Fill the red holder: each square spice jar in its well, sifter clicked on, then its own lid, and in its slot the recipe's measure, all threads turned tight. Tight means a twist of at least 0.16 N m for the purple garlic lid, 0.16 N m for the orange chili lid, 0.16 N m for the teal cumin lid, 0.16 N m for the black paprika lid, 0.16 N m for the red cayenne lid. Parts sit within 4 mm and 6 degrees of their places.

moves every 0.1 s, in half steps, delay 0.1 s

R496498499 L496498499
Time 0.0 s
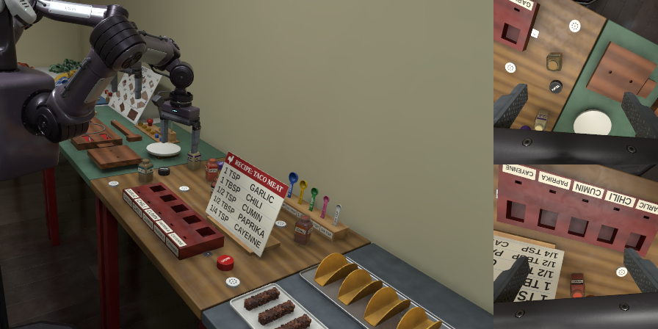C522 R460615550500600500417500555110e435533478 L401597621500600500417500555110e326528604

R496496499 L496496499
R498488500e503488505 L496488499e504492499
R498476500e503476505 L496478499e504480501
R496466499e503466505 L496468499e504468501
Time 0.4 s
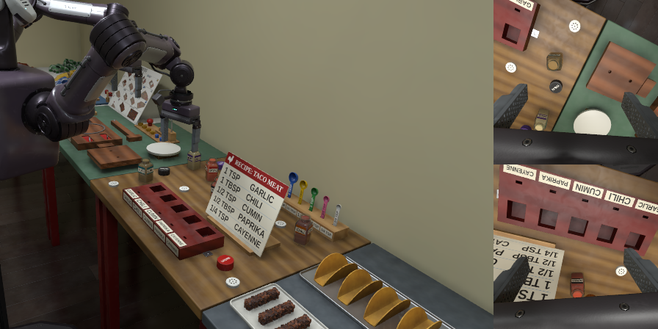C522 R461613550500600500417500555110e435531478 L402594621500600500417500555110e326525604

R496458499e501460504 L496460499e506462500
R496450499e499456506 L496450499e507458496
R496448499e499456506 L496448499e508458494
R496450499e499456506 L496452499e508460494
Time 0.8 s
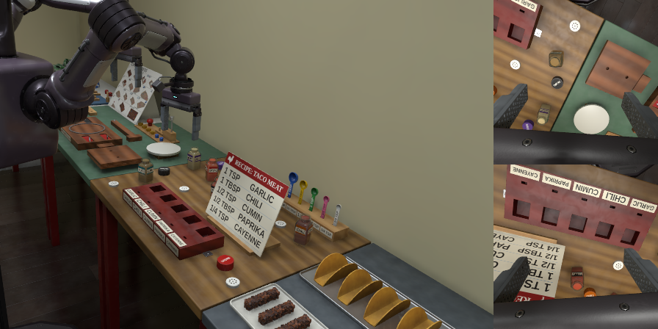C522 R460602550500600500417500556110e435521478 L402584621500600500417500556110e326516603

R496458499e501460504 L496460499e506462500
R496462499e503460505 L496462499e504462501
R498460500e503460505 L496460499e504462499
R498460500e503460505 L496460499e504462499
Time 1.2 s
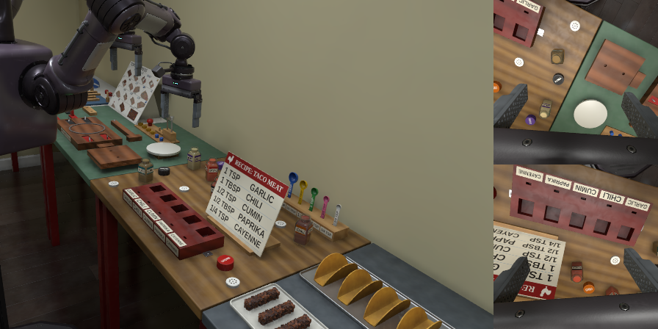C522 R460593550500600500417500556110e434512478 L402574621500600500417500555110e326507603

R496460499e503460505 L496460499e506462500
R496458499e503458505 L496458499e506462500
R496456499e501458504 L496458499e506462500
R496458499e503460505 L496462499e504462501
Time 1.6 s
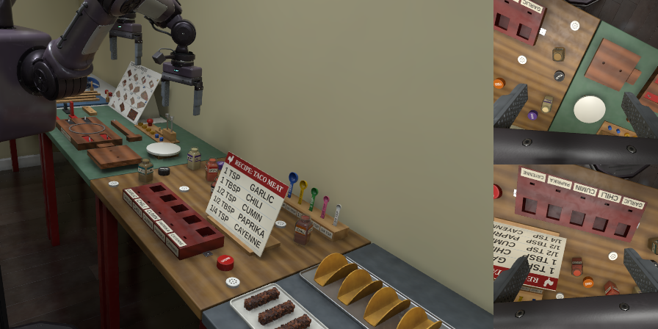C522 R460584550500600500417500556110e434503478 L402565621500600500417500555110e326498603

R496458499e503458505 L496458499e504462499
R496458499e503458505 L496458499e506462500
R496458499e501458504 L496458499e506462500
R496458499e503460505 L496460499e504462499
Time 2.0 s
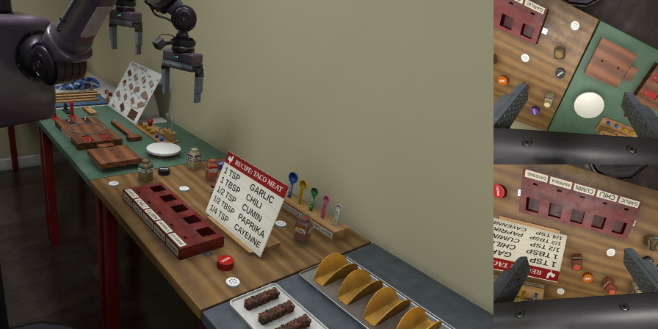C522 R460575550500600500417500555110e434494478 L402556621500600500417500555110e326488603

R496458499e503460505 L496460499e504462499
R496458499e503458505 L494460499e504462499
R496462499e503460505 L494462499e504462501
R496468499e507462506 L496468499e505466505
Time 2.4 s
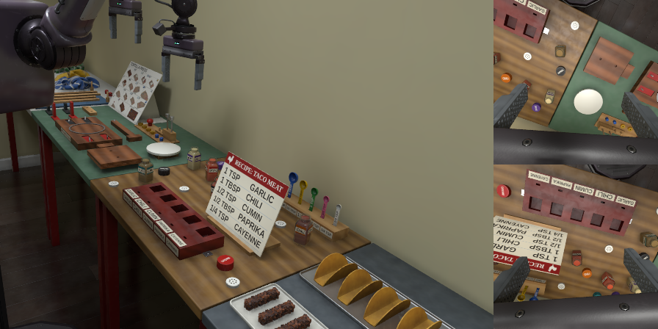C522 R460566550500600500417500555110e435485478 L401547621500600500417500555110e326479603

R496480499e507472506 L496480499e504476507
R496490499 L496490499
hold
hold
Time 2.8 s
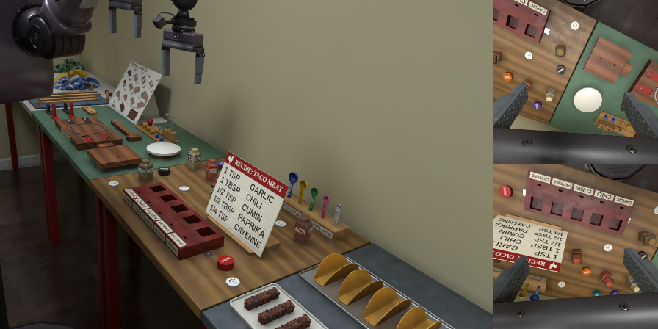C522 R460564550500600500417500555110e435481478 L402545621500600500417500555110e326476604

hold
hold
B501499499
B503493495
B506485489
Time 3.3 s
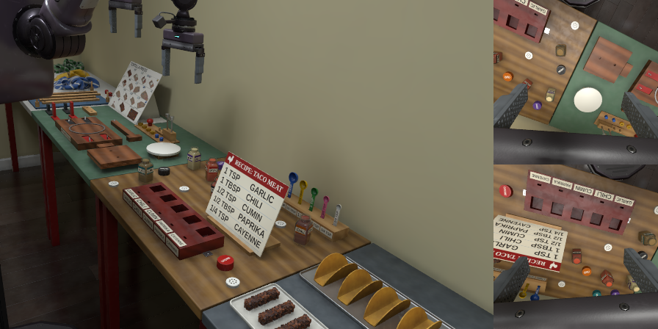C522 R461563549500600500417500556110e436481477 L402545621500600500417500556110e327476604

B510476482
B514468475
B517461470
B519455466
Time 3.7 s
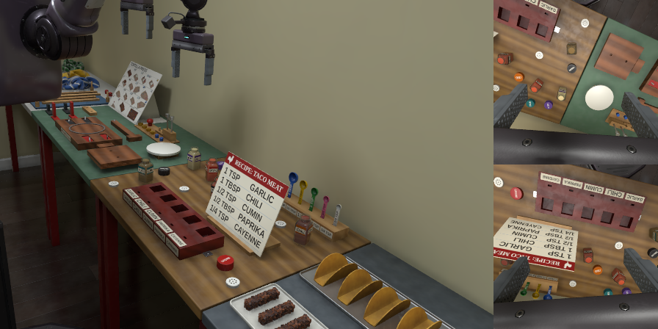C522 R474563539500600500421500561110e447481467 L420545615500600500421500561110e348476601

B520451463
B521448461
B521447460
B521448460
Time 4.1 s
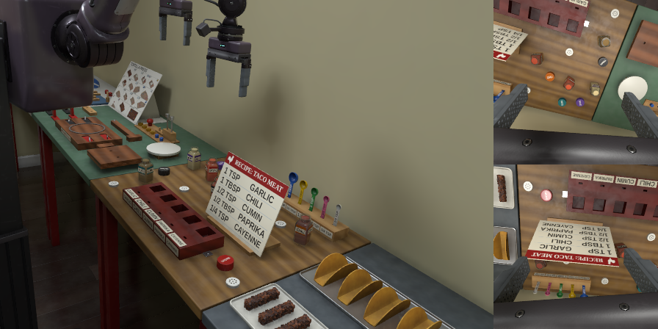C522 R500564517500600500428500570110e463482448 L455545598499600500428500570110e381476594

B520449461
B519452463
B518457467
B516463471
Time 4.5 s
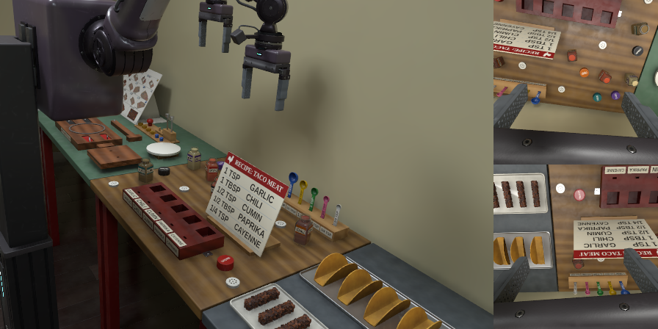C522 R521564492499600500437499578110e476481429 L486545578499600500437499578110e411476583

B513470477
B509478483
B506487489
B503495496
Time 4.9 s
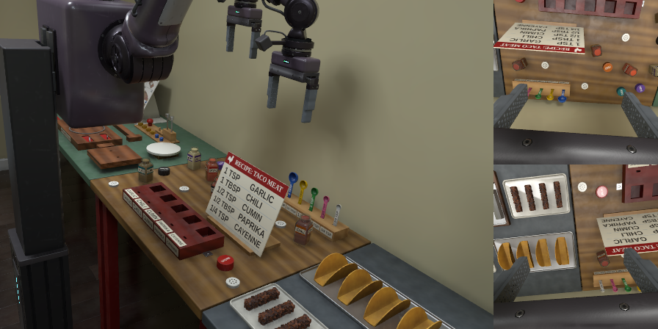C522 R532564477499600500442499582110e482481419 L503545565499600500442499582110e425476577

hold
hold
hold
hold
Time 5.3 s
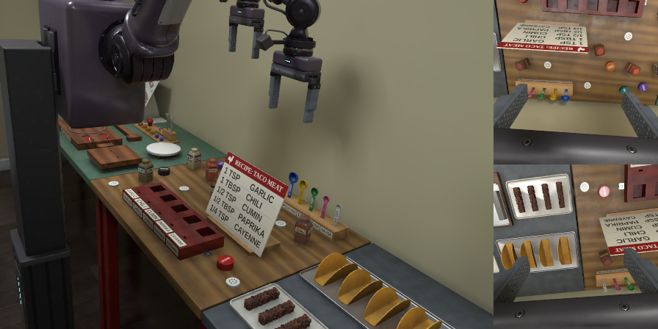C522 R531563478500600500442500582110e482481419 L502545566500600500442500582110e426476577

hold
hold
hold
hold
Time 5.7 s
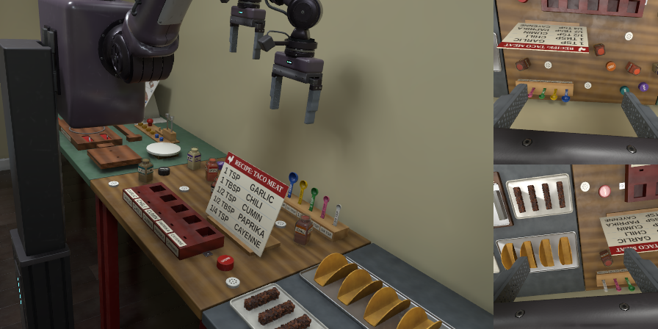C522 R532564476499600500443499582110e483481419 L503545564499600500443499582110e426476576

hold
E502500
E518502
E546505
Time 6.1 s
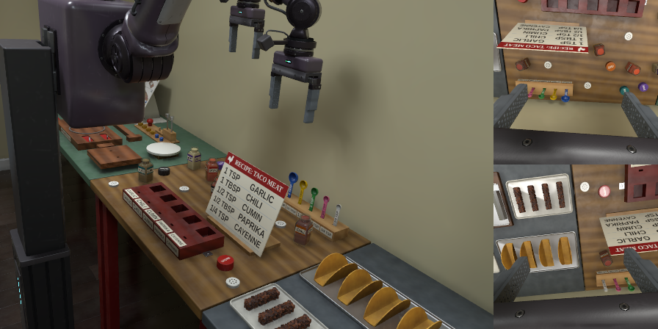C522 R532563477500600500442500582110e483481419 L503545565500600500442500582110e426476577

L498500498 E580509
E609511
E626513
E628513
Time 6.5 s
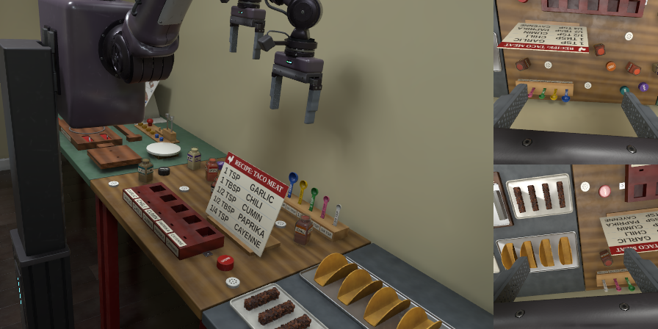C522 R532564477500600500442500582110e483481419 L503545565500600500442500582110e426476577

R496498501 E613512
E584509
hold
hold
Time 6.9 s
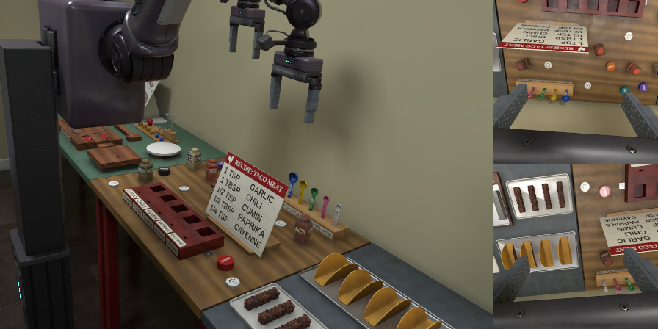C522 R532563477500600500442500582110e483481419 L503545565500600500442500582110e426476577

hold
hold
hold
hold
hold
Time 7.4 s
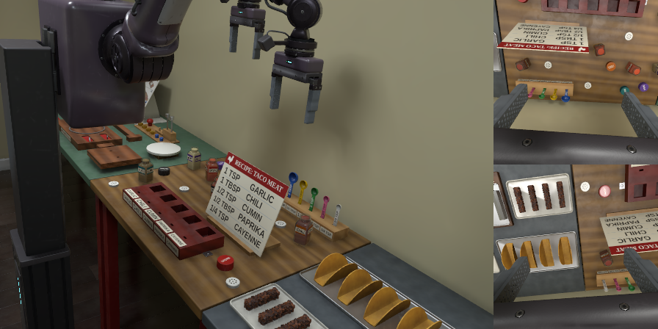C522 R532563477500600500442500582110e483481419 L503545565500600500442500582110e426476577

hold
L496500502500502500500
L497502503499504499500
L500502506499508499500
L503504511499514499500
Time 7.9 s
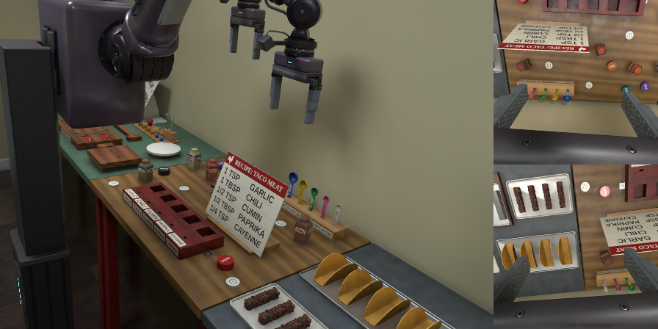C522 R532564477500600500442500582110e483481419 L504545565500600500445500584110e426476577

L503506514497518497500e510512512
L506508517496522496500e511516521
L508510521496526496500e511516521
L508514524496530496500e509518522
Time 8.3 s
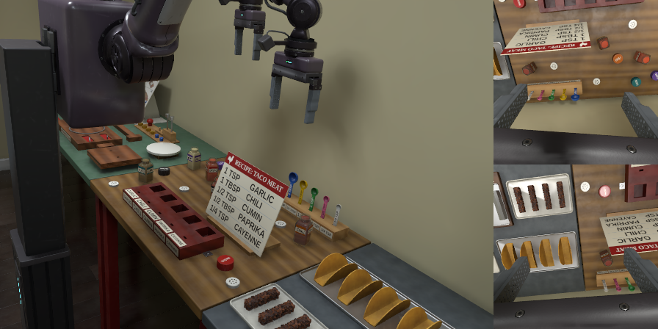C522 R532563477500600500442500582110e483481419 L506547569502600497460504592110e427479581

L508516527496532493500e506518525
L511518529496534493500e508522527
L511520535497538492500e509526528
L511524538497542492500e509528531
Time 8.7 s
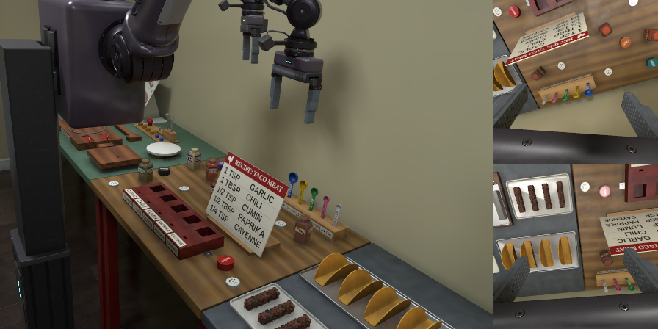C522 R532564477500600500442500582110e482482419 L509552576506600492487508599110e428483588

L510528542495544490500e508530532
L510530548497544489500e505532535
L507536551500546489500e507536537
L507540554501548487500e505538535
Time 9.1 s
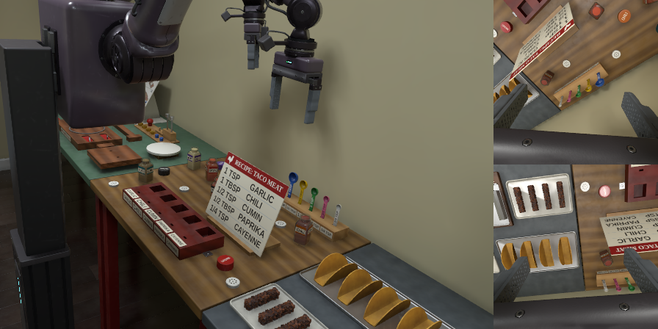C522 R532563477500600500442500582110e482481419 L512559586509599487522510597110e428490596

L505544556501548487500e502540535
L502546559502550486500e501542537
L498550564504550487500e497544535
L492556567505550486500e498544534
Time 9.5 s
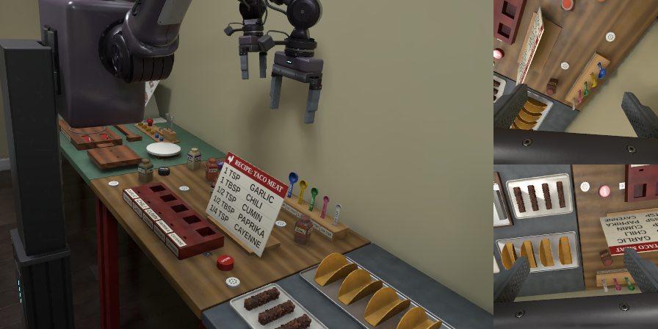C522 R532564477500600500442500582110e482482419 L513570599514598484557505582110e427499605

L489560567507550487500e495548534
L482564568508550488500e494550533
L478566570510550490500e491550530
L472568570511550488500e490550529
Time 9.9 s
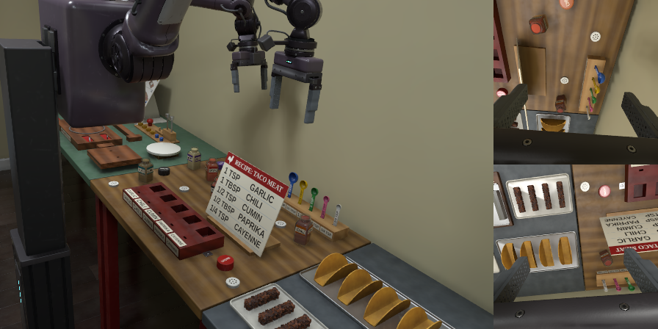C522 R532563477500600500442500582110e482481419 L511584615516597484584495554110e425509613

L467570570512548490500e487546526
L461572568513548493500e487548523
L455572565513546495500e489548520
L450572565513544495500e484546520
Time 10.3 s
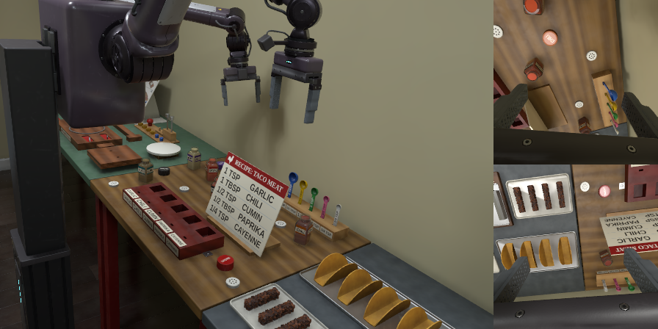C522 R532563477500600500442500582110e482482419 L503600630516598487597487519110e420520619

L447570562511544497500e481542518
L444568560513544498500e485540513
L441566554513542501500e482540513
L439564550511538502500e485538510
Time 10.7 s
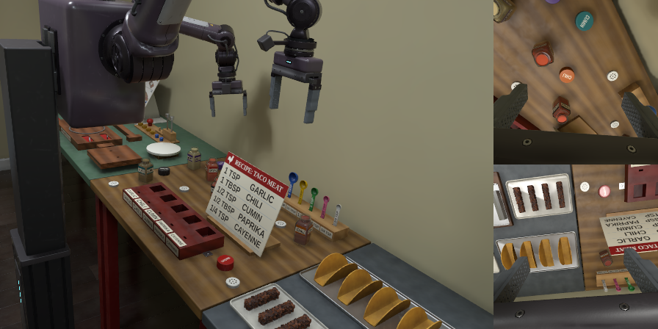C522 R532563477500600500442500582110e482482419 L491616644513599491598486485110e414528623

L436560547511536502500e482538508
L436554544510536504500e483532509
L438550540509534505500e487528505
L440546534509530505500e486524503
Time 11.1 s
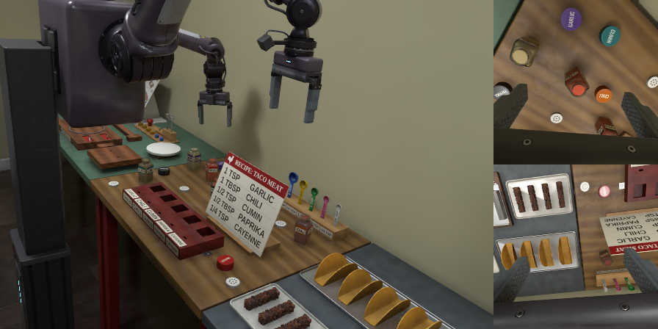C522 R532563477500600500442500582110e482481419 L479628653509599494591490461110e410534625

L443540529507528504500e485522505
Re509494505 L448534526506524505500e489520503
L451532523504522507500e494522500
Re502504507 L458526518503520506500e493518502
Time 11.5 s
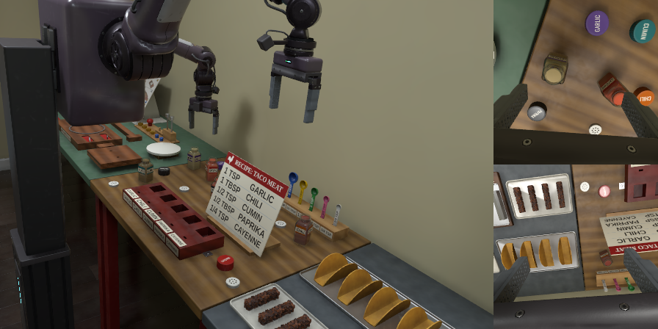C522 R532564477500600500442500582110e482482419 L466638661503600498580497441110e405540626

L465516514503516503500
L469514509503512503500
L478512506503508503500
L489506503501504501500
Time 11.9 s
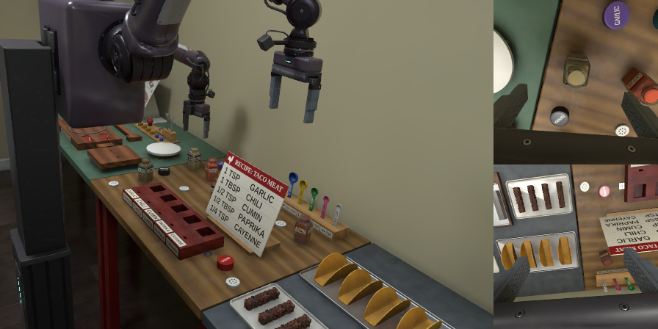C522 R532563477500600500442500582110e482482419 L460642664500600500574500433110e402541627

hold
L497498497
hold
hold
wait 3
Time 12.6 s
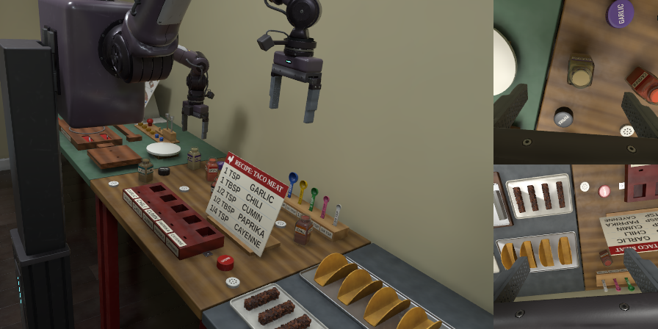C522 R532563477500600500442500582110e482482419 L459642664500600500574500433110e402541627

L498496496
hold
hold
L501514493500502500460
L505530489500502500460
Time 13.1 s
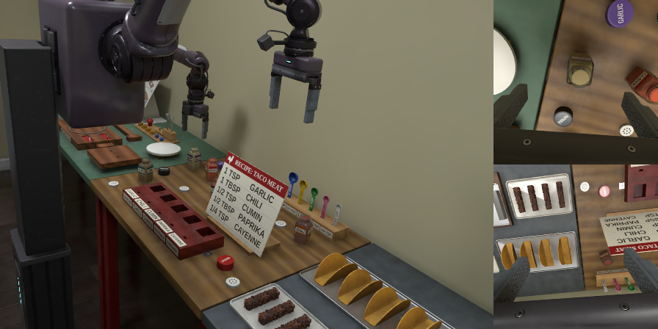C522 R532563477500600500442500582110e482482419 L459643663500600500574500432110e402541627

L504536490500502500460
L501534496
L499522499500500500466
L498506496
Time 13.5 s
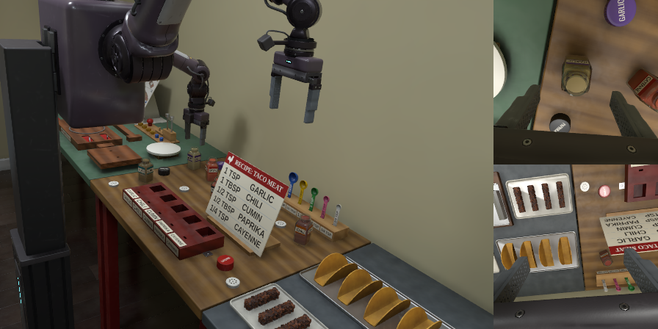C522 R532563477500600500442500582110e482482419 L460650662500600500573500432067e405545626

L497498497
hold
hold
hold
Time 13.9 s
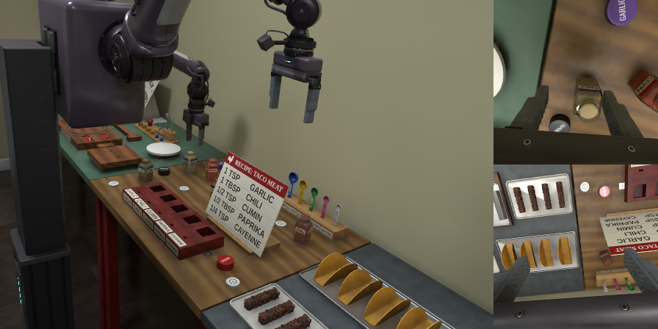C522 R532563477500600500442500582110e482482419 L460650662500600500573500432062e405545626

L495482487
L493470472500502500500
L487476447500504500500
L479492428500504500500
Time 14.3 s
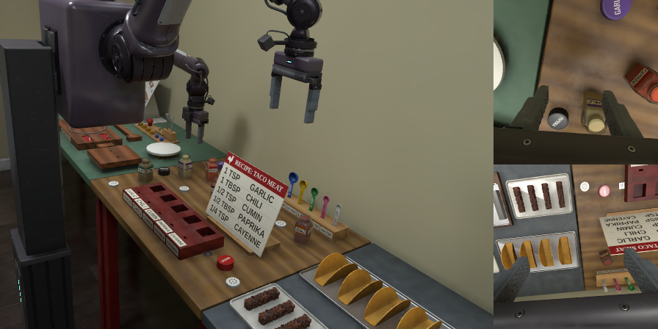C522 R532563477500600500442500582110e482482419 L459646656500600500572500431062e399542627

L483514443
L492528468500502500500
L498522487
L500508497
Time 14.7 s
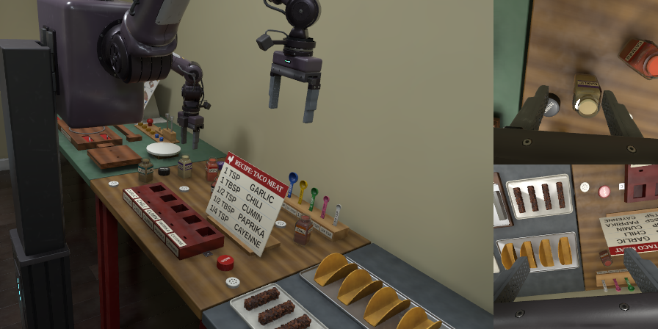C522 R532563477500600500442500582110e483482419 L457650648500600500571500429062e395544627

hold
L497498497
hold
hold
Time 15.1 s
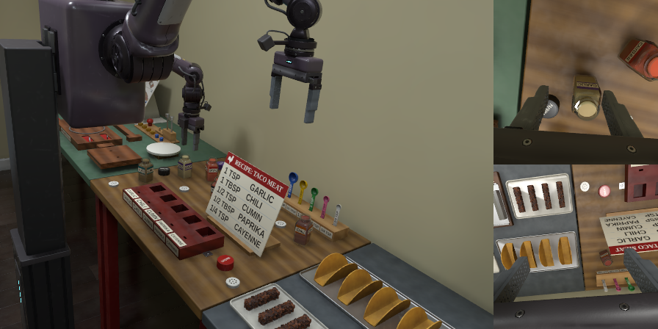C522 R532563477500600500442500582110e482482419 L457650648500600500571500429062e395544627

L497484492
L495474482
L489480465
L484494450501502499500
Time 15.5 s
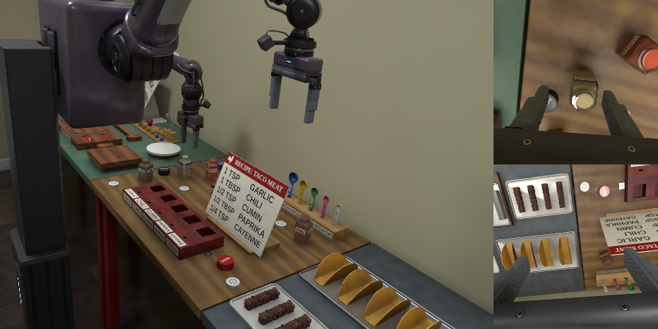C522 R532563477500600500442500582110e482482419 L456647645500600500571500429062e394543628

L487512458
L492524479
L497518492
hold
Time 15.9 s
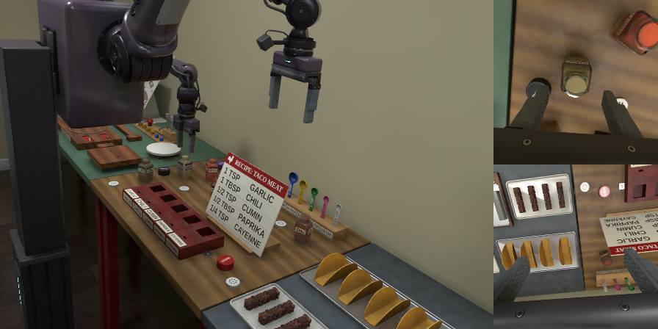C522 R532563477500600500442500582110e483482419 L454651638500600501570500429062e390544628

hold
hold
L497524500
L497554500
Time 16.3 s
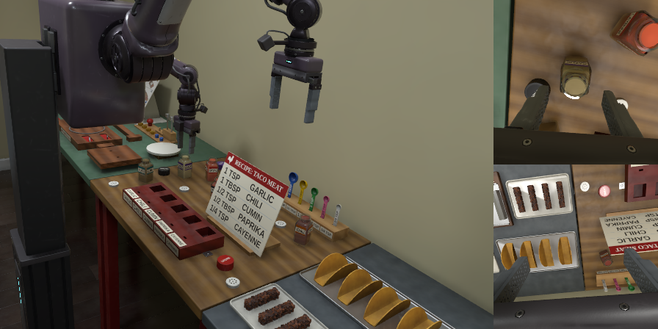C522 R532563477500600500442500582110e482482419 L454653638501600500570500429062e391545628

L497570497499500501500
L499568499
L499548499
L499526499
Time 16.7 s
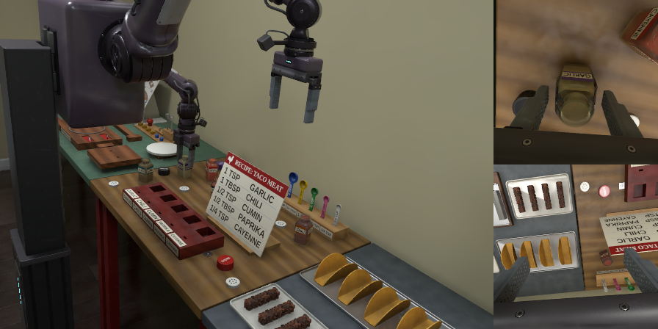C522 R532563477500600500442500582110e483482419 L454667638499600500570500429062e396552626

L499508499
hold
L496498499501500499478
hold
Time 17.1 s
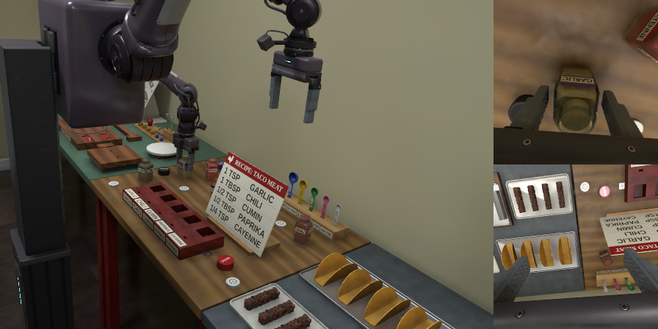C522 R532563477500600500442500582110e482482419 L454668638500600500570500429062e396552626

hold
hold
hold
hold
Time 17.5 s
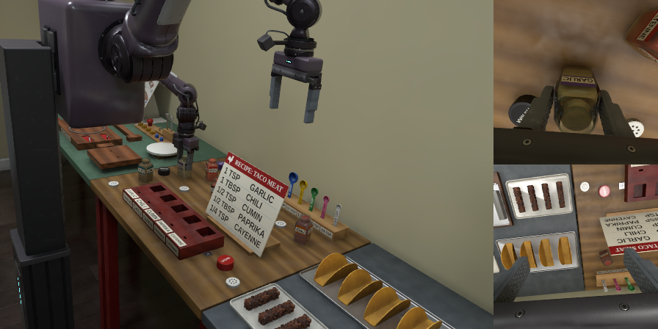C522 R532563477500600500442500582110e482482419 L454668638500600500570500429044e396552626

hold
hold
L499498499500500500494
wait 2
L498474496
L497450492500502500500
L491434472500504500500
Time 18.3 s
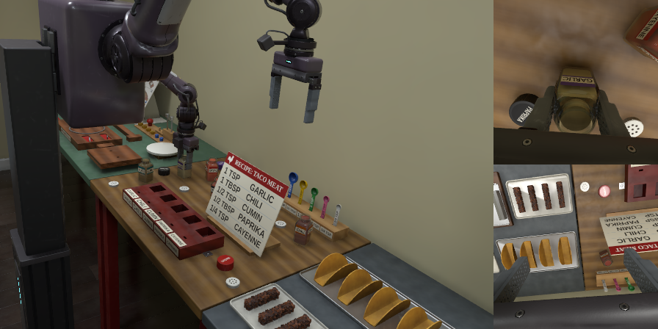C522 R532563477500600500442500582110e482482419 L454666638500600500570500429044e395551626

L482430450500504500500
L475442430500506500500
L471462415499506501500e473482502
L469480408499506501500e483490501
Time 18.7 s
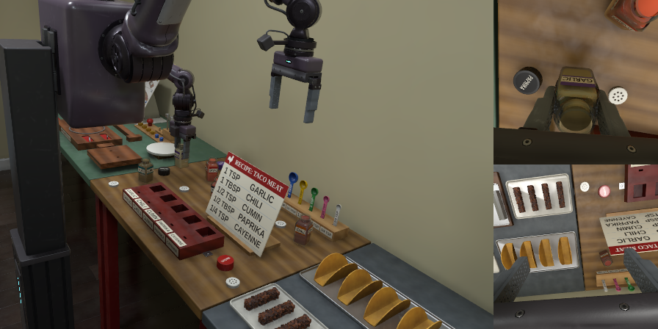C522 R532563477500600500442500582110e482482419 L450652626500600500567500426044e385544628

L469490408500508500500
L467496406500508500500
L467500403499506501500
L467504406499506501500
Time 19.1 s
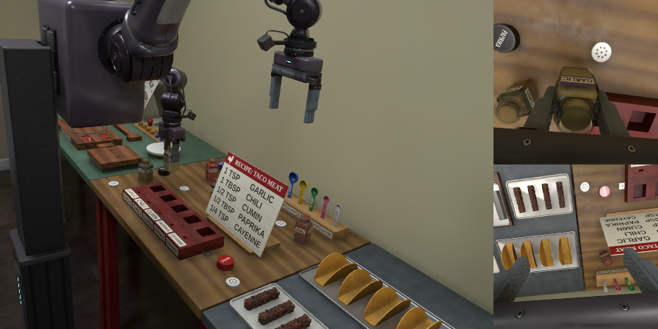C522 R532563477500600500442500582110e483481419 L443650605500600501563500422044e382545628

L468508412500506500500
L477518434
L486526462
L494518483497500500500
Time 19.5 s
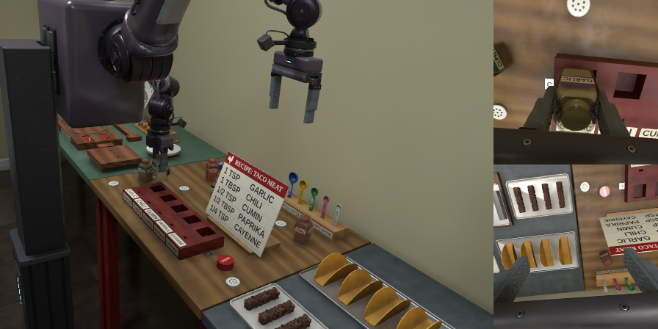C522 R532563477500600500442500582110e483481419 L437654589500600501561501420044e385549627

hold
hold
hold
hold
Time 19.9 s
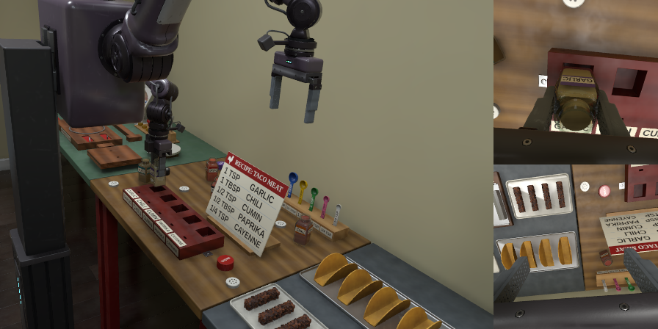C522 R532563477500600500442500582110e483481419 L437655588500600499561500420044e385550627

hold
L498500496501502499500
L500506494
L498512496e516502498
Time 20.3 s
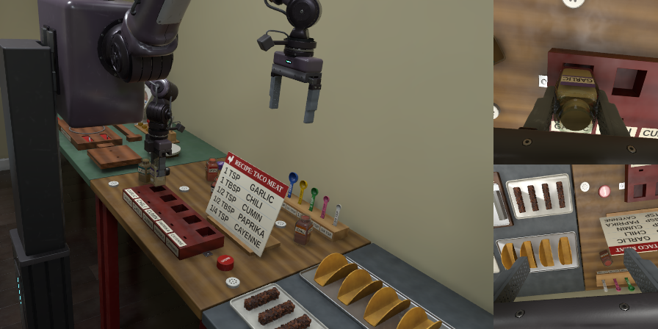C522 R532563477500600500442500582110e483481419 L437656587500600500560500420044e386550627

L499518499
L499524499
L497528497
L497526500
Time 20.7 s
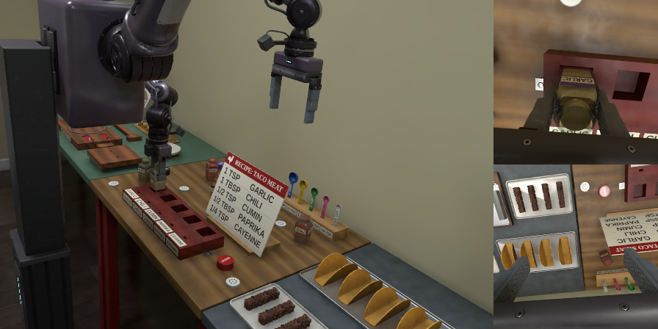C522 R532563477500600500442500582110e483481419 L437661587500600500560500420044e388552627

L497524500
L499518499
L499512499
L499506499
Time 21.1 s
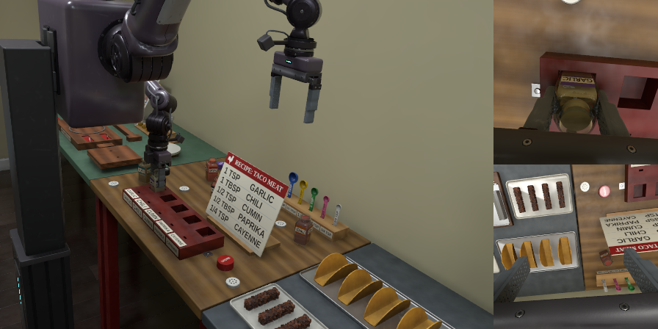C522 R532563477500600500442500582110e483481419 L437666587500600500560500420044e389554626

hold
hold
L499498499500500500511
hold
hold
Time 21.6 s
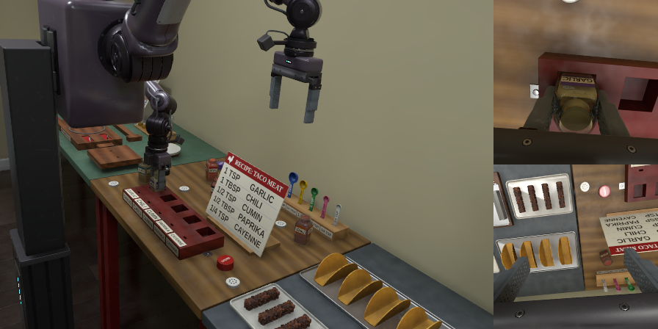C522 R532563477500600500442500582110e483481419 L437666587500600500560500420044e389554626

hold
hold
L497500500
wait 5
L499500501
hold
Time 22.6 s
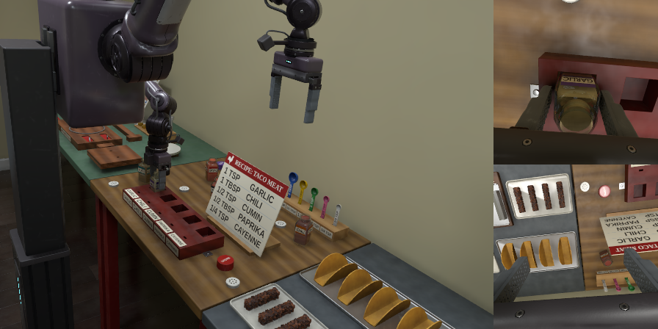C522 R532563477500600500442500582110e483481419 L437666587500600500560500420055e389554626

hold
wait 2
R500498497500498500500
R503498494500494500500
R507498490501488499500
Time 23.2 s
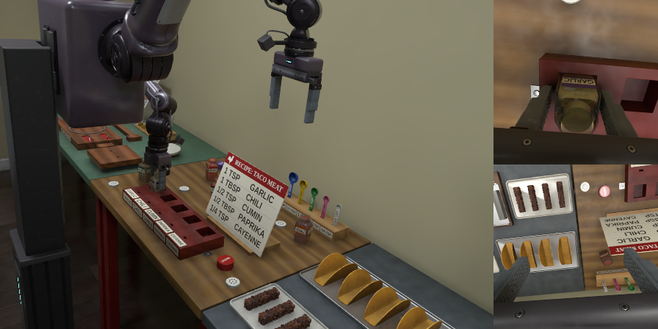C522 R532563477500600500441500581110e483481419 L437666587500600500560500420055e389554626

R511496486501484499500
R515496481501478499500e506504500
R521496478501474499500e507506498
R523496472501472499500e506504500
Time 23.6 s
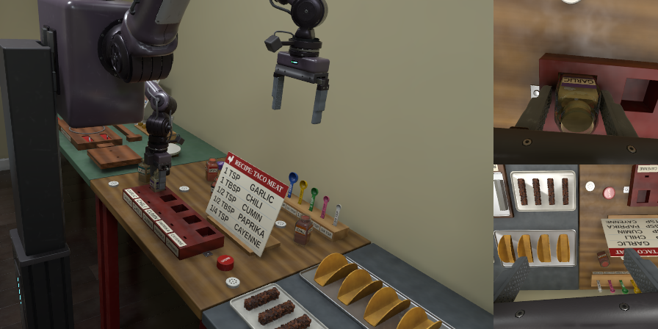C522 R535563474500600501432500573110e482482419 L437666587500600500560500420055e389554626

R525496468501468499500e504502498
R524496465501464499500e504504498
R526496461501462499500e504506498
R526496458500460500500e506506497
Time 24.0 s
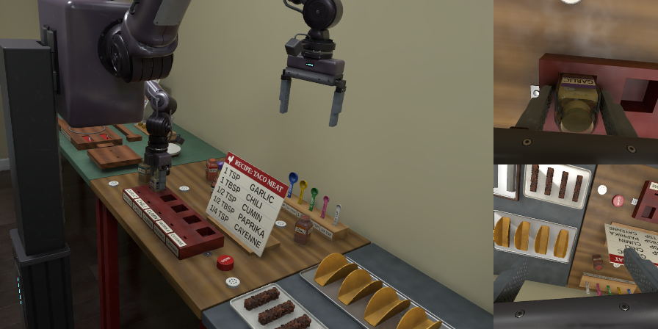C522 R541562468501600502416499555110e482483417 L437667587500600500560500420055e389554626

R527496454499456499500e506504497
R525498450500456497500e503504497
R524500448500456497500e501506496
R521500446499454499500e504506496
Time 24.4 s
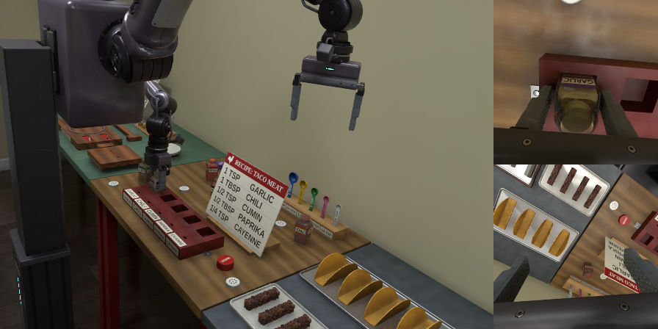C522 R548562458500600503403500525110e483484416 L438666587500600500560500420055e389554626

R518500446497454497500e506504497
R515500446497456497500e503504497
R513500446499458499500e503506497
R511500447499460499500e506506497
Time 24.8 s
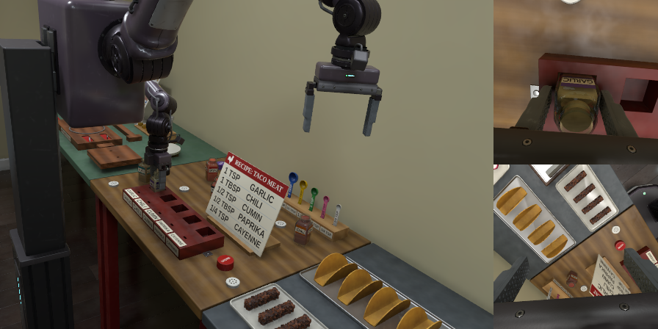C522 R553562444501600502401501487110e482486414 L437667587500600500560500420055e389554626

R508500450497462500500e506506497
R504502455497466500500e504504498
R503502459497470500500e504504498
R502500463499472499500e504504498
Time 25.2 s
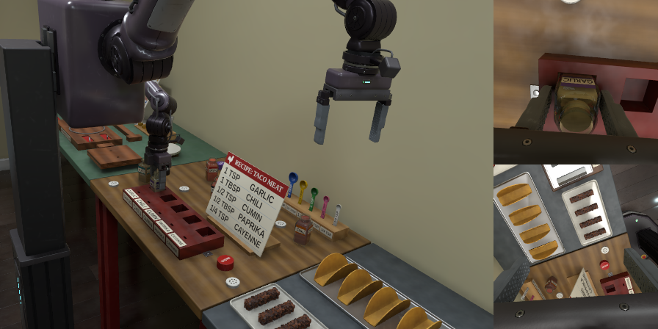C522 R555563433500600501408501460110e483487412 L438666587500600500560500420055e389554626

R501500470499476499500e503504500
R498500476497482500500e504502501
R498500482499488501500e506502500
R498500487500492500500
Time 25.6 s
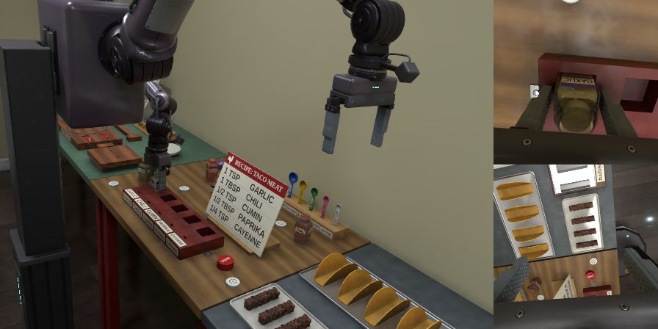C522 R556563427500600500416500445110e483488412 L438666587500600500560500420055e389554626

hold
R496496499500498500500
R494496500
hold
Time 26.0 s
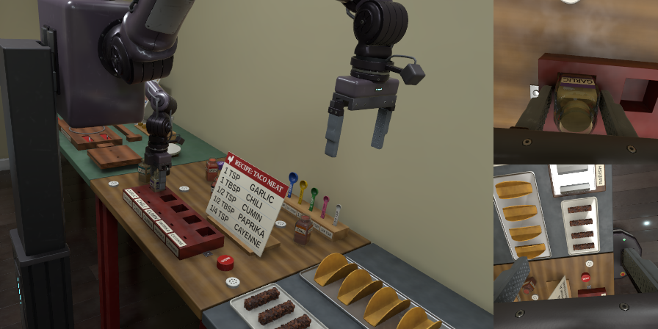C522 R556564425500600500418500443110e483488412 L438666587500600500560500420055e389554626

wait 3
R494498500
R492496500
hold
hold
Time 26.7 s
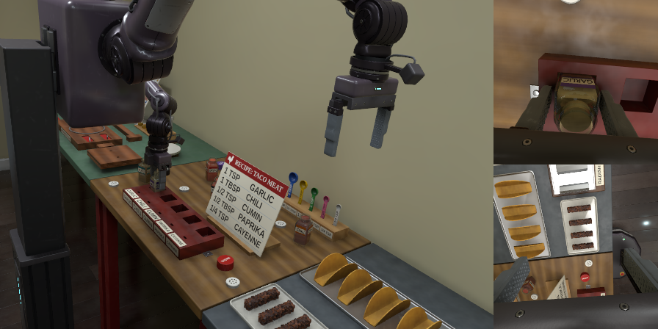C522 R556563425500600500418500443110e482488411 L438666587500600500560500420055e389554626

hold
L497476500
L497448500500500500507
L496426504500498500500
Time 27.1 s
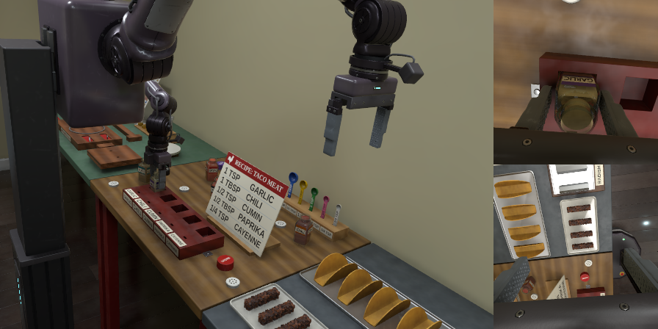C522 R556563426500600500418500443110e482488411 L438663587500600500560500420055e387552627

L489416514500494500500
L473434543500484500500
R496498502 L457462572500476500500
L449482586500470500500
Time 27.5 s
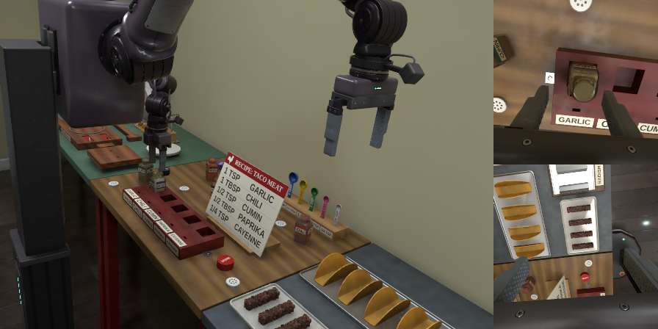C522 R556563425500600500418500443110e482488411 L434648594500600500567500425062e373544626

L449494589500468500500
L450502591500470500500
L452510584499472501500
L465520560500480500500
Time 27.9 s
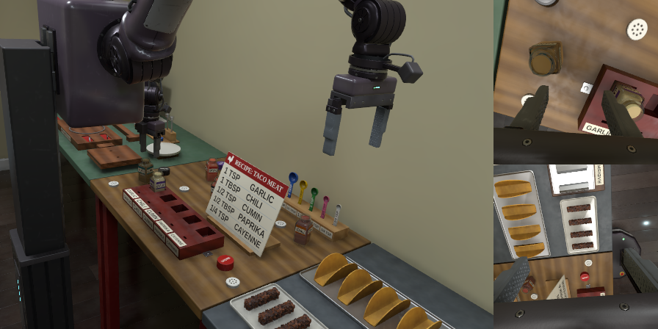C522 R556563426500600500418500443110e482488412 L423647613500600500582500443062e358541622

L480528536501490499500
L489520514
hold
hold
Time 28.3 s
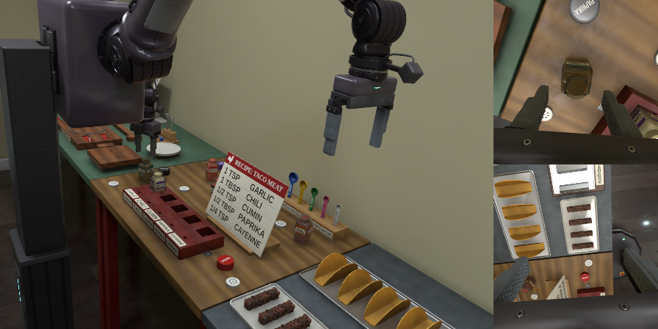C522 R556563426500600500418500443110e482488412 L419651621501600500586499449062e356541621

hold
L499526499
L499554499
L499566499e541516514
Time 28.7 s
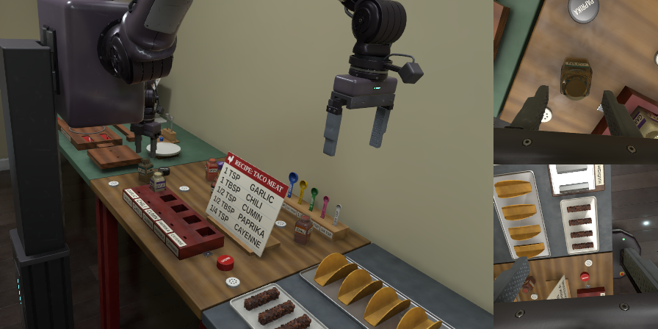C522 R556563425500600500418500443110e482488412 L419655620500600500586500449062e359543622

L500564500500500500500
L501546501
L496526499
L496508499
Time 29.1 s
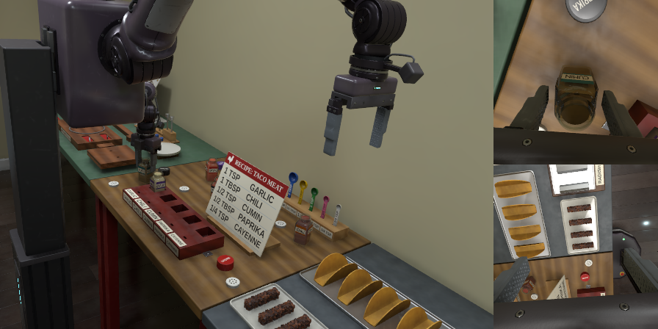C522 R556563426500600500418500443110e482488412 L420667620500600500586500449062e365546624

L497502497
hold
L500498500500500500478
hold
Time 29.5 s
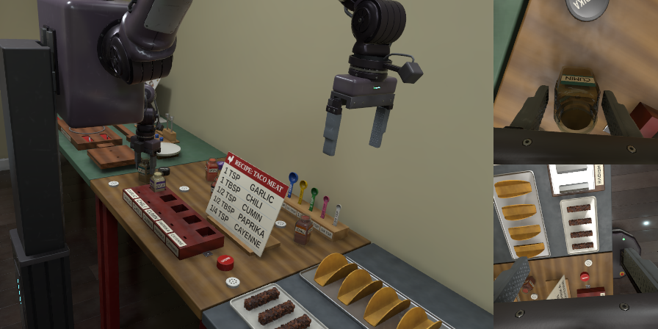C522 R556563426500600500418500443110e482488412 L419668620500600500586500449062e366546624

hold
hold
hold
hold
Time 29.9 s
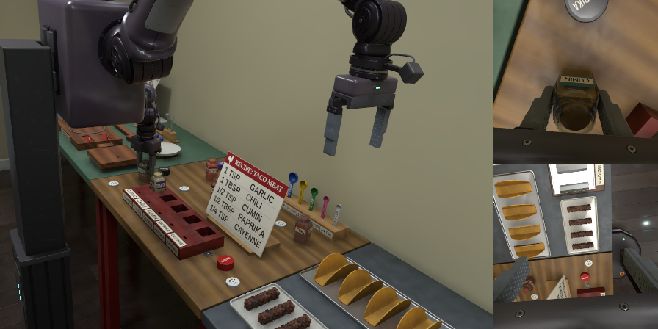C522 R556563426500600500418500443110e482488412 L420668620500600500586500449044e366546624

hold
L497500500500500500494
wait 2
L500472497500502500500
L507444493500504500500
L533428479500508500500
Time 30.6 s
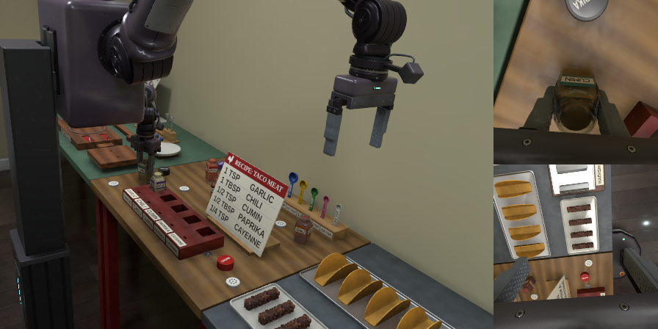C522 R556563426500600500418500443110e482488412 L420664620500600500585500448044e363544624

L563424463500512500500
L588444448501514501500
L603472438501516501500
L604490428500516500500e621512515
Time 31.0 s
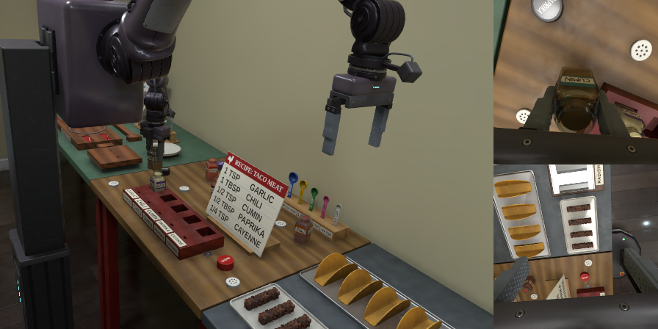C522 R555563426500600500418500443110e482488412 L435651611500600500580500440044e377545627

L595496416499518499500
L575498403500518500500
L558498389500518500500
L537498381499518499500
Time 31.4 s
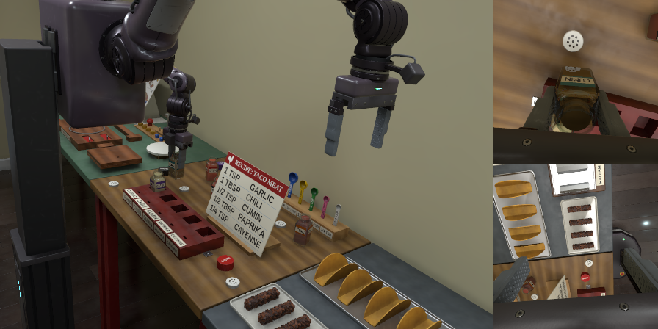C522 R556563426500600500418500443110e482488411 L455651591499600500571501430044e402549626

L525498378499516499500e592522469
L515502376499514499500e595524458
L511508386500512500500e589526452
L506520415500510500500
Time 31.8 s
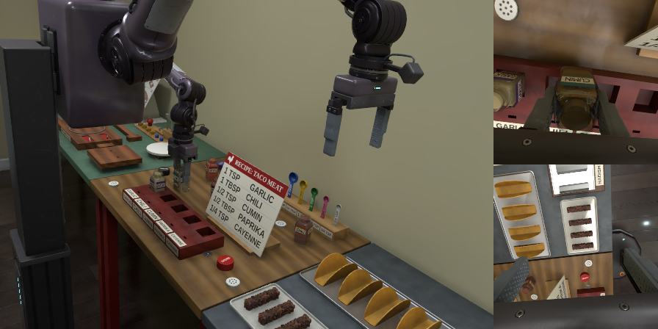C522 R556563425500600500418500443110e482488412 L461651564500600500562500422044e423554617

L503526450
L498518479
L496506496499500499500
hold
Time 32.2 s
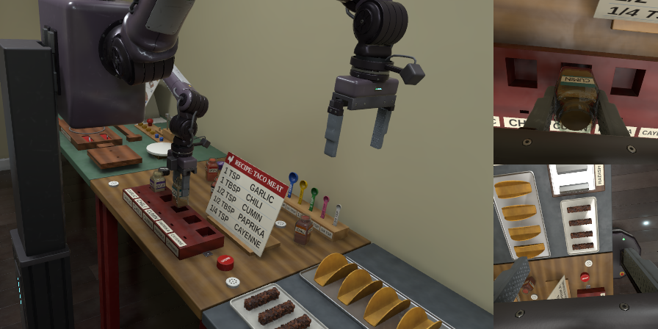C522 R556563425500600500418500443110e482488411 L462656554500600500560500420044e427558613

hold
L499508501
L499520501
L497526500
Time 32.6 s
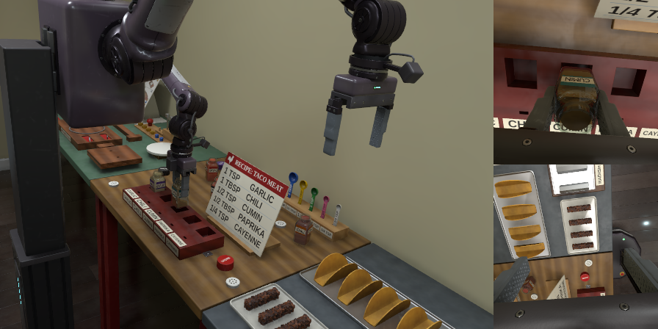C522 R556563426500600500418500443110e482488412 L462657554500600500560500420044e427559613

L497526500
L497526503
L496524502
L497520500
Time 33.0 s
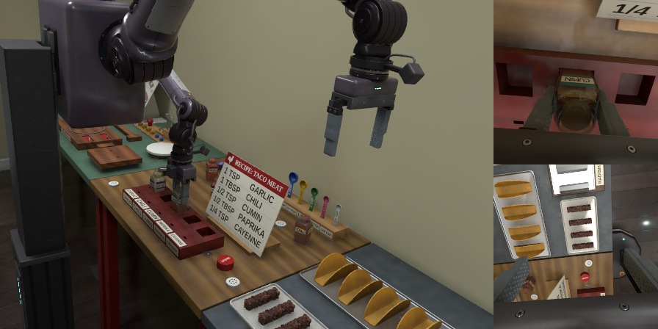C522 R556563426500600500418500443110e482488411 L462664554500600500560500420044e427563611

L499514499
hold
hold
hold
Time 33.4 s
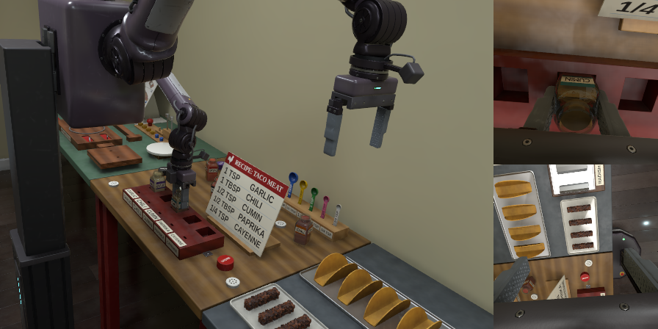C522 R556563425500600500418500443110e482488411 L462666554500600500560500420044e427564611

L496500502500500500511
hold
hold
hold
hold
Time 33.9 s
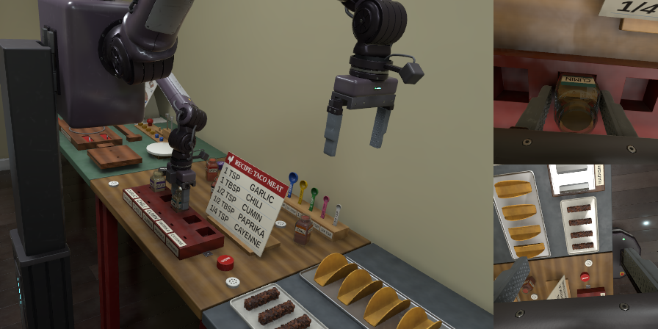C522 R556563426500600500418500443110e482488411 L462666554500600500560500420055e427564611

hold
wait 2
L500474500
L499446501500500500507
L503422511500502500500
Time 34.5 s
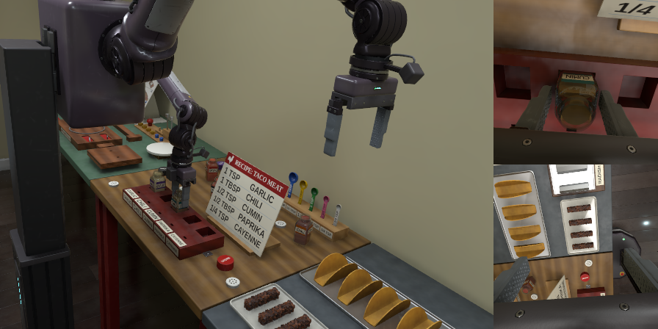C522 R556563426500600500418500443110e482488411 L462660554500600500560500420055e427561612

L511412527500504500500e505430521
L526434560500506500500e496422524
L542464592500510500500
L548486606500512500500
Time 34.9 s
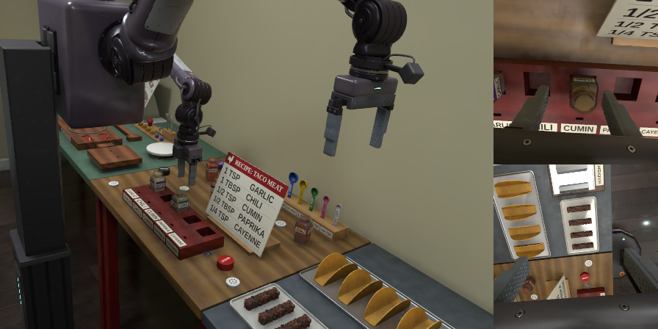C522 R556563425500600500418500443110e482488412 L468647567500600500556500417062e424547618

L547496610500512500500
L542498613500512500500
L536498614500514500500
L526498615501516499500
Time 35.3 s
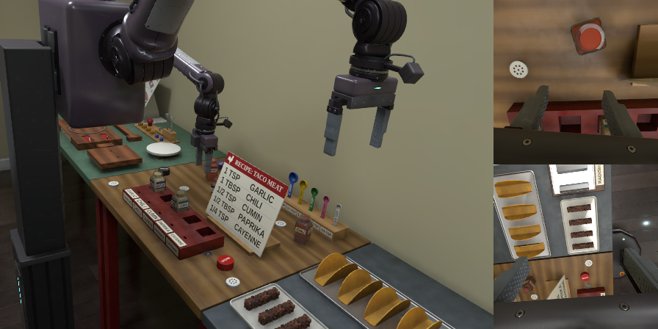C522 R556563426500600500418500443110e482488411 L479646592499600500547500412062e419543621

L516500617501514499500
L508500620501514499500
L502500620500514500500
L499502617500512500500
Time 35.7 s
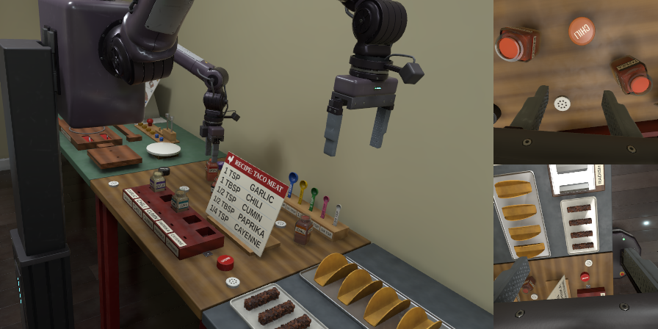C522 R556563425500600500418500443110e482488411 L481646615500600500538500408062e416542622

L498508608501510499500
L495518578501506499500
L494528544
L498518517500502500500
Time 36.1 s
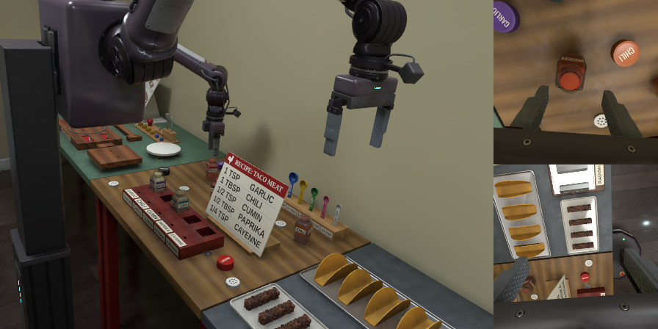C522 R556563426500600500418500443110e482488411 L481650636500600500533500405062e418543621

L499504504
hold
hold
hold
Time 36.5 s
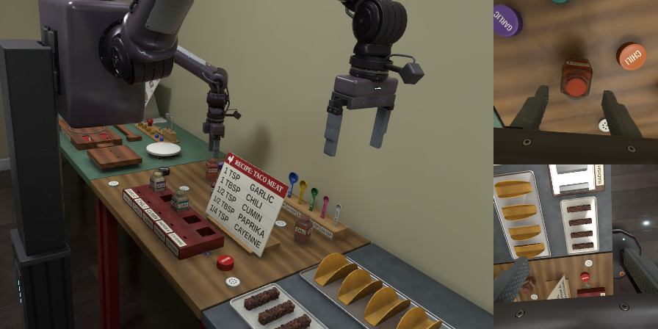C522 R556563425500600500418500443110e482488411 L481651637500600500532500405062e418544621

hold
L496528499501504499500
L494554497501508499500
L494566497500506500500
L499564499
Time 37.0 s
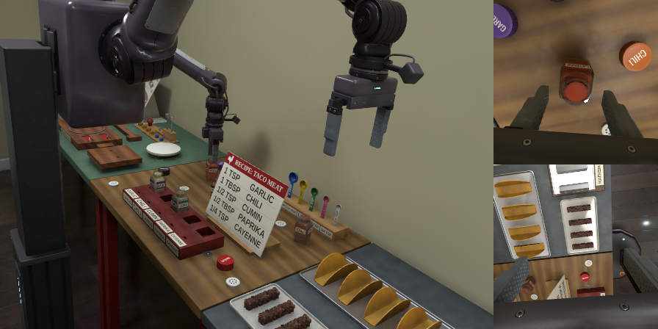C522 R556563425500600500418500443110e482488411 L481657637500600500529500404062e420547620

L497548500
L497526500
L497510500
hold
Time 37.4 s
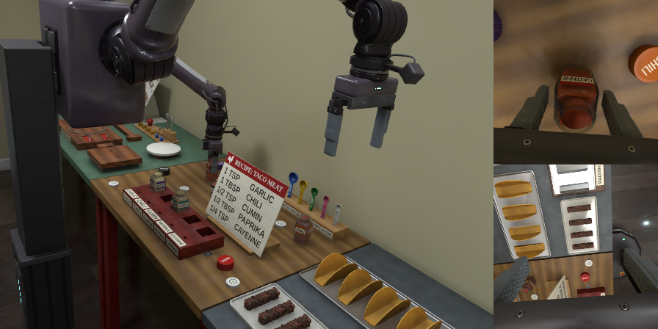C522 R556563426500600500418500443110e482488411 L481668636500600500528500404062e423554617

hold
L496498499500500500478
hold
hold
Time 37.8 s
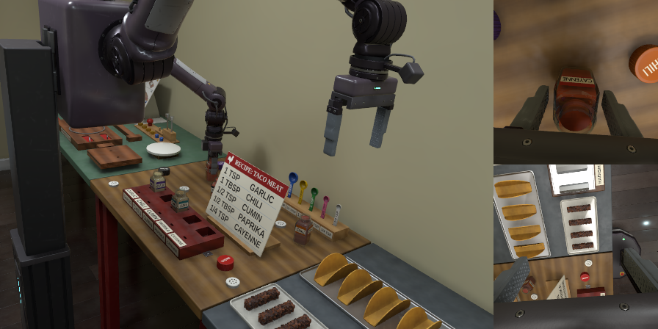C522 R556563426500600500418500443110e482488411 L481668636500600500528500404062e423554617

hold
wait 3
L497498500500500500494
hold
hold
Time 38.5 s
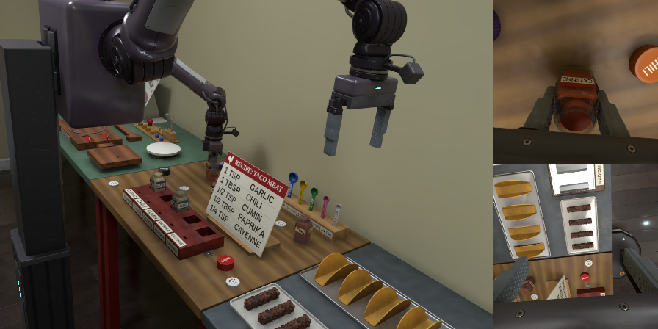C522 R556563426500600500418500443110e482488411 L481668636500600500528500404044e424554616

L496472499
L496442493500498500500
L495416476500494500500
L490404449500494500500
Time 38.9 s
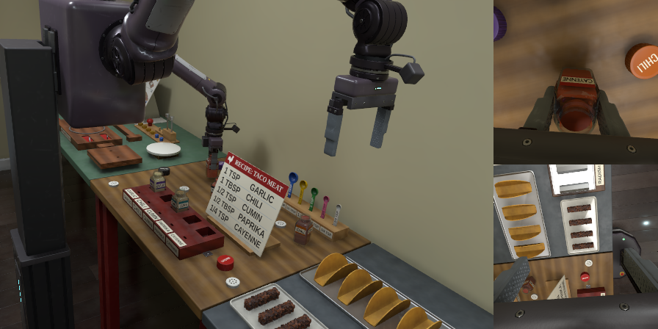C522 R556563426500600500418500443110e482488411 L481660635500600500529500404044e419547620

L486416421500492500500
L483440396500490500500e482470510
L484468383499490501500
L484486377499490501500
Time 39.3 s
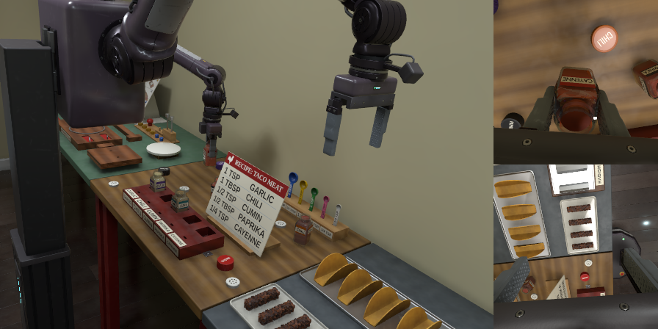C522 R556563425500600500418500443110e482488411 L479644616500600501535501407044e413540624

L485494376500490500500
L489498377499490499500
L492500377497488500500
L499498376500488500500
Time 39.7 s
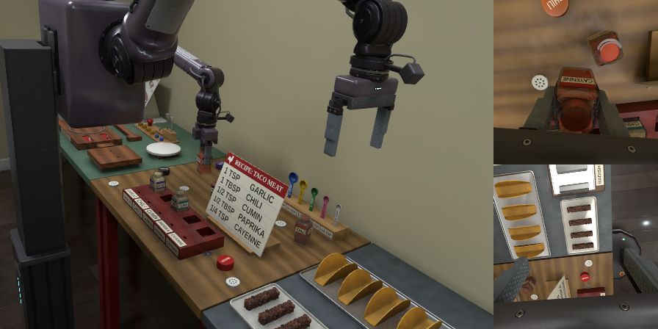C522 R556563426500600500418500443110e482488411 L476644589500600500543500410044e419544621

L505498375500490500500e572514458
L509498377500490500500
L513498378499488501500e582508437
L518500376497488500500e583502427
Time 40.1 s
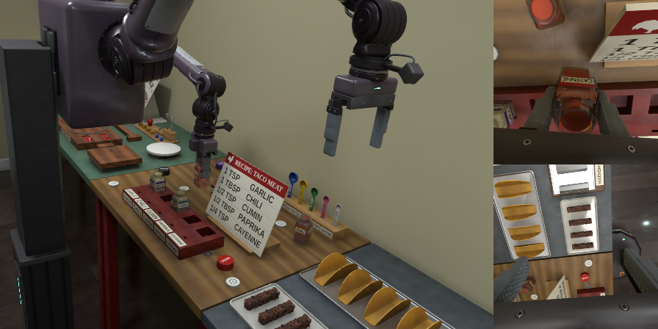C522 R556563425500600500418500443110e482488411 L478644561500600501550501414044e436547610

L520502379499490499500e577510418
L522506380500490500500e574508407
L522520386500492500500e566506400
L520534398500494497500e551522402
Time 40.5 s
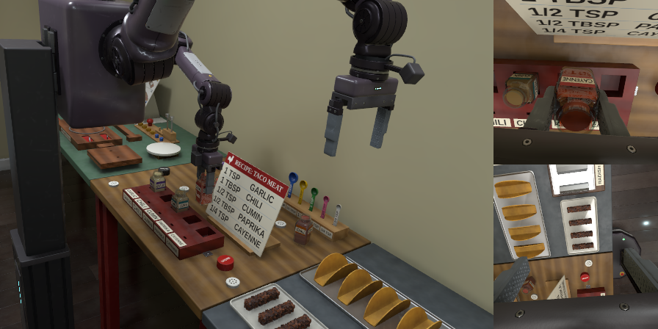C522 R556563425500600500418500443110e482488411 L484645534499600500557501418044e452548590

L512546435499494499500e528534430
L505546472e506540464
L500528494e497530489
L496508502
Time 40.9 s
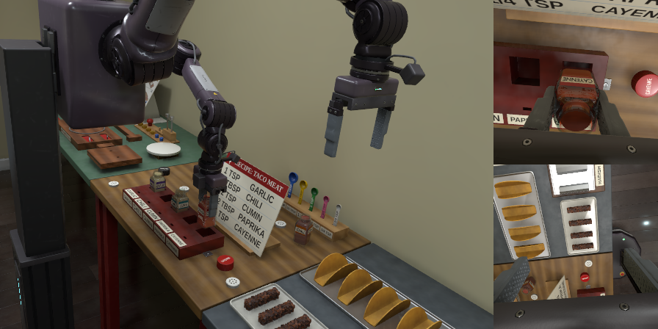C522 R556564425500600500418500443110e482488411 L487655521499600500560501420044e455556580

hold
L497498500501500499500
hold
hold
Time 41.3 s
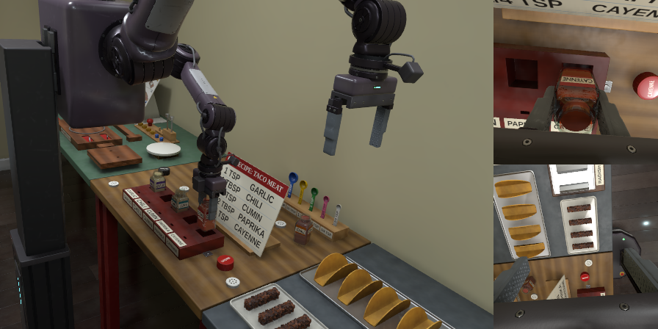C522 R556563426500600500418500443110e482488411 L487656521500600500560500420044e455556580

L496508502
L496520502
L496526502
L497528500
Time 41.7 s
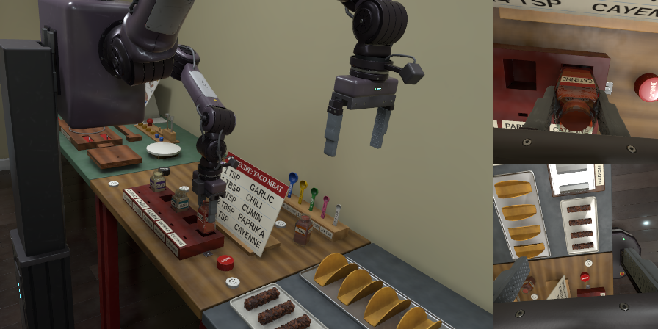C522 R556563426500600500418500443110e482488411 L487659521500600500560500420044e454558579

L497528500
L497524500
L497518500
L497512500
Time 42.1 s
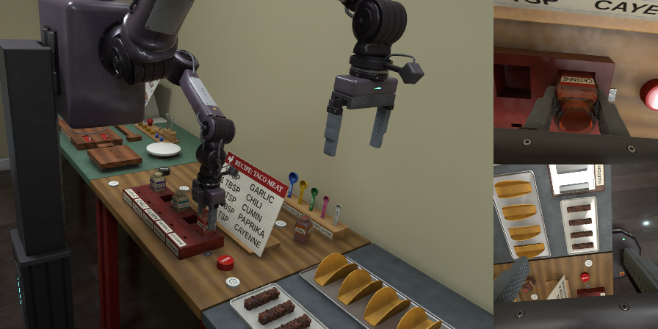C522 R556563425500600500418500443110e482488411 L486665521500600500560500420044e454561578

L497504500
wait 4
L496500502500500500511
hold
hold
hold
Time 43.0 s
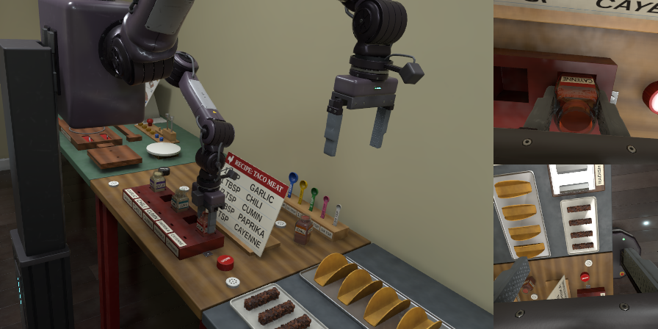C522 R556563425500600500418500443110e482488411 L486666521500600500560500420044e454561578

hold
hold
hold
hold
L499472499
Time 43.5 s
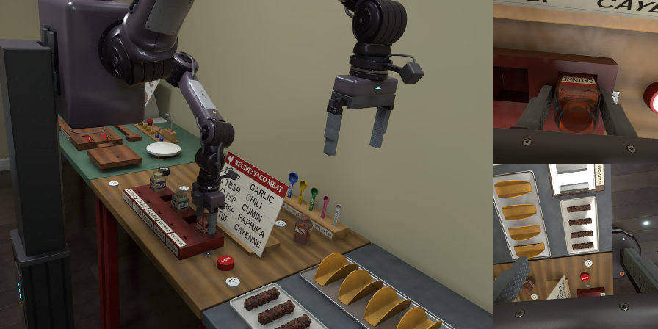C522 R556563426500600500418500443110e482488411 L486667521500600500560500420055e454562578

L499440501
L493412507
L484396517e501440537
L462410546e489424558
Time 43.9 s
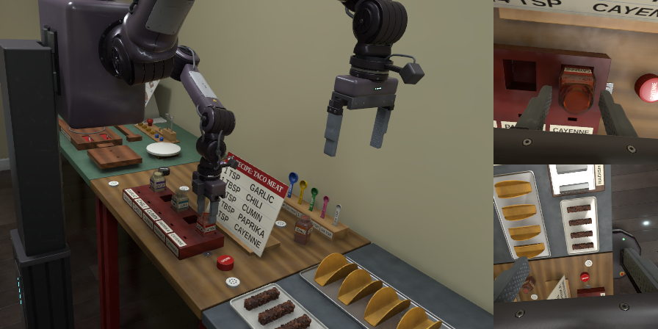C522 R556563425500600500418500443110e482488411 L486652522500600500560500420055e454552584

L439436577e467432582
L425462594
L420482600
L420492600
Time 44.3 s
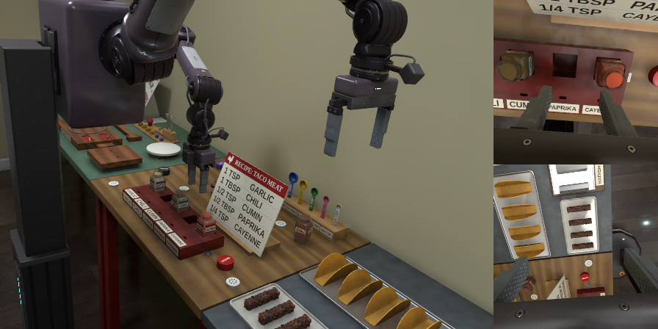C522 R556563426500600500418500443110e482488411 L473639539501600500560500420055e443542604

L419498597
L419500597
L421500599e387480567
L421500599e370488562
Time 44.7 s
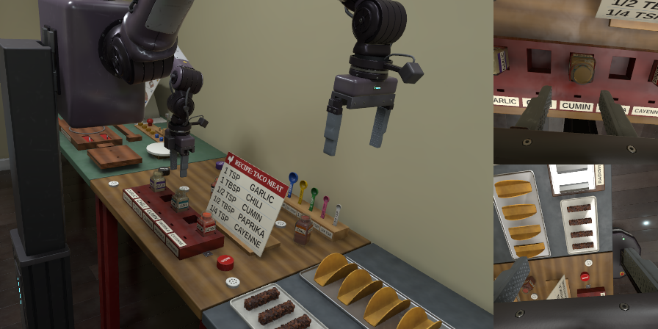C522 R556563426500600500418500443110e482488411 L455639561500600500560500420055e419538621

L421498599
L418500599
L420500600
L420502600
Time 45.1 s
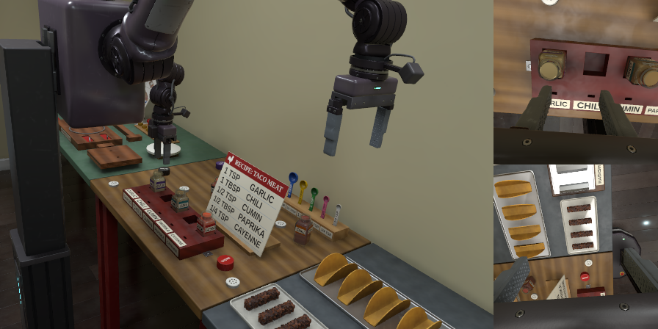C522 R556563426500600500418500443110e482488411 L440639580500600500560500420055e394537628

L421508599
L424520596
L430532588
L450542562
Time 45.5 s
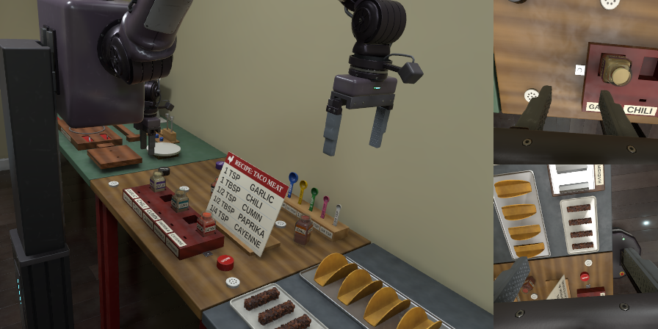C522 R556563426500600500418500443110e482488412 L421642605500600500560500420055e356538621

L471544536
L488528516
hold
hold
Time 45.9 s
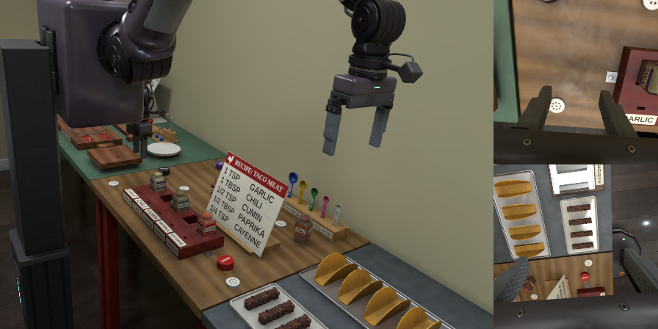C522 R556563426500600500418500443110e482488412 L416650612500600500560500420055e354539621

hold
hold
hold
B500500505
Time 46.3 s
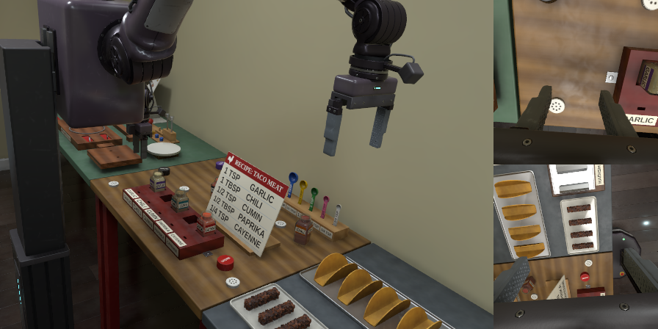C522 R556563426500600500418500443110e482488412 L416649612500600500560500420055e354539620

B500500519
B501500537
B501500550
B501500554
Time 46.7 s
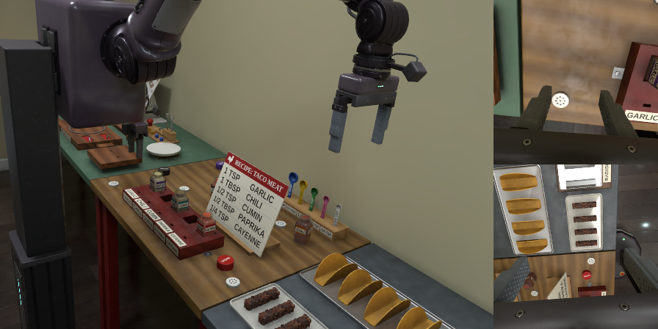C522 R561563437500600500423500436110e491488420 L407649612500600500566501425055e343539615

B500500550
B500501538
B500501519
hold
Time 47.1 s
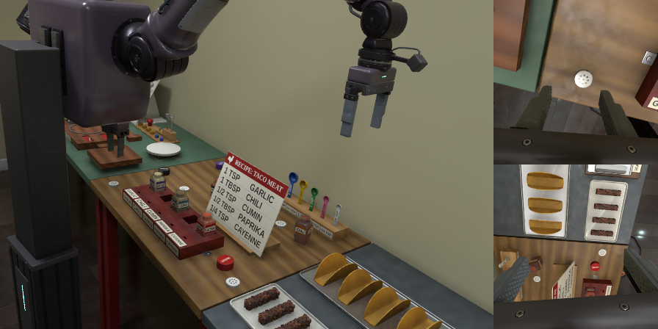C522 R567563460500600500432500426110e499488431 L391650612500600500576500434055e329539607

hold
hold
hold
hold
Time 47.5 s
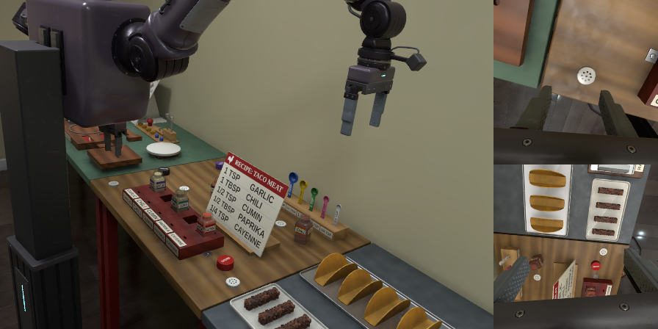C522 R568563459500600500432500427110e499488430 L392649611500600500575500434055e329539607

hold
hold
hold
hold
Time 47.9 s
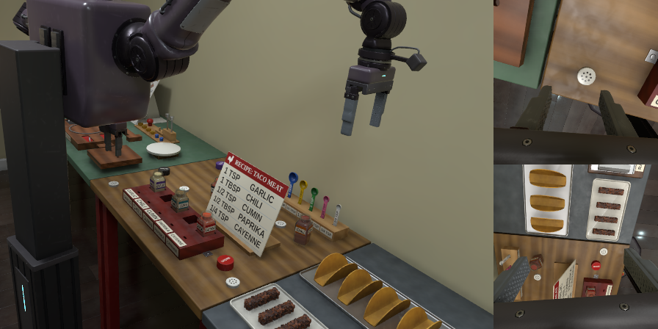C522 R567563460500600500432500427110e499488430 L392649612500600500575500434055e329539607

hold
R498500497
R498506494503502501500
R500518486506506501500
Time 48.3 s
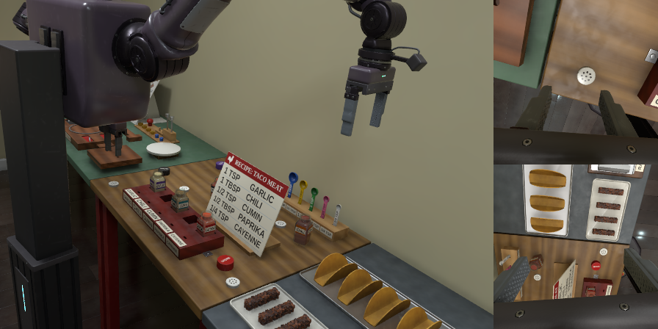C522 R568564459500600500432500427110e499489430 L392649612500600500575500434055e329539607

R501530477507510503500
R504542473509512503500e511538473
R504558473511514505500e513550467
R500574476512514506500e516560467
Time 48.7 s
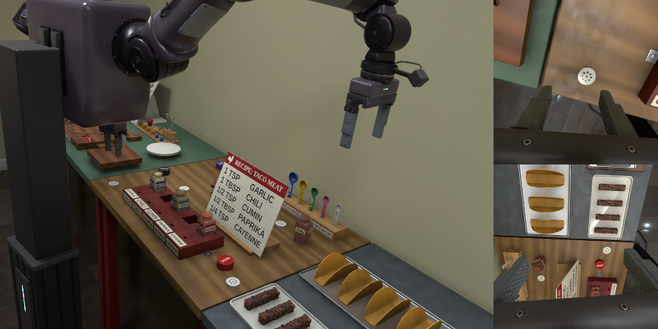C522 R569572455498600507426503432110e500497424 L391649612500600500575500434055e329539607

R497586485513514508500e519570468
R494598499514514510500e524576474
R490610514512512511500e529584482
R487618531511508512500e533592492
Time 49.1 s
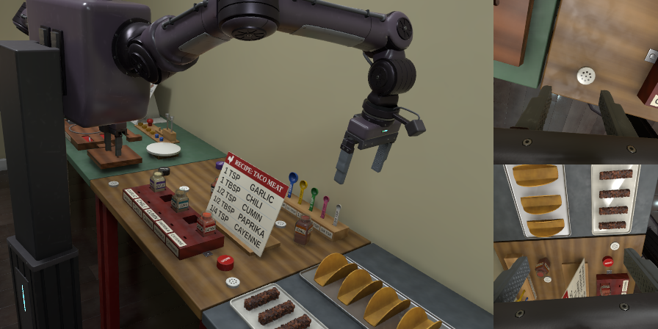C522 R568593453492598518419504441110e505513417 L392649611500600500575500434055e329539607

R486618553509504513500e538590506
R482614573506498513500e545588523
R479606590505494511500e549586536
R479596604501490509500e547580548
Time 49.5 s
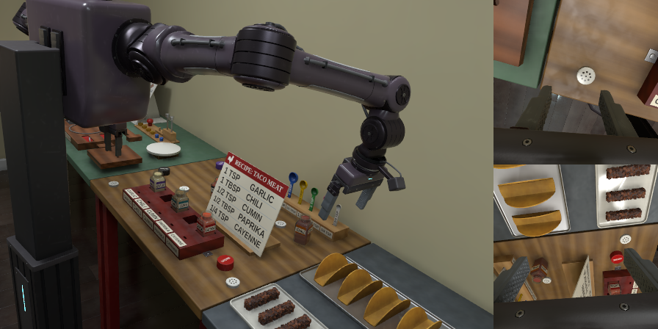C522 R565619466481595524418499442110e515533422 L392649611500600500575500434055e329539607

R481580610498486504500e546566560
R483566613494482499500e544550572
R490546613494480495500e545532580
R495532605492480491500e541520584
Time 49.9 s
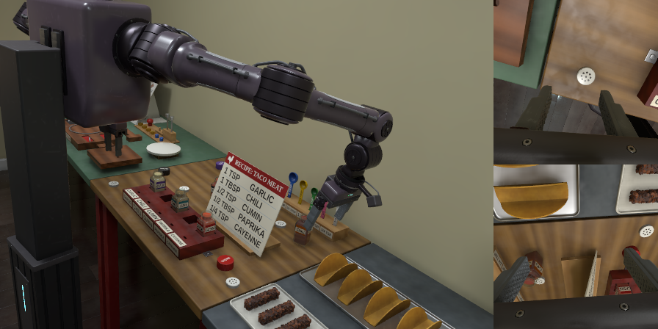C522 R562636491477595519426495433110e525545437 L392649612500600500575500434055e329539607

R502518595491480487500e535510583
R508508586489480484500e532498585
R515496575489482481500e523492576
R520488564492484481500e519486570
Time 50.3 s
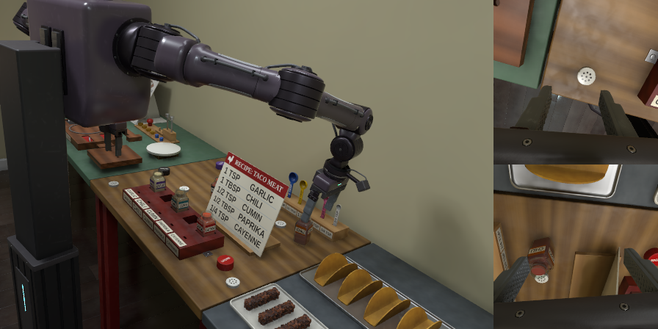C522 R563640510482598510435496424110e530545451 L392649612500600500575500434055e329539607

R519486552490486482500e513480564
R518484541491488484500e509482555
R514484531495492486500e506486540
R509488520498494489500 Le504504502
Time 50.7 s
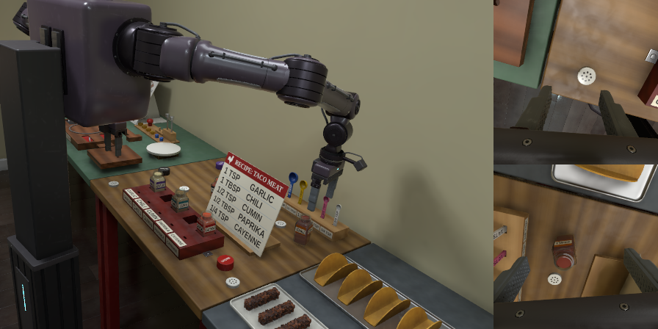C522 R568637524496600501445499417110e533541465 L392649612500600500575500434055e330538607

R506492508
R501496502
hold
hold
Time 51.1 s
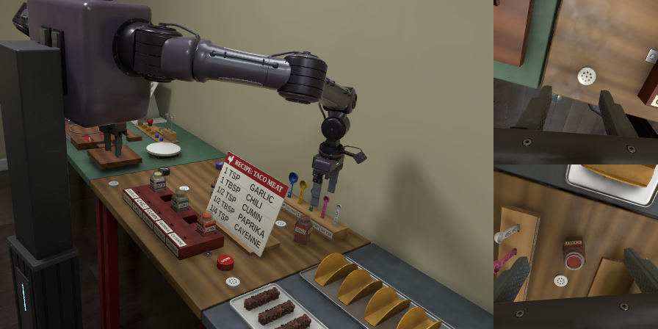C522 R570636526500600500446500416110e534541466 L392649612500600500575500434055e329539607

hold
hold
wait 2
R499478498499500498460
R494458502499500498460e502478503
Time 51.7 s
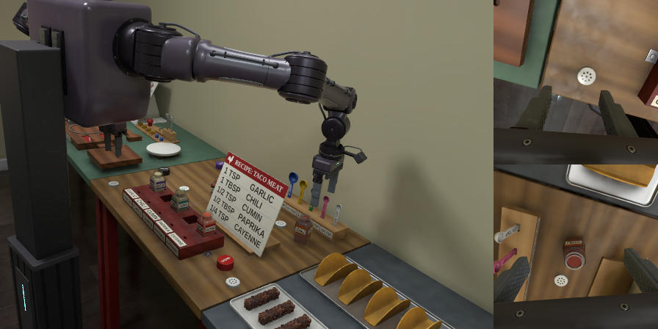C522 R570634526500600500446500416110e534540466 L392649612500600500575500434055e329539607

R474452518500500500460e504466509
R457464532e501466519
R461512532500500500460e503486529
R471562522500500500472
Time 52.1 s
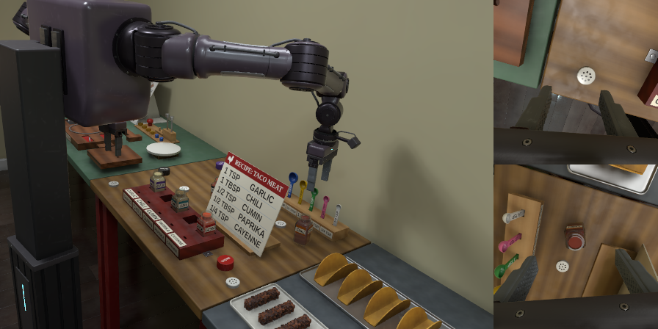C522 R563629532500600500446500416076e534534469 L391649612500600500575500434055e329539607

R484586511
R493586505500502500500
R496570498
R496550498
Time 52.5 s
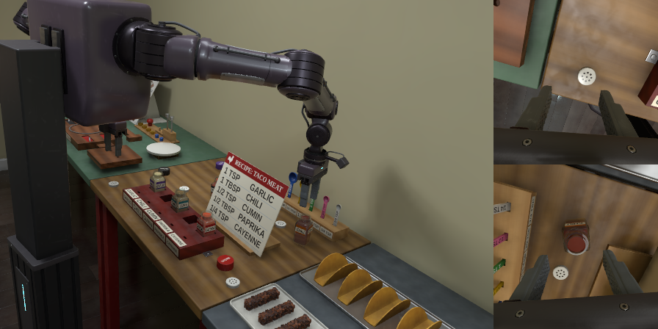C522 R561648534500600499445499416062e534542474 L392649612500600500575500434055e329539607

R498524497
R499506498
hold
hold
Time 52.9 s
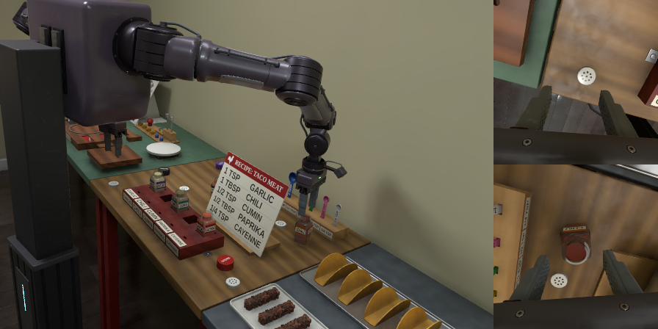C522 R561651534500600500445500416062e533544475 L391649612500600500575500434055e329539607

R497526499
R497554499500498500500
R498566497
R499562498
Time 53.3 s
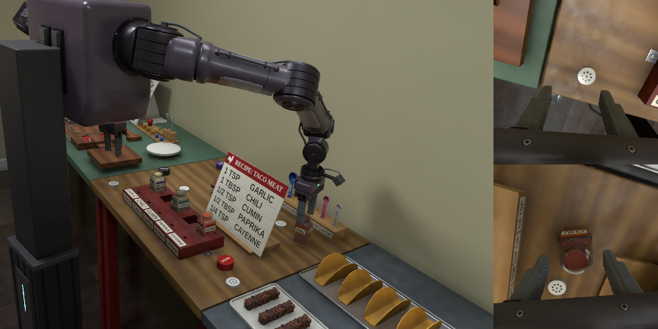C522 R561661534500600499446500416062e532549479 L391649612500600500575500434055e329539607

R499546498
R499526498
R498510497
hold
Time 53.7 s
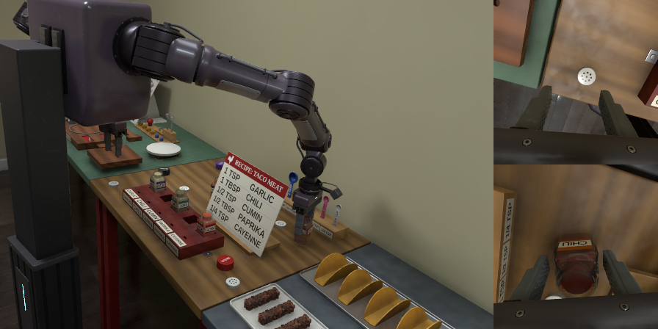C522 R561668534500600500446500416062e531553482 L392649612500600500575500434055e329539607

hold
R499498498500500500478
hold
hold
hold
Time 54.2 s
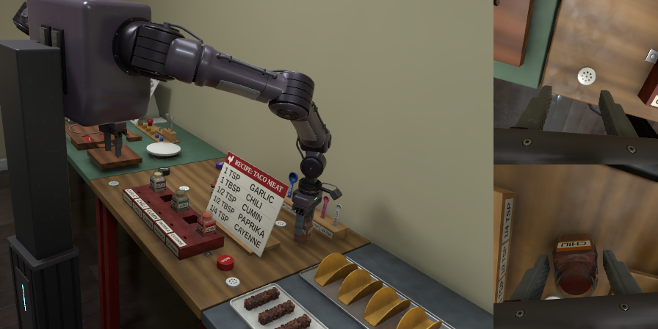C522 R561668534500600500446500416058e531553482 L392649612500600500575500434055e329539607

hold
R499498498500500500494
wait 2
R498470497
R498440497500502500500
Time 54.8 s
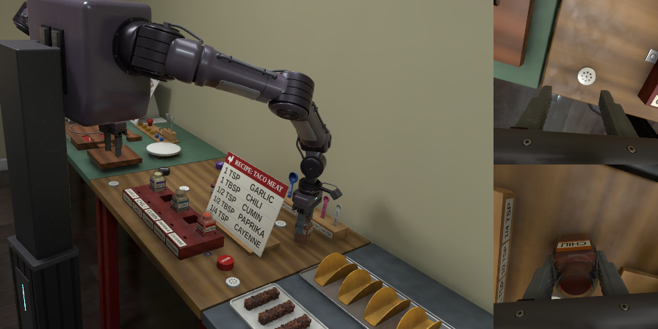C522 R560668534500600499446499416044e532552481 L392649612500600500575500434055e329539607

R497408499500504500500
R491386501500504500500
R485374503500506500500
R477374506501506502500e505444475
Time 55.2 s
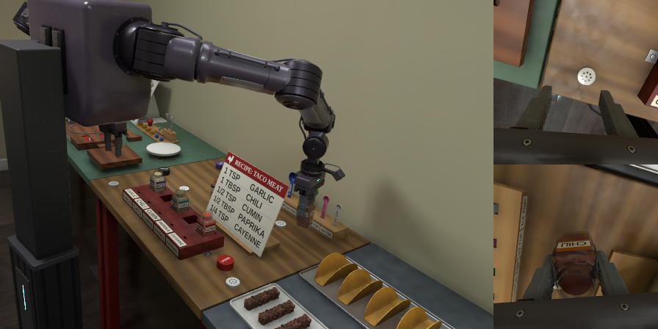C522 R560646534501600500444500417044e534541472 L392649612500600500575500434055e329539607

R468378510501506502500e502442482
R456382513498506501500e498434494
R438394519498508501500e495424506
R419408524500508500500e490422514
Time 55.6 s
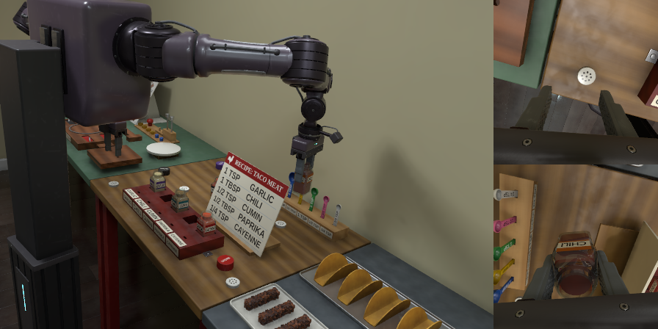C522 R552620537500600500440500420044e533527469 L392650612500600500575500434055e329539607

R399436530500508500500e489438527
R386464535498508501500e491458540
R381484535498508501500e493476551
R382494537501508502500e492486559
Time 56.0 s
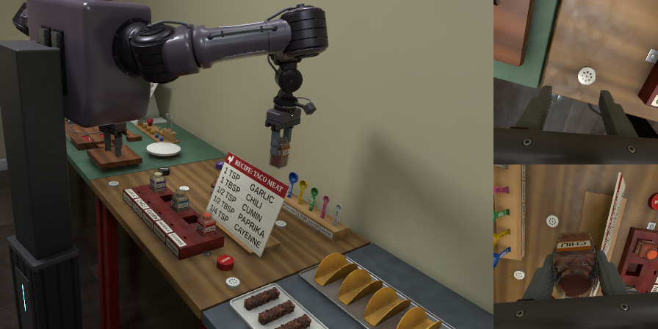C522 R532609543501600500436500424044e532518473 L391649612500600500575500434055e329539607

R381500538501508502500e486478568
R381498538501508502500e480478577
R380498537500508500500e479488582
R378498535500508500500e475498587
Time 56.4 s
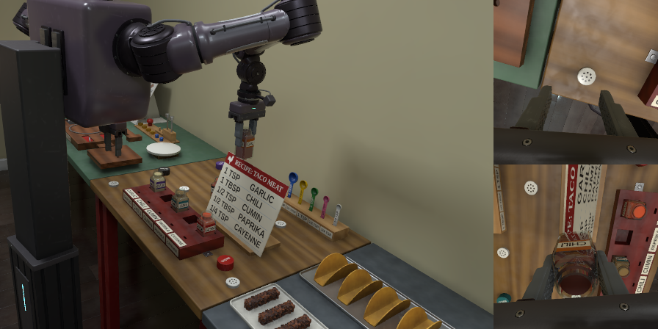C522 R503608553500600500430500428044e527512491 L392649612500600500575500434055e329539607

R381498535501508502500e468502588
R382500537501508502500e460506590
R386512535501508502500e451516594
R389528533501508502500e445526593
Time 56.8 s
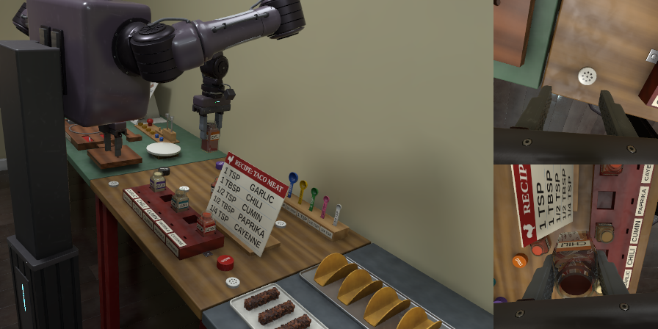C522 R476609562500600500426500433044e519514512 L391650612500600500575500434055e329539607

R401554529501508502500e443540587
R417578523500506500500e442552578
R438598516500506500500e449564564
R457610512503506501500e461578546
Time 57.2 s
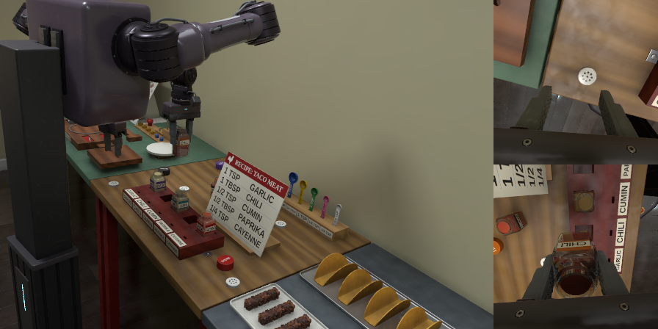C522 R455623569500600499423500437044e506525529 L391650612500600500575500434055e329539607

R475616505503506501500e473590531
R488614501e478582517
R496594498501502502500
R501568497502502499500
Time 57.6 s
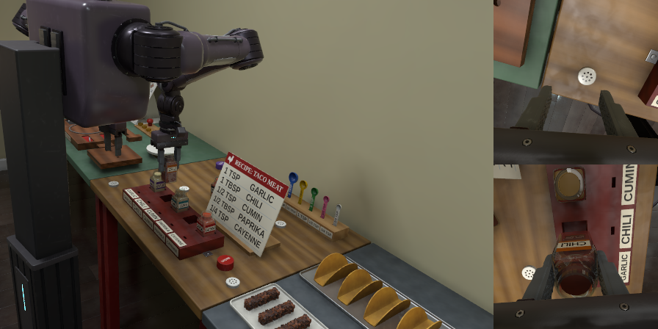C522 R449649570500600499420500440044e501542534 L392649612500600500575500434055e330539607

R503534498502502499500
R502508496
hold
hold
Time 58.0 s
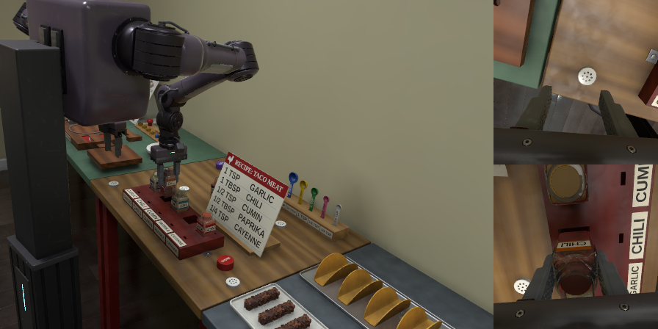C522 R449655570500600500420500441044e500545534 L391650612500600500575500434055e329539607

hold
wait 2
R502498496
hold
hold
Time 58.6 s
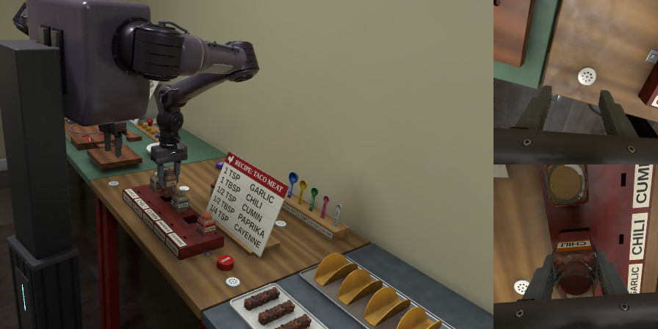C522 R450655570500600500420500441044e500545534 L391650612500600500575500434055e329539607

hold
R499500498
R498504501500498500500
R497510499
R499516498
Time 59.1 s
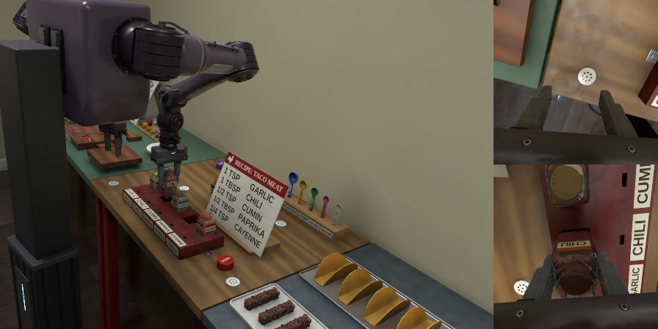C522 R450656571500600500420500440044e499546535 L391649612500600500575500434055e329539607

R501522497
R501526497
R501526497
R501524497
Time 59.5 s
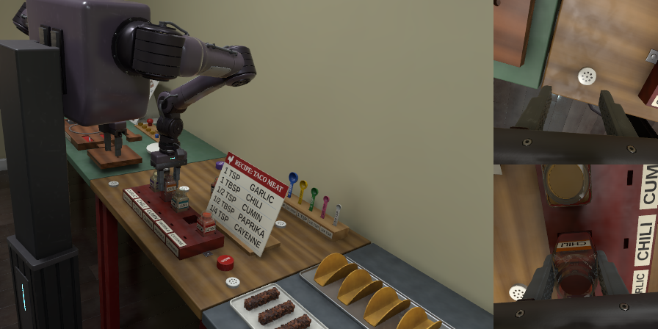C522 R450662571500600500420500440044e498550535 L391649612500600500575500434055e329539607

R501518497e496524498
R501512497e502528492
Re501518494
R499500496
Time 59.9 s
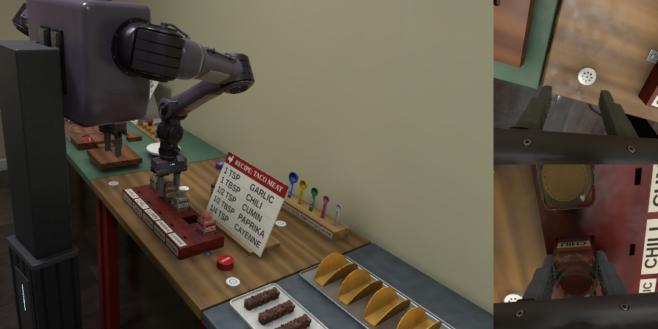C522 R450666571500600500420500440044e498555533 L391649612500600500575500434055e329539607

hold
hold
R501500497500500500511
hold
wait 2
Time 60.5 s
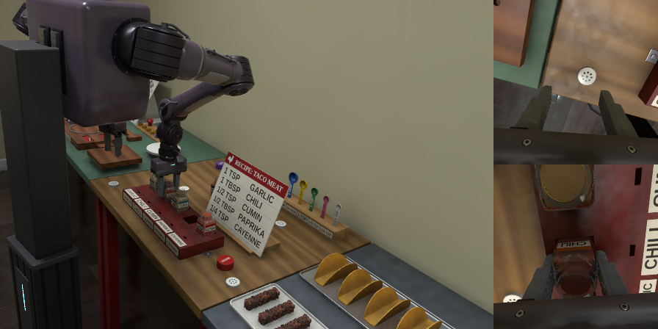C522 R450666571500600500420500440044e498555533 L391649612500600500575500434055e329539607

hold
R501498497
hold
hold
hold
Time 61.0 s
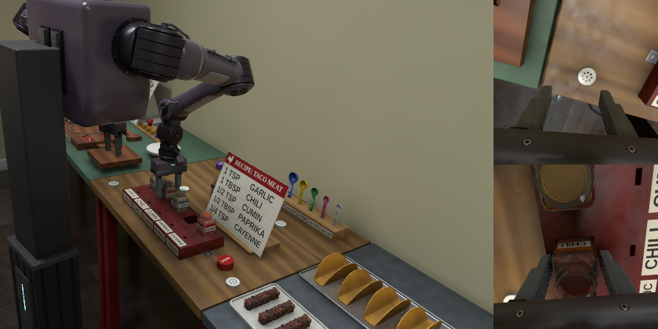C522 R450666571500600500420500440055e498555533 L391650612500600500575500434055e329539607

R501474497
R501446497
R502426499500490500500e514450503
R504420499500474500507e512436504
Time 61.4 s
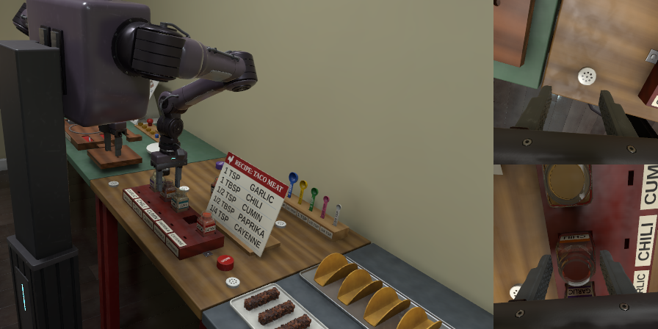C522 R450659571500600500421500439055e500552533 L391650612500600500575500434055e329539607

R514434503500454500500
R525454507500436500500
R531472513500428500500
R533482513500426500500
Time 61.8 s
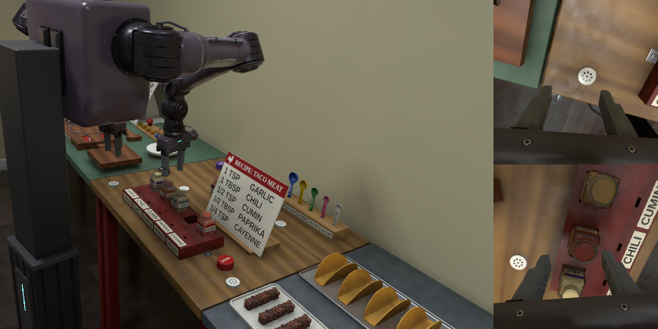C522 R455645573500600500457500410062e503537533 L391649612500600500575500434055e329539607

R533486513500426500500e498460501
R533490513500426500500e494462502 Le504498502
R532492512500426500500e494470502
R531494510500428500500e489470502
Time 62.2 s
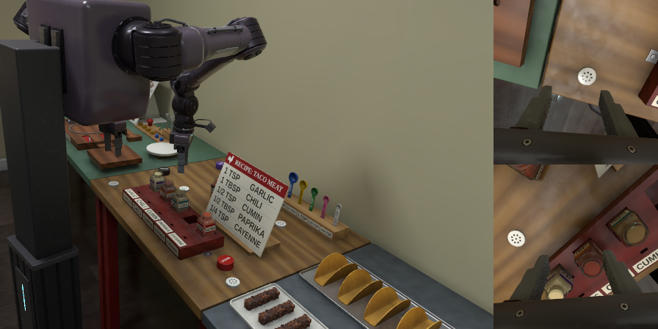C522 R462643577500600500512500401062e503529533 L391650612500600500575500434055e329539607

R531494510500428500500e486470505
R531496510500426500500
R530498511500426500500e500494500
R530498511500426500500e509510496
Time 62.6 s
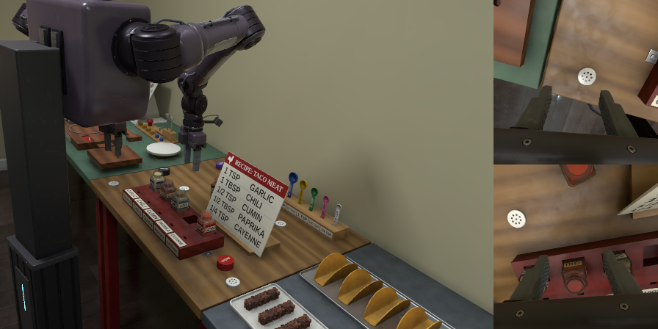C522 R468642579500600500558500419062e501523533 L391649612500600500575500434055e329539607

R531500510501426502500e508506494
R532500512503428501500e508506494
R531498510502426499500e511516495
R530500511500426500500e513518494
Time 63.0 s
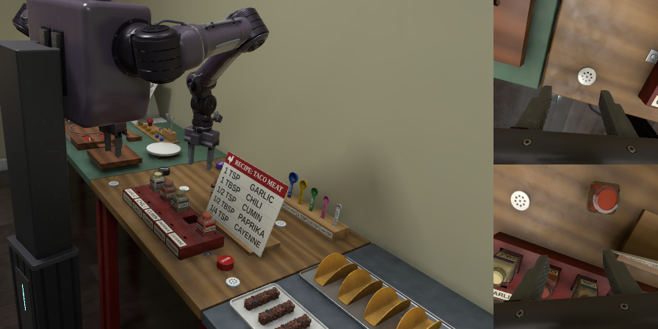C522 R476642583500600500595500469062e504525531 L391649612500600500575500434055e329539607

R531502510500426500500e504516499
R533502513500426500500e503514501
R536504514500426500500e504518499
R535506512500428500500e506522498
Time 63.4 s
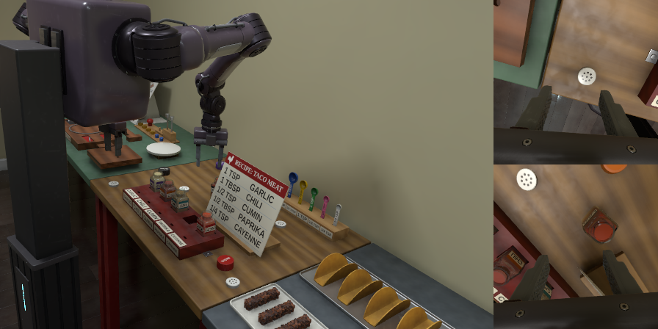C522 R483644586500600499597500525062e506529530 L391650612500600500575500434055e329539607

R536510514502426499500e504524499
R536518514502428499500e498526504
R528528510500442500500e495536506
R515534504500456500500e495542506
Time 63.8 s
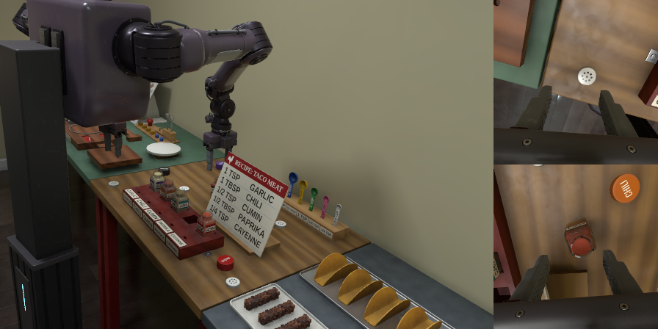C522 R491648590500600500572500569062e506534530 L391650612500600500575500434055e329539607

R506522501500476500500e493530505
R503506498
hold
hold
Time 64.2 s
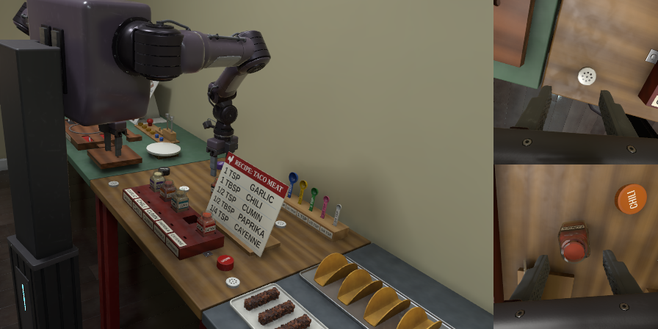C522 R492651590500600499564500577062e506538530 L391650612500600500575500434055e329539607

hold
hold
R498526497500496500500
R497554495502494499500e489554505
R497566495
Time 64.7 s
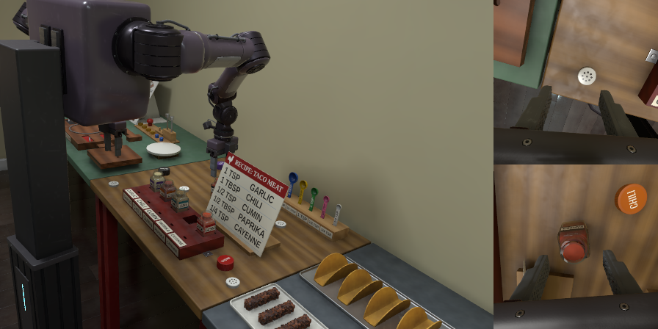C522 R491655590500600499563500578062e505543531 L391649612500600500575500434055e329539607

R502564496
R501546497
R499526496
R501510497
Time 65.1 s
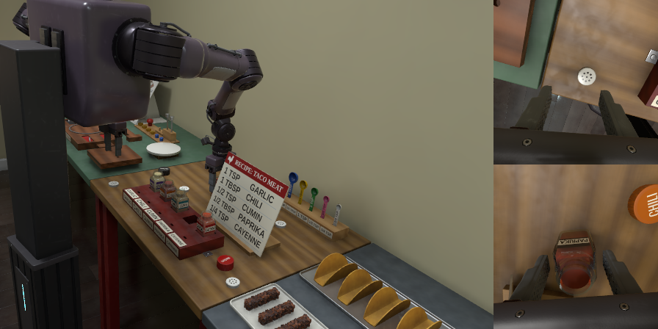C522 R491667590500600500562500578062e502551532 L391649612500600500575500434055e329539607

hold
hold
R501498497501500502478
hold
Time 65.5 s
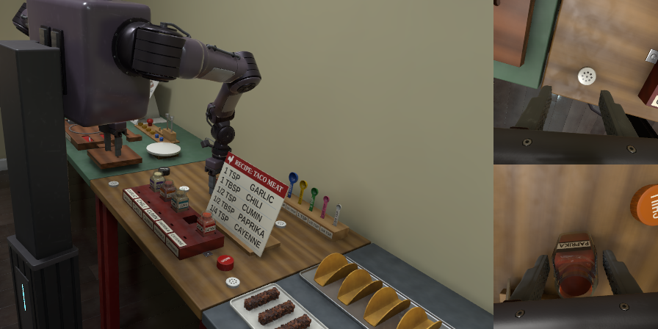C522 R491668590500600500562500578062e502552532 L391649612500600500575500434055e329539607

R499498496
hold
hold
hold
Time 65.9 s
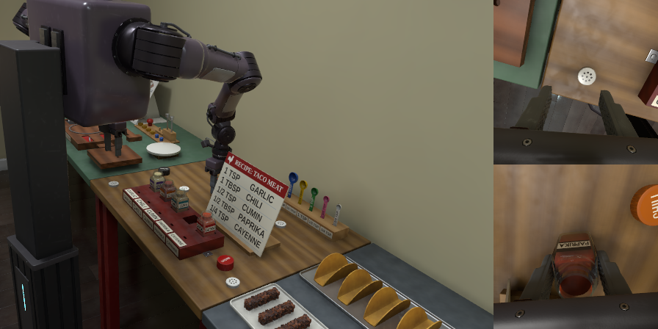C522 R491668590500600500562500578044e502552531 L391650612500600500575500434055e329539607

hold
hold
R501498497500500500494
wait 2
R499472496
R499444496500502500500
R497418492500504500500
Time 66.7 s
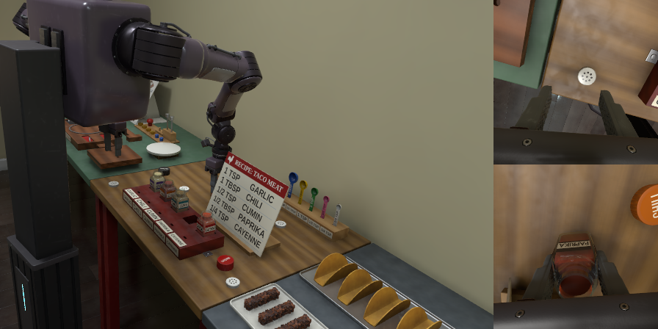C522 R491666590500600500562500578044e503550531 L391650612500600500575500434055e329539607

R490402485500506500500
R483398475500508500500
R474408462498510501500
R459434443498510501500
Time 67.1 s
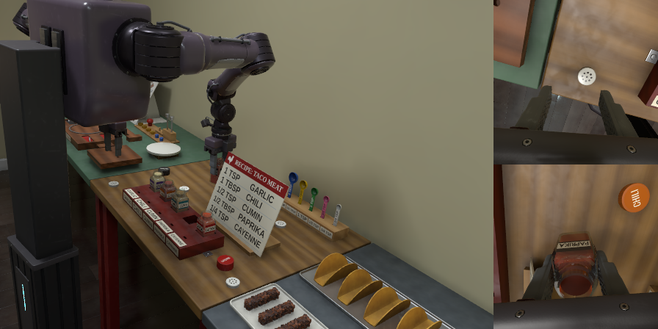C522 R488644586500600501566500575044e512534525 L391650612500600500575500434055e329539607

R447460427500510500500
R446482414500510500500
R453494406498510501500
R467498399498510501500
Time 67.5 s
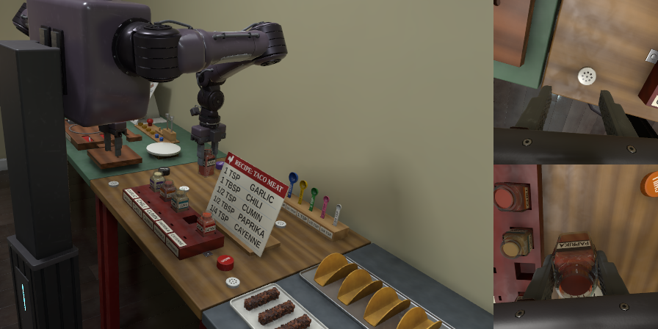C522 R477636570500600501572500569044e518531518 L391650612500600500575500434055e329539607

R480500397500510500500
R492510396500510500500
R499522399498508501500e525510456
R501550420498508501500
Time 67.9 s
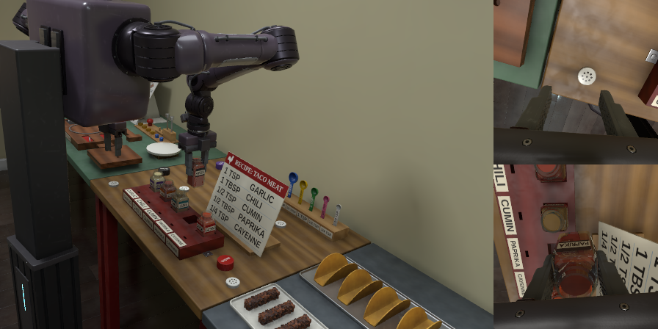C522 R474638548500600500577500564044e525533507 L391649612500600500575500434055e329539607

R501574446500508500500
R501574470
R501558487500502500500
R499530496
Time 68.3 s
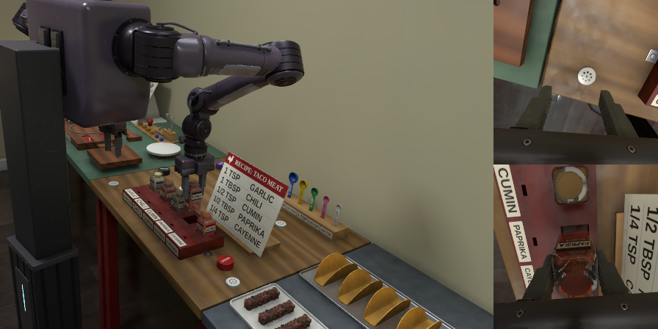C522 R474653538500600500580500560044e526543505 L391649612500600500575500434055e329539607

R501508497
hold
hold
R501508497
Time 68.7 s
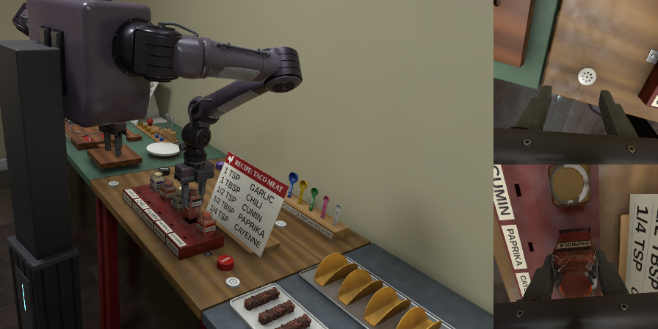C522 R474656538500600500580500560044e526543505 L391649612500600500575500434055e329539607

R501520497
R501526497
R501528497
R499528496
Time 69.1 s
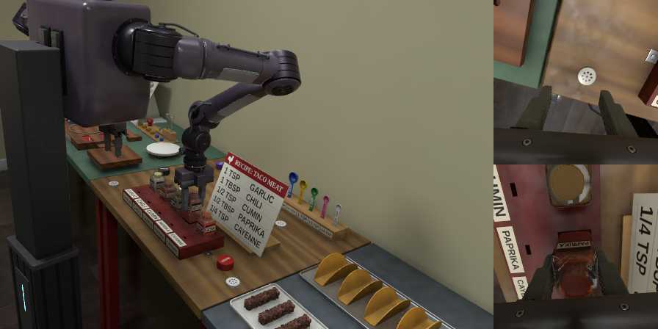C522 R474660538500600500580500560044e525547506 L391650612500600500575500434055e329539607

R499524496e494524499
R501518497e497526492
R501512497e497522492
R501506497e499510496
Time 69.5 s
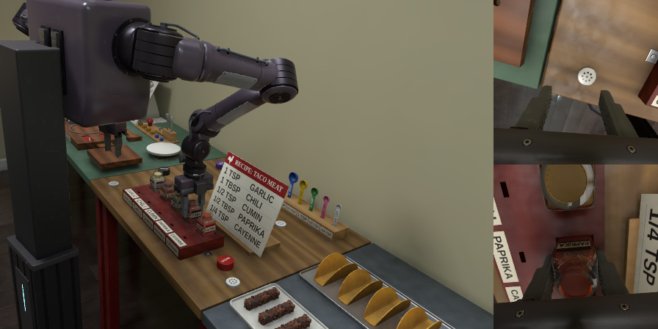C522 R474666538500600500580500560044e525552505 L391649612500600500575500434055e329539607

Re499504498
hold
hold
R501498497500502500511
hold
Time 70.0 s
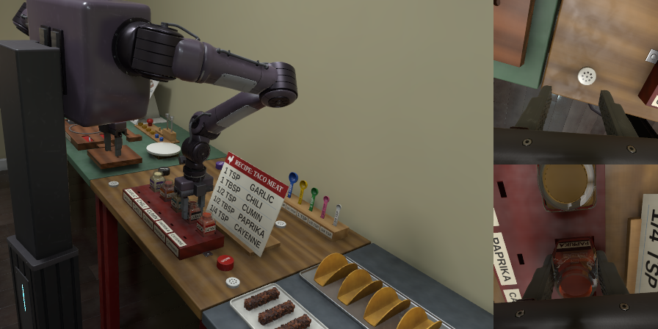C522 R474666538500600500580500560044e525553504 L391650612500600500575500434055e329539607

hold
hold
hold
hold
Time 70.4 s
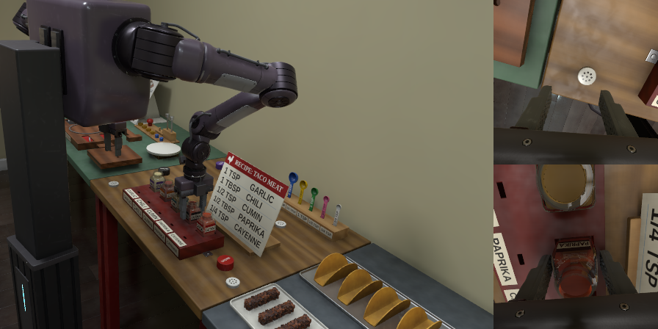C522 R474666538500600500581500559055e525553504 L391649612500600500575500434055e329539607

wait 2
R501472497
R501442497
R501410497
R501386497
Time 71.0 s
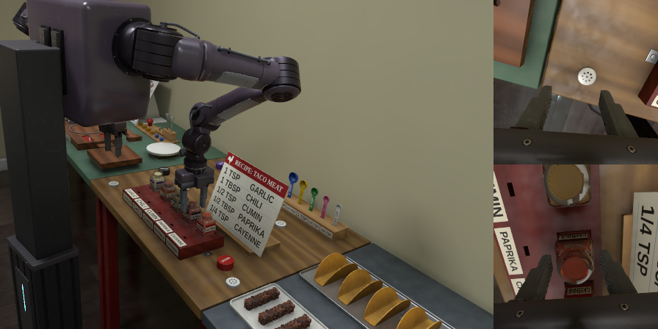C522 R474654538500600500581500559055e527546502 L391650612500600500575500434055e329539607

R511376498
R522376497
R542386498e512424450
R567400498e513432430
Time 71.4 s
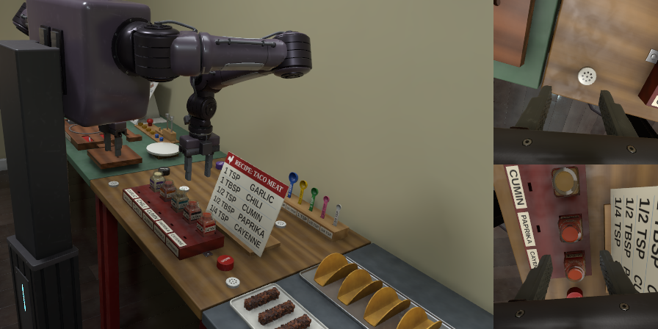C522 R478630538500600500581500559055e530533497 L391650612500600500575500434055e329539607

R595432498e513456416
R615466498
R625488509
R626496520
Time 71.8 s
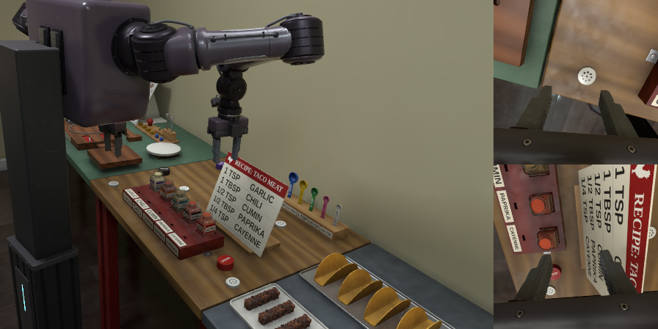C522 R504618539499600500581500559055e533523476 L391649612500600500575500434055e329539607

R621498531
R618502541
R609514549e496498544
R599532553
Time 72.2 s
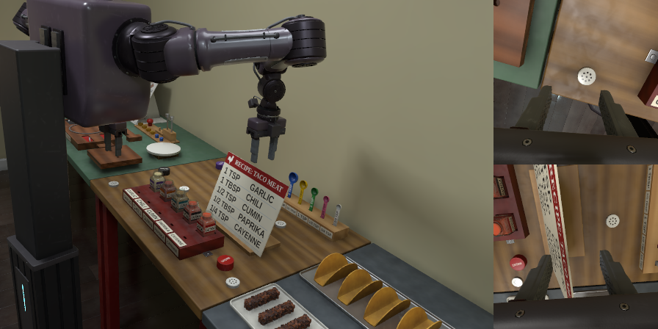C522 R530619548499600500581501559055e533523479 L391649612500600500575500434055e329539607

R579566545
R556598532
R535616519
R521624512
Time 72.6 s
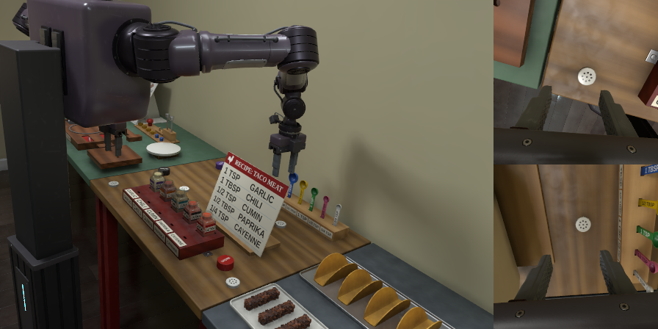C522 R544638556499600499581501559055e531533492 L392649612500600500575500434055e329539607

R509626506
R504622502
R500600500
R496572501
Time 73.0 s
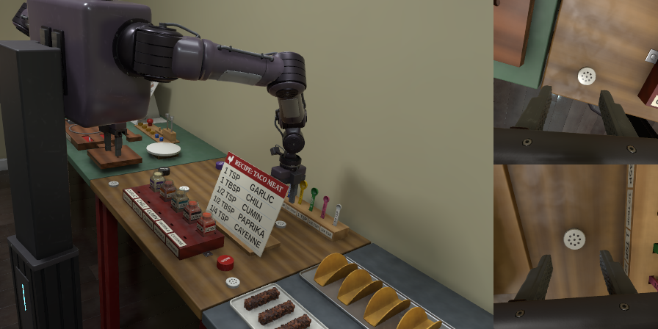C522 R546664557499600499581501559055e527548501 L391649612500600500575500434055e329539607

R494538499502498499500
R495512496
hold
hold
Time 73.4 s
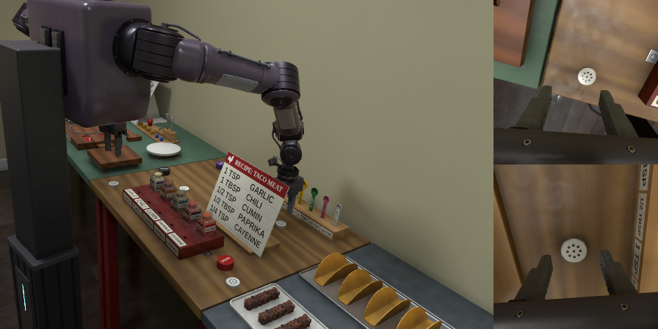C522 R546669558500600500580500560055e526552502 L391649612500600500575500434055e329539607

hold
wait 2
R498500497
hold
hold
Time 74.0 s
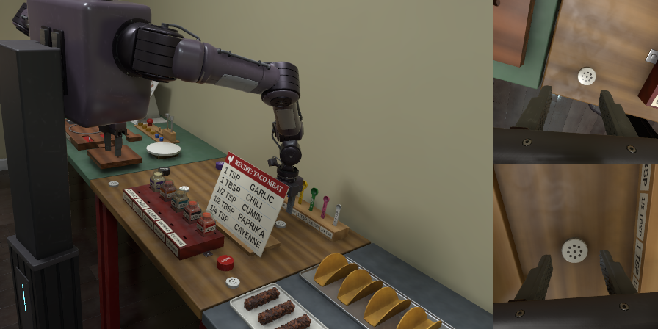C522 R546669558500600500580500560055e526552502 L391649612500600500575500434055e329539607

hold
R501526494
R502550492
R497544492
R501524497502502499500
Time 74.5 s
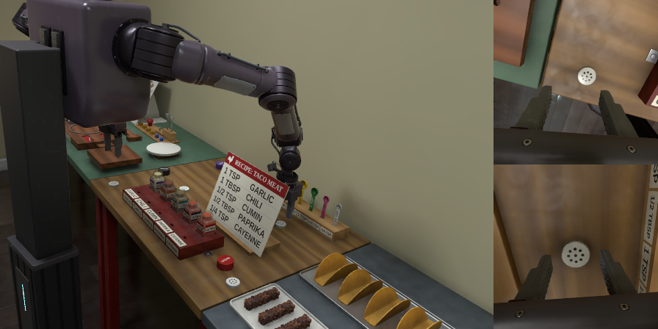C522 R546676557500600500580500560055e523557504 L391649612500600500575500434055e329539607

hold
R498500497
R499498496500500500479
hold
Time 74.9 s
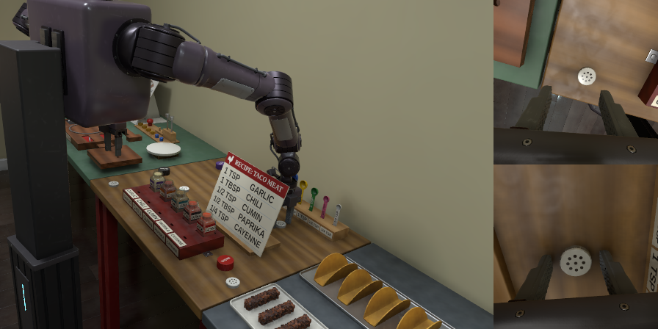C522 R546678557500600500581500559055e523558505 L391649612500600500575500434055e329539607

hold
hold
hold
hold
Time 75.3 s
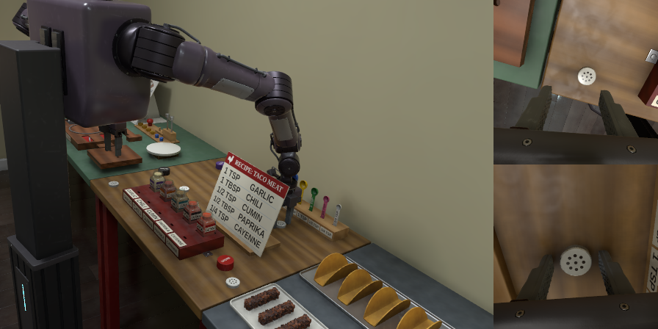C522 R546678557500600500581500559038e523558505 L391649612500600500575500434055e329539607

R498498497500500500496
hold
hold
R501472497
R501442497
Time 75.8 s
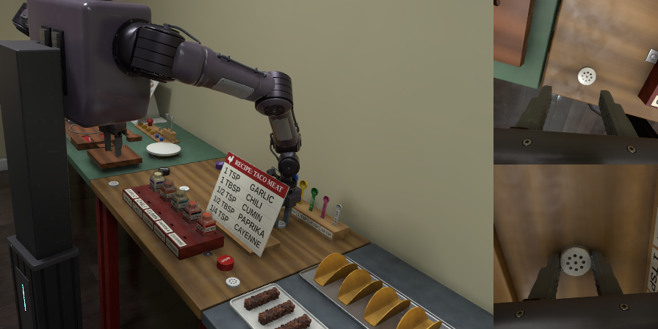C522 R546676557500600500581500559036e524557504 L391650612500600500575500434055e329539607

R498412497
R495390496
R491378497
R486376497
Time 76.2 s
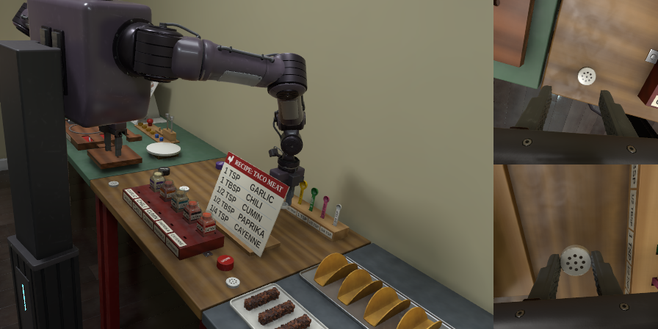C522 R545653557500600500581499559036e530542496 L391649612500600500575500434055e329539607

R481378496
R472380498
R456388496e501442480
R438398499e497444485
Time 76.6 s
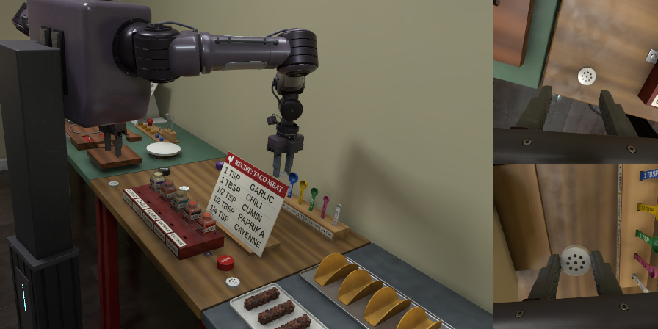C522 R538627557500600500581499559036e532528488 L391649612500600500575500434055e329539607

R413430497
R392464494
R380486488
R379496479e492484520
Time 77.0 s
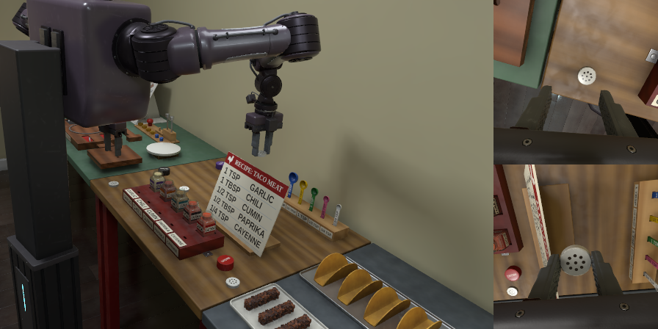C522 R516617556501600500581499559036e531523488 L391649612500600500575500434055e329539607

R382502467e492478517
R385502456
R389508445
R397522442
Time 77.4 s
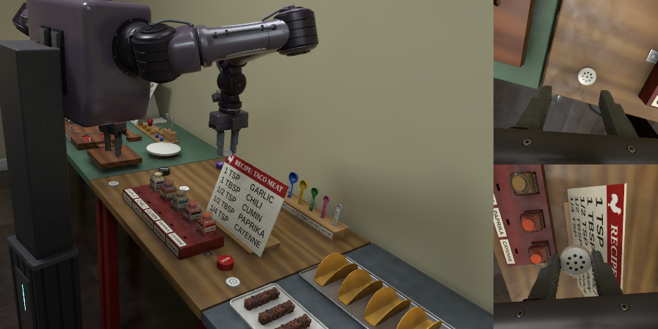C522 R490618547501600500580499559036e530521491 L391650612500600500575500434055e329539607

R416554448
R437586461
R459604475
R477608484
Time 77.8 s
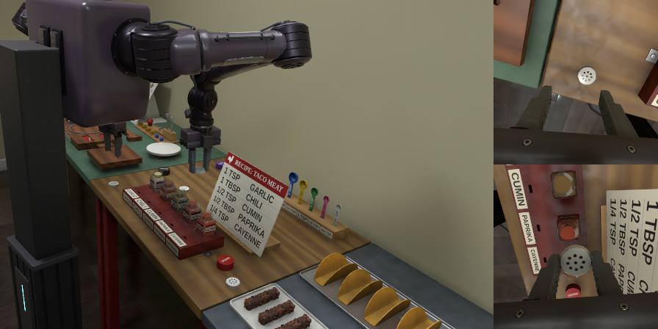C522 R476632539500600500580500559036e529528498 L391649612500600500575500434055e329539607

R490590490
R498564494
R499532496
R499508496
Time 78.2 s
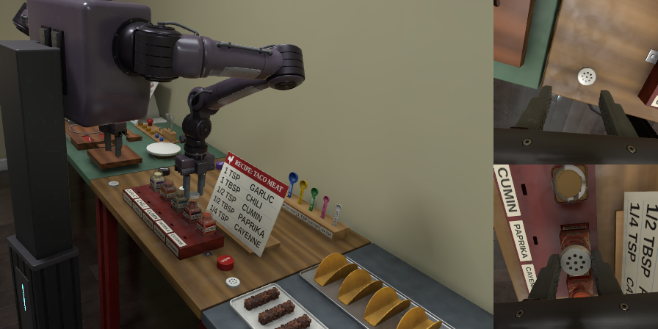C522 R474650538500600500581500559036e527542503 L391649612500600500575500434055e329539607

R501500497
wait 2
R501498497
hold
R501498497
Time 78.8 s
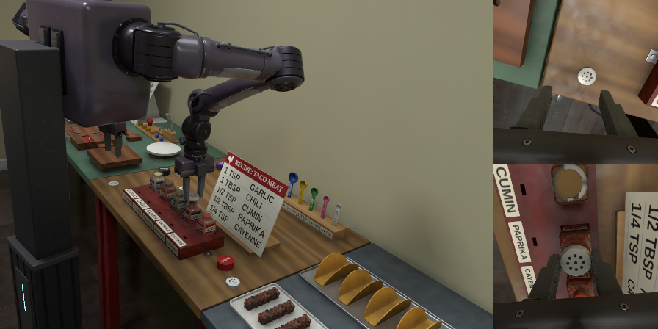C522 R474650538500600500581500559036e527542503 L391649612500600500575500434055e329539607

R501498497
hold
R501498497
hold
R501504497
R501512497
R501518497
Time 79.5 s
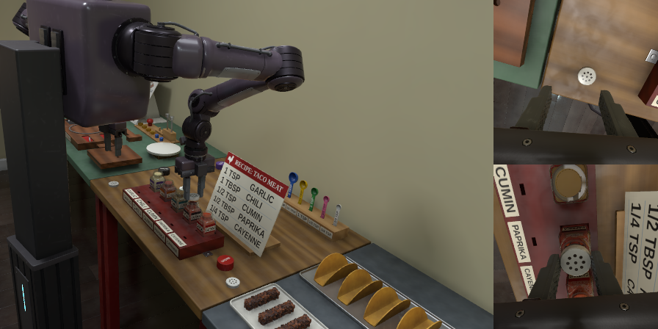C522 R474651538500600500581500559036e527543503 L391649612500600500575500434055e329539607

R499518498
R499514498
hold
hold
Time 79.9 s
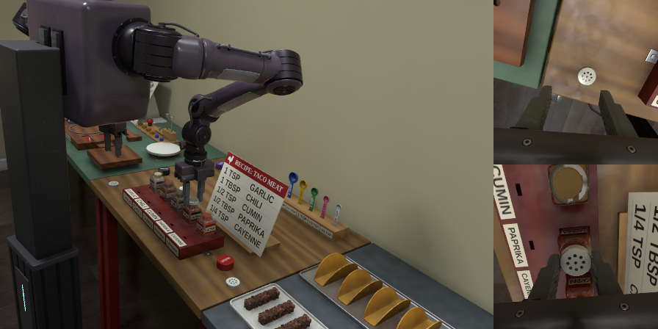C522 R474654538500600500581500559036e527545503 L391649612500600500575500434055e329539607

hold
hold
R501500497500500500510
R501500497502500499507
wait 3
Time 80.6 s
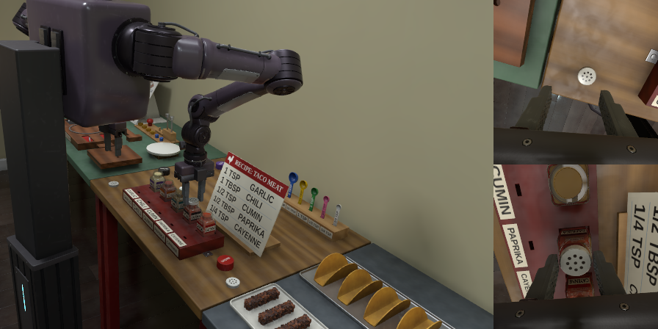C522 R474654538501600500581499559046e527545503 L391650612500600500575500434055e329539607

hold
R499492496
R499482496
R501480497500500500475
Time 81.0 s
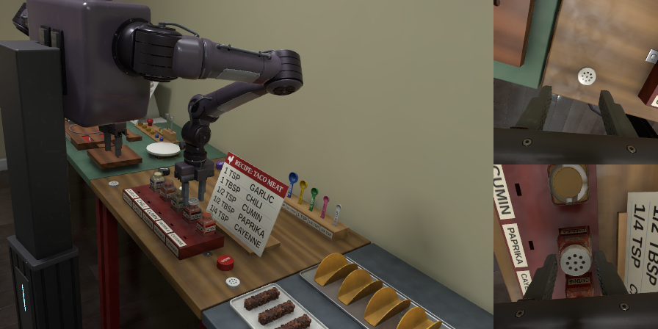C522 R474653537501600500581499559043e527544503 L391650612500600500575500434055e329539607

hold
hold
hold
R501506497
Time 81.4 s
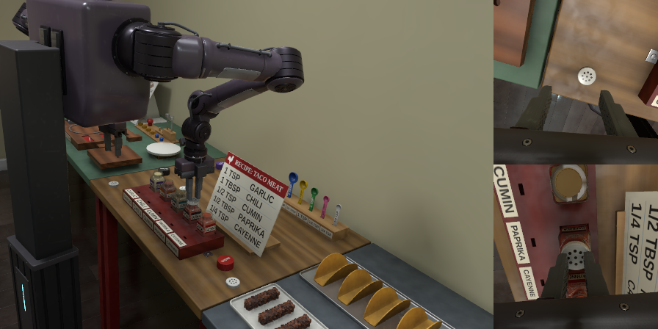C522 R474651538501600500581499559018e527543503 L391649612500600500575500434055e329539607

R501516497
R499520496
R501522497
R501526497
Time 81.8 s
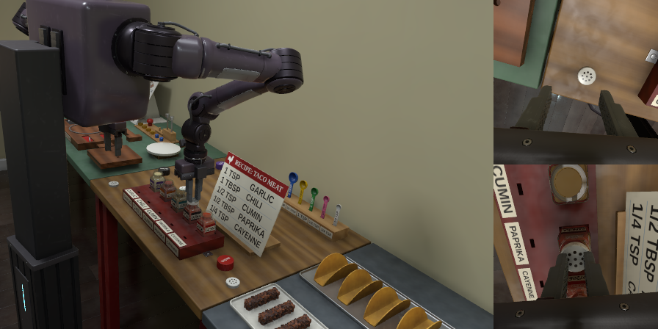C522 R474652538501600501580499559018e527544503 L391649612500600500575500434055e329539607

hold
hold
R501502494 L508510483
R509482489 L511528466500502500500
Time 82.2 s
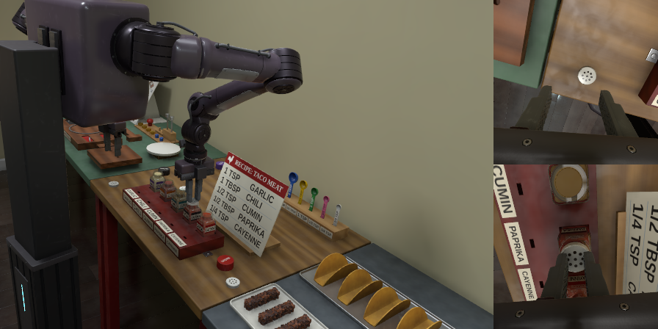C522 R474653538501600500580499559018e527544503 L391650611500600500576500434055e330539608

R535474466 L509554467500506500500e528520520
R559476440 L505574475500506500500e537532523
R568486429e532488384 L502570482502504499500
R569494428e523502370 L502552492502504499500
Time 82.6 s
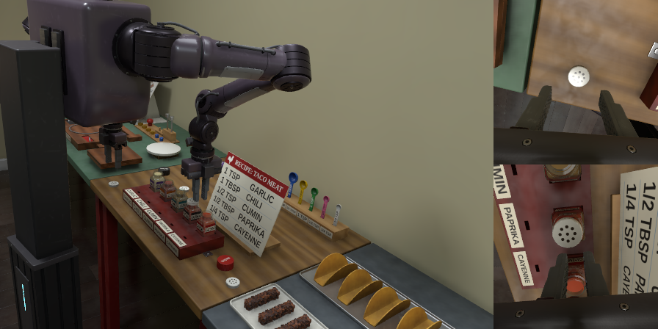C522 R484648529501600500580499559018e533540485 L393664606500600500573500432055e338545613

R572500429e509506368 L499528496
R570500432e493506376 L499508498
R556500444e488506397
R539500458e486506427
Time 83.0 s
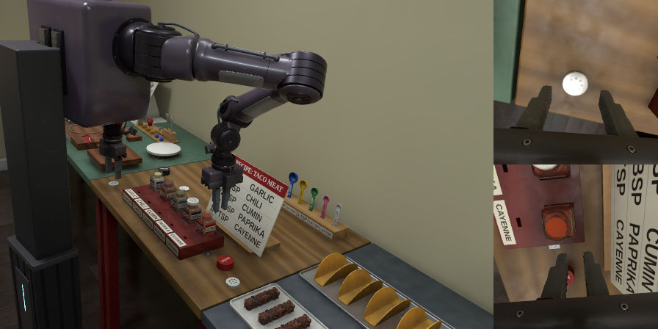C522 R498648516500600501580499559018e533540462 L393669605500600500572500431055e340546613

R523500477
hold
R500498500500500500500
hold
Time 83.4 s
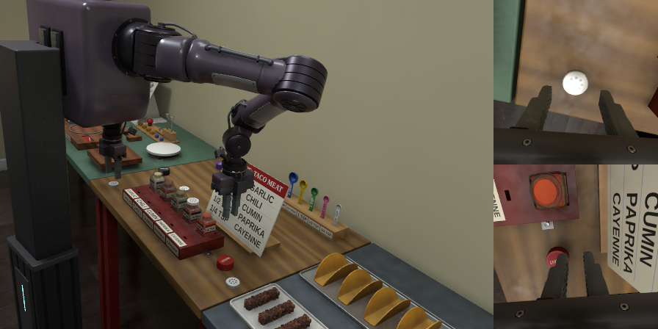C522 R503648510500600500580499559018e531541452 L393669605500600500572500431055e340546613

L499504498
L499526498
L499548498
L500544500
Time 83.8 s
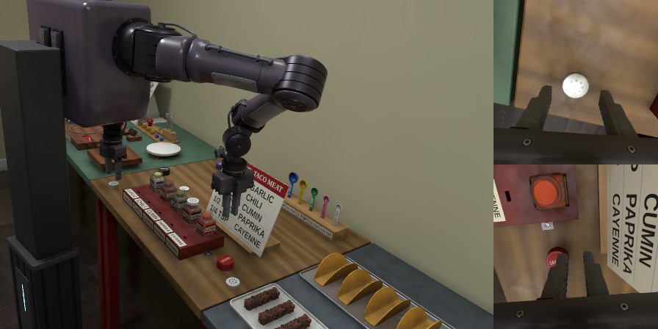C522 R503648510500600501580500559018e531541452 L393673605500600500572500431055e343549615

L500526500
R499500498 L499510498
hold
hold
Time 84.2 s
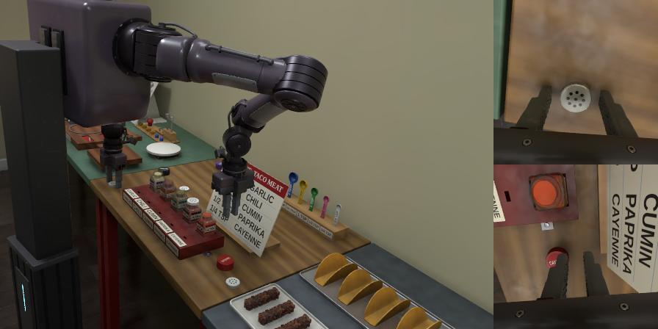C522 R503648510500600500580500559018e531541452 L393678605500600500572500431055e345551615

L499498498500498500479
hold
hold
hold
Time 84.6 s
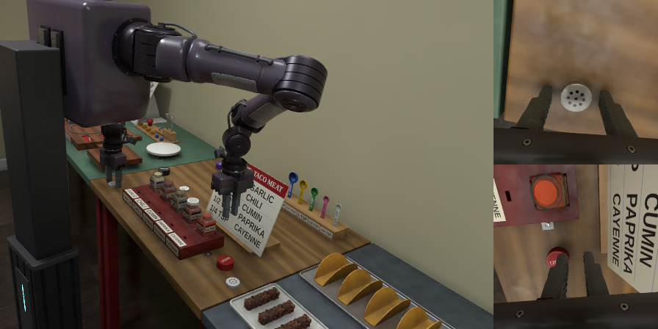C522 R503648510500600500580500559018e531541452 L393678605500600500573500431040e345551615

hold
L499500498500500500496
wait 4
L499472498
L501442497
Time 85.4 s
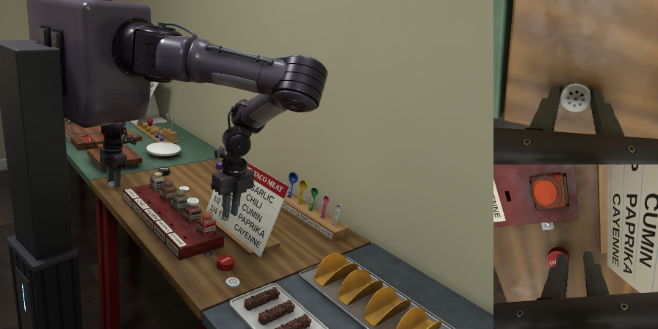C522 R503648510500600500580500559018e531541452 L393678605500600500573500431036e344550615

L508418494
L518404490
L533402485500502500500
L550410478
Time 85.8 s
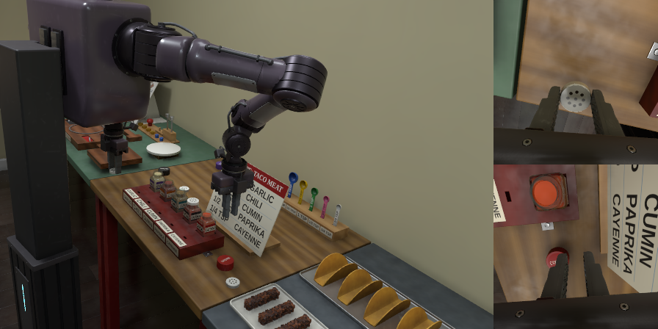C522 R503648510500600500580500559018e531541452 L396659604500600500573500431036e337543612

L569432470
L586454463
L595476459
L597492458e621514536
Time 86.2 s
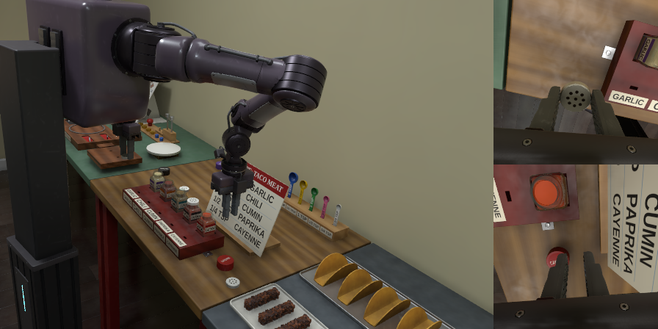C522 R503648510500600500580500559018e531541452 L413646597500600500572500431036e353544619

L597502458e628514524
L593506458
L569518467
L541526479
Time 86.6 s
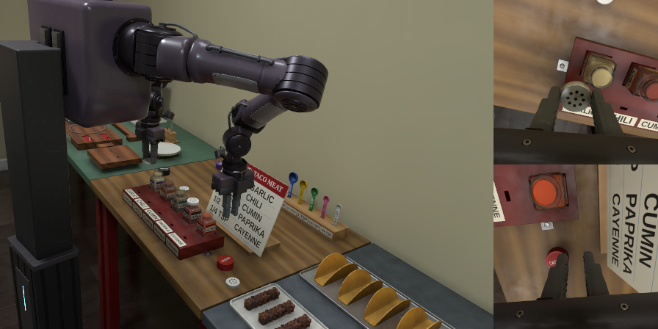C522 R504648510500600500580500559018e531541452 L432646590500600500572500431036e373547623

L516520491
hold
hold
hold
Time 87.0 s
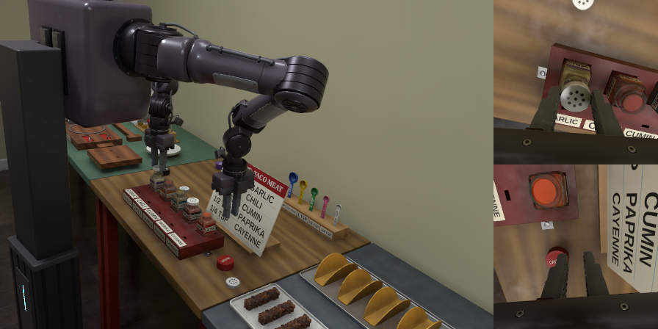C522 R503648510500600501580500559018e531541452 L438650587500600500572500431036e380550622

hold
L499498498
L499504498
L497512499
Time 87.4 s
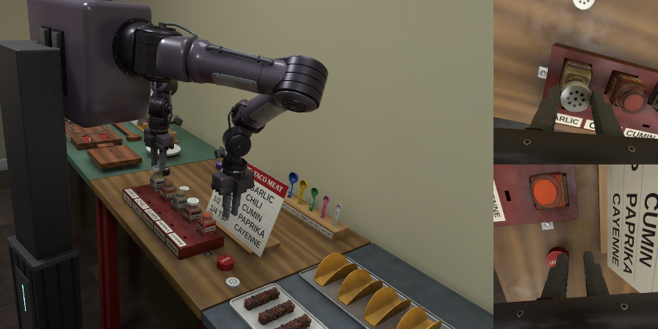C522 R504648510500600501580500559018e531541452 L438650587500600500572500431036e380550622

L497516499
L497516499
L497512499
L499506498
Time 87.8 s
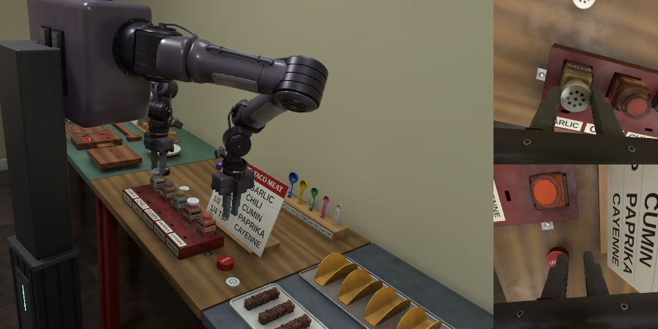C522 R503648510500600501580500559018e531541452 L438653587500600500572500431036e381552622

hold
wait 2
L497502499500500500510
L497502499500500500507
hold
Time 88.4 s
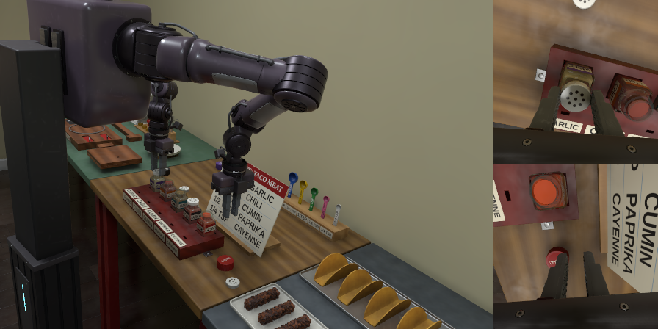C522 R503648510500600501580500559018e531541452 L438654587500600500572500431036e381552622

hold
hold
hold
L499492498
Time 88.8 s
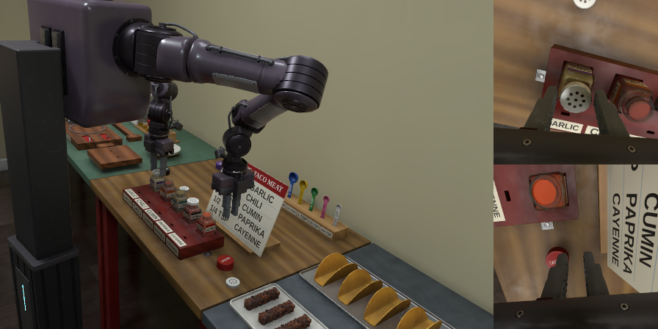C522 R504648510500600500580500559018e531541452 L438654587500600500572500431043e381552622

L496480498
L496480498500500500475
L497490499
hold
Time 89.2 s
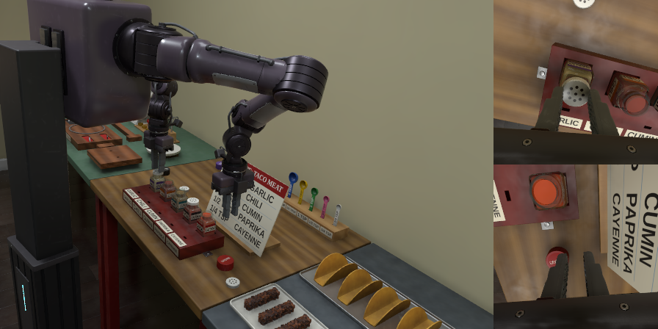C522 R503648510500600501580500559018e531541452 L438651587500600500572500431018e380551622

hold
L499504498
L499516498
L497520499
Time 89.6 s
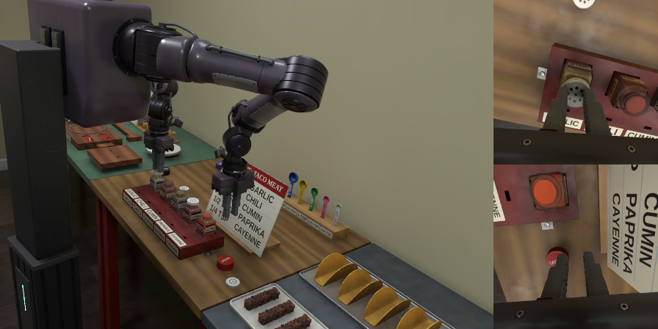C522 R504648510500600501580500559018e531541452 L438652587500600500572500431018e381551622

L497522499
L497524499
hold
hold
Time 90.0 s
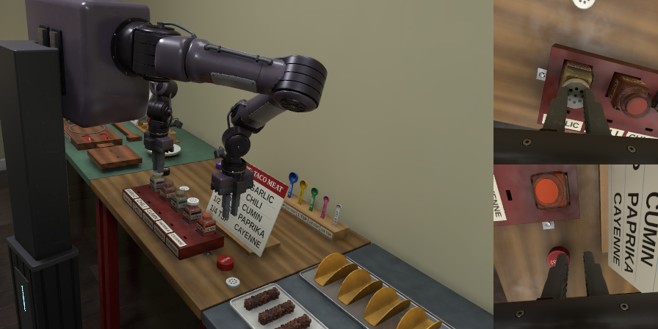C522 R503648510500600501580499559018e531541452 L438653587500600500572500431018e381552622

L501500502
L510480510500498500536
L536472538
L559478561e530478501
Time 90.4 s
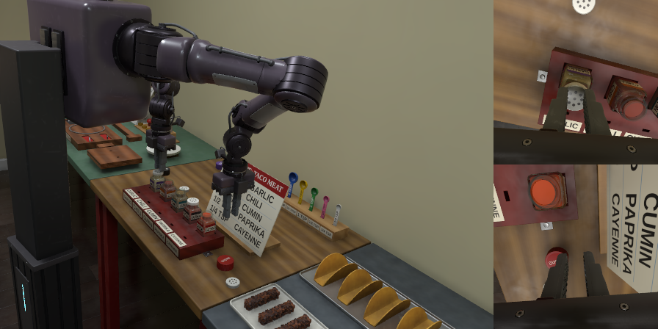C522 R504648511500600500580500559018e531541452 L442650591500600500573500431018e382550622

L566500568e544488497
L567524566e552504491
L552556551
L532580536
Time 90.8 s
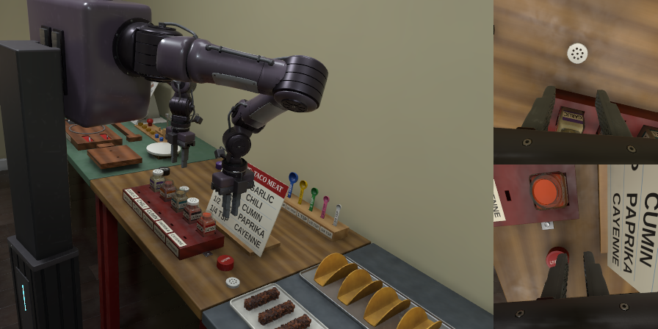C522 R504648510500600501580500559018e531541452 L456655605499600500573500431054e393551620

L514578517
L501562504
L496534501
L496510498
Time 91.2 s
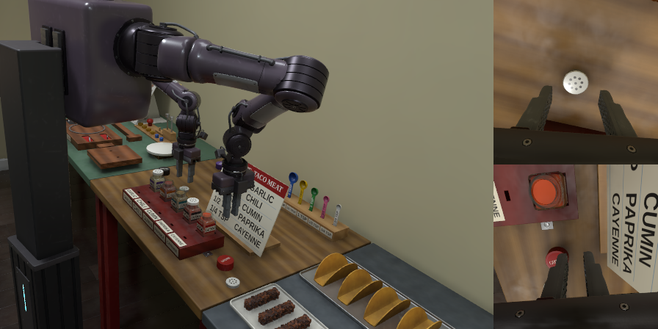C522 R504648510500600501580500559018e531541452 L458669608499600500573501431054e397558617

hold
hold
L498526501
L498550501
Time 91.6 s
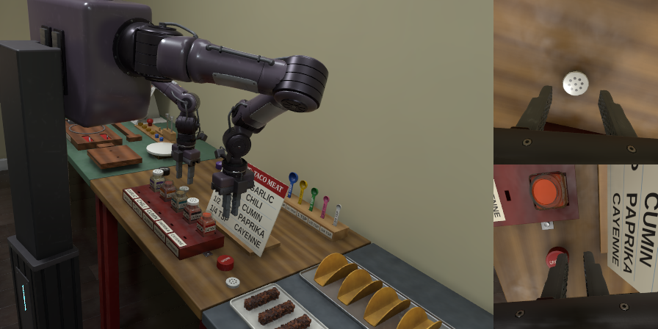C522 R504648510500600501580500559018e531541452 L458671608500600500573500431054e398559616

L499544498
L499526498
L497510499
hold
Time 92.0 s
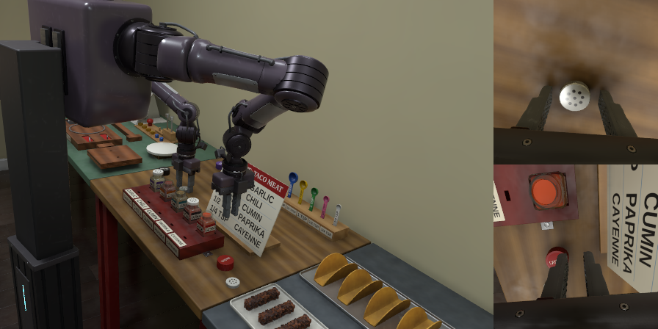C522 R504648510500600501580500559018e531541452 L459678608500600500573500431054e400563614

hold
L497498499499500498480
hold
hold
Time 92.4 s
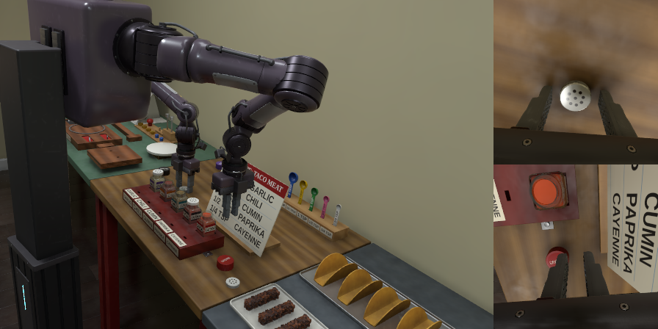C522 R504648510500600501580500559018e531541452 L458678608500600500573500431049e399563615

hold
hold
L497500499500500500497
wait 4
L497478499
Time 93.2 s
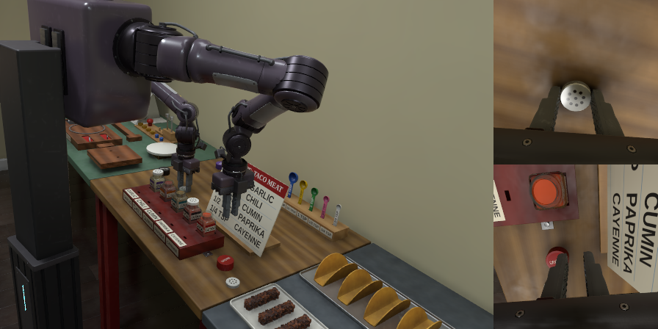C522 R504648510500600501580500559018e531541452 L459678608500600500573500431035e399563615

L496452498
L498426494
L495412489
L492406478e485452517
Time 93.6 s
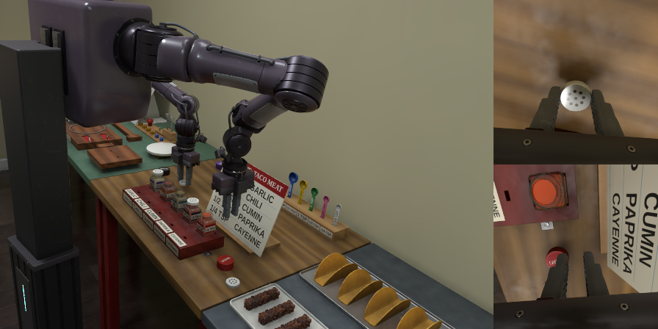C522 R504648510500600500580500559018e531541452 L459666607501600500573499431035e395556618

L491412465
L485426447
L481442430
L479464417
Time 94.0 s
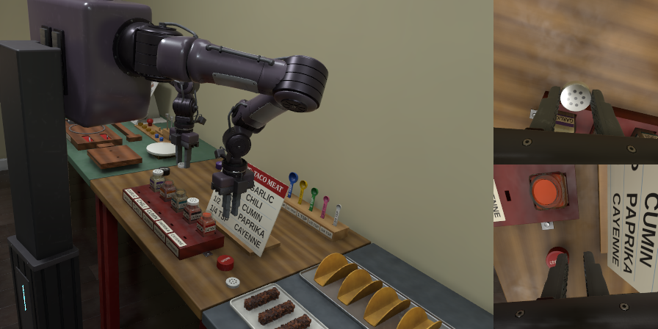C522 R504648510500600501580500559018e531541452 L456648597501600500573499431035e392549621

L477486409501500502500
L475500408e532510490
L478510411e543500488
L482520435e536498490
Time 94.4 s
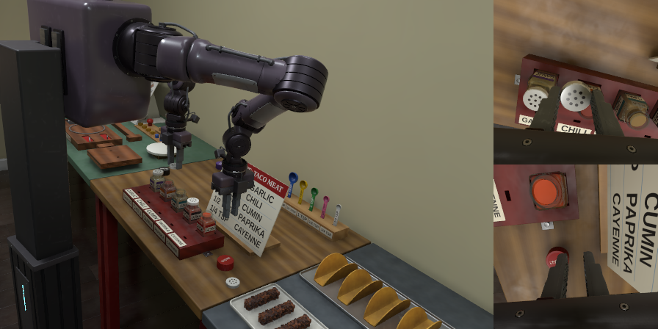C522 R504648510500600501580500559018e531541452 L451646578500600501573500431035e399550619

L490526464
L494520485
hold
L496500501
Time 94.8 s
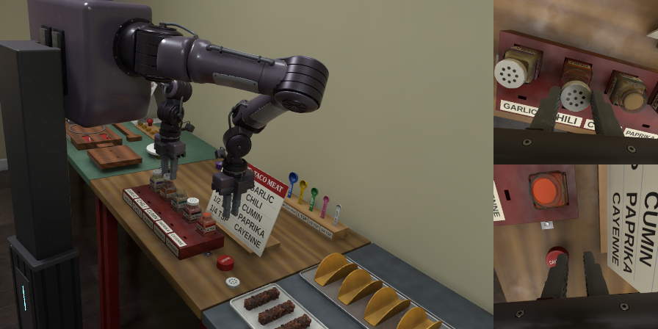C522 R504648510500600501580500559018e531541452 L450650570500600501573500431035e402551617

hold
L497498499
hold
hold
L497498502
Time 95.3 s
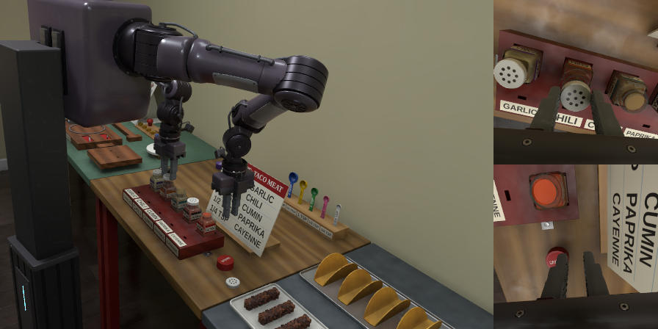C522 R504648510500600501580500559018e531541452 L450650570500600500573500431035e402551617

hold
hold
hold
L497508499
L499516498
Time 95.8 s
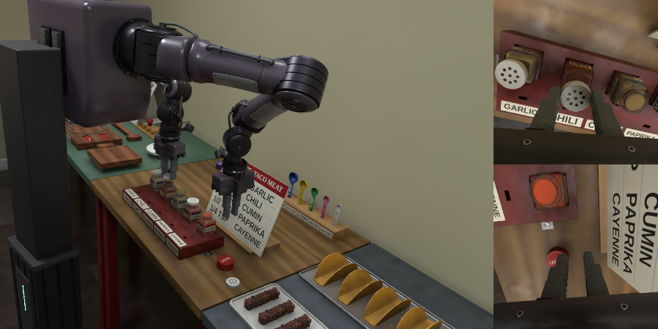C522 R504648510500600501580500559018e531541452 L450650571500600500573500431035e401551617

L499518498
L497516499
L494510499
hold
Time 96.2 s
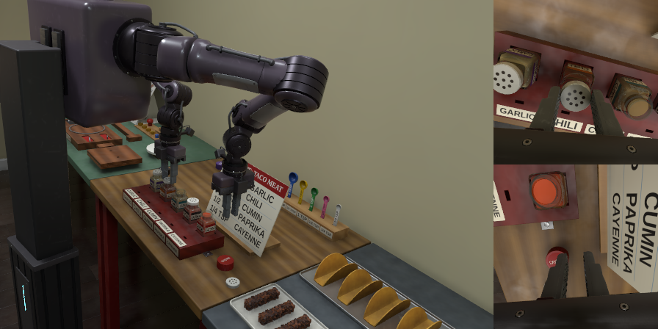C522 R504648510500600501580500559018e531541452 L450654571500600500573500431035e402553617

hold
L497502499
L497502499500500500508
hold
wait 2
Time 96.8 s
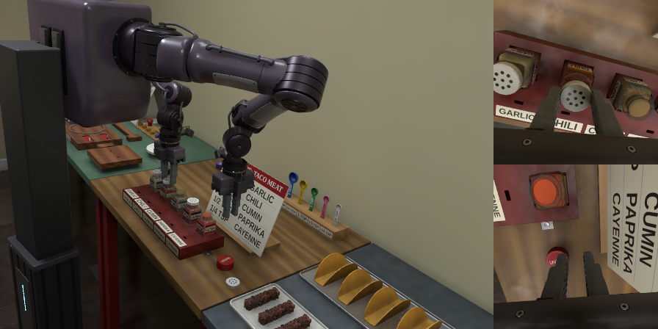C522 R504648510500600501580500559018e531541452 L450654571500600500573500431040e402553617

L498498501
L497486499
L497478499
L496484501
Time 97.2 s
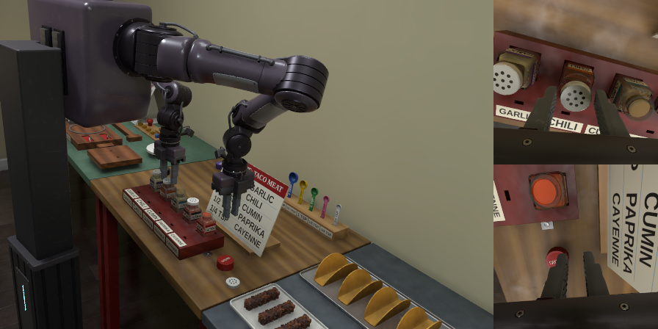C522 R504648510500600501580500559018e531541452 L450652571500600500573500431043e401552617

hold
hold
L497500499500500500475
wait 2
L497498499
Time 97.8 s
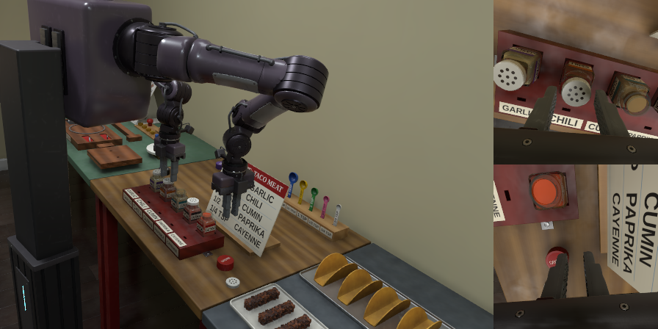C522 R504648510500600501580500559018e531541452 L450651571500600500573500431043e401552617

hold
hold
hold
hold
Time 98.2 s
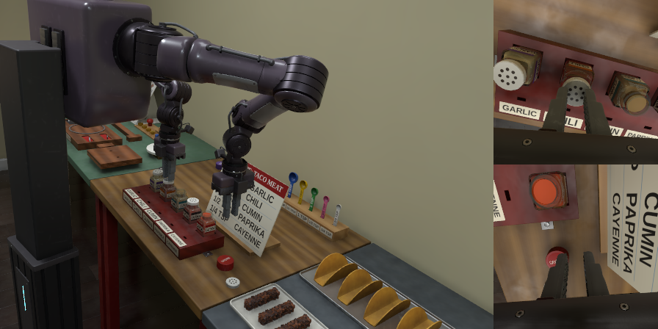C522 R504648510500600501580500559018e531541452 L450651571500600500573500431018e401552617

L497502499
L497510499
L497520499
L497520499
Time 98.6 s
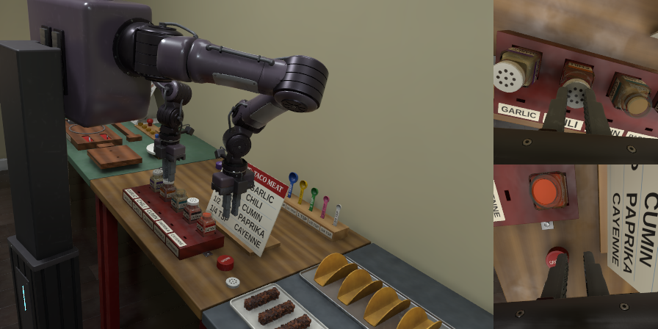C522 R503648510500600501580500559018e531541452 L450652571500600501573500431018e401553617

L497524499
L497526499
hold
hold
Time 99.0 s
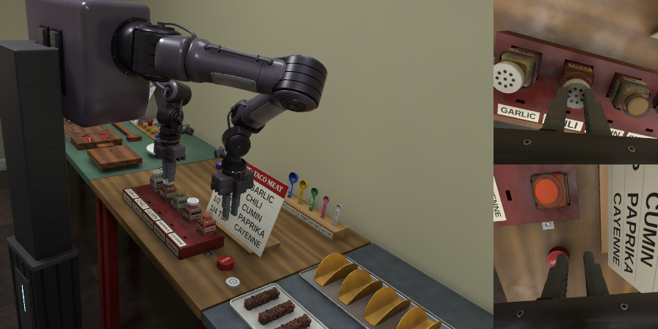C522 R503648510500600501580499559018e531541452 L450653571500600501573500431018e402553617

hold
L497508499
L497492499
L497466499
L496444498
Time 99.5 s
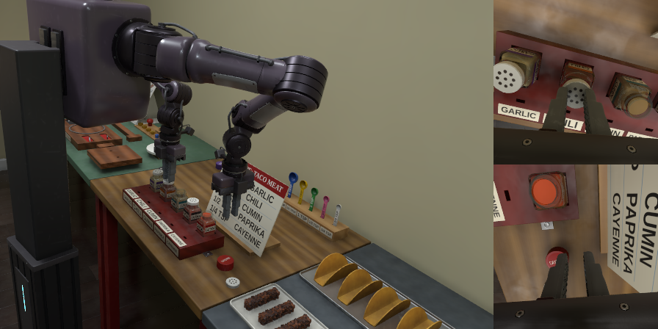C522 R504648510500600500580500559018e531541452 L450652571500600500573501431018e402553617

L495448496e503458508
L493462497e509450506
L497478499
hold
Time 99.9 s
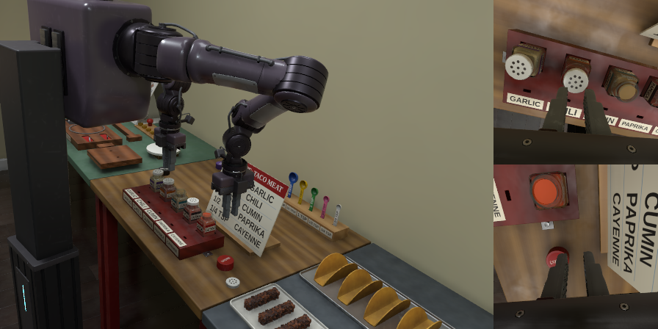C522 R503648510500600501580499559018e531541452 L450641570500600501573500431018e402543618

hold
hold
hold
hold
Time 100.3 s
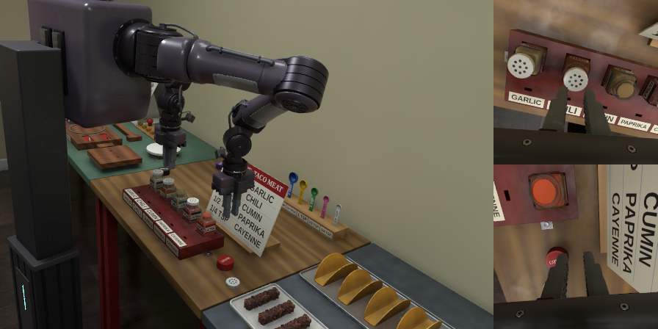C522 R504648510500600501580500559018e531541452 L450641571500600500573500431018e402543618

hold
L494500499
hold
hold
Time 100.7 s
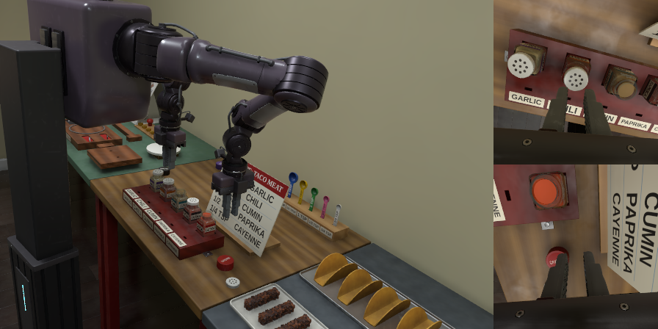C522 R504648510500600501580500559018e531541452 L450641570500600500573500431018e402543618

hold
L497500499 B501501497
B503504487
B507507472
B511511458
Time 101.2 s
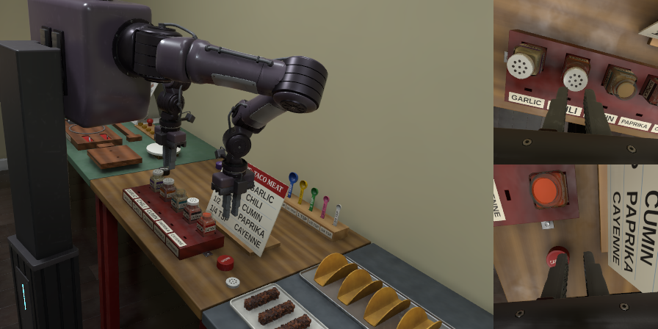C522 R504648509500600501582500557018e529541449 L451641570500600501571500429018e407543621

B514514447
B516516438
B517517433
B518518430
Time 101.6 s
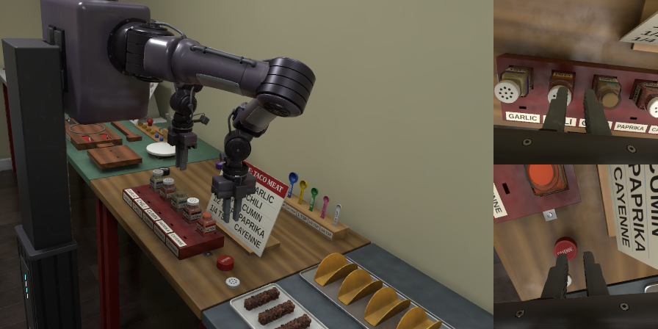C522 R504648501500600500591500542018e518541437 L463641571500600500558500418018e430543628

B518518430
B517517433
B515516440
B513513449
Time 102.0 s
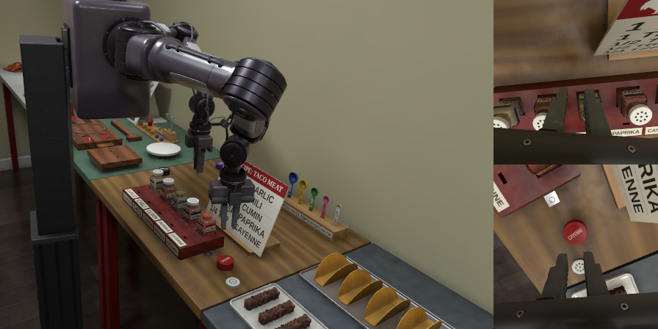C522 R503648491500600500598500522018e503541426 L477641568500600500539500408018e456543631

B510510461
B506507474
B502503488
hold
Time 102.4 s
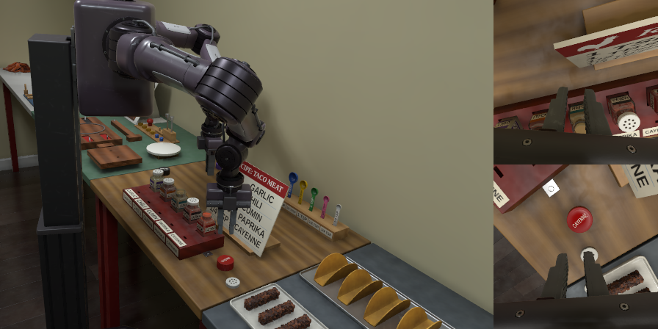C522 R501648486500600500599500511018e495541422 L484641566500600500529500404018e467543631

hold
hold
hold
hold
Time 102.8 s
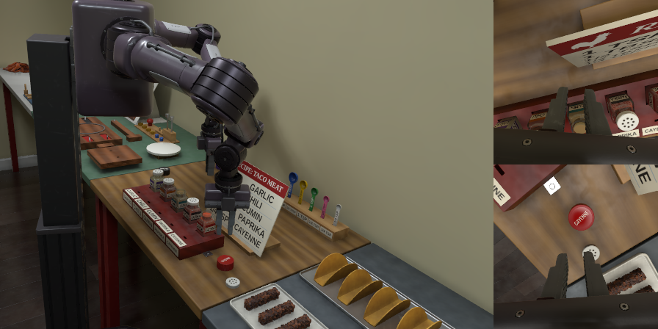C522 R501648486500600500599499512018e496541422 L484641565500600501529500404018e467543630

hold
hold
hold
L497472501500496500536e501478503
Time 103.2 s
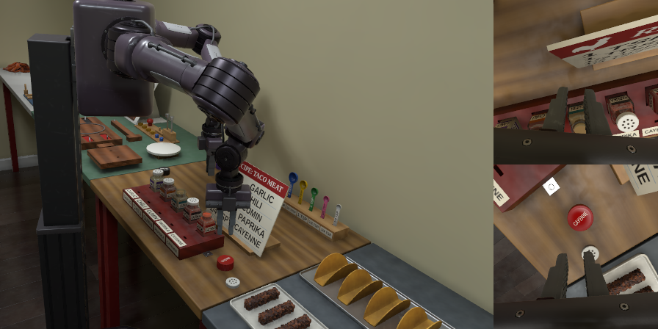C522 R501648486500600500599500512018e496541422 L484641565500600500529500404018e467543631

L501442507500490500500e500446504
L508414520500482500500e490414511
L518402537500474500500e473406523
L531420564500470500500e457418530
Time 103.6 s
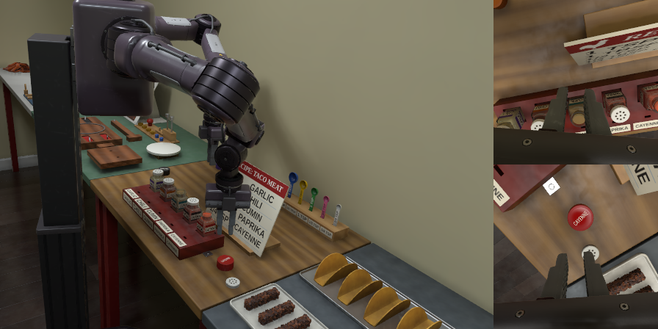C522 R501648486500600500599500512018e496541422 L486627568500600500539500408030e464527634

L546446584500468500500e449446537
L557472594500466500500e458482533
L565490596500464500500e470500525
L570500589500464500500e484506515
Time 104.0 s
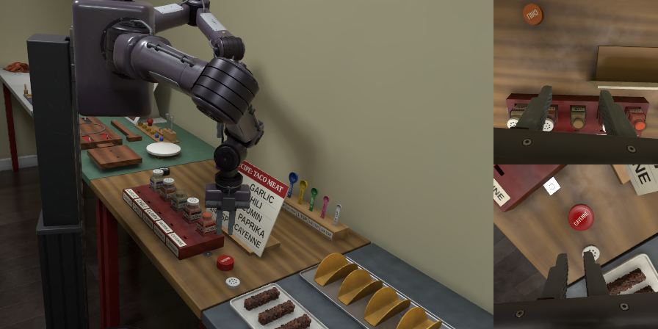C522 R501648486500600500599499512018e496541422 L497617587500600500561500421054e454520641

L574500578500466500500e503506499
L579500567500466500500e520506485
L583502558501464498500
L583524549501464498500
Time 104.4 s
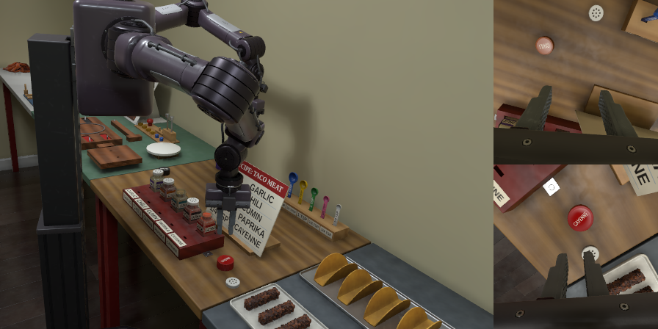C522 R501648486500600500599500512018e496541422 L512617602499600500578500437054e455521641

L576550541500466500500
L558578532502466501500
L541600522501464498500
L524614514501466498500
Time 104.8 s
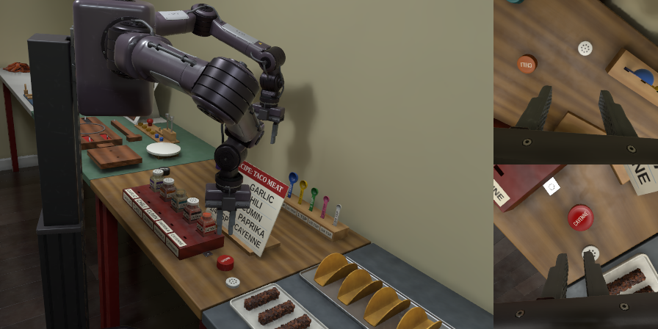C522 R501648486500600500599500512018e496541422 L530630612499600500593501464054e466533632

L514620509501468498500
L506622505501470498500
L501616503501474498500
L498594499501482498500
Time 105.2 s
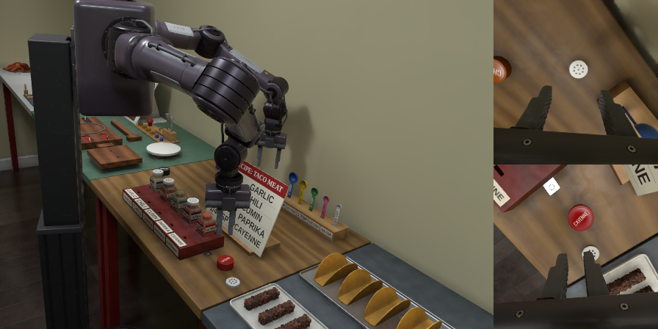C522 R501648486500600500599500512018e496541422 L534657614499600500599501488054e471551623

L497568496501490498500
L496534498
hold
hold
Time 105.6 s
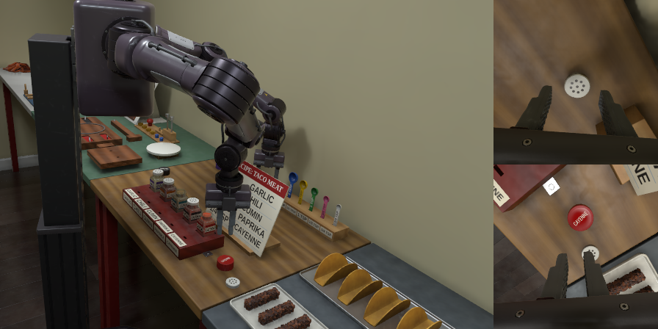C522 R501648486500600500599500512018e496541422 L535669614500600500600500494054e472557619

hold
hold
hold
L500506496500498500500
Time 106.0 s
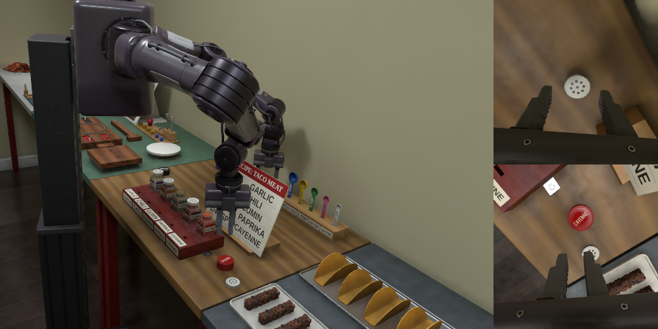C522 R501648486500600500599500512018e496541422 L534669614500600500600500494054e472557619

L501516494
L498528495
L496536498
L496532500
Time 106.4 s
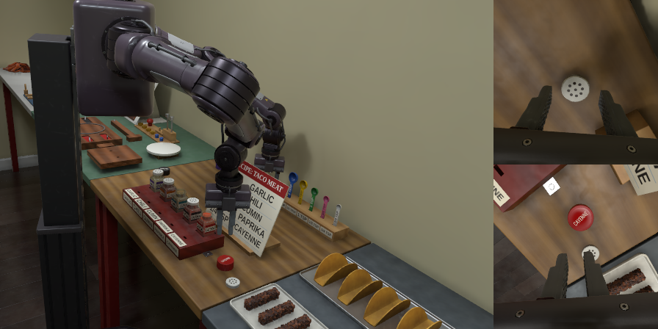C522 R501648486500600500599500512018e496541422 L535675613500600500600500495054e473562613

L495522502
L495510502
hold
hold
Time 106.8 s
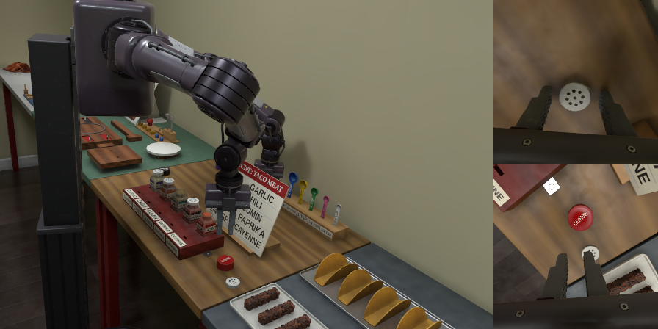C522 R501648486500600500599500512018e496541422 L535678613500600500600500495054e473565610

L496498500500500500479
hold
hold
hold
hold
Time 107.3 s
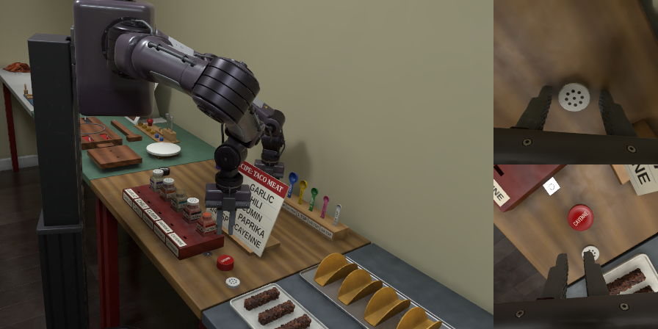C522 R501648486500600500599500512018e496541422 L535678613500600500600500495053e473565609

hold
hold
hold
L495498502500500500497
hold
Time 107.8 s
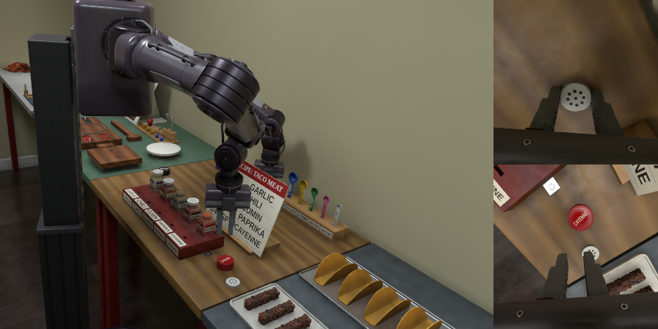C522 R501648486500600500599500512018e496541422 L535679613500600500600500495035e473566609

hold
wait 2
L494496499
L492496498
hold
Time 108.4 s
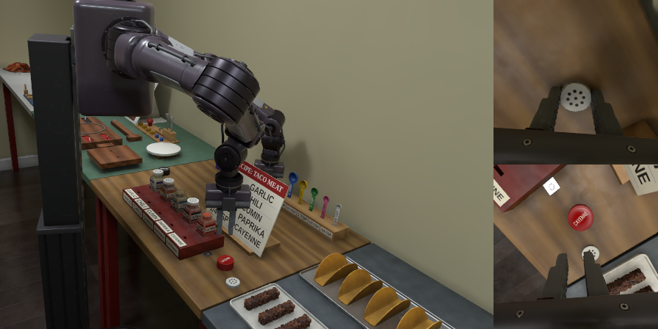C522 R501648486500600500599500512018e496541422 L535678613500600500600500495035e473565609

hold
L495496502
hold
L495482502
L494456499
L490426497
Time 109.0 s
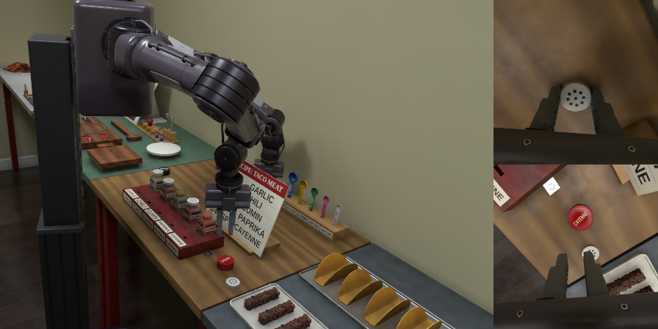C522 R501648486500600500599500512018e496541422 L535677613499600500600501495035e473564611

L483398494
L469384487e479422567
L450386478e466424566
L428408465e455442561
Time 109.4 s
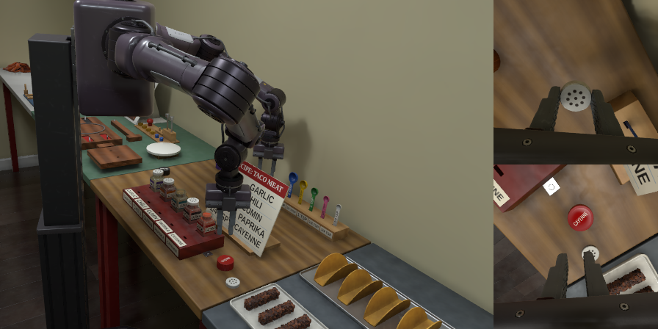C522 R501648486500600500599500512018e496541422 L530653611500600501600500495035e466545631

L407436453
L395464447
L390486443
L390498434
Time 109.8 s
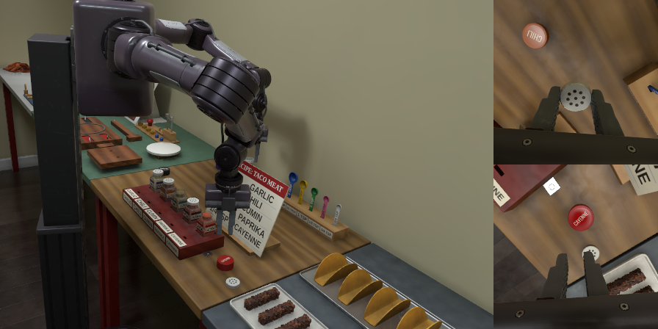C522 R501648486500600500599500512018e496541422 L510641600500600501600500495035e456540642

L393502426e486508511
L396502421e500510500
L403500416e518512486
L410500410e534518472
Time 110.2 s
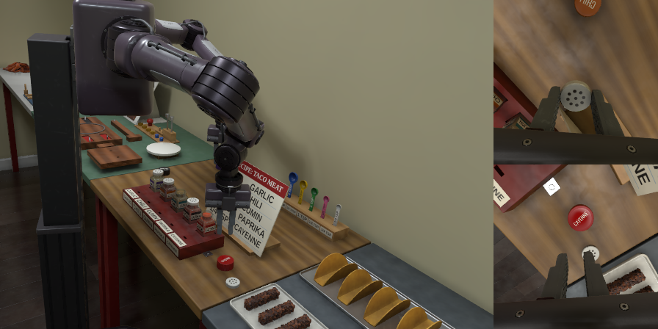C522 R501648486500600500599500512018e496541422 L487641584500600500600500495035e455543642

L415500406500500500500e548522456
L418506403e564514436
L422516405e569520418
L437528423e552530429
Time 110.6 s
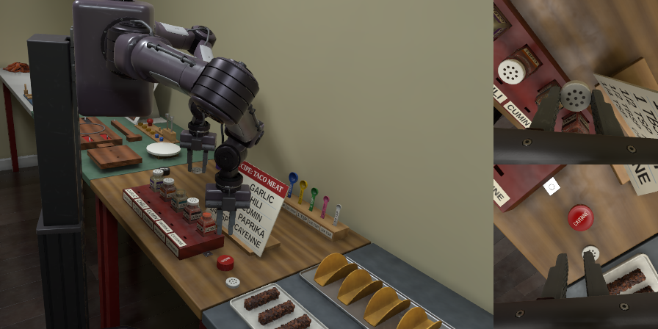C522 R501648486500600500599500512018e496541422 L469642563500600501600500495035e469547628

L459540456
L479536483
L492518498
hold
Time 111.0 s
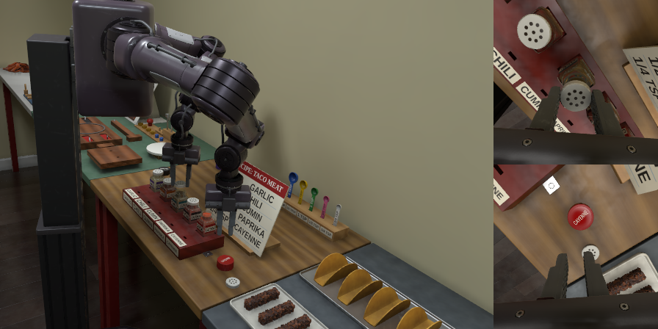C522 R501648486500600500599500512018e496541422 L461650554500600501600500495035e472553621

hold
L498498499
hold
hold
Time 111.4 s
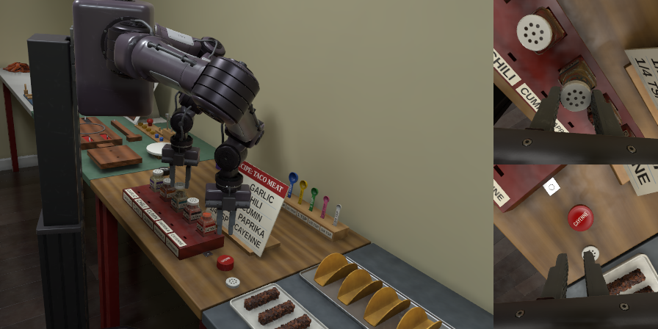C522 R501648486500600500599500512018e496541422 L462650554500600500600500495035e472553621

L502500501
hold
hold
hold
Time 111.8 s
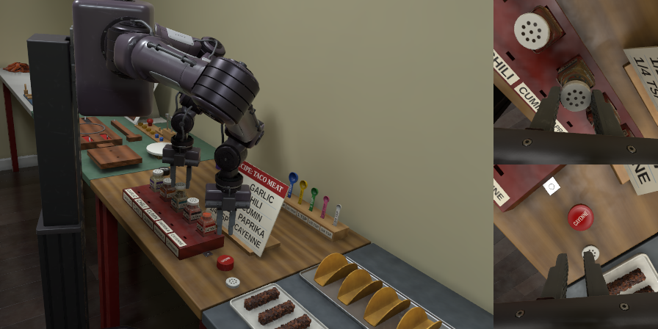C522 R501648486500600500599500512018e496541422 L462650554500600500600500495035e472553621

L497508501
L496516503
L496520503
L499516502
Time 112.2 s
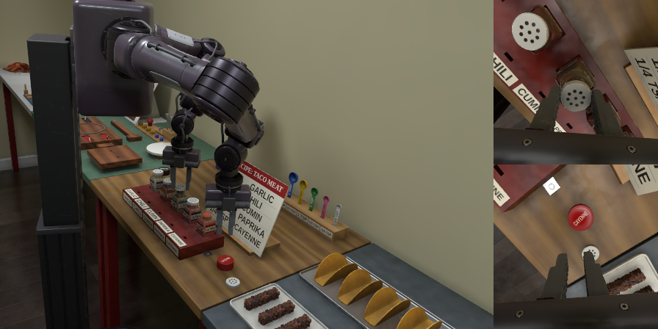C522 R501648486500600500599500512018e496541422 L462652554500600500600500495035e471555621

L497508501
L497502501
L497500501
hold
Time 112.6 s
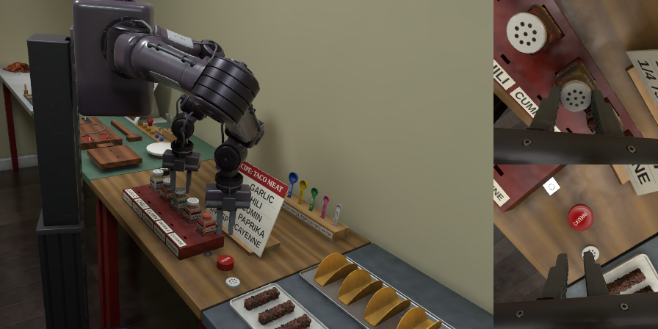C522 R501648486500600500599500512018e496541422 L462654554500600500600500495035e471556621

hold
hold
hold
L496500503
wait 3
L497500501498500499508
hold
L497500501500500500500
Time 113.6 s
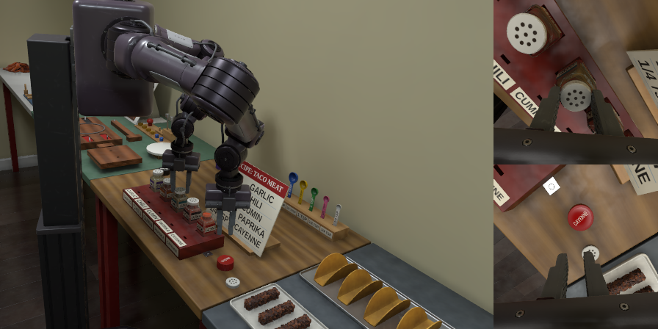C522 R501648486500600500599500512018e496541422 L462654554500600500600500495035e471556622

hold
hold
hold
L497492501
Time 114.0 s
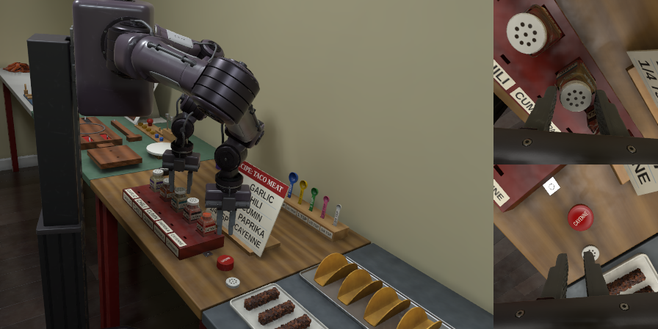C522 R501648486500600500599500512018e496541422 L462654554500600500600500495043e471556621

L496480503
L496480503500500500475
L499490502
hold
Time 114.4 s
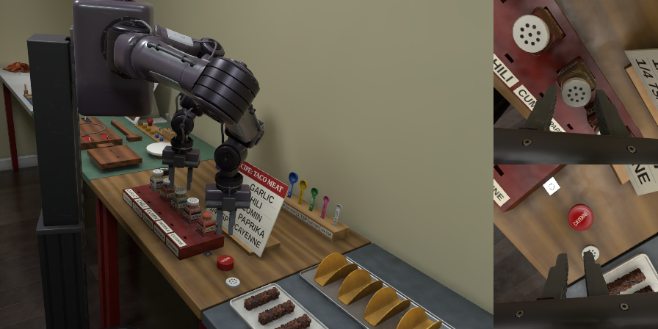C522 R501648486500600500599500512018e496541422 L462651554500600500600500495043e471554622

hold
hold
hold
hold
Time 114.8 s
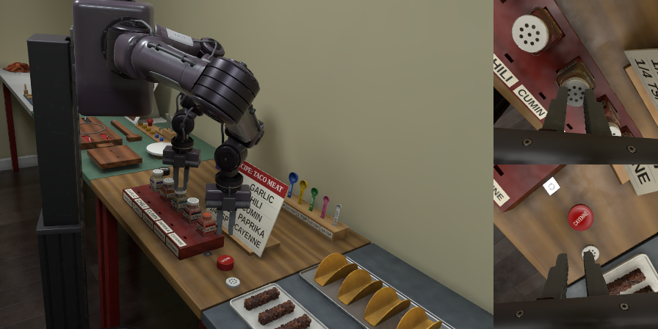C522 R501648486500600500599500512018e496541422 L462651554500600500600500495018e471554622

hold
L496506500
L497516501
L497520501
L497522501
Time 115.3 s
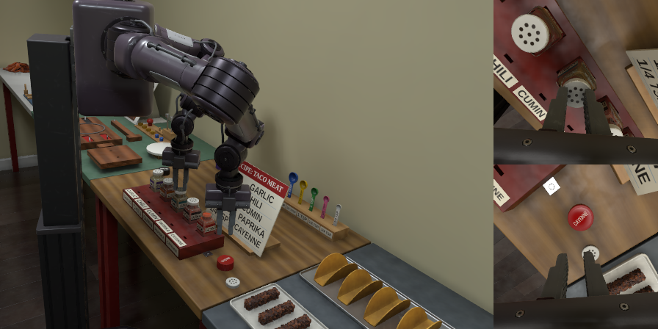C522 R501648486500600500599500512018e496541422 L462653554500600500600500495018e471555622

L497524501
hold
hold
hold
hold
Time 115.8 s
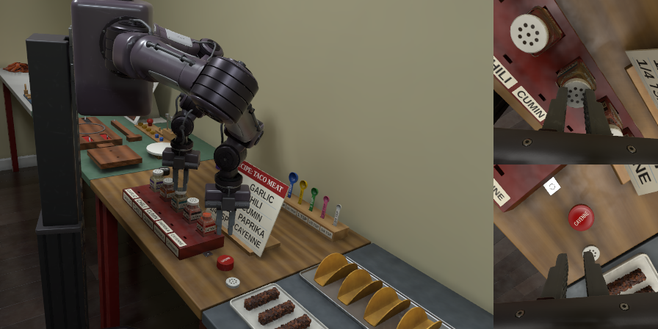C522 R501648486500600500599500512018e496541422 L462653554500600500600500495018e471555622

R511500486500500500536 L498502504
R522506468 L500482513
R527524458 L504474546
R529544454 L504478580e452456577
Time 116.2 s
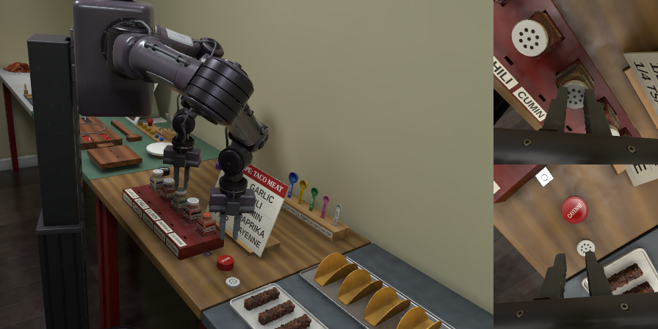C522 R506651480500600501599500512036e492541418 L463650558500600500600500495018e468552627

R521562466 L504488597e434456586
R511572481e511530514 L507494601e421464582
R504564491e514532518 L509498602e414468572
R502548496 L508500595e418472560
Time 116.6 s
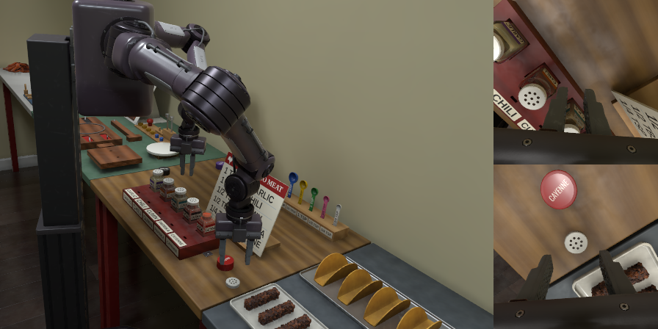C522 R509666475500600500599500512054e493546420 L465648581500600500600500495018e451544645

R500524500 L506500576e430482544
L504498557e449486527
L500500531
L500500509
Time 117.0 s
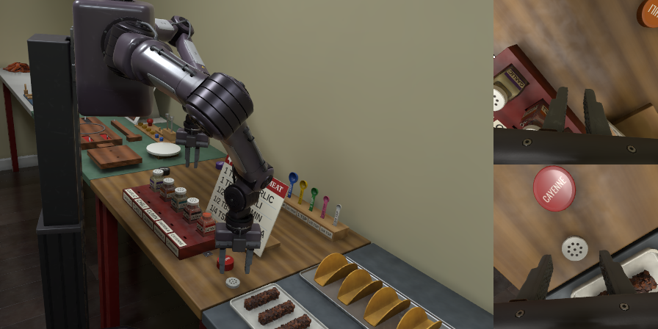C522 R509669475500600500599500512054e494548421 L466648593500600500600500495018e439540652

hold
R498500499
hold
hold
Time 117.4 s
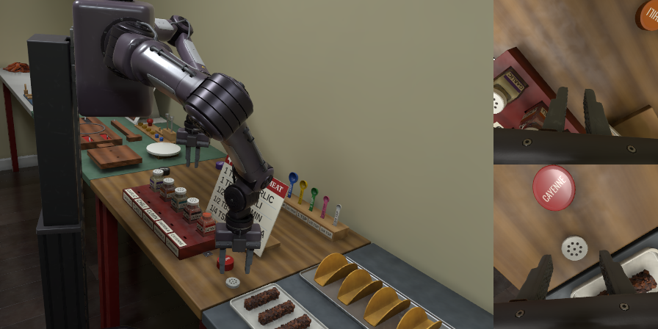C522 R509669474500600500599500512054e494548421 L466648593500600500600500495018e440540651

R496498503
R496500503
R496500503
hold
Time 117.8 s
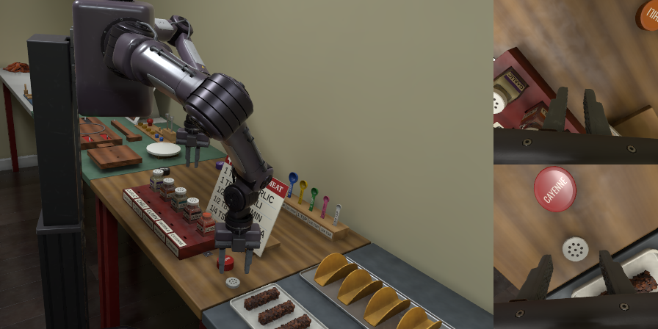C522 R509669475500600500599500512054e494548421 L466648593500600500600500495018e440541651

hold
hold
R496526498
R497550496500498500500
R499544497
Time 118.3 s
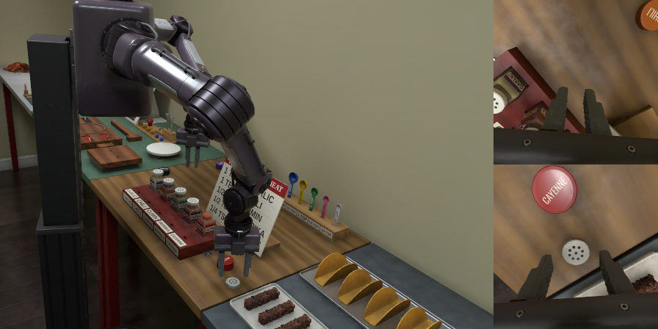C522 R509675474500600500599500512054e496551423 L466648593500600500600500495018e440541651

R500524500
R497510501
hold
hold
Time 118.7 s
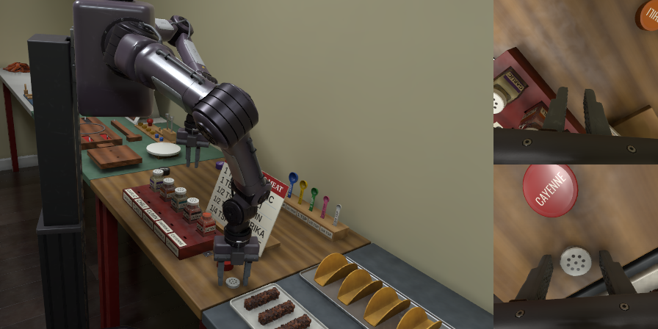C522 R509678474500600500599500512054e497553425 L466648593500600500600500495018e440541651

R498498499498500499480
hold
hold
hold
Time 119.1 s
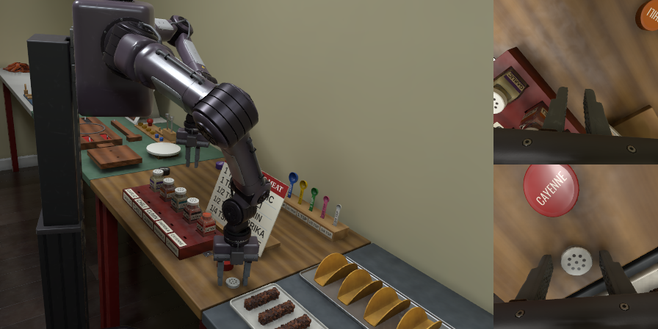C522 R509678474500600500599500513048e497553425 L466648593500600500600500495018e440541651

hold
hold
R498498499500500500497
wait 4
R497476501
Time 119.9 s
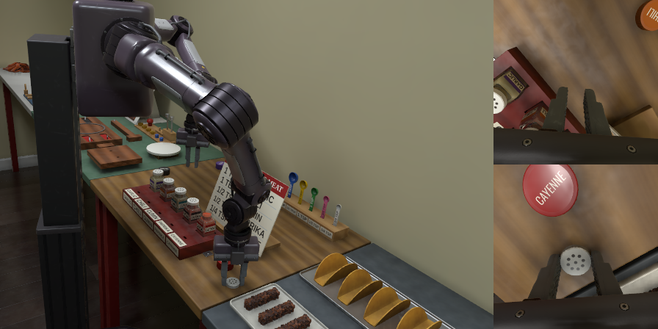C522 R509678474500600500599500513036e497553425 L466648593500600500600500495018e440541651

R496450503
R494428508
R491412514
R485408526
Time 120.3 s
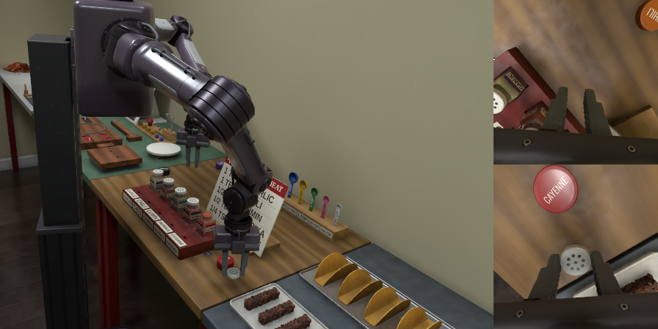C522 R508666475500600500599500512036e493546420 L466648593500600500600500495018e440541651

R478414541e506474501
R472430558e526484519
R466446570e544492541
R459464580
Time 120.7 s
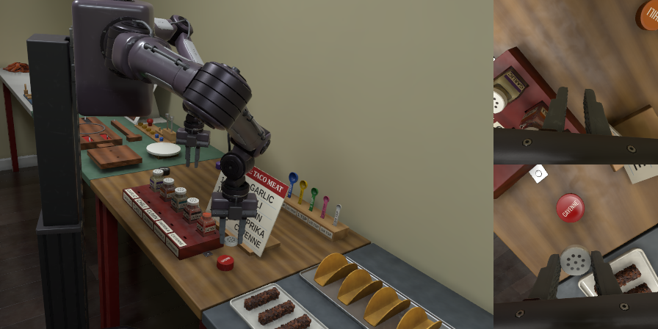C522 R505650484501600500599499512036e494543420 L466648593500600500600500495018e440540651

R457482586
R453494588
R453500588
R456504587
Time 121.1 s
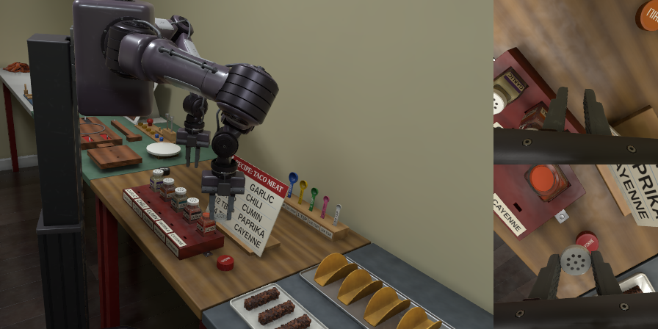C522 R494645505500600499599500513036e510547442 L466648593500600500600500495018e440540651

R458508582502502501500
R470518559
R480526532e509518546
R489518513
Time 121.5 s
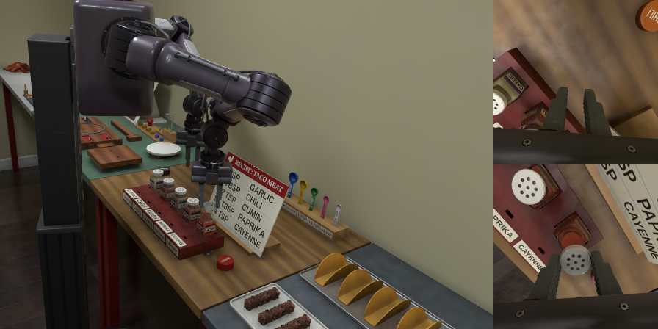C522 R487649520500600500599500512036e515552459 L466648594500600500600500495018e440540651

hold
hold
hold
hold
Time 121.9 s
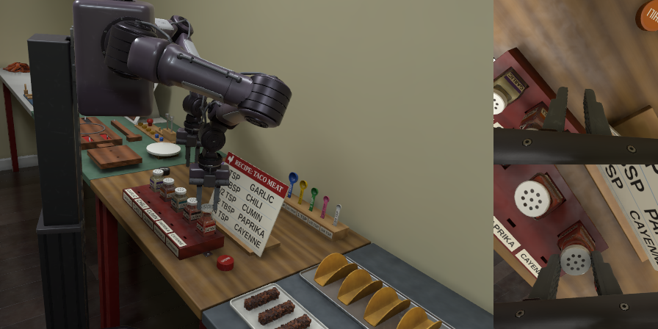C522 R486650521500600500599500512036e515553460 L466648593500600500600500495018e440540651

hold
R501500498
R502500496
hold
hold
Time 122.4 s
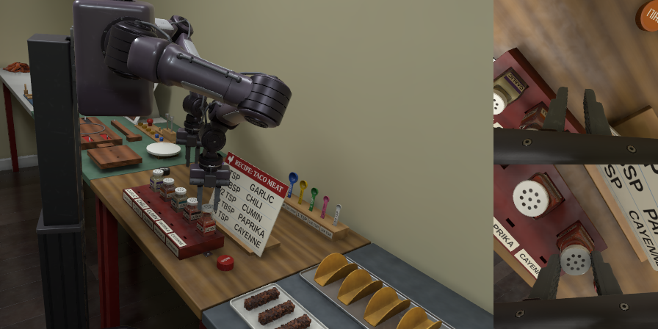C522 R487650521500600500599500512036e515553459 L466648594500600500600500495018e440540651

R498498499
hold
R498504499
R497512496
R497516496
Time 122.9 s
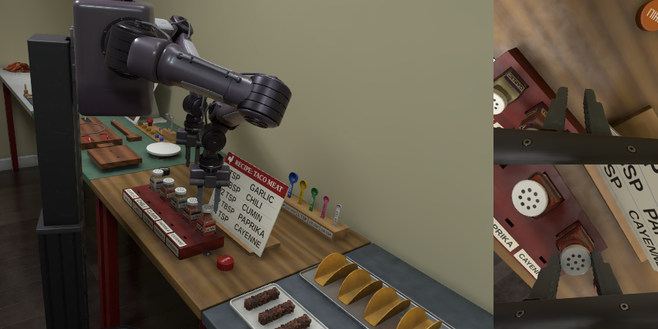C522 R487651521500600500599500512036e515553459 L466648594500600500600500495018e440540651

R497518496
R498514499
hold
hold
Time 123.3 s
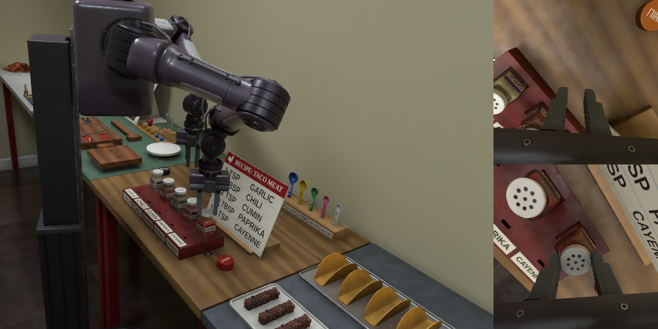C522 R487654521500600500599500512036e514555459 L466648594500600500600500495018e440540651

R498502499500500500508
hold
hold
hold
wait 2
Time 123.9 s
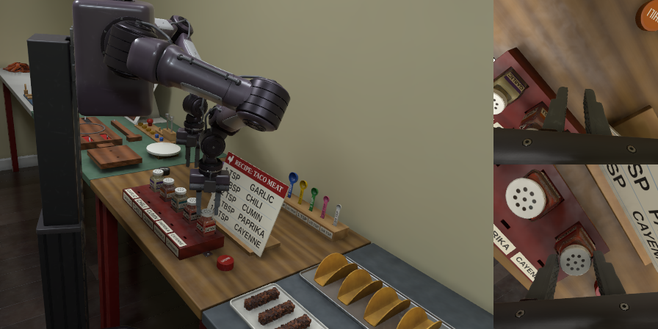C522 R487654521500600500599500512044e514555460 L466648594500600500600500495018e440540651

R498496499
R496486498
R499478497
R499484497
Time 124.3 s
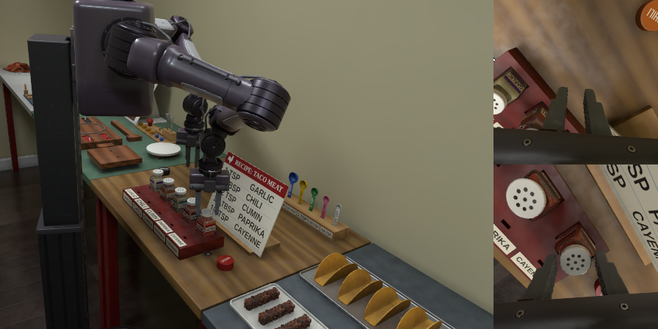C522 R487653521500600500599500512044e515554459 L466648594500600500600500495018e440540651

hold
R498498499
R498498499500500500475
hold
hold
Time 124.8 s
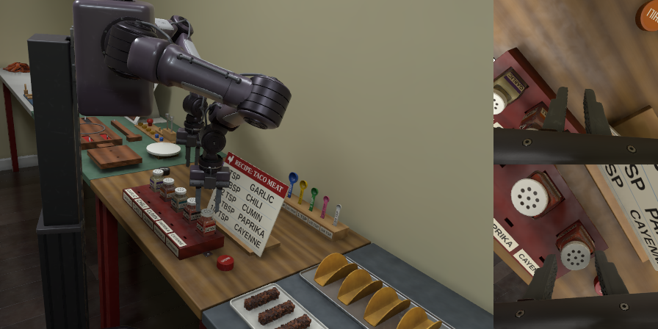C522 R487651521500600500599500512044e515553459 L466648594500600500600500495018e440540651

hold
hold
hold
R499502497
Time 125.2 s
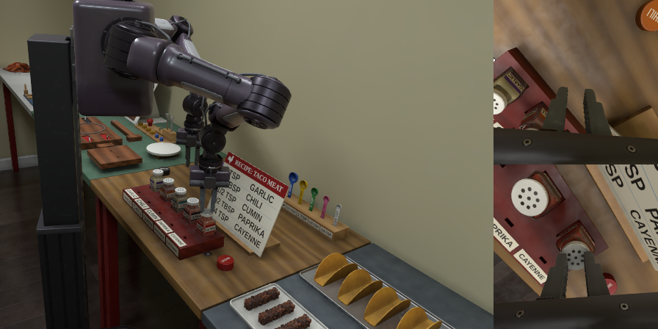C522 R487651521500600500599500512019e515553459 L466648594500600500600500495018e440540651

R498510499
R498520499
R498520499
R499526497
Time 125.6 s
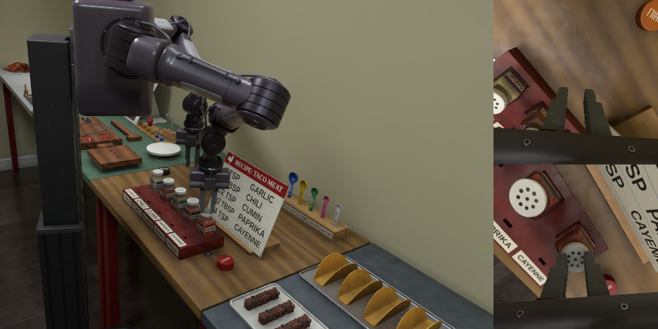C522 R487652521500600500599500512019e515554459 L466648593500600500600500495018e440540651

hold
hold
hold
hold
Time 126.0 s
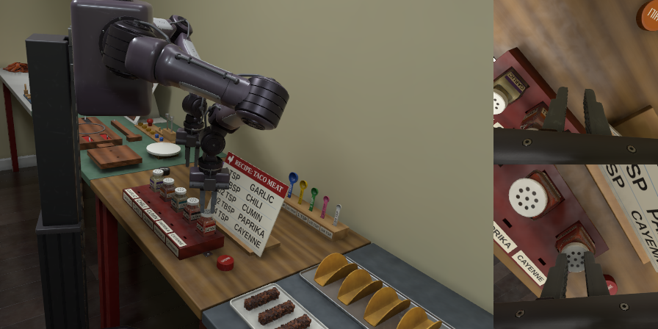C522 R487653521500600500599500512019e514554459 L466648593500600500600500495018e440540651

R501500494500498500500
R509480482500496500540
R528472451500488500540
R543478421500480500540
R548496405500474500540
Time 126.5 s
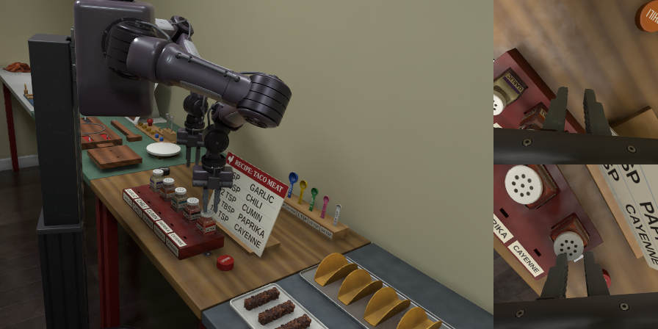C522 R492649514500600499598500519019e512549447 L467648594500600500600500495018e440540651

R550516406501472498540
R544546423501472498529
R533570445500474500500e480510473
R518574471500480500500e496520503
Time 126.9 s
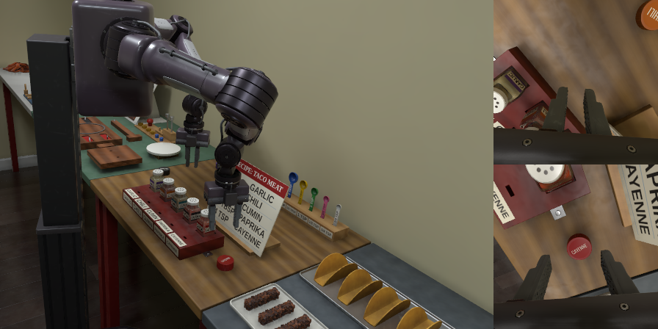C522 R502656495500600500592500538065e504547432 L466648593500600500600500495018e440540651

R506560492500488500500e506520514
R498532499
R496508498
hold
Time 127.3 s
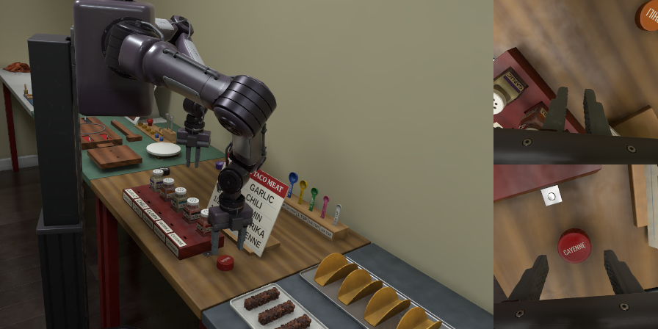C522 R504666493500600500589500545065e504550434 L466648594500600500600500495018e440540651

hold
R497534501
R496566503
R496556500
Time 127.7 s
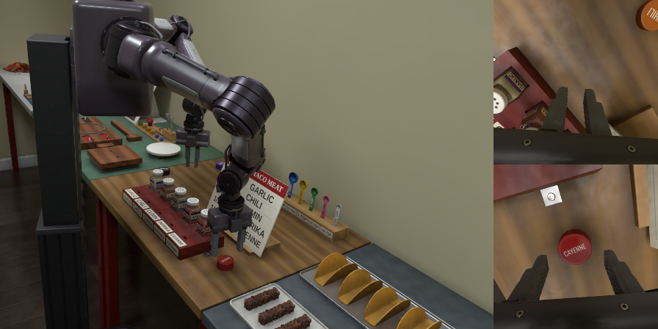C522 R503672493500600500589500545065e505554437 L466648593500600500600500495018e440540651

R498528499
R498510499
R496502498
hold
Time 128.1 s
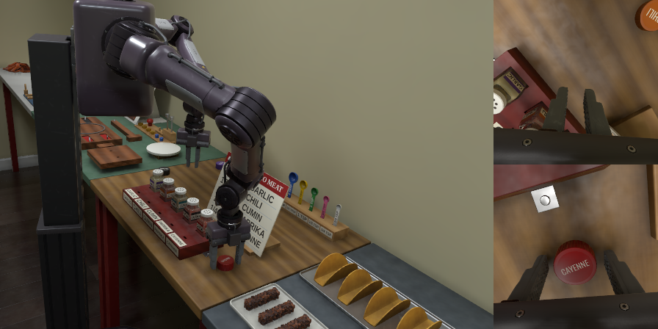C522 R503678493500600500589500545065e505556438 L466648593500600500600500495018e440540651

R498500499500500500477
hold
hold
hold
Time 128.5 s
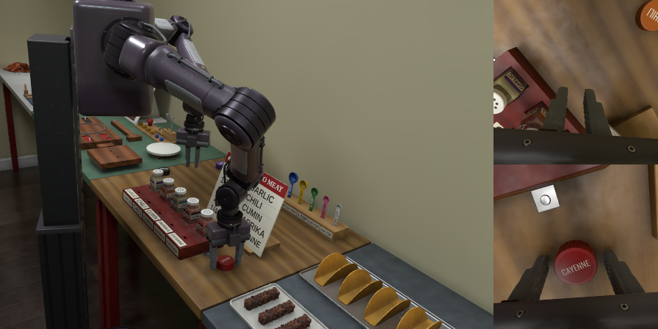C522 R503678493500600500589500545065e505556438 L466648593500600500600500495018e440540651

hold
hold
R498498499500500500494
hold
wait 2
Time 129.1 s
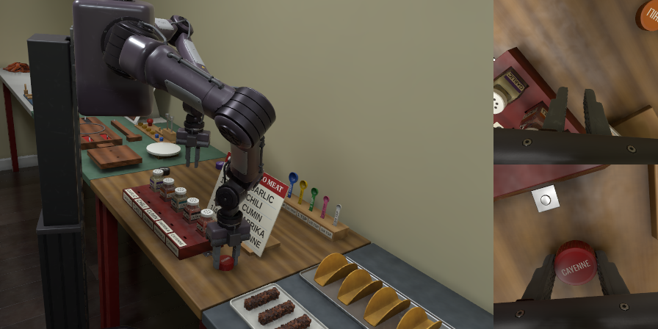C522 R503678493500600500589500545045e505556438 L466648593500600500600500495018e440540651

R498472499500494500500
R497444501500484500500
R495418506500468500500
R490402511500454500500
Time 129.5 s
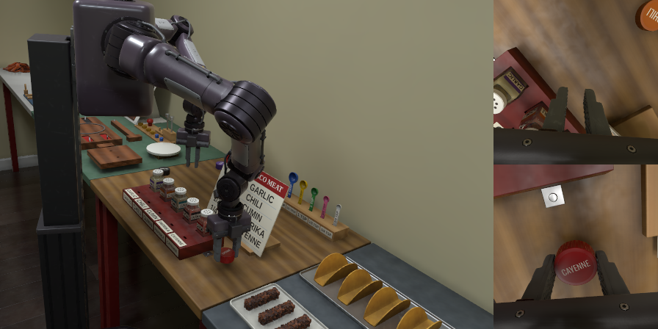C522 R503670493500600500585500553045e505553436 L466648593500600500600500495018e440540651

R485398522500444500500
R476406535498438499500
R464428556498436499500e536468550
R455452576500436500500e545482582
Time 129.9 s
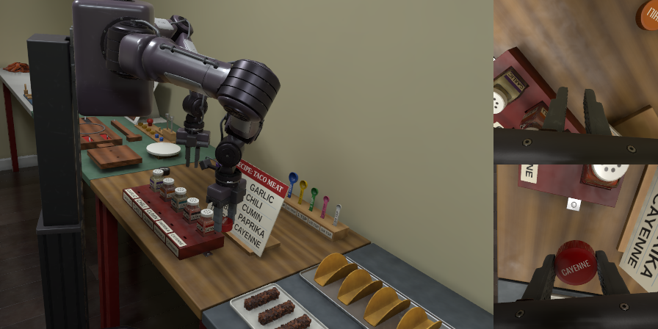C522 R498647502500600500549500587045e508541438 L466648593500600500600500495018e440540651

R449478587500440500500e546498607
R447500588500448500500
R458520564500464500500
R473528538502480501500
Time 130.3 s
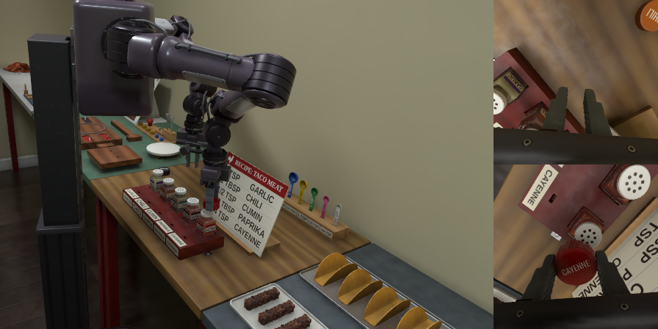C522 R488646519500600500512500599045e517543460 L466648594500600500600500495018e440540651

R487520514502492501500
R496506500
R499500497500500500500
hold
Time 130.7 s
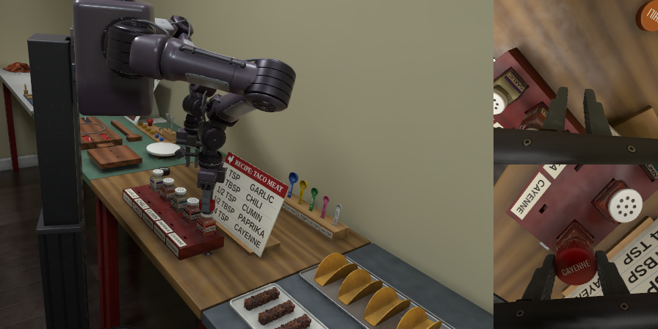C522 R486649521500600500508500600045e517545463 L466648593500600500600500495018e440540651

R498500499
R501508498
R502518496
R500524496
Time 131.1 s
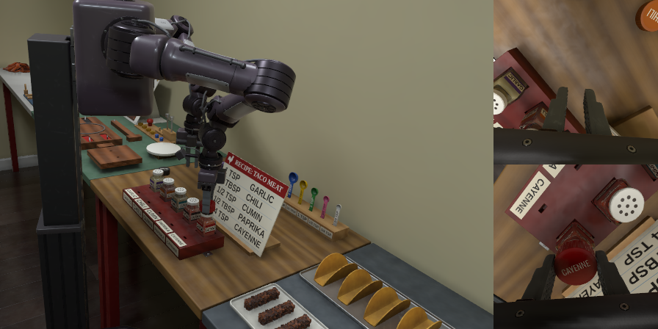C522 R487651521500600500508500600045e517546464 L466648594500600500600500495018e440540651

R499524497
R498520499
R498516499
R498510499
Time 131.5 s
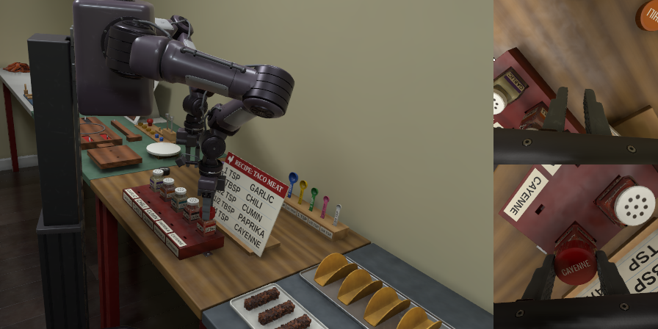C522 R487655521500600500508500600045e517549464 L466648594500600500600500495018e440540651

hold
hold
hold
R498506499500546500500
R498506499500592500500
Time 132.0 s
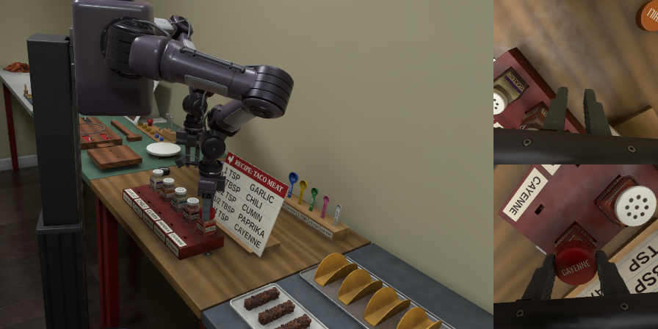C522 R487655521500600500508500600045e516549464 L466648594500600500600500495018e440540651

R498506499500608500500
R498506499500610500500
R498506499500612500500
R498504499500612500500
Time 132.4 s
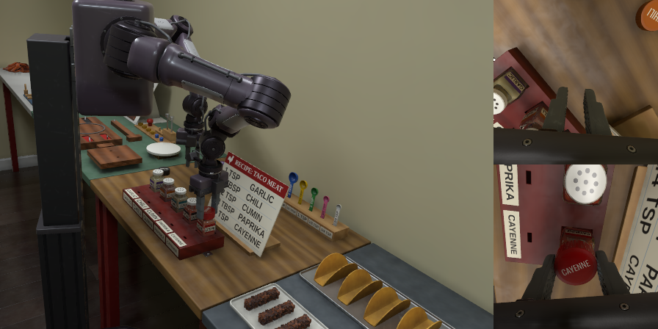C522 R487656521500600500581500559045e514556460 L466648593500600500600500495018e440540651

R500504500500612500500
R500504500500610500500e492520489
R500504500501610498500
R500504500501612498500
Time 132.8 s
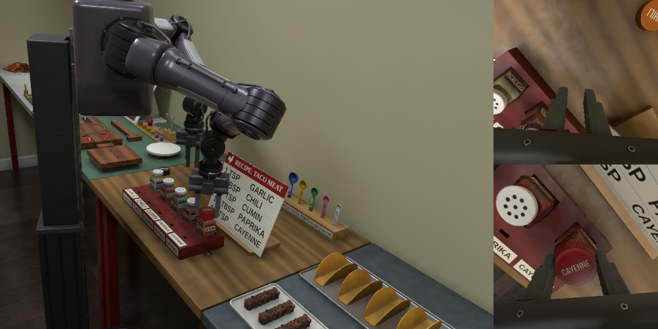C522 R487656521499600500598500479045e512561457 L466648593500600500600500495018e440540651

R500504500500612500500
R501504498500610500500
R501504498501610498500e500498500
R501504498501610498500
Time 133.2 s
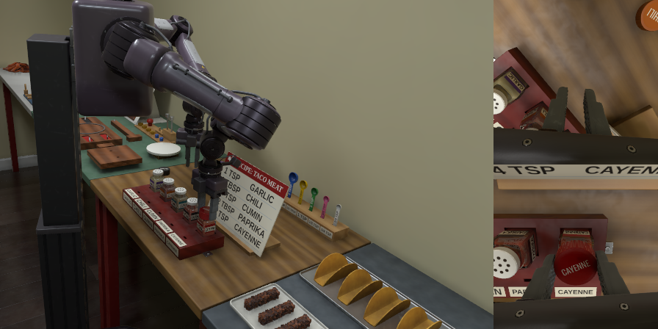C522 R486656521499600500550500414045e510563455 L466648594500600500600500495018e440540651

R501504498500612500500
R501502498500612500500e501498503
R501502498500610500500
R501502498500610500500e498504499
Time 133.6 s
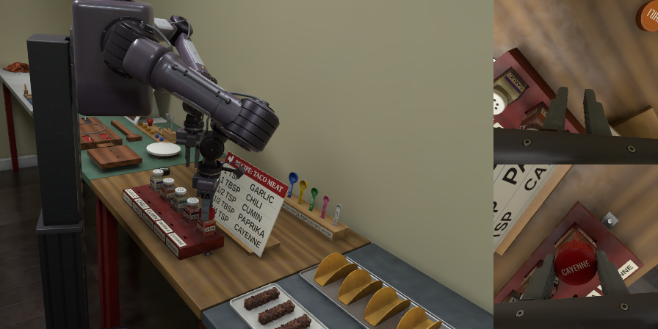C522 R486656521500600500469500405045e510564455 L466648594500600500600500495018e440540651

R501502498500612500500e503494504
R501502498498612499500
R501502498498610499500e499504502
R499502497500610500500e502498501
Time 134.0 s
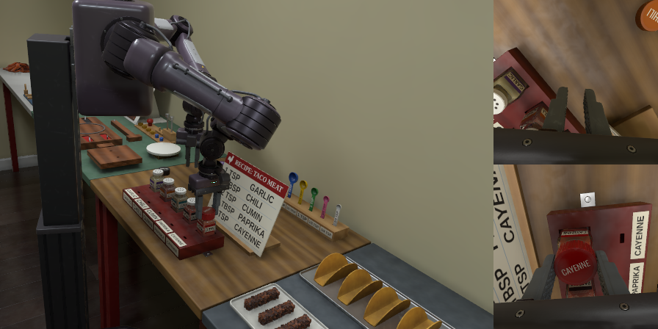C522 R487656521500600500413500450045e510564455 L466648594500600500600500495018e440540651

R499502497500610500500e500500500
R499502497500610500500e501496503
R499502497500612500500
R499500497500610500500e494512495
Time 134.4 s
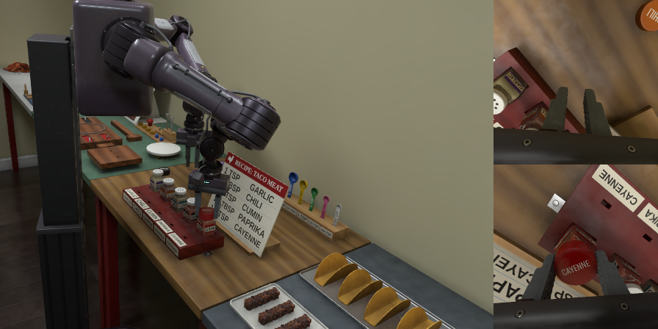C522 R487656521500600500409500541045e510564455 L466648594500600500600500495018e440540651

R499500497500610500500
R499500497500602500500
R499500497500562500500
R499500497500522500500
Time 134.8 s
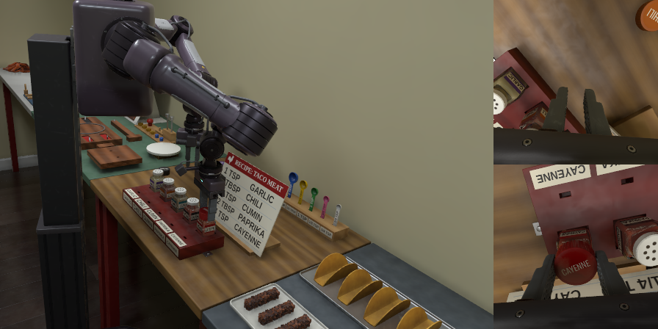C522 R487656521500600500462500593045e508568454 L466648594500600500600500495018e440540651

hold
hold
R499500497500500500511
hold
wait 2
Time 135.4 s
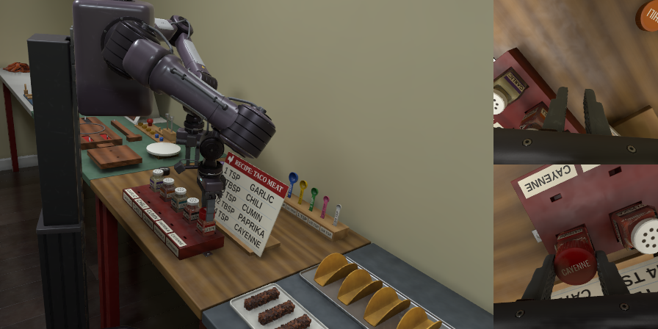C522 R487656521500600500467500594045e508568453 L466648594500600500600500495018e440540651

hold
hold
R497498501500492500500
R497498501500454500500e507488508
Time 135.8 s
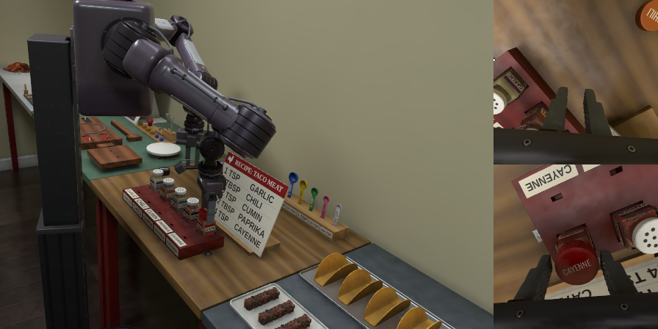C522 R487656521500600500466500594056e508568454 L466648594500600500600500495018e440540651

R498500499500414500500
R498500499500396500500
R499500497500392500500e512482508
R498498499500392500500
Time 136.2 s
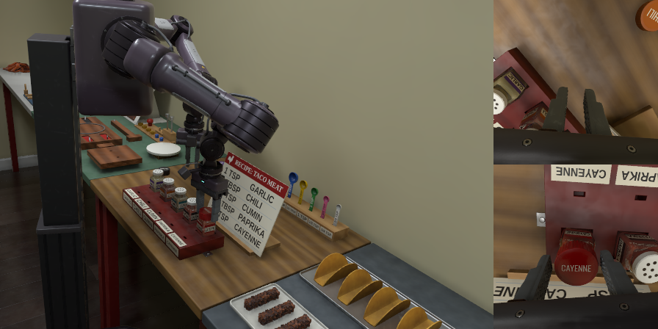C522 R487656521500600500416500555056e510564455 L466648594500600500600500495018e440540651

R498498499500392500500e513478511
R498498499502392501500
R499498497500392500500
R496500498500392500500e513476515
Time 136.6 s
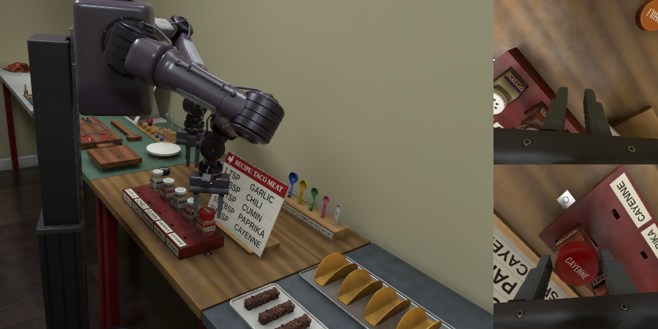C522 R487656521500600500403500475056e512560457 L466648594500600500600500495018e440540651

R498500499500392500500
R498498499500394500500
R498498499502400501500
R498500499502438501500
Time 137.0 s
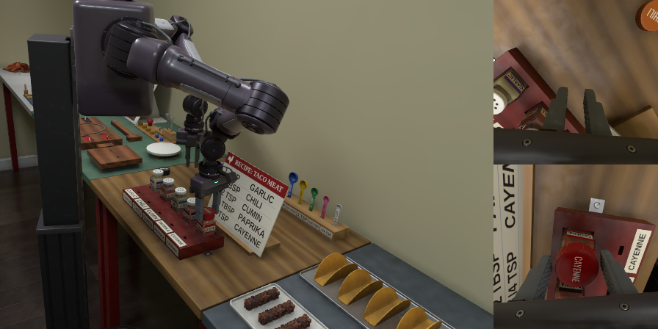C522 R487656521499600500452499412056e515555460 L466648594500600500600500495018e440540651

R499500497501480498500e504490506
hold
R499498497500500500485
hold
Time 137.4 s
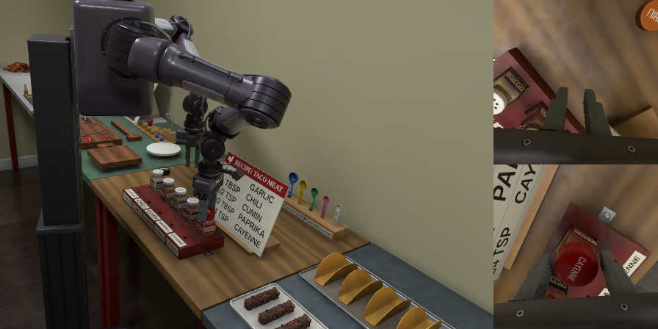C522 R487656521500600500469500405056e515554461 L466648594500600500600500495018e440540651

hold
hold
hold
hold
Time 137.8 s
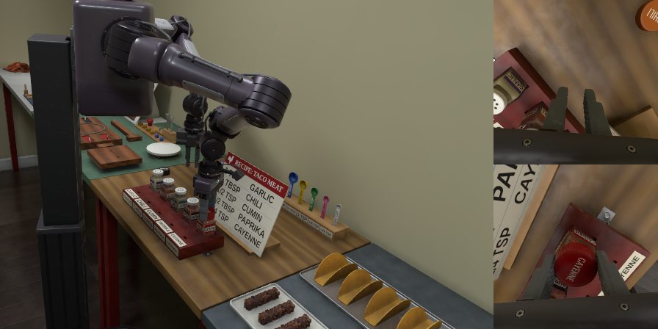C522 R487656521500600500469500405045e515554461 L466648594500600500600500495018e440540651

R498500499500504500500
R498500499500518500494
R498502499500536500500
R498502499500566500500
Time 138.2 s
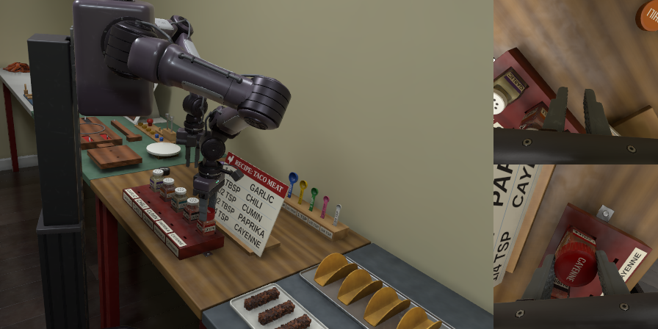C522 R487656521500600500456500410045e515555460 L466648594500600500600500495018e440540651

R498502499500594500500
R498502499500608500500e490522489
R498502499500610500500
R498502499500610500500
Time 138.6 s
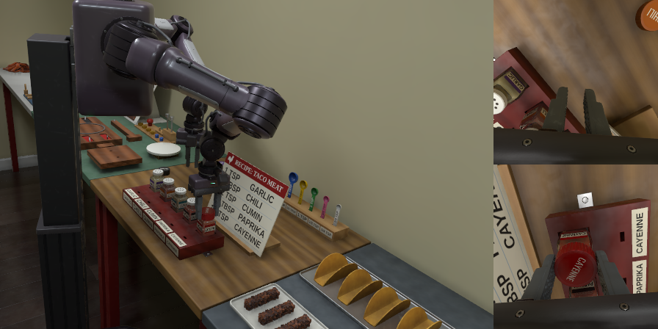C522 R487656521500600500406500466045e512559457 L466648593500600500600500495018e440540651

R500502500500610500500e491520491
R500500500500610500500
R500500500501610498500
R500500500501610498500
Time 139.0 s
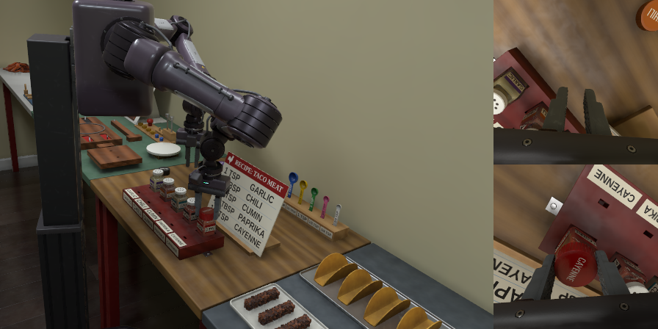C522 R486656521500600500412500547045e510564455 L466648594500600500600500495018e440540651

R500500500501602498500e492514494
R502500501501564498500
R503500499500524500500
hold
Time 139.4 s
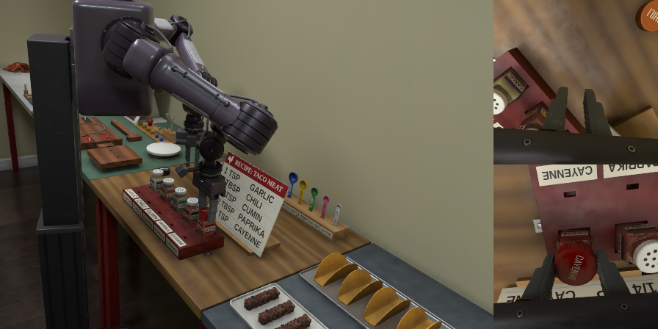C522 R487656521500600500443500582045e509566454 L466648594500600500600500495018e440540651

hold
R499500497501504498511
hold
hold
hold
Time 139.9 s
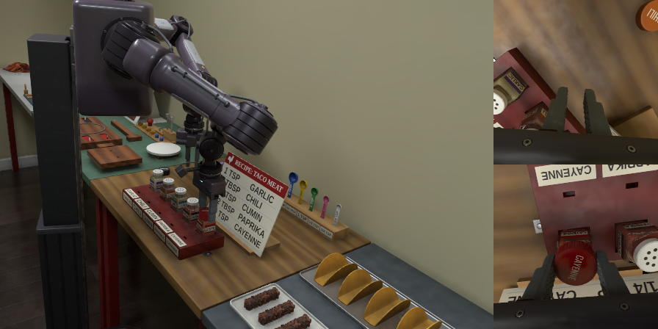C522 R487656521500600500444500583051e509566454 L466648594500600500600500495018e440540651

hold
hold
hold
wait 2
R498474499e514474509 L514498522500494500540
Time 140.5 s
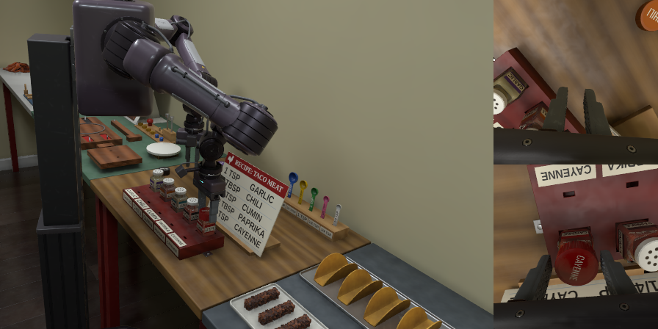C522 R487657521501600500445500583056e509566454 L466648594500600500600500495018e440540651

R500446500e528442516 L531500546500488500540
R504416495e535404515 L547500569501478498540
R510396485e529378505 L557502585501470498540
R523394467e509376471 L558502588500466500540
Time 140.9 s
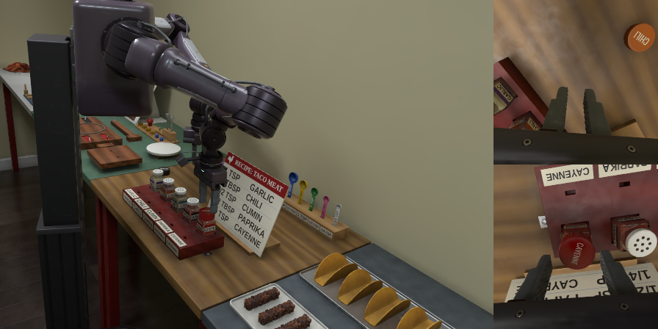C522 R488642520501600501445500583056e515547456 L474648606500600500600500508020e434539654

R539404448499500502500e485390439 L554502582500466500537
R554426429e462418408 L553504574500466500500
R567448417e446454396 L552504572500466500500
R572472410e439486402 L552506572503466499500
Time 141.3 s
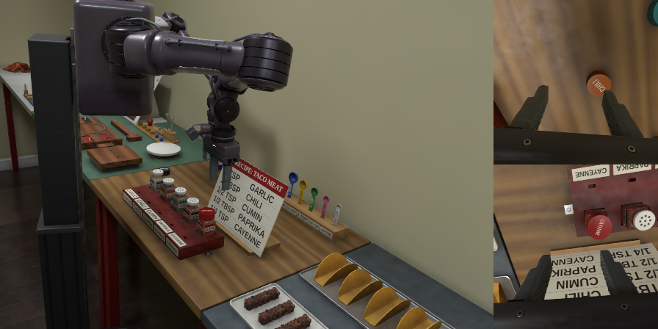C522 R498624508500600500445500583056e507529437 L487650624500600499594501534064e433538654

R576488408e437502414 L550512575503466499500
R578496407e439508428 L551518578500466500500
R577500409e445510443 L553522579500466500500
R576500408e454510458 L553536579501466498500
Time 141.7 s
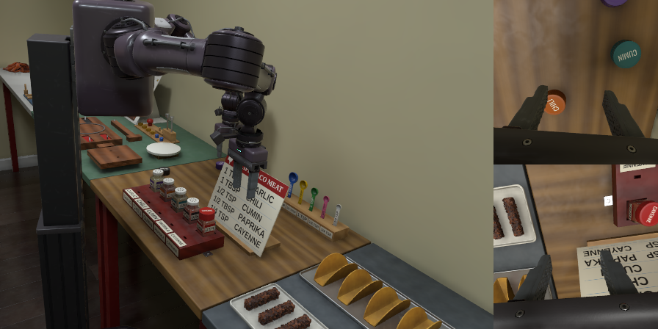C522 R515621488500600501445499583056e493530419 L499653641500600500582501557064e440541651

R576500408e466508470 L549550574501470498500
R575498409 L529554550503480499500
R570500414 L512548521503488499500
R554500430 L502530505
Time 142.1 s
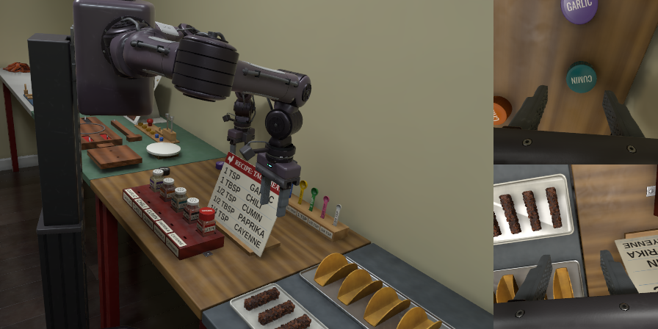C522 R532621468500600501445499583056e486532414 L508664654500600500569500572064e449550645

R537498451
R518496476
hold
hold
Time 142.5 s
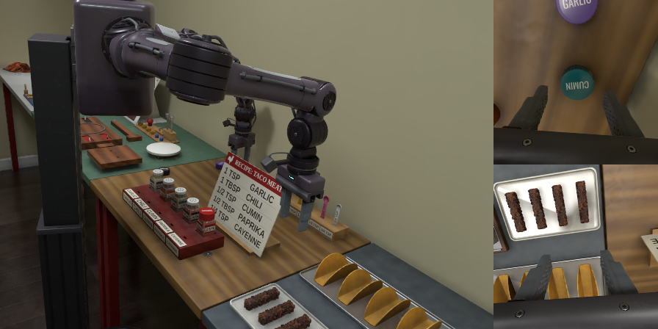C522 R540621459500600501445499583056e485532413 L508666655500600500568500573064e449550645

hold
hold
hold
hold
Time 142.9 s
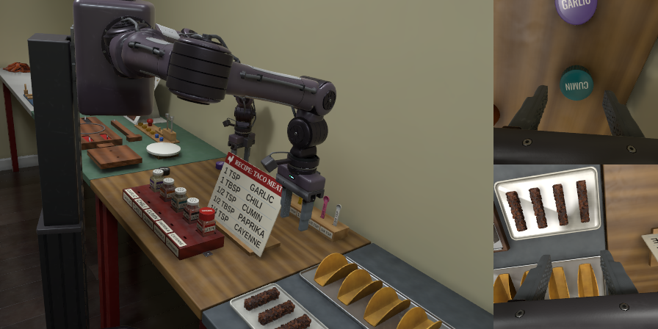C522 R540621459500600500445500583056e485532413 L508667655500600500568500573064e449550645

R496498500 L496498498
hold
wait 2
L499534502
L499566502
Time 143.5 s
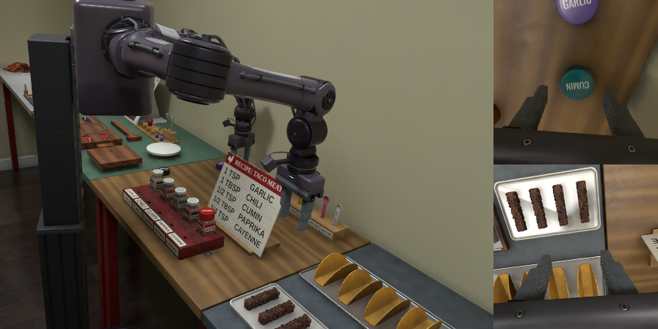C522 R540621459500600500445500583056e485532413 L509667655500600500568499573064e450552643

L498556499
L500528500
L497510501
hold
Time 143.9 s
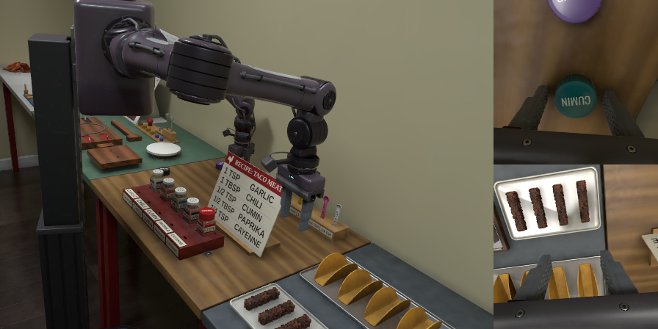C522 R540621459500600500445500583056e485532413 L509678655500600500568500573064e453559639

hold
L496498498498500499477
L498498499
hold
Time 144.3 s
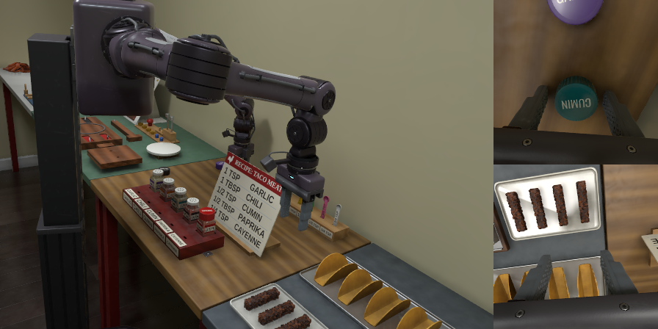C522 R540621459500600500445500583056e485532413 L509678655500600500568500573064e453559639

hold
hold
hold
hold
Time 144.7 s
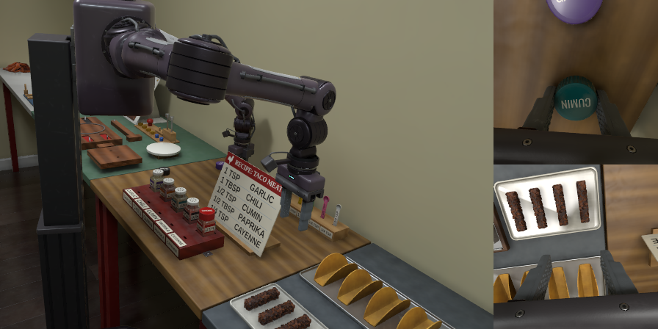C522 R540621459500600500445500583056e485532413 L509678655500600500568500573045e453559639

L496498500500500500495
hold
L498498499
hold
L498494499
L496472498500498500500
L495444497500496500500
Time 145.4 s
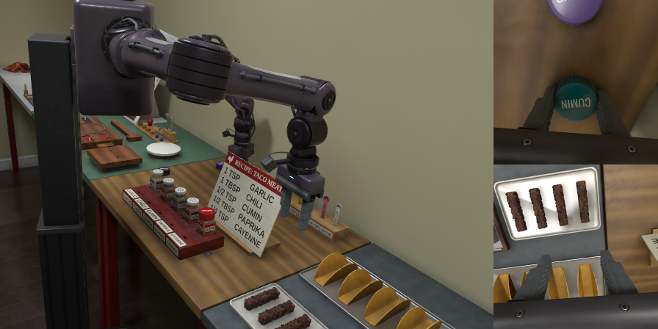C522 R540621459500600500445500583056e485532413 L509677655500600500568500573045e452557641

L492414489500494500500
L485396475500492500500e467436537
L475396455500490500500e464436534
L465408434499488502500e458454527
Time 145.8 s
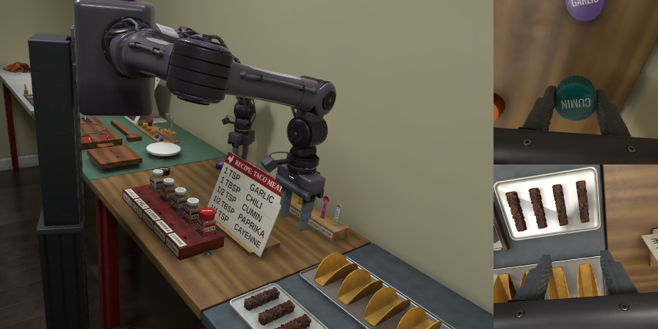C522 R540621459500600500445500583056e485533413 L507658651501600500564499577045e443543650

L458430413499488502500e462474519
L452456397499486502500e477486511
Re506490505 L448478391499486502500
L446492387499486502500
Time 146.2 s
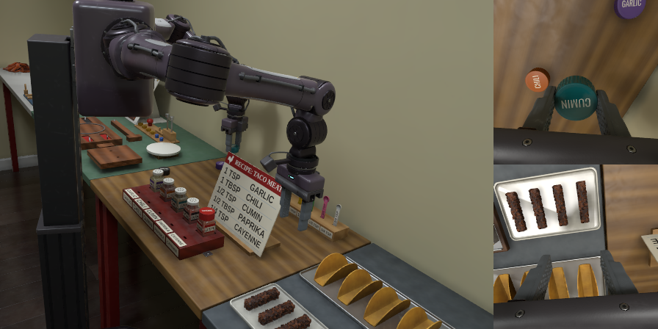C522 R539621459500600500445500583056e485532413 L498644631500600500556500583045e436539653

L446498387500484500500
L446500387500484500500
L446500387498486499500
L446500387498486499500
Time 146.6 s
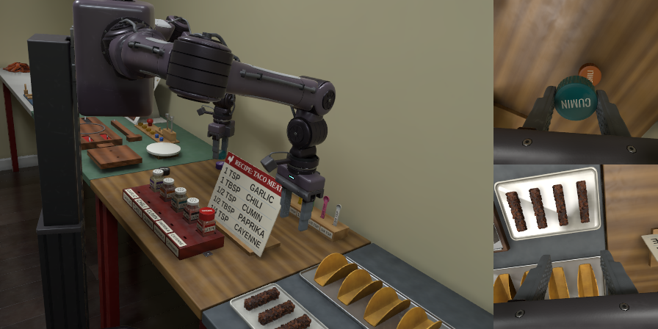C522 R540621459500600500445500583056e485532413 L486644606500600501546499589045e439542651

L446500390499486502500
L447500390499486502500e566524459
L447500388500486500500e576524448
L447502388500488500500e582524435
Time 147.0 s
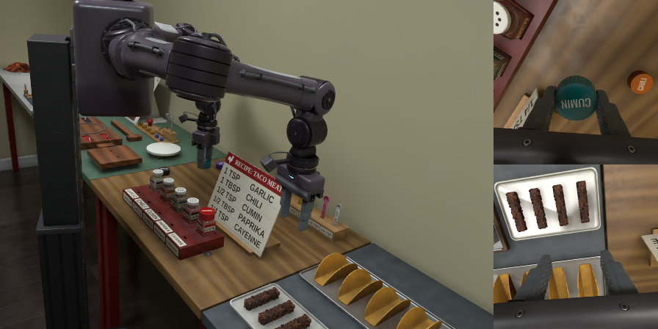C522 R540621459500600500445500583056e485532413 L476644584500600500538500592045e449546646

L447504390499488502500e587518416
L449508398498490499500e578518411
L462520426498494499500
L475526459500496500500
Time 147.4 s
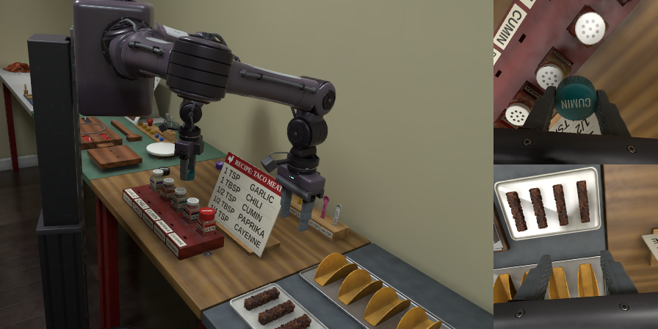C522 R540621459500600500445500583056e485532413 L464646557500600500530500595045e469553625

L487518485
hold
hold
hold
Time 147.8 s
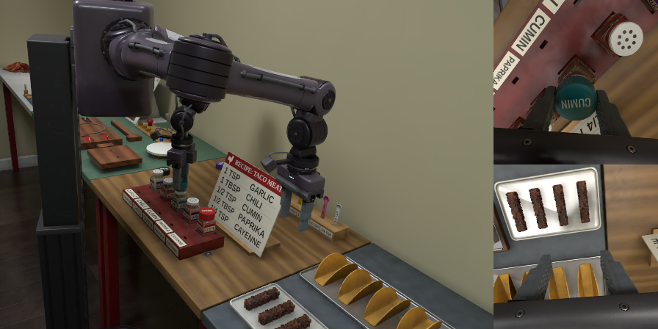C522 R540621459500600500444500583056e486532413 L462649554500600501528499596045e470555622

hold
hold
L500510500
L501520503
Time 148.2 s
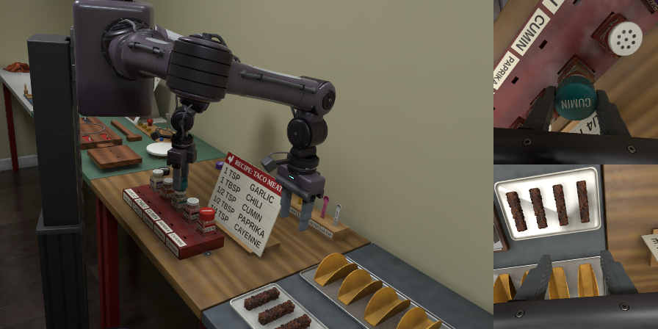C522 R540621459500600500445500583056e485532413 L462649554500600501528499596045e470556622

L498524504
L497524501
L497520501
L497516501
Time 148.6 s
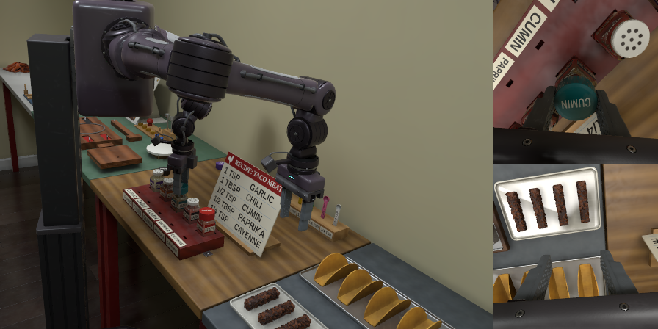C522 R540621459500600500445500583056e485532413 L462655554500600501528499596045e469559622

L497510501
hold
hold
L499506502499546502500e507488495
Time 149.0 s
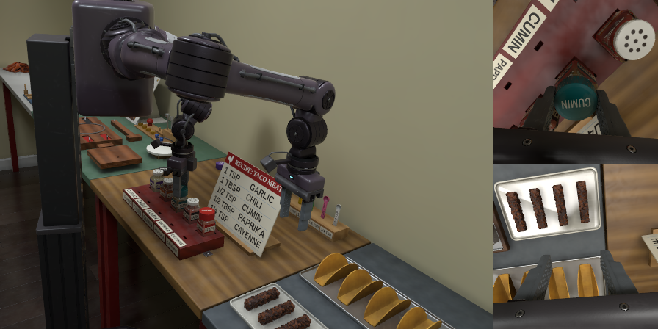C522 R539621459500600500445500583056e485532413 L462656554500600500528500596045e469559622

L497506501500592500500
L497506501500606500500e519472485
L499506502500608500500
L499506502500610500500e519470478
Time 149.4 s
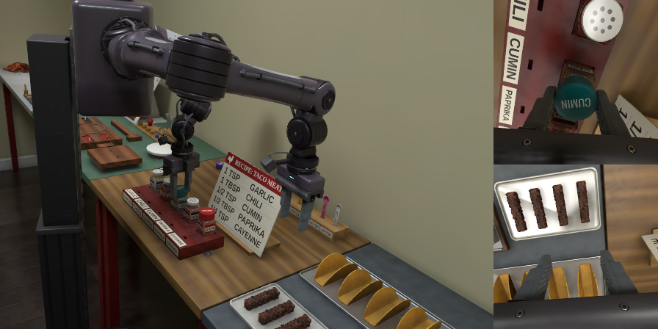C522 R540621459500600500445500583056e486531414 L462656554500600500574500567045e472555620

L499506502500610500500
L499504502500608500500
L499504502500608500500e519466474
L499504502501610498500
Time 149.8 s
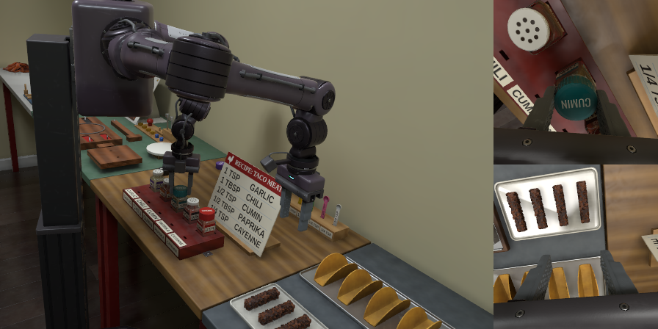C522 R540621459500600500445500583056e486532414 L462656554499600500598501481045e477546615

L499504502499610497500
L500504500498610499500e504488487
L500504500498610499500e502494492
L500504500498608499500e500500496
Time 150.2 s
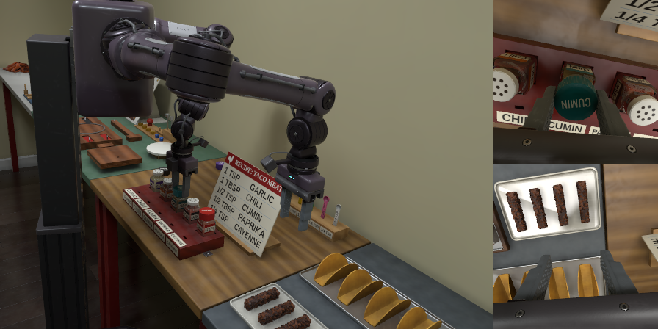C522 R540621459500600500445500583056e486531414 L462656554499600500552501414045e479542611

L500504500498610499500e497506501
L500504500498610499500e500500500
L500504500498610499500e498504504
L501504498498610499500
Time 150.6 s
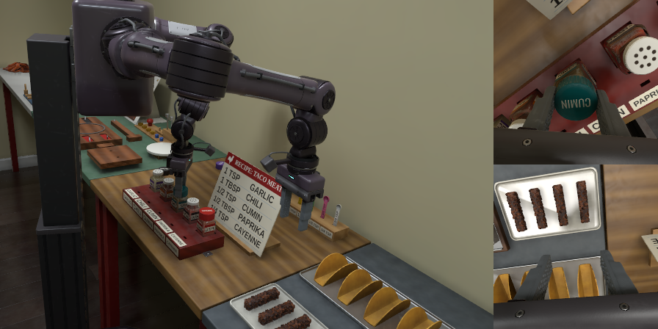C522 R540621459500600500445500583056e486531414 L462656554499600501471500404045e479542611

L501502498498608499500e502498501
L501502498498608499500e498504504
L501502498498610499500e498504504
L501502498498610499500e497506505
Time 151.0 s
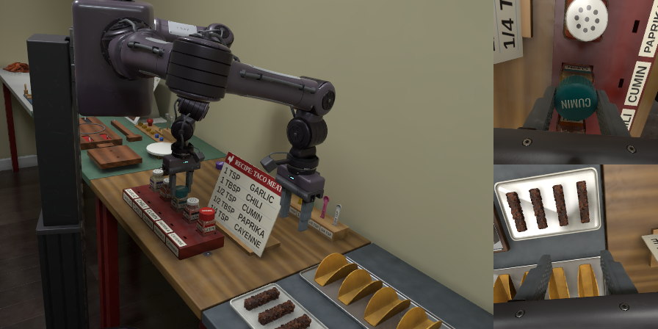C522 R540621459500600500445500583056e486532413 L462656554499600501410500456045e479541610

L500502500498608499500e499500502
L498502499498610499500e500500504
L498502499498610499500
L498502499497610501500e498498499
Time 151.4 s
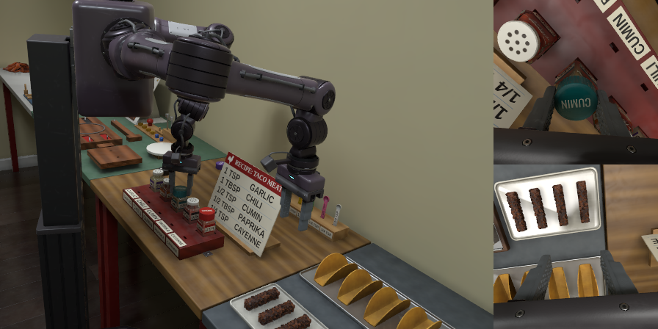C522 R540621459500600500445500583056e485532413 L462656554500600501407500537045e479540610

L498502499498610499500
L498502499498610499500e509478482
L498500499500602500500
L498500499500562500500
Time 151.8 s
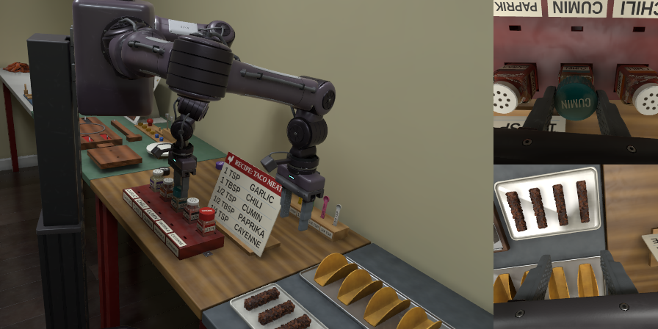C522 R540621459500600500445500583056e486531413 L462656554500600500464500593045e481537606

L498500499500522500500
hold
hold
L497500501498500499511
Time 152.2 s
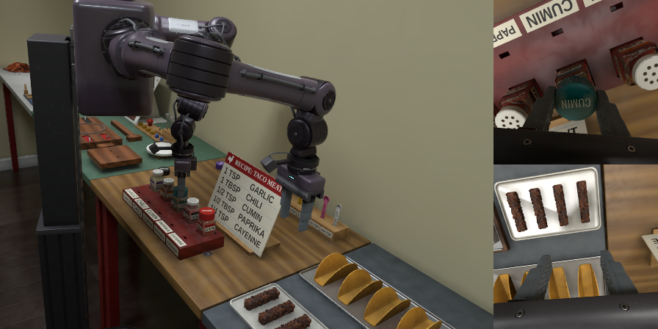C522 R540621459500600500445500583056e486531413 L463656554500600501482499598045e481536605

hold
hold
hold
hold
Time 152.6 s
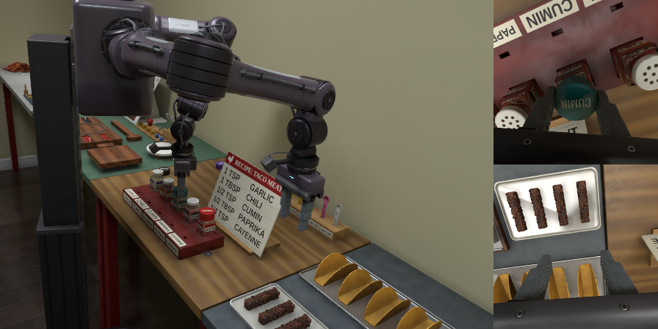C522 R540621459500600500445500583056e486531413 L462656554500600500483500598050e481536606

L497500501
L497500501500474500500
L497500501500430500500
L496500503500400500500
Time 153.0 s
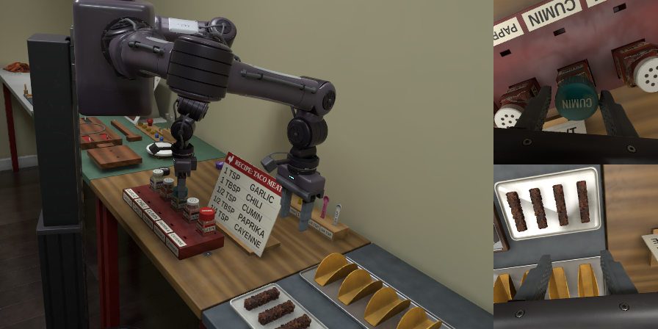C522 R540621459500600500445500583056e486531413 L463656554500600500467500594056e480538608

L496500503500392500500
L497498501500392500500
L497498501500392500500
L499500502500392500500
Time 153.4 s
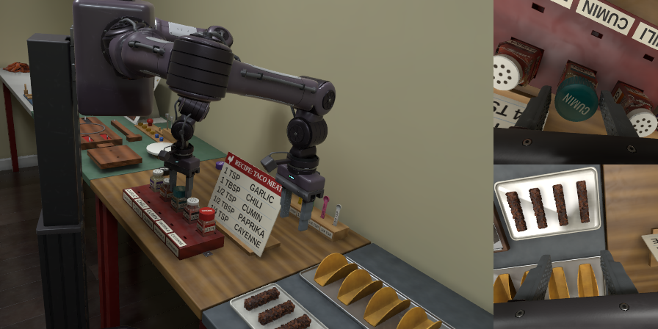C522 R540621459500600500445500583056e486531413 L462656554500600500408500540056e477546615

L497500501500390500500
L497500501501392498500
L497500501500392500500
L499500502500392500500
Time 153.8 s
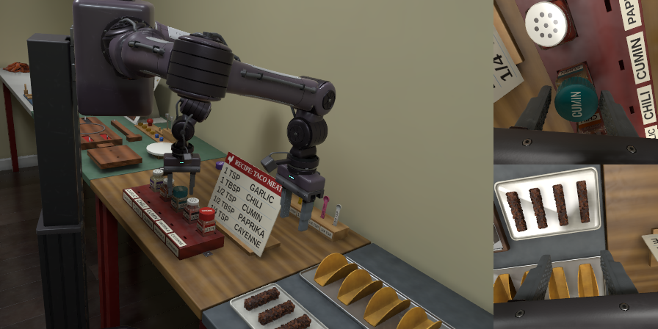C522 R540621459500600500445500583056e486531413 L462656554500600500409500459056e472554620

L497500501500392500500
L497500501500416500500
L497498501500460500500
hold
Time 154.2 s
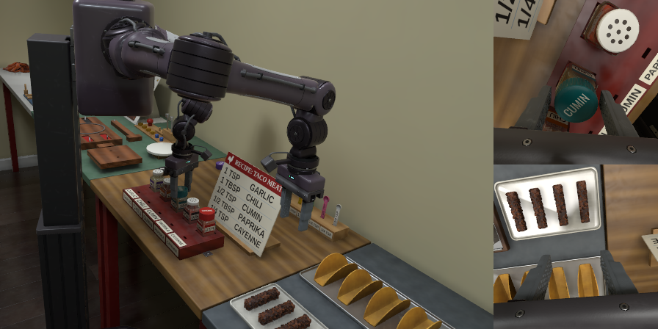C522 R540621459500600500445500583056e486531413 L462656554499600500456499410056e469559622

hold
L497500501501500498485
hold
hold
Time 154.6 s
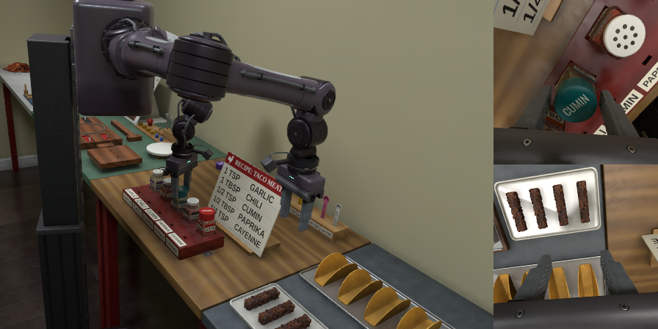C522 R540621459500600500445500583056e486531413 L462656554500600500457500410056e469559622

hold
hold
hold
L497500501500510500500
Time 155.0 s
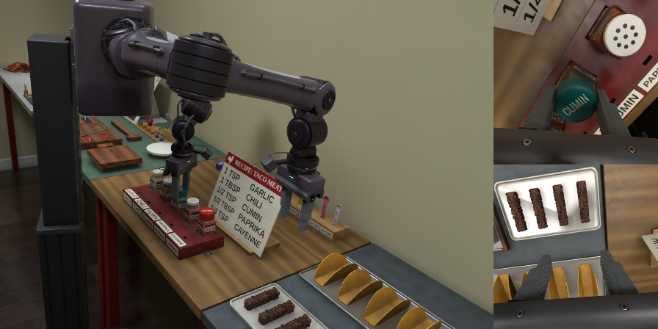C522 R540621459500600500445500583056e486531413 L462656554500600500457500410045e469559622

L497502501500526500495e509488495
L499502502500548500500
L499502502500572500500
L498502499500588500500
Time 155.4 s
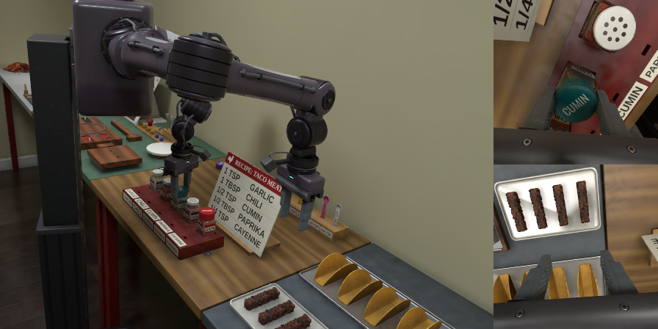C522 R540621459500600500445500583056e486531413 L462656554500600500434500425045e471556620

L500502500500594500500
L499502502500594500500
L499502502500592500500
L499502502500592500500
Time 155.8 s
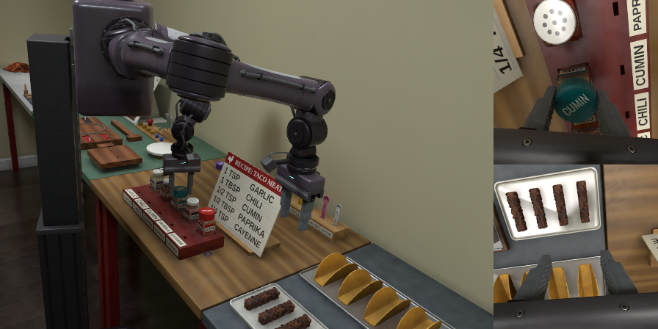C522 R540621459500600500445500583056e486531414 L462656554500600500401500485045e475550617

L499500502500594500500e517468479
L499500502500594500500
L500500500500592500500
L500500500500592500500
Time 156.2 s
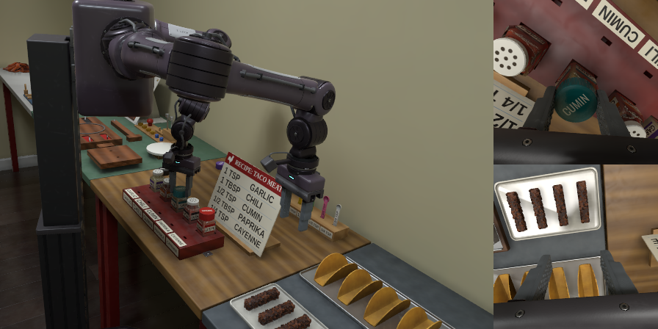C522 R540621459500600500445500583056e486532414 L462657554499600500415499553045e478544612

L500500500498594499500
L500500500498574499500
L502500501499536497500
hold
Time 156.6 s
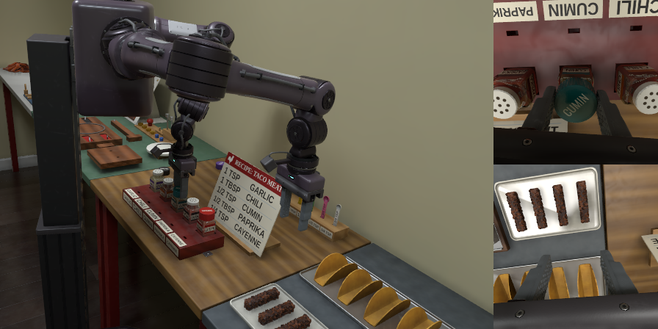C522 R540621459500600500445500583056e486532414 L462657554499600500457500590046e480539609

hold
L503500499501504498511
hold
hold
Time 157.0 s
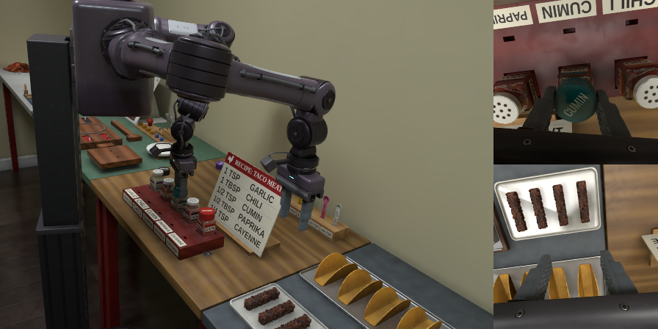C522 R540621459500600500445500583056e486532414 L462657554499600500459499591045e480539608

hold
hold
hold
hold
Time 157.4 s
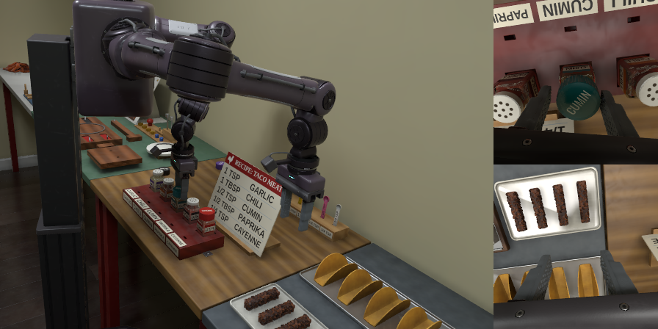C522 R540621459500600500445500583056e486532413 L463657554500600500460500592056e480539608

hold
hold
L496500503
L496500503
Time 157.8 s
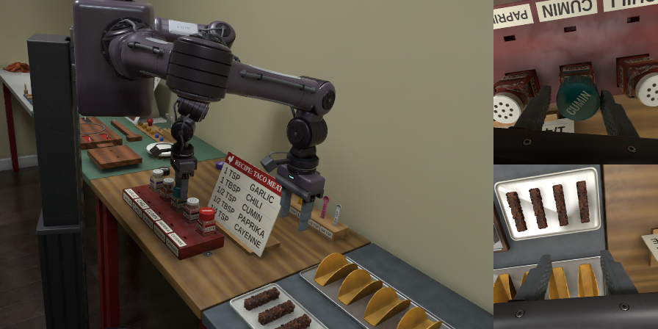C522 R540621459500600500445500583056e485532413 L463657554500600500460500592056e480539608

L496500503
hold
hold
L497474501
L498450508500494500508
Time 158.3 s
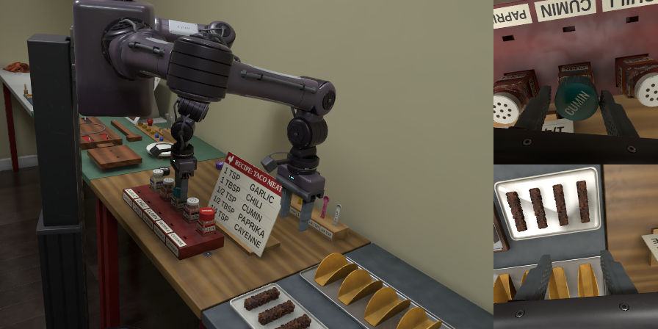C522 R540621459500600500445500583056e485532413 L462656554500600500460500592056e480538609

L508446544500470500500
L516454581500444500500
L519472598498432499500e425482619
L518488600498428499500e404518625
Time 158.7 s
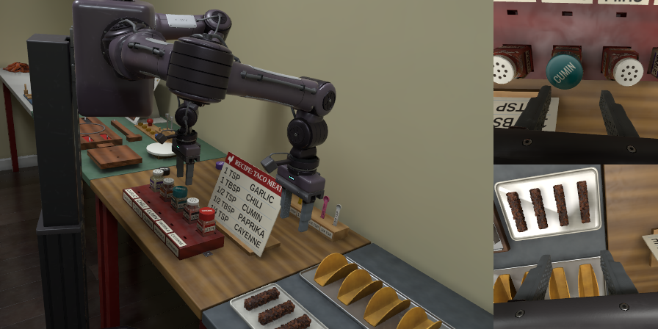C522 R540621459500600500445500583056e486532413 L465645566500600500435500576064e469530628

L518494595500428500500e398540611
L517498590502428501500e407530582
L517500584502426501500e412524562
L517500579500428500500e416518550
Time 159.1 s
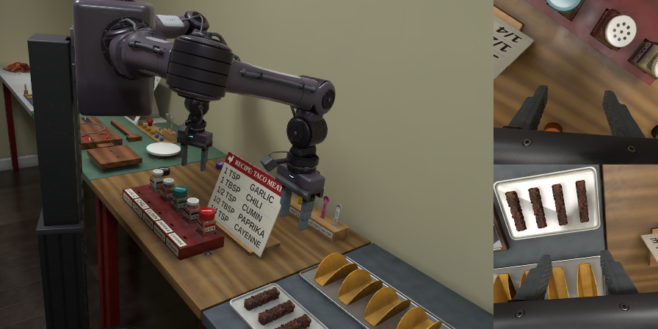C522 R540621459500600500445500583056e485532413 L470644587500600500404500530064e447536648

L515500578500428500500
L515500578501428498500
L516500577501428498500
L515500576500428500500
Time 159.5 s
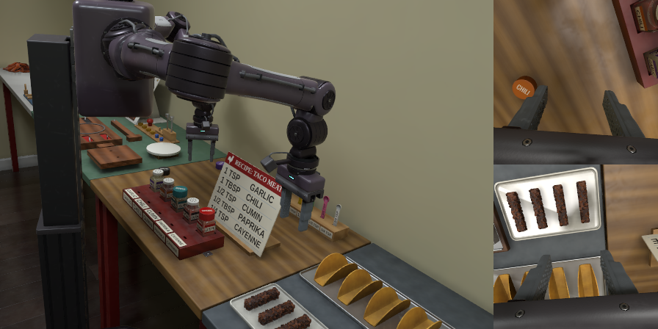C522 R540621459500600500445500583056e485532413 L474644604500600500403500474064e432538654

L514498573500428500500
L514498573502428501500
L514500571502428501500
L516500572500428500500e482496505
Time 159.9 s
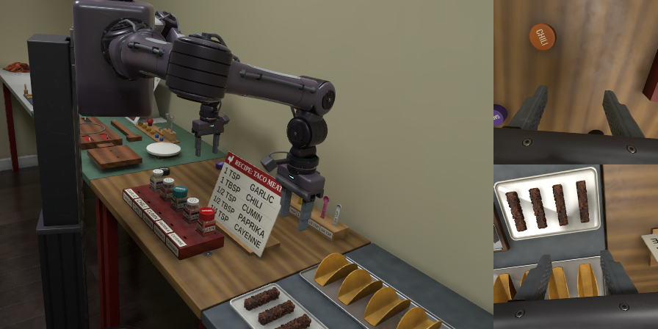C522 R540621459500600500445500583056e485532413 L477644618500600500427500431064e425538656

L515498574500428500500e485494504
L515498576501428498500
L515500576501428498500
L516500577500428500500
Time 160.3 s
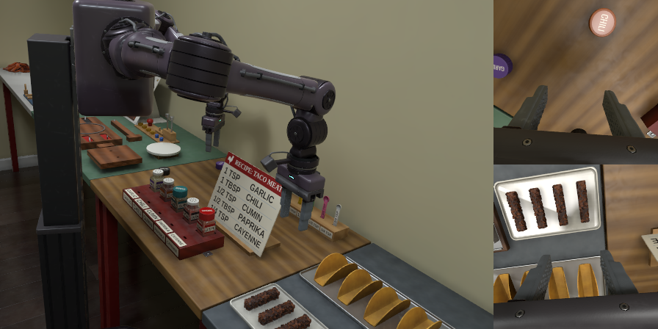C522 R540621459500600500445500583056e485532413 L481644637500600500482500402064e419538657

L517504579500428500500
L516510581502428501500
L517522584502428501500
L516536581500428500500
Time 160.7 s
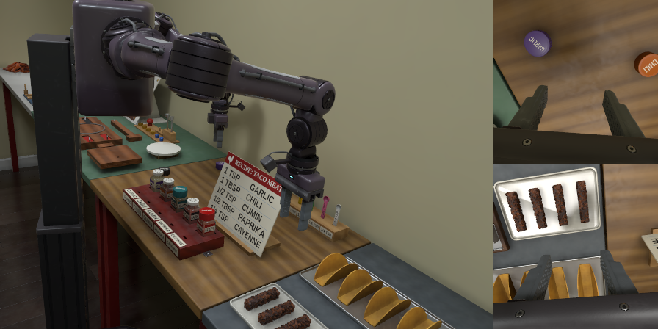C522 R540621459500600500445500583056e485532413 L485646655500600500538500408064e422540657

L515558570501430498500e545526489
L511578556503434499500
L506574534503452499500
L499560511500472500500
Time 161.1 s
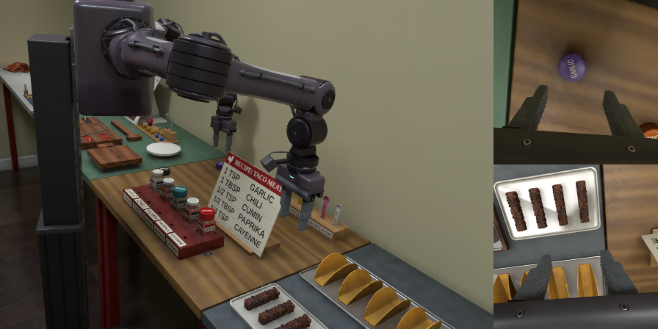C522 R540621459500600500445500583056e485532413 L489661670499600500579500438064e431548654

L498532499501488498500
hold
hold
L496498498500500500500
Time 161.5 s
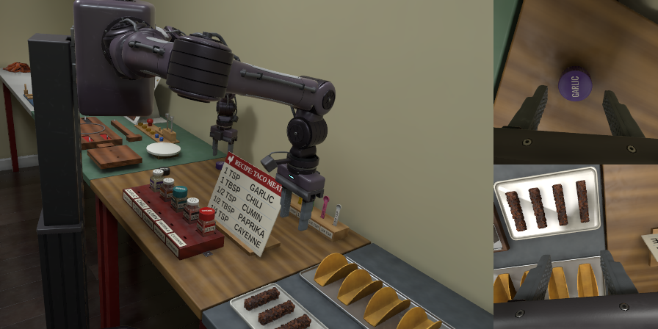C522 R540621459500600500445500583056e485532413 L489667670500600500584500446064e432550653

L498504499
L498534499
L496562500
L496554498
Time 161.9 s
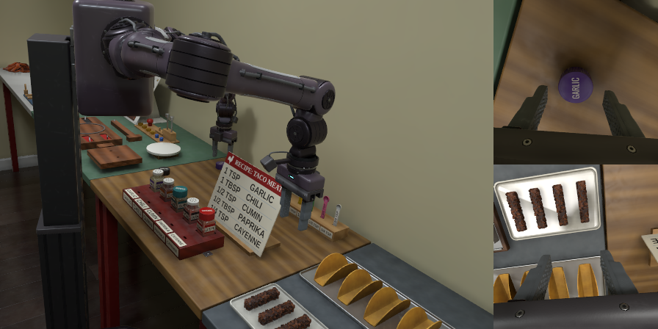C522 R540621459500600500445500583056e485532413 L489672670500600500584500446064e435555651

L498528499
L498508499
L496500498
hold
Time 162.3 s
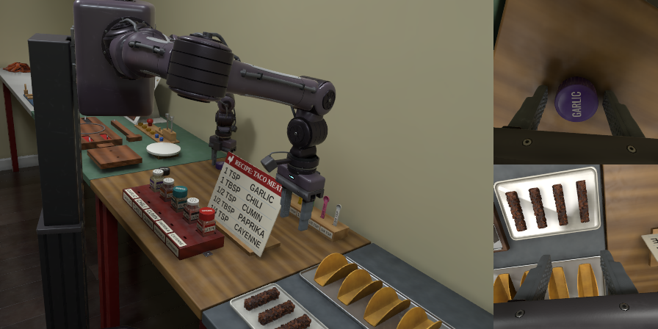C522 R540621459500600500445500583056e485532413 L489678670500600500584500446064e437557649

L498498499500500500477
hold
hold
hold
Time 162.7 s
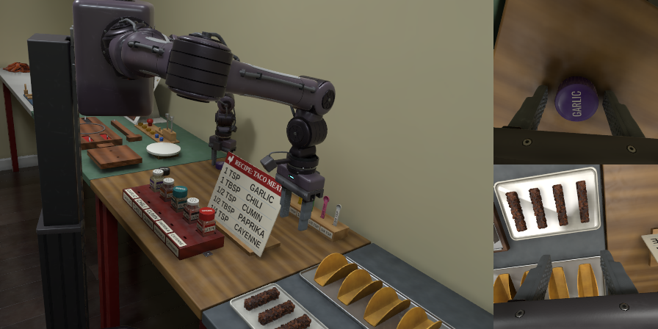C522 R540621459500600500445500583056e485532413 L489678670500600500584500446060e437557649

hold
hold
hold
L498498499500500500494
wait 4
L497498496
hold
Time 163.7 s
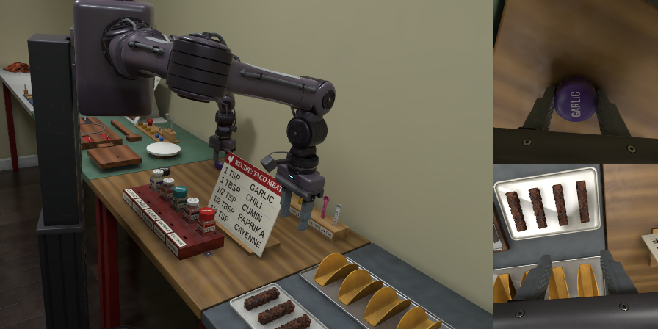C522 R540621459500600500445500583056e485532413 L489678670500600500584500446045e437557649

hold
hold
L494480488500494500500
L488466474500484500500
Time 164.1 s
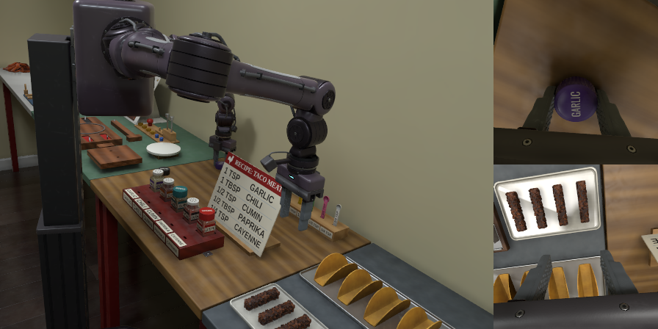C522 R540621459500600500445500583056e485532413 L489678670500600500584500446045e437557649

L481472462500474500500
L475488450500468500500
L475496446500466500500
L477498447500466500500
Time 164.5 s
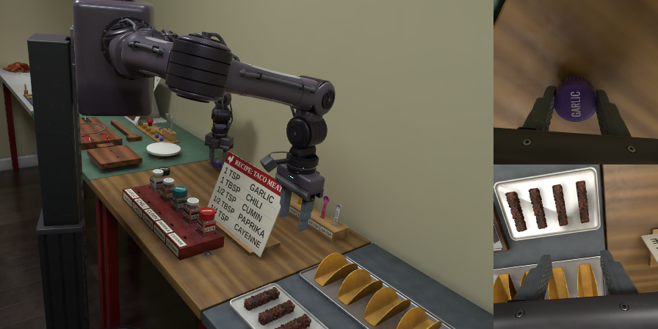C522 R539621459500600500445500583056e485532413 L484673659500600500595500468045e428554653

L478498449500470500500
L478500454500476500500
L486498473500486500500
L494498490
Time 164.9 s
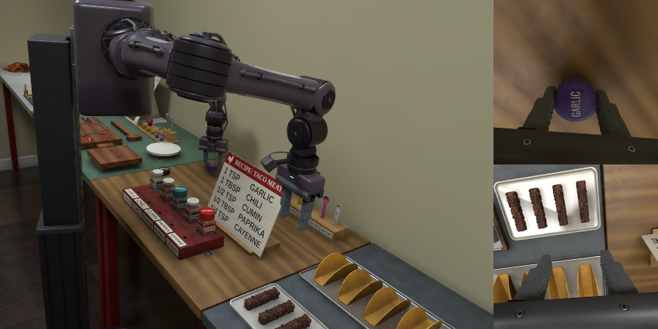C522 R540621459500600500445500583056e485532413 L480673650500600501599500485045e424554654

hold
hold
hold
hold
B500499505
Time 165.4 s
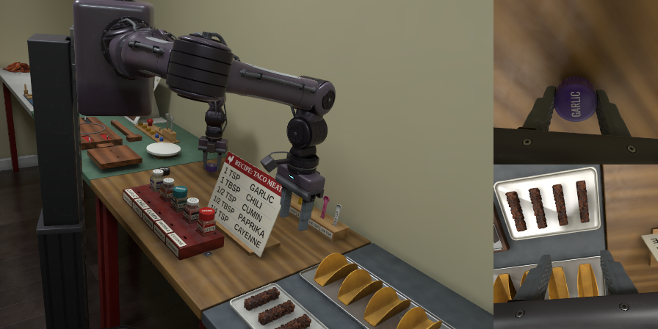C522 R540621459500600500445500583056e485532413 L480673650500600500599500486045e424554654

B500497519
B500494537
B501492549
B501491551
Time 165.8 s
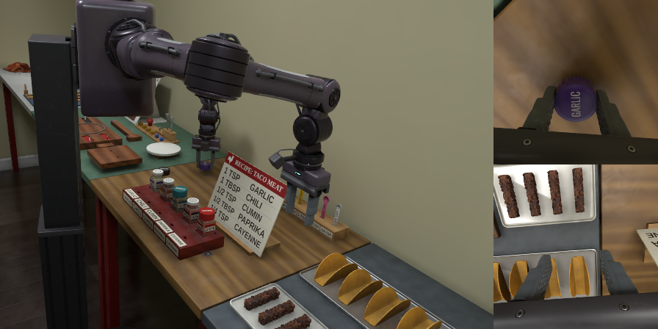C522 R546621470500600500437500577056e497532419 L468673654500600500600500495045e412554653

B501492544
B500495529
hold
B500500501
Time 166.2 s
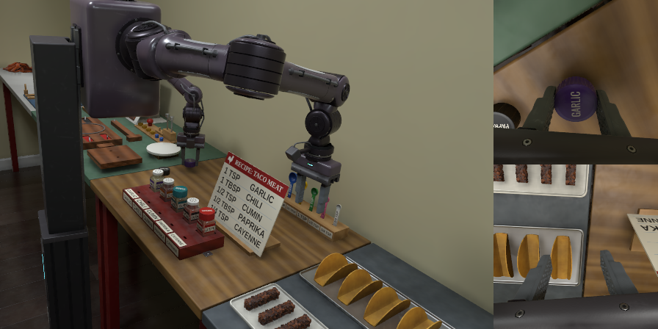C522 R552621481500600500430500571056e507532426 L457673657500600500600500505045e400554650

B500500501
B500499505
B500499507
B500499508
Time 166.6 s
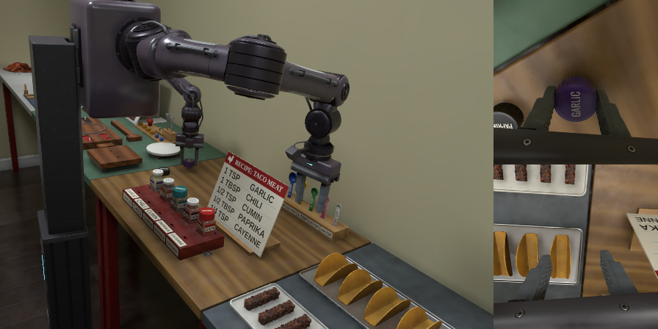C522 R552621482500600500429500570056e508532427 L455673657500600500600500506045e399554650

B500499509
B500498510
B500498511
B500498513
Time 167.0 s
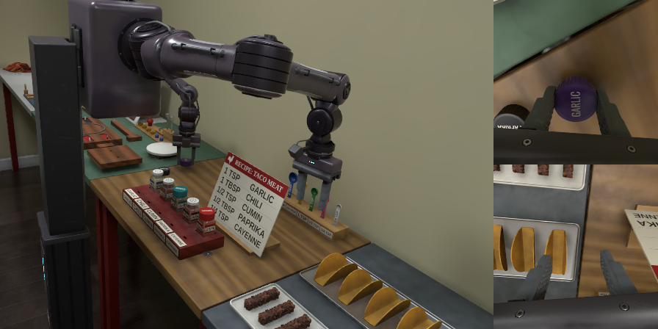C522 R553621486500600500427500568056e511532429 L451673658500600500600500509045e396554649

B500497514
B500497515
B501497516
B501498516
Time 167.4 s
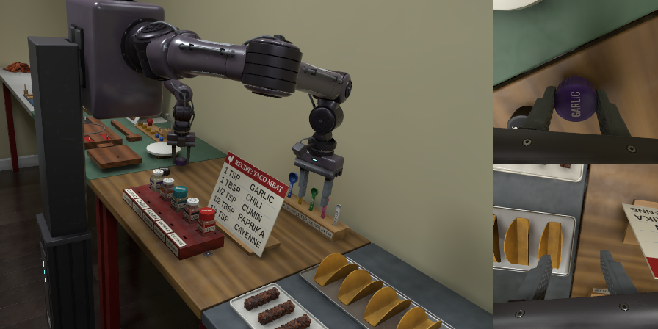C522 R556621492500600500424500565056e516532433 L446673658500600500599500514045e390554647

B500497517
B500497517
B500497517
B500498517
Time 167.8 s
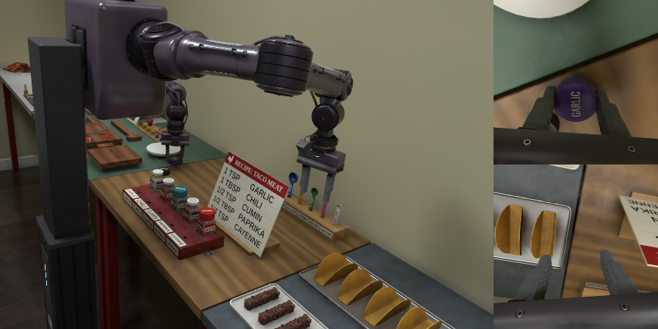C522 R558621498500600500420500560056e521532437 L439673659500600500598500519045e384554645

B500497517
B500497516
B500497516
B500498515
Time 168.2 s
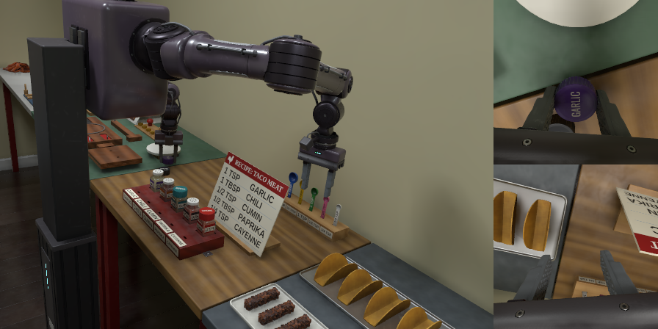C522 R559621505500600500417500556056e526532442 L432673659500600500597500524045e378554642

B500498515
B500498514
B501498512
B501498511
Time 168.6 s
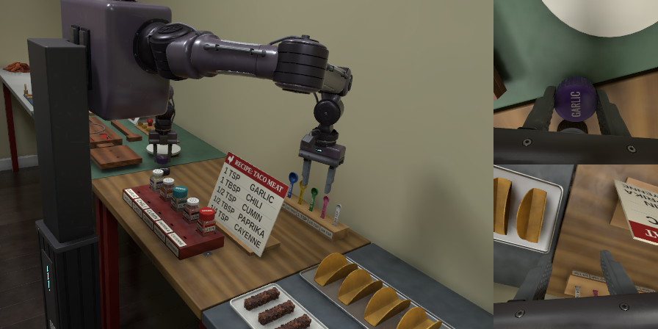C522 R560621510500600500415500553056e530532446 L427673659500600500596500528045e374554640

B500498510
B500498508
B500499507
B500499505
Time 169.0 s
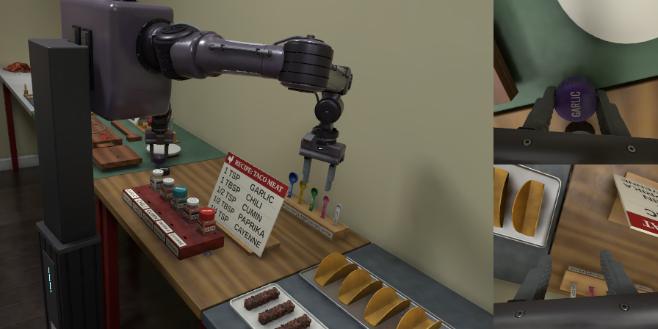C522 R561621514500600500414500550056e532532449 L424673659500600500595500530045e371554638

B500499504
hold
hold
B500500501
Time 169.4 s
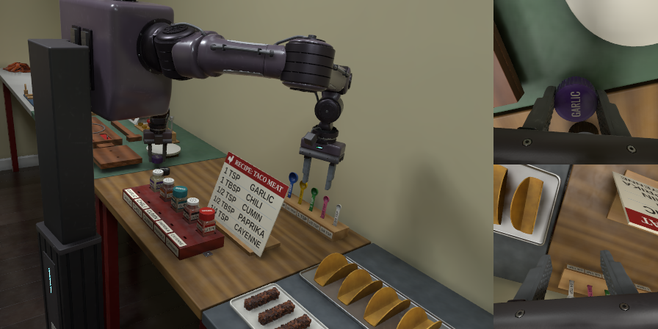C522 R561621515500600500413500550056e533532450 L423673659500600500595500531045e370554638

B500500503
B500500505
B500499506
B500499507
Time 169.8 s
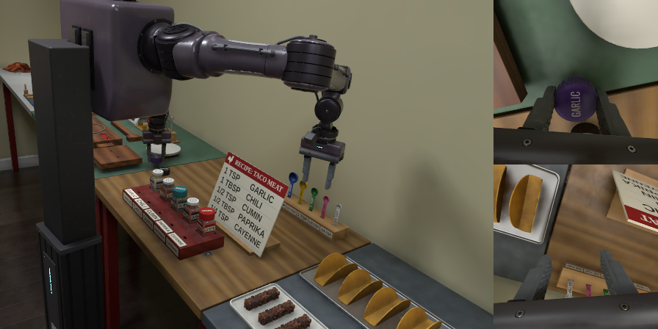C522 R561621516500600500413500549056e534532451 L421673659500600500595500532045e369554637

B500498507
B500498508
B500499508
B500499507
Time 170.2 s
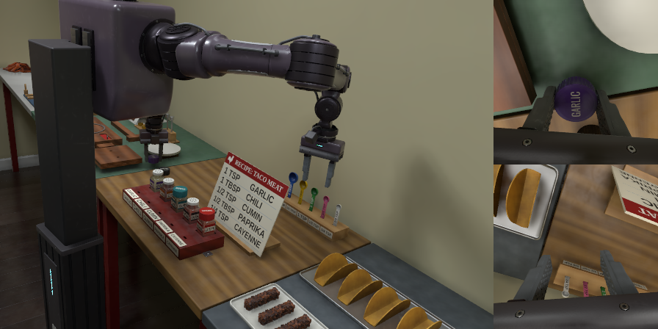C522 R562621519500600500411500546056e536532453 L418673658500600500594500535045e366554635

B500499506
B500499506
B500499505
hold
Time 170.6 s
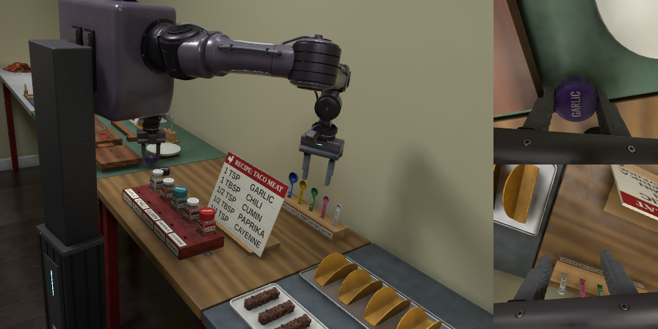C522 R562621522500600500411500545056e537532455 L416673658500600500593500536045e364554634

B500500501
hold
hold
L498470497500490500500
L502438492500476500500
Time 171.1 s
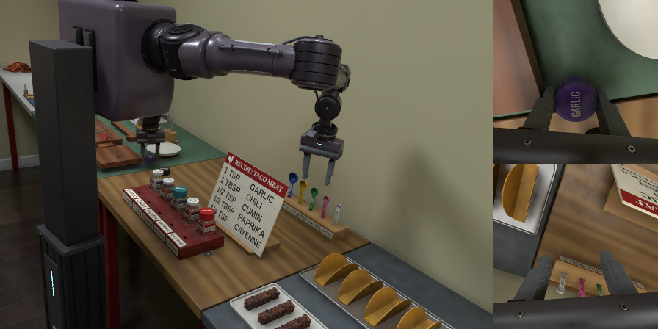C522 R562621522500600500411500545056e537532455 L415672658500600500593500537045e363553634

L506412477500460500500
L511400456500446500500
L520408430500434500500
L527428409498428501500
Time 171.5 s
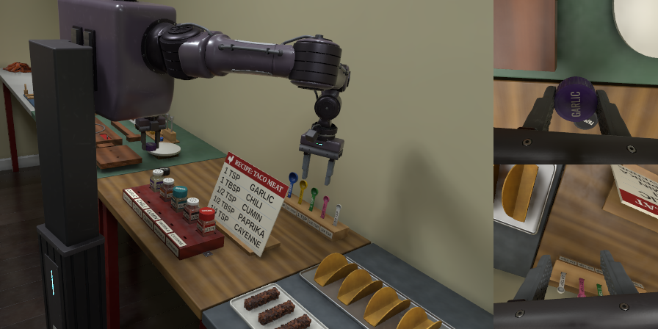C522 R561621522500600500411500545056e537532455 L417653651500600501574499567045e354547632

L533454397498426501500
L534478391498426501500e522504511
L535492386500424500500
L535498386500424500500
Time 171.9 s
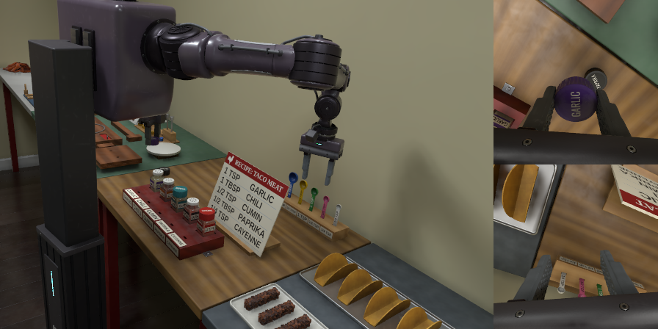C522 R562621522500600500411500545056e537531456 L424644631499600500534500594045e356547632

L533502382499426498500
L535502381499428498500e576534516
L537504380499432498500e603520519
L533508390498442501500e619506518
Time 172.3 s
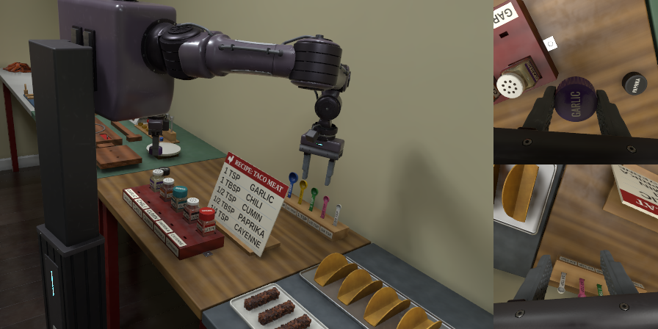C522 R562621522500600500411500545056e537532455 L433644602500600500472500596045e375554637

L525518420498458501500e598504508
L513526452500476500500e559514498
L502518479499490498500e522510497
L495506493499496498500
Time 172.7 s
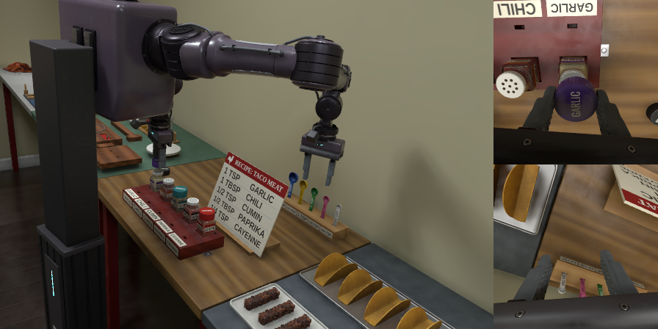C522 R562622522500600500411500545056e537532455 L438649587499600500448499585045e390556637

hold
hold
hold
hold
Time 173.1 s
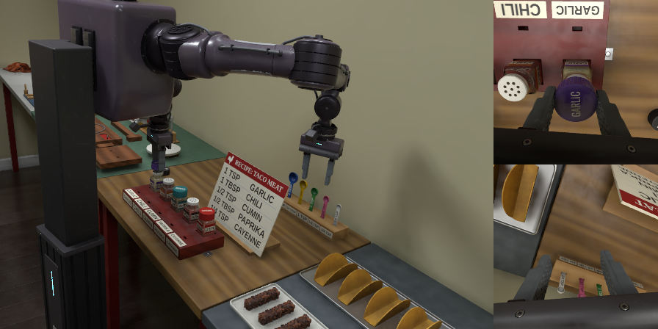C522 R562621522500600500411500545056e537532455 L438649587500600500447500585045e390556637

L498500501
hold
L497500502
hold
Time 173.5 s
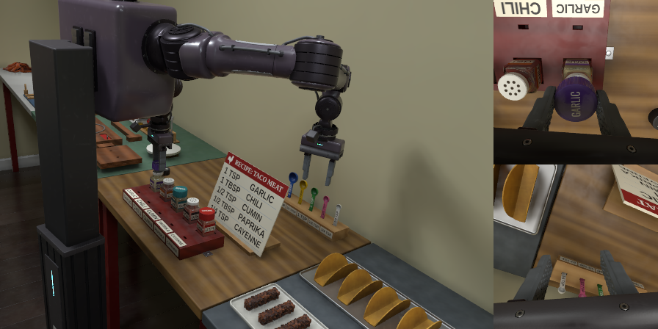C522 R562621522500600500411500545056e537532455 L438649587500600500447500585045e390556637

hold
hold
L496502498
L493506497
L492510498
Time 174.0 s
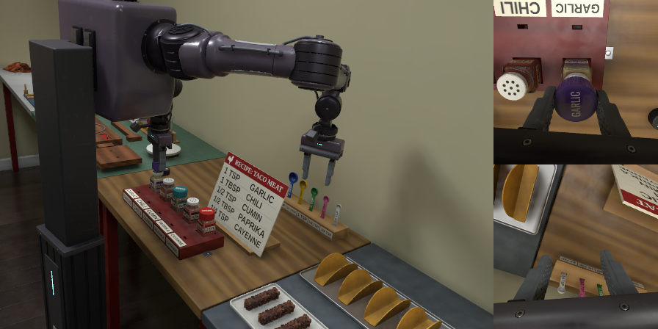C522 R562621522500600500411500545056e537532455 L438650587500600500447500585045e390556637

L496514501
L497518499
L497522499
L497520499
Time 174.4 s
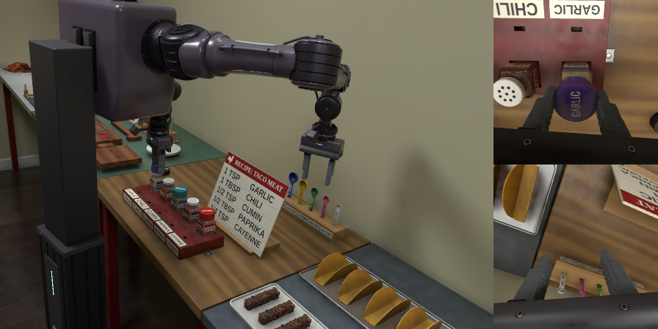C522 R562621522500600500411500545056e537532455 L438653587500600500447500585045e389558636

L497516499
L497510499
hold
hold
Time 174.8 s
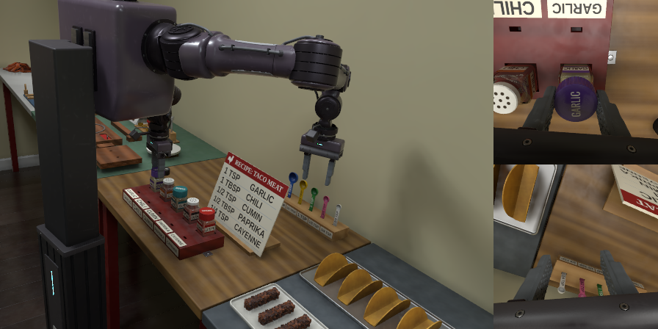C522 R562621522500600500411500545056e537532455 L438656587500600500447500585045e389559636

hold
L497504499500546500500
L497504499500592500500e512488504
L497504499500606500500
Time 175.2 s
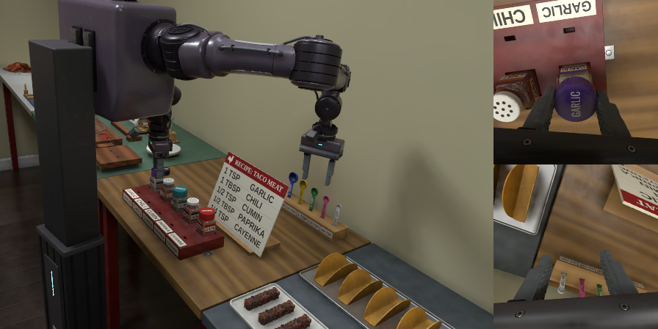C522 R562621522500600500411500545056e537532456 L438656587500600500478500598045e390558637

L497504499500608500500e518480505
L497504499500608500500
L497504499500608500500
L497504499500608500500e521478505
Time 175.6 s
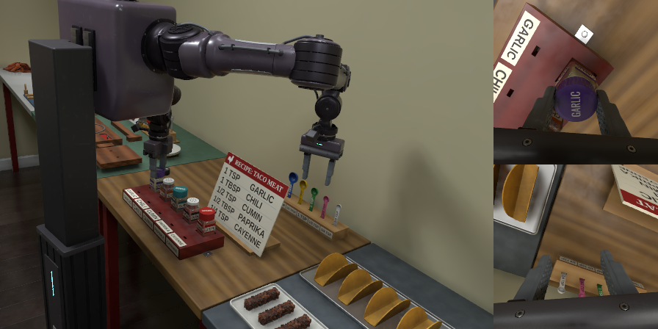C522 R562621522500600500411500545056e537531456 L438656587500600500556500583045e393554637

L497504499500608500500
L497504499500610500500
L497502499500610500500e522480500
L497502499500608500500
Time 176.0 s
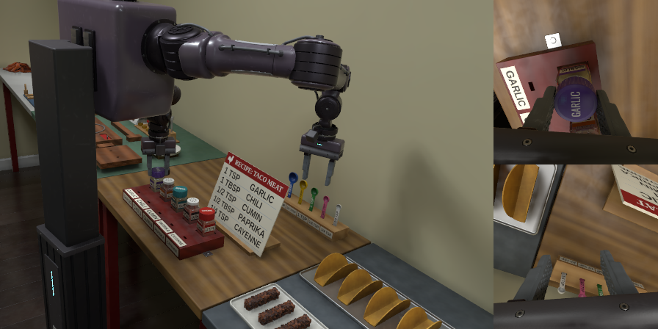C522 R562621522500600500411500545056e537531456 L438656587500600500599500515045e398549638

L497502499500608500500e514488500
L496502498500608500500e507496500
L496502498500608500500e500502500
L496502498500608500500e500502500
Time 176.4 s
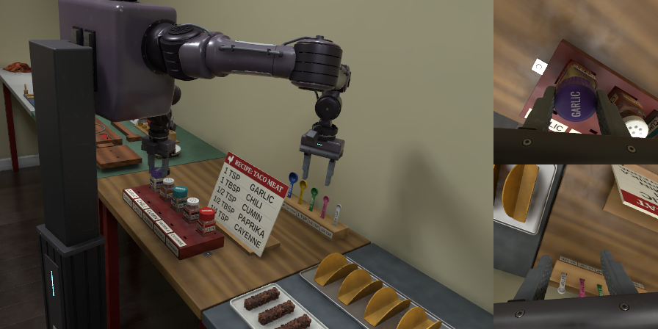C522 R562621522500600500411500545056e537531455 L438656587500600500578500438045e400547638

L497502499500608500500
L497502499500608500500e500502500
L497502499500608500500
L497502499500608500500e497506499
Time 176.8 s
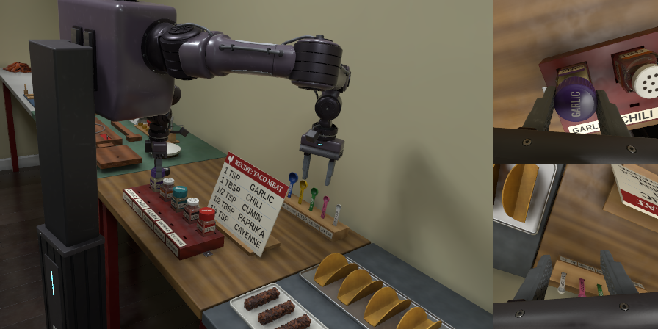C522 R562621522500600500411500545056e537531455 L438656587500600500508500400045e400547638

L496502498500610500500
L496500498499608498500e497500499
L497500499500608500500
L497500499500608500500e496508498
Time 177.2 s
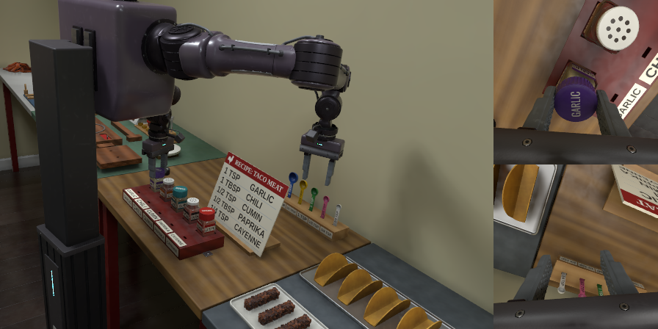C522 R562621522500600500411500545056e537532455 L438656587500600500432500427045e400547638

L497500499500608500500
L496500498499606498500
L497500499500606500500
L499500498500608500500
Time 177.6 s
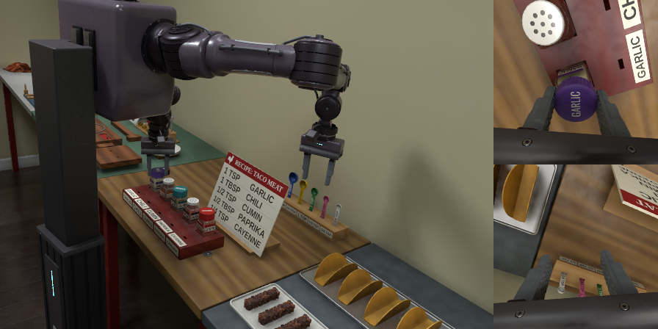C522 R562621522500600500411500545056e537531455 L437656587500600500400500500045e402545638

L499500498500600500500
L499500498500562500500
hold
hold
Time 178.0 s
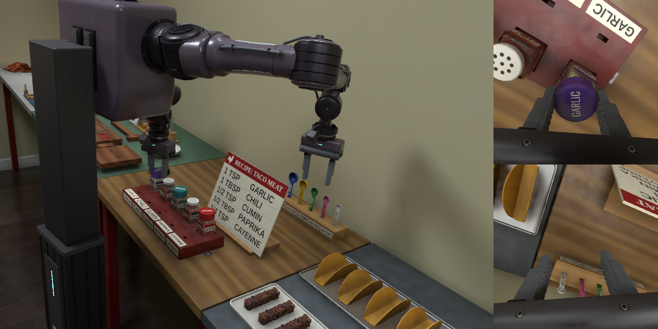C522 R562621522500600500411500545056e537531455 L438656587500600501411499547045e406542637

L497500499499500498500
hold
hold
L497500499500500500511
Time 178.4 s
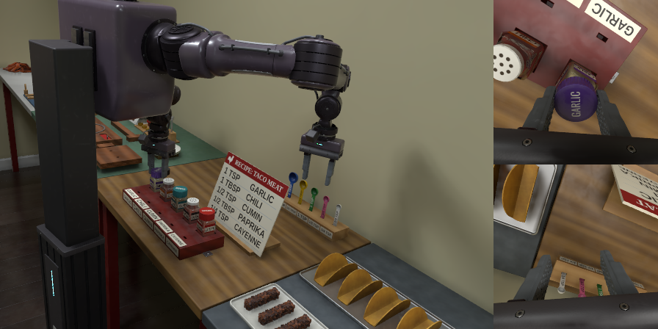C522 R562621522500600500411500545056e537531455 L437656587500600500412500547045e405542637

hold
hold
hold
L497498499500492500500
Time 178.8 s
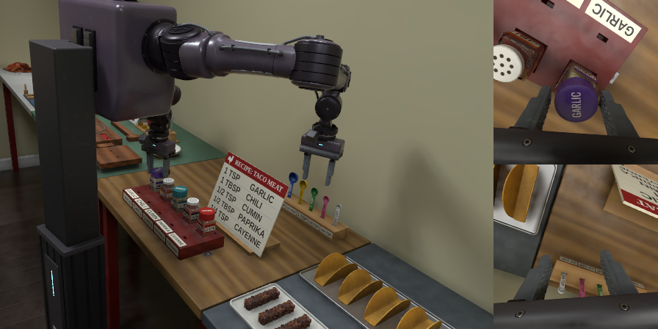C522 R562621522500600500411500545056e537531455 L438656587500600500412500547056e405542637

L497498499500454500500
L497500499500412500500
L497500499500394500500
L497500499499392498500
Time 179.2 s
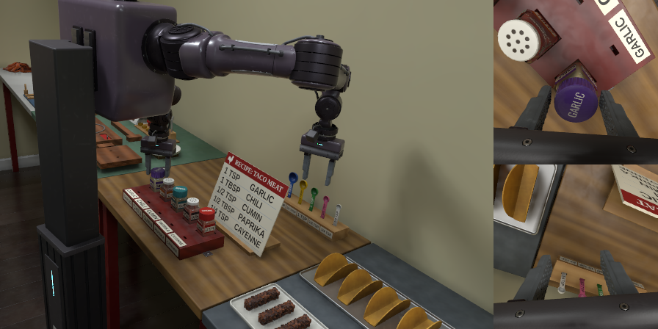C522 R562621522500600500411500545056e537531455 L438656587499600500400499503056e403544638

L497500499500392500500
L496500501500390500500e483520497
L497498499502390499500
L497498499500392500500
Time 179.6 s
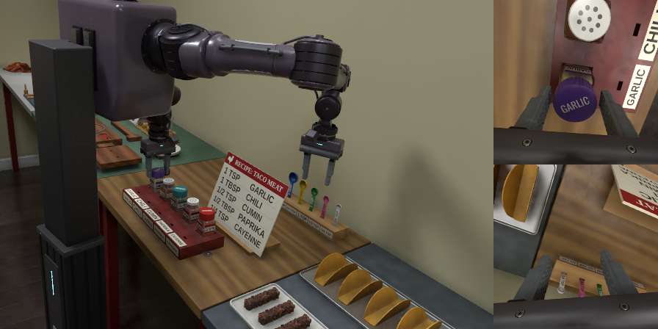C522 R562621522500600500411500545056e537531455 L437656587500600500439500421056e396551638

L497500499500392500500
L498500501500392500500
L497500499500392500500e489514498
L497500499502398499500
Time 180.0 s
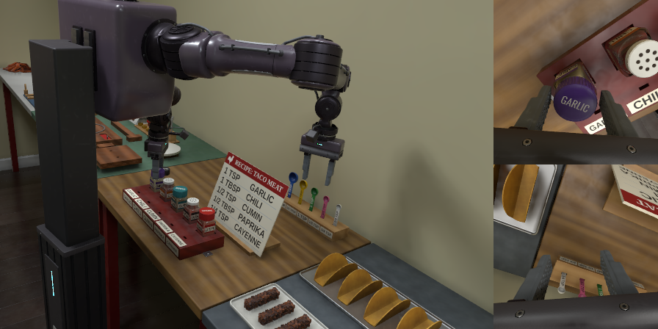C522 R562621522500600500411500545056e537531455 L437656587500600499518500402056e392555637

L497498499502438499500
L497498499500478500500
hold
L499500498500502500485
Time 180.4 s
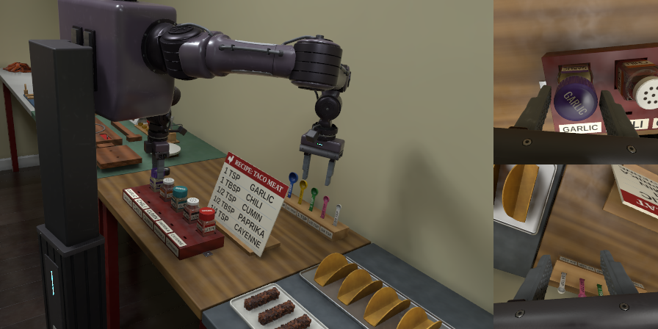C522 R562621522500600500411500545056e537532455 L437656587500600500545500411056e391557637

hold
hold
hold
L497500499500502500500
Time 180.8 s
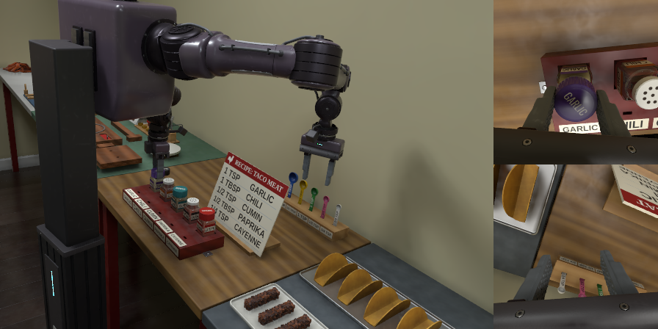C522 R562621522500600500411500545056e537532455 L438656587500600500544500410045e392557637

L497500499500516500500
L497502499500536500495
L497502499500562500500
L497502499499584498500
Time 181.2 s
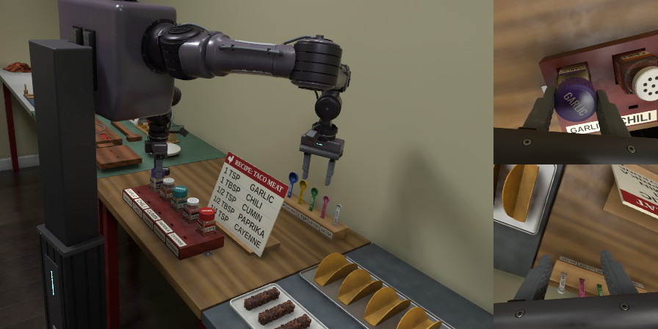C522 R562621522500600500411500545056e537531455 L438656587500600500518500402045e393555637

L497502499499594498500
L497502499500596500500
L497502499500596500500e523480501
L497502499500594500500
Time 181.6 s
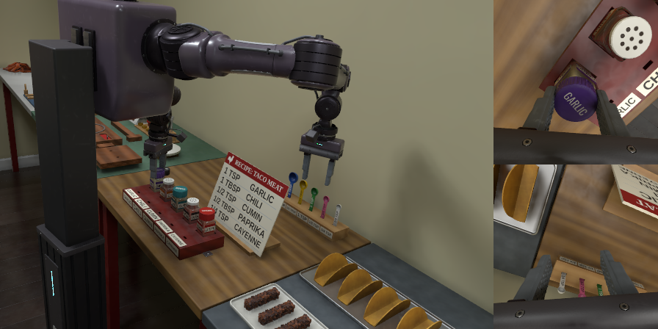C522 R562621522500600500411500545056e537532455 L438656587500600500456500410045e394553638

L497500499502594499500
L497500499502596499500
L499500498500596500500e524476503
L499500498499596498500
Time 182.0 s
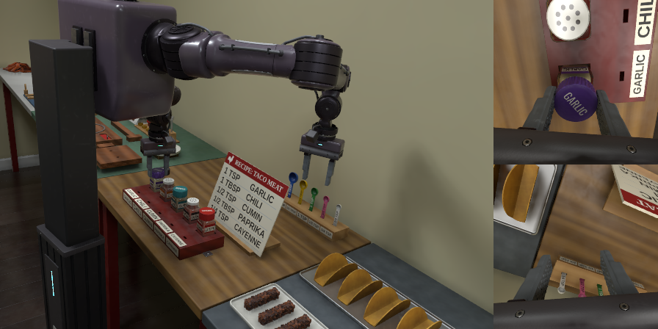C522 R562621522500600500411500545056e537531455 L437657587499600500404499471045e400547638

L499500498499596498500
L499500498500588500500
L499500498499556498500
L497500499499522498500
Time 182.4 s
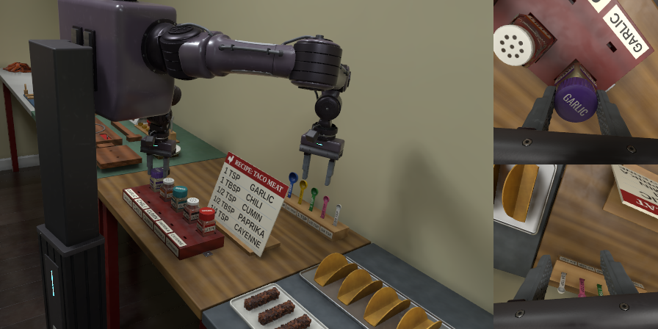C522 R562621522500600500411500545056e537532455 L437657587500600500404500528045e404544638

hold
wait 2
L498500501502504499511
hold
hold
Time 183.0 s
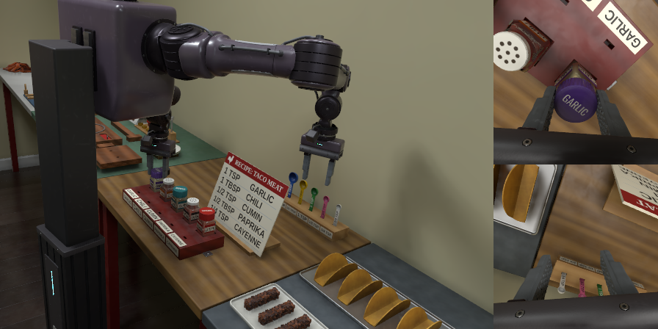C522 R562621522500600500411500545056e537532455 L437657587500600500405500530045e404544638

hold
hold
hold
hold
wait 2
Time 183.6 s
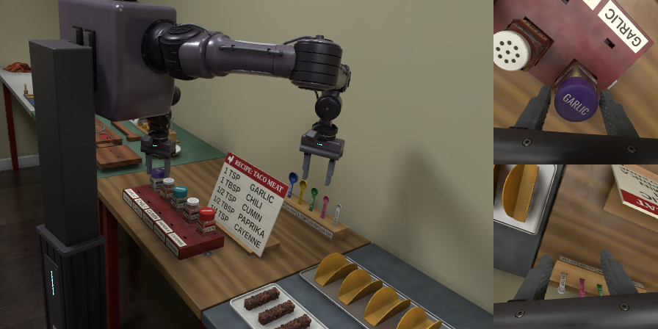C522 R562621522500600500411500545056e537532455 L438657587500600500405500531056e404543638

hold
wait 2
L494500499
hold
hold
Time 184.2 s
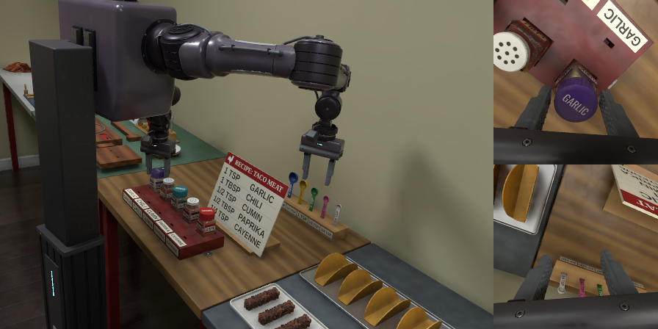C522 R562621522500600500411500545056e537532455 L437657587500600500405500531056e404544638

hold
L497476499
L496452505500496500508
L494448531500480500500
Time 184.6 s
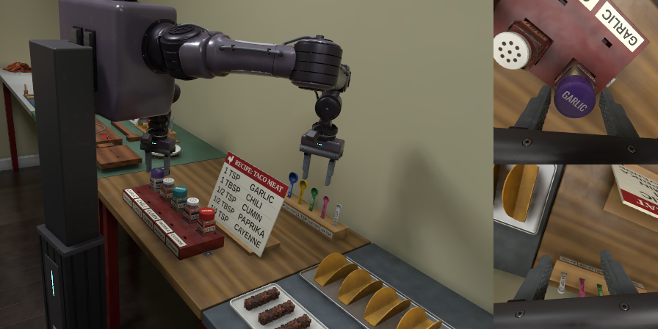C522 R562621522500600500411500545056e537532455 L437652587500600500405500530056e402540638

L493454563500462500500
L488468586500448500500
L490484594500440500500
L489494597500434500500e424506499
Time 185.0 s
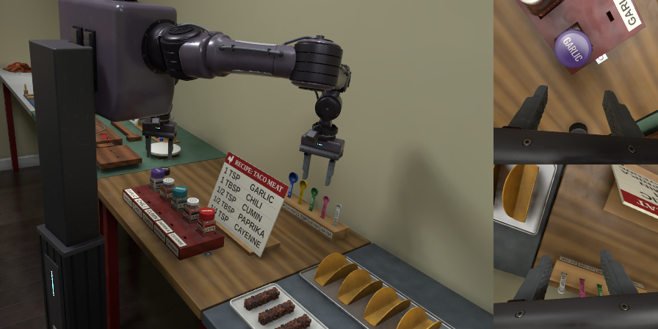C522 R562621522500600500411500545056e537532455 L436644604500600500400500493064e385534640

L491498596500432500500
L489506593500432500500
L490512592500432500500
L491526586500432500500
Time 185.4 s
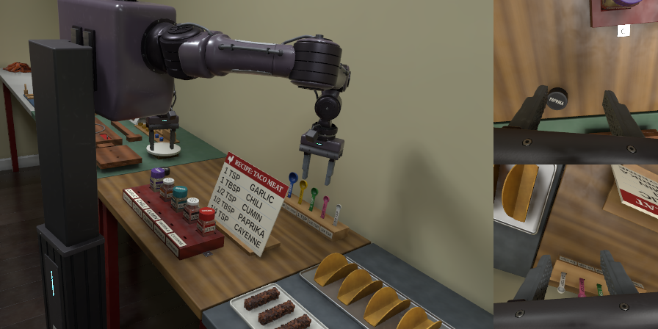C522 R562621522500600500411500545056e537531455 L434646626500600499418500443064e373536638

L491542582500434500500
L492564566502440499500
L496576547502448499500
L497570524502464499500
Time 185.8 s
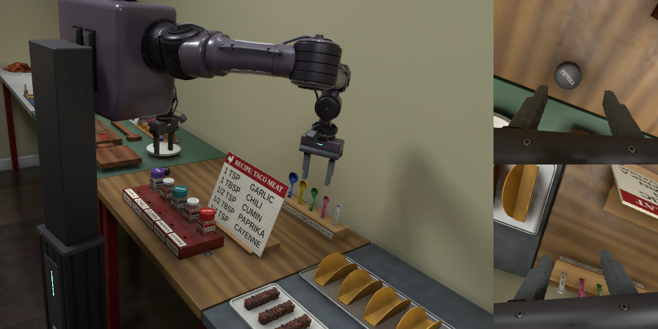C522 R562621522500600500411500545056e537531455 L433659641500600499452499412064e374543638

L497554507502480499500
L497528499
hold
L499498498500500500500
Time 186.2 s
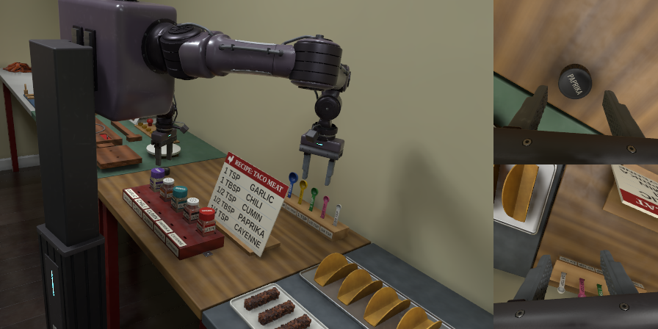C522 R562621522500600500411500545056e537531455 L433666642500600500460500408064e377547638

hold
L499506498
L499536498
L500562500
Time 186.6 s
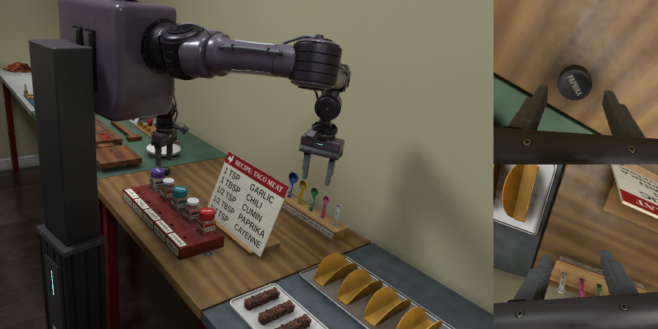C522 R562621522500600500411500545056e537531455 L433668642500600500460500408064e377547638

L500552500
L499528498
L497510499
hold
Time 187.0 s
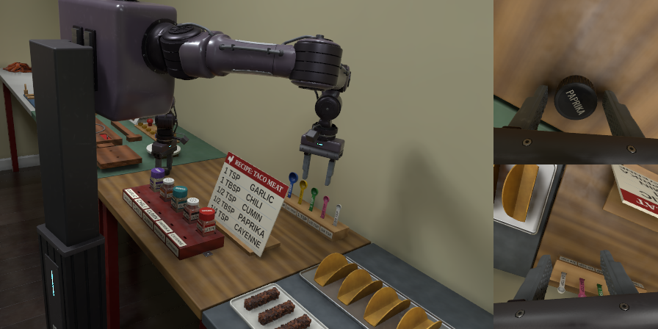C522 R562621522500600500411500545056e537531455 L433678642500600500460500408064e382553638

hold
L499498498500500500477
hold
hold
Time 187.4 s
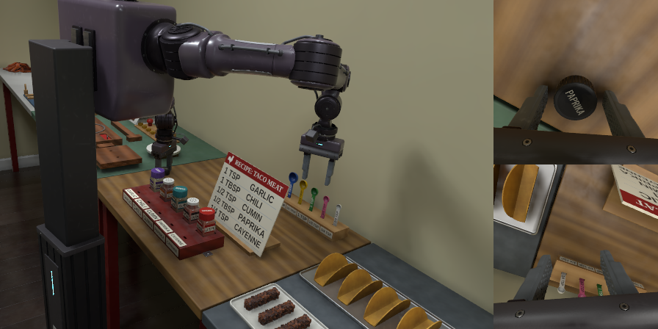C522 R562621522500600500411500545056e537531455 L433678642500600500460500408061e382553638

hold
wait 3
L497500499500500500494
hold
hold
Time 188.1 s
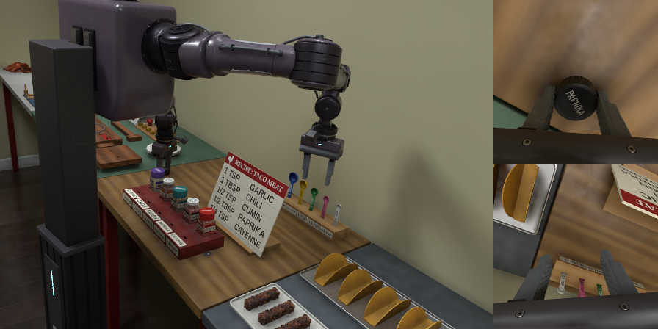C522 R562621522500600500411500545056e537531455 L433678642500600500460500408045e382553638

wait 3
L498472497500490500500
L499442496500478500500
L502414489500456500500
L507398475500436500500
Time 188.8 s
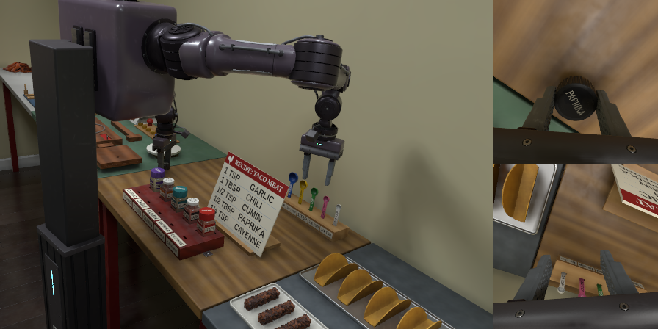C522 R562621522500600500411500545056e537531455 L433667641500600500478500402045e376548638

L513402459500428500500
L519418446500426500500
L523438435499424503500
L528456427498424501500e531498506
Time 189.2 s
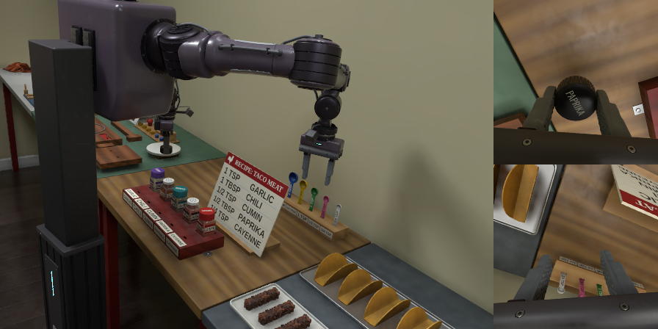C522 R562621522500600500411500545056e537531455 L438648630500600500534500406045e372544638

L530472424500424500500
L529484422500424500500
L526492421500424500500
L526498424500422500500
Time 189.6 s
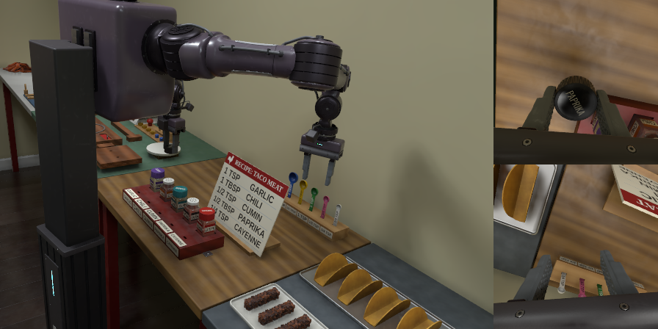C522 R562621522500600500411500545056e537532455 L445644612500600500580500440045e381547639

L528500425500422500500e563518500
L528500425497424499500e571504497
L527500426498424501500e581492495
L527500426500424500500e584496488
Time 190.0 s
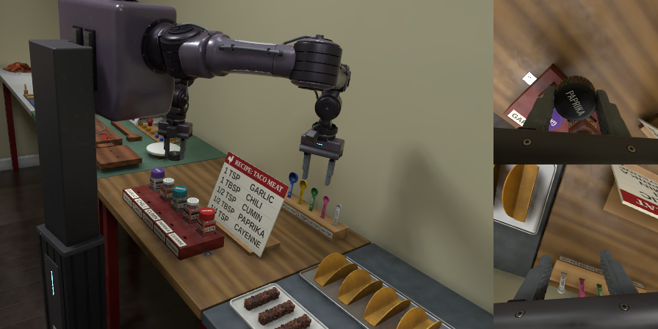C522 R562621522500600500411500545056e537531455 L451644596500600500600500494045e397549638

L527498426500424500500e585494483
L526498424500422500500e589488478
L527498423500422500500e589492470
L529498422500424500500e586498463
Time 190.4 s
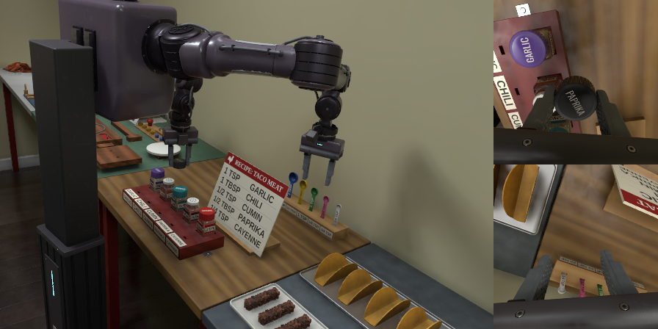C522 R562621522500600500411500545056e537532455 L458644579500600500586500551045e417547633

L528500420500424500500e586494455
L530500416499422498500e583496448
L532500412499422498500e580500440
L533500407498424501500e579500431
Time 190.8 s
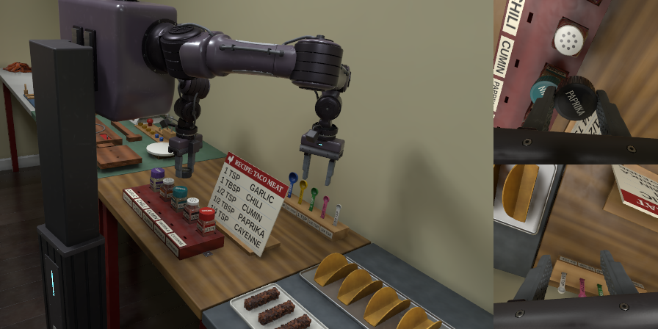C522 R562621522500600500411500545056e537531455 L465644560500600500544500590045e436547621

L537502402500424500500e575508422
L536508400500430500500e563526418
L526518424499448498500
L514524454499468498500
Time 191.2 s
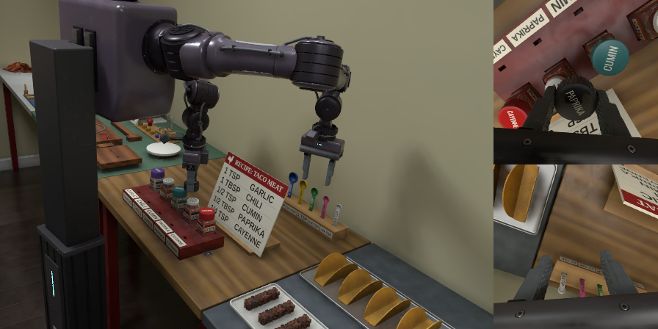C522 R562621521500600500411500545056e537532456 L473647540499600500495500600045e449551604

L504518481
L498506497500496500500
hold
hold
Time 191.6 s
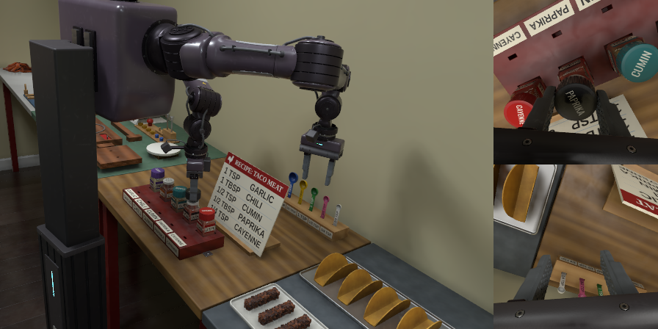C522 R562621522500600500411500545056e537532456 L474649538499600500488500599045e450554602

L500508500
L500518500
L498522501
L497522502501500497500
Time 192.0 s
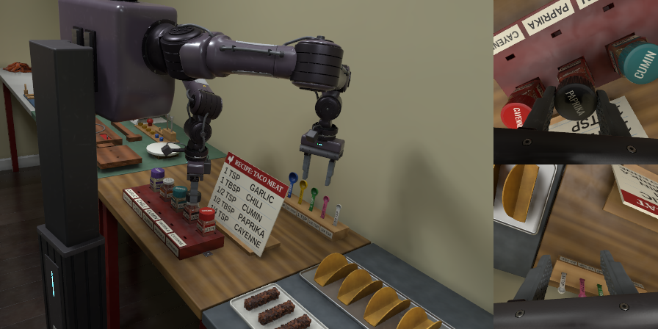C522 R562621522500600500411500545056e537532456 L475652538499600500489500599045e450556601

L496522501
L497518499
hold
L497506499
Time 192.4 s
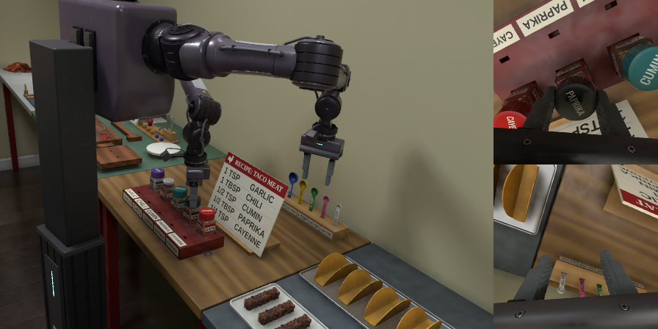C522 R562621522500600500411500545056e537532456 L474655538501600500489500599045e450557600

hold
hold
L498506501498546501500e502496499
L497506499498594501500e505490497
L497506499500608500500
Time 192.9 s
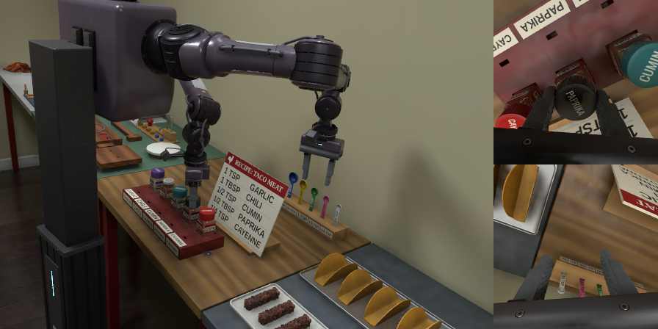C522 R562621522500600500411500545056e537531456 L474655538500600500513500599045e450556600

L497506499500610500500e505492494
L498506501501612502500e499506498
L498506501500610500500e501502497
L498504501500610500500e501504497
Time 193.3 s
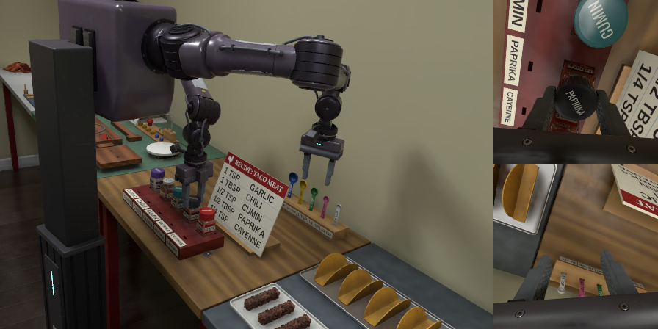C522 R562621522500600500411500545056e537531456 L474655537500600500582500557045e451554600

L498504501500610500500e502500496
L498504501500610500500e502500496
L498504501500610500500e499508498
L498504501501610497500e501504497
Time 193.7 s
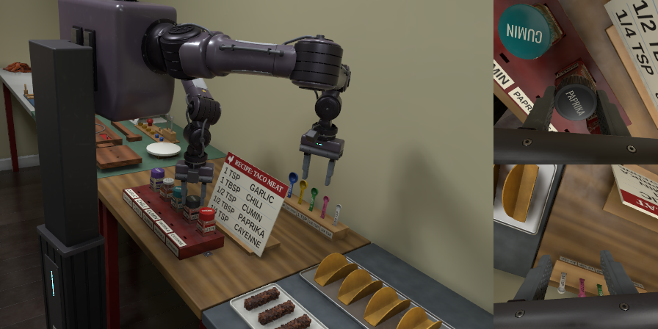C522 R562621522500600500411500545056e537531456 L474656538499600500597501477045e451555600

L498504501501610497500e501502497
L498504501500610500500e501502497
L498504501500610500500e504496495
L500504500499612498500e502500496
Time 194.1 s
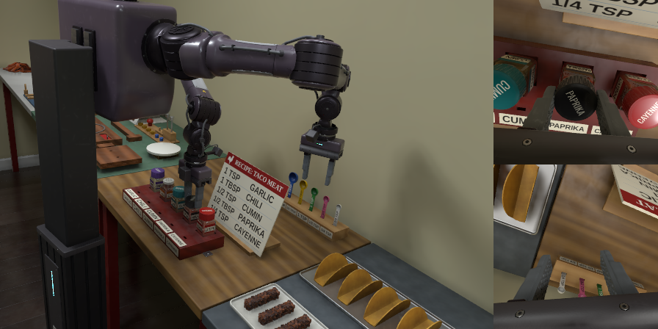C522 R562621522500600500411500545056e537531456 L474656538499600500549500413045e451554599

L500502500499612498500e497510499
L499502498499610498500e500500500
L499502498499610498500e500500500
L499502498499610498500e500500500
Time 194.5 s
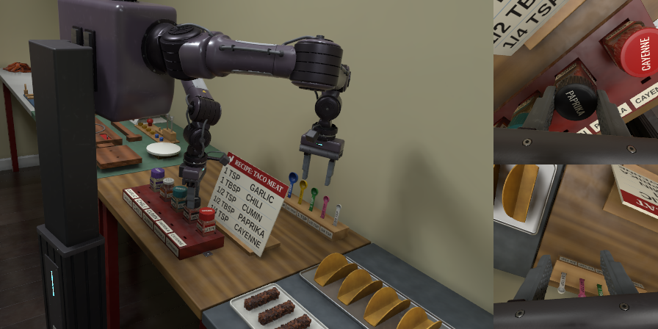C522 R562621522500600500411500545056e537531456 L474656538499600500467500406045e451554599

L499502498499610498500e500500500
L499502498499610498500e497506502
L499502498499610498500e498504501
L499502498499610498500e500500500
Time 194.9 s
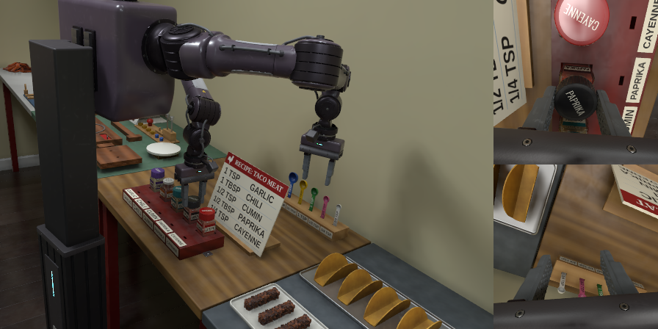C522 R562621522500600500411500545056e537531456 L474656538500600500408500461045e451554599

L499502498500610500500e500502500
L499502498500612500500e502496499
L499500498497612499500
L497500499498610501500
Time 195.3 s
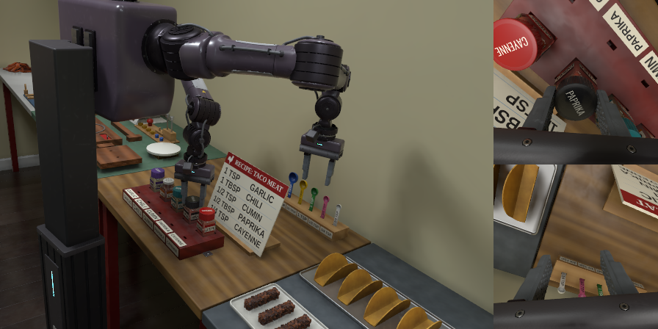C522 R562621522500600500411500545056e537531456 L474656538500600501406500533045e452554599

L497500499500602500500
L497500499499562498500
L497500499500522500500
hold
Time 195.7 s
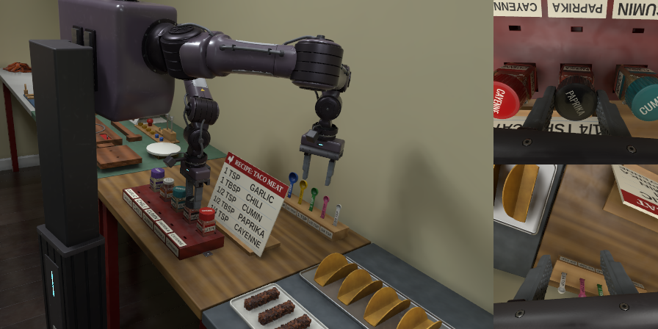C522 R562621522500600500411500545056e537531456 L474656538500600500449500586045e455546596

hold
L497500499499498498511
hold
L497500499500500500500
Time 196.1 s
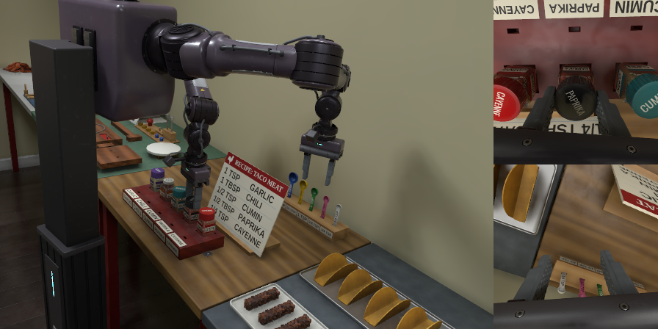C522 R562621522500600500411500545056e537531456 L474656538500600500449500586045e454546597

hold
hold
hold
L497498499500492500500
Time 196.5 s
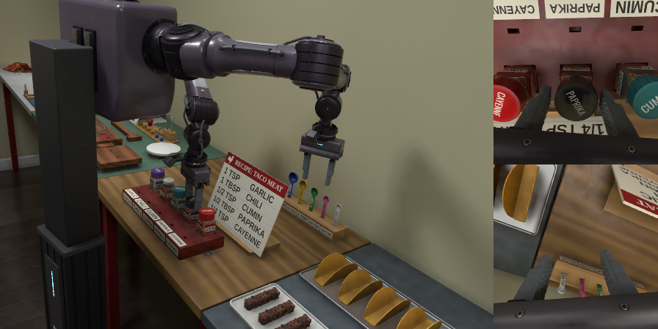C522 R562621522500600500411500545056e537531456 L474656538500600500449500586056e455546596

L497498499500454500500
L497500499500414500500
L497500499500396500500
L498500501502392499500
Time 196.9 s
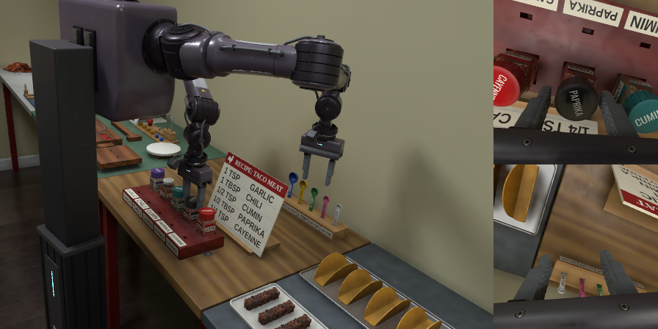C522 R562621522500600500411500545056e537531456 L474656537500600500417500556056e452552599

L498500501502392499500e481546511
L497498499500394500500
L494498499500394500500
L496500501502392499500
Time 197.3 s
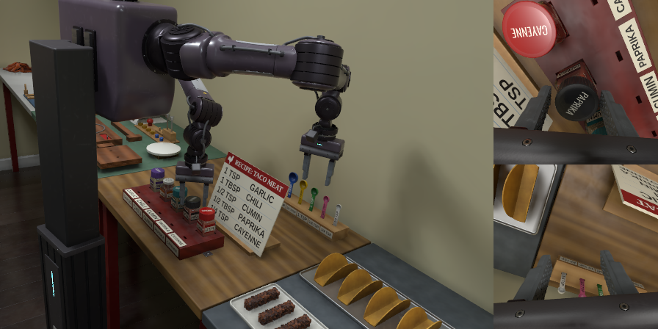C522 R562621522500600500411500545056e537531456 L475656538499600500403499477056e448562601

L497500499502392499500e496510501
L498498501500392500500e503494501
L497498499500394500500e500500500
L497500499500400500500e503494498
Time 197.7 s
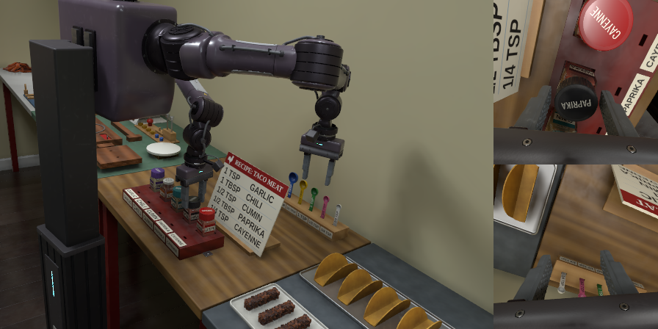C522 R562621522500600500411500545056e537531456 L474656538499600500443500418056e447563601

L497500499500438500500
hold
hold
L497498499501500497485
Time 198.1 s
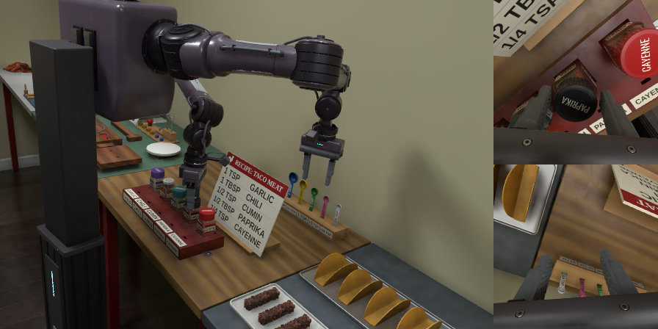C522 R562621522500600500411500545056e537531456 L474656538499600500487500401056e447563601

hold
L498500501500500500500
hold
L497498499
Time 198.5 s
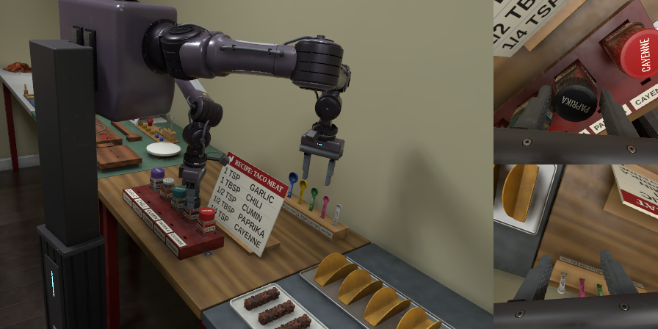C522 R562621522500600500411500545056e537531456 L475656538500600500488500401053e447563601

hold
L497498499500504500500
L497500499500516500500
L497500499500536500494
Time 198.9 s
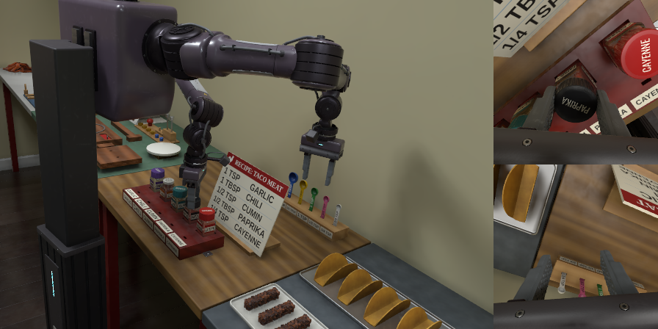C522 R562621522500600500411500545056e537531456 L475656538500600500485500401045e448562601

L496500501500568500500e515472494
L496500501500594500500
L496500501500606500500
L496500501500608500500e507484495
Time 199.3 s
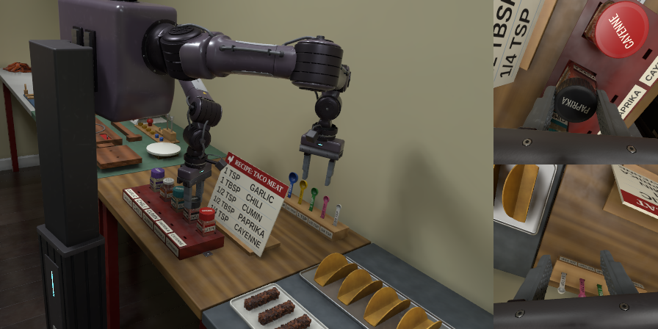C522 R562621522500600500411500545056e537532456 L475656538500600500434500425045e451555600

L496500501500608500500e498502501
L497500502500608500500e502498499
L498500501500610500500e502498499
L498500501500610500500
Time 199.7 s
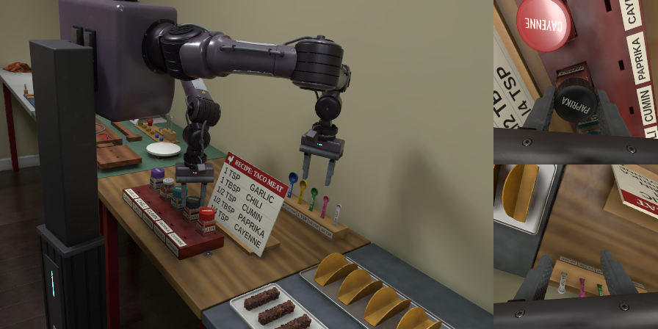C522 R562621522500600500411500545056e537531456 L474657537500600500400500499045e451555600

L498500501500608500500e514470488
L498498501500602500500
L498498501502564499500
L500498500502524499500
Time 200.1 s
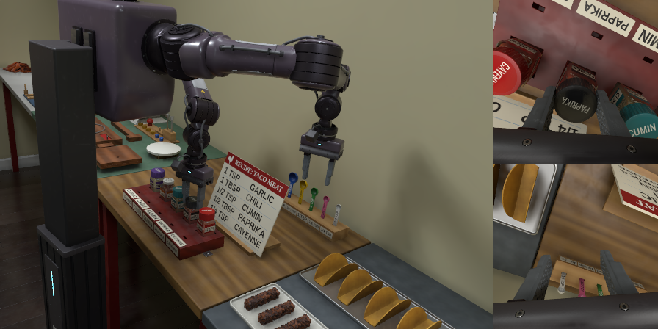C522 R562621522500600500411500545056e537531456 L474657538500600500426500567045e454549597

L497498499500508500500
hold
hold
L497498499500504500511
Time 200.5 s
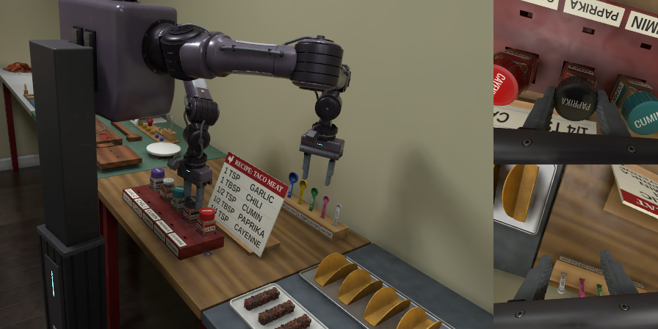C522 R562621522500600500411500545056e537531456 L474657538500600500428500570045e454548597

hold
hold
hold
hold
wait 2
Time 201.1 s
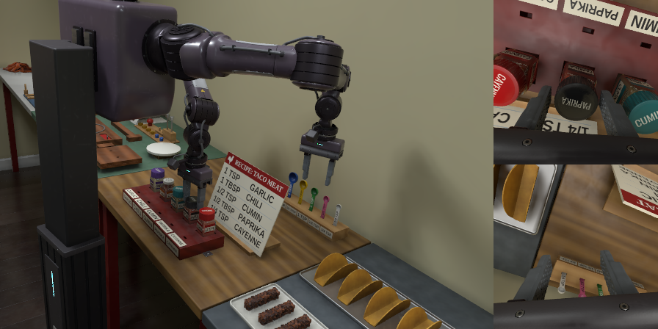C522 R562621522500600500411500545056e537531456 L475656538500600500429500571056e454548597

hold
L497474499500498500500
L497448507500492500508
L498444540500466500500
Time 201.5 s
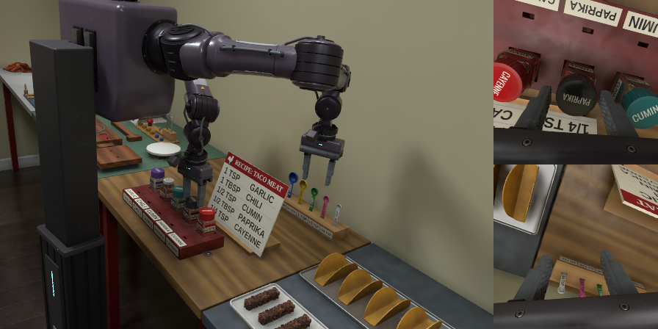C522 R562621522500600500411500545056e537531456 L474651538500600500428500569056e454545599

L500454578500440500500
L500472592500428500500
L500488592500426500500
L500498585500426500500
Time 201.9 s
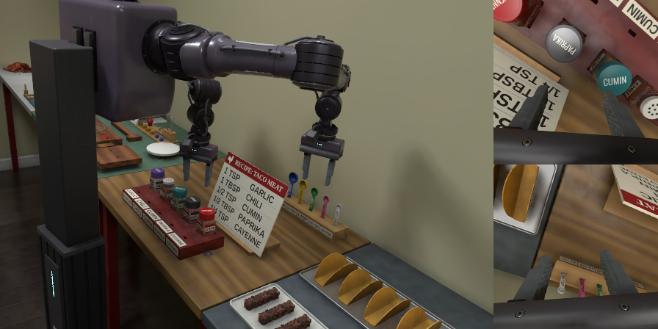C522 R562621522500600500411500545056e537531456 L475644554500600500405500532064e446542611

L503498578500426500500
L507498573502426499500
L510500571502426499500
L513500571500426500500
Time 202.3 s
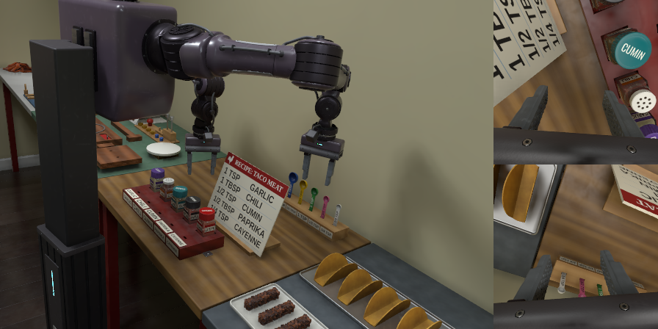C522 R562621522500600500411500545056e537532455 L477644574500600500405500468064e433544624

L515500572500426500500
L519500570500424500500
L521498566500424500500
L524498563500426500500
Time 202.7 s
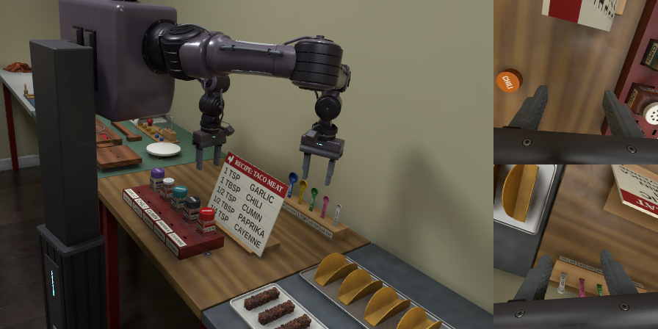C522 R562621522500600500411500545056e537532455 L482644589500600500439499421064e426546628

L530500564502426499500
L533502565502426499500
L534506567500426500500
L533520565500426500500
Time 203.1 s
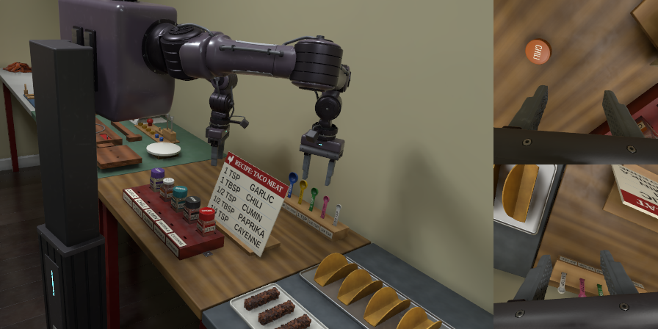C522 R562621522500600500411500545056e537532455 L490645604500600500492500400064e425549628

L532538561502426499500
L528560551502428499500
L519578538500430500500
L508576522502448499500
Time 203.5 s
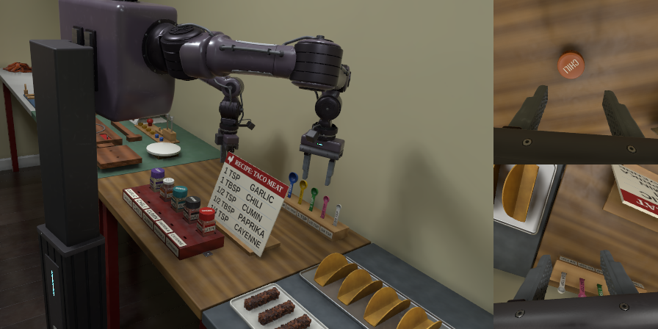C522 R562621522500600500411500545056e537532455 L496658616499600499547500412064e429558623

L502562506502470499500
L497534499502486499500
hold
hold
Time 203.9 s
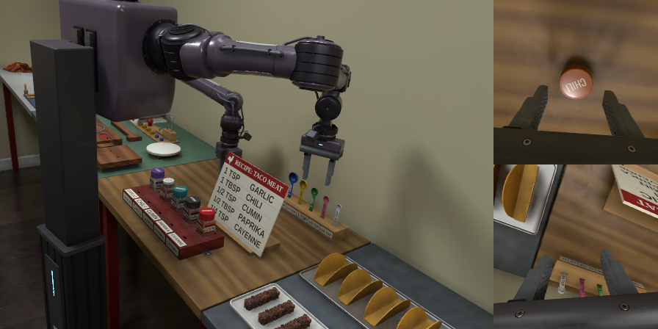C522 R562621522500600500411500545056e537532455 L496667617499600500560501420064e431563620

hold
hold
L498498501
hold
hold
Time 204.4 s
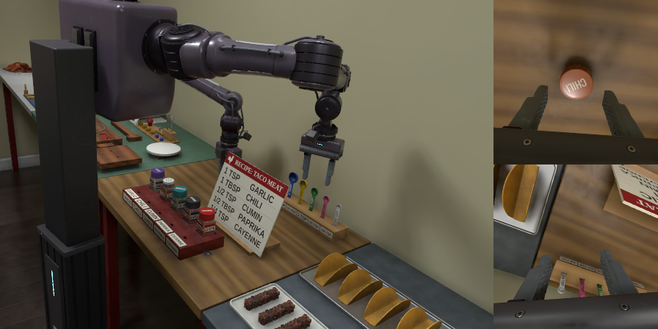C522 R562621522500600500411500545056e537532455 L497667617499600500559501419064e431563620

hold
L497492499499486498500
L497488499499474498500
L494496499500476500500
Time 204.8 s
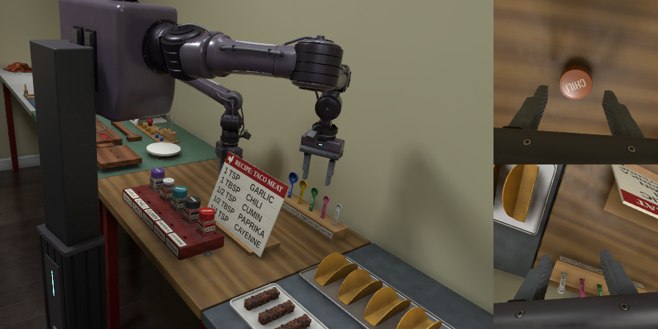C522 R562621522500600500411500545056e537532455 L497665617500600500567500426064e430563620

L494506499500484500500
L496506498500492500500
hold
hold
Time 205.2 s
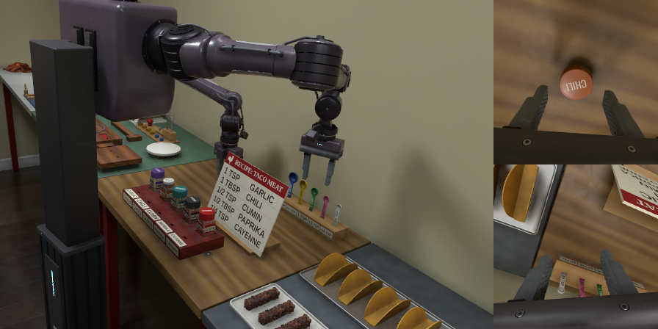C522 R562621522500600500411500545056e537532455 L497667617500600500572500431064e430564620

hold
L497534499
L498564501
L497554499
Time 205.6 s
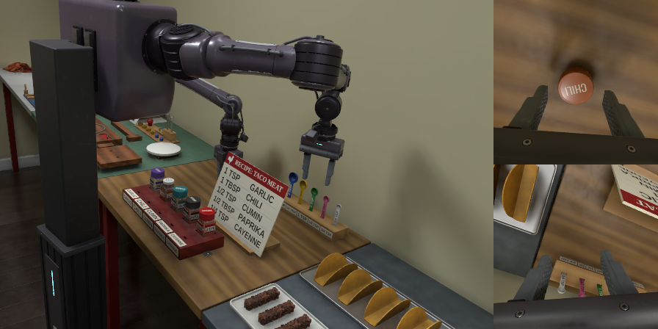C522 R562621522500600500411500545056e537532455 L497674617500600500572500431064e432568616

L497528499
L497512499
hold
hold
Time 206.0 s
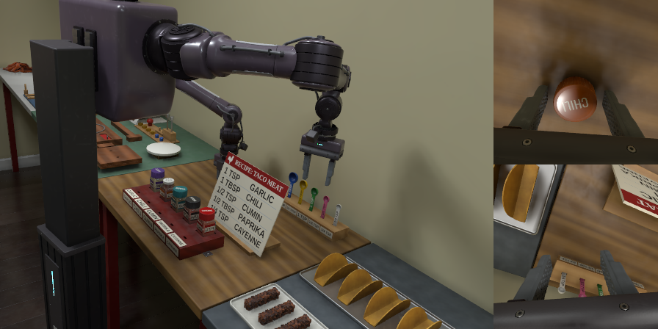C522 R562621522500600500411500545056e537532455 L497678617500600500572500431064e433570614

L494496499500498500477
hold
L497498499
hold
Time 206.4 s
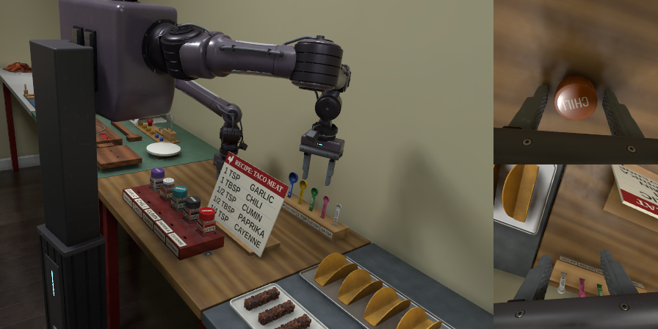C522 R562621522500600500411500545056e537532455 L497678617500600500573500432059e433570614

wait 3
L496498501500500500495
hold
hold
L496474498502492499500
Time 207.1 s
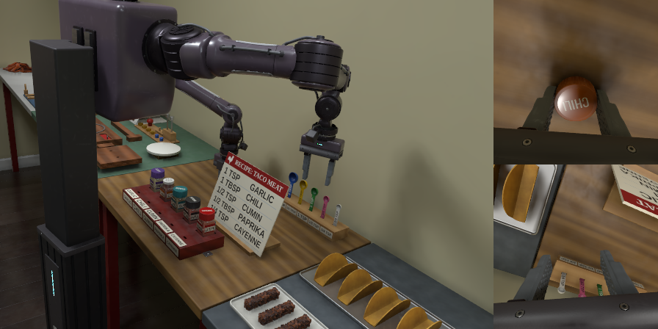C522 R562621522500600500411500545056e537532455 L497678617500600500573500431045e433570614

L495446496500478500500
L491424494499458498500
L483414490500440500500
L476416483500430500500
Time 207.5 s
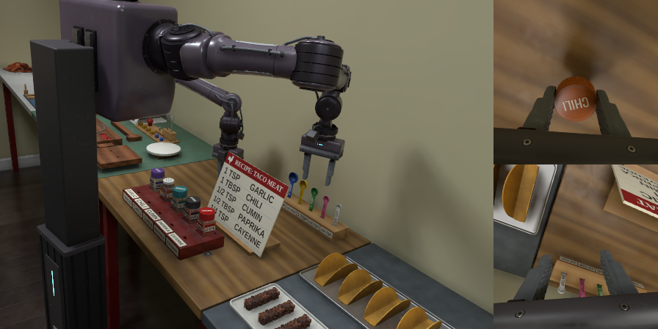C522 R562621522500600500411500545056e537532455 L496663616500600500590500457045e426566622

L472426473500428500500e477476526
L466438468498428501500e487458526
L461450461498430501500e488454525
L454462459498430501500e488460521
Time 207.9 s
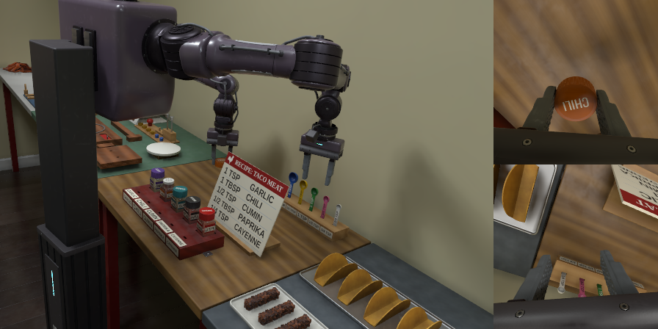C522 R562621522500600500411500545056e537532455 L489649609501600501600499510045e421558628

L451472456498428501500e490460517
L449480455498426501500e492464513
L450488452500428500500e497466509
L449494450500428500500e496474508
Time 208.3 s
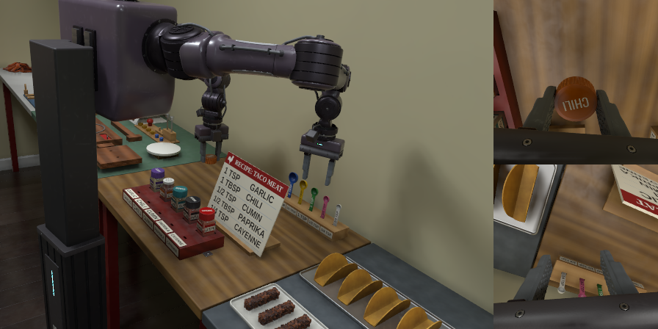C522 R562621522500600500411500545056e537531455 L478644599500600501580499561045e418550632

L449496450498428501500e495482506
L447498451498428501500e497492502
L444500451500428500500e500494500
L442502448500428500500e501494502
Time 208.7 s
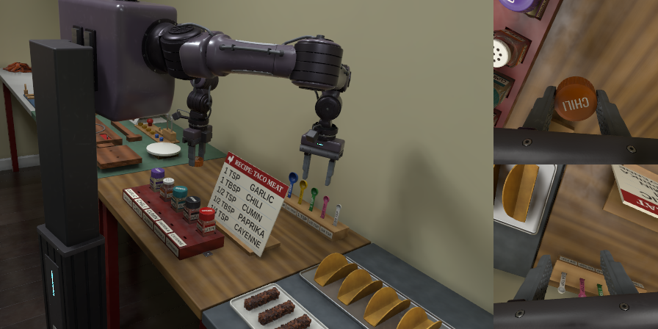C522 R562621522500600500411500545056e537531455 L467644588500600501536499593045e416547633

L441502443500428500500e502508499
L436504439500430500500e507510495
L435508438498434501500e510512493
L448518453498450501500e507522493
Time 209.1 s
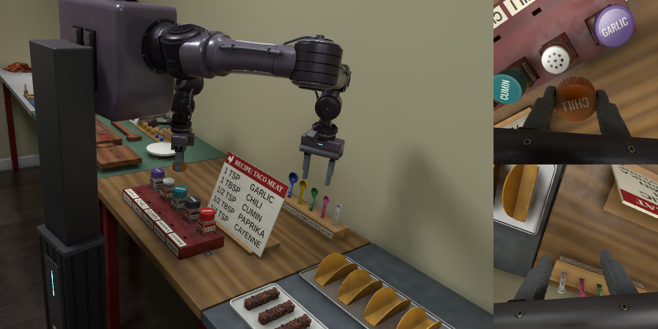C522 R562621522500600500411500545056e537531455 L454645575500600500484500599045e418549632

L467526469500470500500
L484518487500486500500
L493506497
hold
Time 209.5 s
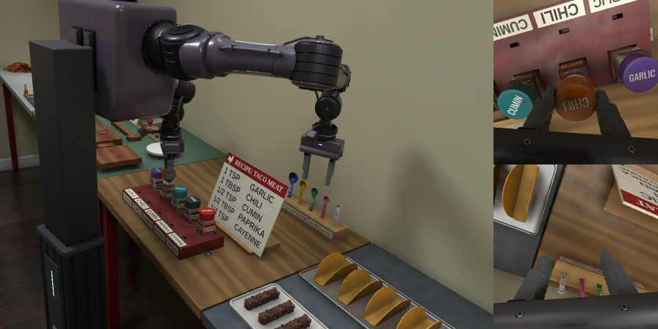C522 R562621522500600500411500545056e537532456 L450649571499600500470500595045e418553631

hold
L497508499
L497518499499500498500
L497524499
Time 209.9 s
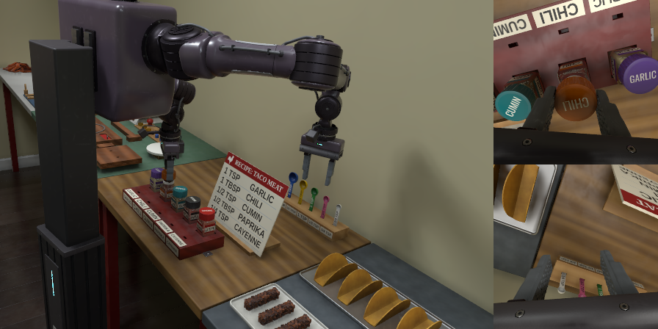C522 R562621522500600500411500545056e537532455 L450651571500600500470500595045e418554631

L497524499
L497520499
L497516499
L497508499
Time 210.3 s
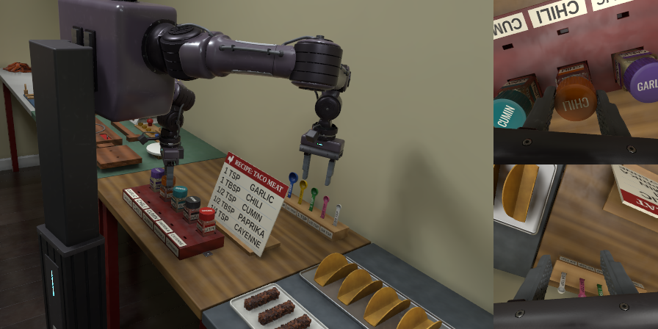C522 R562621522500600500411500545056e537532455 L450655571500600500470500595045e417557630

hold
hold
hold
L497504499500546500500e512486499
L497504499500592500500
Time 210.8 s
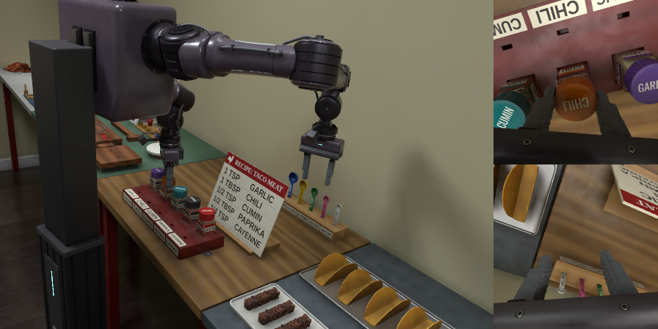C522 R562621522500600500411500545056e537532456 L450655571500600500470500595045e417557630

L497504499500606500500
L497504499500608500500e525470495
L499504498500610500500
L499504498500610500500e528470491
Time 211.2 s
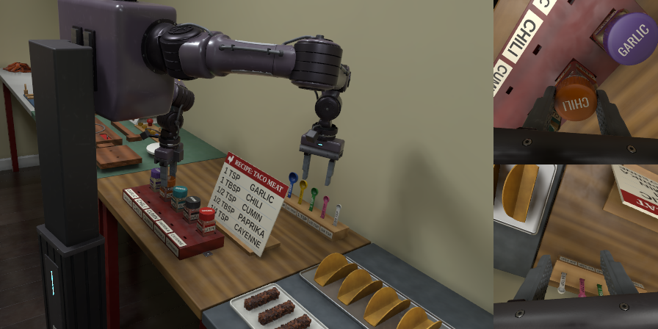C522 R562621522500600500411500545056e537532456 L450656571500600500552500585045e423549629

L497504499500610500500
L497504499499610498500e526464489
L497504499500610500500
L497504499500610500500e513488494
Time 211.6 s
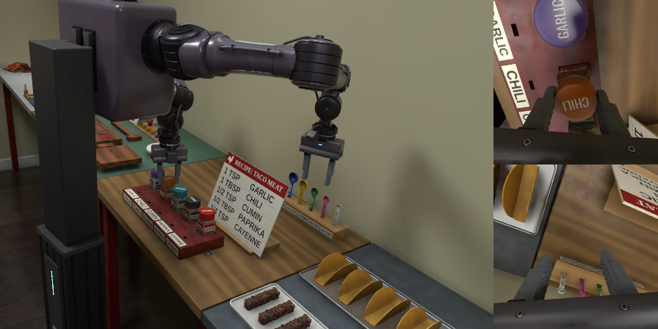C522 R562621522500600500411500545056e537532456 L450656571500600500596500529045e428543628

L497502499500610500500e497506502
L497502499500610500500e499508498
L496502498500608500500e500506500
L496502498499608498500
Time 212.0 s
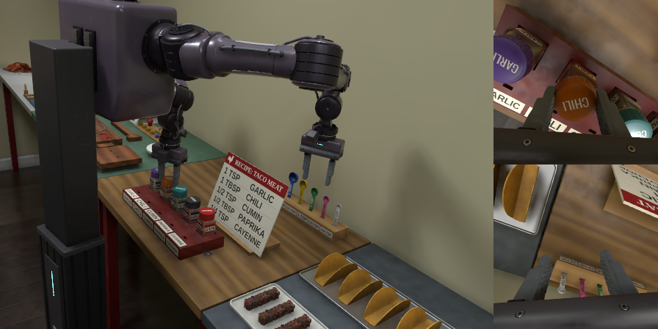C522 R562621522500600500411500545056e537531456 L450656571500600500580500440045e429542627

L496502498500610500500e503500498
L496502498500610500500e501500502
L497502499499610498500e496504501
L497502499500610500500e498504504
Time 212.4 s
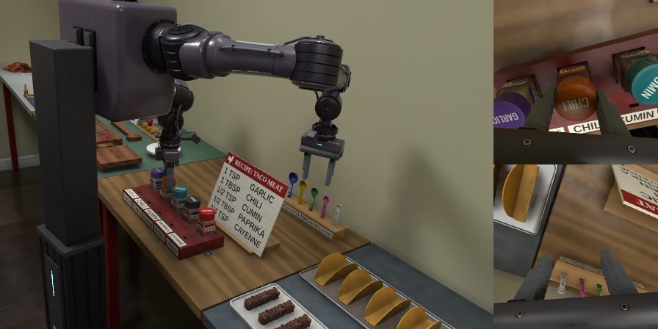C522 R562621522500600500411500545056e537531455 L450656571500600500509500400045e429542627

L497502499500608500500e501500502
L497502499500608500500e497506502
L497500499500610500500
L497500499500610500500e503498498
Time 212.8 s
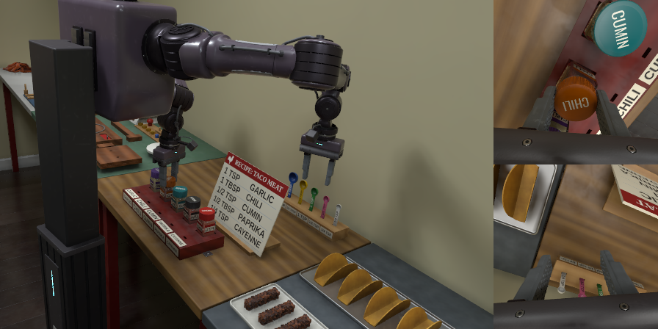C522 R562621522500600500411500545056e537531456 L450656571500600500433500426045e430541626

L497500499500608500500e499500503
L497500499500608500500e499500503
L497500499500608500500
L497500499500608500500
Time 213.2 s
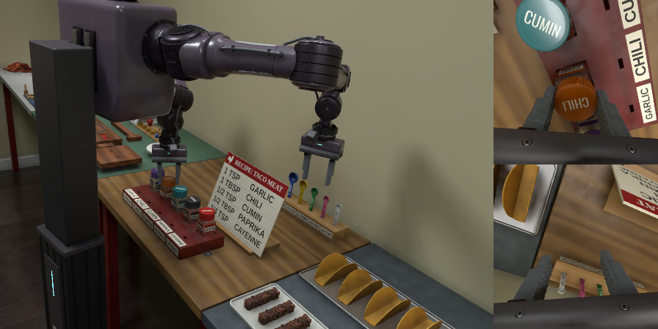C522 R562621522500600500411500545056e537532455 L450656571500600500400500500045e431540626

L497500499500608500500
L497500499500600500500
L497500499500562500500
L497500499500522500500
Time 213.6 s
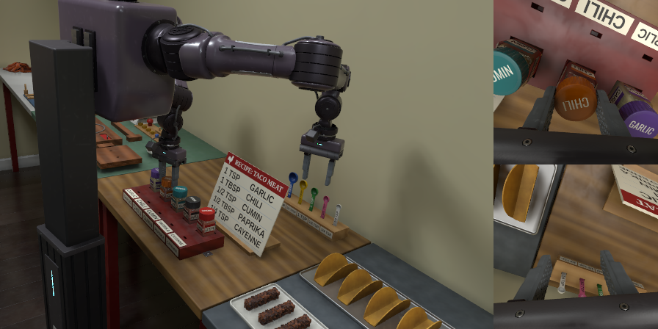C522 R562621522500600500411500545056e537532455 L450656571500600500427500569045e435534622

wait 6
L497502499
hold
hold
L497502499500500500511
hold
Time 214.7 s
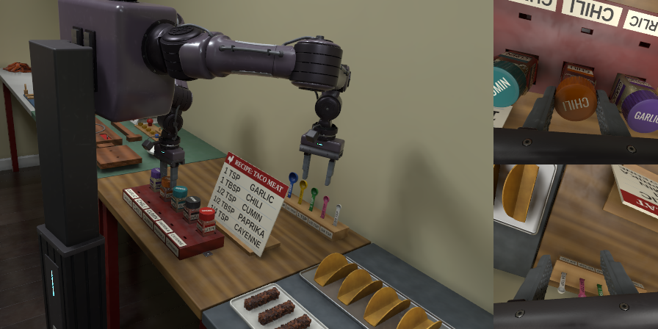C522 R562621522500600500411500545056e537532455 L450656571500600500430500572045e436534622

hold
hold
hold
L497500499
L497498499500474500500
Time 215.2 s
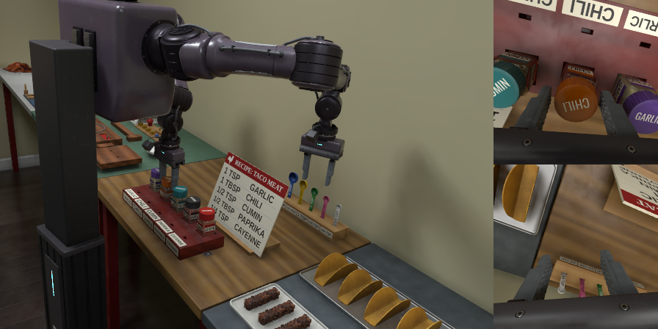C522 R562621522500600500411500545056e537532455 L450656571500600500430500572056e436535622

L497498499500430500500
L497500499500402500500
L497500502500392500500
L498500501499390498500
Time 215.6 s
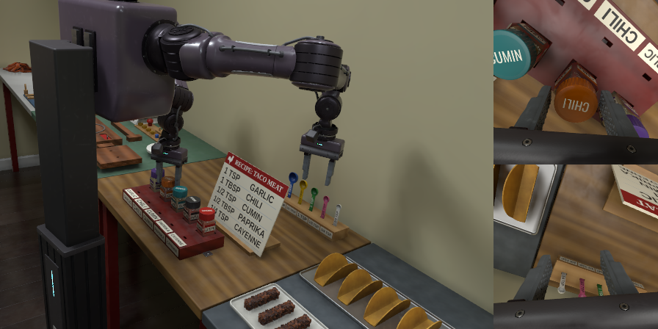C522 R562621522500600500411500545056e537532455 L450656571499600500401499514056e431541626

L497498499500392500500
L497498499500392500500
L498500497502392499500
L497500499502392499500
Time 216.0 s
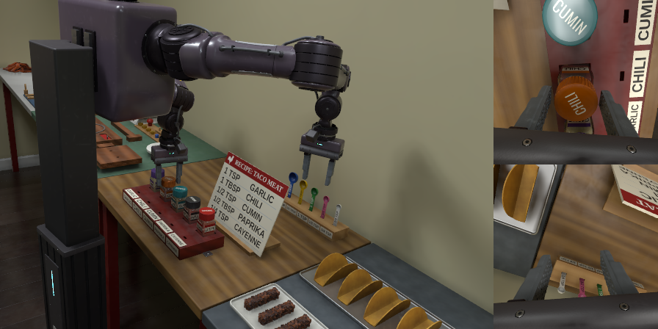C522 R562621522500600500411500545056e537532455 L450656570500600500423500436056e425549629

L497500499500390500500
L497500499500390500500
L496500501500392500500
L497500499500416500500
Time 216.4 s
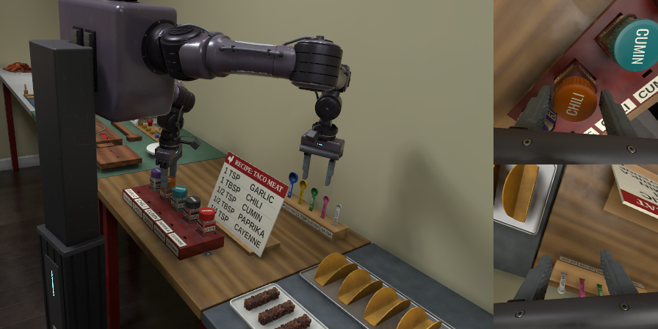C522 R562621522500600500411500545056e537532455 L450656570500600500497500400056e419556630

L498500501500460500500
hold
L497498499
L497498499502502499485
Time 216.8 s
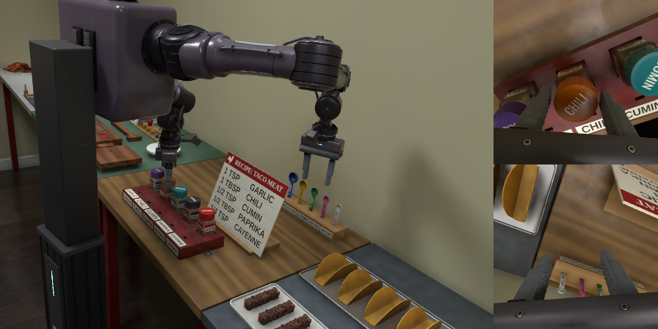C522 R562621522500600500411500545056e537532455 L450656571500600500515500401056e417557630

Le506494498
hold
hold
hold
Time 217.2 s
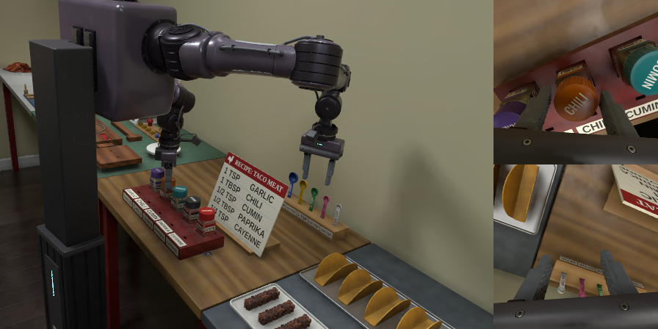C522 R562621522500600500411500545056e537531455 L450656571500600500514500401046e418557630

hold
L497500499500508500500
L497502499500524500494
L497502499500548500500
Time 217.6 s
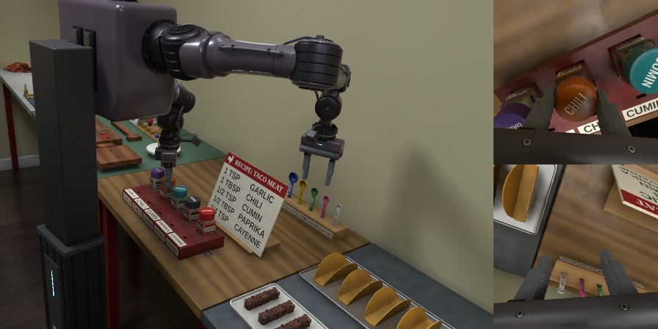C522 R562621522500600500411500545056e537531456 L450656571500600501509501400045e418556630

L497502499497572499500
L497502499497588499500
L496502498500594500500e524470496
L496502498500594500500
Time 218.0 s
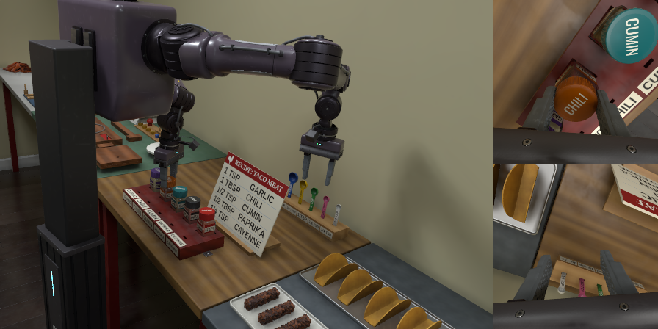C522 R562621522500600500411500545056e537531456 L450656571500600501446501416045e423551629

L497502499498592501500
L497502499498592501500
L496500498500594500500
L496500498500594500500
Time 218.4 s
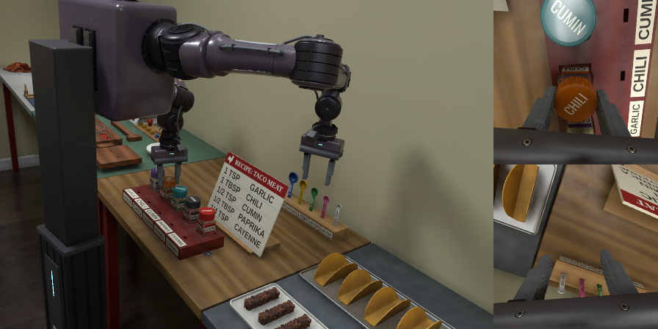C522 R562621522500600500411500545056e537531456 L450657571500600500404500471045e427545628

L497500499498592501500
L497500499500592500500
L496500498500592500500
L497500499500572500500
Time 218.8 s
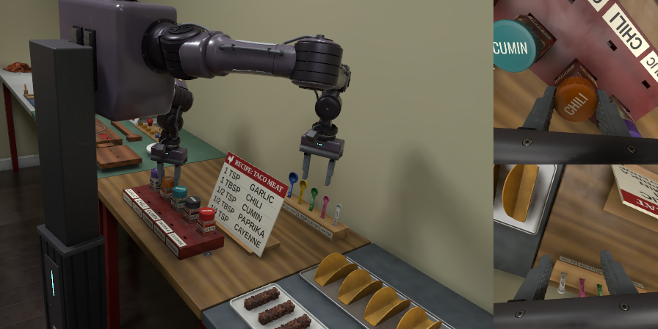C522 R562621522500600500411500545056e537531456 L450657571500600500408500540045e432539625

L497500499500536500500
hold
hold
L497500499500504500511
hold
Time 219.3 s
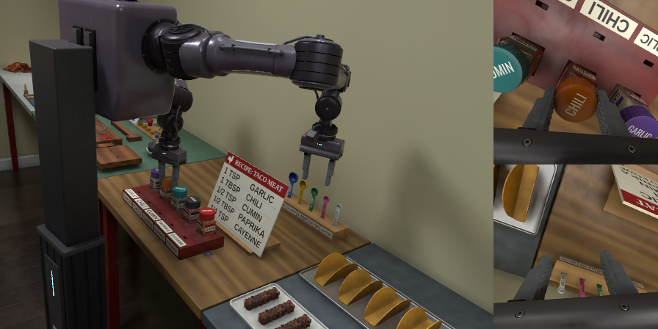C522 R562621522500600500411500545056e537531456 L450657570500600500415500553045e433538624

hold
hold
hold
hold
hold
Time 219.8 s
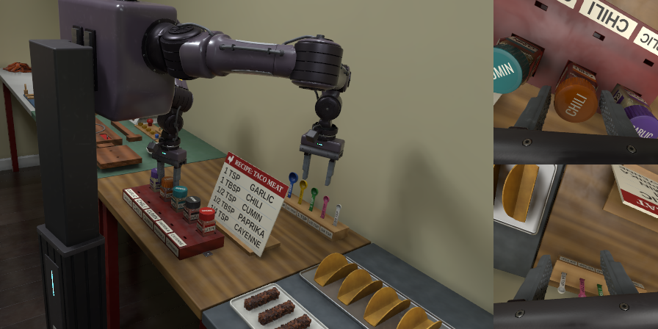C522 R562621522500600500411500545056e537531456 L450657570500600500416500554056e433538624

hold
R498498528500490500484 L497472499500498500500
R499498559500480500500 L492444506500494500500
R500500585500468500500 L468436532500478500500e453442530
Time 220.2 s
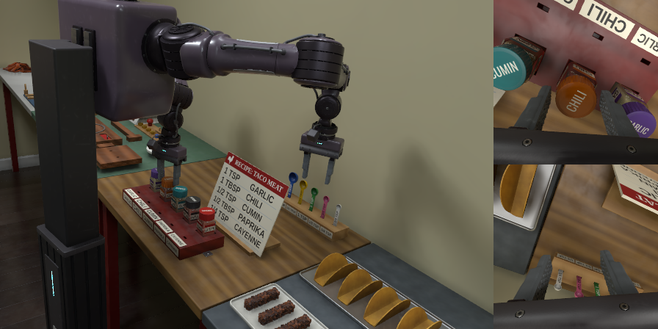C522 R562621528500600500407500538050e540530462 L449651571500600500415500552056e431533625

R501502601500458500500 L438440557500462500500
R499504608499452498500 L417458577500450500500
R498506603501450497500 L409478582500442500500
R498510589502452499500 L415490573500442500500
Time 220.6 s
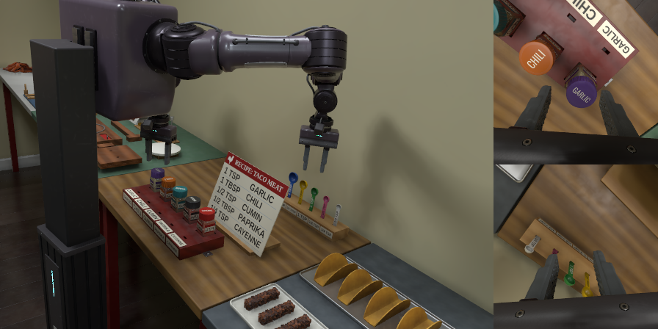C522 R563623551500600499400500503040e544527484 L433641587500600500402500518056e406523636

R501510575502456499500 L425496561502448499500
R503514568500460500500 L432498556501450502500e352514504
R503520568500462500500e488504588 L435500557501450502500e331534487
R502524569502462499500e484506586 L433500561500450500500e326544462
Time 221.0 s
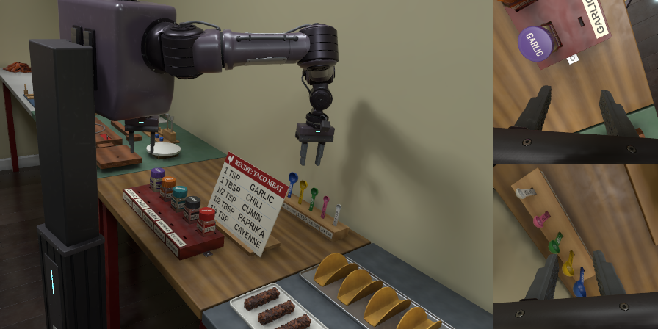C522 R564627568500600499404499471040e543528502 L418641600500600500402500478056e371526637

R500528568502464499500 L429500566500448500500e333548440
R500542560502466499500 L426502565501448502500e350556419
R502554552502466499500 L424504567501448502500
R501558533500474500500 L418510571501446502500
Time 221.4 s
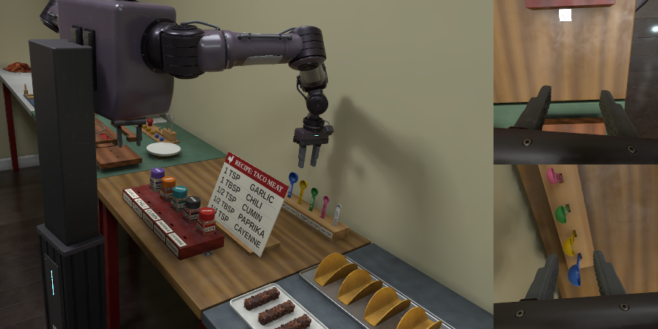C522 R564636582500600500416500446040e538533519 L402641615500600499418500442056e336538620

R502554513500484500500 L417516574500448500500e432518426
R503534501 L433524558503460501500e471492464
R502512496502498499500 L454532536503474501500e496482498
L481522518503486501500e508492509
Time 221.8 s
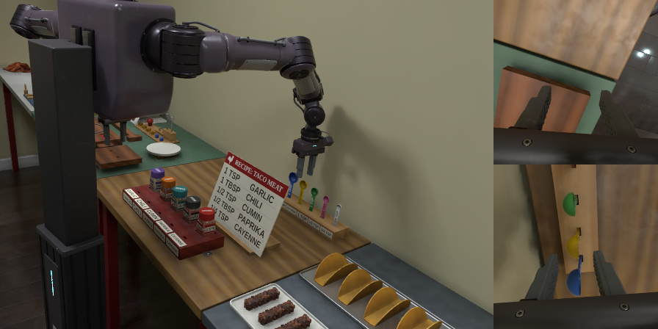C522 R564644584500600500420500440040e536538524 L388646627500600500438500421056e326540608

hold
hold
hold
hold
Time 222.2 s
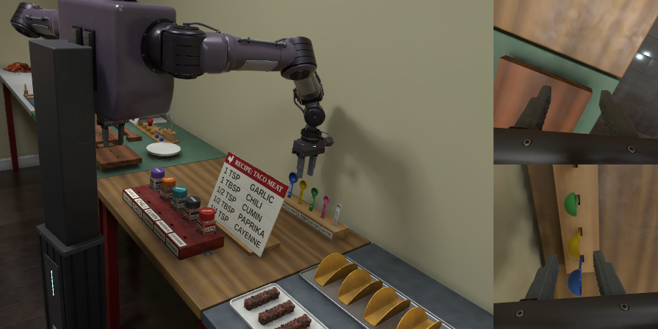C522 R564644584500600500420500440040e536538524 L387648629500600500442500419056e326539609

hold
R501498494 L502498496
L504498495
hold
hold
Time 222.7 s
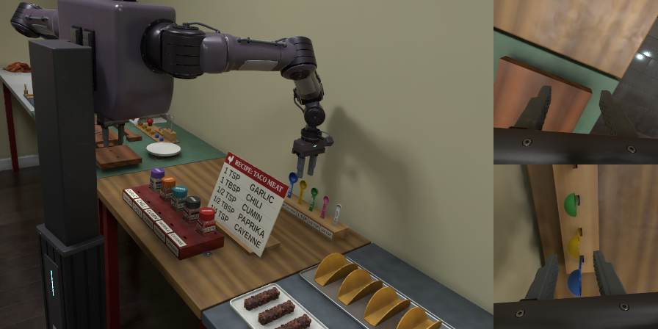C522 R564644584500600500420500440040e536538524 L387648629500600501442500419056e327539609

hold
R498520494
R497542492
R498554494
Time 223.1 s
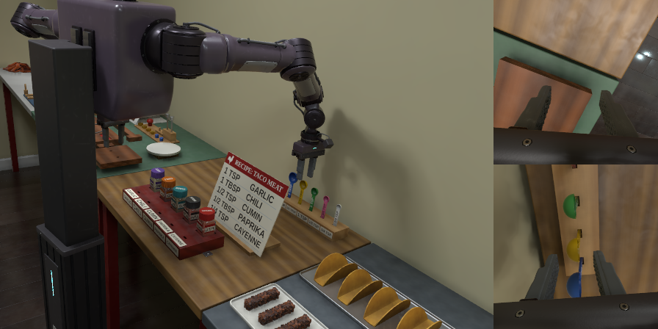C522 R564647584500600500420500440040e536539524 L387648629500600501442500419056e327539609

R501552497
R499540496
R498522497
R498508497
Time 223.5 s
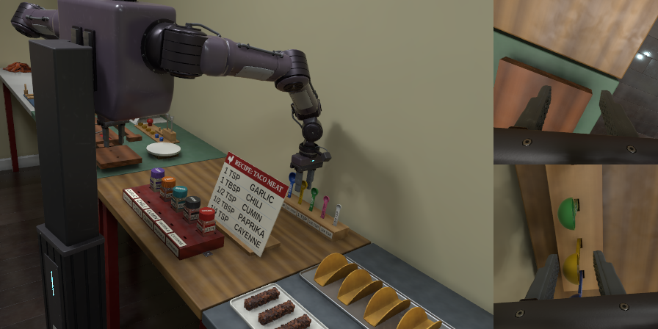C522 R564658584500600500420500440040e533547527 L387648629500600500442500419056e327539609

R499500496500502500500
hold
R501500497500500500473
hold
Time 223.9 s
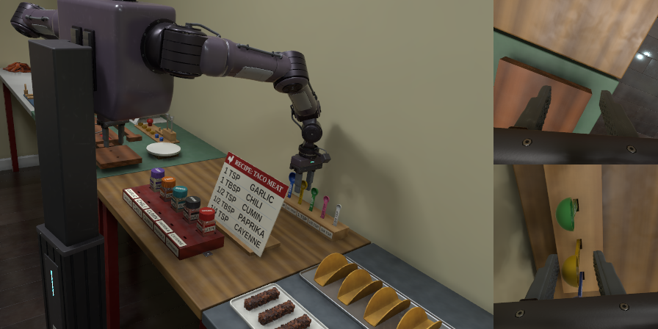C522 R564658584500600500420500440040e533548527 L387648629500600501442500419056e327539609

hold
hold
hold
hold
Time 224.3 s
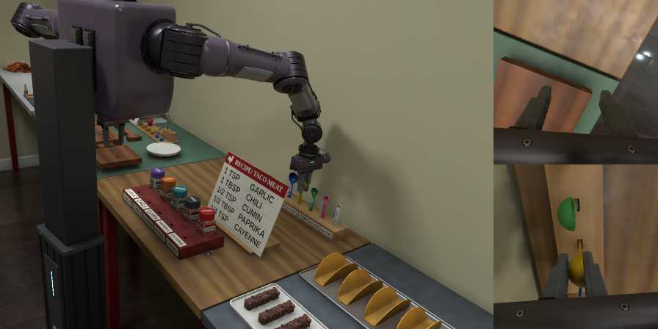C522 R564658584500600500420500440016e533548527 L387648629500600501442500419056e327539609

hold
R499498496500500500496
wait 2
R498474497
R496448498
R489426498
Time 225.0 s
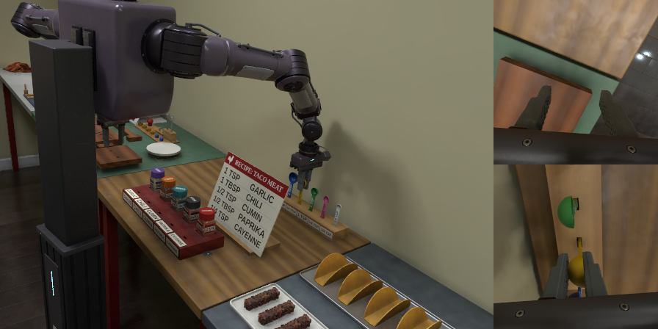C522 R564652584500600500420500440016e535544525 L387648629500600500442500419056e327539609

R471420500
R442438511
R418470522
R417490542 L499498498
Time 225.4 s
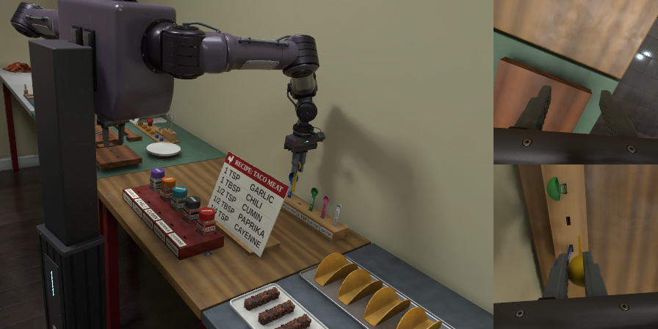C522 R555640586500600500420500440016e537536522 L387648629500600501442500419056e327539609

R425498561501500502500
R443506576
R462514579
R478528559
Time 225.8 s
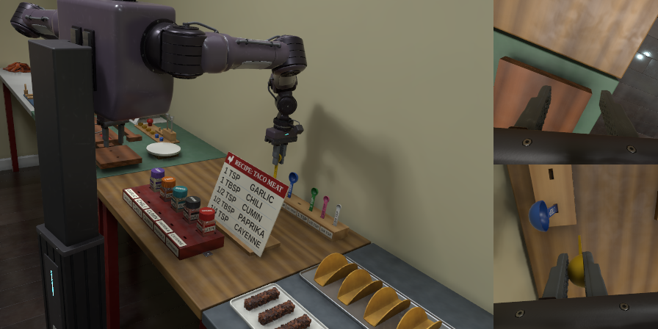C522 R540641603499600500420499440016e528540536 L387648629500600500442500419056e327539609

R490536531
R498524508 L501498494500500500500
R501506497502500499500
hold
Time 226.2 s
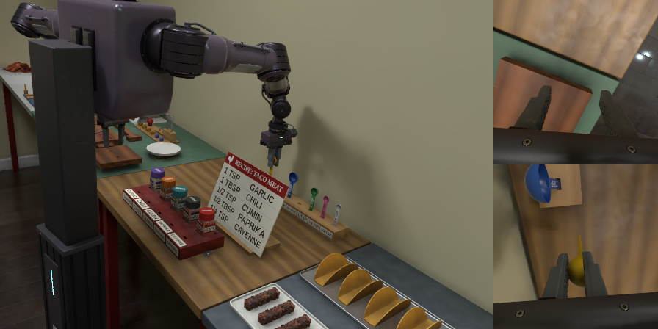C522 R538647608500600500420500440016e522545541 L387648629500600500441500419056e327539609

hold
R499498496 B499499499
L499498498 B491496494
B478490484
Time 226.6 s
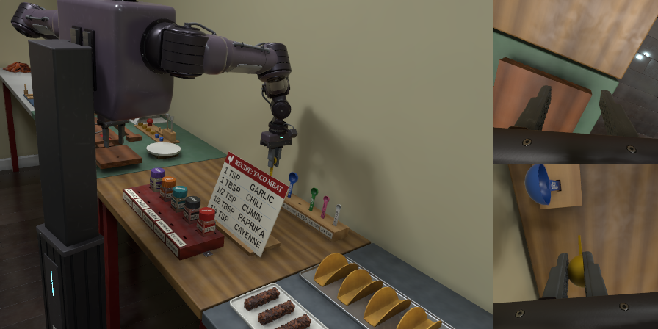C522 R539647606500600500420500441016e522545539 L388648628500600500441500419056e327539608

B465484475
B460482471
B462483474
B472487481
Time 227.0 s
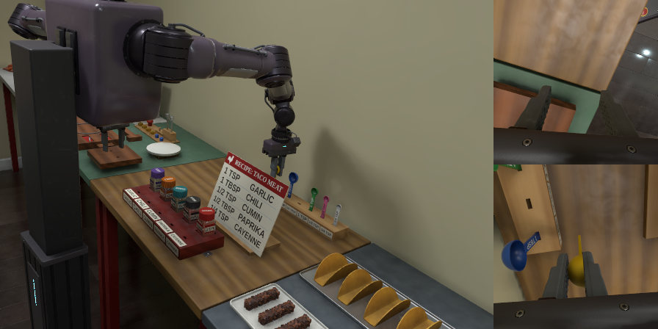C522 R540646577500600501415501448016e519544513 L391647611500600501435501424056e328539598

B488494491
hold
hold
hold
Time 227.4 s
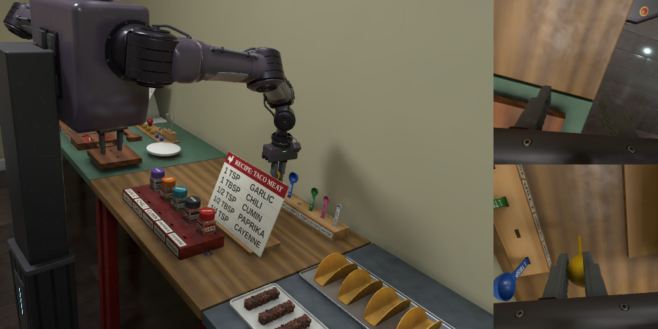C522 R540647574500600500414500449016e516545510 L392648611500600500434500425056e330539597

hold
hold
hold
hold
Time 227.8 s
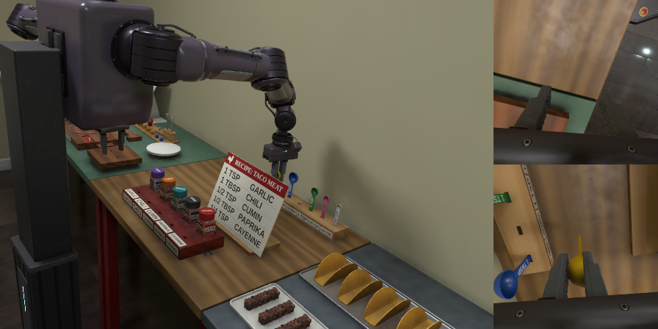C522 R540646573500600501414500449016e518544508 L391647609500600501433501425056e329539596

hold
hold
R499470498
R498436491 L499496493
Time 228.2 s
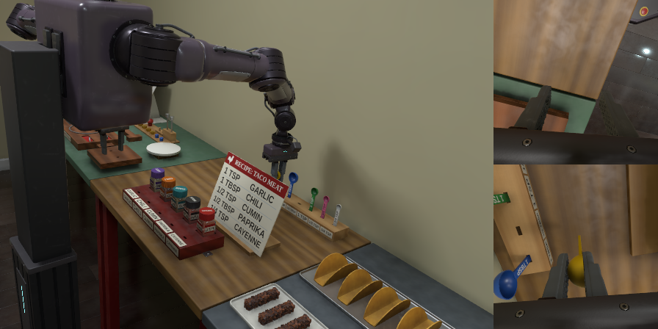C522 R540645574500600500414500449016e518543508 L392648611500600500433500425056e329539597

R494406487
R486390483500498500500
R479384484
R469386482498498501500e505422478
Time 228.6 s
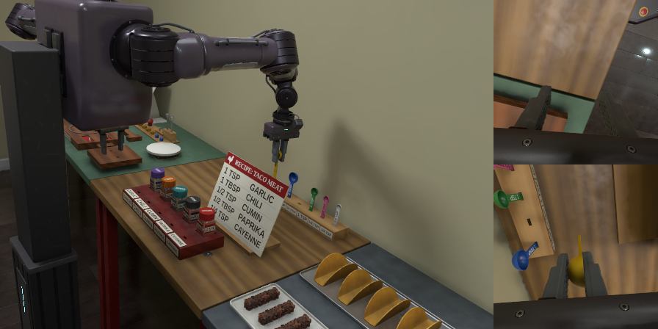C522 R537622572501600501415501448016e523530501 L392648609500600500433500425056e329539596

R454394474498496501500e500406469
R439404463e496408464
R420428450498498501500e498428457
R407450443e498444457
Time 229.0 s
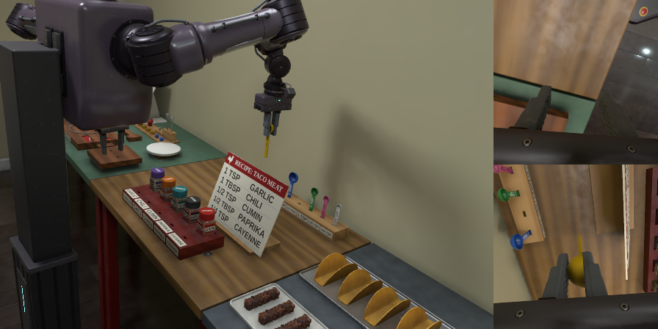C522 R524601565501600500416501446016e523510492 L391648610500600500433500425056e329539597

R400474438500498503500e497460463
R396492439498496501500e501478470
R393500439498496501500e504492480
R394500438e502496487
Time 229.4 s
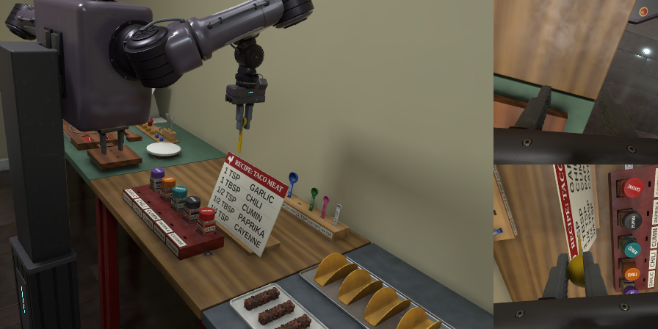C522 R501598551501600500417501444016e524504484 L392648610500600500433500425056e329539597

R396502439498498501500e500498497
R396510439500496503500e498502510
R398528442
R406550446500498500500
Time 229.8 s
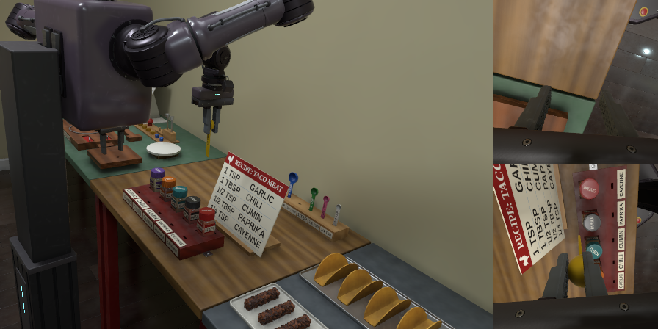C522 R478601539500600500418500443016e523505486 L391648610500600500433500425056e329539597

R424574454500498500500
R440592464
R455606472500496503500
R469612479
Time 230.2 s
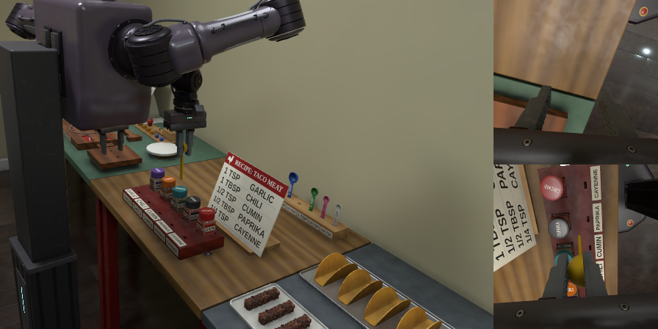C522 R464621531500600500419500441016e522517499 L391648610500600500433500425056e330539597

R481614484
R489608491502498499500
R495588494
R499562496
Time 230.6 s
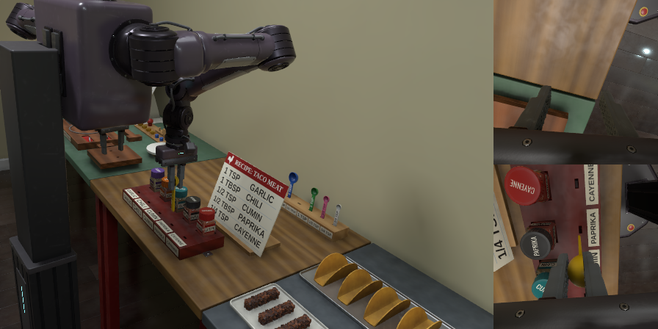C522 R462642529500600499420500440016e520531506 L392648610500600500433500425056e329539597

R500532497
hold
hold
hold
R499502493
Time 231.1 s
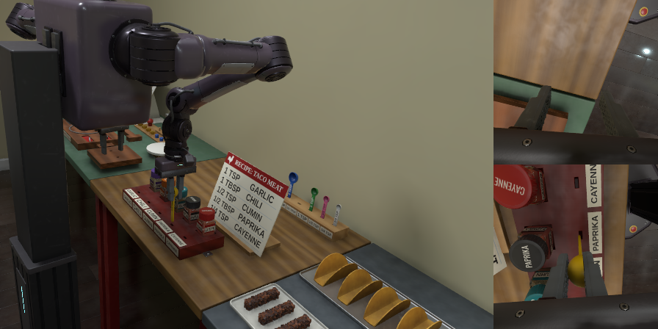C522 R461648529500600500420500440016e519538507 L392648610500600500433500425056e329539597

R499506490
R499512493
R499518496
R500514497e497504505
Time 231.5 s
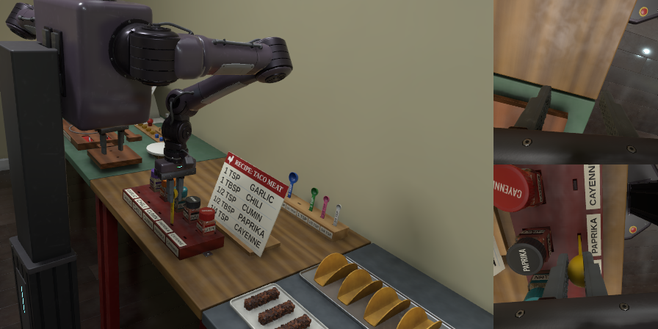C522 R461651528500600500420500440016e519540507 L391648610500600500433500425056e329539597

R500504497
hold
hold
R502516499
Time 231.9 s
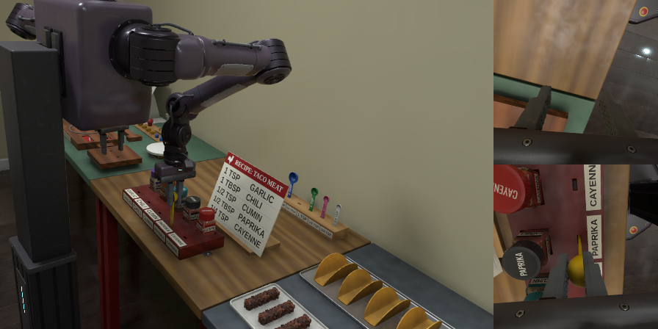C522 R461652528500600500420500440016e519540508 L391648610500600500433500425056e329539597

R502532499
R500528497
R500518497
hold
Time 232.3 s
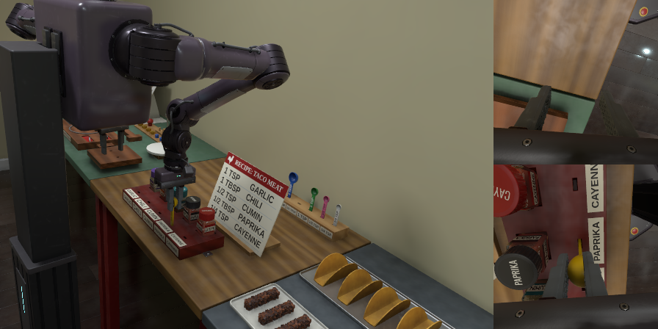C522 R462657528500600500420500440016e518544508 L392648610500600500433500425056e329539597

R500502497
hold
hold
R500500497500500500513
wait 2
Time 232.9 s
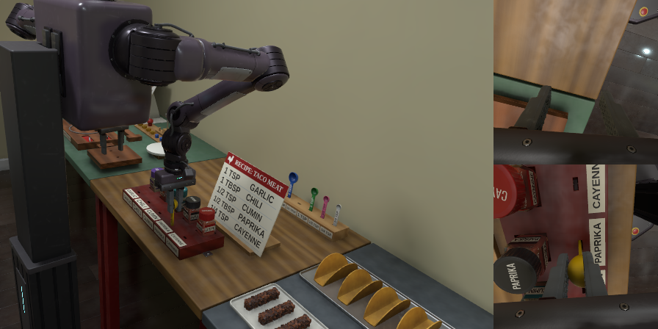C522 R462658528500600500420500440016e518544508 L391648610500600500433500425056e329539597

hold
hold
hold
R500476497
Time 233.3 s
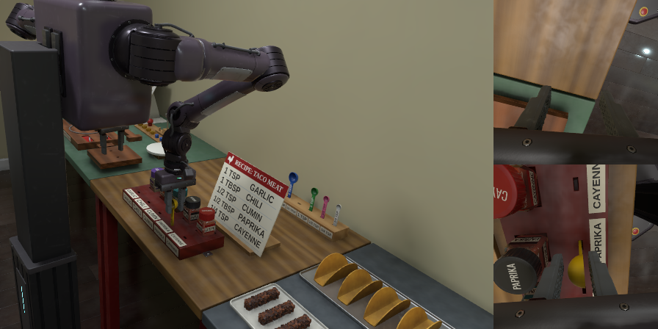C522 R462658528500600500420500440029e518544508 L392648610500600500433500425056e329539597

R500452497500502500500
R507438496500508500500e512458487
R518438493500514500500e517452480
R529458491500524500500
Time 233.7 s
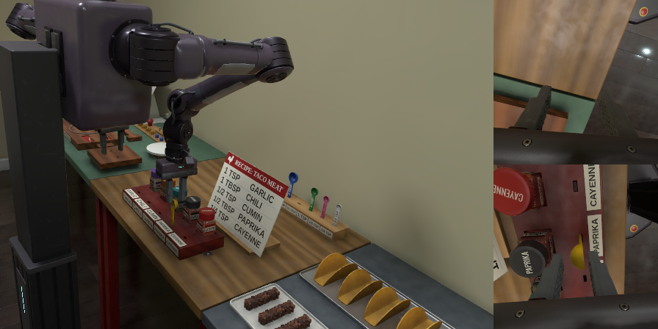C522 R464646528500600500417500445029e521535505 L391648610500600500433500425056e329539597

R541484489500530500500
R552496487500528500500
R558498485500524500500
R558498485500514500500
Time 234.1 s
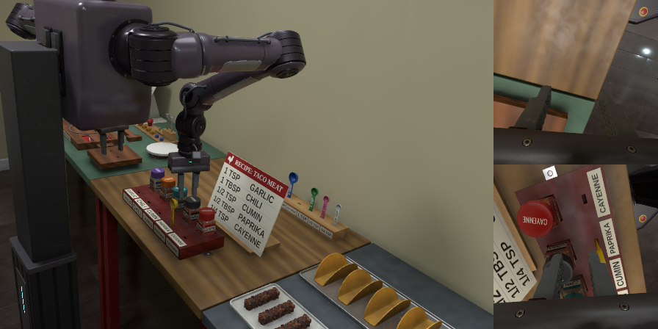C522 R474644526500600500407500464029e527533494 L392648610500600500433500425056e330539597

R549500487
R529500491
hold
hold
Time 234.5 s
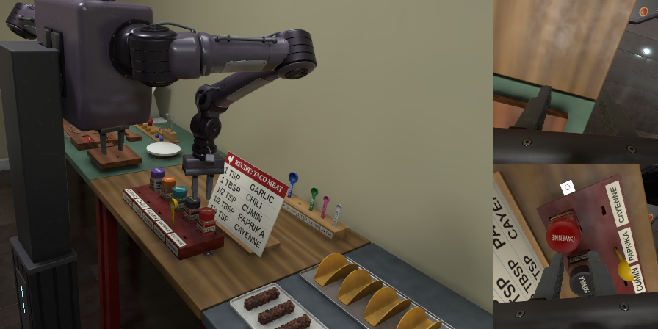C522 R482644524500600500406499465029e530532488 L392648610500600500433500425056e329539597

hold
hold
hold
hold
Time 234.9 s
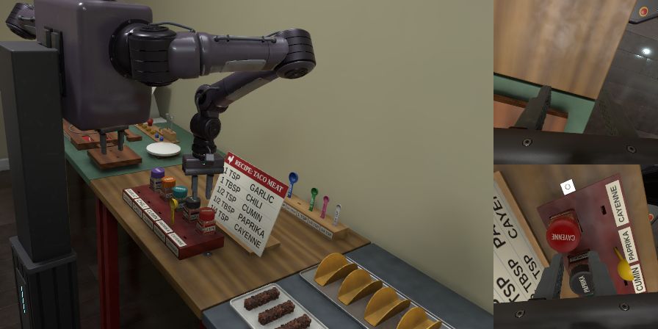C522 R481644524500600500406500465029e530532488 L391648610500600500433500425056e329539597

R502500496
hold
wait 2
B500500504
B501499515
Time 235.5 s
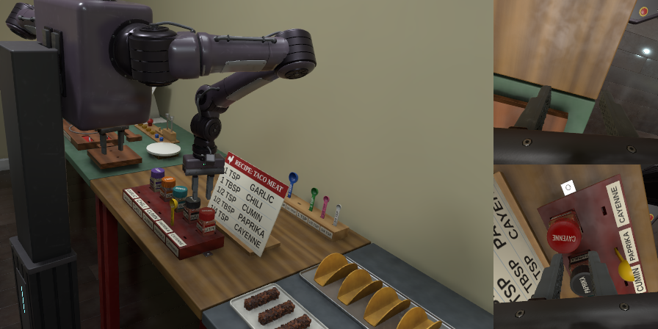C522 R482644524500600500406500465029e530532488 L391648610500600500434500425056e329539596

B503499531
B504498546
B505498557
B506498565
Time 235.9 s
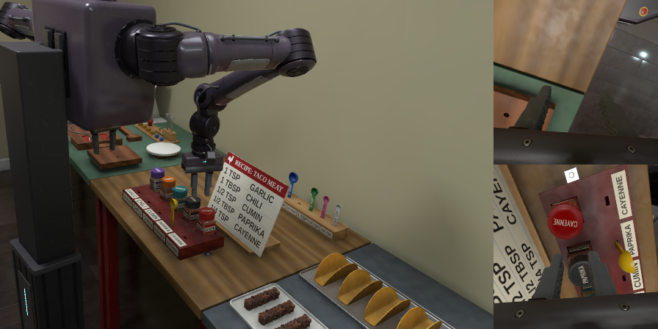C522 R480644530500600500410500457029e531532498 L383648608500600500440500420056e322539590

B506498568
B505498566
B505498559
B505498550
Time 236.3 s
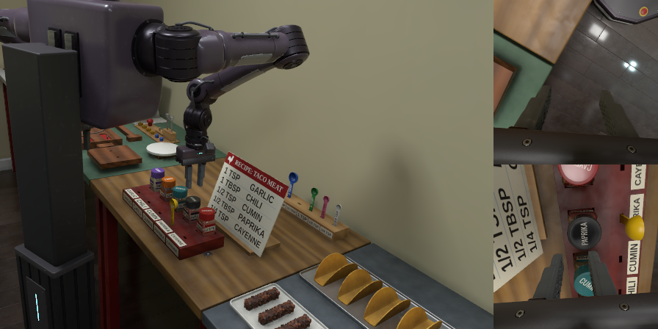C522 R472644547500600499422500438029e529532530 L360648600500600500460500408056e303539566

B503499537
B501500521
hold
hold
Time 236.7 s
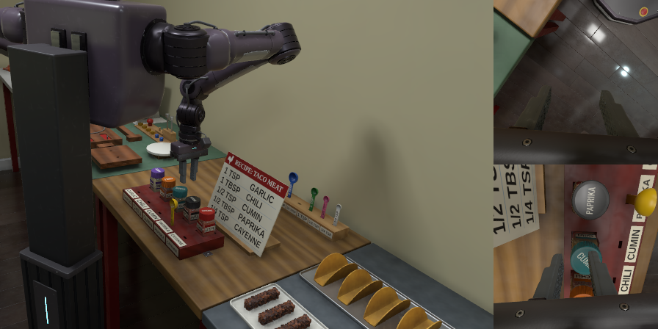C522 R468644553500600499428500431029e526532539 L351648596500600500469500405056e299539559

hold
R501500498
hold
hold
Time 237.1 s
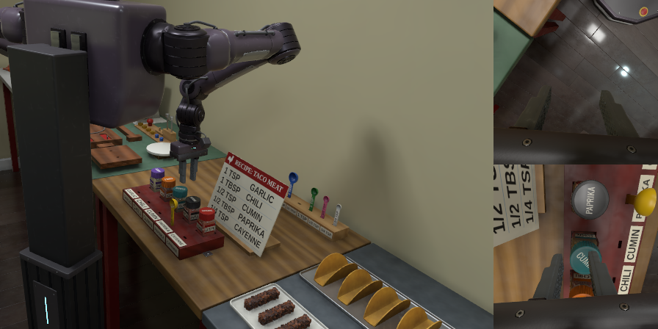C522 R468644553500600500428500431029e526532539 L351648596500600500469500405056e299539559

hold
hold
R503472497500500500507
R510442497
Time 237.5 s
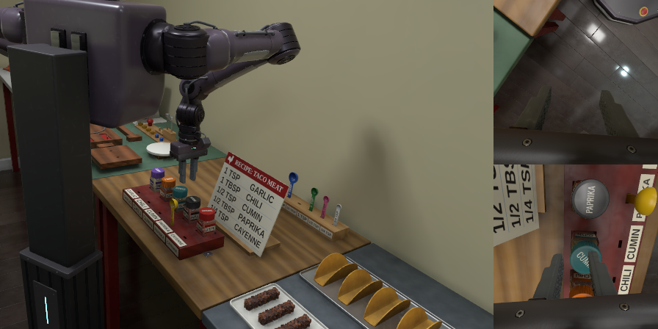C522 R468643553500600499428500431029e527530538 L351648596500600500469500405056e299539559

R525416499500502500500
R544404499e535432437
R571414501500502500500e545440413
R595434502500504500500e548460397
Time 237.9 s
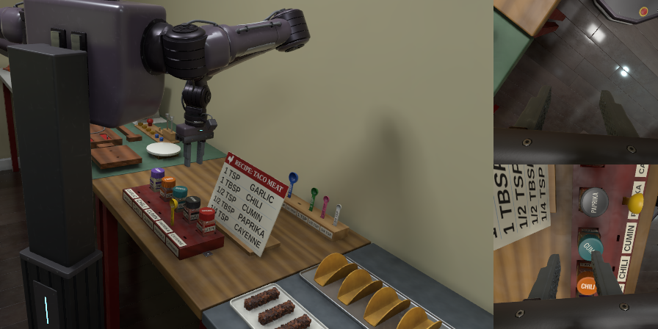C522 R475625554500600500427500431036e535517524 L351648596500600500469500405056e299539559

R612458503500504500500e543482395
R621478505500504500500e533500404
R623492506e527512417
R621498507500502500500e518512430
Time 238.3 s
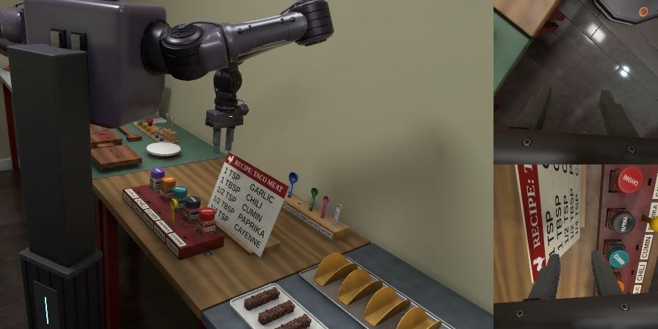C522 R500617555500600500425500434036e543516501 L351648596500600500469500405056e299539559

R621500505499504498500e512514444
R621498505499504498500e511528455
R621498505499504498500
R623500504501504498500
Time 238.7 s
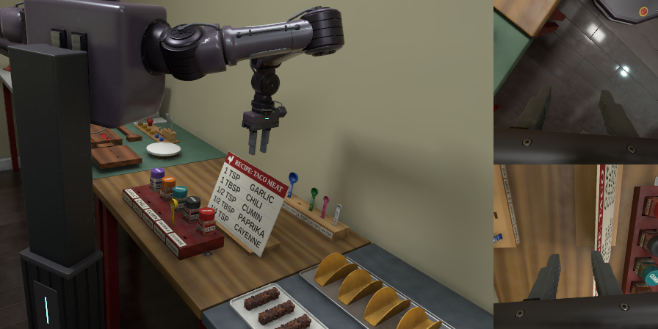C522 R527616557499600499423499436036e546521490 L351648596500600500469500405056e299539559

R621500507502504499500
R621502505
R619508507499502498500
R617520506499504498500
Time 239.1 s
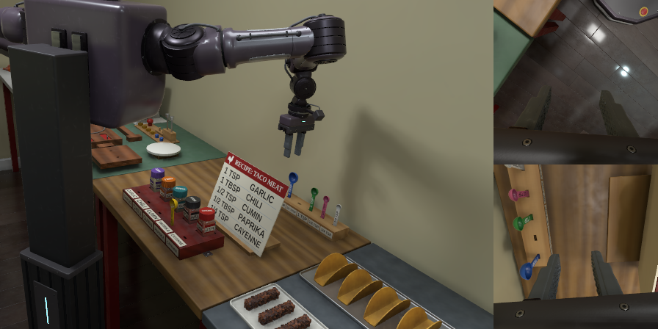C522 R554617558499600500422499438036e546523490 L351648596500600500469500405056e299539559

R607542507501504498500e501528544
R594566505e501548550
R568588502501502498500e497560551
R542600502e494556550
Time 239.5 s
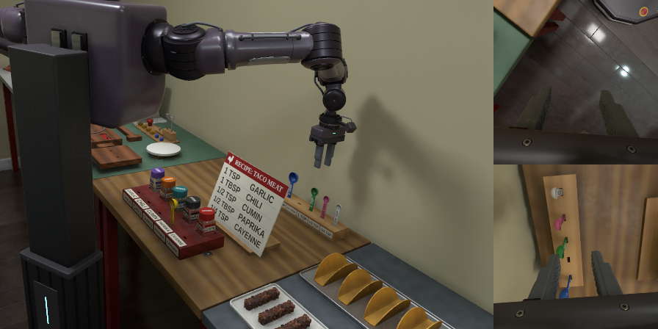C522 R577628560499600500420499440036e546532500 L351648596500600500469500405056e299539559

R519588500
R502564501502502499500
R496534499
hold
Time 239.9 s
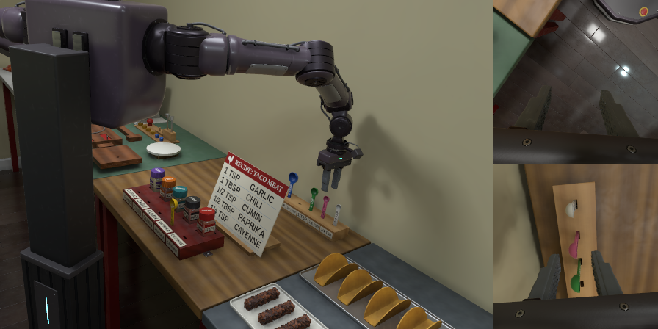C522 R581646560499600500419500441036e545539505 L351648596500600500469500405056e299539559

R496498499
hold
hold
hold
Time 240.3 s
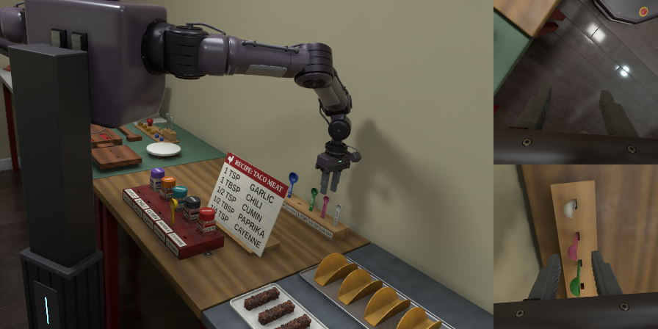C522 R581646560500600500419500441036e545539505 L351648596500600500469500405056e299539559

hold
R496498499
R494498500
hold
hold
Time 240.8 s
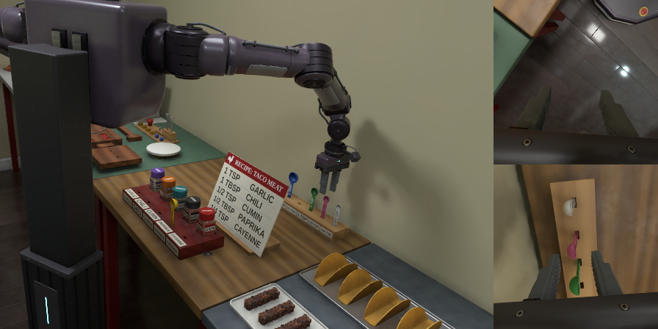C522 R580646561500600500419500441036e545539505 L351648596500600500469500405056e299539559

R500516500
R501534502500498500500
R501542502
R500540500
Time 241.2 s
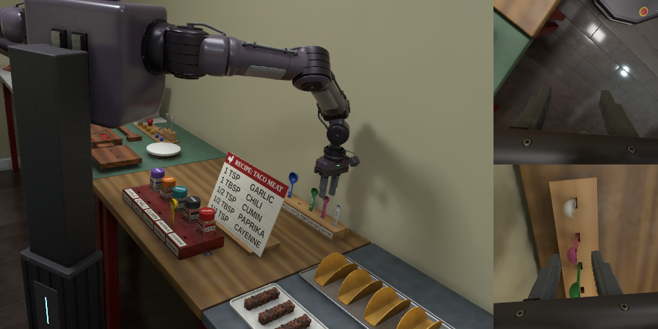C522 R581652561500600500420500440036e544543509 L351648596500600500469500405056e299539559

R499532496
R497520497
R498510499
hold
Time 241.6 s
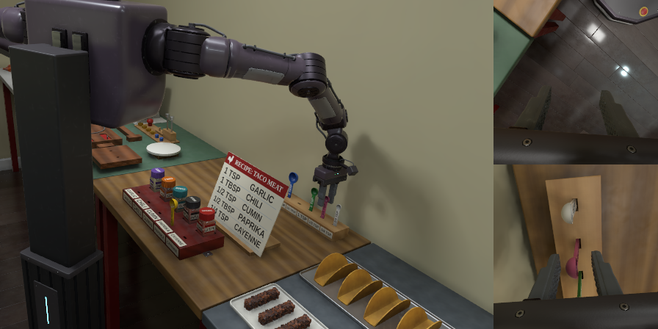C522 R581658561500600500420500440036e543546511 L351648596500600500469500405056e299539559

R499498498
R499498498500500500474
hold
R499498496
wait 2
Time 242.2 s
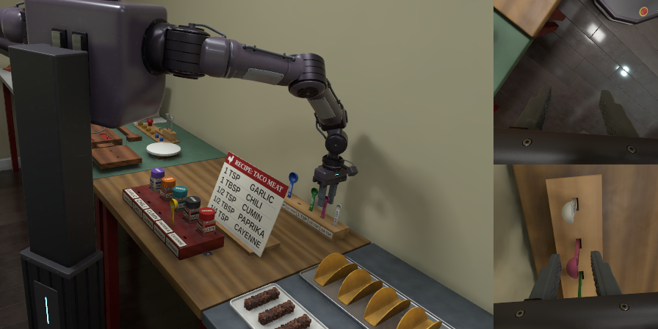C522 R581658561500600500420500440020e543546511 L351648596500600500469500405056e299539559

hold
R498498499500500500497
hold
R499498498
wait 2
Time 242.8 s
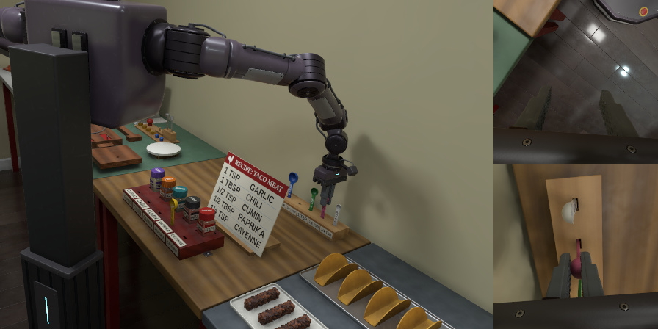C522 R581658561500600500420500440011e543546511 L351648596500600500469500405056e299539559

R497472497
R498440499
R498408499
R493388496e512440469
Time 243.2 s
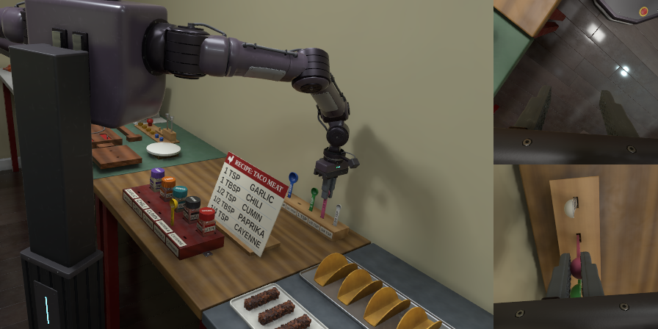C522 R581646561500600500420500440011e545540506 L351648596500600500469500405056e299539559

R486376496e508438466
R476376497e503446470
R462380499
R446388500
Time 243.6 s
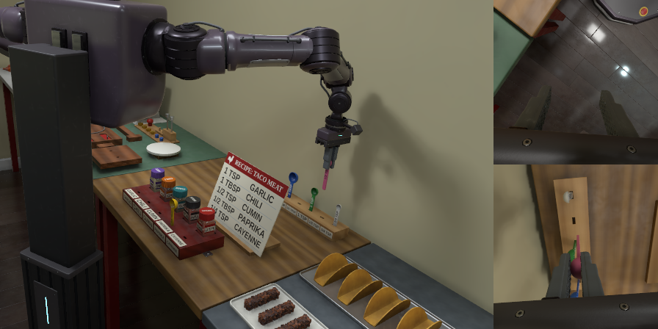C522 R576619561500600501420500440011e546527496 L351648595500600500469500405056e299539559

R425402500
R404422500e496466480
R387450501e495468489
R377476500e494472500
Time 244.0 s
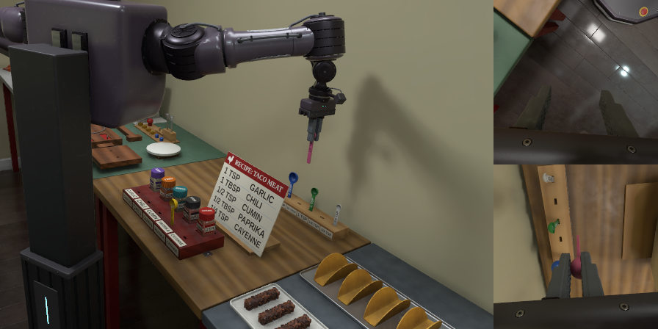C522 R559603562500600501420501440011e546522491 L351647595500600500469500405056e299539559

R374492497e495480504
R372498497e496488516
R372502493e495486525
R371502489e490474530
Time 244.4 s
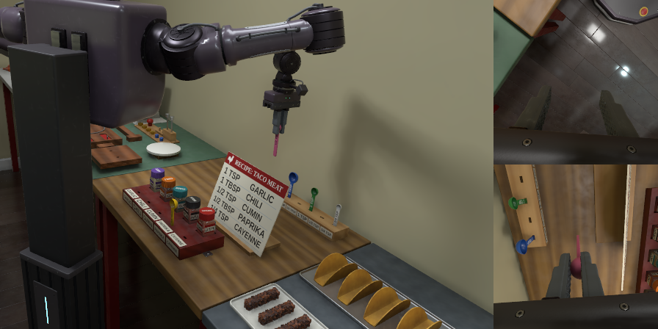C522 R528601561501600500420501440011e545517491 L351648596500600500469500405056e299539559

R372500485e487474540
R371500481e485478548
R372502478
R373502474
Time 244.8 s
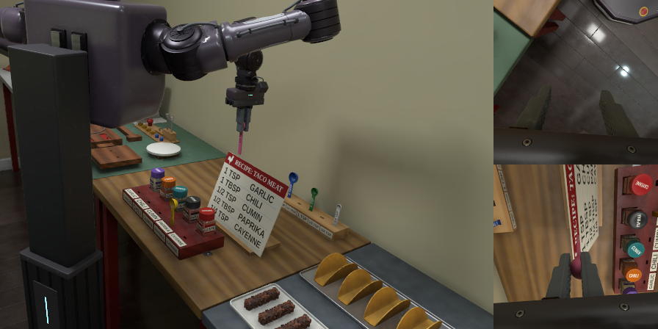C522 R500601558501600500420501440011e542511500 L351648596500600500469500405056e299539559

R374500470
R375502467e461476583
R376514465
R380530463
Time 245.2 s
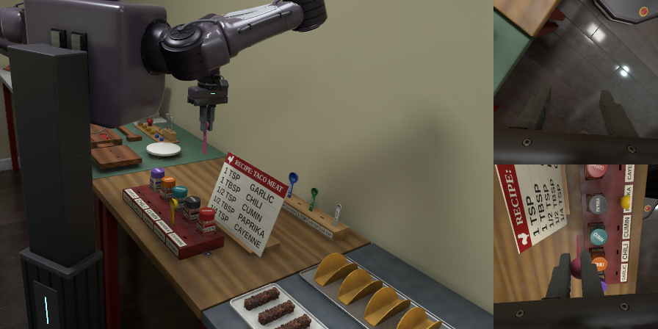C522 R473602551501600501420501440011e534507519 L351648596500600500469500405056e299539559

R394556468499502502500
R410580473
R433600479
R453612483
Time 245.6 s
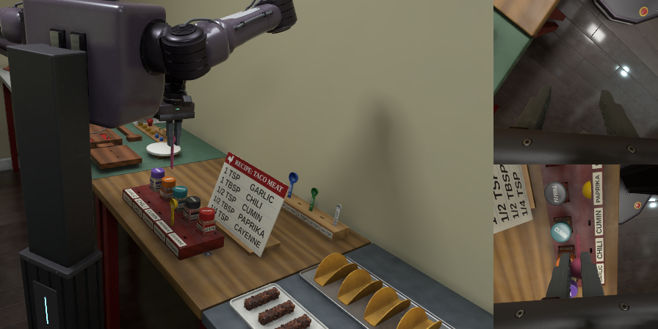C522 R453619546501600500420500441011e518516543 L351648596500600500469500405056e299539559

R471618486
R484616490
R494596494
R499568496
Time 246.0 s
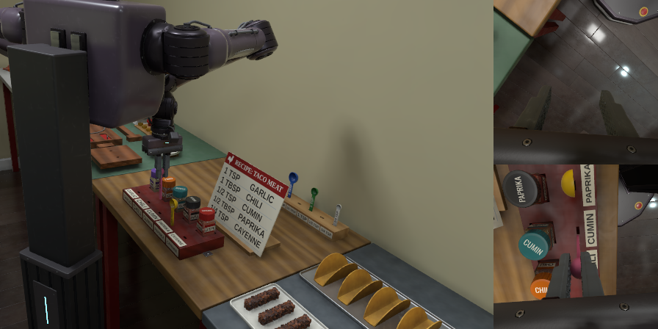C522 R449643544500600500419500441011e511536551 L351648596500600500469500405056e299539559

R499534498
R501510498
hold
hold
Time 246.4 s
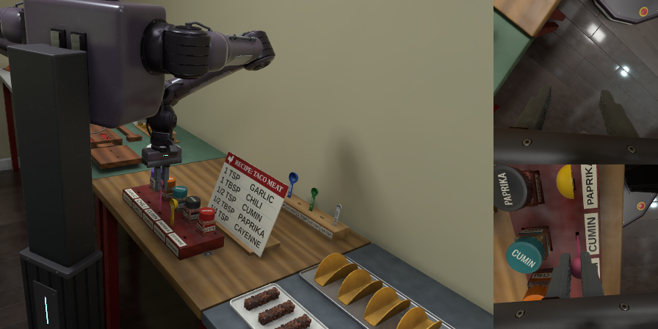C522 R449648544500600500420500441011e511539551 L351648596500600500469500405056e299539559

hold
hold
hold
R503498497
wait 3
R499506496
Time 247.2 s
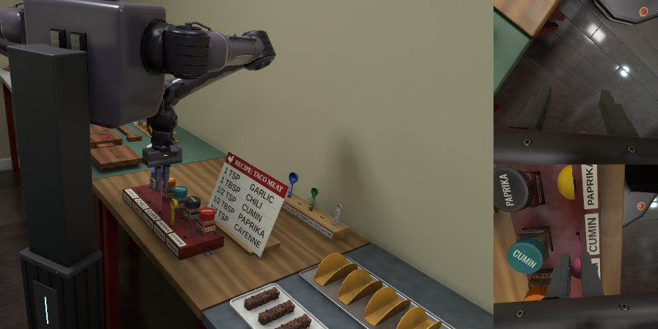C522 R449648544500600500420500441011e511539551 L351648596500600500469500405056e299539559

R499514498e489502505
R499518498500498500500e491506505
R501516498
R501510498
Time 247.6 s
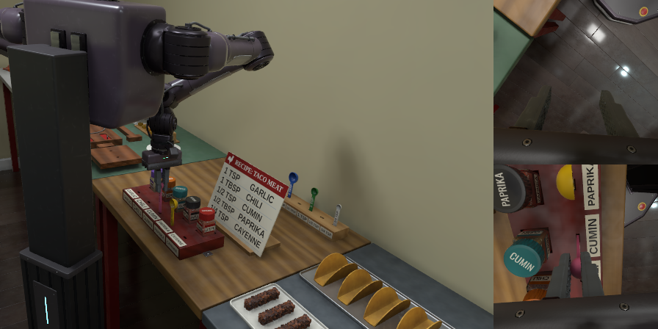C522 R448651544500600500420500440011e510541552 L351648596500600500469500405056e299539559

hold
hold
hold
R501516498
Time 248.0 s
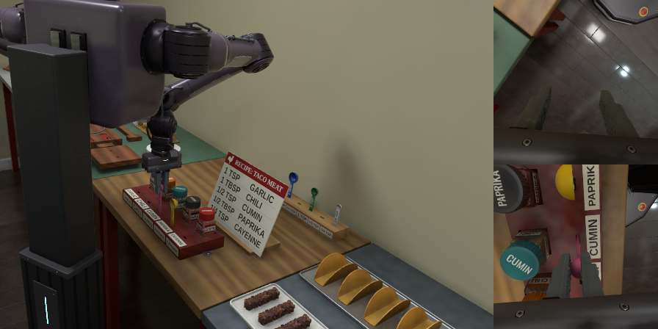C522 R449652544500600500420500440011e510541552 L351648596500600500469500405056e299539559

R503532497
R504528499
R502518499
R501508498
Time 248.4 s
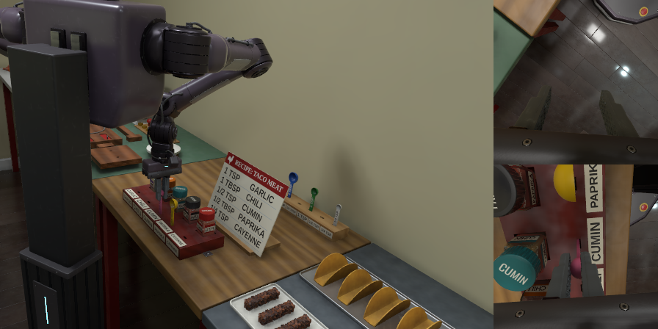C522 R449658544500600500420500440011e510545551 L351648596500600500469500405056e299539559

hold
hold
R501500498502500499513
hold
hold
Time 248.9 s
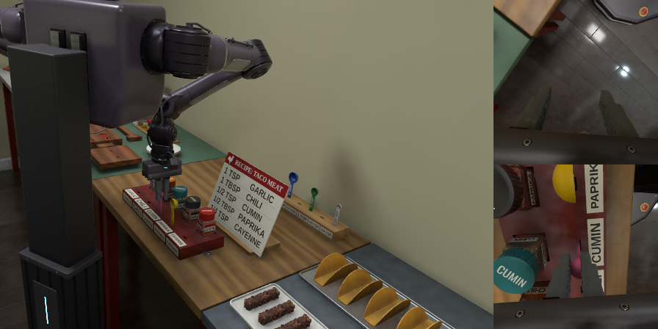C522 R449658544500600500420500440011e509545551 L351648596500600500469500405056e299539559

hold
hold
hold
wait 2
R499476498
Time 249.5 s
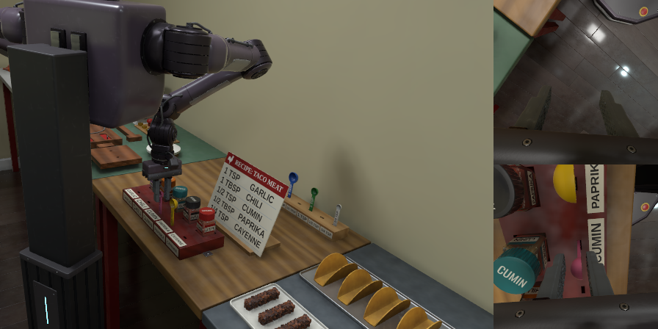C522 R449658544500600500420500440024e509545552 L351648596500600500469500405056e299539559

R501446498500500500515e502462499
R506418498e511438496
R510398499e521424487
R526390503
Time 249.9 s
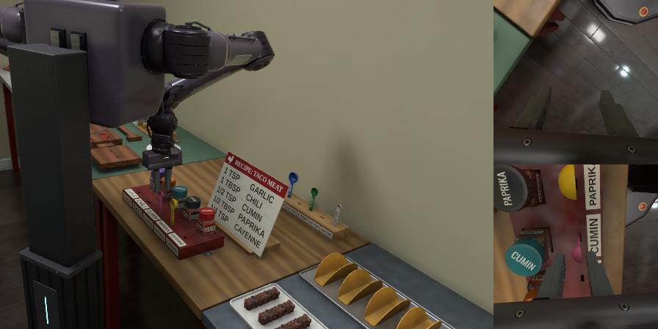C522 R449644545500600500420500440035e512533550 L351648596500600500469500405056e299539559

R548396506
R572414511
R593432518
R607456522
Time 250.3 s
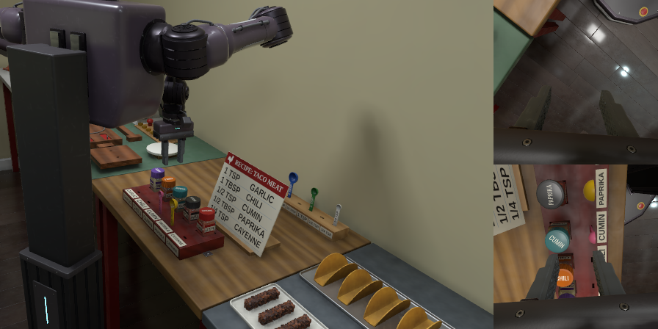C522 R462623547500600501420500440039e528518533 L351648596500600500469500405056e299539559

R613478522e561482398
R616492523e549492406
R616496523e535502416
R616500523
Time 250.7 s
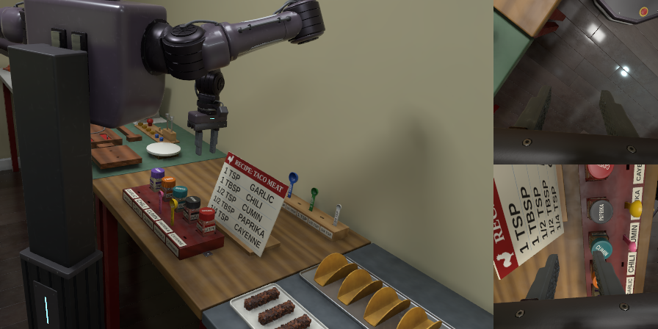C522 R487619553500600500420500440039e540516511 L351648596500600500469500405056e299539559

R616500523
R616498523e516520449
R618498525499500498500e513522460
R618500523e508518477
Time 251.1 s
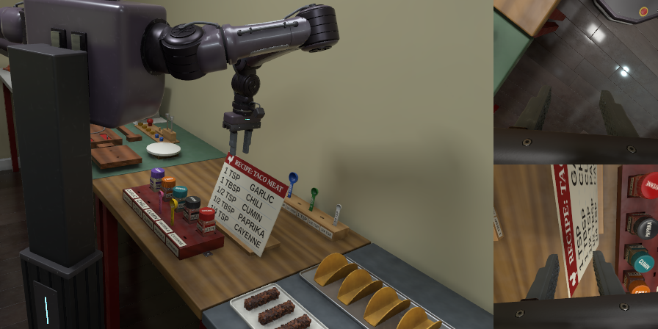C522 R513619559500600500420500440039e545520498 L351648596500600500469500405056e299539559

R616500523e504506486
R614500524e499500504
R614500524e498498513
R616504523e500510519
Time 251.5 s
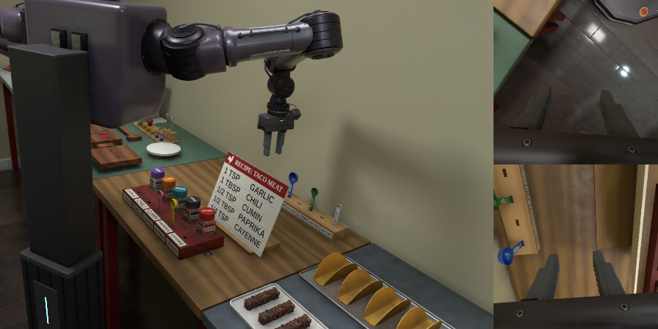C522 R539619565500600500420500440039e545521497 L351648596500600500469500405056e299539559

R614514524e499522532
R607532522e497534545
R596552521e494542554
R574576515e493556552
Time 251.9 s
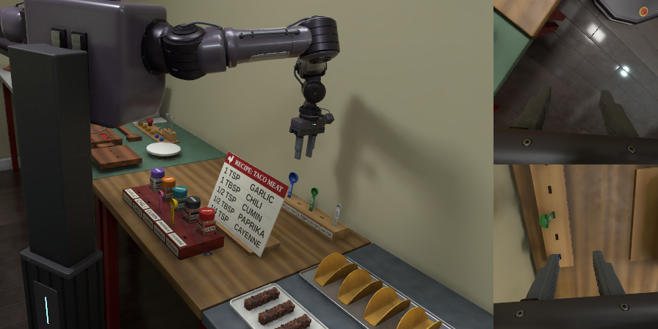C522 R564624570500600499420499440039e544528506 L351648596500600500469500405056e299539559

R547592511
R522584504
R504560501
R498530499
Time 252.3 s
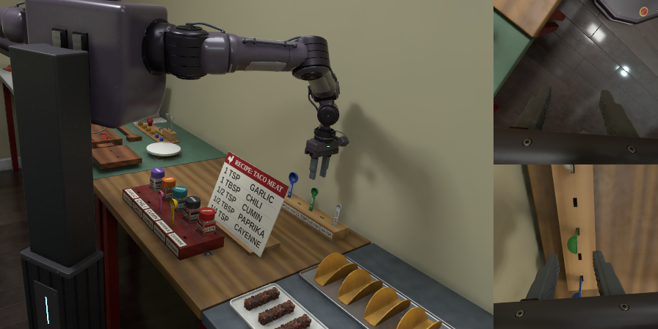C522 R573642572500600499420499440039e542538513 L351648596500600500469500405056e299539559

R498508499
hold
hold
hold
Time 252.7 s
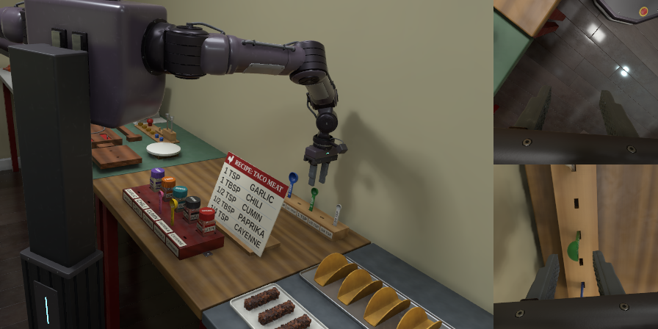C522 R573645572500600500420500440039e542539514 L351648595500600500469500405056e299539559

hold
hold
R497498497
hold
hold
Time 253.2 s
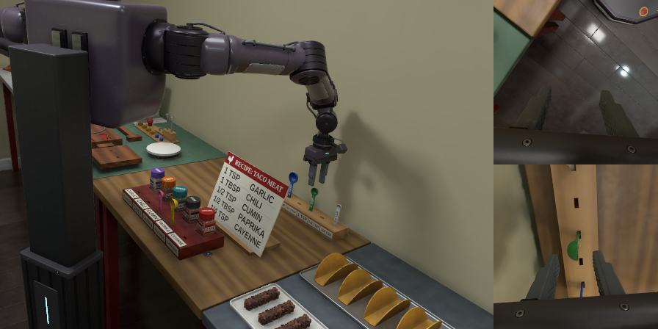C522 R573645572500600500420500440039e542539514 L351648596500600500469500405056e299539559

hold
R498518499
R496538501
R496548501
R499548498
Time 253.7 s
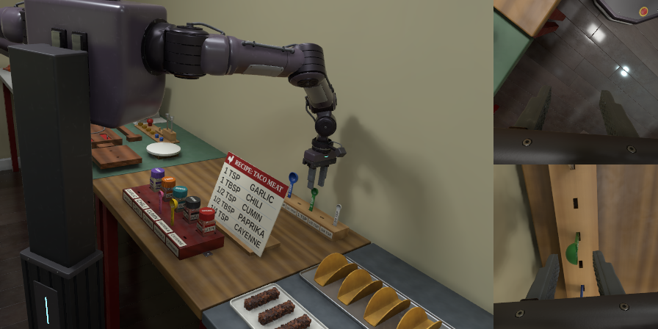C522 R572650573500600500420500440039e541543516 L351648596500600500469500405056e299539559

R499536496
R499522496
R499510498
hold
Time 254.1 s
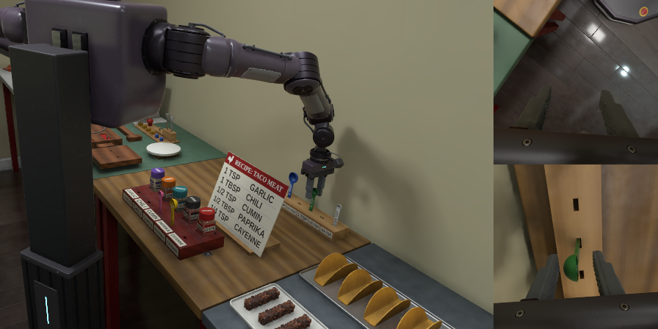C522 R572658572500600500420500440039e539547518 L351648596500600500469500405056e299539559

hold
R497498497500500500472
hold
hold
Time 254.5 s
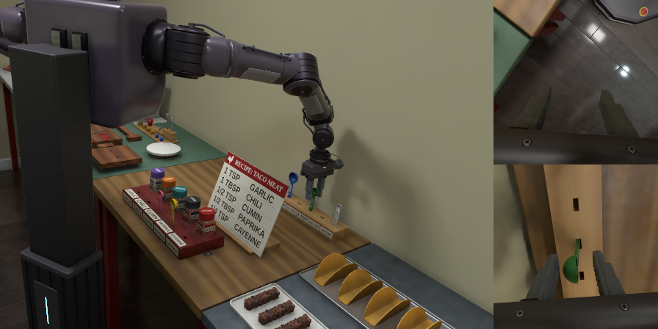C522 R572658573500600500420500440039e539547518 L351648596500600500469500405056e299539559

hold
hold
hold
hold
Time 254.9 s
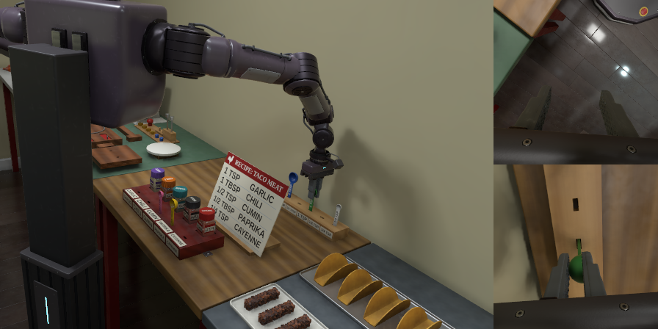C522 R572658572500600500420500440014e539547518 L351648596500600500469500405056e299539559

hold
R499474498500500500496
R499444498
R494414500
R480398502e514444477
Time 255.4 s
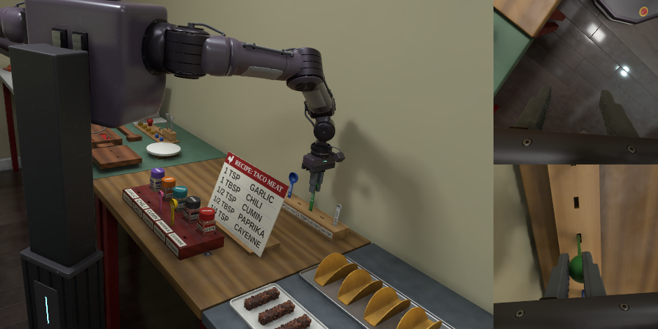C522 R572647573500600500420500440014e542541514 L351648596500600500469500405056e299539559

R453398510e510446478
R428412518e504456486
R408438526e499470498
R393462533e494482514
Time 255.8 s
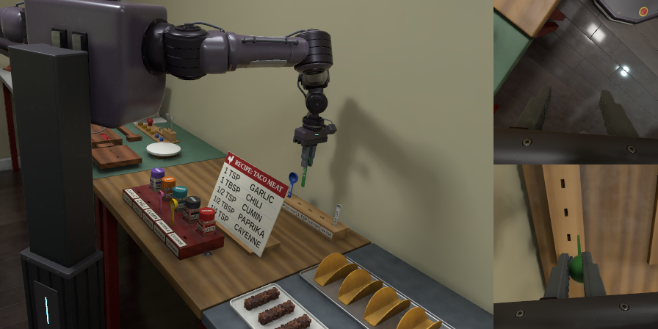C522 R557628577501600500420501440014e544530509 L351648595500600500469500405056e299539559

R387480534e490492528
R384492531e486498538
R381498528501500502500e485504540
R382500525e480504546
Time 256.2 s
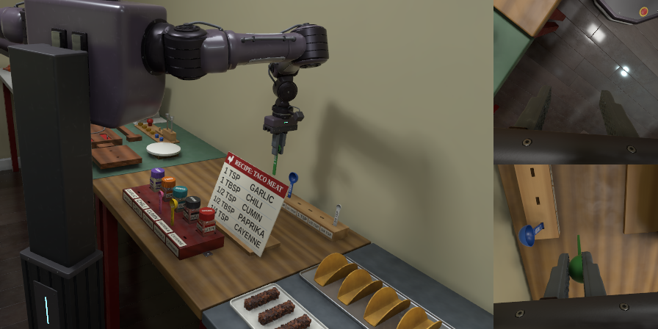C522 R532625585501600500420500440014e541530516 L351648596500600500469500405056e299539559

R382500519e477504549
R382498517e475504549
R380500511e470506553
R379500508e460492560
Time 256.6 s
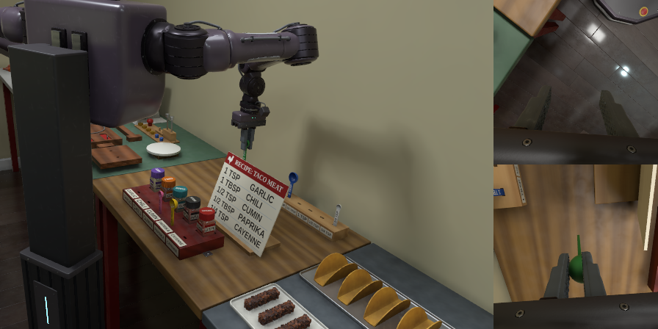C522 R505626589500600500420500440014e535530527 L351648596500600500469500405056e299539559

R382498503e455486560
R382498496e454496556
R381500488e452508554
R382498484e444490555
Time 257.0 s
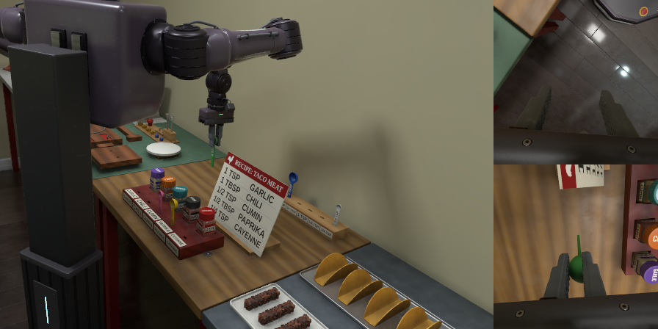C522 R478626589500600500420500440014e525529539 L351648596500600500469500405056e299539559

R383498479e435488555
R383500473e434504551
R382502471e435512547
R386506470e430528544
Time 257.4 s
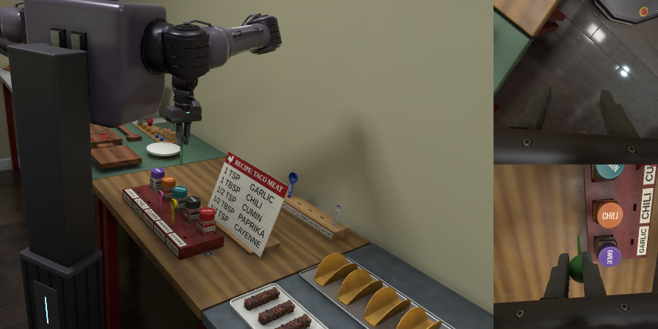C522 R452626584500600500420500440014e511528551 L351648596500600500469500405056e299539559

R388520469
R395538471
R416562478
R438582483
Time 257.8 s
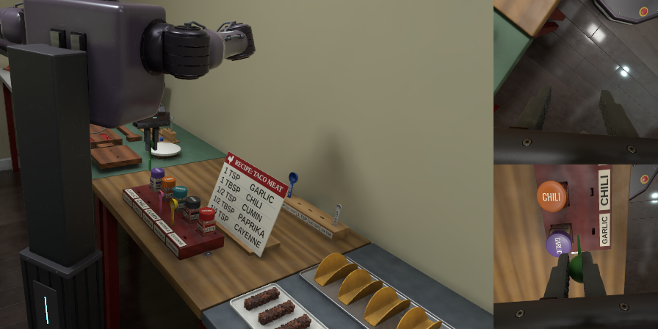C522 R429635578501600500420500440014e494538559 L351648596500600500469500405056e299539559

R467578489
R490560495
R501532498
hold
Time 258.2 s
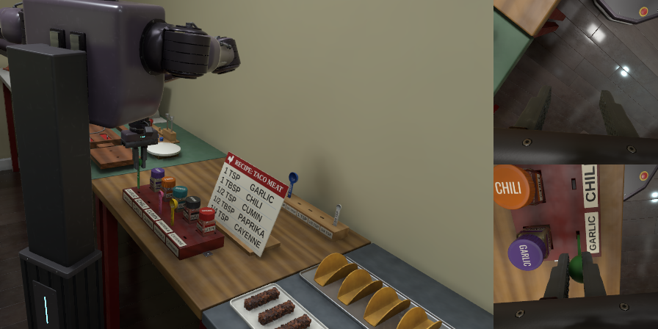C522 R424648578500600500420500440014e488547560 L351648596500600500469500405056e299539559

hold
hold
hold
hold
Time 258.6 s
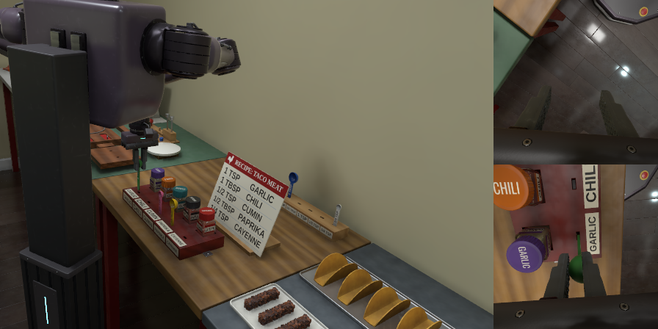C522 R424648577500600500420500440014e488547560 L351648596500600500469500405056e299539559

R503498497
R505498496
hold
hold
hold
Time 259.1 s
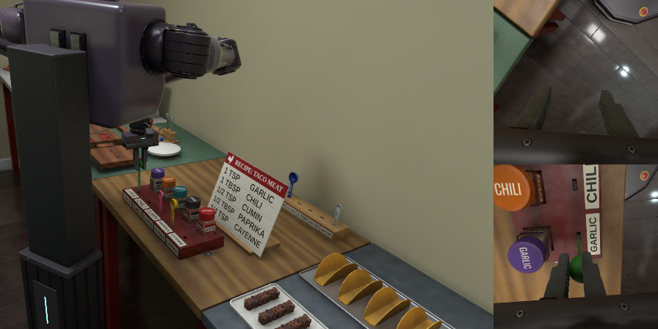C522 R425648577500600500420500440014e489547560 L351648596500600500469500405056e299539559

R499502496
R499504496
R499506496e492496502
R501508496e492498502
R501512498
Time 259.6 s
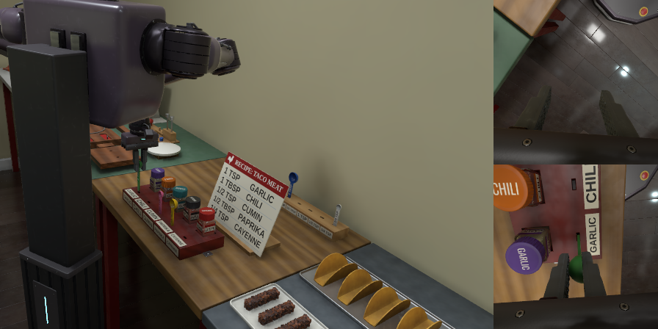C522 R424649577500600500420500440014e488547560 L351648596500600500469500405056e299539559

R501514498
R501508498
R501502498
hold
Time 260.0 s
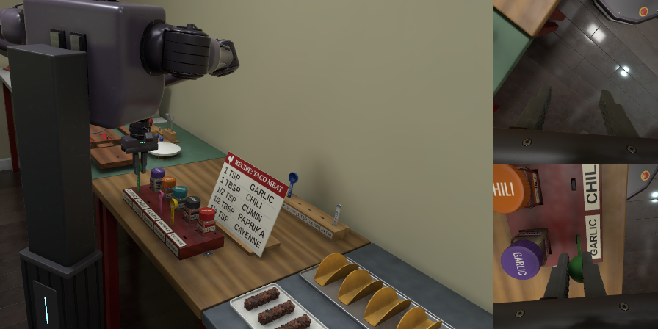C522 R424652577500600500420500440014e487548560 L351648596500600500469500405056e299540559

hold
R501516498
R501532498
R501528498
R501518498
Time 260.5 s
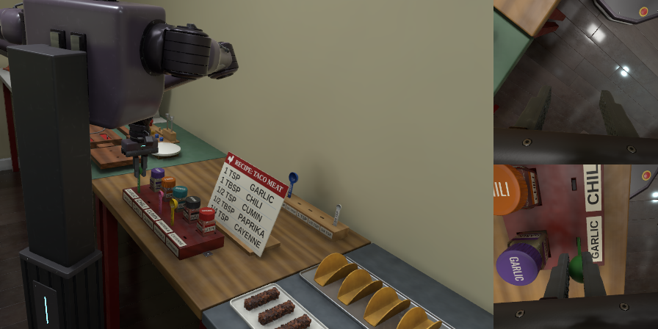C522 R424656577500600500420500440014e486551559 L351648596500600500469500405056e299540559

R501508498
hold
R501500498
hold
R501500498500502500513
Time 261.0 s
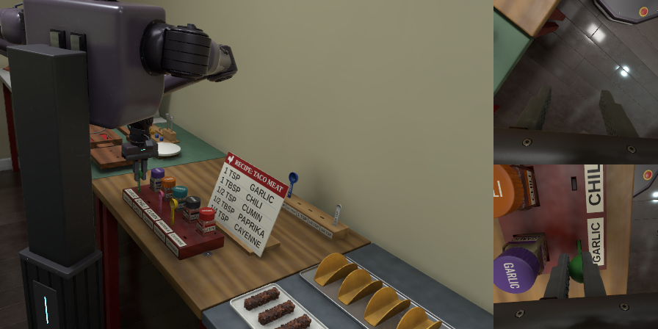C522 R424658577500600500420500440014e486552559 L351648596500600500469500405056e299540559

hold
hold
hold
hold
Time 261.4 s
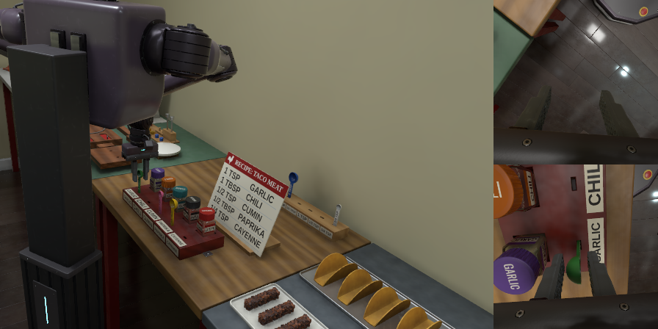C522 R424658577500600500419500441027e486552559 L351648596500600500469500405056e299540559

hold
R501472498
R504444499500500500518
R523422499e529452499
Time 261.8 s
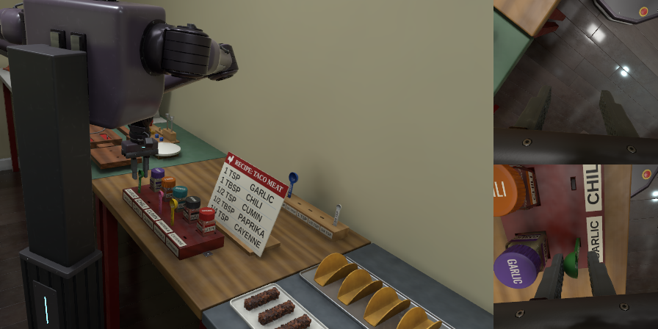C522 R425652578500600500419500441027e488549559 L351648596500600500469500405056e299540559

R547412502e552442492
R580432509e572448482
R610460510e587462469
R623480513e588470461
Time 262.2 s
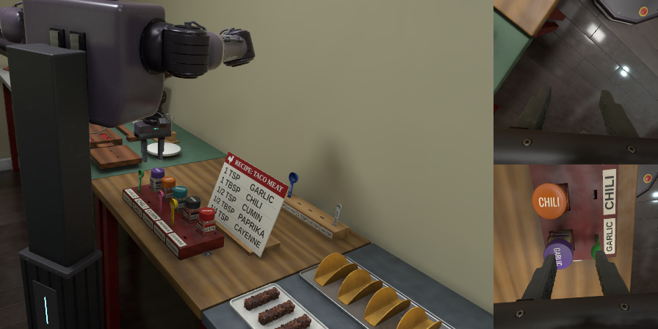C522 R441638580500600500419500441045e504537555 L351648596500600500469500405056e299539559

R624492515e583476456
R624498515e571480453
R621500513
R621498513
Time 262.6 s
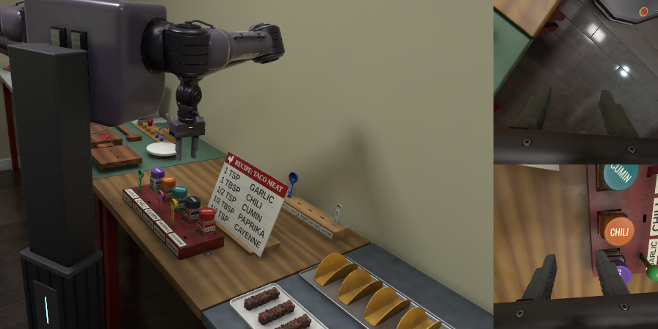C522 R468637583500600500420500441045e521533544 L351648596500600500469500405056e299538559

R624498515
R623500513
R625500512e533488458
R624498515502500499500e528488462
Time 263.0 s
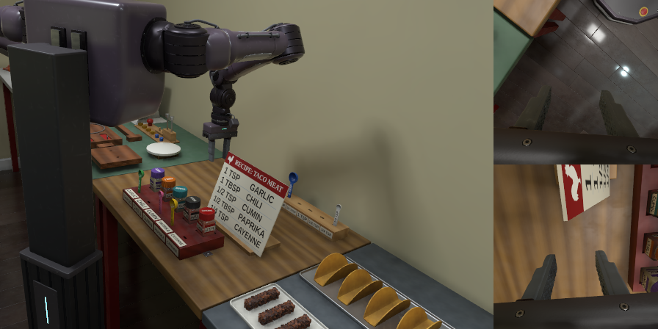C522 R496637587500600500420500441045e531530533 L351648596500600500469500405056e299539559

R622498515e520492471
R624498515
R624500515
R624500515e505518494
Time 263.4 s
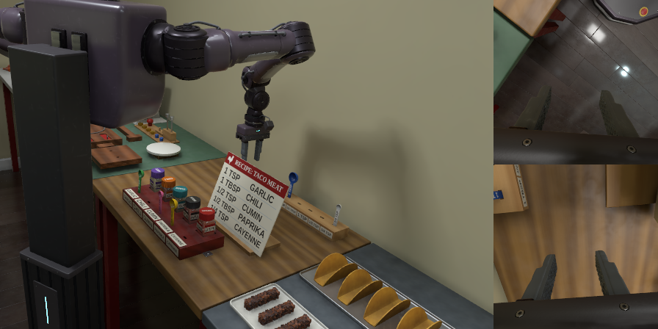C522 R523637591500600500420500441045e535530527 L351648596500600500469500405056e299539559

R623502513e501520502
R621504513e492520515
R613506514e487534525
R580518509
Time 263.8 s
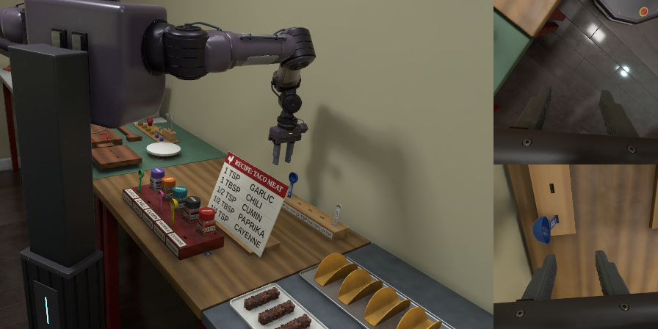C522 R550638595500600500420500441045e534535529 L351648596500600500469500405056e299539559

R547528502
R521516500
hold
R499498496
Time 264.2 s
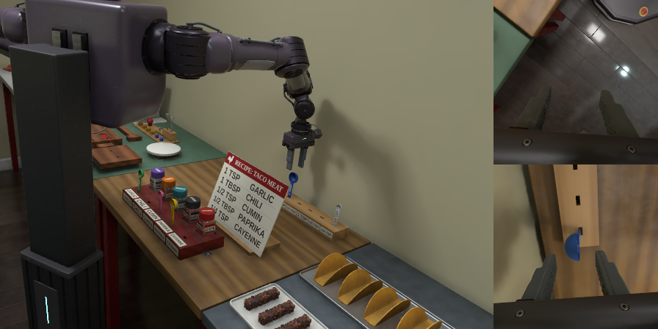C522 R557642595500600500420500441045e533539531 L351648596500600500469500405056e299539559

hold
R499504498
R499526496500498500500
R499548496
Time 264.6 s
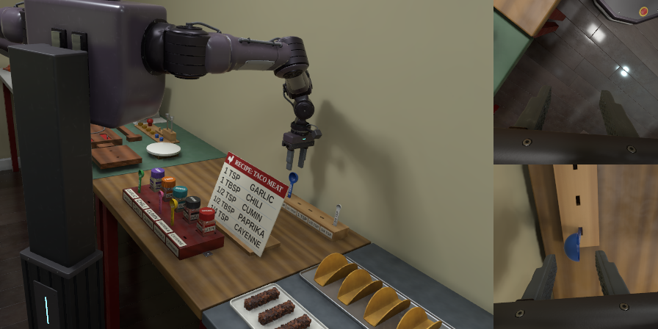C522 R556644595500600500420500440045e532540532 L351648596500600500469500405056e299539559

R501560496
R499560496
R499544496
R499524496
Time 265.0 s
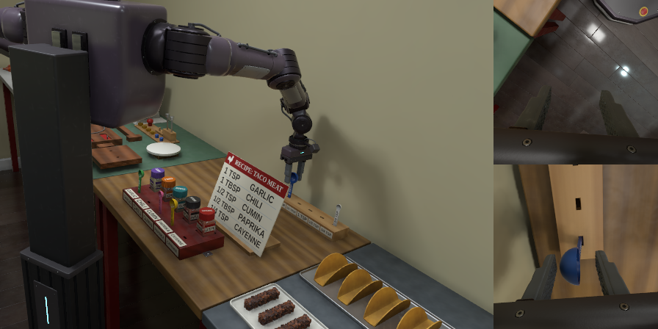C522 R557657595500600500420500440045e528549535 L351648596500600500469500405056e299539559

R499508496
hold
hold
R499498498500500500472
hold
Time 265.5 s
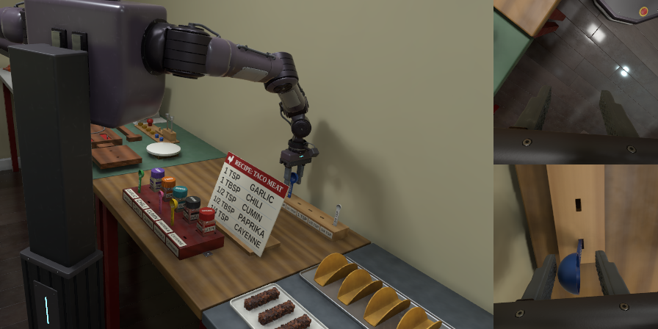C522 R556658595500600500420500440045e527550536 L351648596500600500469500405056e299539559

hold
hold
hold
hold
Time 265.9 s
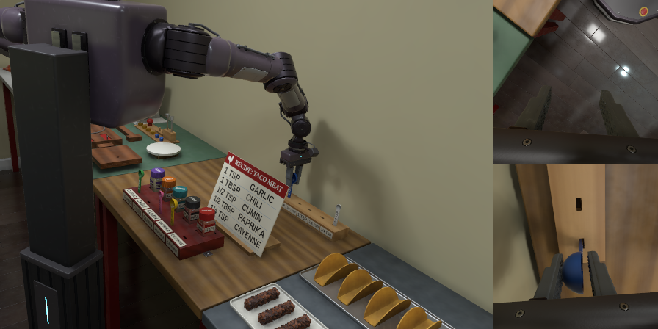C522 R556658595500600500420500440020e527550536 L351648596500600500469500405056e299539559

hold
R501498496500500500496
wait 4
R498498494
hold
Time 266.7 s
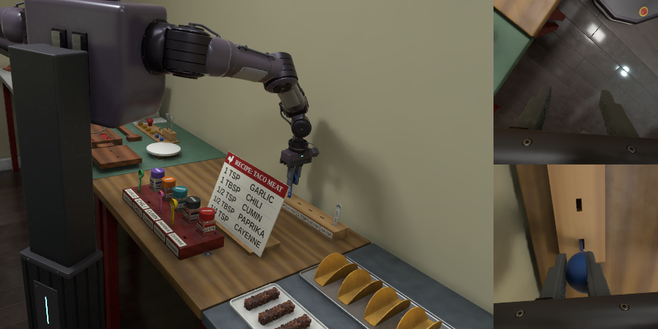C522 R556658595500600500420500440020e527550536 L351648596500600500469500405056e299539559

hold
hold
R499474496
R497446497
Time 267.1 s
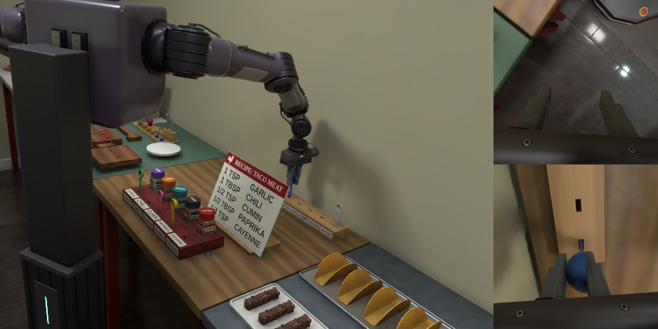C522 R556656595500600500420500440020e528548535 L351648596500600500469500405056e299539559

R492416494
R481396491
R453396489e524432470
R425412487e518442471
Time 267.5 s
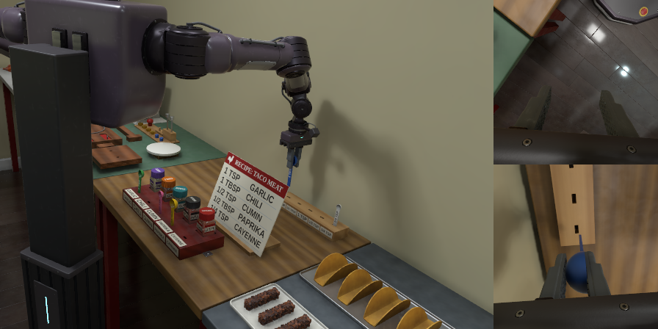C522 R551635595500600501420500440020e535534527 L351648596500600500469500405056e299539558

R404438486e512464478
R388462484e505478488
R382484484e497490503
R382492484
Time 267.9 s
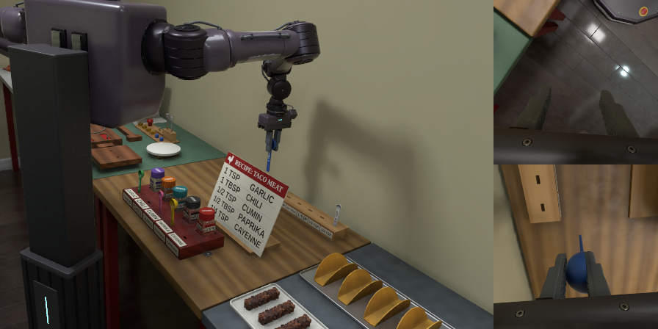C522 R527626592501600500420501440020e537528523 L351648596500600500469500405056e299539559

R380498478
R381500474
R382500471
R384500469e479502534
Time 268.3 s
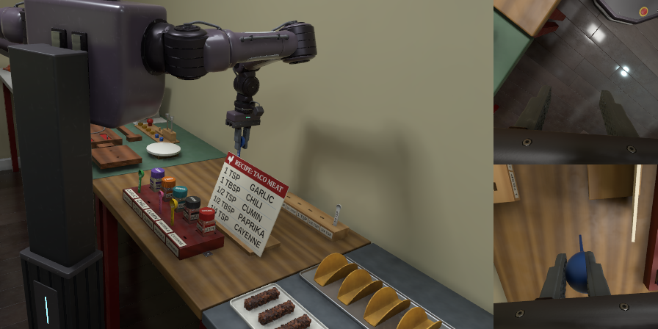C522 R501625587501600500420500440020e535530527 L351648596500600500469500405056e299539559

R385500464e471492540
R385498460e465484544
R388498455e463494545
R389500452501502502500e460504546
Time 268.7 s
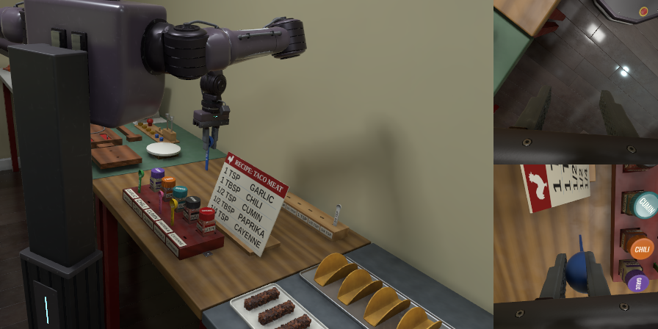C522 R475625579500600500420500440020e528527536 L351648596500600500469500405056e299539559

R392504447e454510548
R394506447
R396520448
R401538451
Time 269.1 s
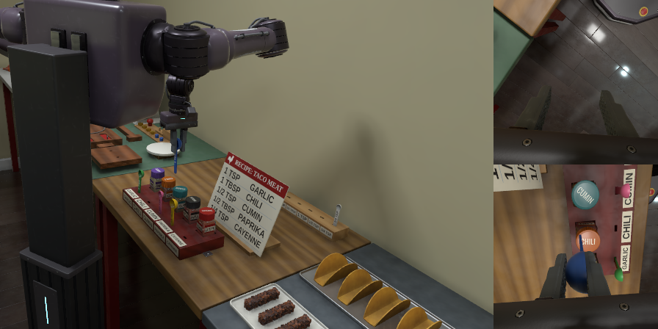C522 R451628567500600500420500440020e516531548 L351648596500600500469500405056e299539559

R419562460
R443582469
R469578482e461550516
R491560492e479532506
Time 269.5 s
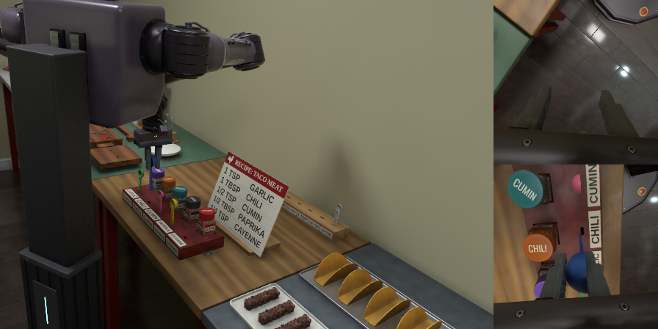C522 R437642561500600500420500440020e505541554 L351648596500600500469500405056e299539559

R501532496
hold
hold
hold
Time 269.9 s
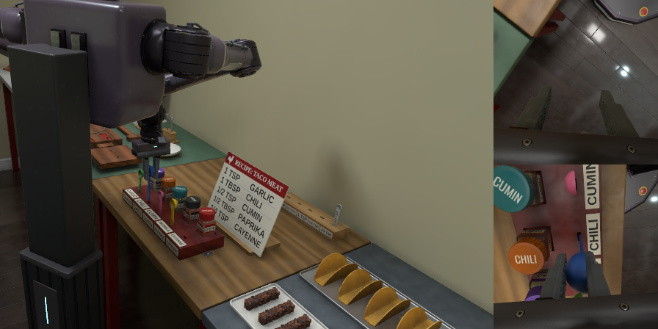C522 R437648561500600500420500441020e503546555 L351648596500600500469500405056e299539559

hold
hold
R502498499
hold
R504500499
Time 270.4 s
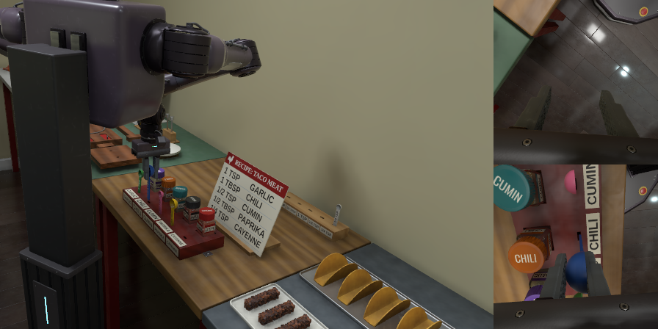C522 R437648561500600500420500440020e503546555 L351648596500600500469500405056e299539559

hold
R501498498
hold
R499502498
R499510498
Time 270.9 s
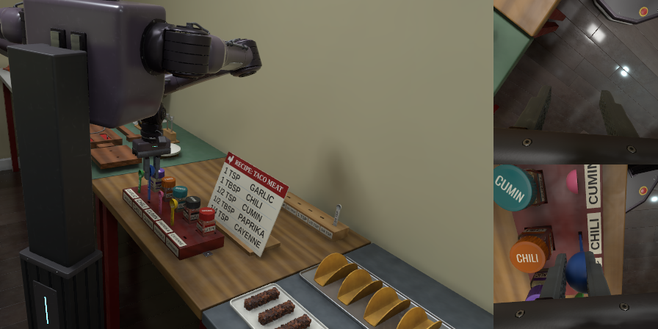C522 R437648561500600500420500440020e503546555 L351648596500600500469500405056e299539559

R501514498
R501516498
R501514496
hold
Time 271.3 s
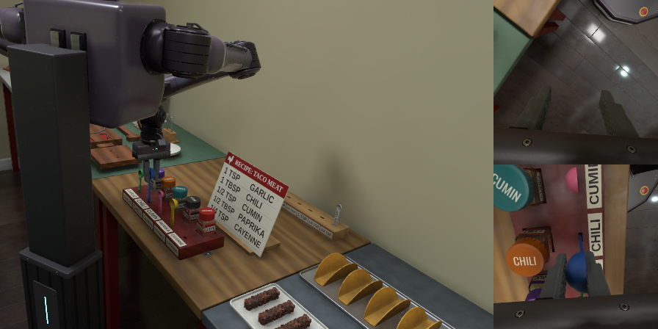C522 R437651562500600500420500441020e502548555 L351648596500600500469500405056e299539559

hold
hold
R502516499
R502532499
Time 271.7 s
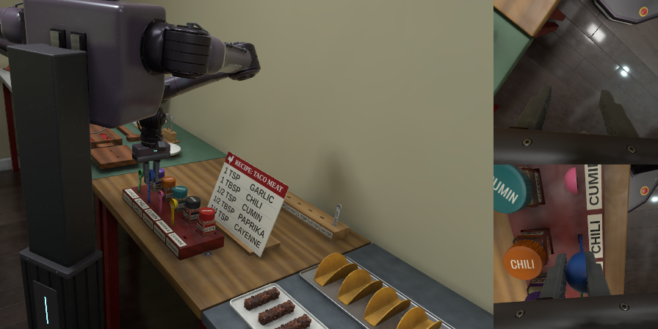C522 R437653562500600500420500440020e502549555 L351648596500600500469500405056e299539559

R502528499
R501518498
hold
hold
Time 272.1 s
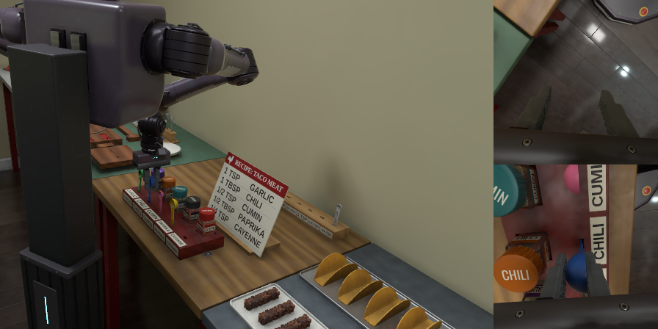C522 R437658562500600500420500440020e501552554 L351648596500600500469500405056e299539559

hold
hold
R501500498500500500513
hold
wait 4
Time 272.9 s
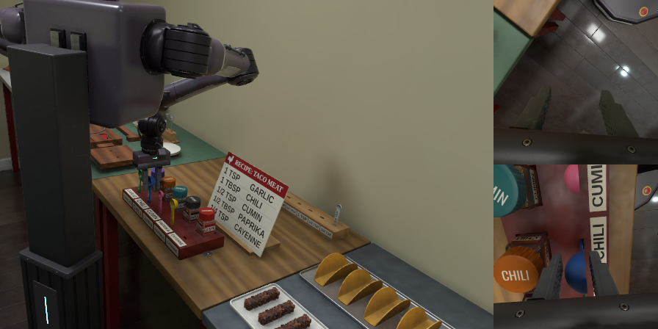C522 R437658562500600500420500440033e501552554 L351648596500600500469500405056e299539559

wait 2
R501474498
R501446498e506464505
R503416497
R507394496
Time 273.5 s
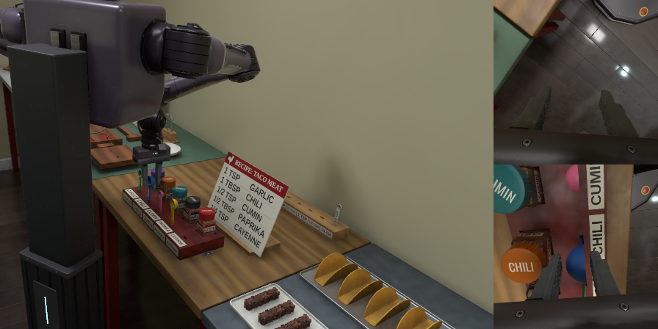C522 R437650562500600500420500440033e503545555 L351648596500600500469500405056e299539559

R524386495e530420489 Le501500504
R542392493e535400479
R569408492e560414457
R593430490e576426435
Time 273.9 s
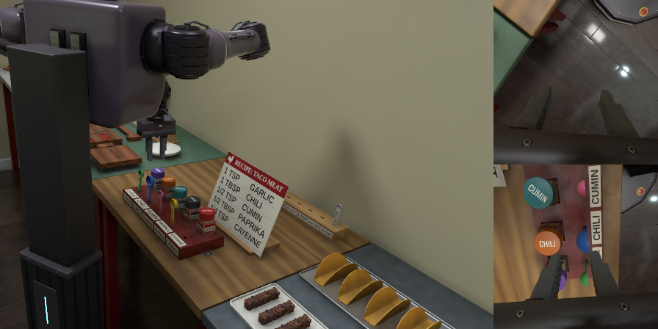C522 R444626561500600501420500440033e513526549 L351648596500600500469500405056e299539559

R612456489e580436419
R619476487e579462409
R619490487e575488404
R619496487e566500400
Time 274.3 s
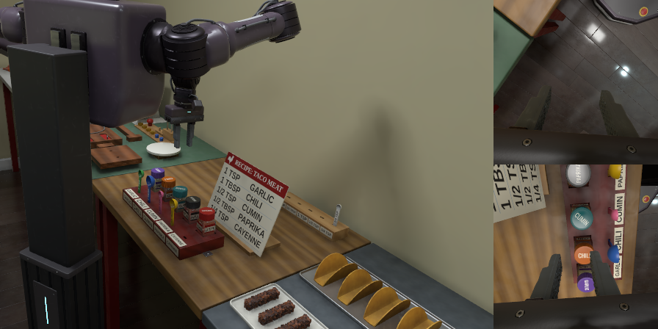C522 R469617559499600500420500440033e532517528 L351648596500600500469500405056e299539559

R620500488e557504399
R620500489e547512400
R622498488e537520403
R622500488
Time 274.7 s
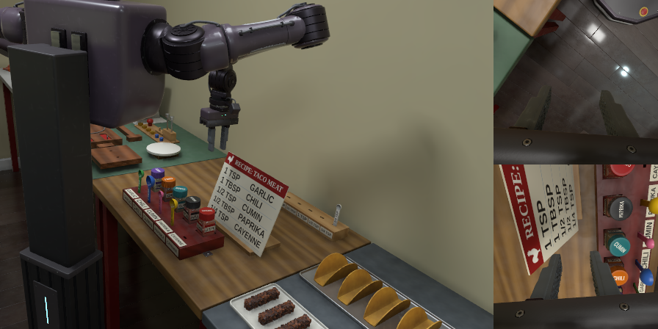C522 R495617557499600500420499440033e543520505 L351648596500600500469500405056e299539559

R622500488
R622500488
R620500489
R620498489e502506458
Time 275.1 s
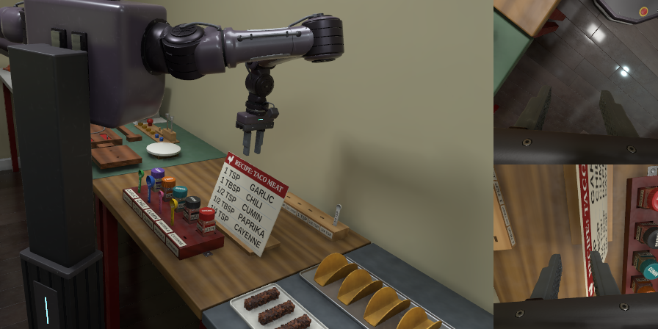C522 R519617555499600500420499441033e546523491 L351648596500600500469500405056e299539559

R620498489
R620498489
R620500489
R620502489
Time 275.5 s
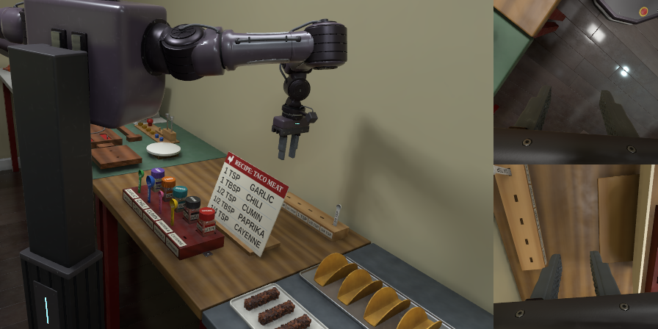C522 R549617553499600500420499441033e546526482 L351648596500600500469500405056e299539559

R618510489e501498523
R614520490e502504533
R604542491e503520543
R589566492e502536554
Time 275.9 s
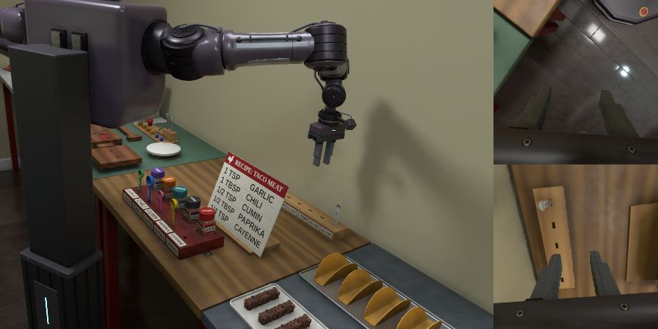C522 R576621551499600500420499441033e547528488 L351647596500600500469500405056e299539559

R565590495e502552554
R539600497e496560549
R516588497e495550539
R502564499
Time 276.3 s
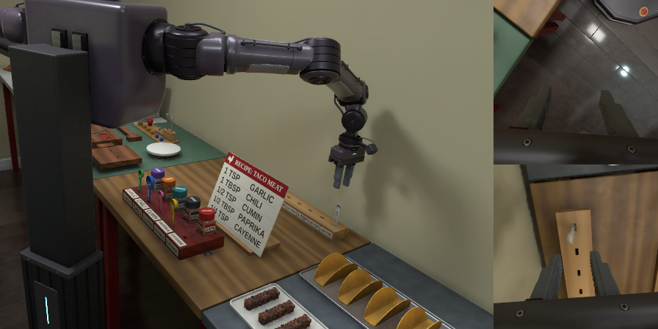C522 R589641549499600500420499440033e546539498 L351647596500600500469500405056e299539559

R496532501
hold
hold
R498500499
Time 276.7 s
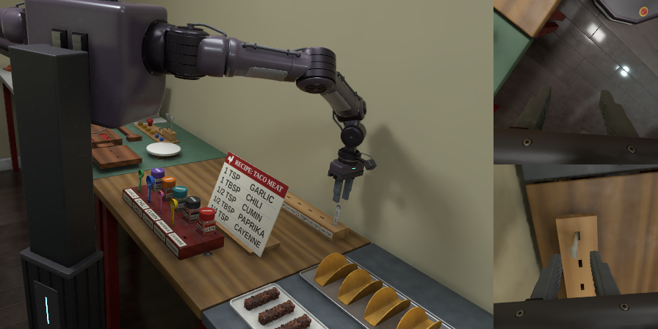C522 R589647549500600500420500440033e546541500 L351648595500600500469500405056e299539559

R498506499
R498532499
R496556499
R496548499
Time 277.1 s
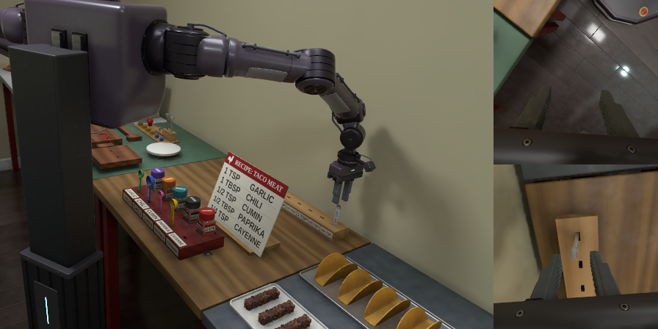C522 R589652549500600500420500440033e545545503 L351648595500600500469500405056e299539559

R498526499
R498510499
hold
hold
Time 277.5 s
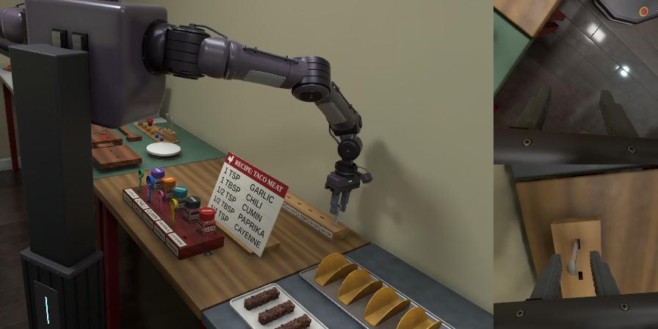C522 R589658550500600500420500440033e544547504 L351648596500600500469500405056e299539559

R499498498499498498476
R499498498
R498498499500500500500
hold
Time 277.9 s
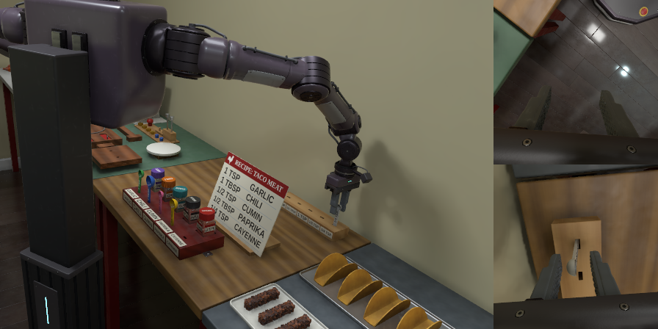C522 R589658550500600500420500440033e544547504 L351648596500600500469500405056e299539559

hold
hold
R499498498500500500497
hold
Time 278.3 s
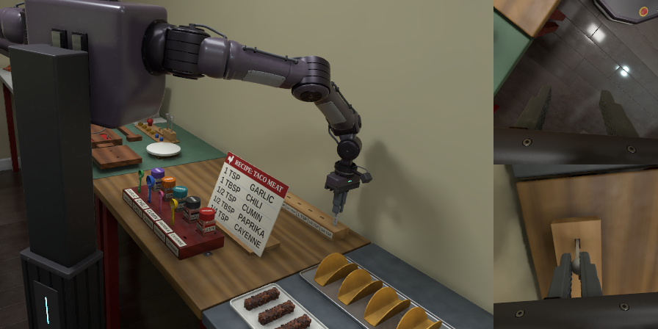C522 R589658550500600500420500440009e544547504 L351648596500600500469500405056e299539559

hold
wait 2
R497498497
R495498497
hold
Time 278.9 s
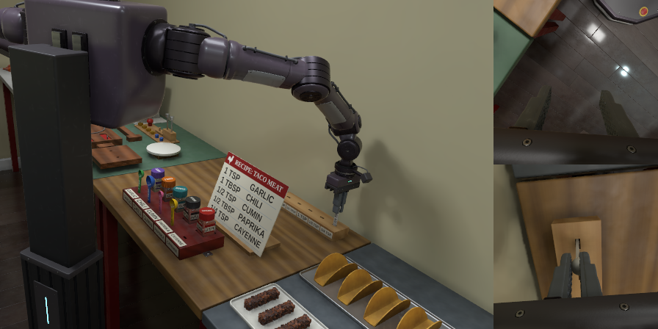C522 R589658550500600500420500440009e544547504 L351648596500600500469500405056e299539559

hold
hold
R499474498
R497448497502498499500
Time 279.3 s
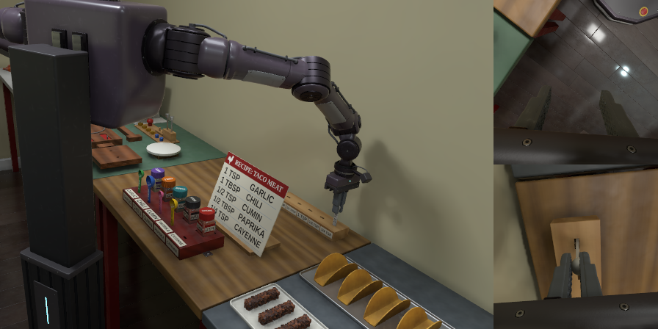C522 R588656550500600500420500440009e545546503 L351648596500600500469500405056e299539559

R494422495502492499500
R492408494500482500500
R481404493498474501500
R467412489498470501500
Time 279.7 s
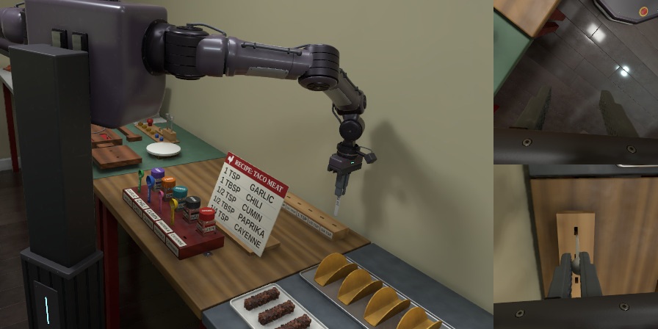C522 R586637549500600500428501430009e547536494 L351647595500600500469500405056e299539559

R448430487500468500500
R432452481500466500500e499480448
R418476477500466500500e497488449
R411492475501468502500
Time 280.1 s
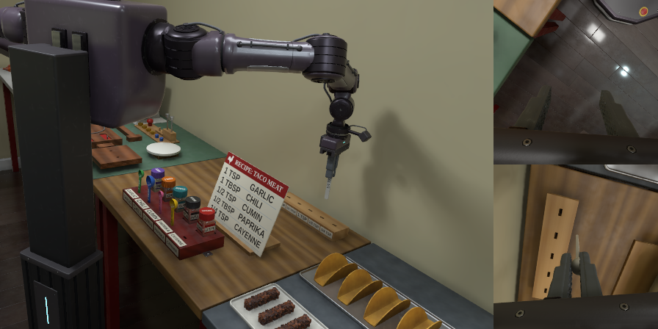C522 R572626546501600501448501414009e547532480 L351647596500600500469500405056e299539559

R422498478499476502500
R443498484498486501500
R468500491500492500500
hold
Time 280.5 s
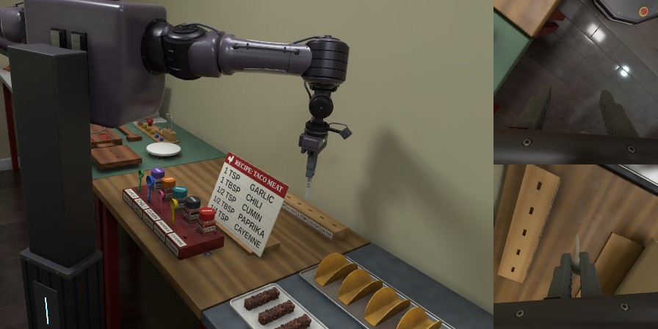C522 R559626542501600500460500408009e546533474 L351648595500600500469500405056e299539559

hold
hold
hold
hold
B499500496
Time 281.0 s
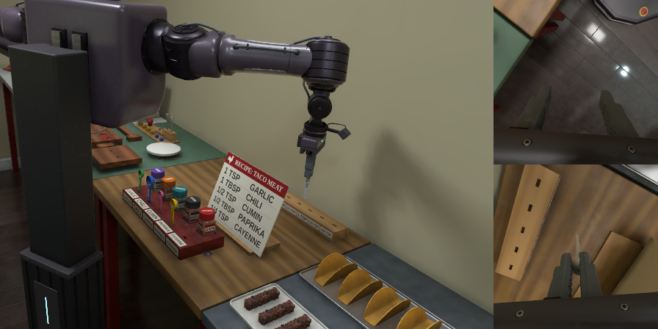C522 R560626542500600500460500408009e546533474 L351648596500600500469500405056e299539559

B497500486
B495499472
B493499458
B491498447
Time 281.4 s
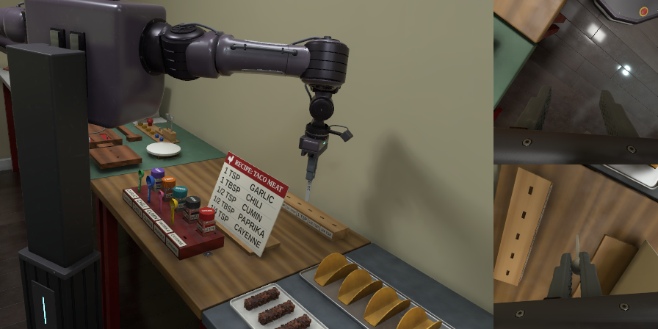C522 R561626532500600500455500411009e543533461 L356648598500600500463500407056e304539566

B489498438
B487498432
B487499429
B487499430
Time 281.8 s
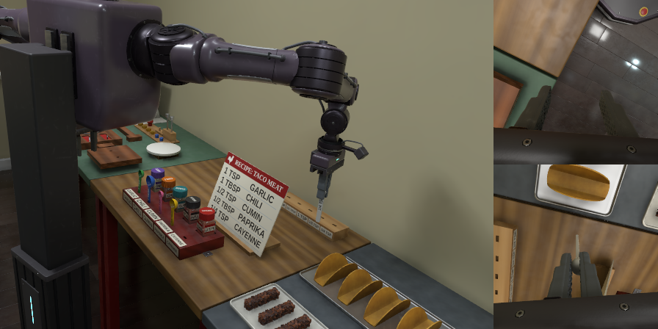C522 R565626497500600500438500421009e532533430 L377648602500600500445500416056e319539582

B488499434
B489499441
B491499450
B493499461
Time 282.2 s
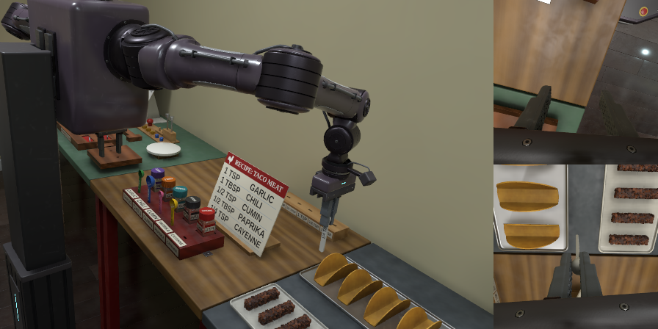C522 R560626462500600500424500435009e516533405 L396647602500600500430500428056e335539593

B496499475
B498499489
hold
hold
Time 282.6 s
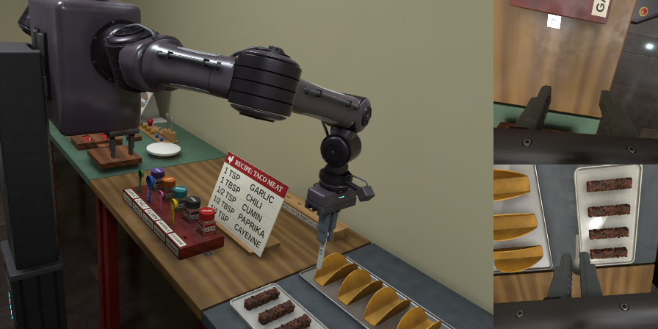C522 R557626451500600500420500440009e511533399 L403647601500600500426500433056e340539596

hold
hold
hold
hold
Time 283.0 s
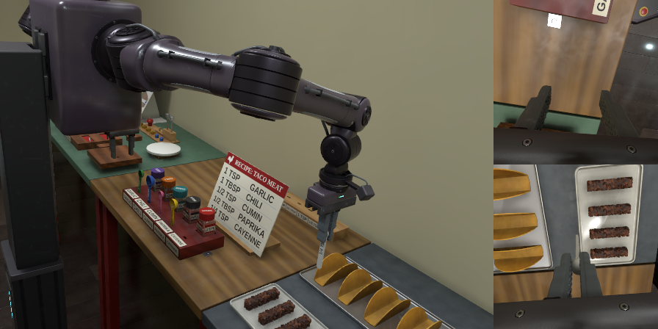C522 R557626452500600500420500440009e511533399 L403648602500600500426500433056e339539596

hold
hold
hold
R472498518
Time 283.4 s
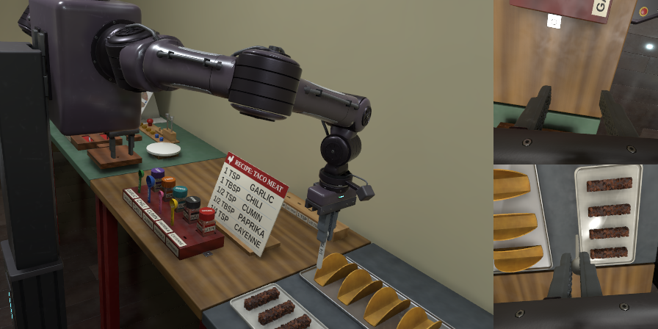C522 R557626452500600500420500440009e511533399 L403648602500600500426500433056e339539596

R443498537
R421500552
R406500565
R397500571
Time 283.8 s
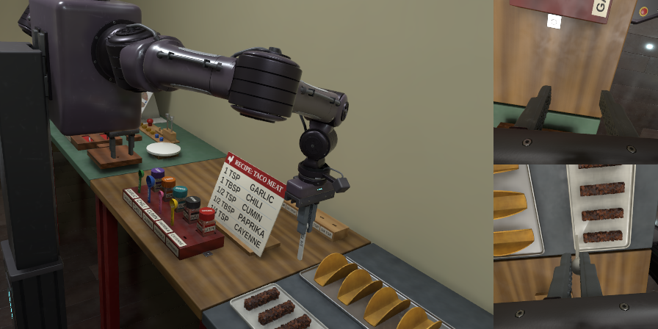C522 R541626463501600500420500440009e512533400 L402647601500600500426500433056e339539596

R397504571e528490537
R397506571e536490553
R397506571e542488569
R396508570
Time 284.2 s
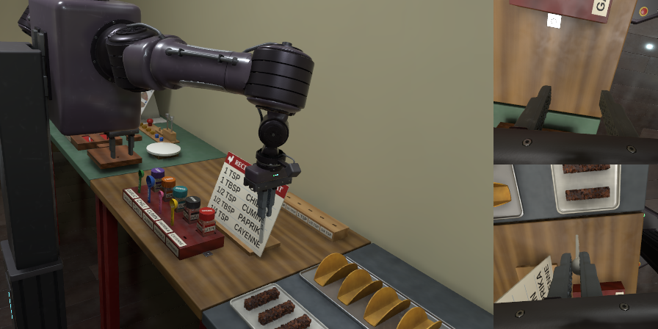C522 R518628479501600500420500440009e519531411 L402648602500600500426500433056e339539596

R397510571
R397514571
R399516570e531512625
R399522567e520520639
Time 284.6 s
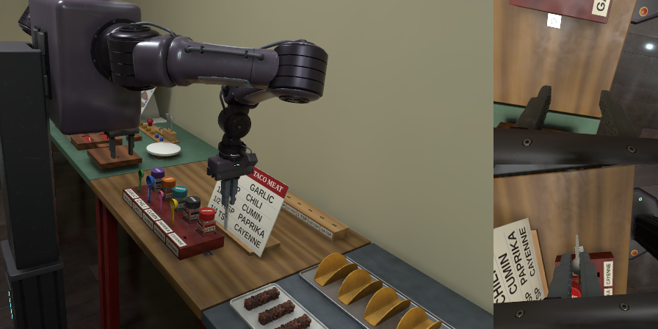C522 R496631495501600500420500440009e528533436 L402648602500600500426500433056e339539596

R402530567e506530640
R407544564e491544632
R418556555e479550615
R447558533
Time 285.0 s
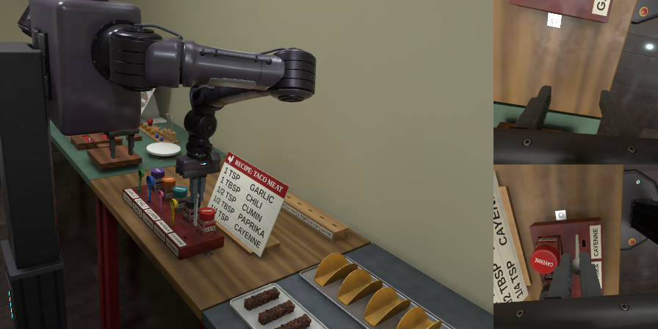C522 R475640510500600500420500440009e526542466 L402648602500600500426500433056e339539595

R478554512
R494532500
hold
R501500496
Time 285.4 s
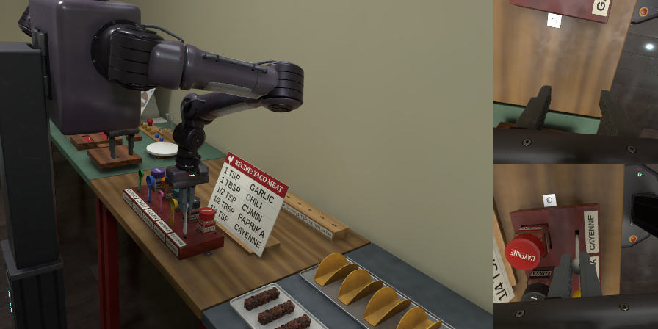C522 R472648512500600500420500440009e524547470 L403648602500600500426500433056e339539596

hold
hold
hold
hold
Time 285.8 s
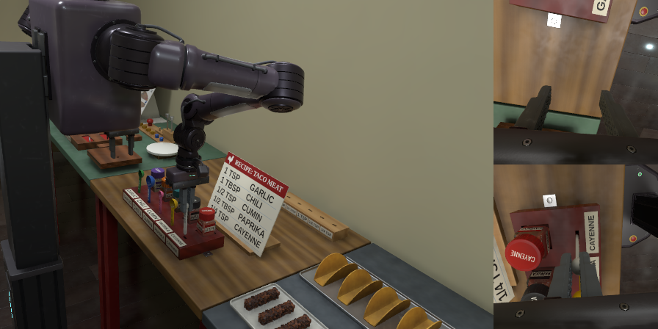C522 R472648512500600500420500440009e524547470 L402648602500600500426500433056e339539596

R501500496
hold
hold
R500498497
hold
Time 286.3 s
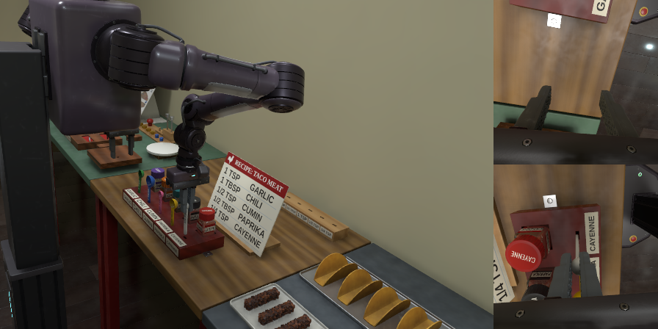C522 R473648512500600500420500440009e524547470 L402648602500600500426500433056e339539596

R500500497
R501504496
R500506494
R498508496
R500510497
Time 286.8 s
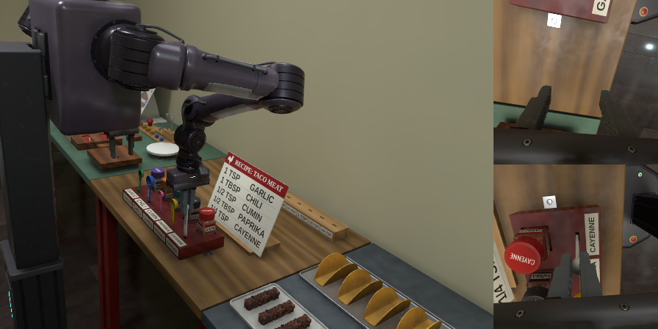C522 R473650511500600500420500440009e524548470 L402648602500600500426500433056e339539596

R500514497
R500512497
hold
hold
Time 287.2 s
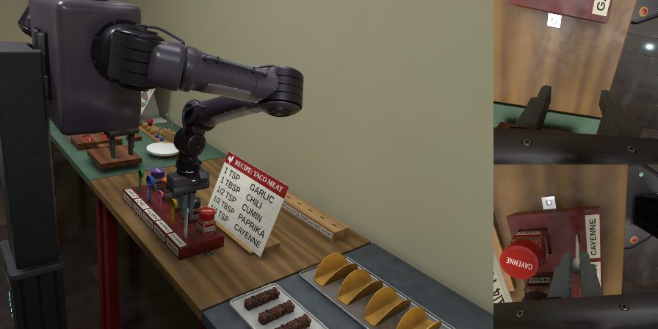C522 R473652511500600500420500440009e524549470 L402648602500600500426500433056e339539596

hold
R500516497
R501532499
R501530499
R501518499
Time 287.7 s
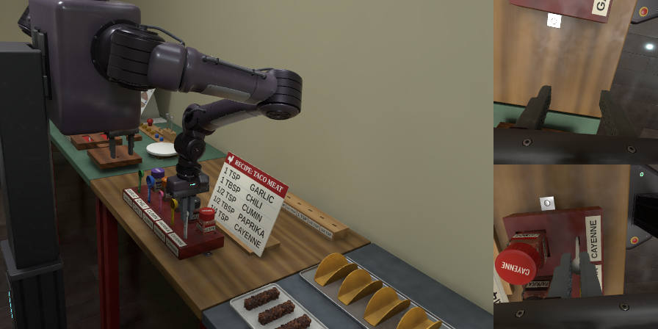C522 R473656511500600500420500440009e523552470 L402648602500600500426500433056e339539596

R499508499
hold
hold
R500500497500500500513
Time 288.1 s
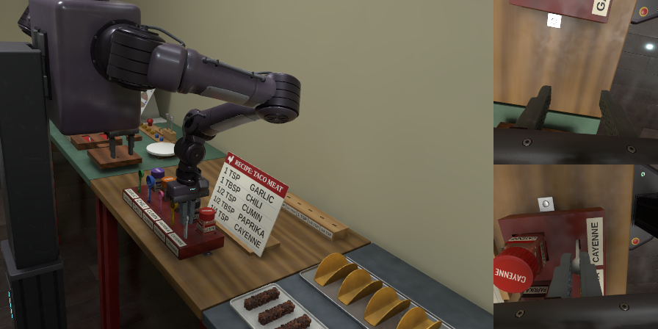C522 R473658512500600500420500440009e523553470 L402648602500600500426500433056e339539596

hold
hold
hold
hold
hold
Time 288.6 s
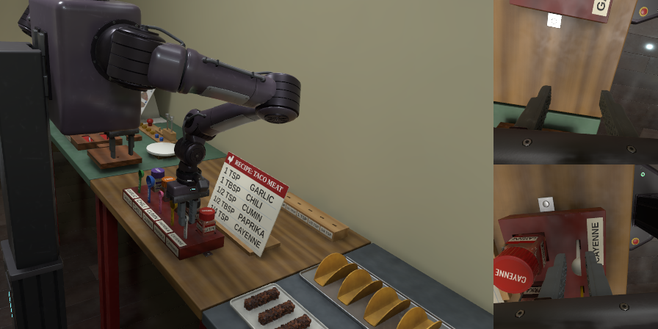C522 R473658512500600500420500440022e523553470 L402648602500600500426500433056e339539596

R500486497
R500464497
R499438499500500500540e508462500
R500418497500500500540e510446498
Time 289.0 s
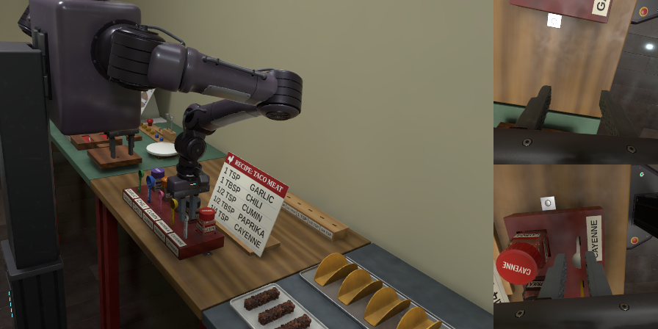C522 R473650512500600500420500440022e524549470 L402648602500600500426500433056e339539596

R500416497500500500540
R500432497500500500540e504454498
R498456496500500500540e503460503
R498480496500500500540
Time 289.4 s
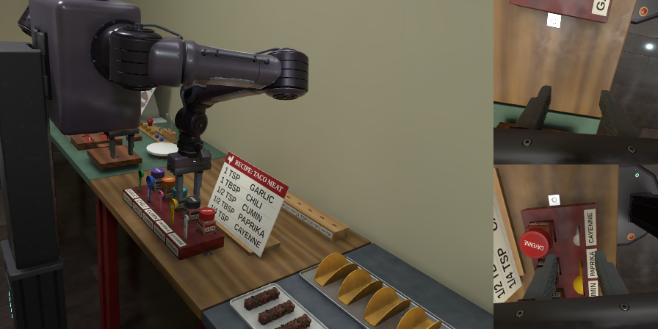C522 R473636512500600500420500440050e526540469 L402648602500600500426500433056e339539596

R500496497500500500540
R500500497500500500538
hold
hold
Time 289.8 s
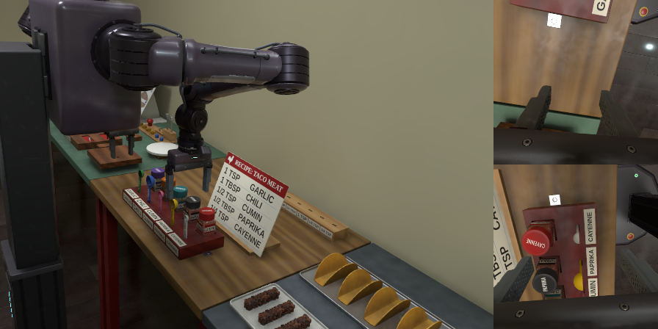C522 R473635512500600500420500440110e526537469 L402648602500600500426500433056e339539596

hold
hold
hold
hold
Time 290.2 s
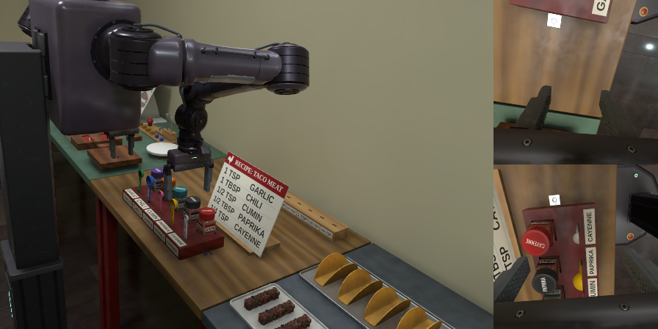C522 R473635511500600500420500440110e526537469 L402648602500600500426500433056e339539596

hold
hold
hold
hold
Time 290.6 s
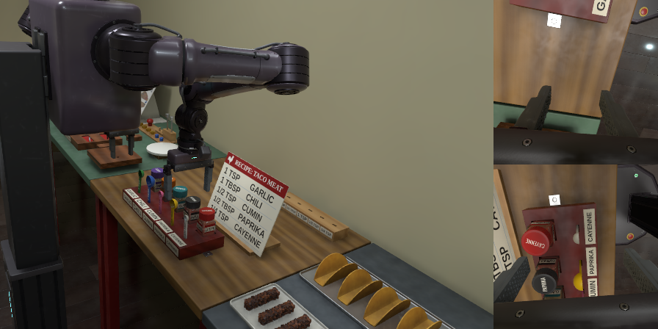C522 R473635512500600500420500440110e526537469 L402648602500600500426500433056e339539596

done
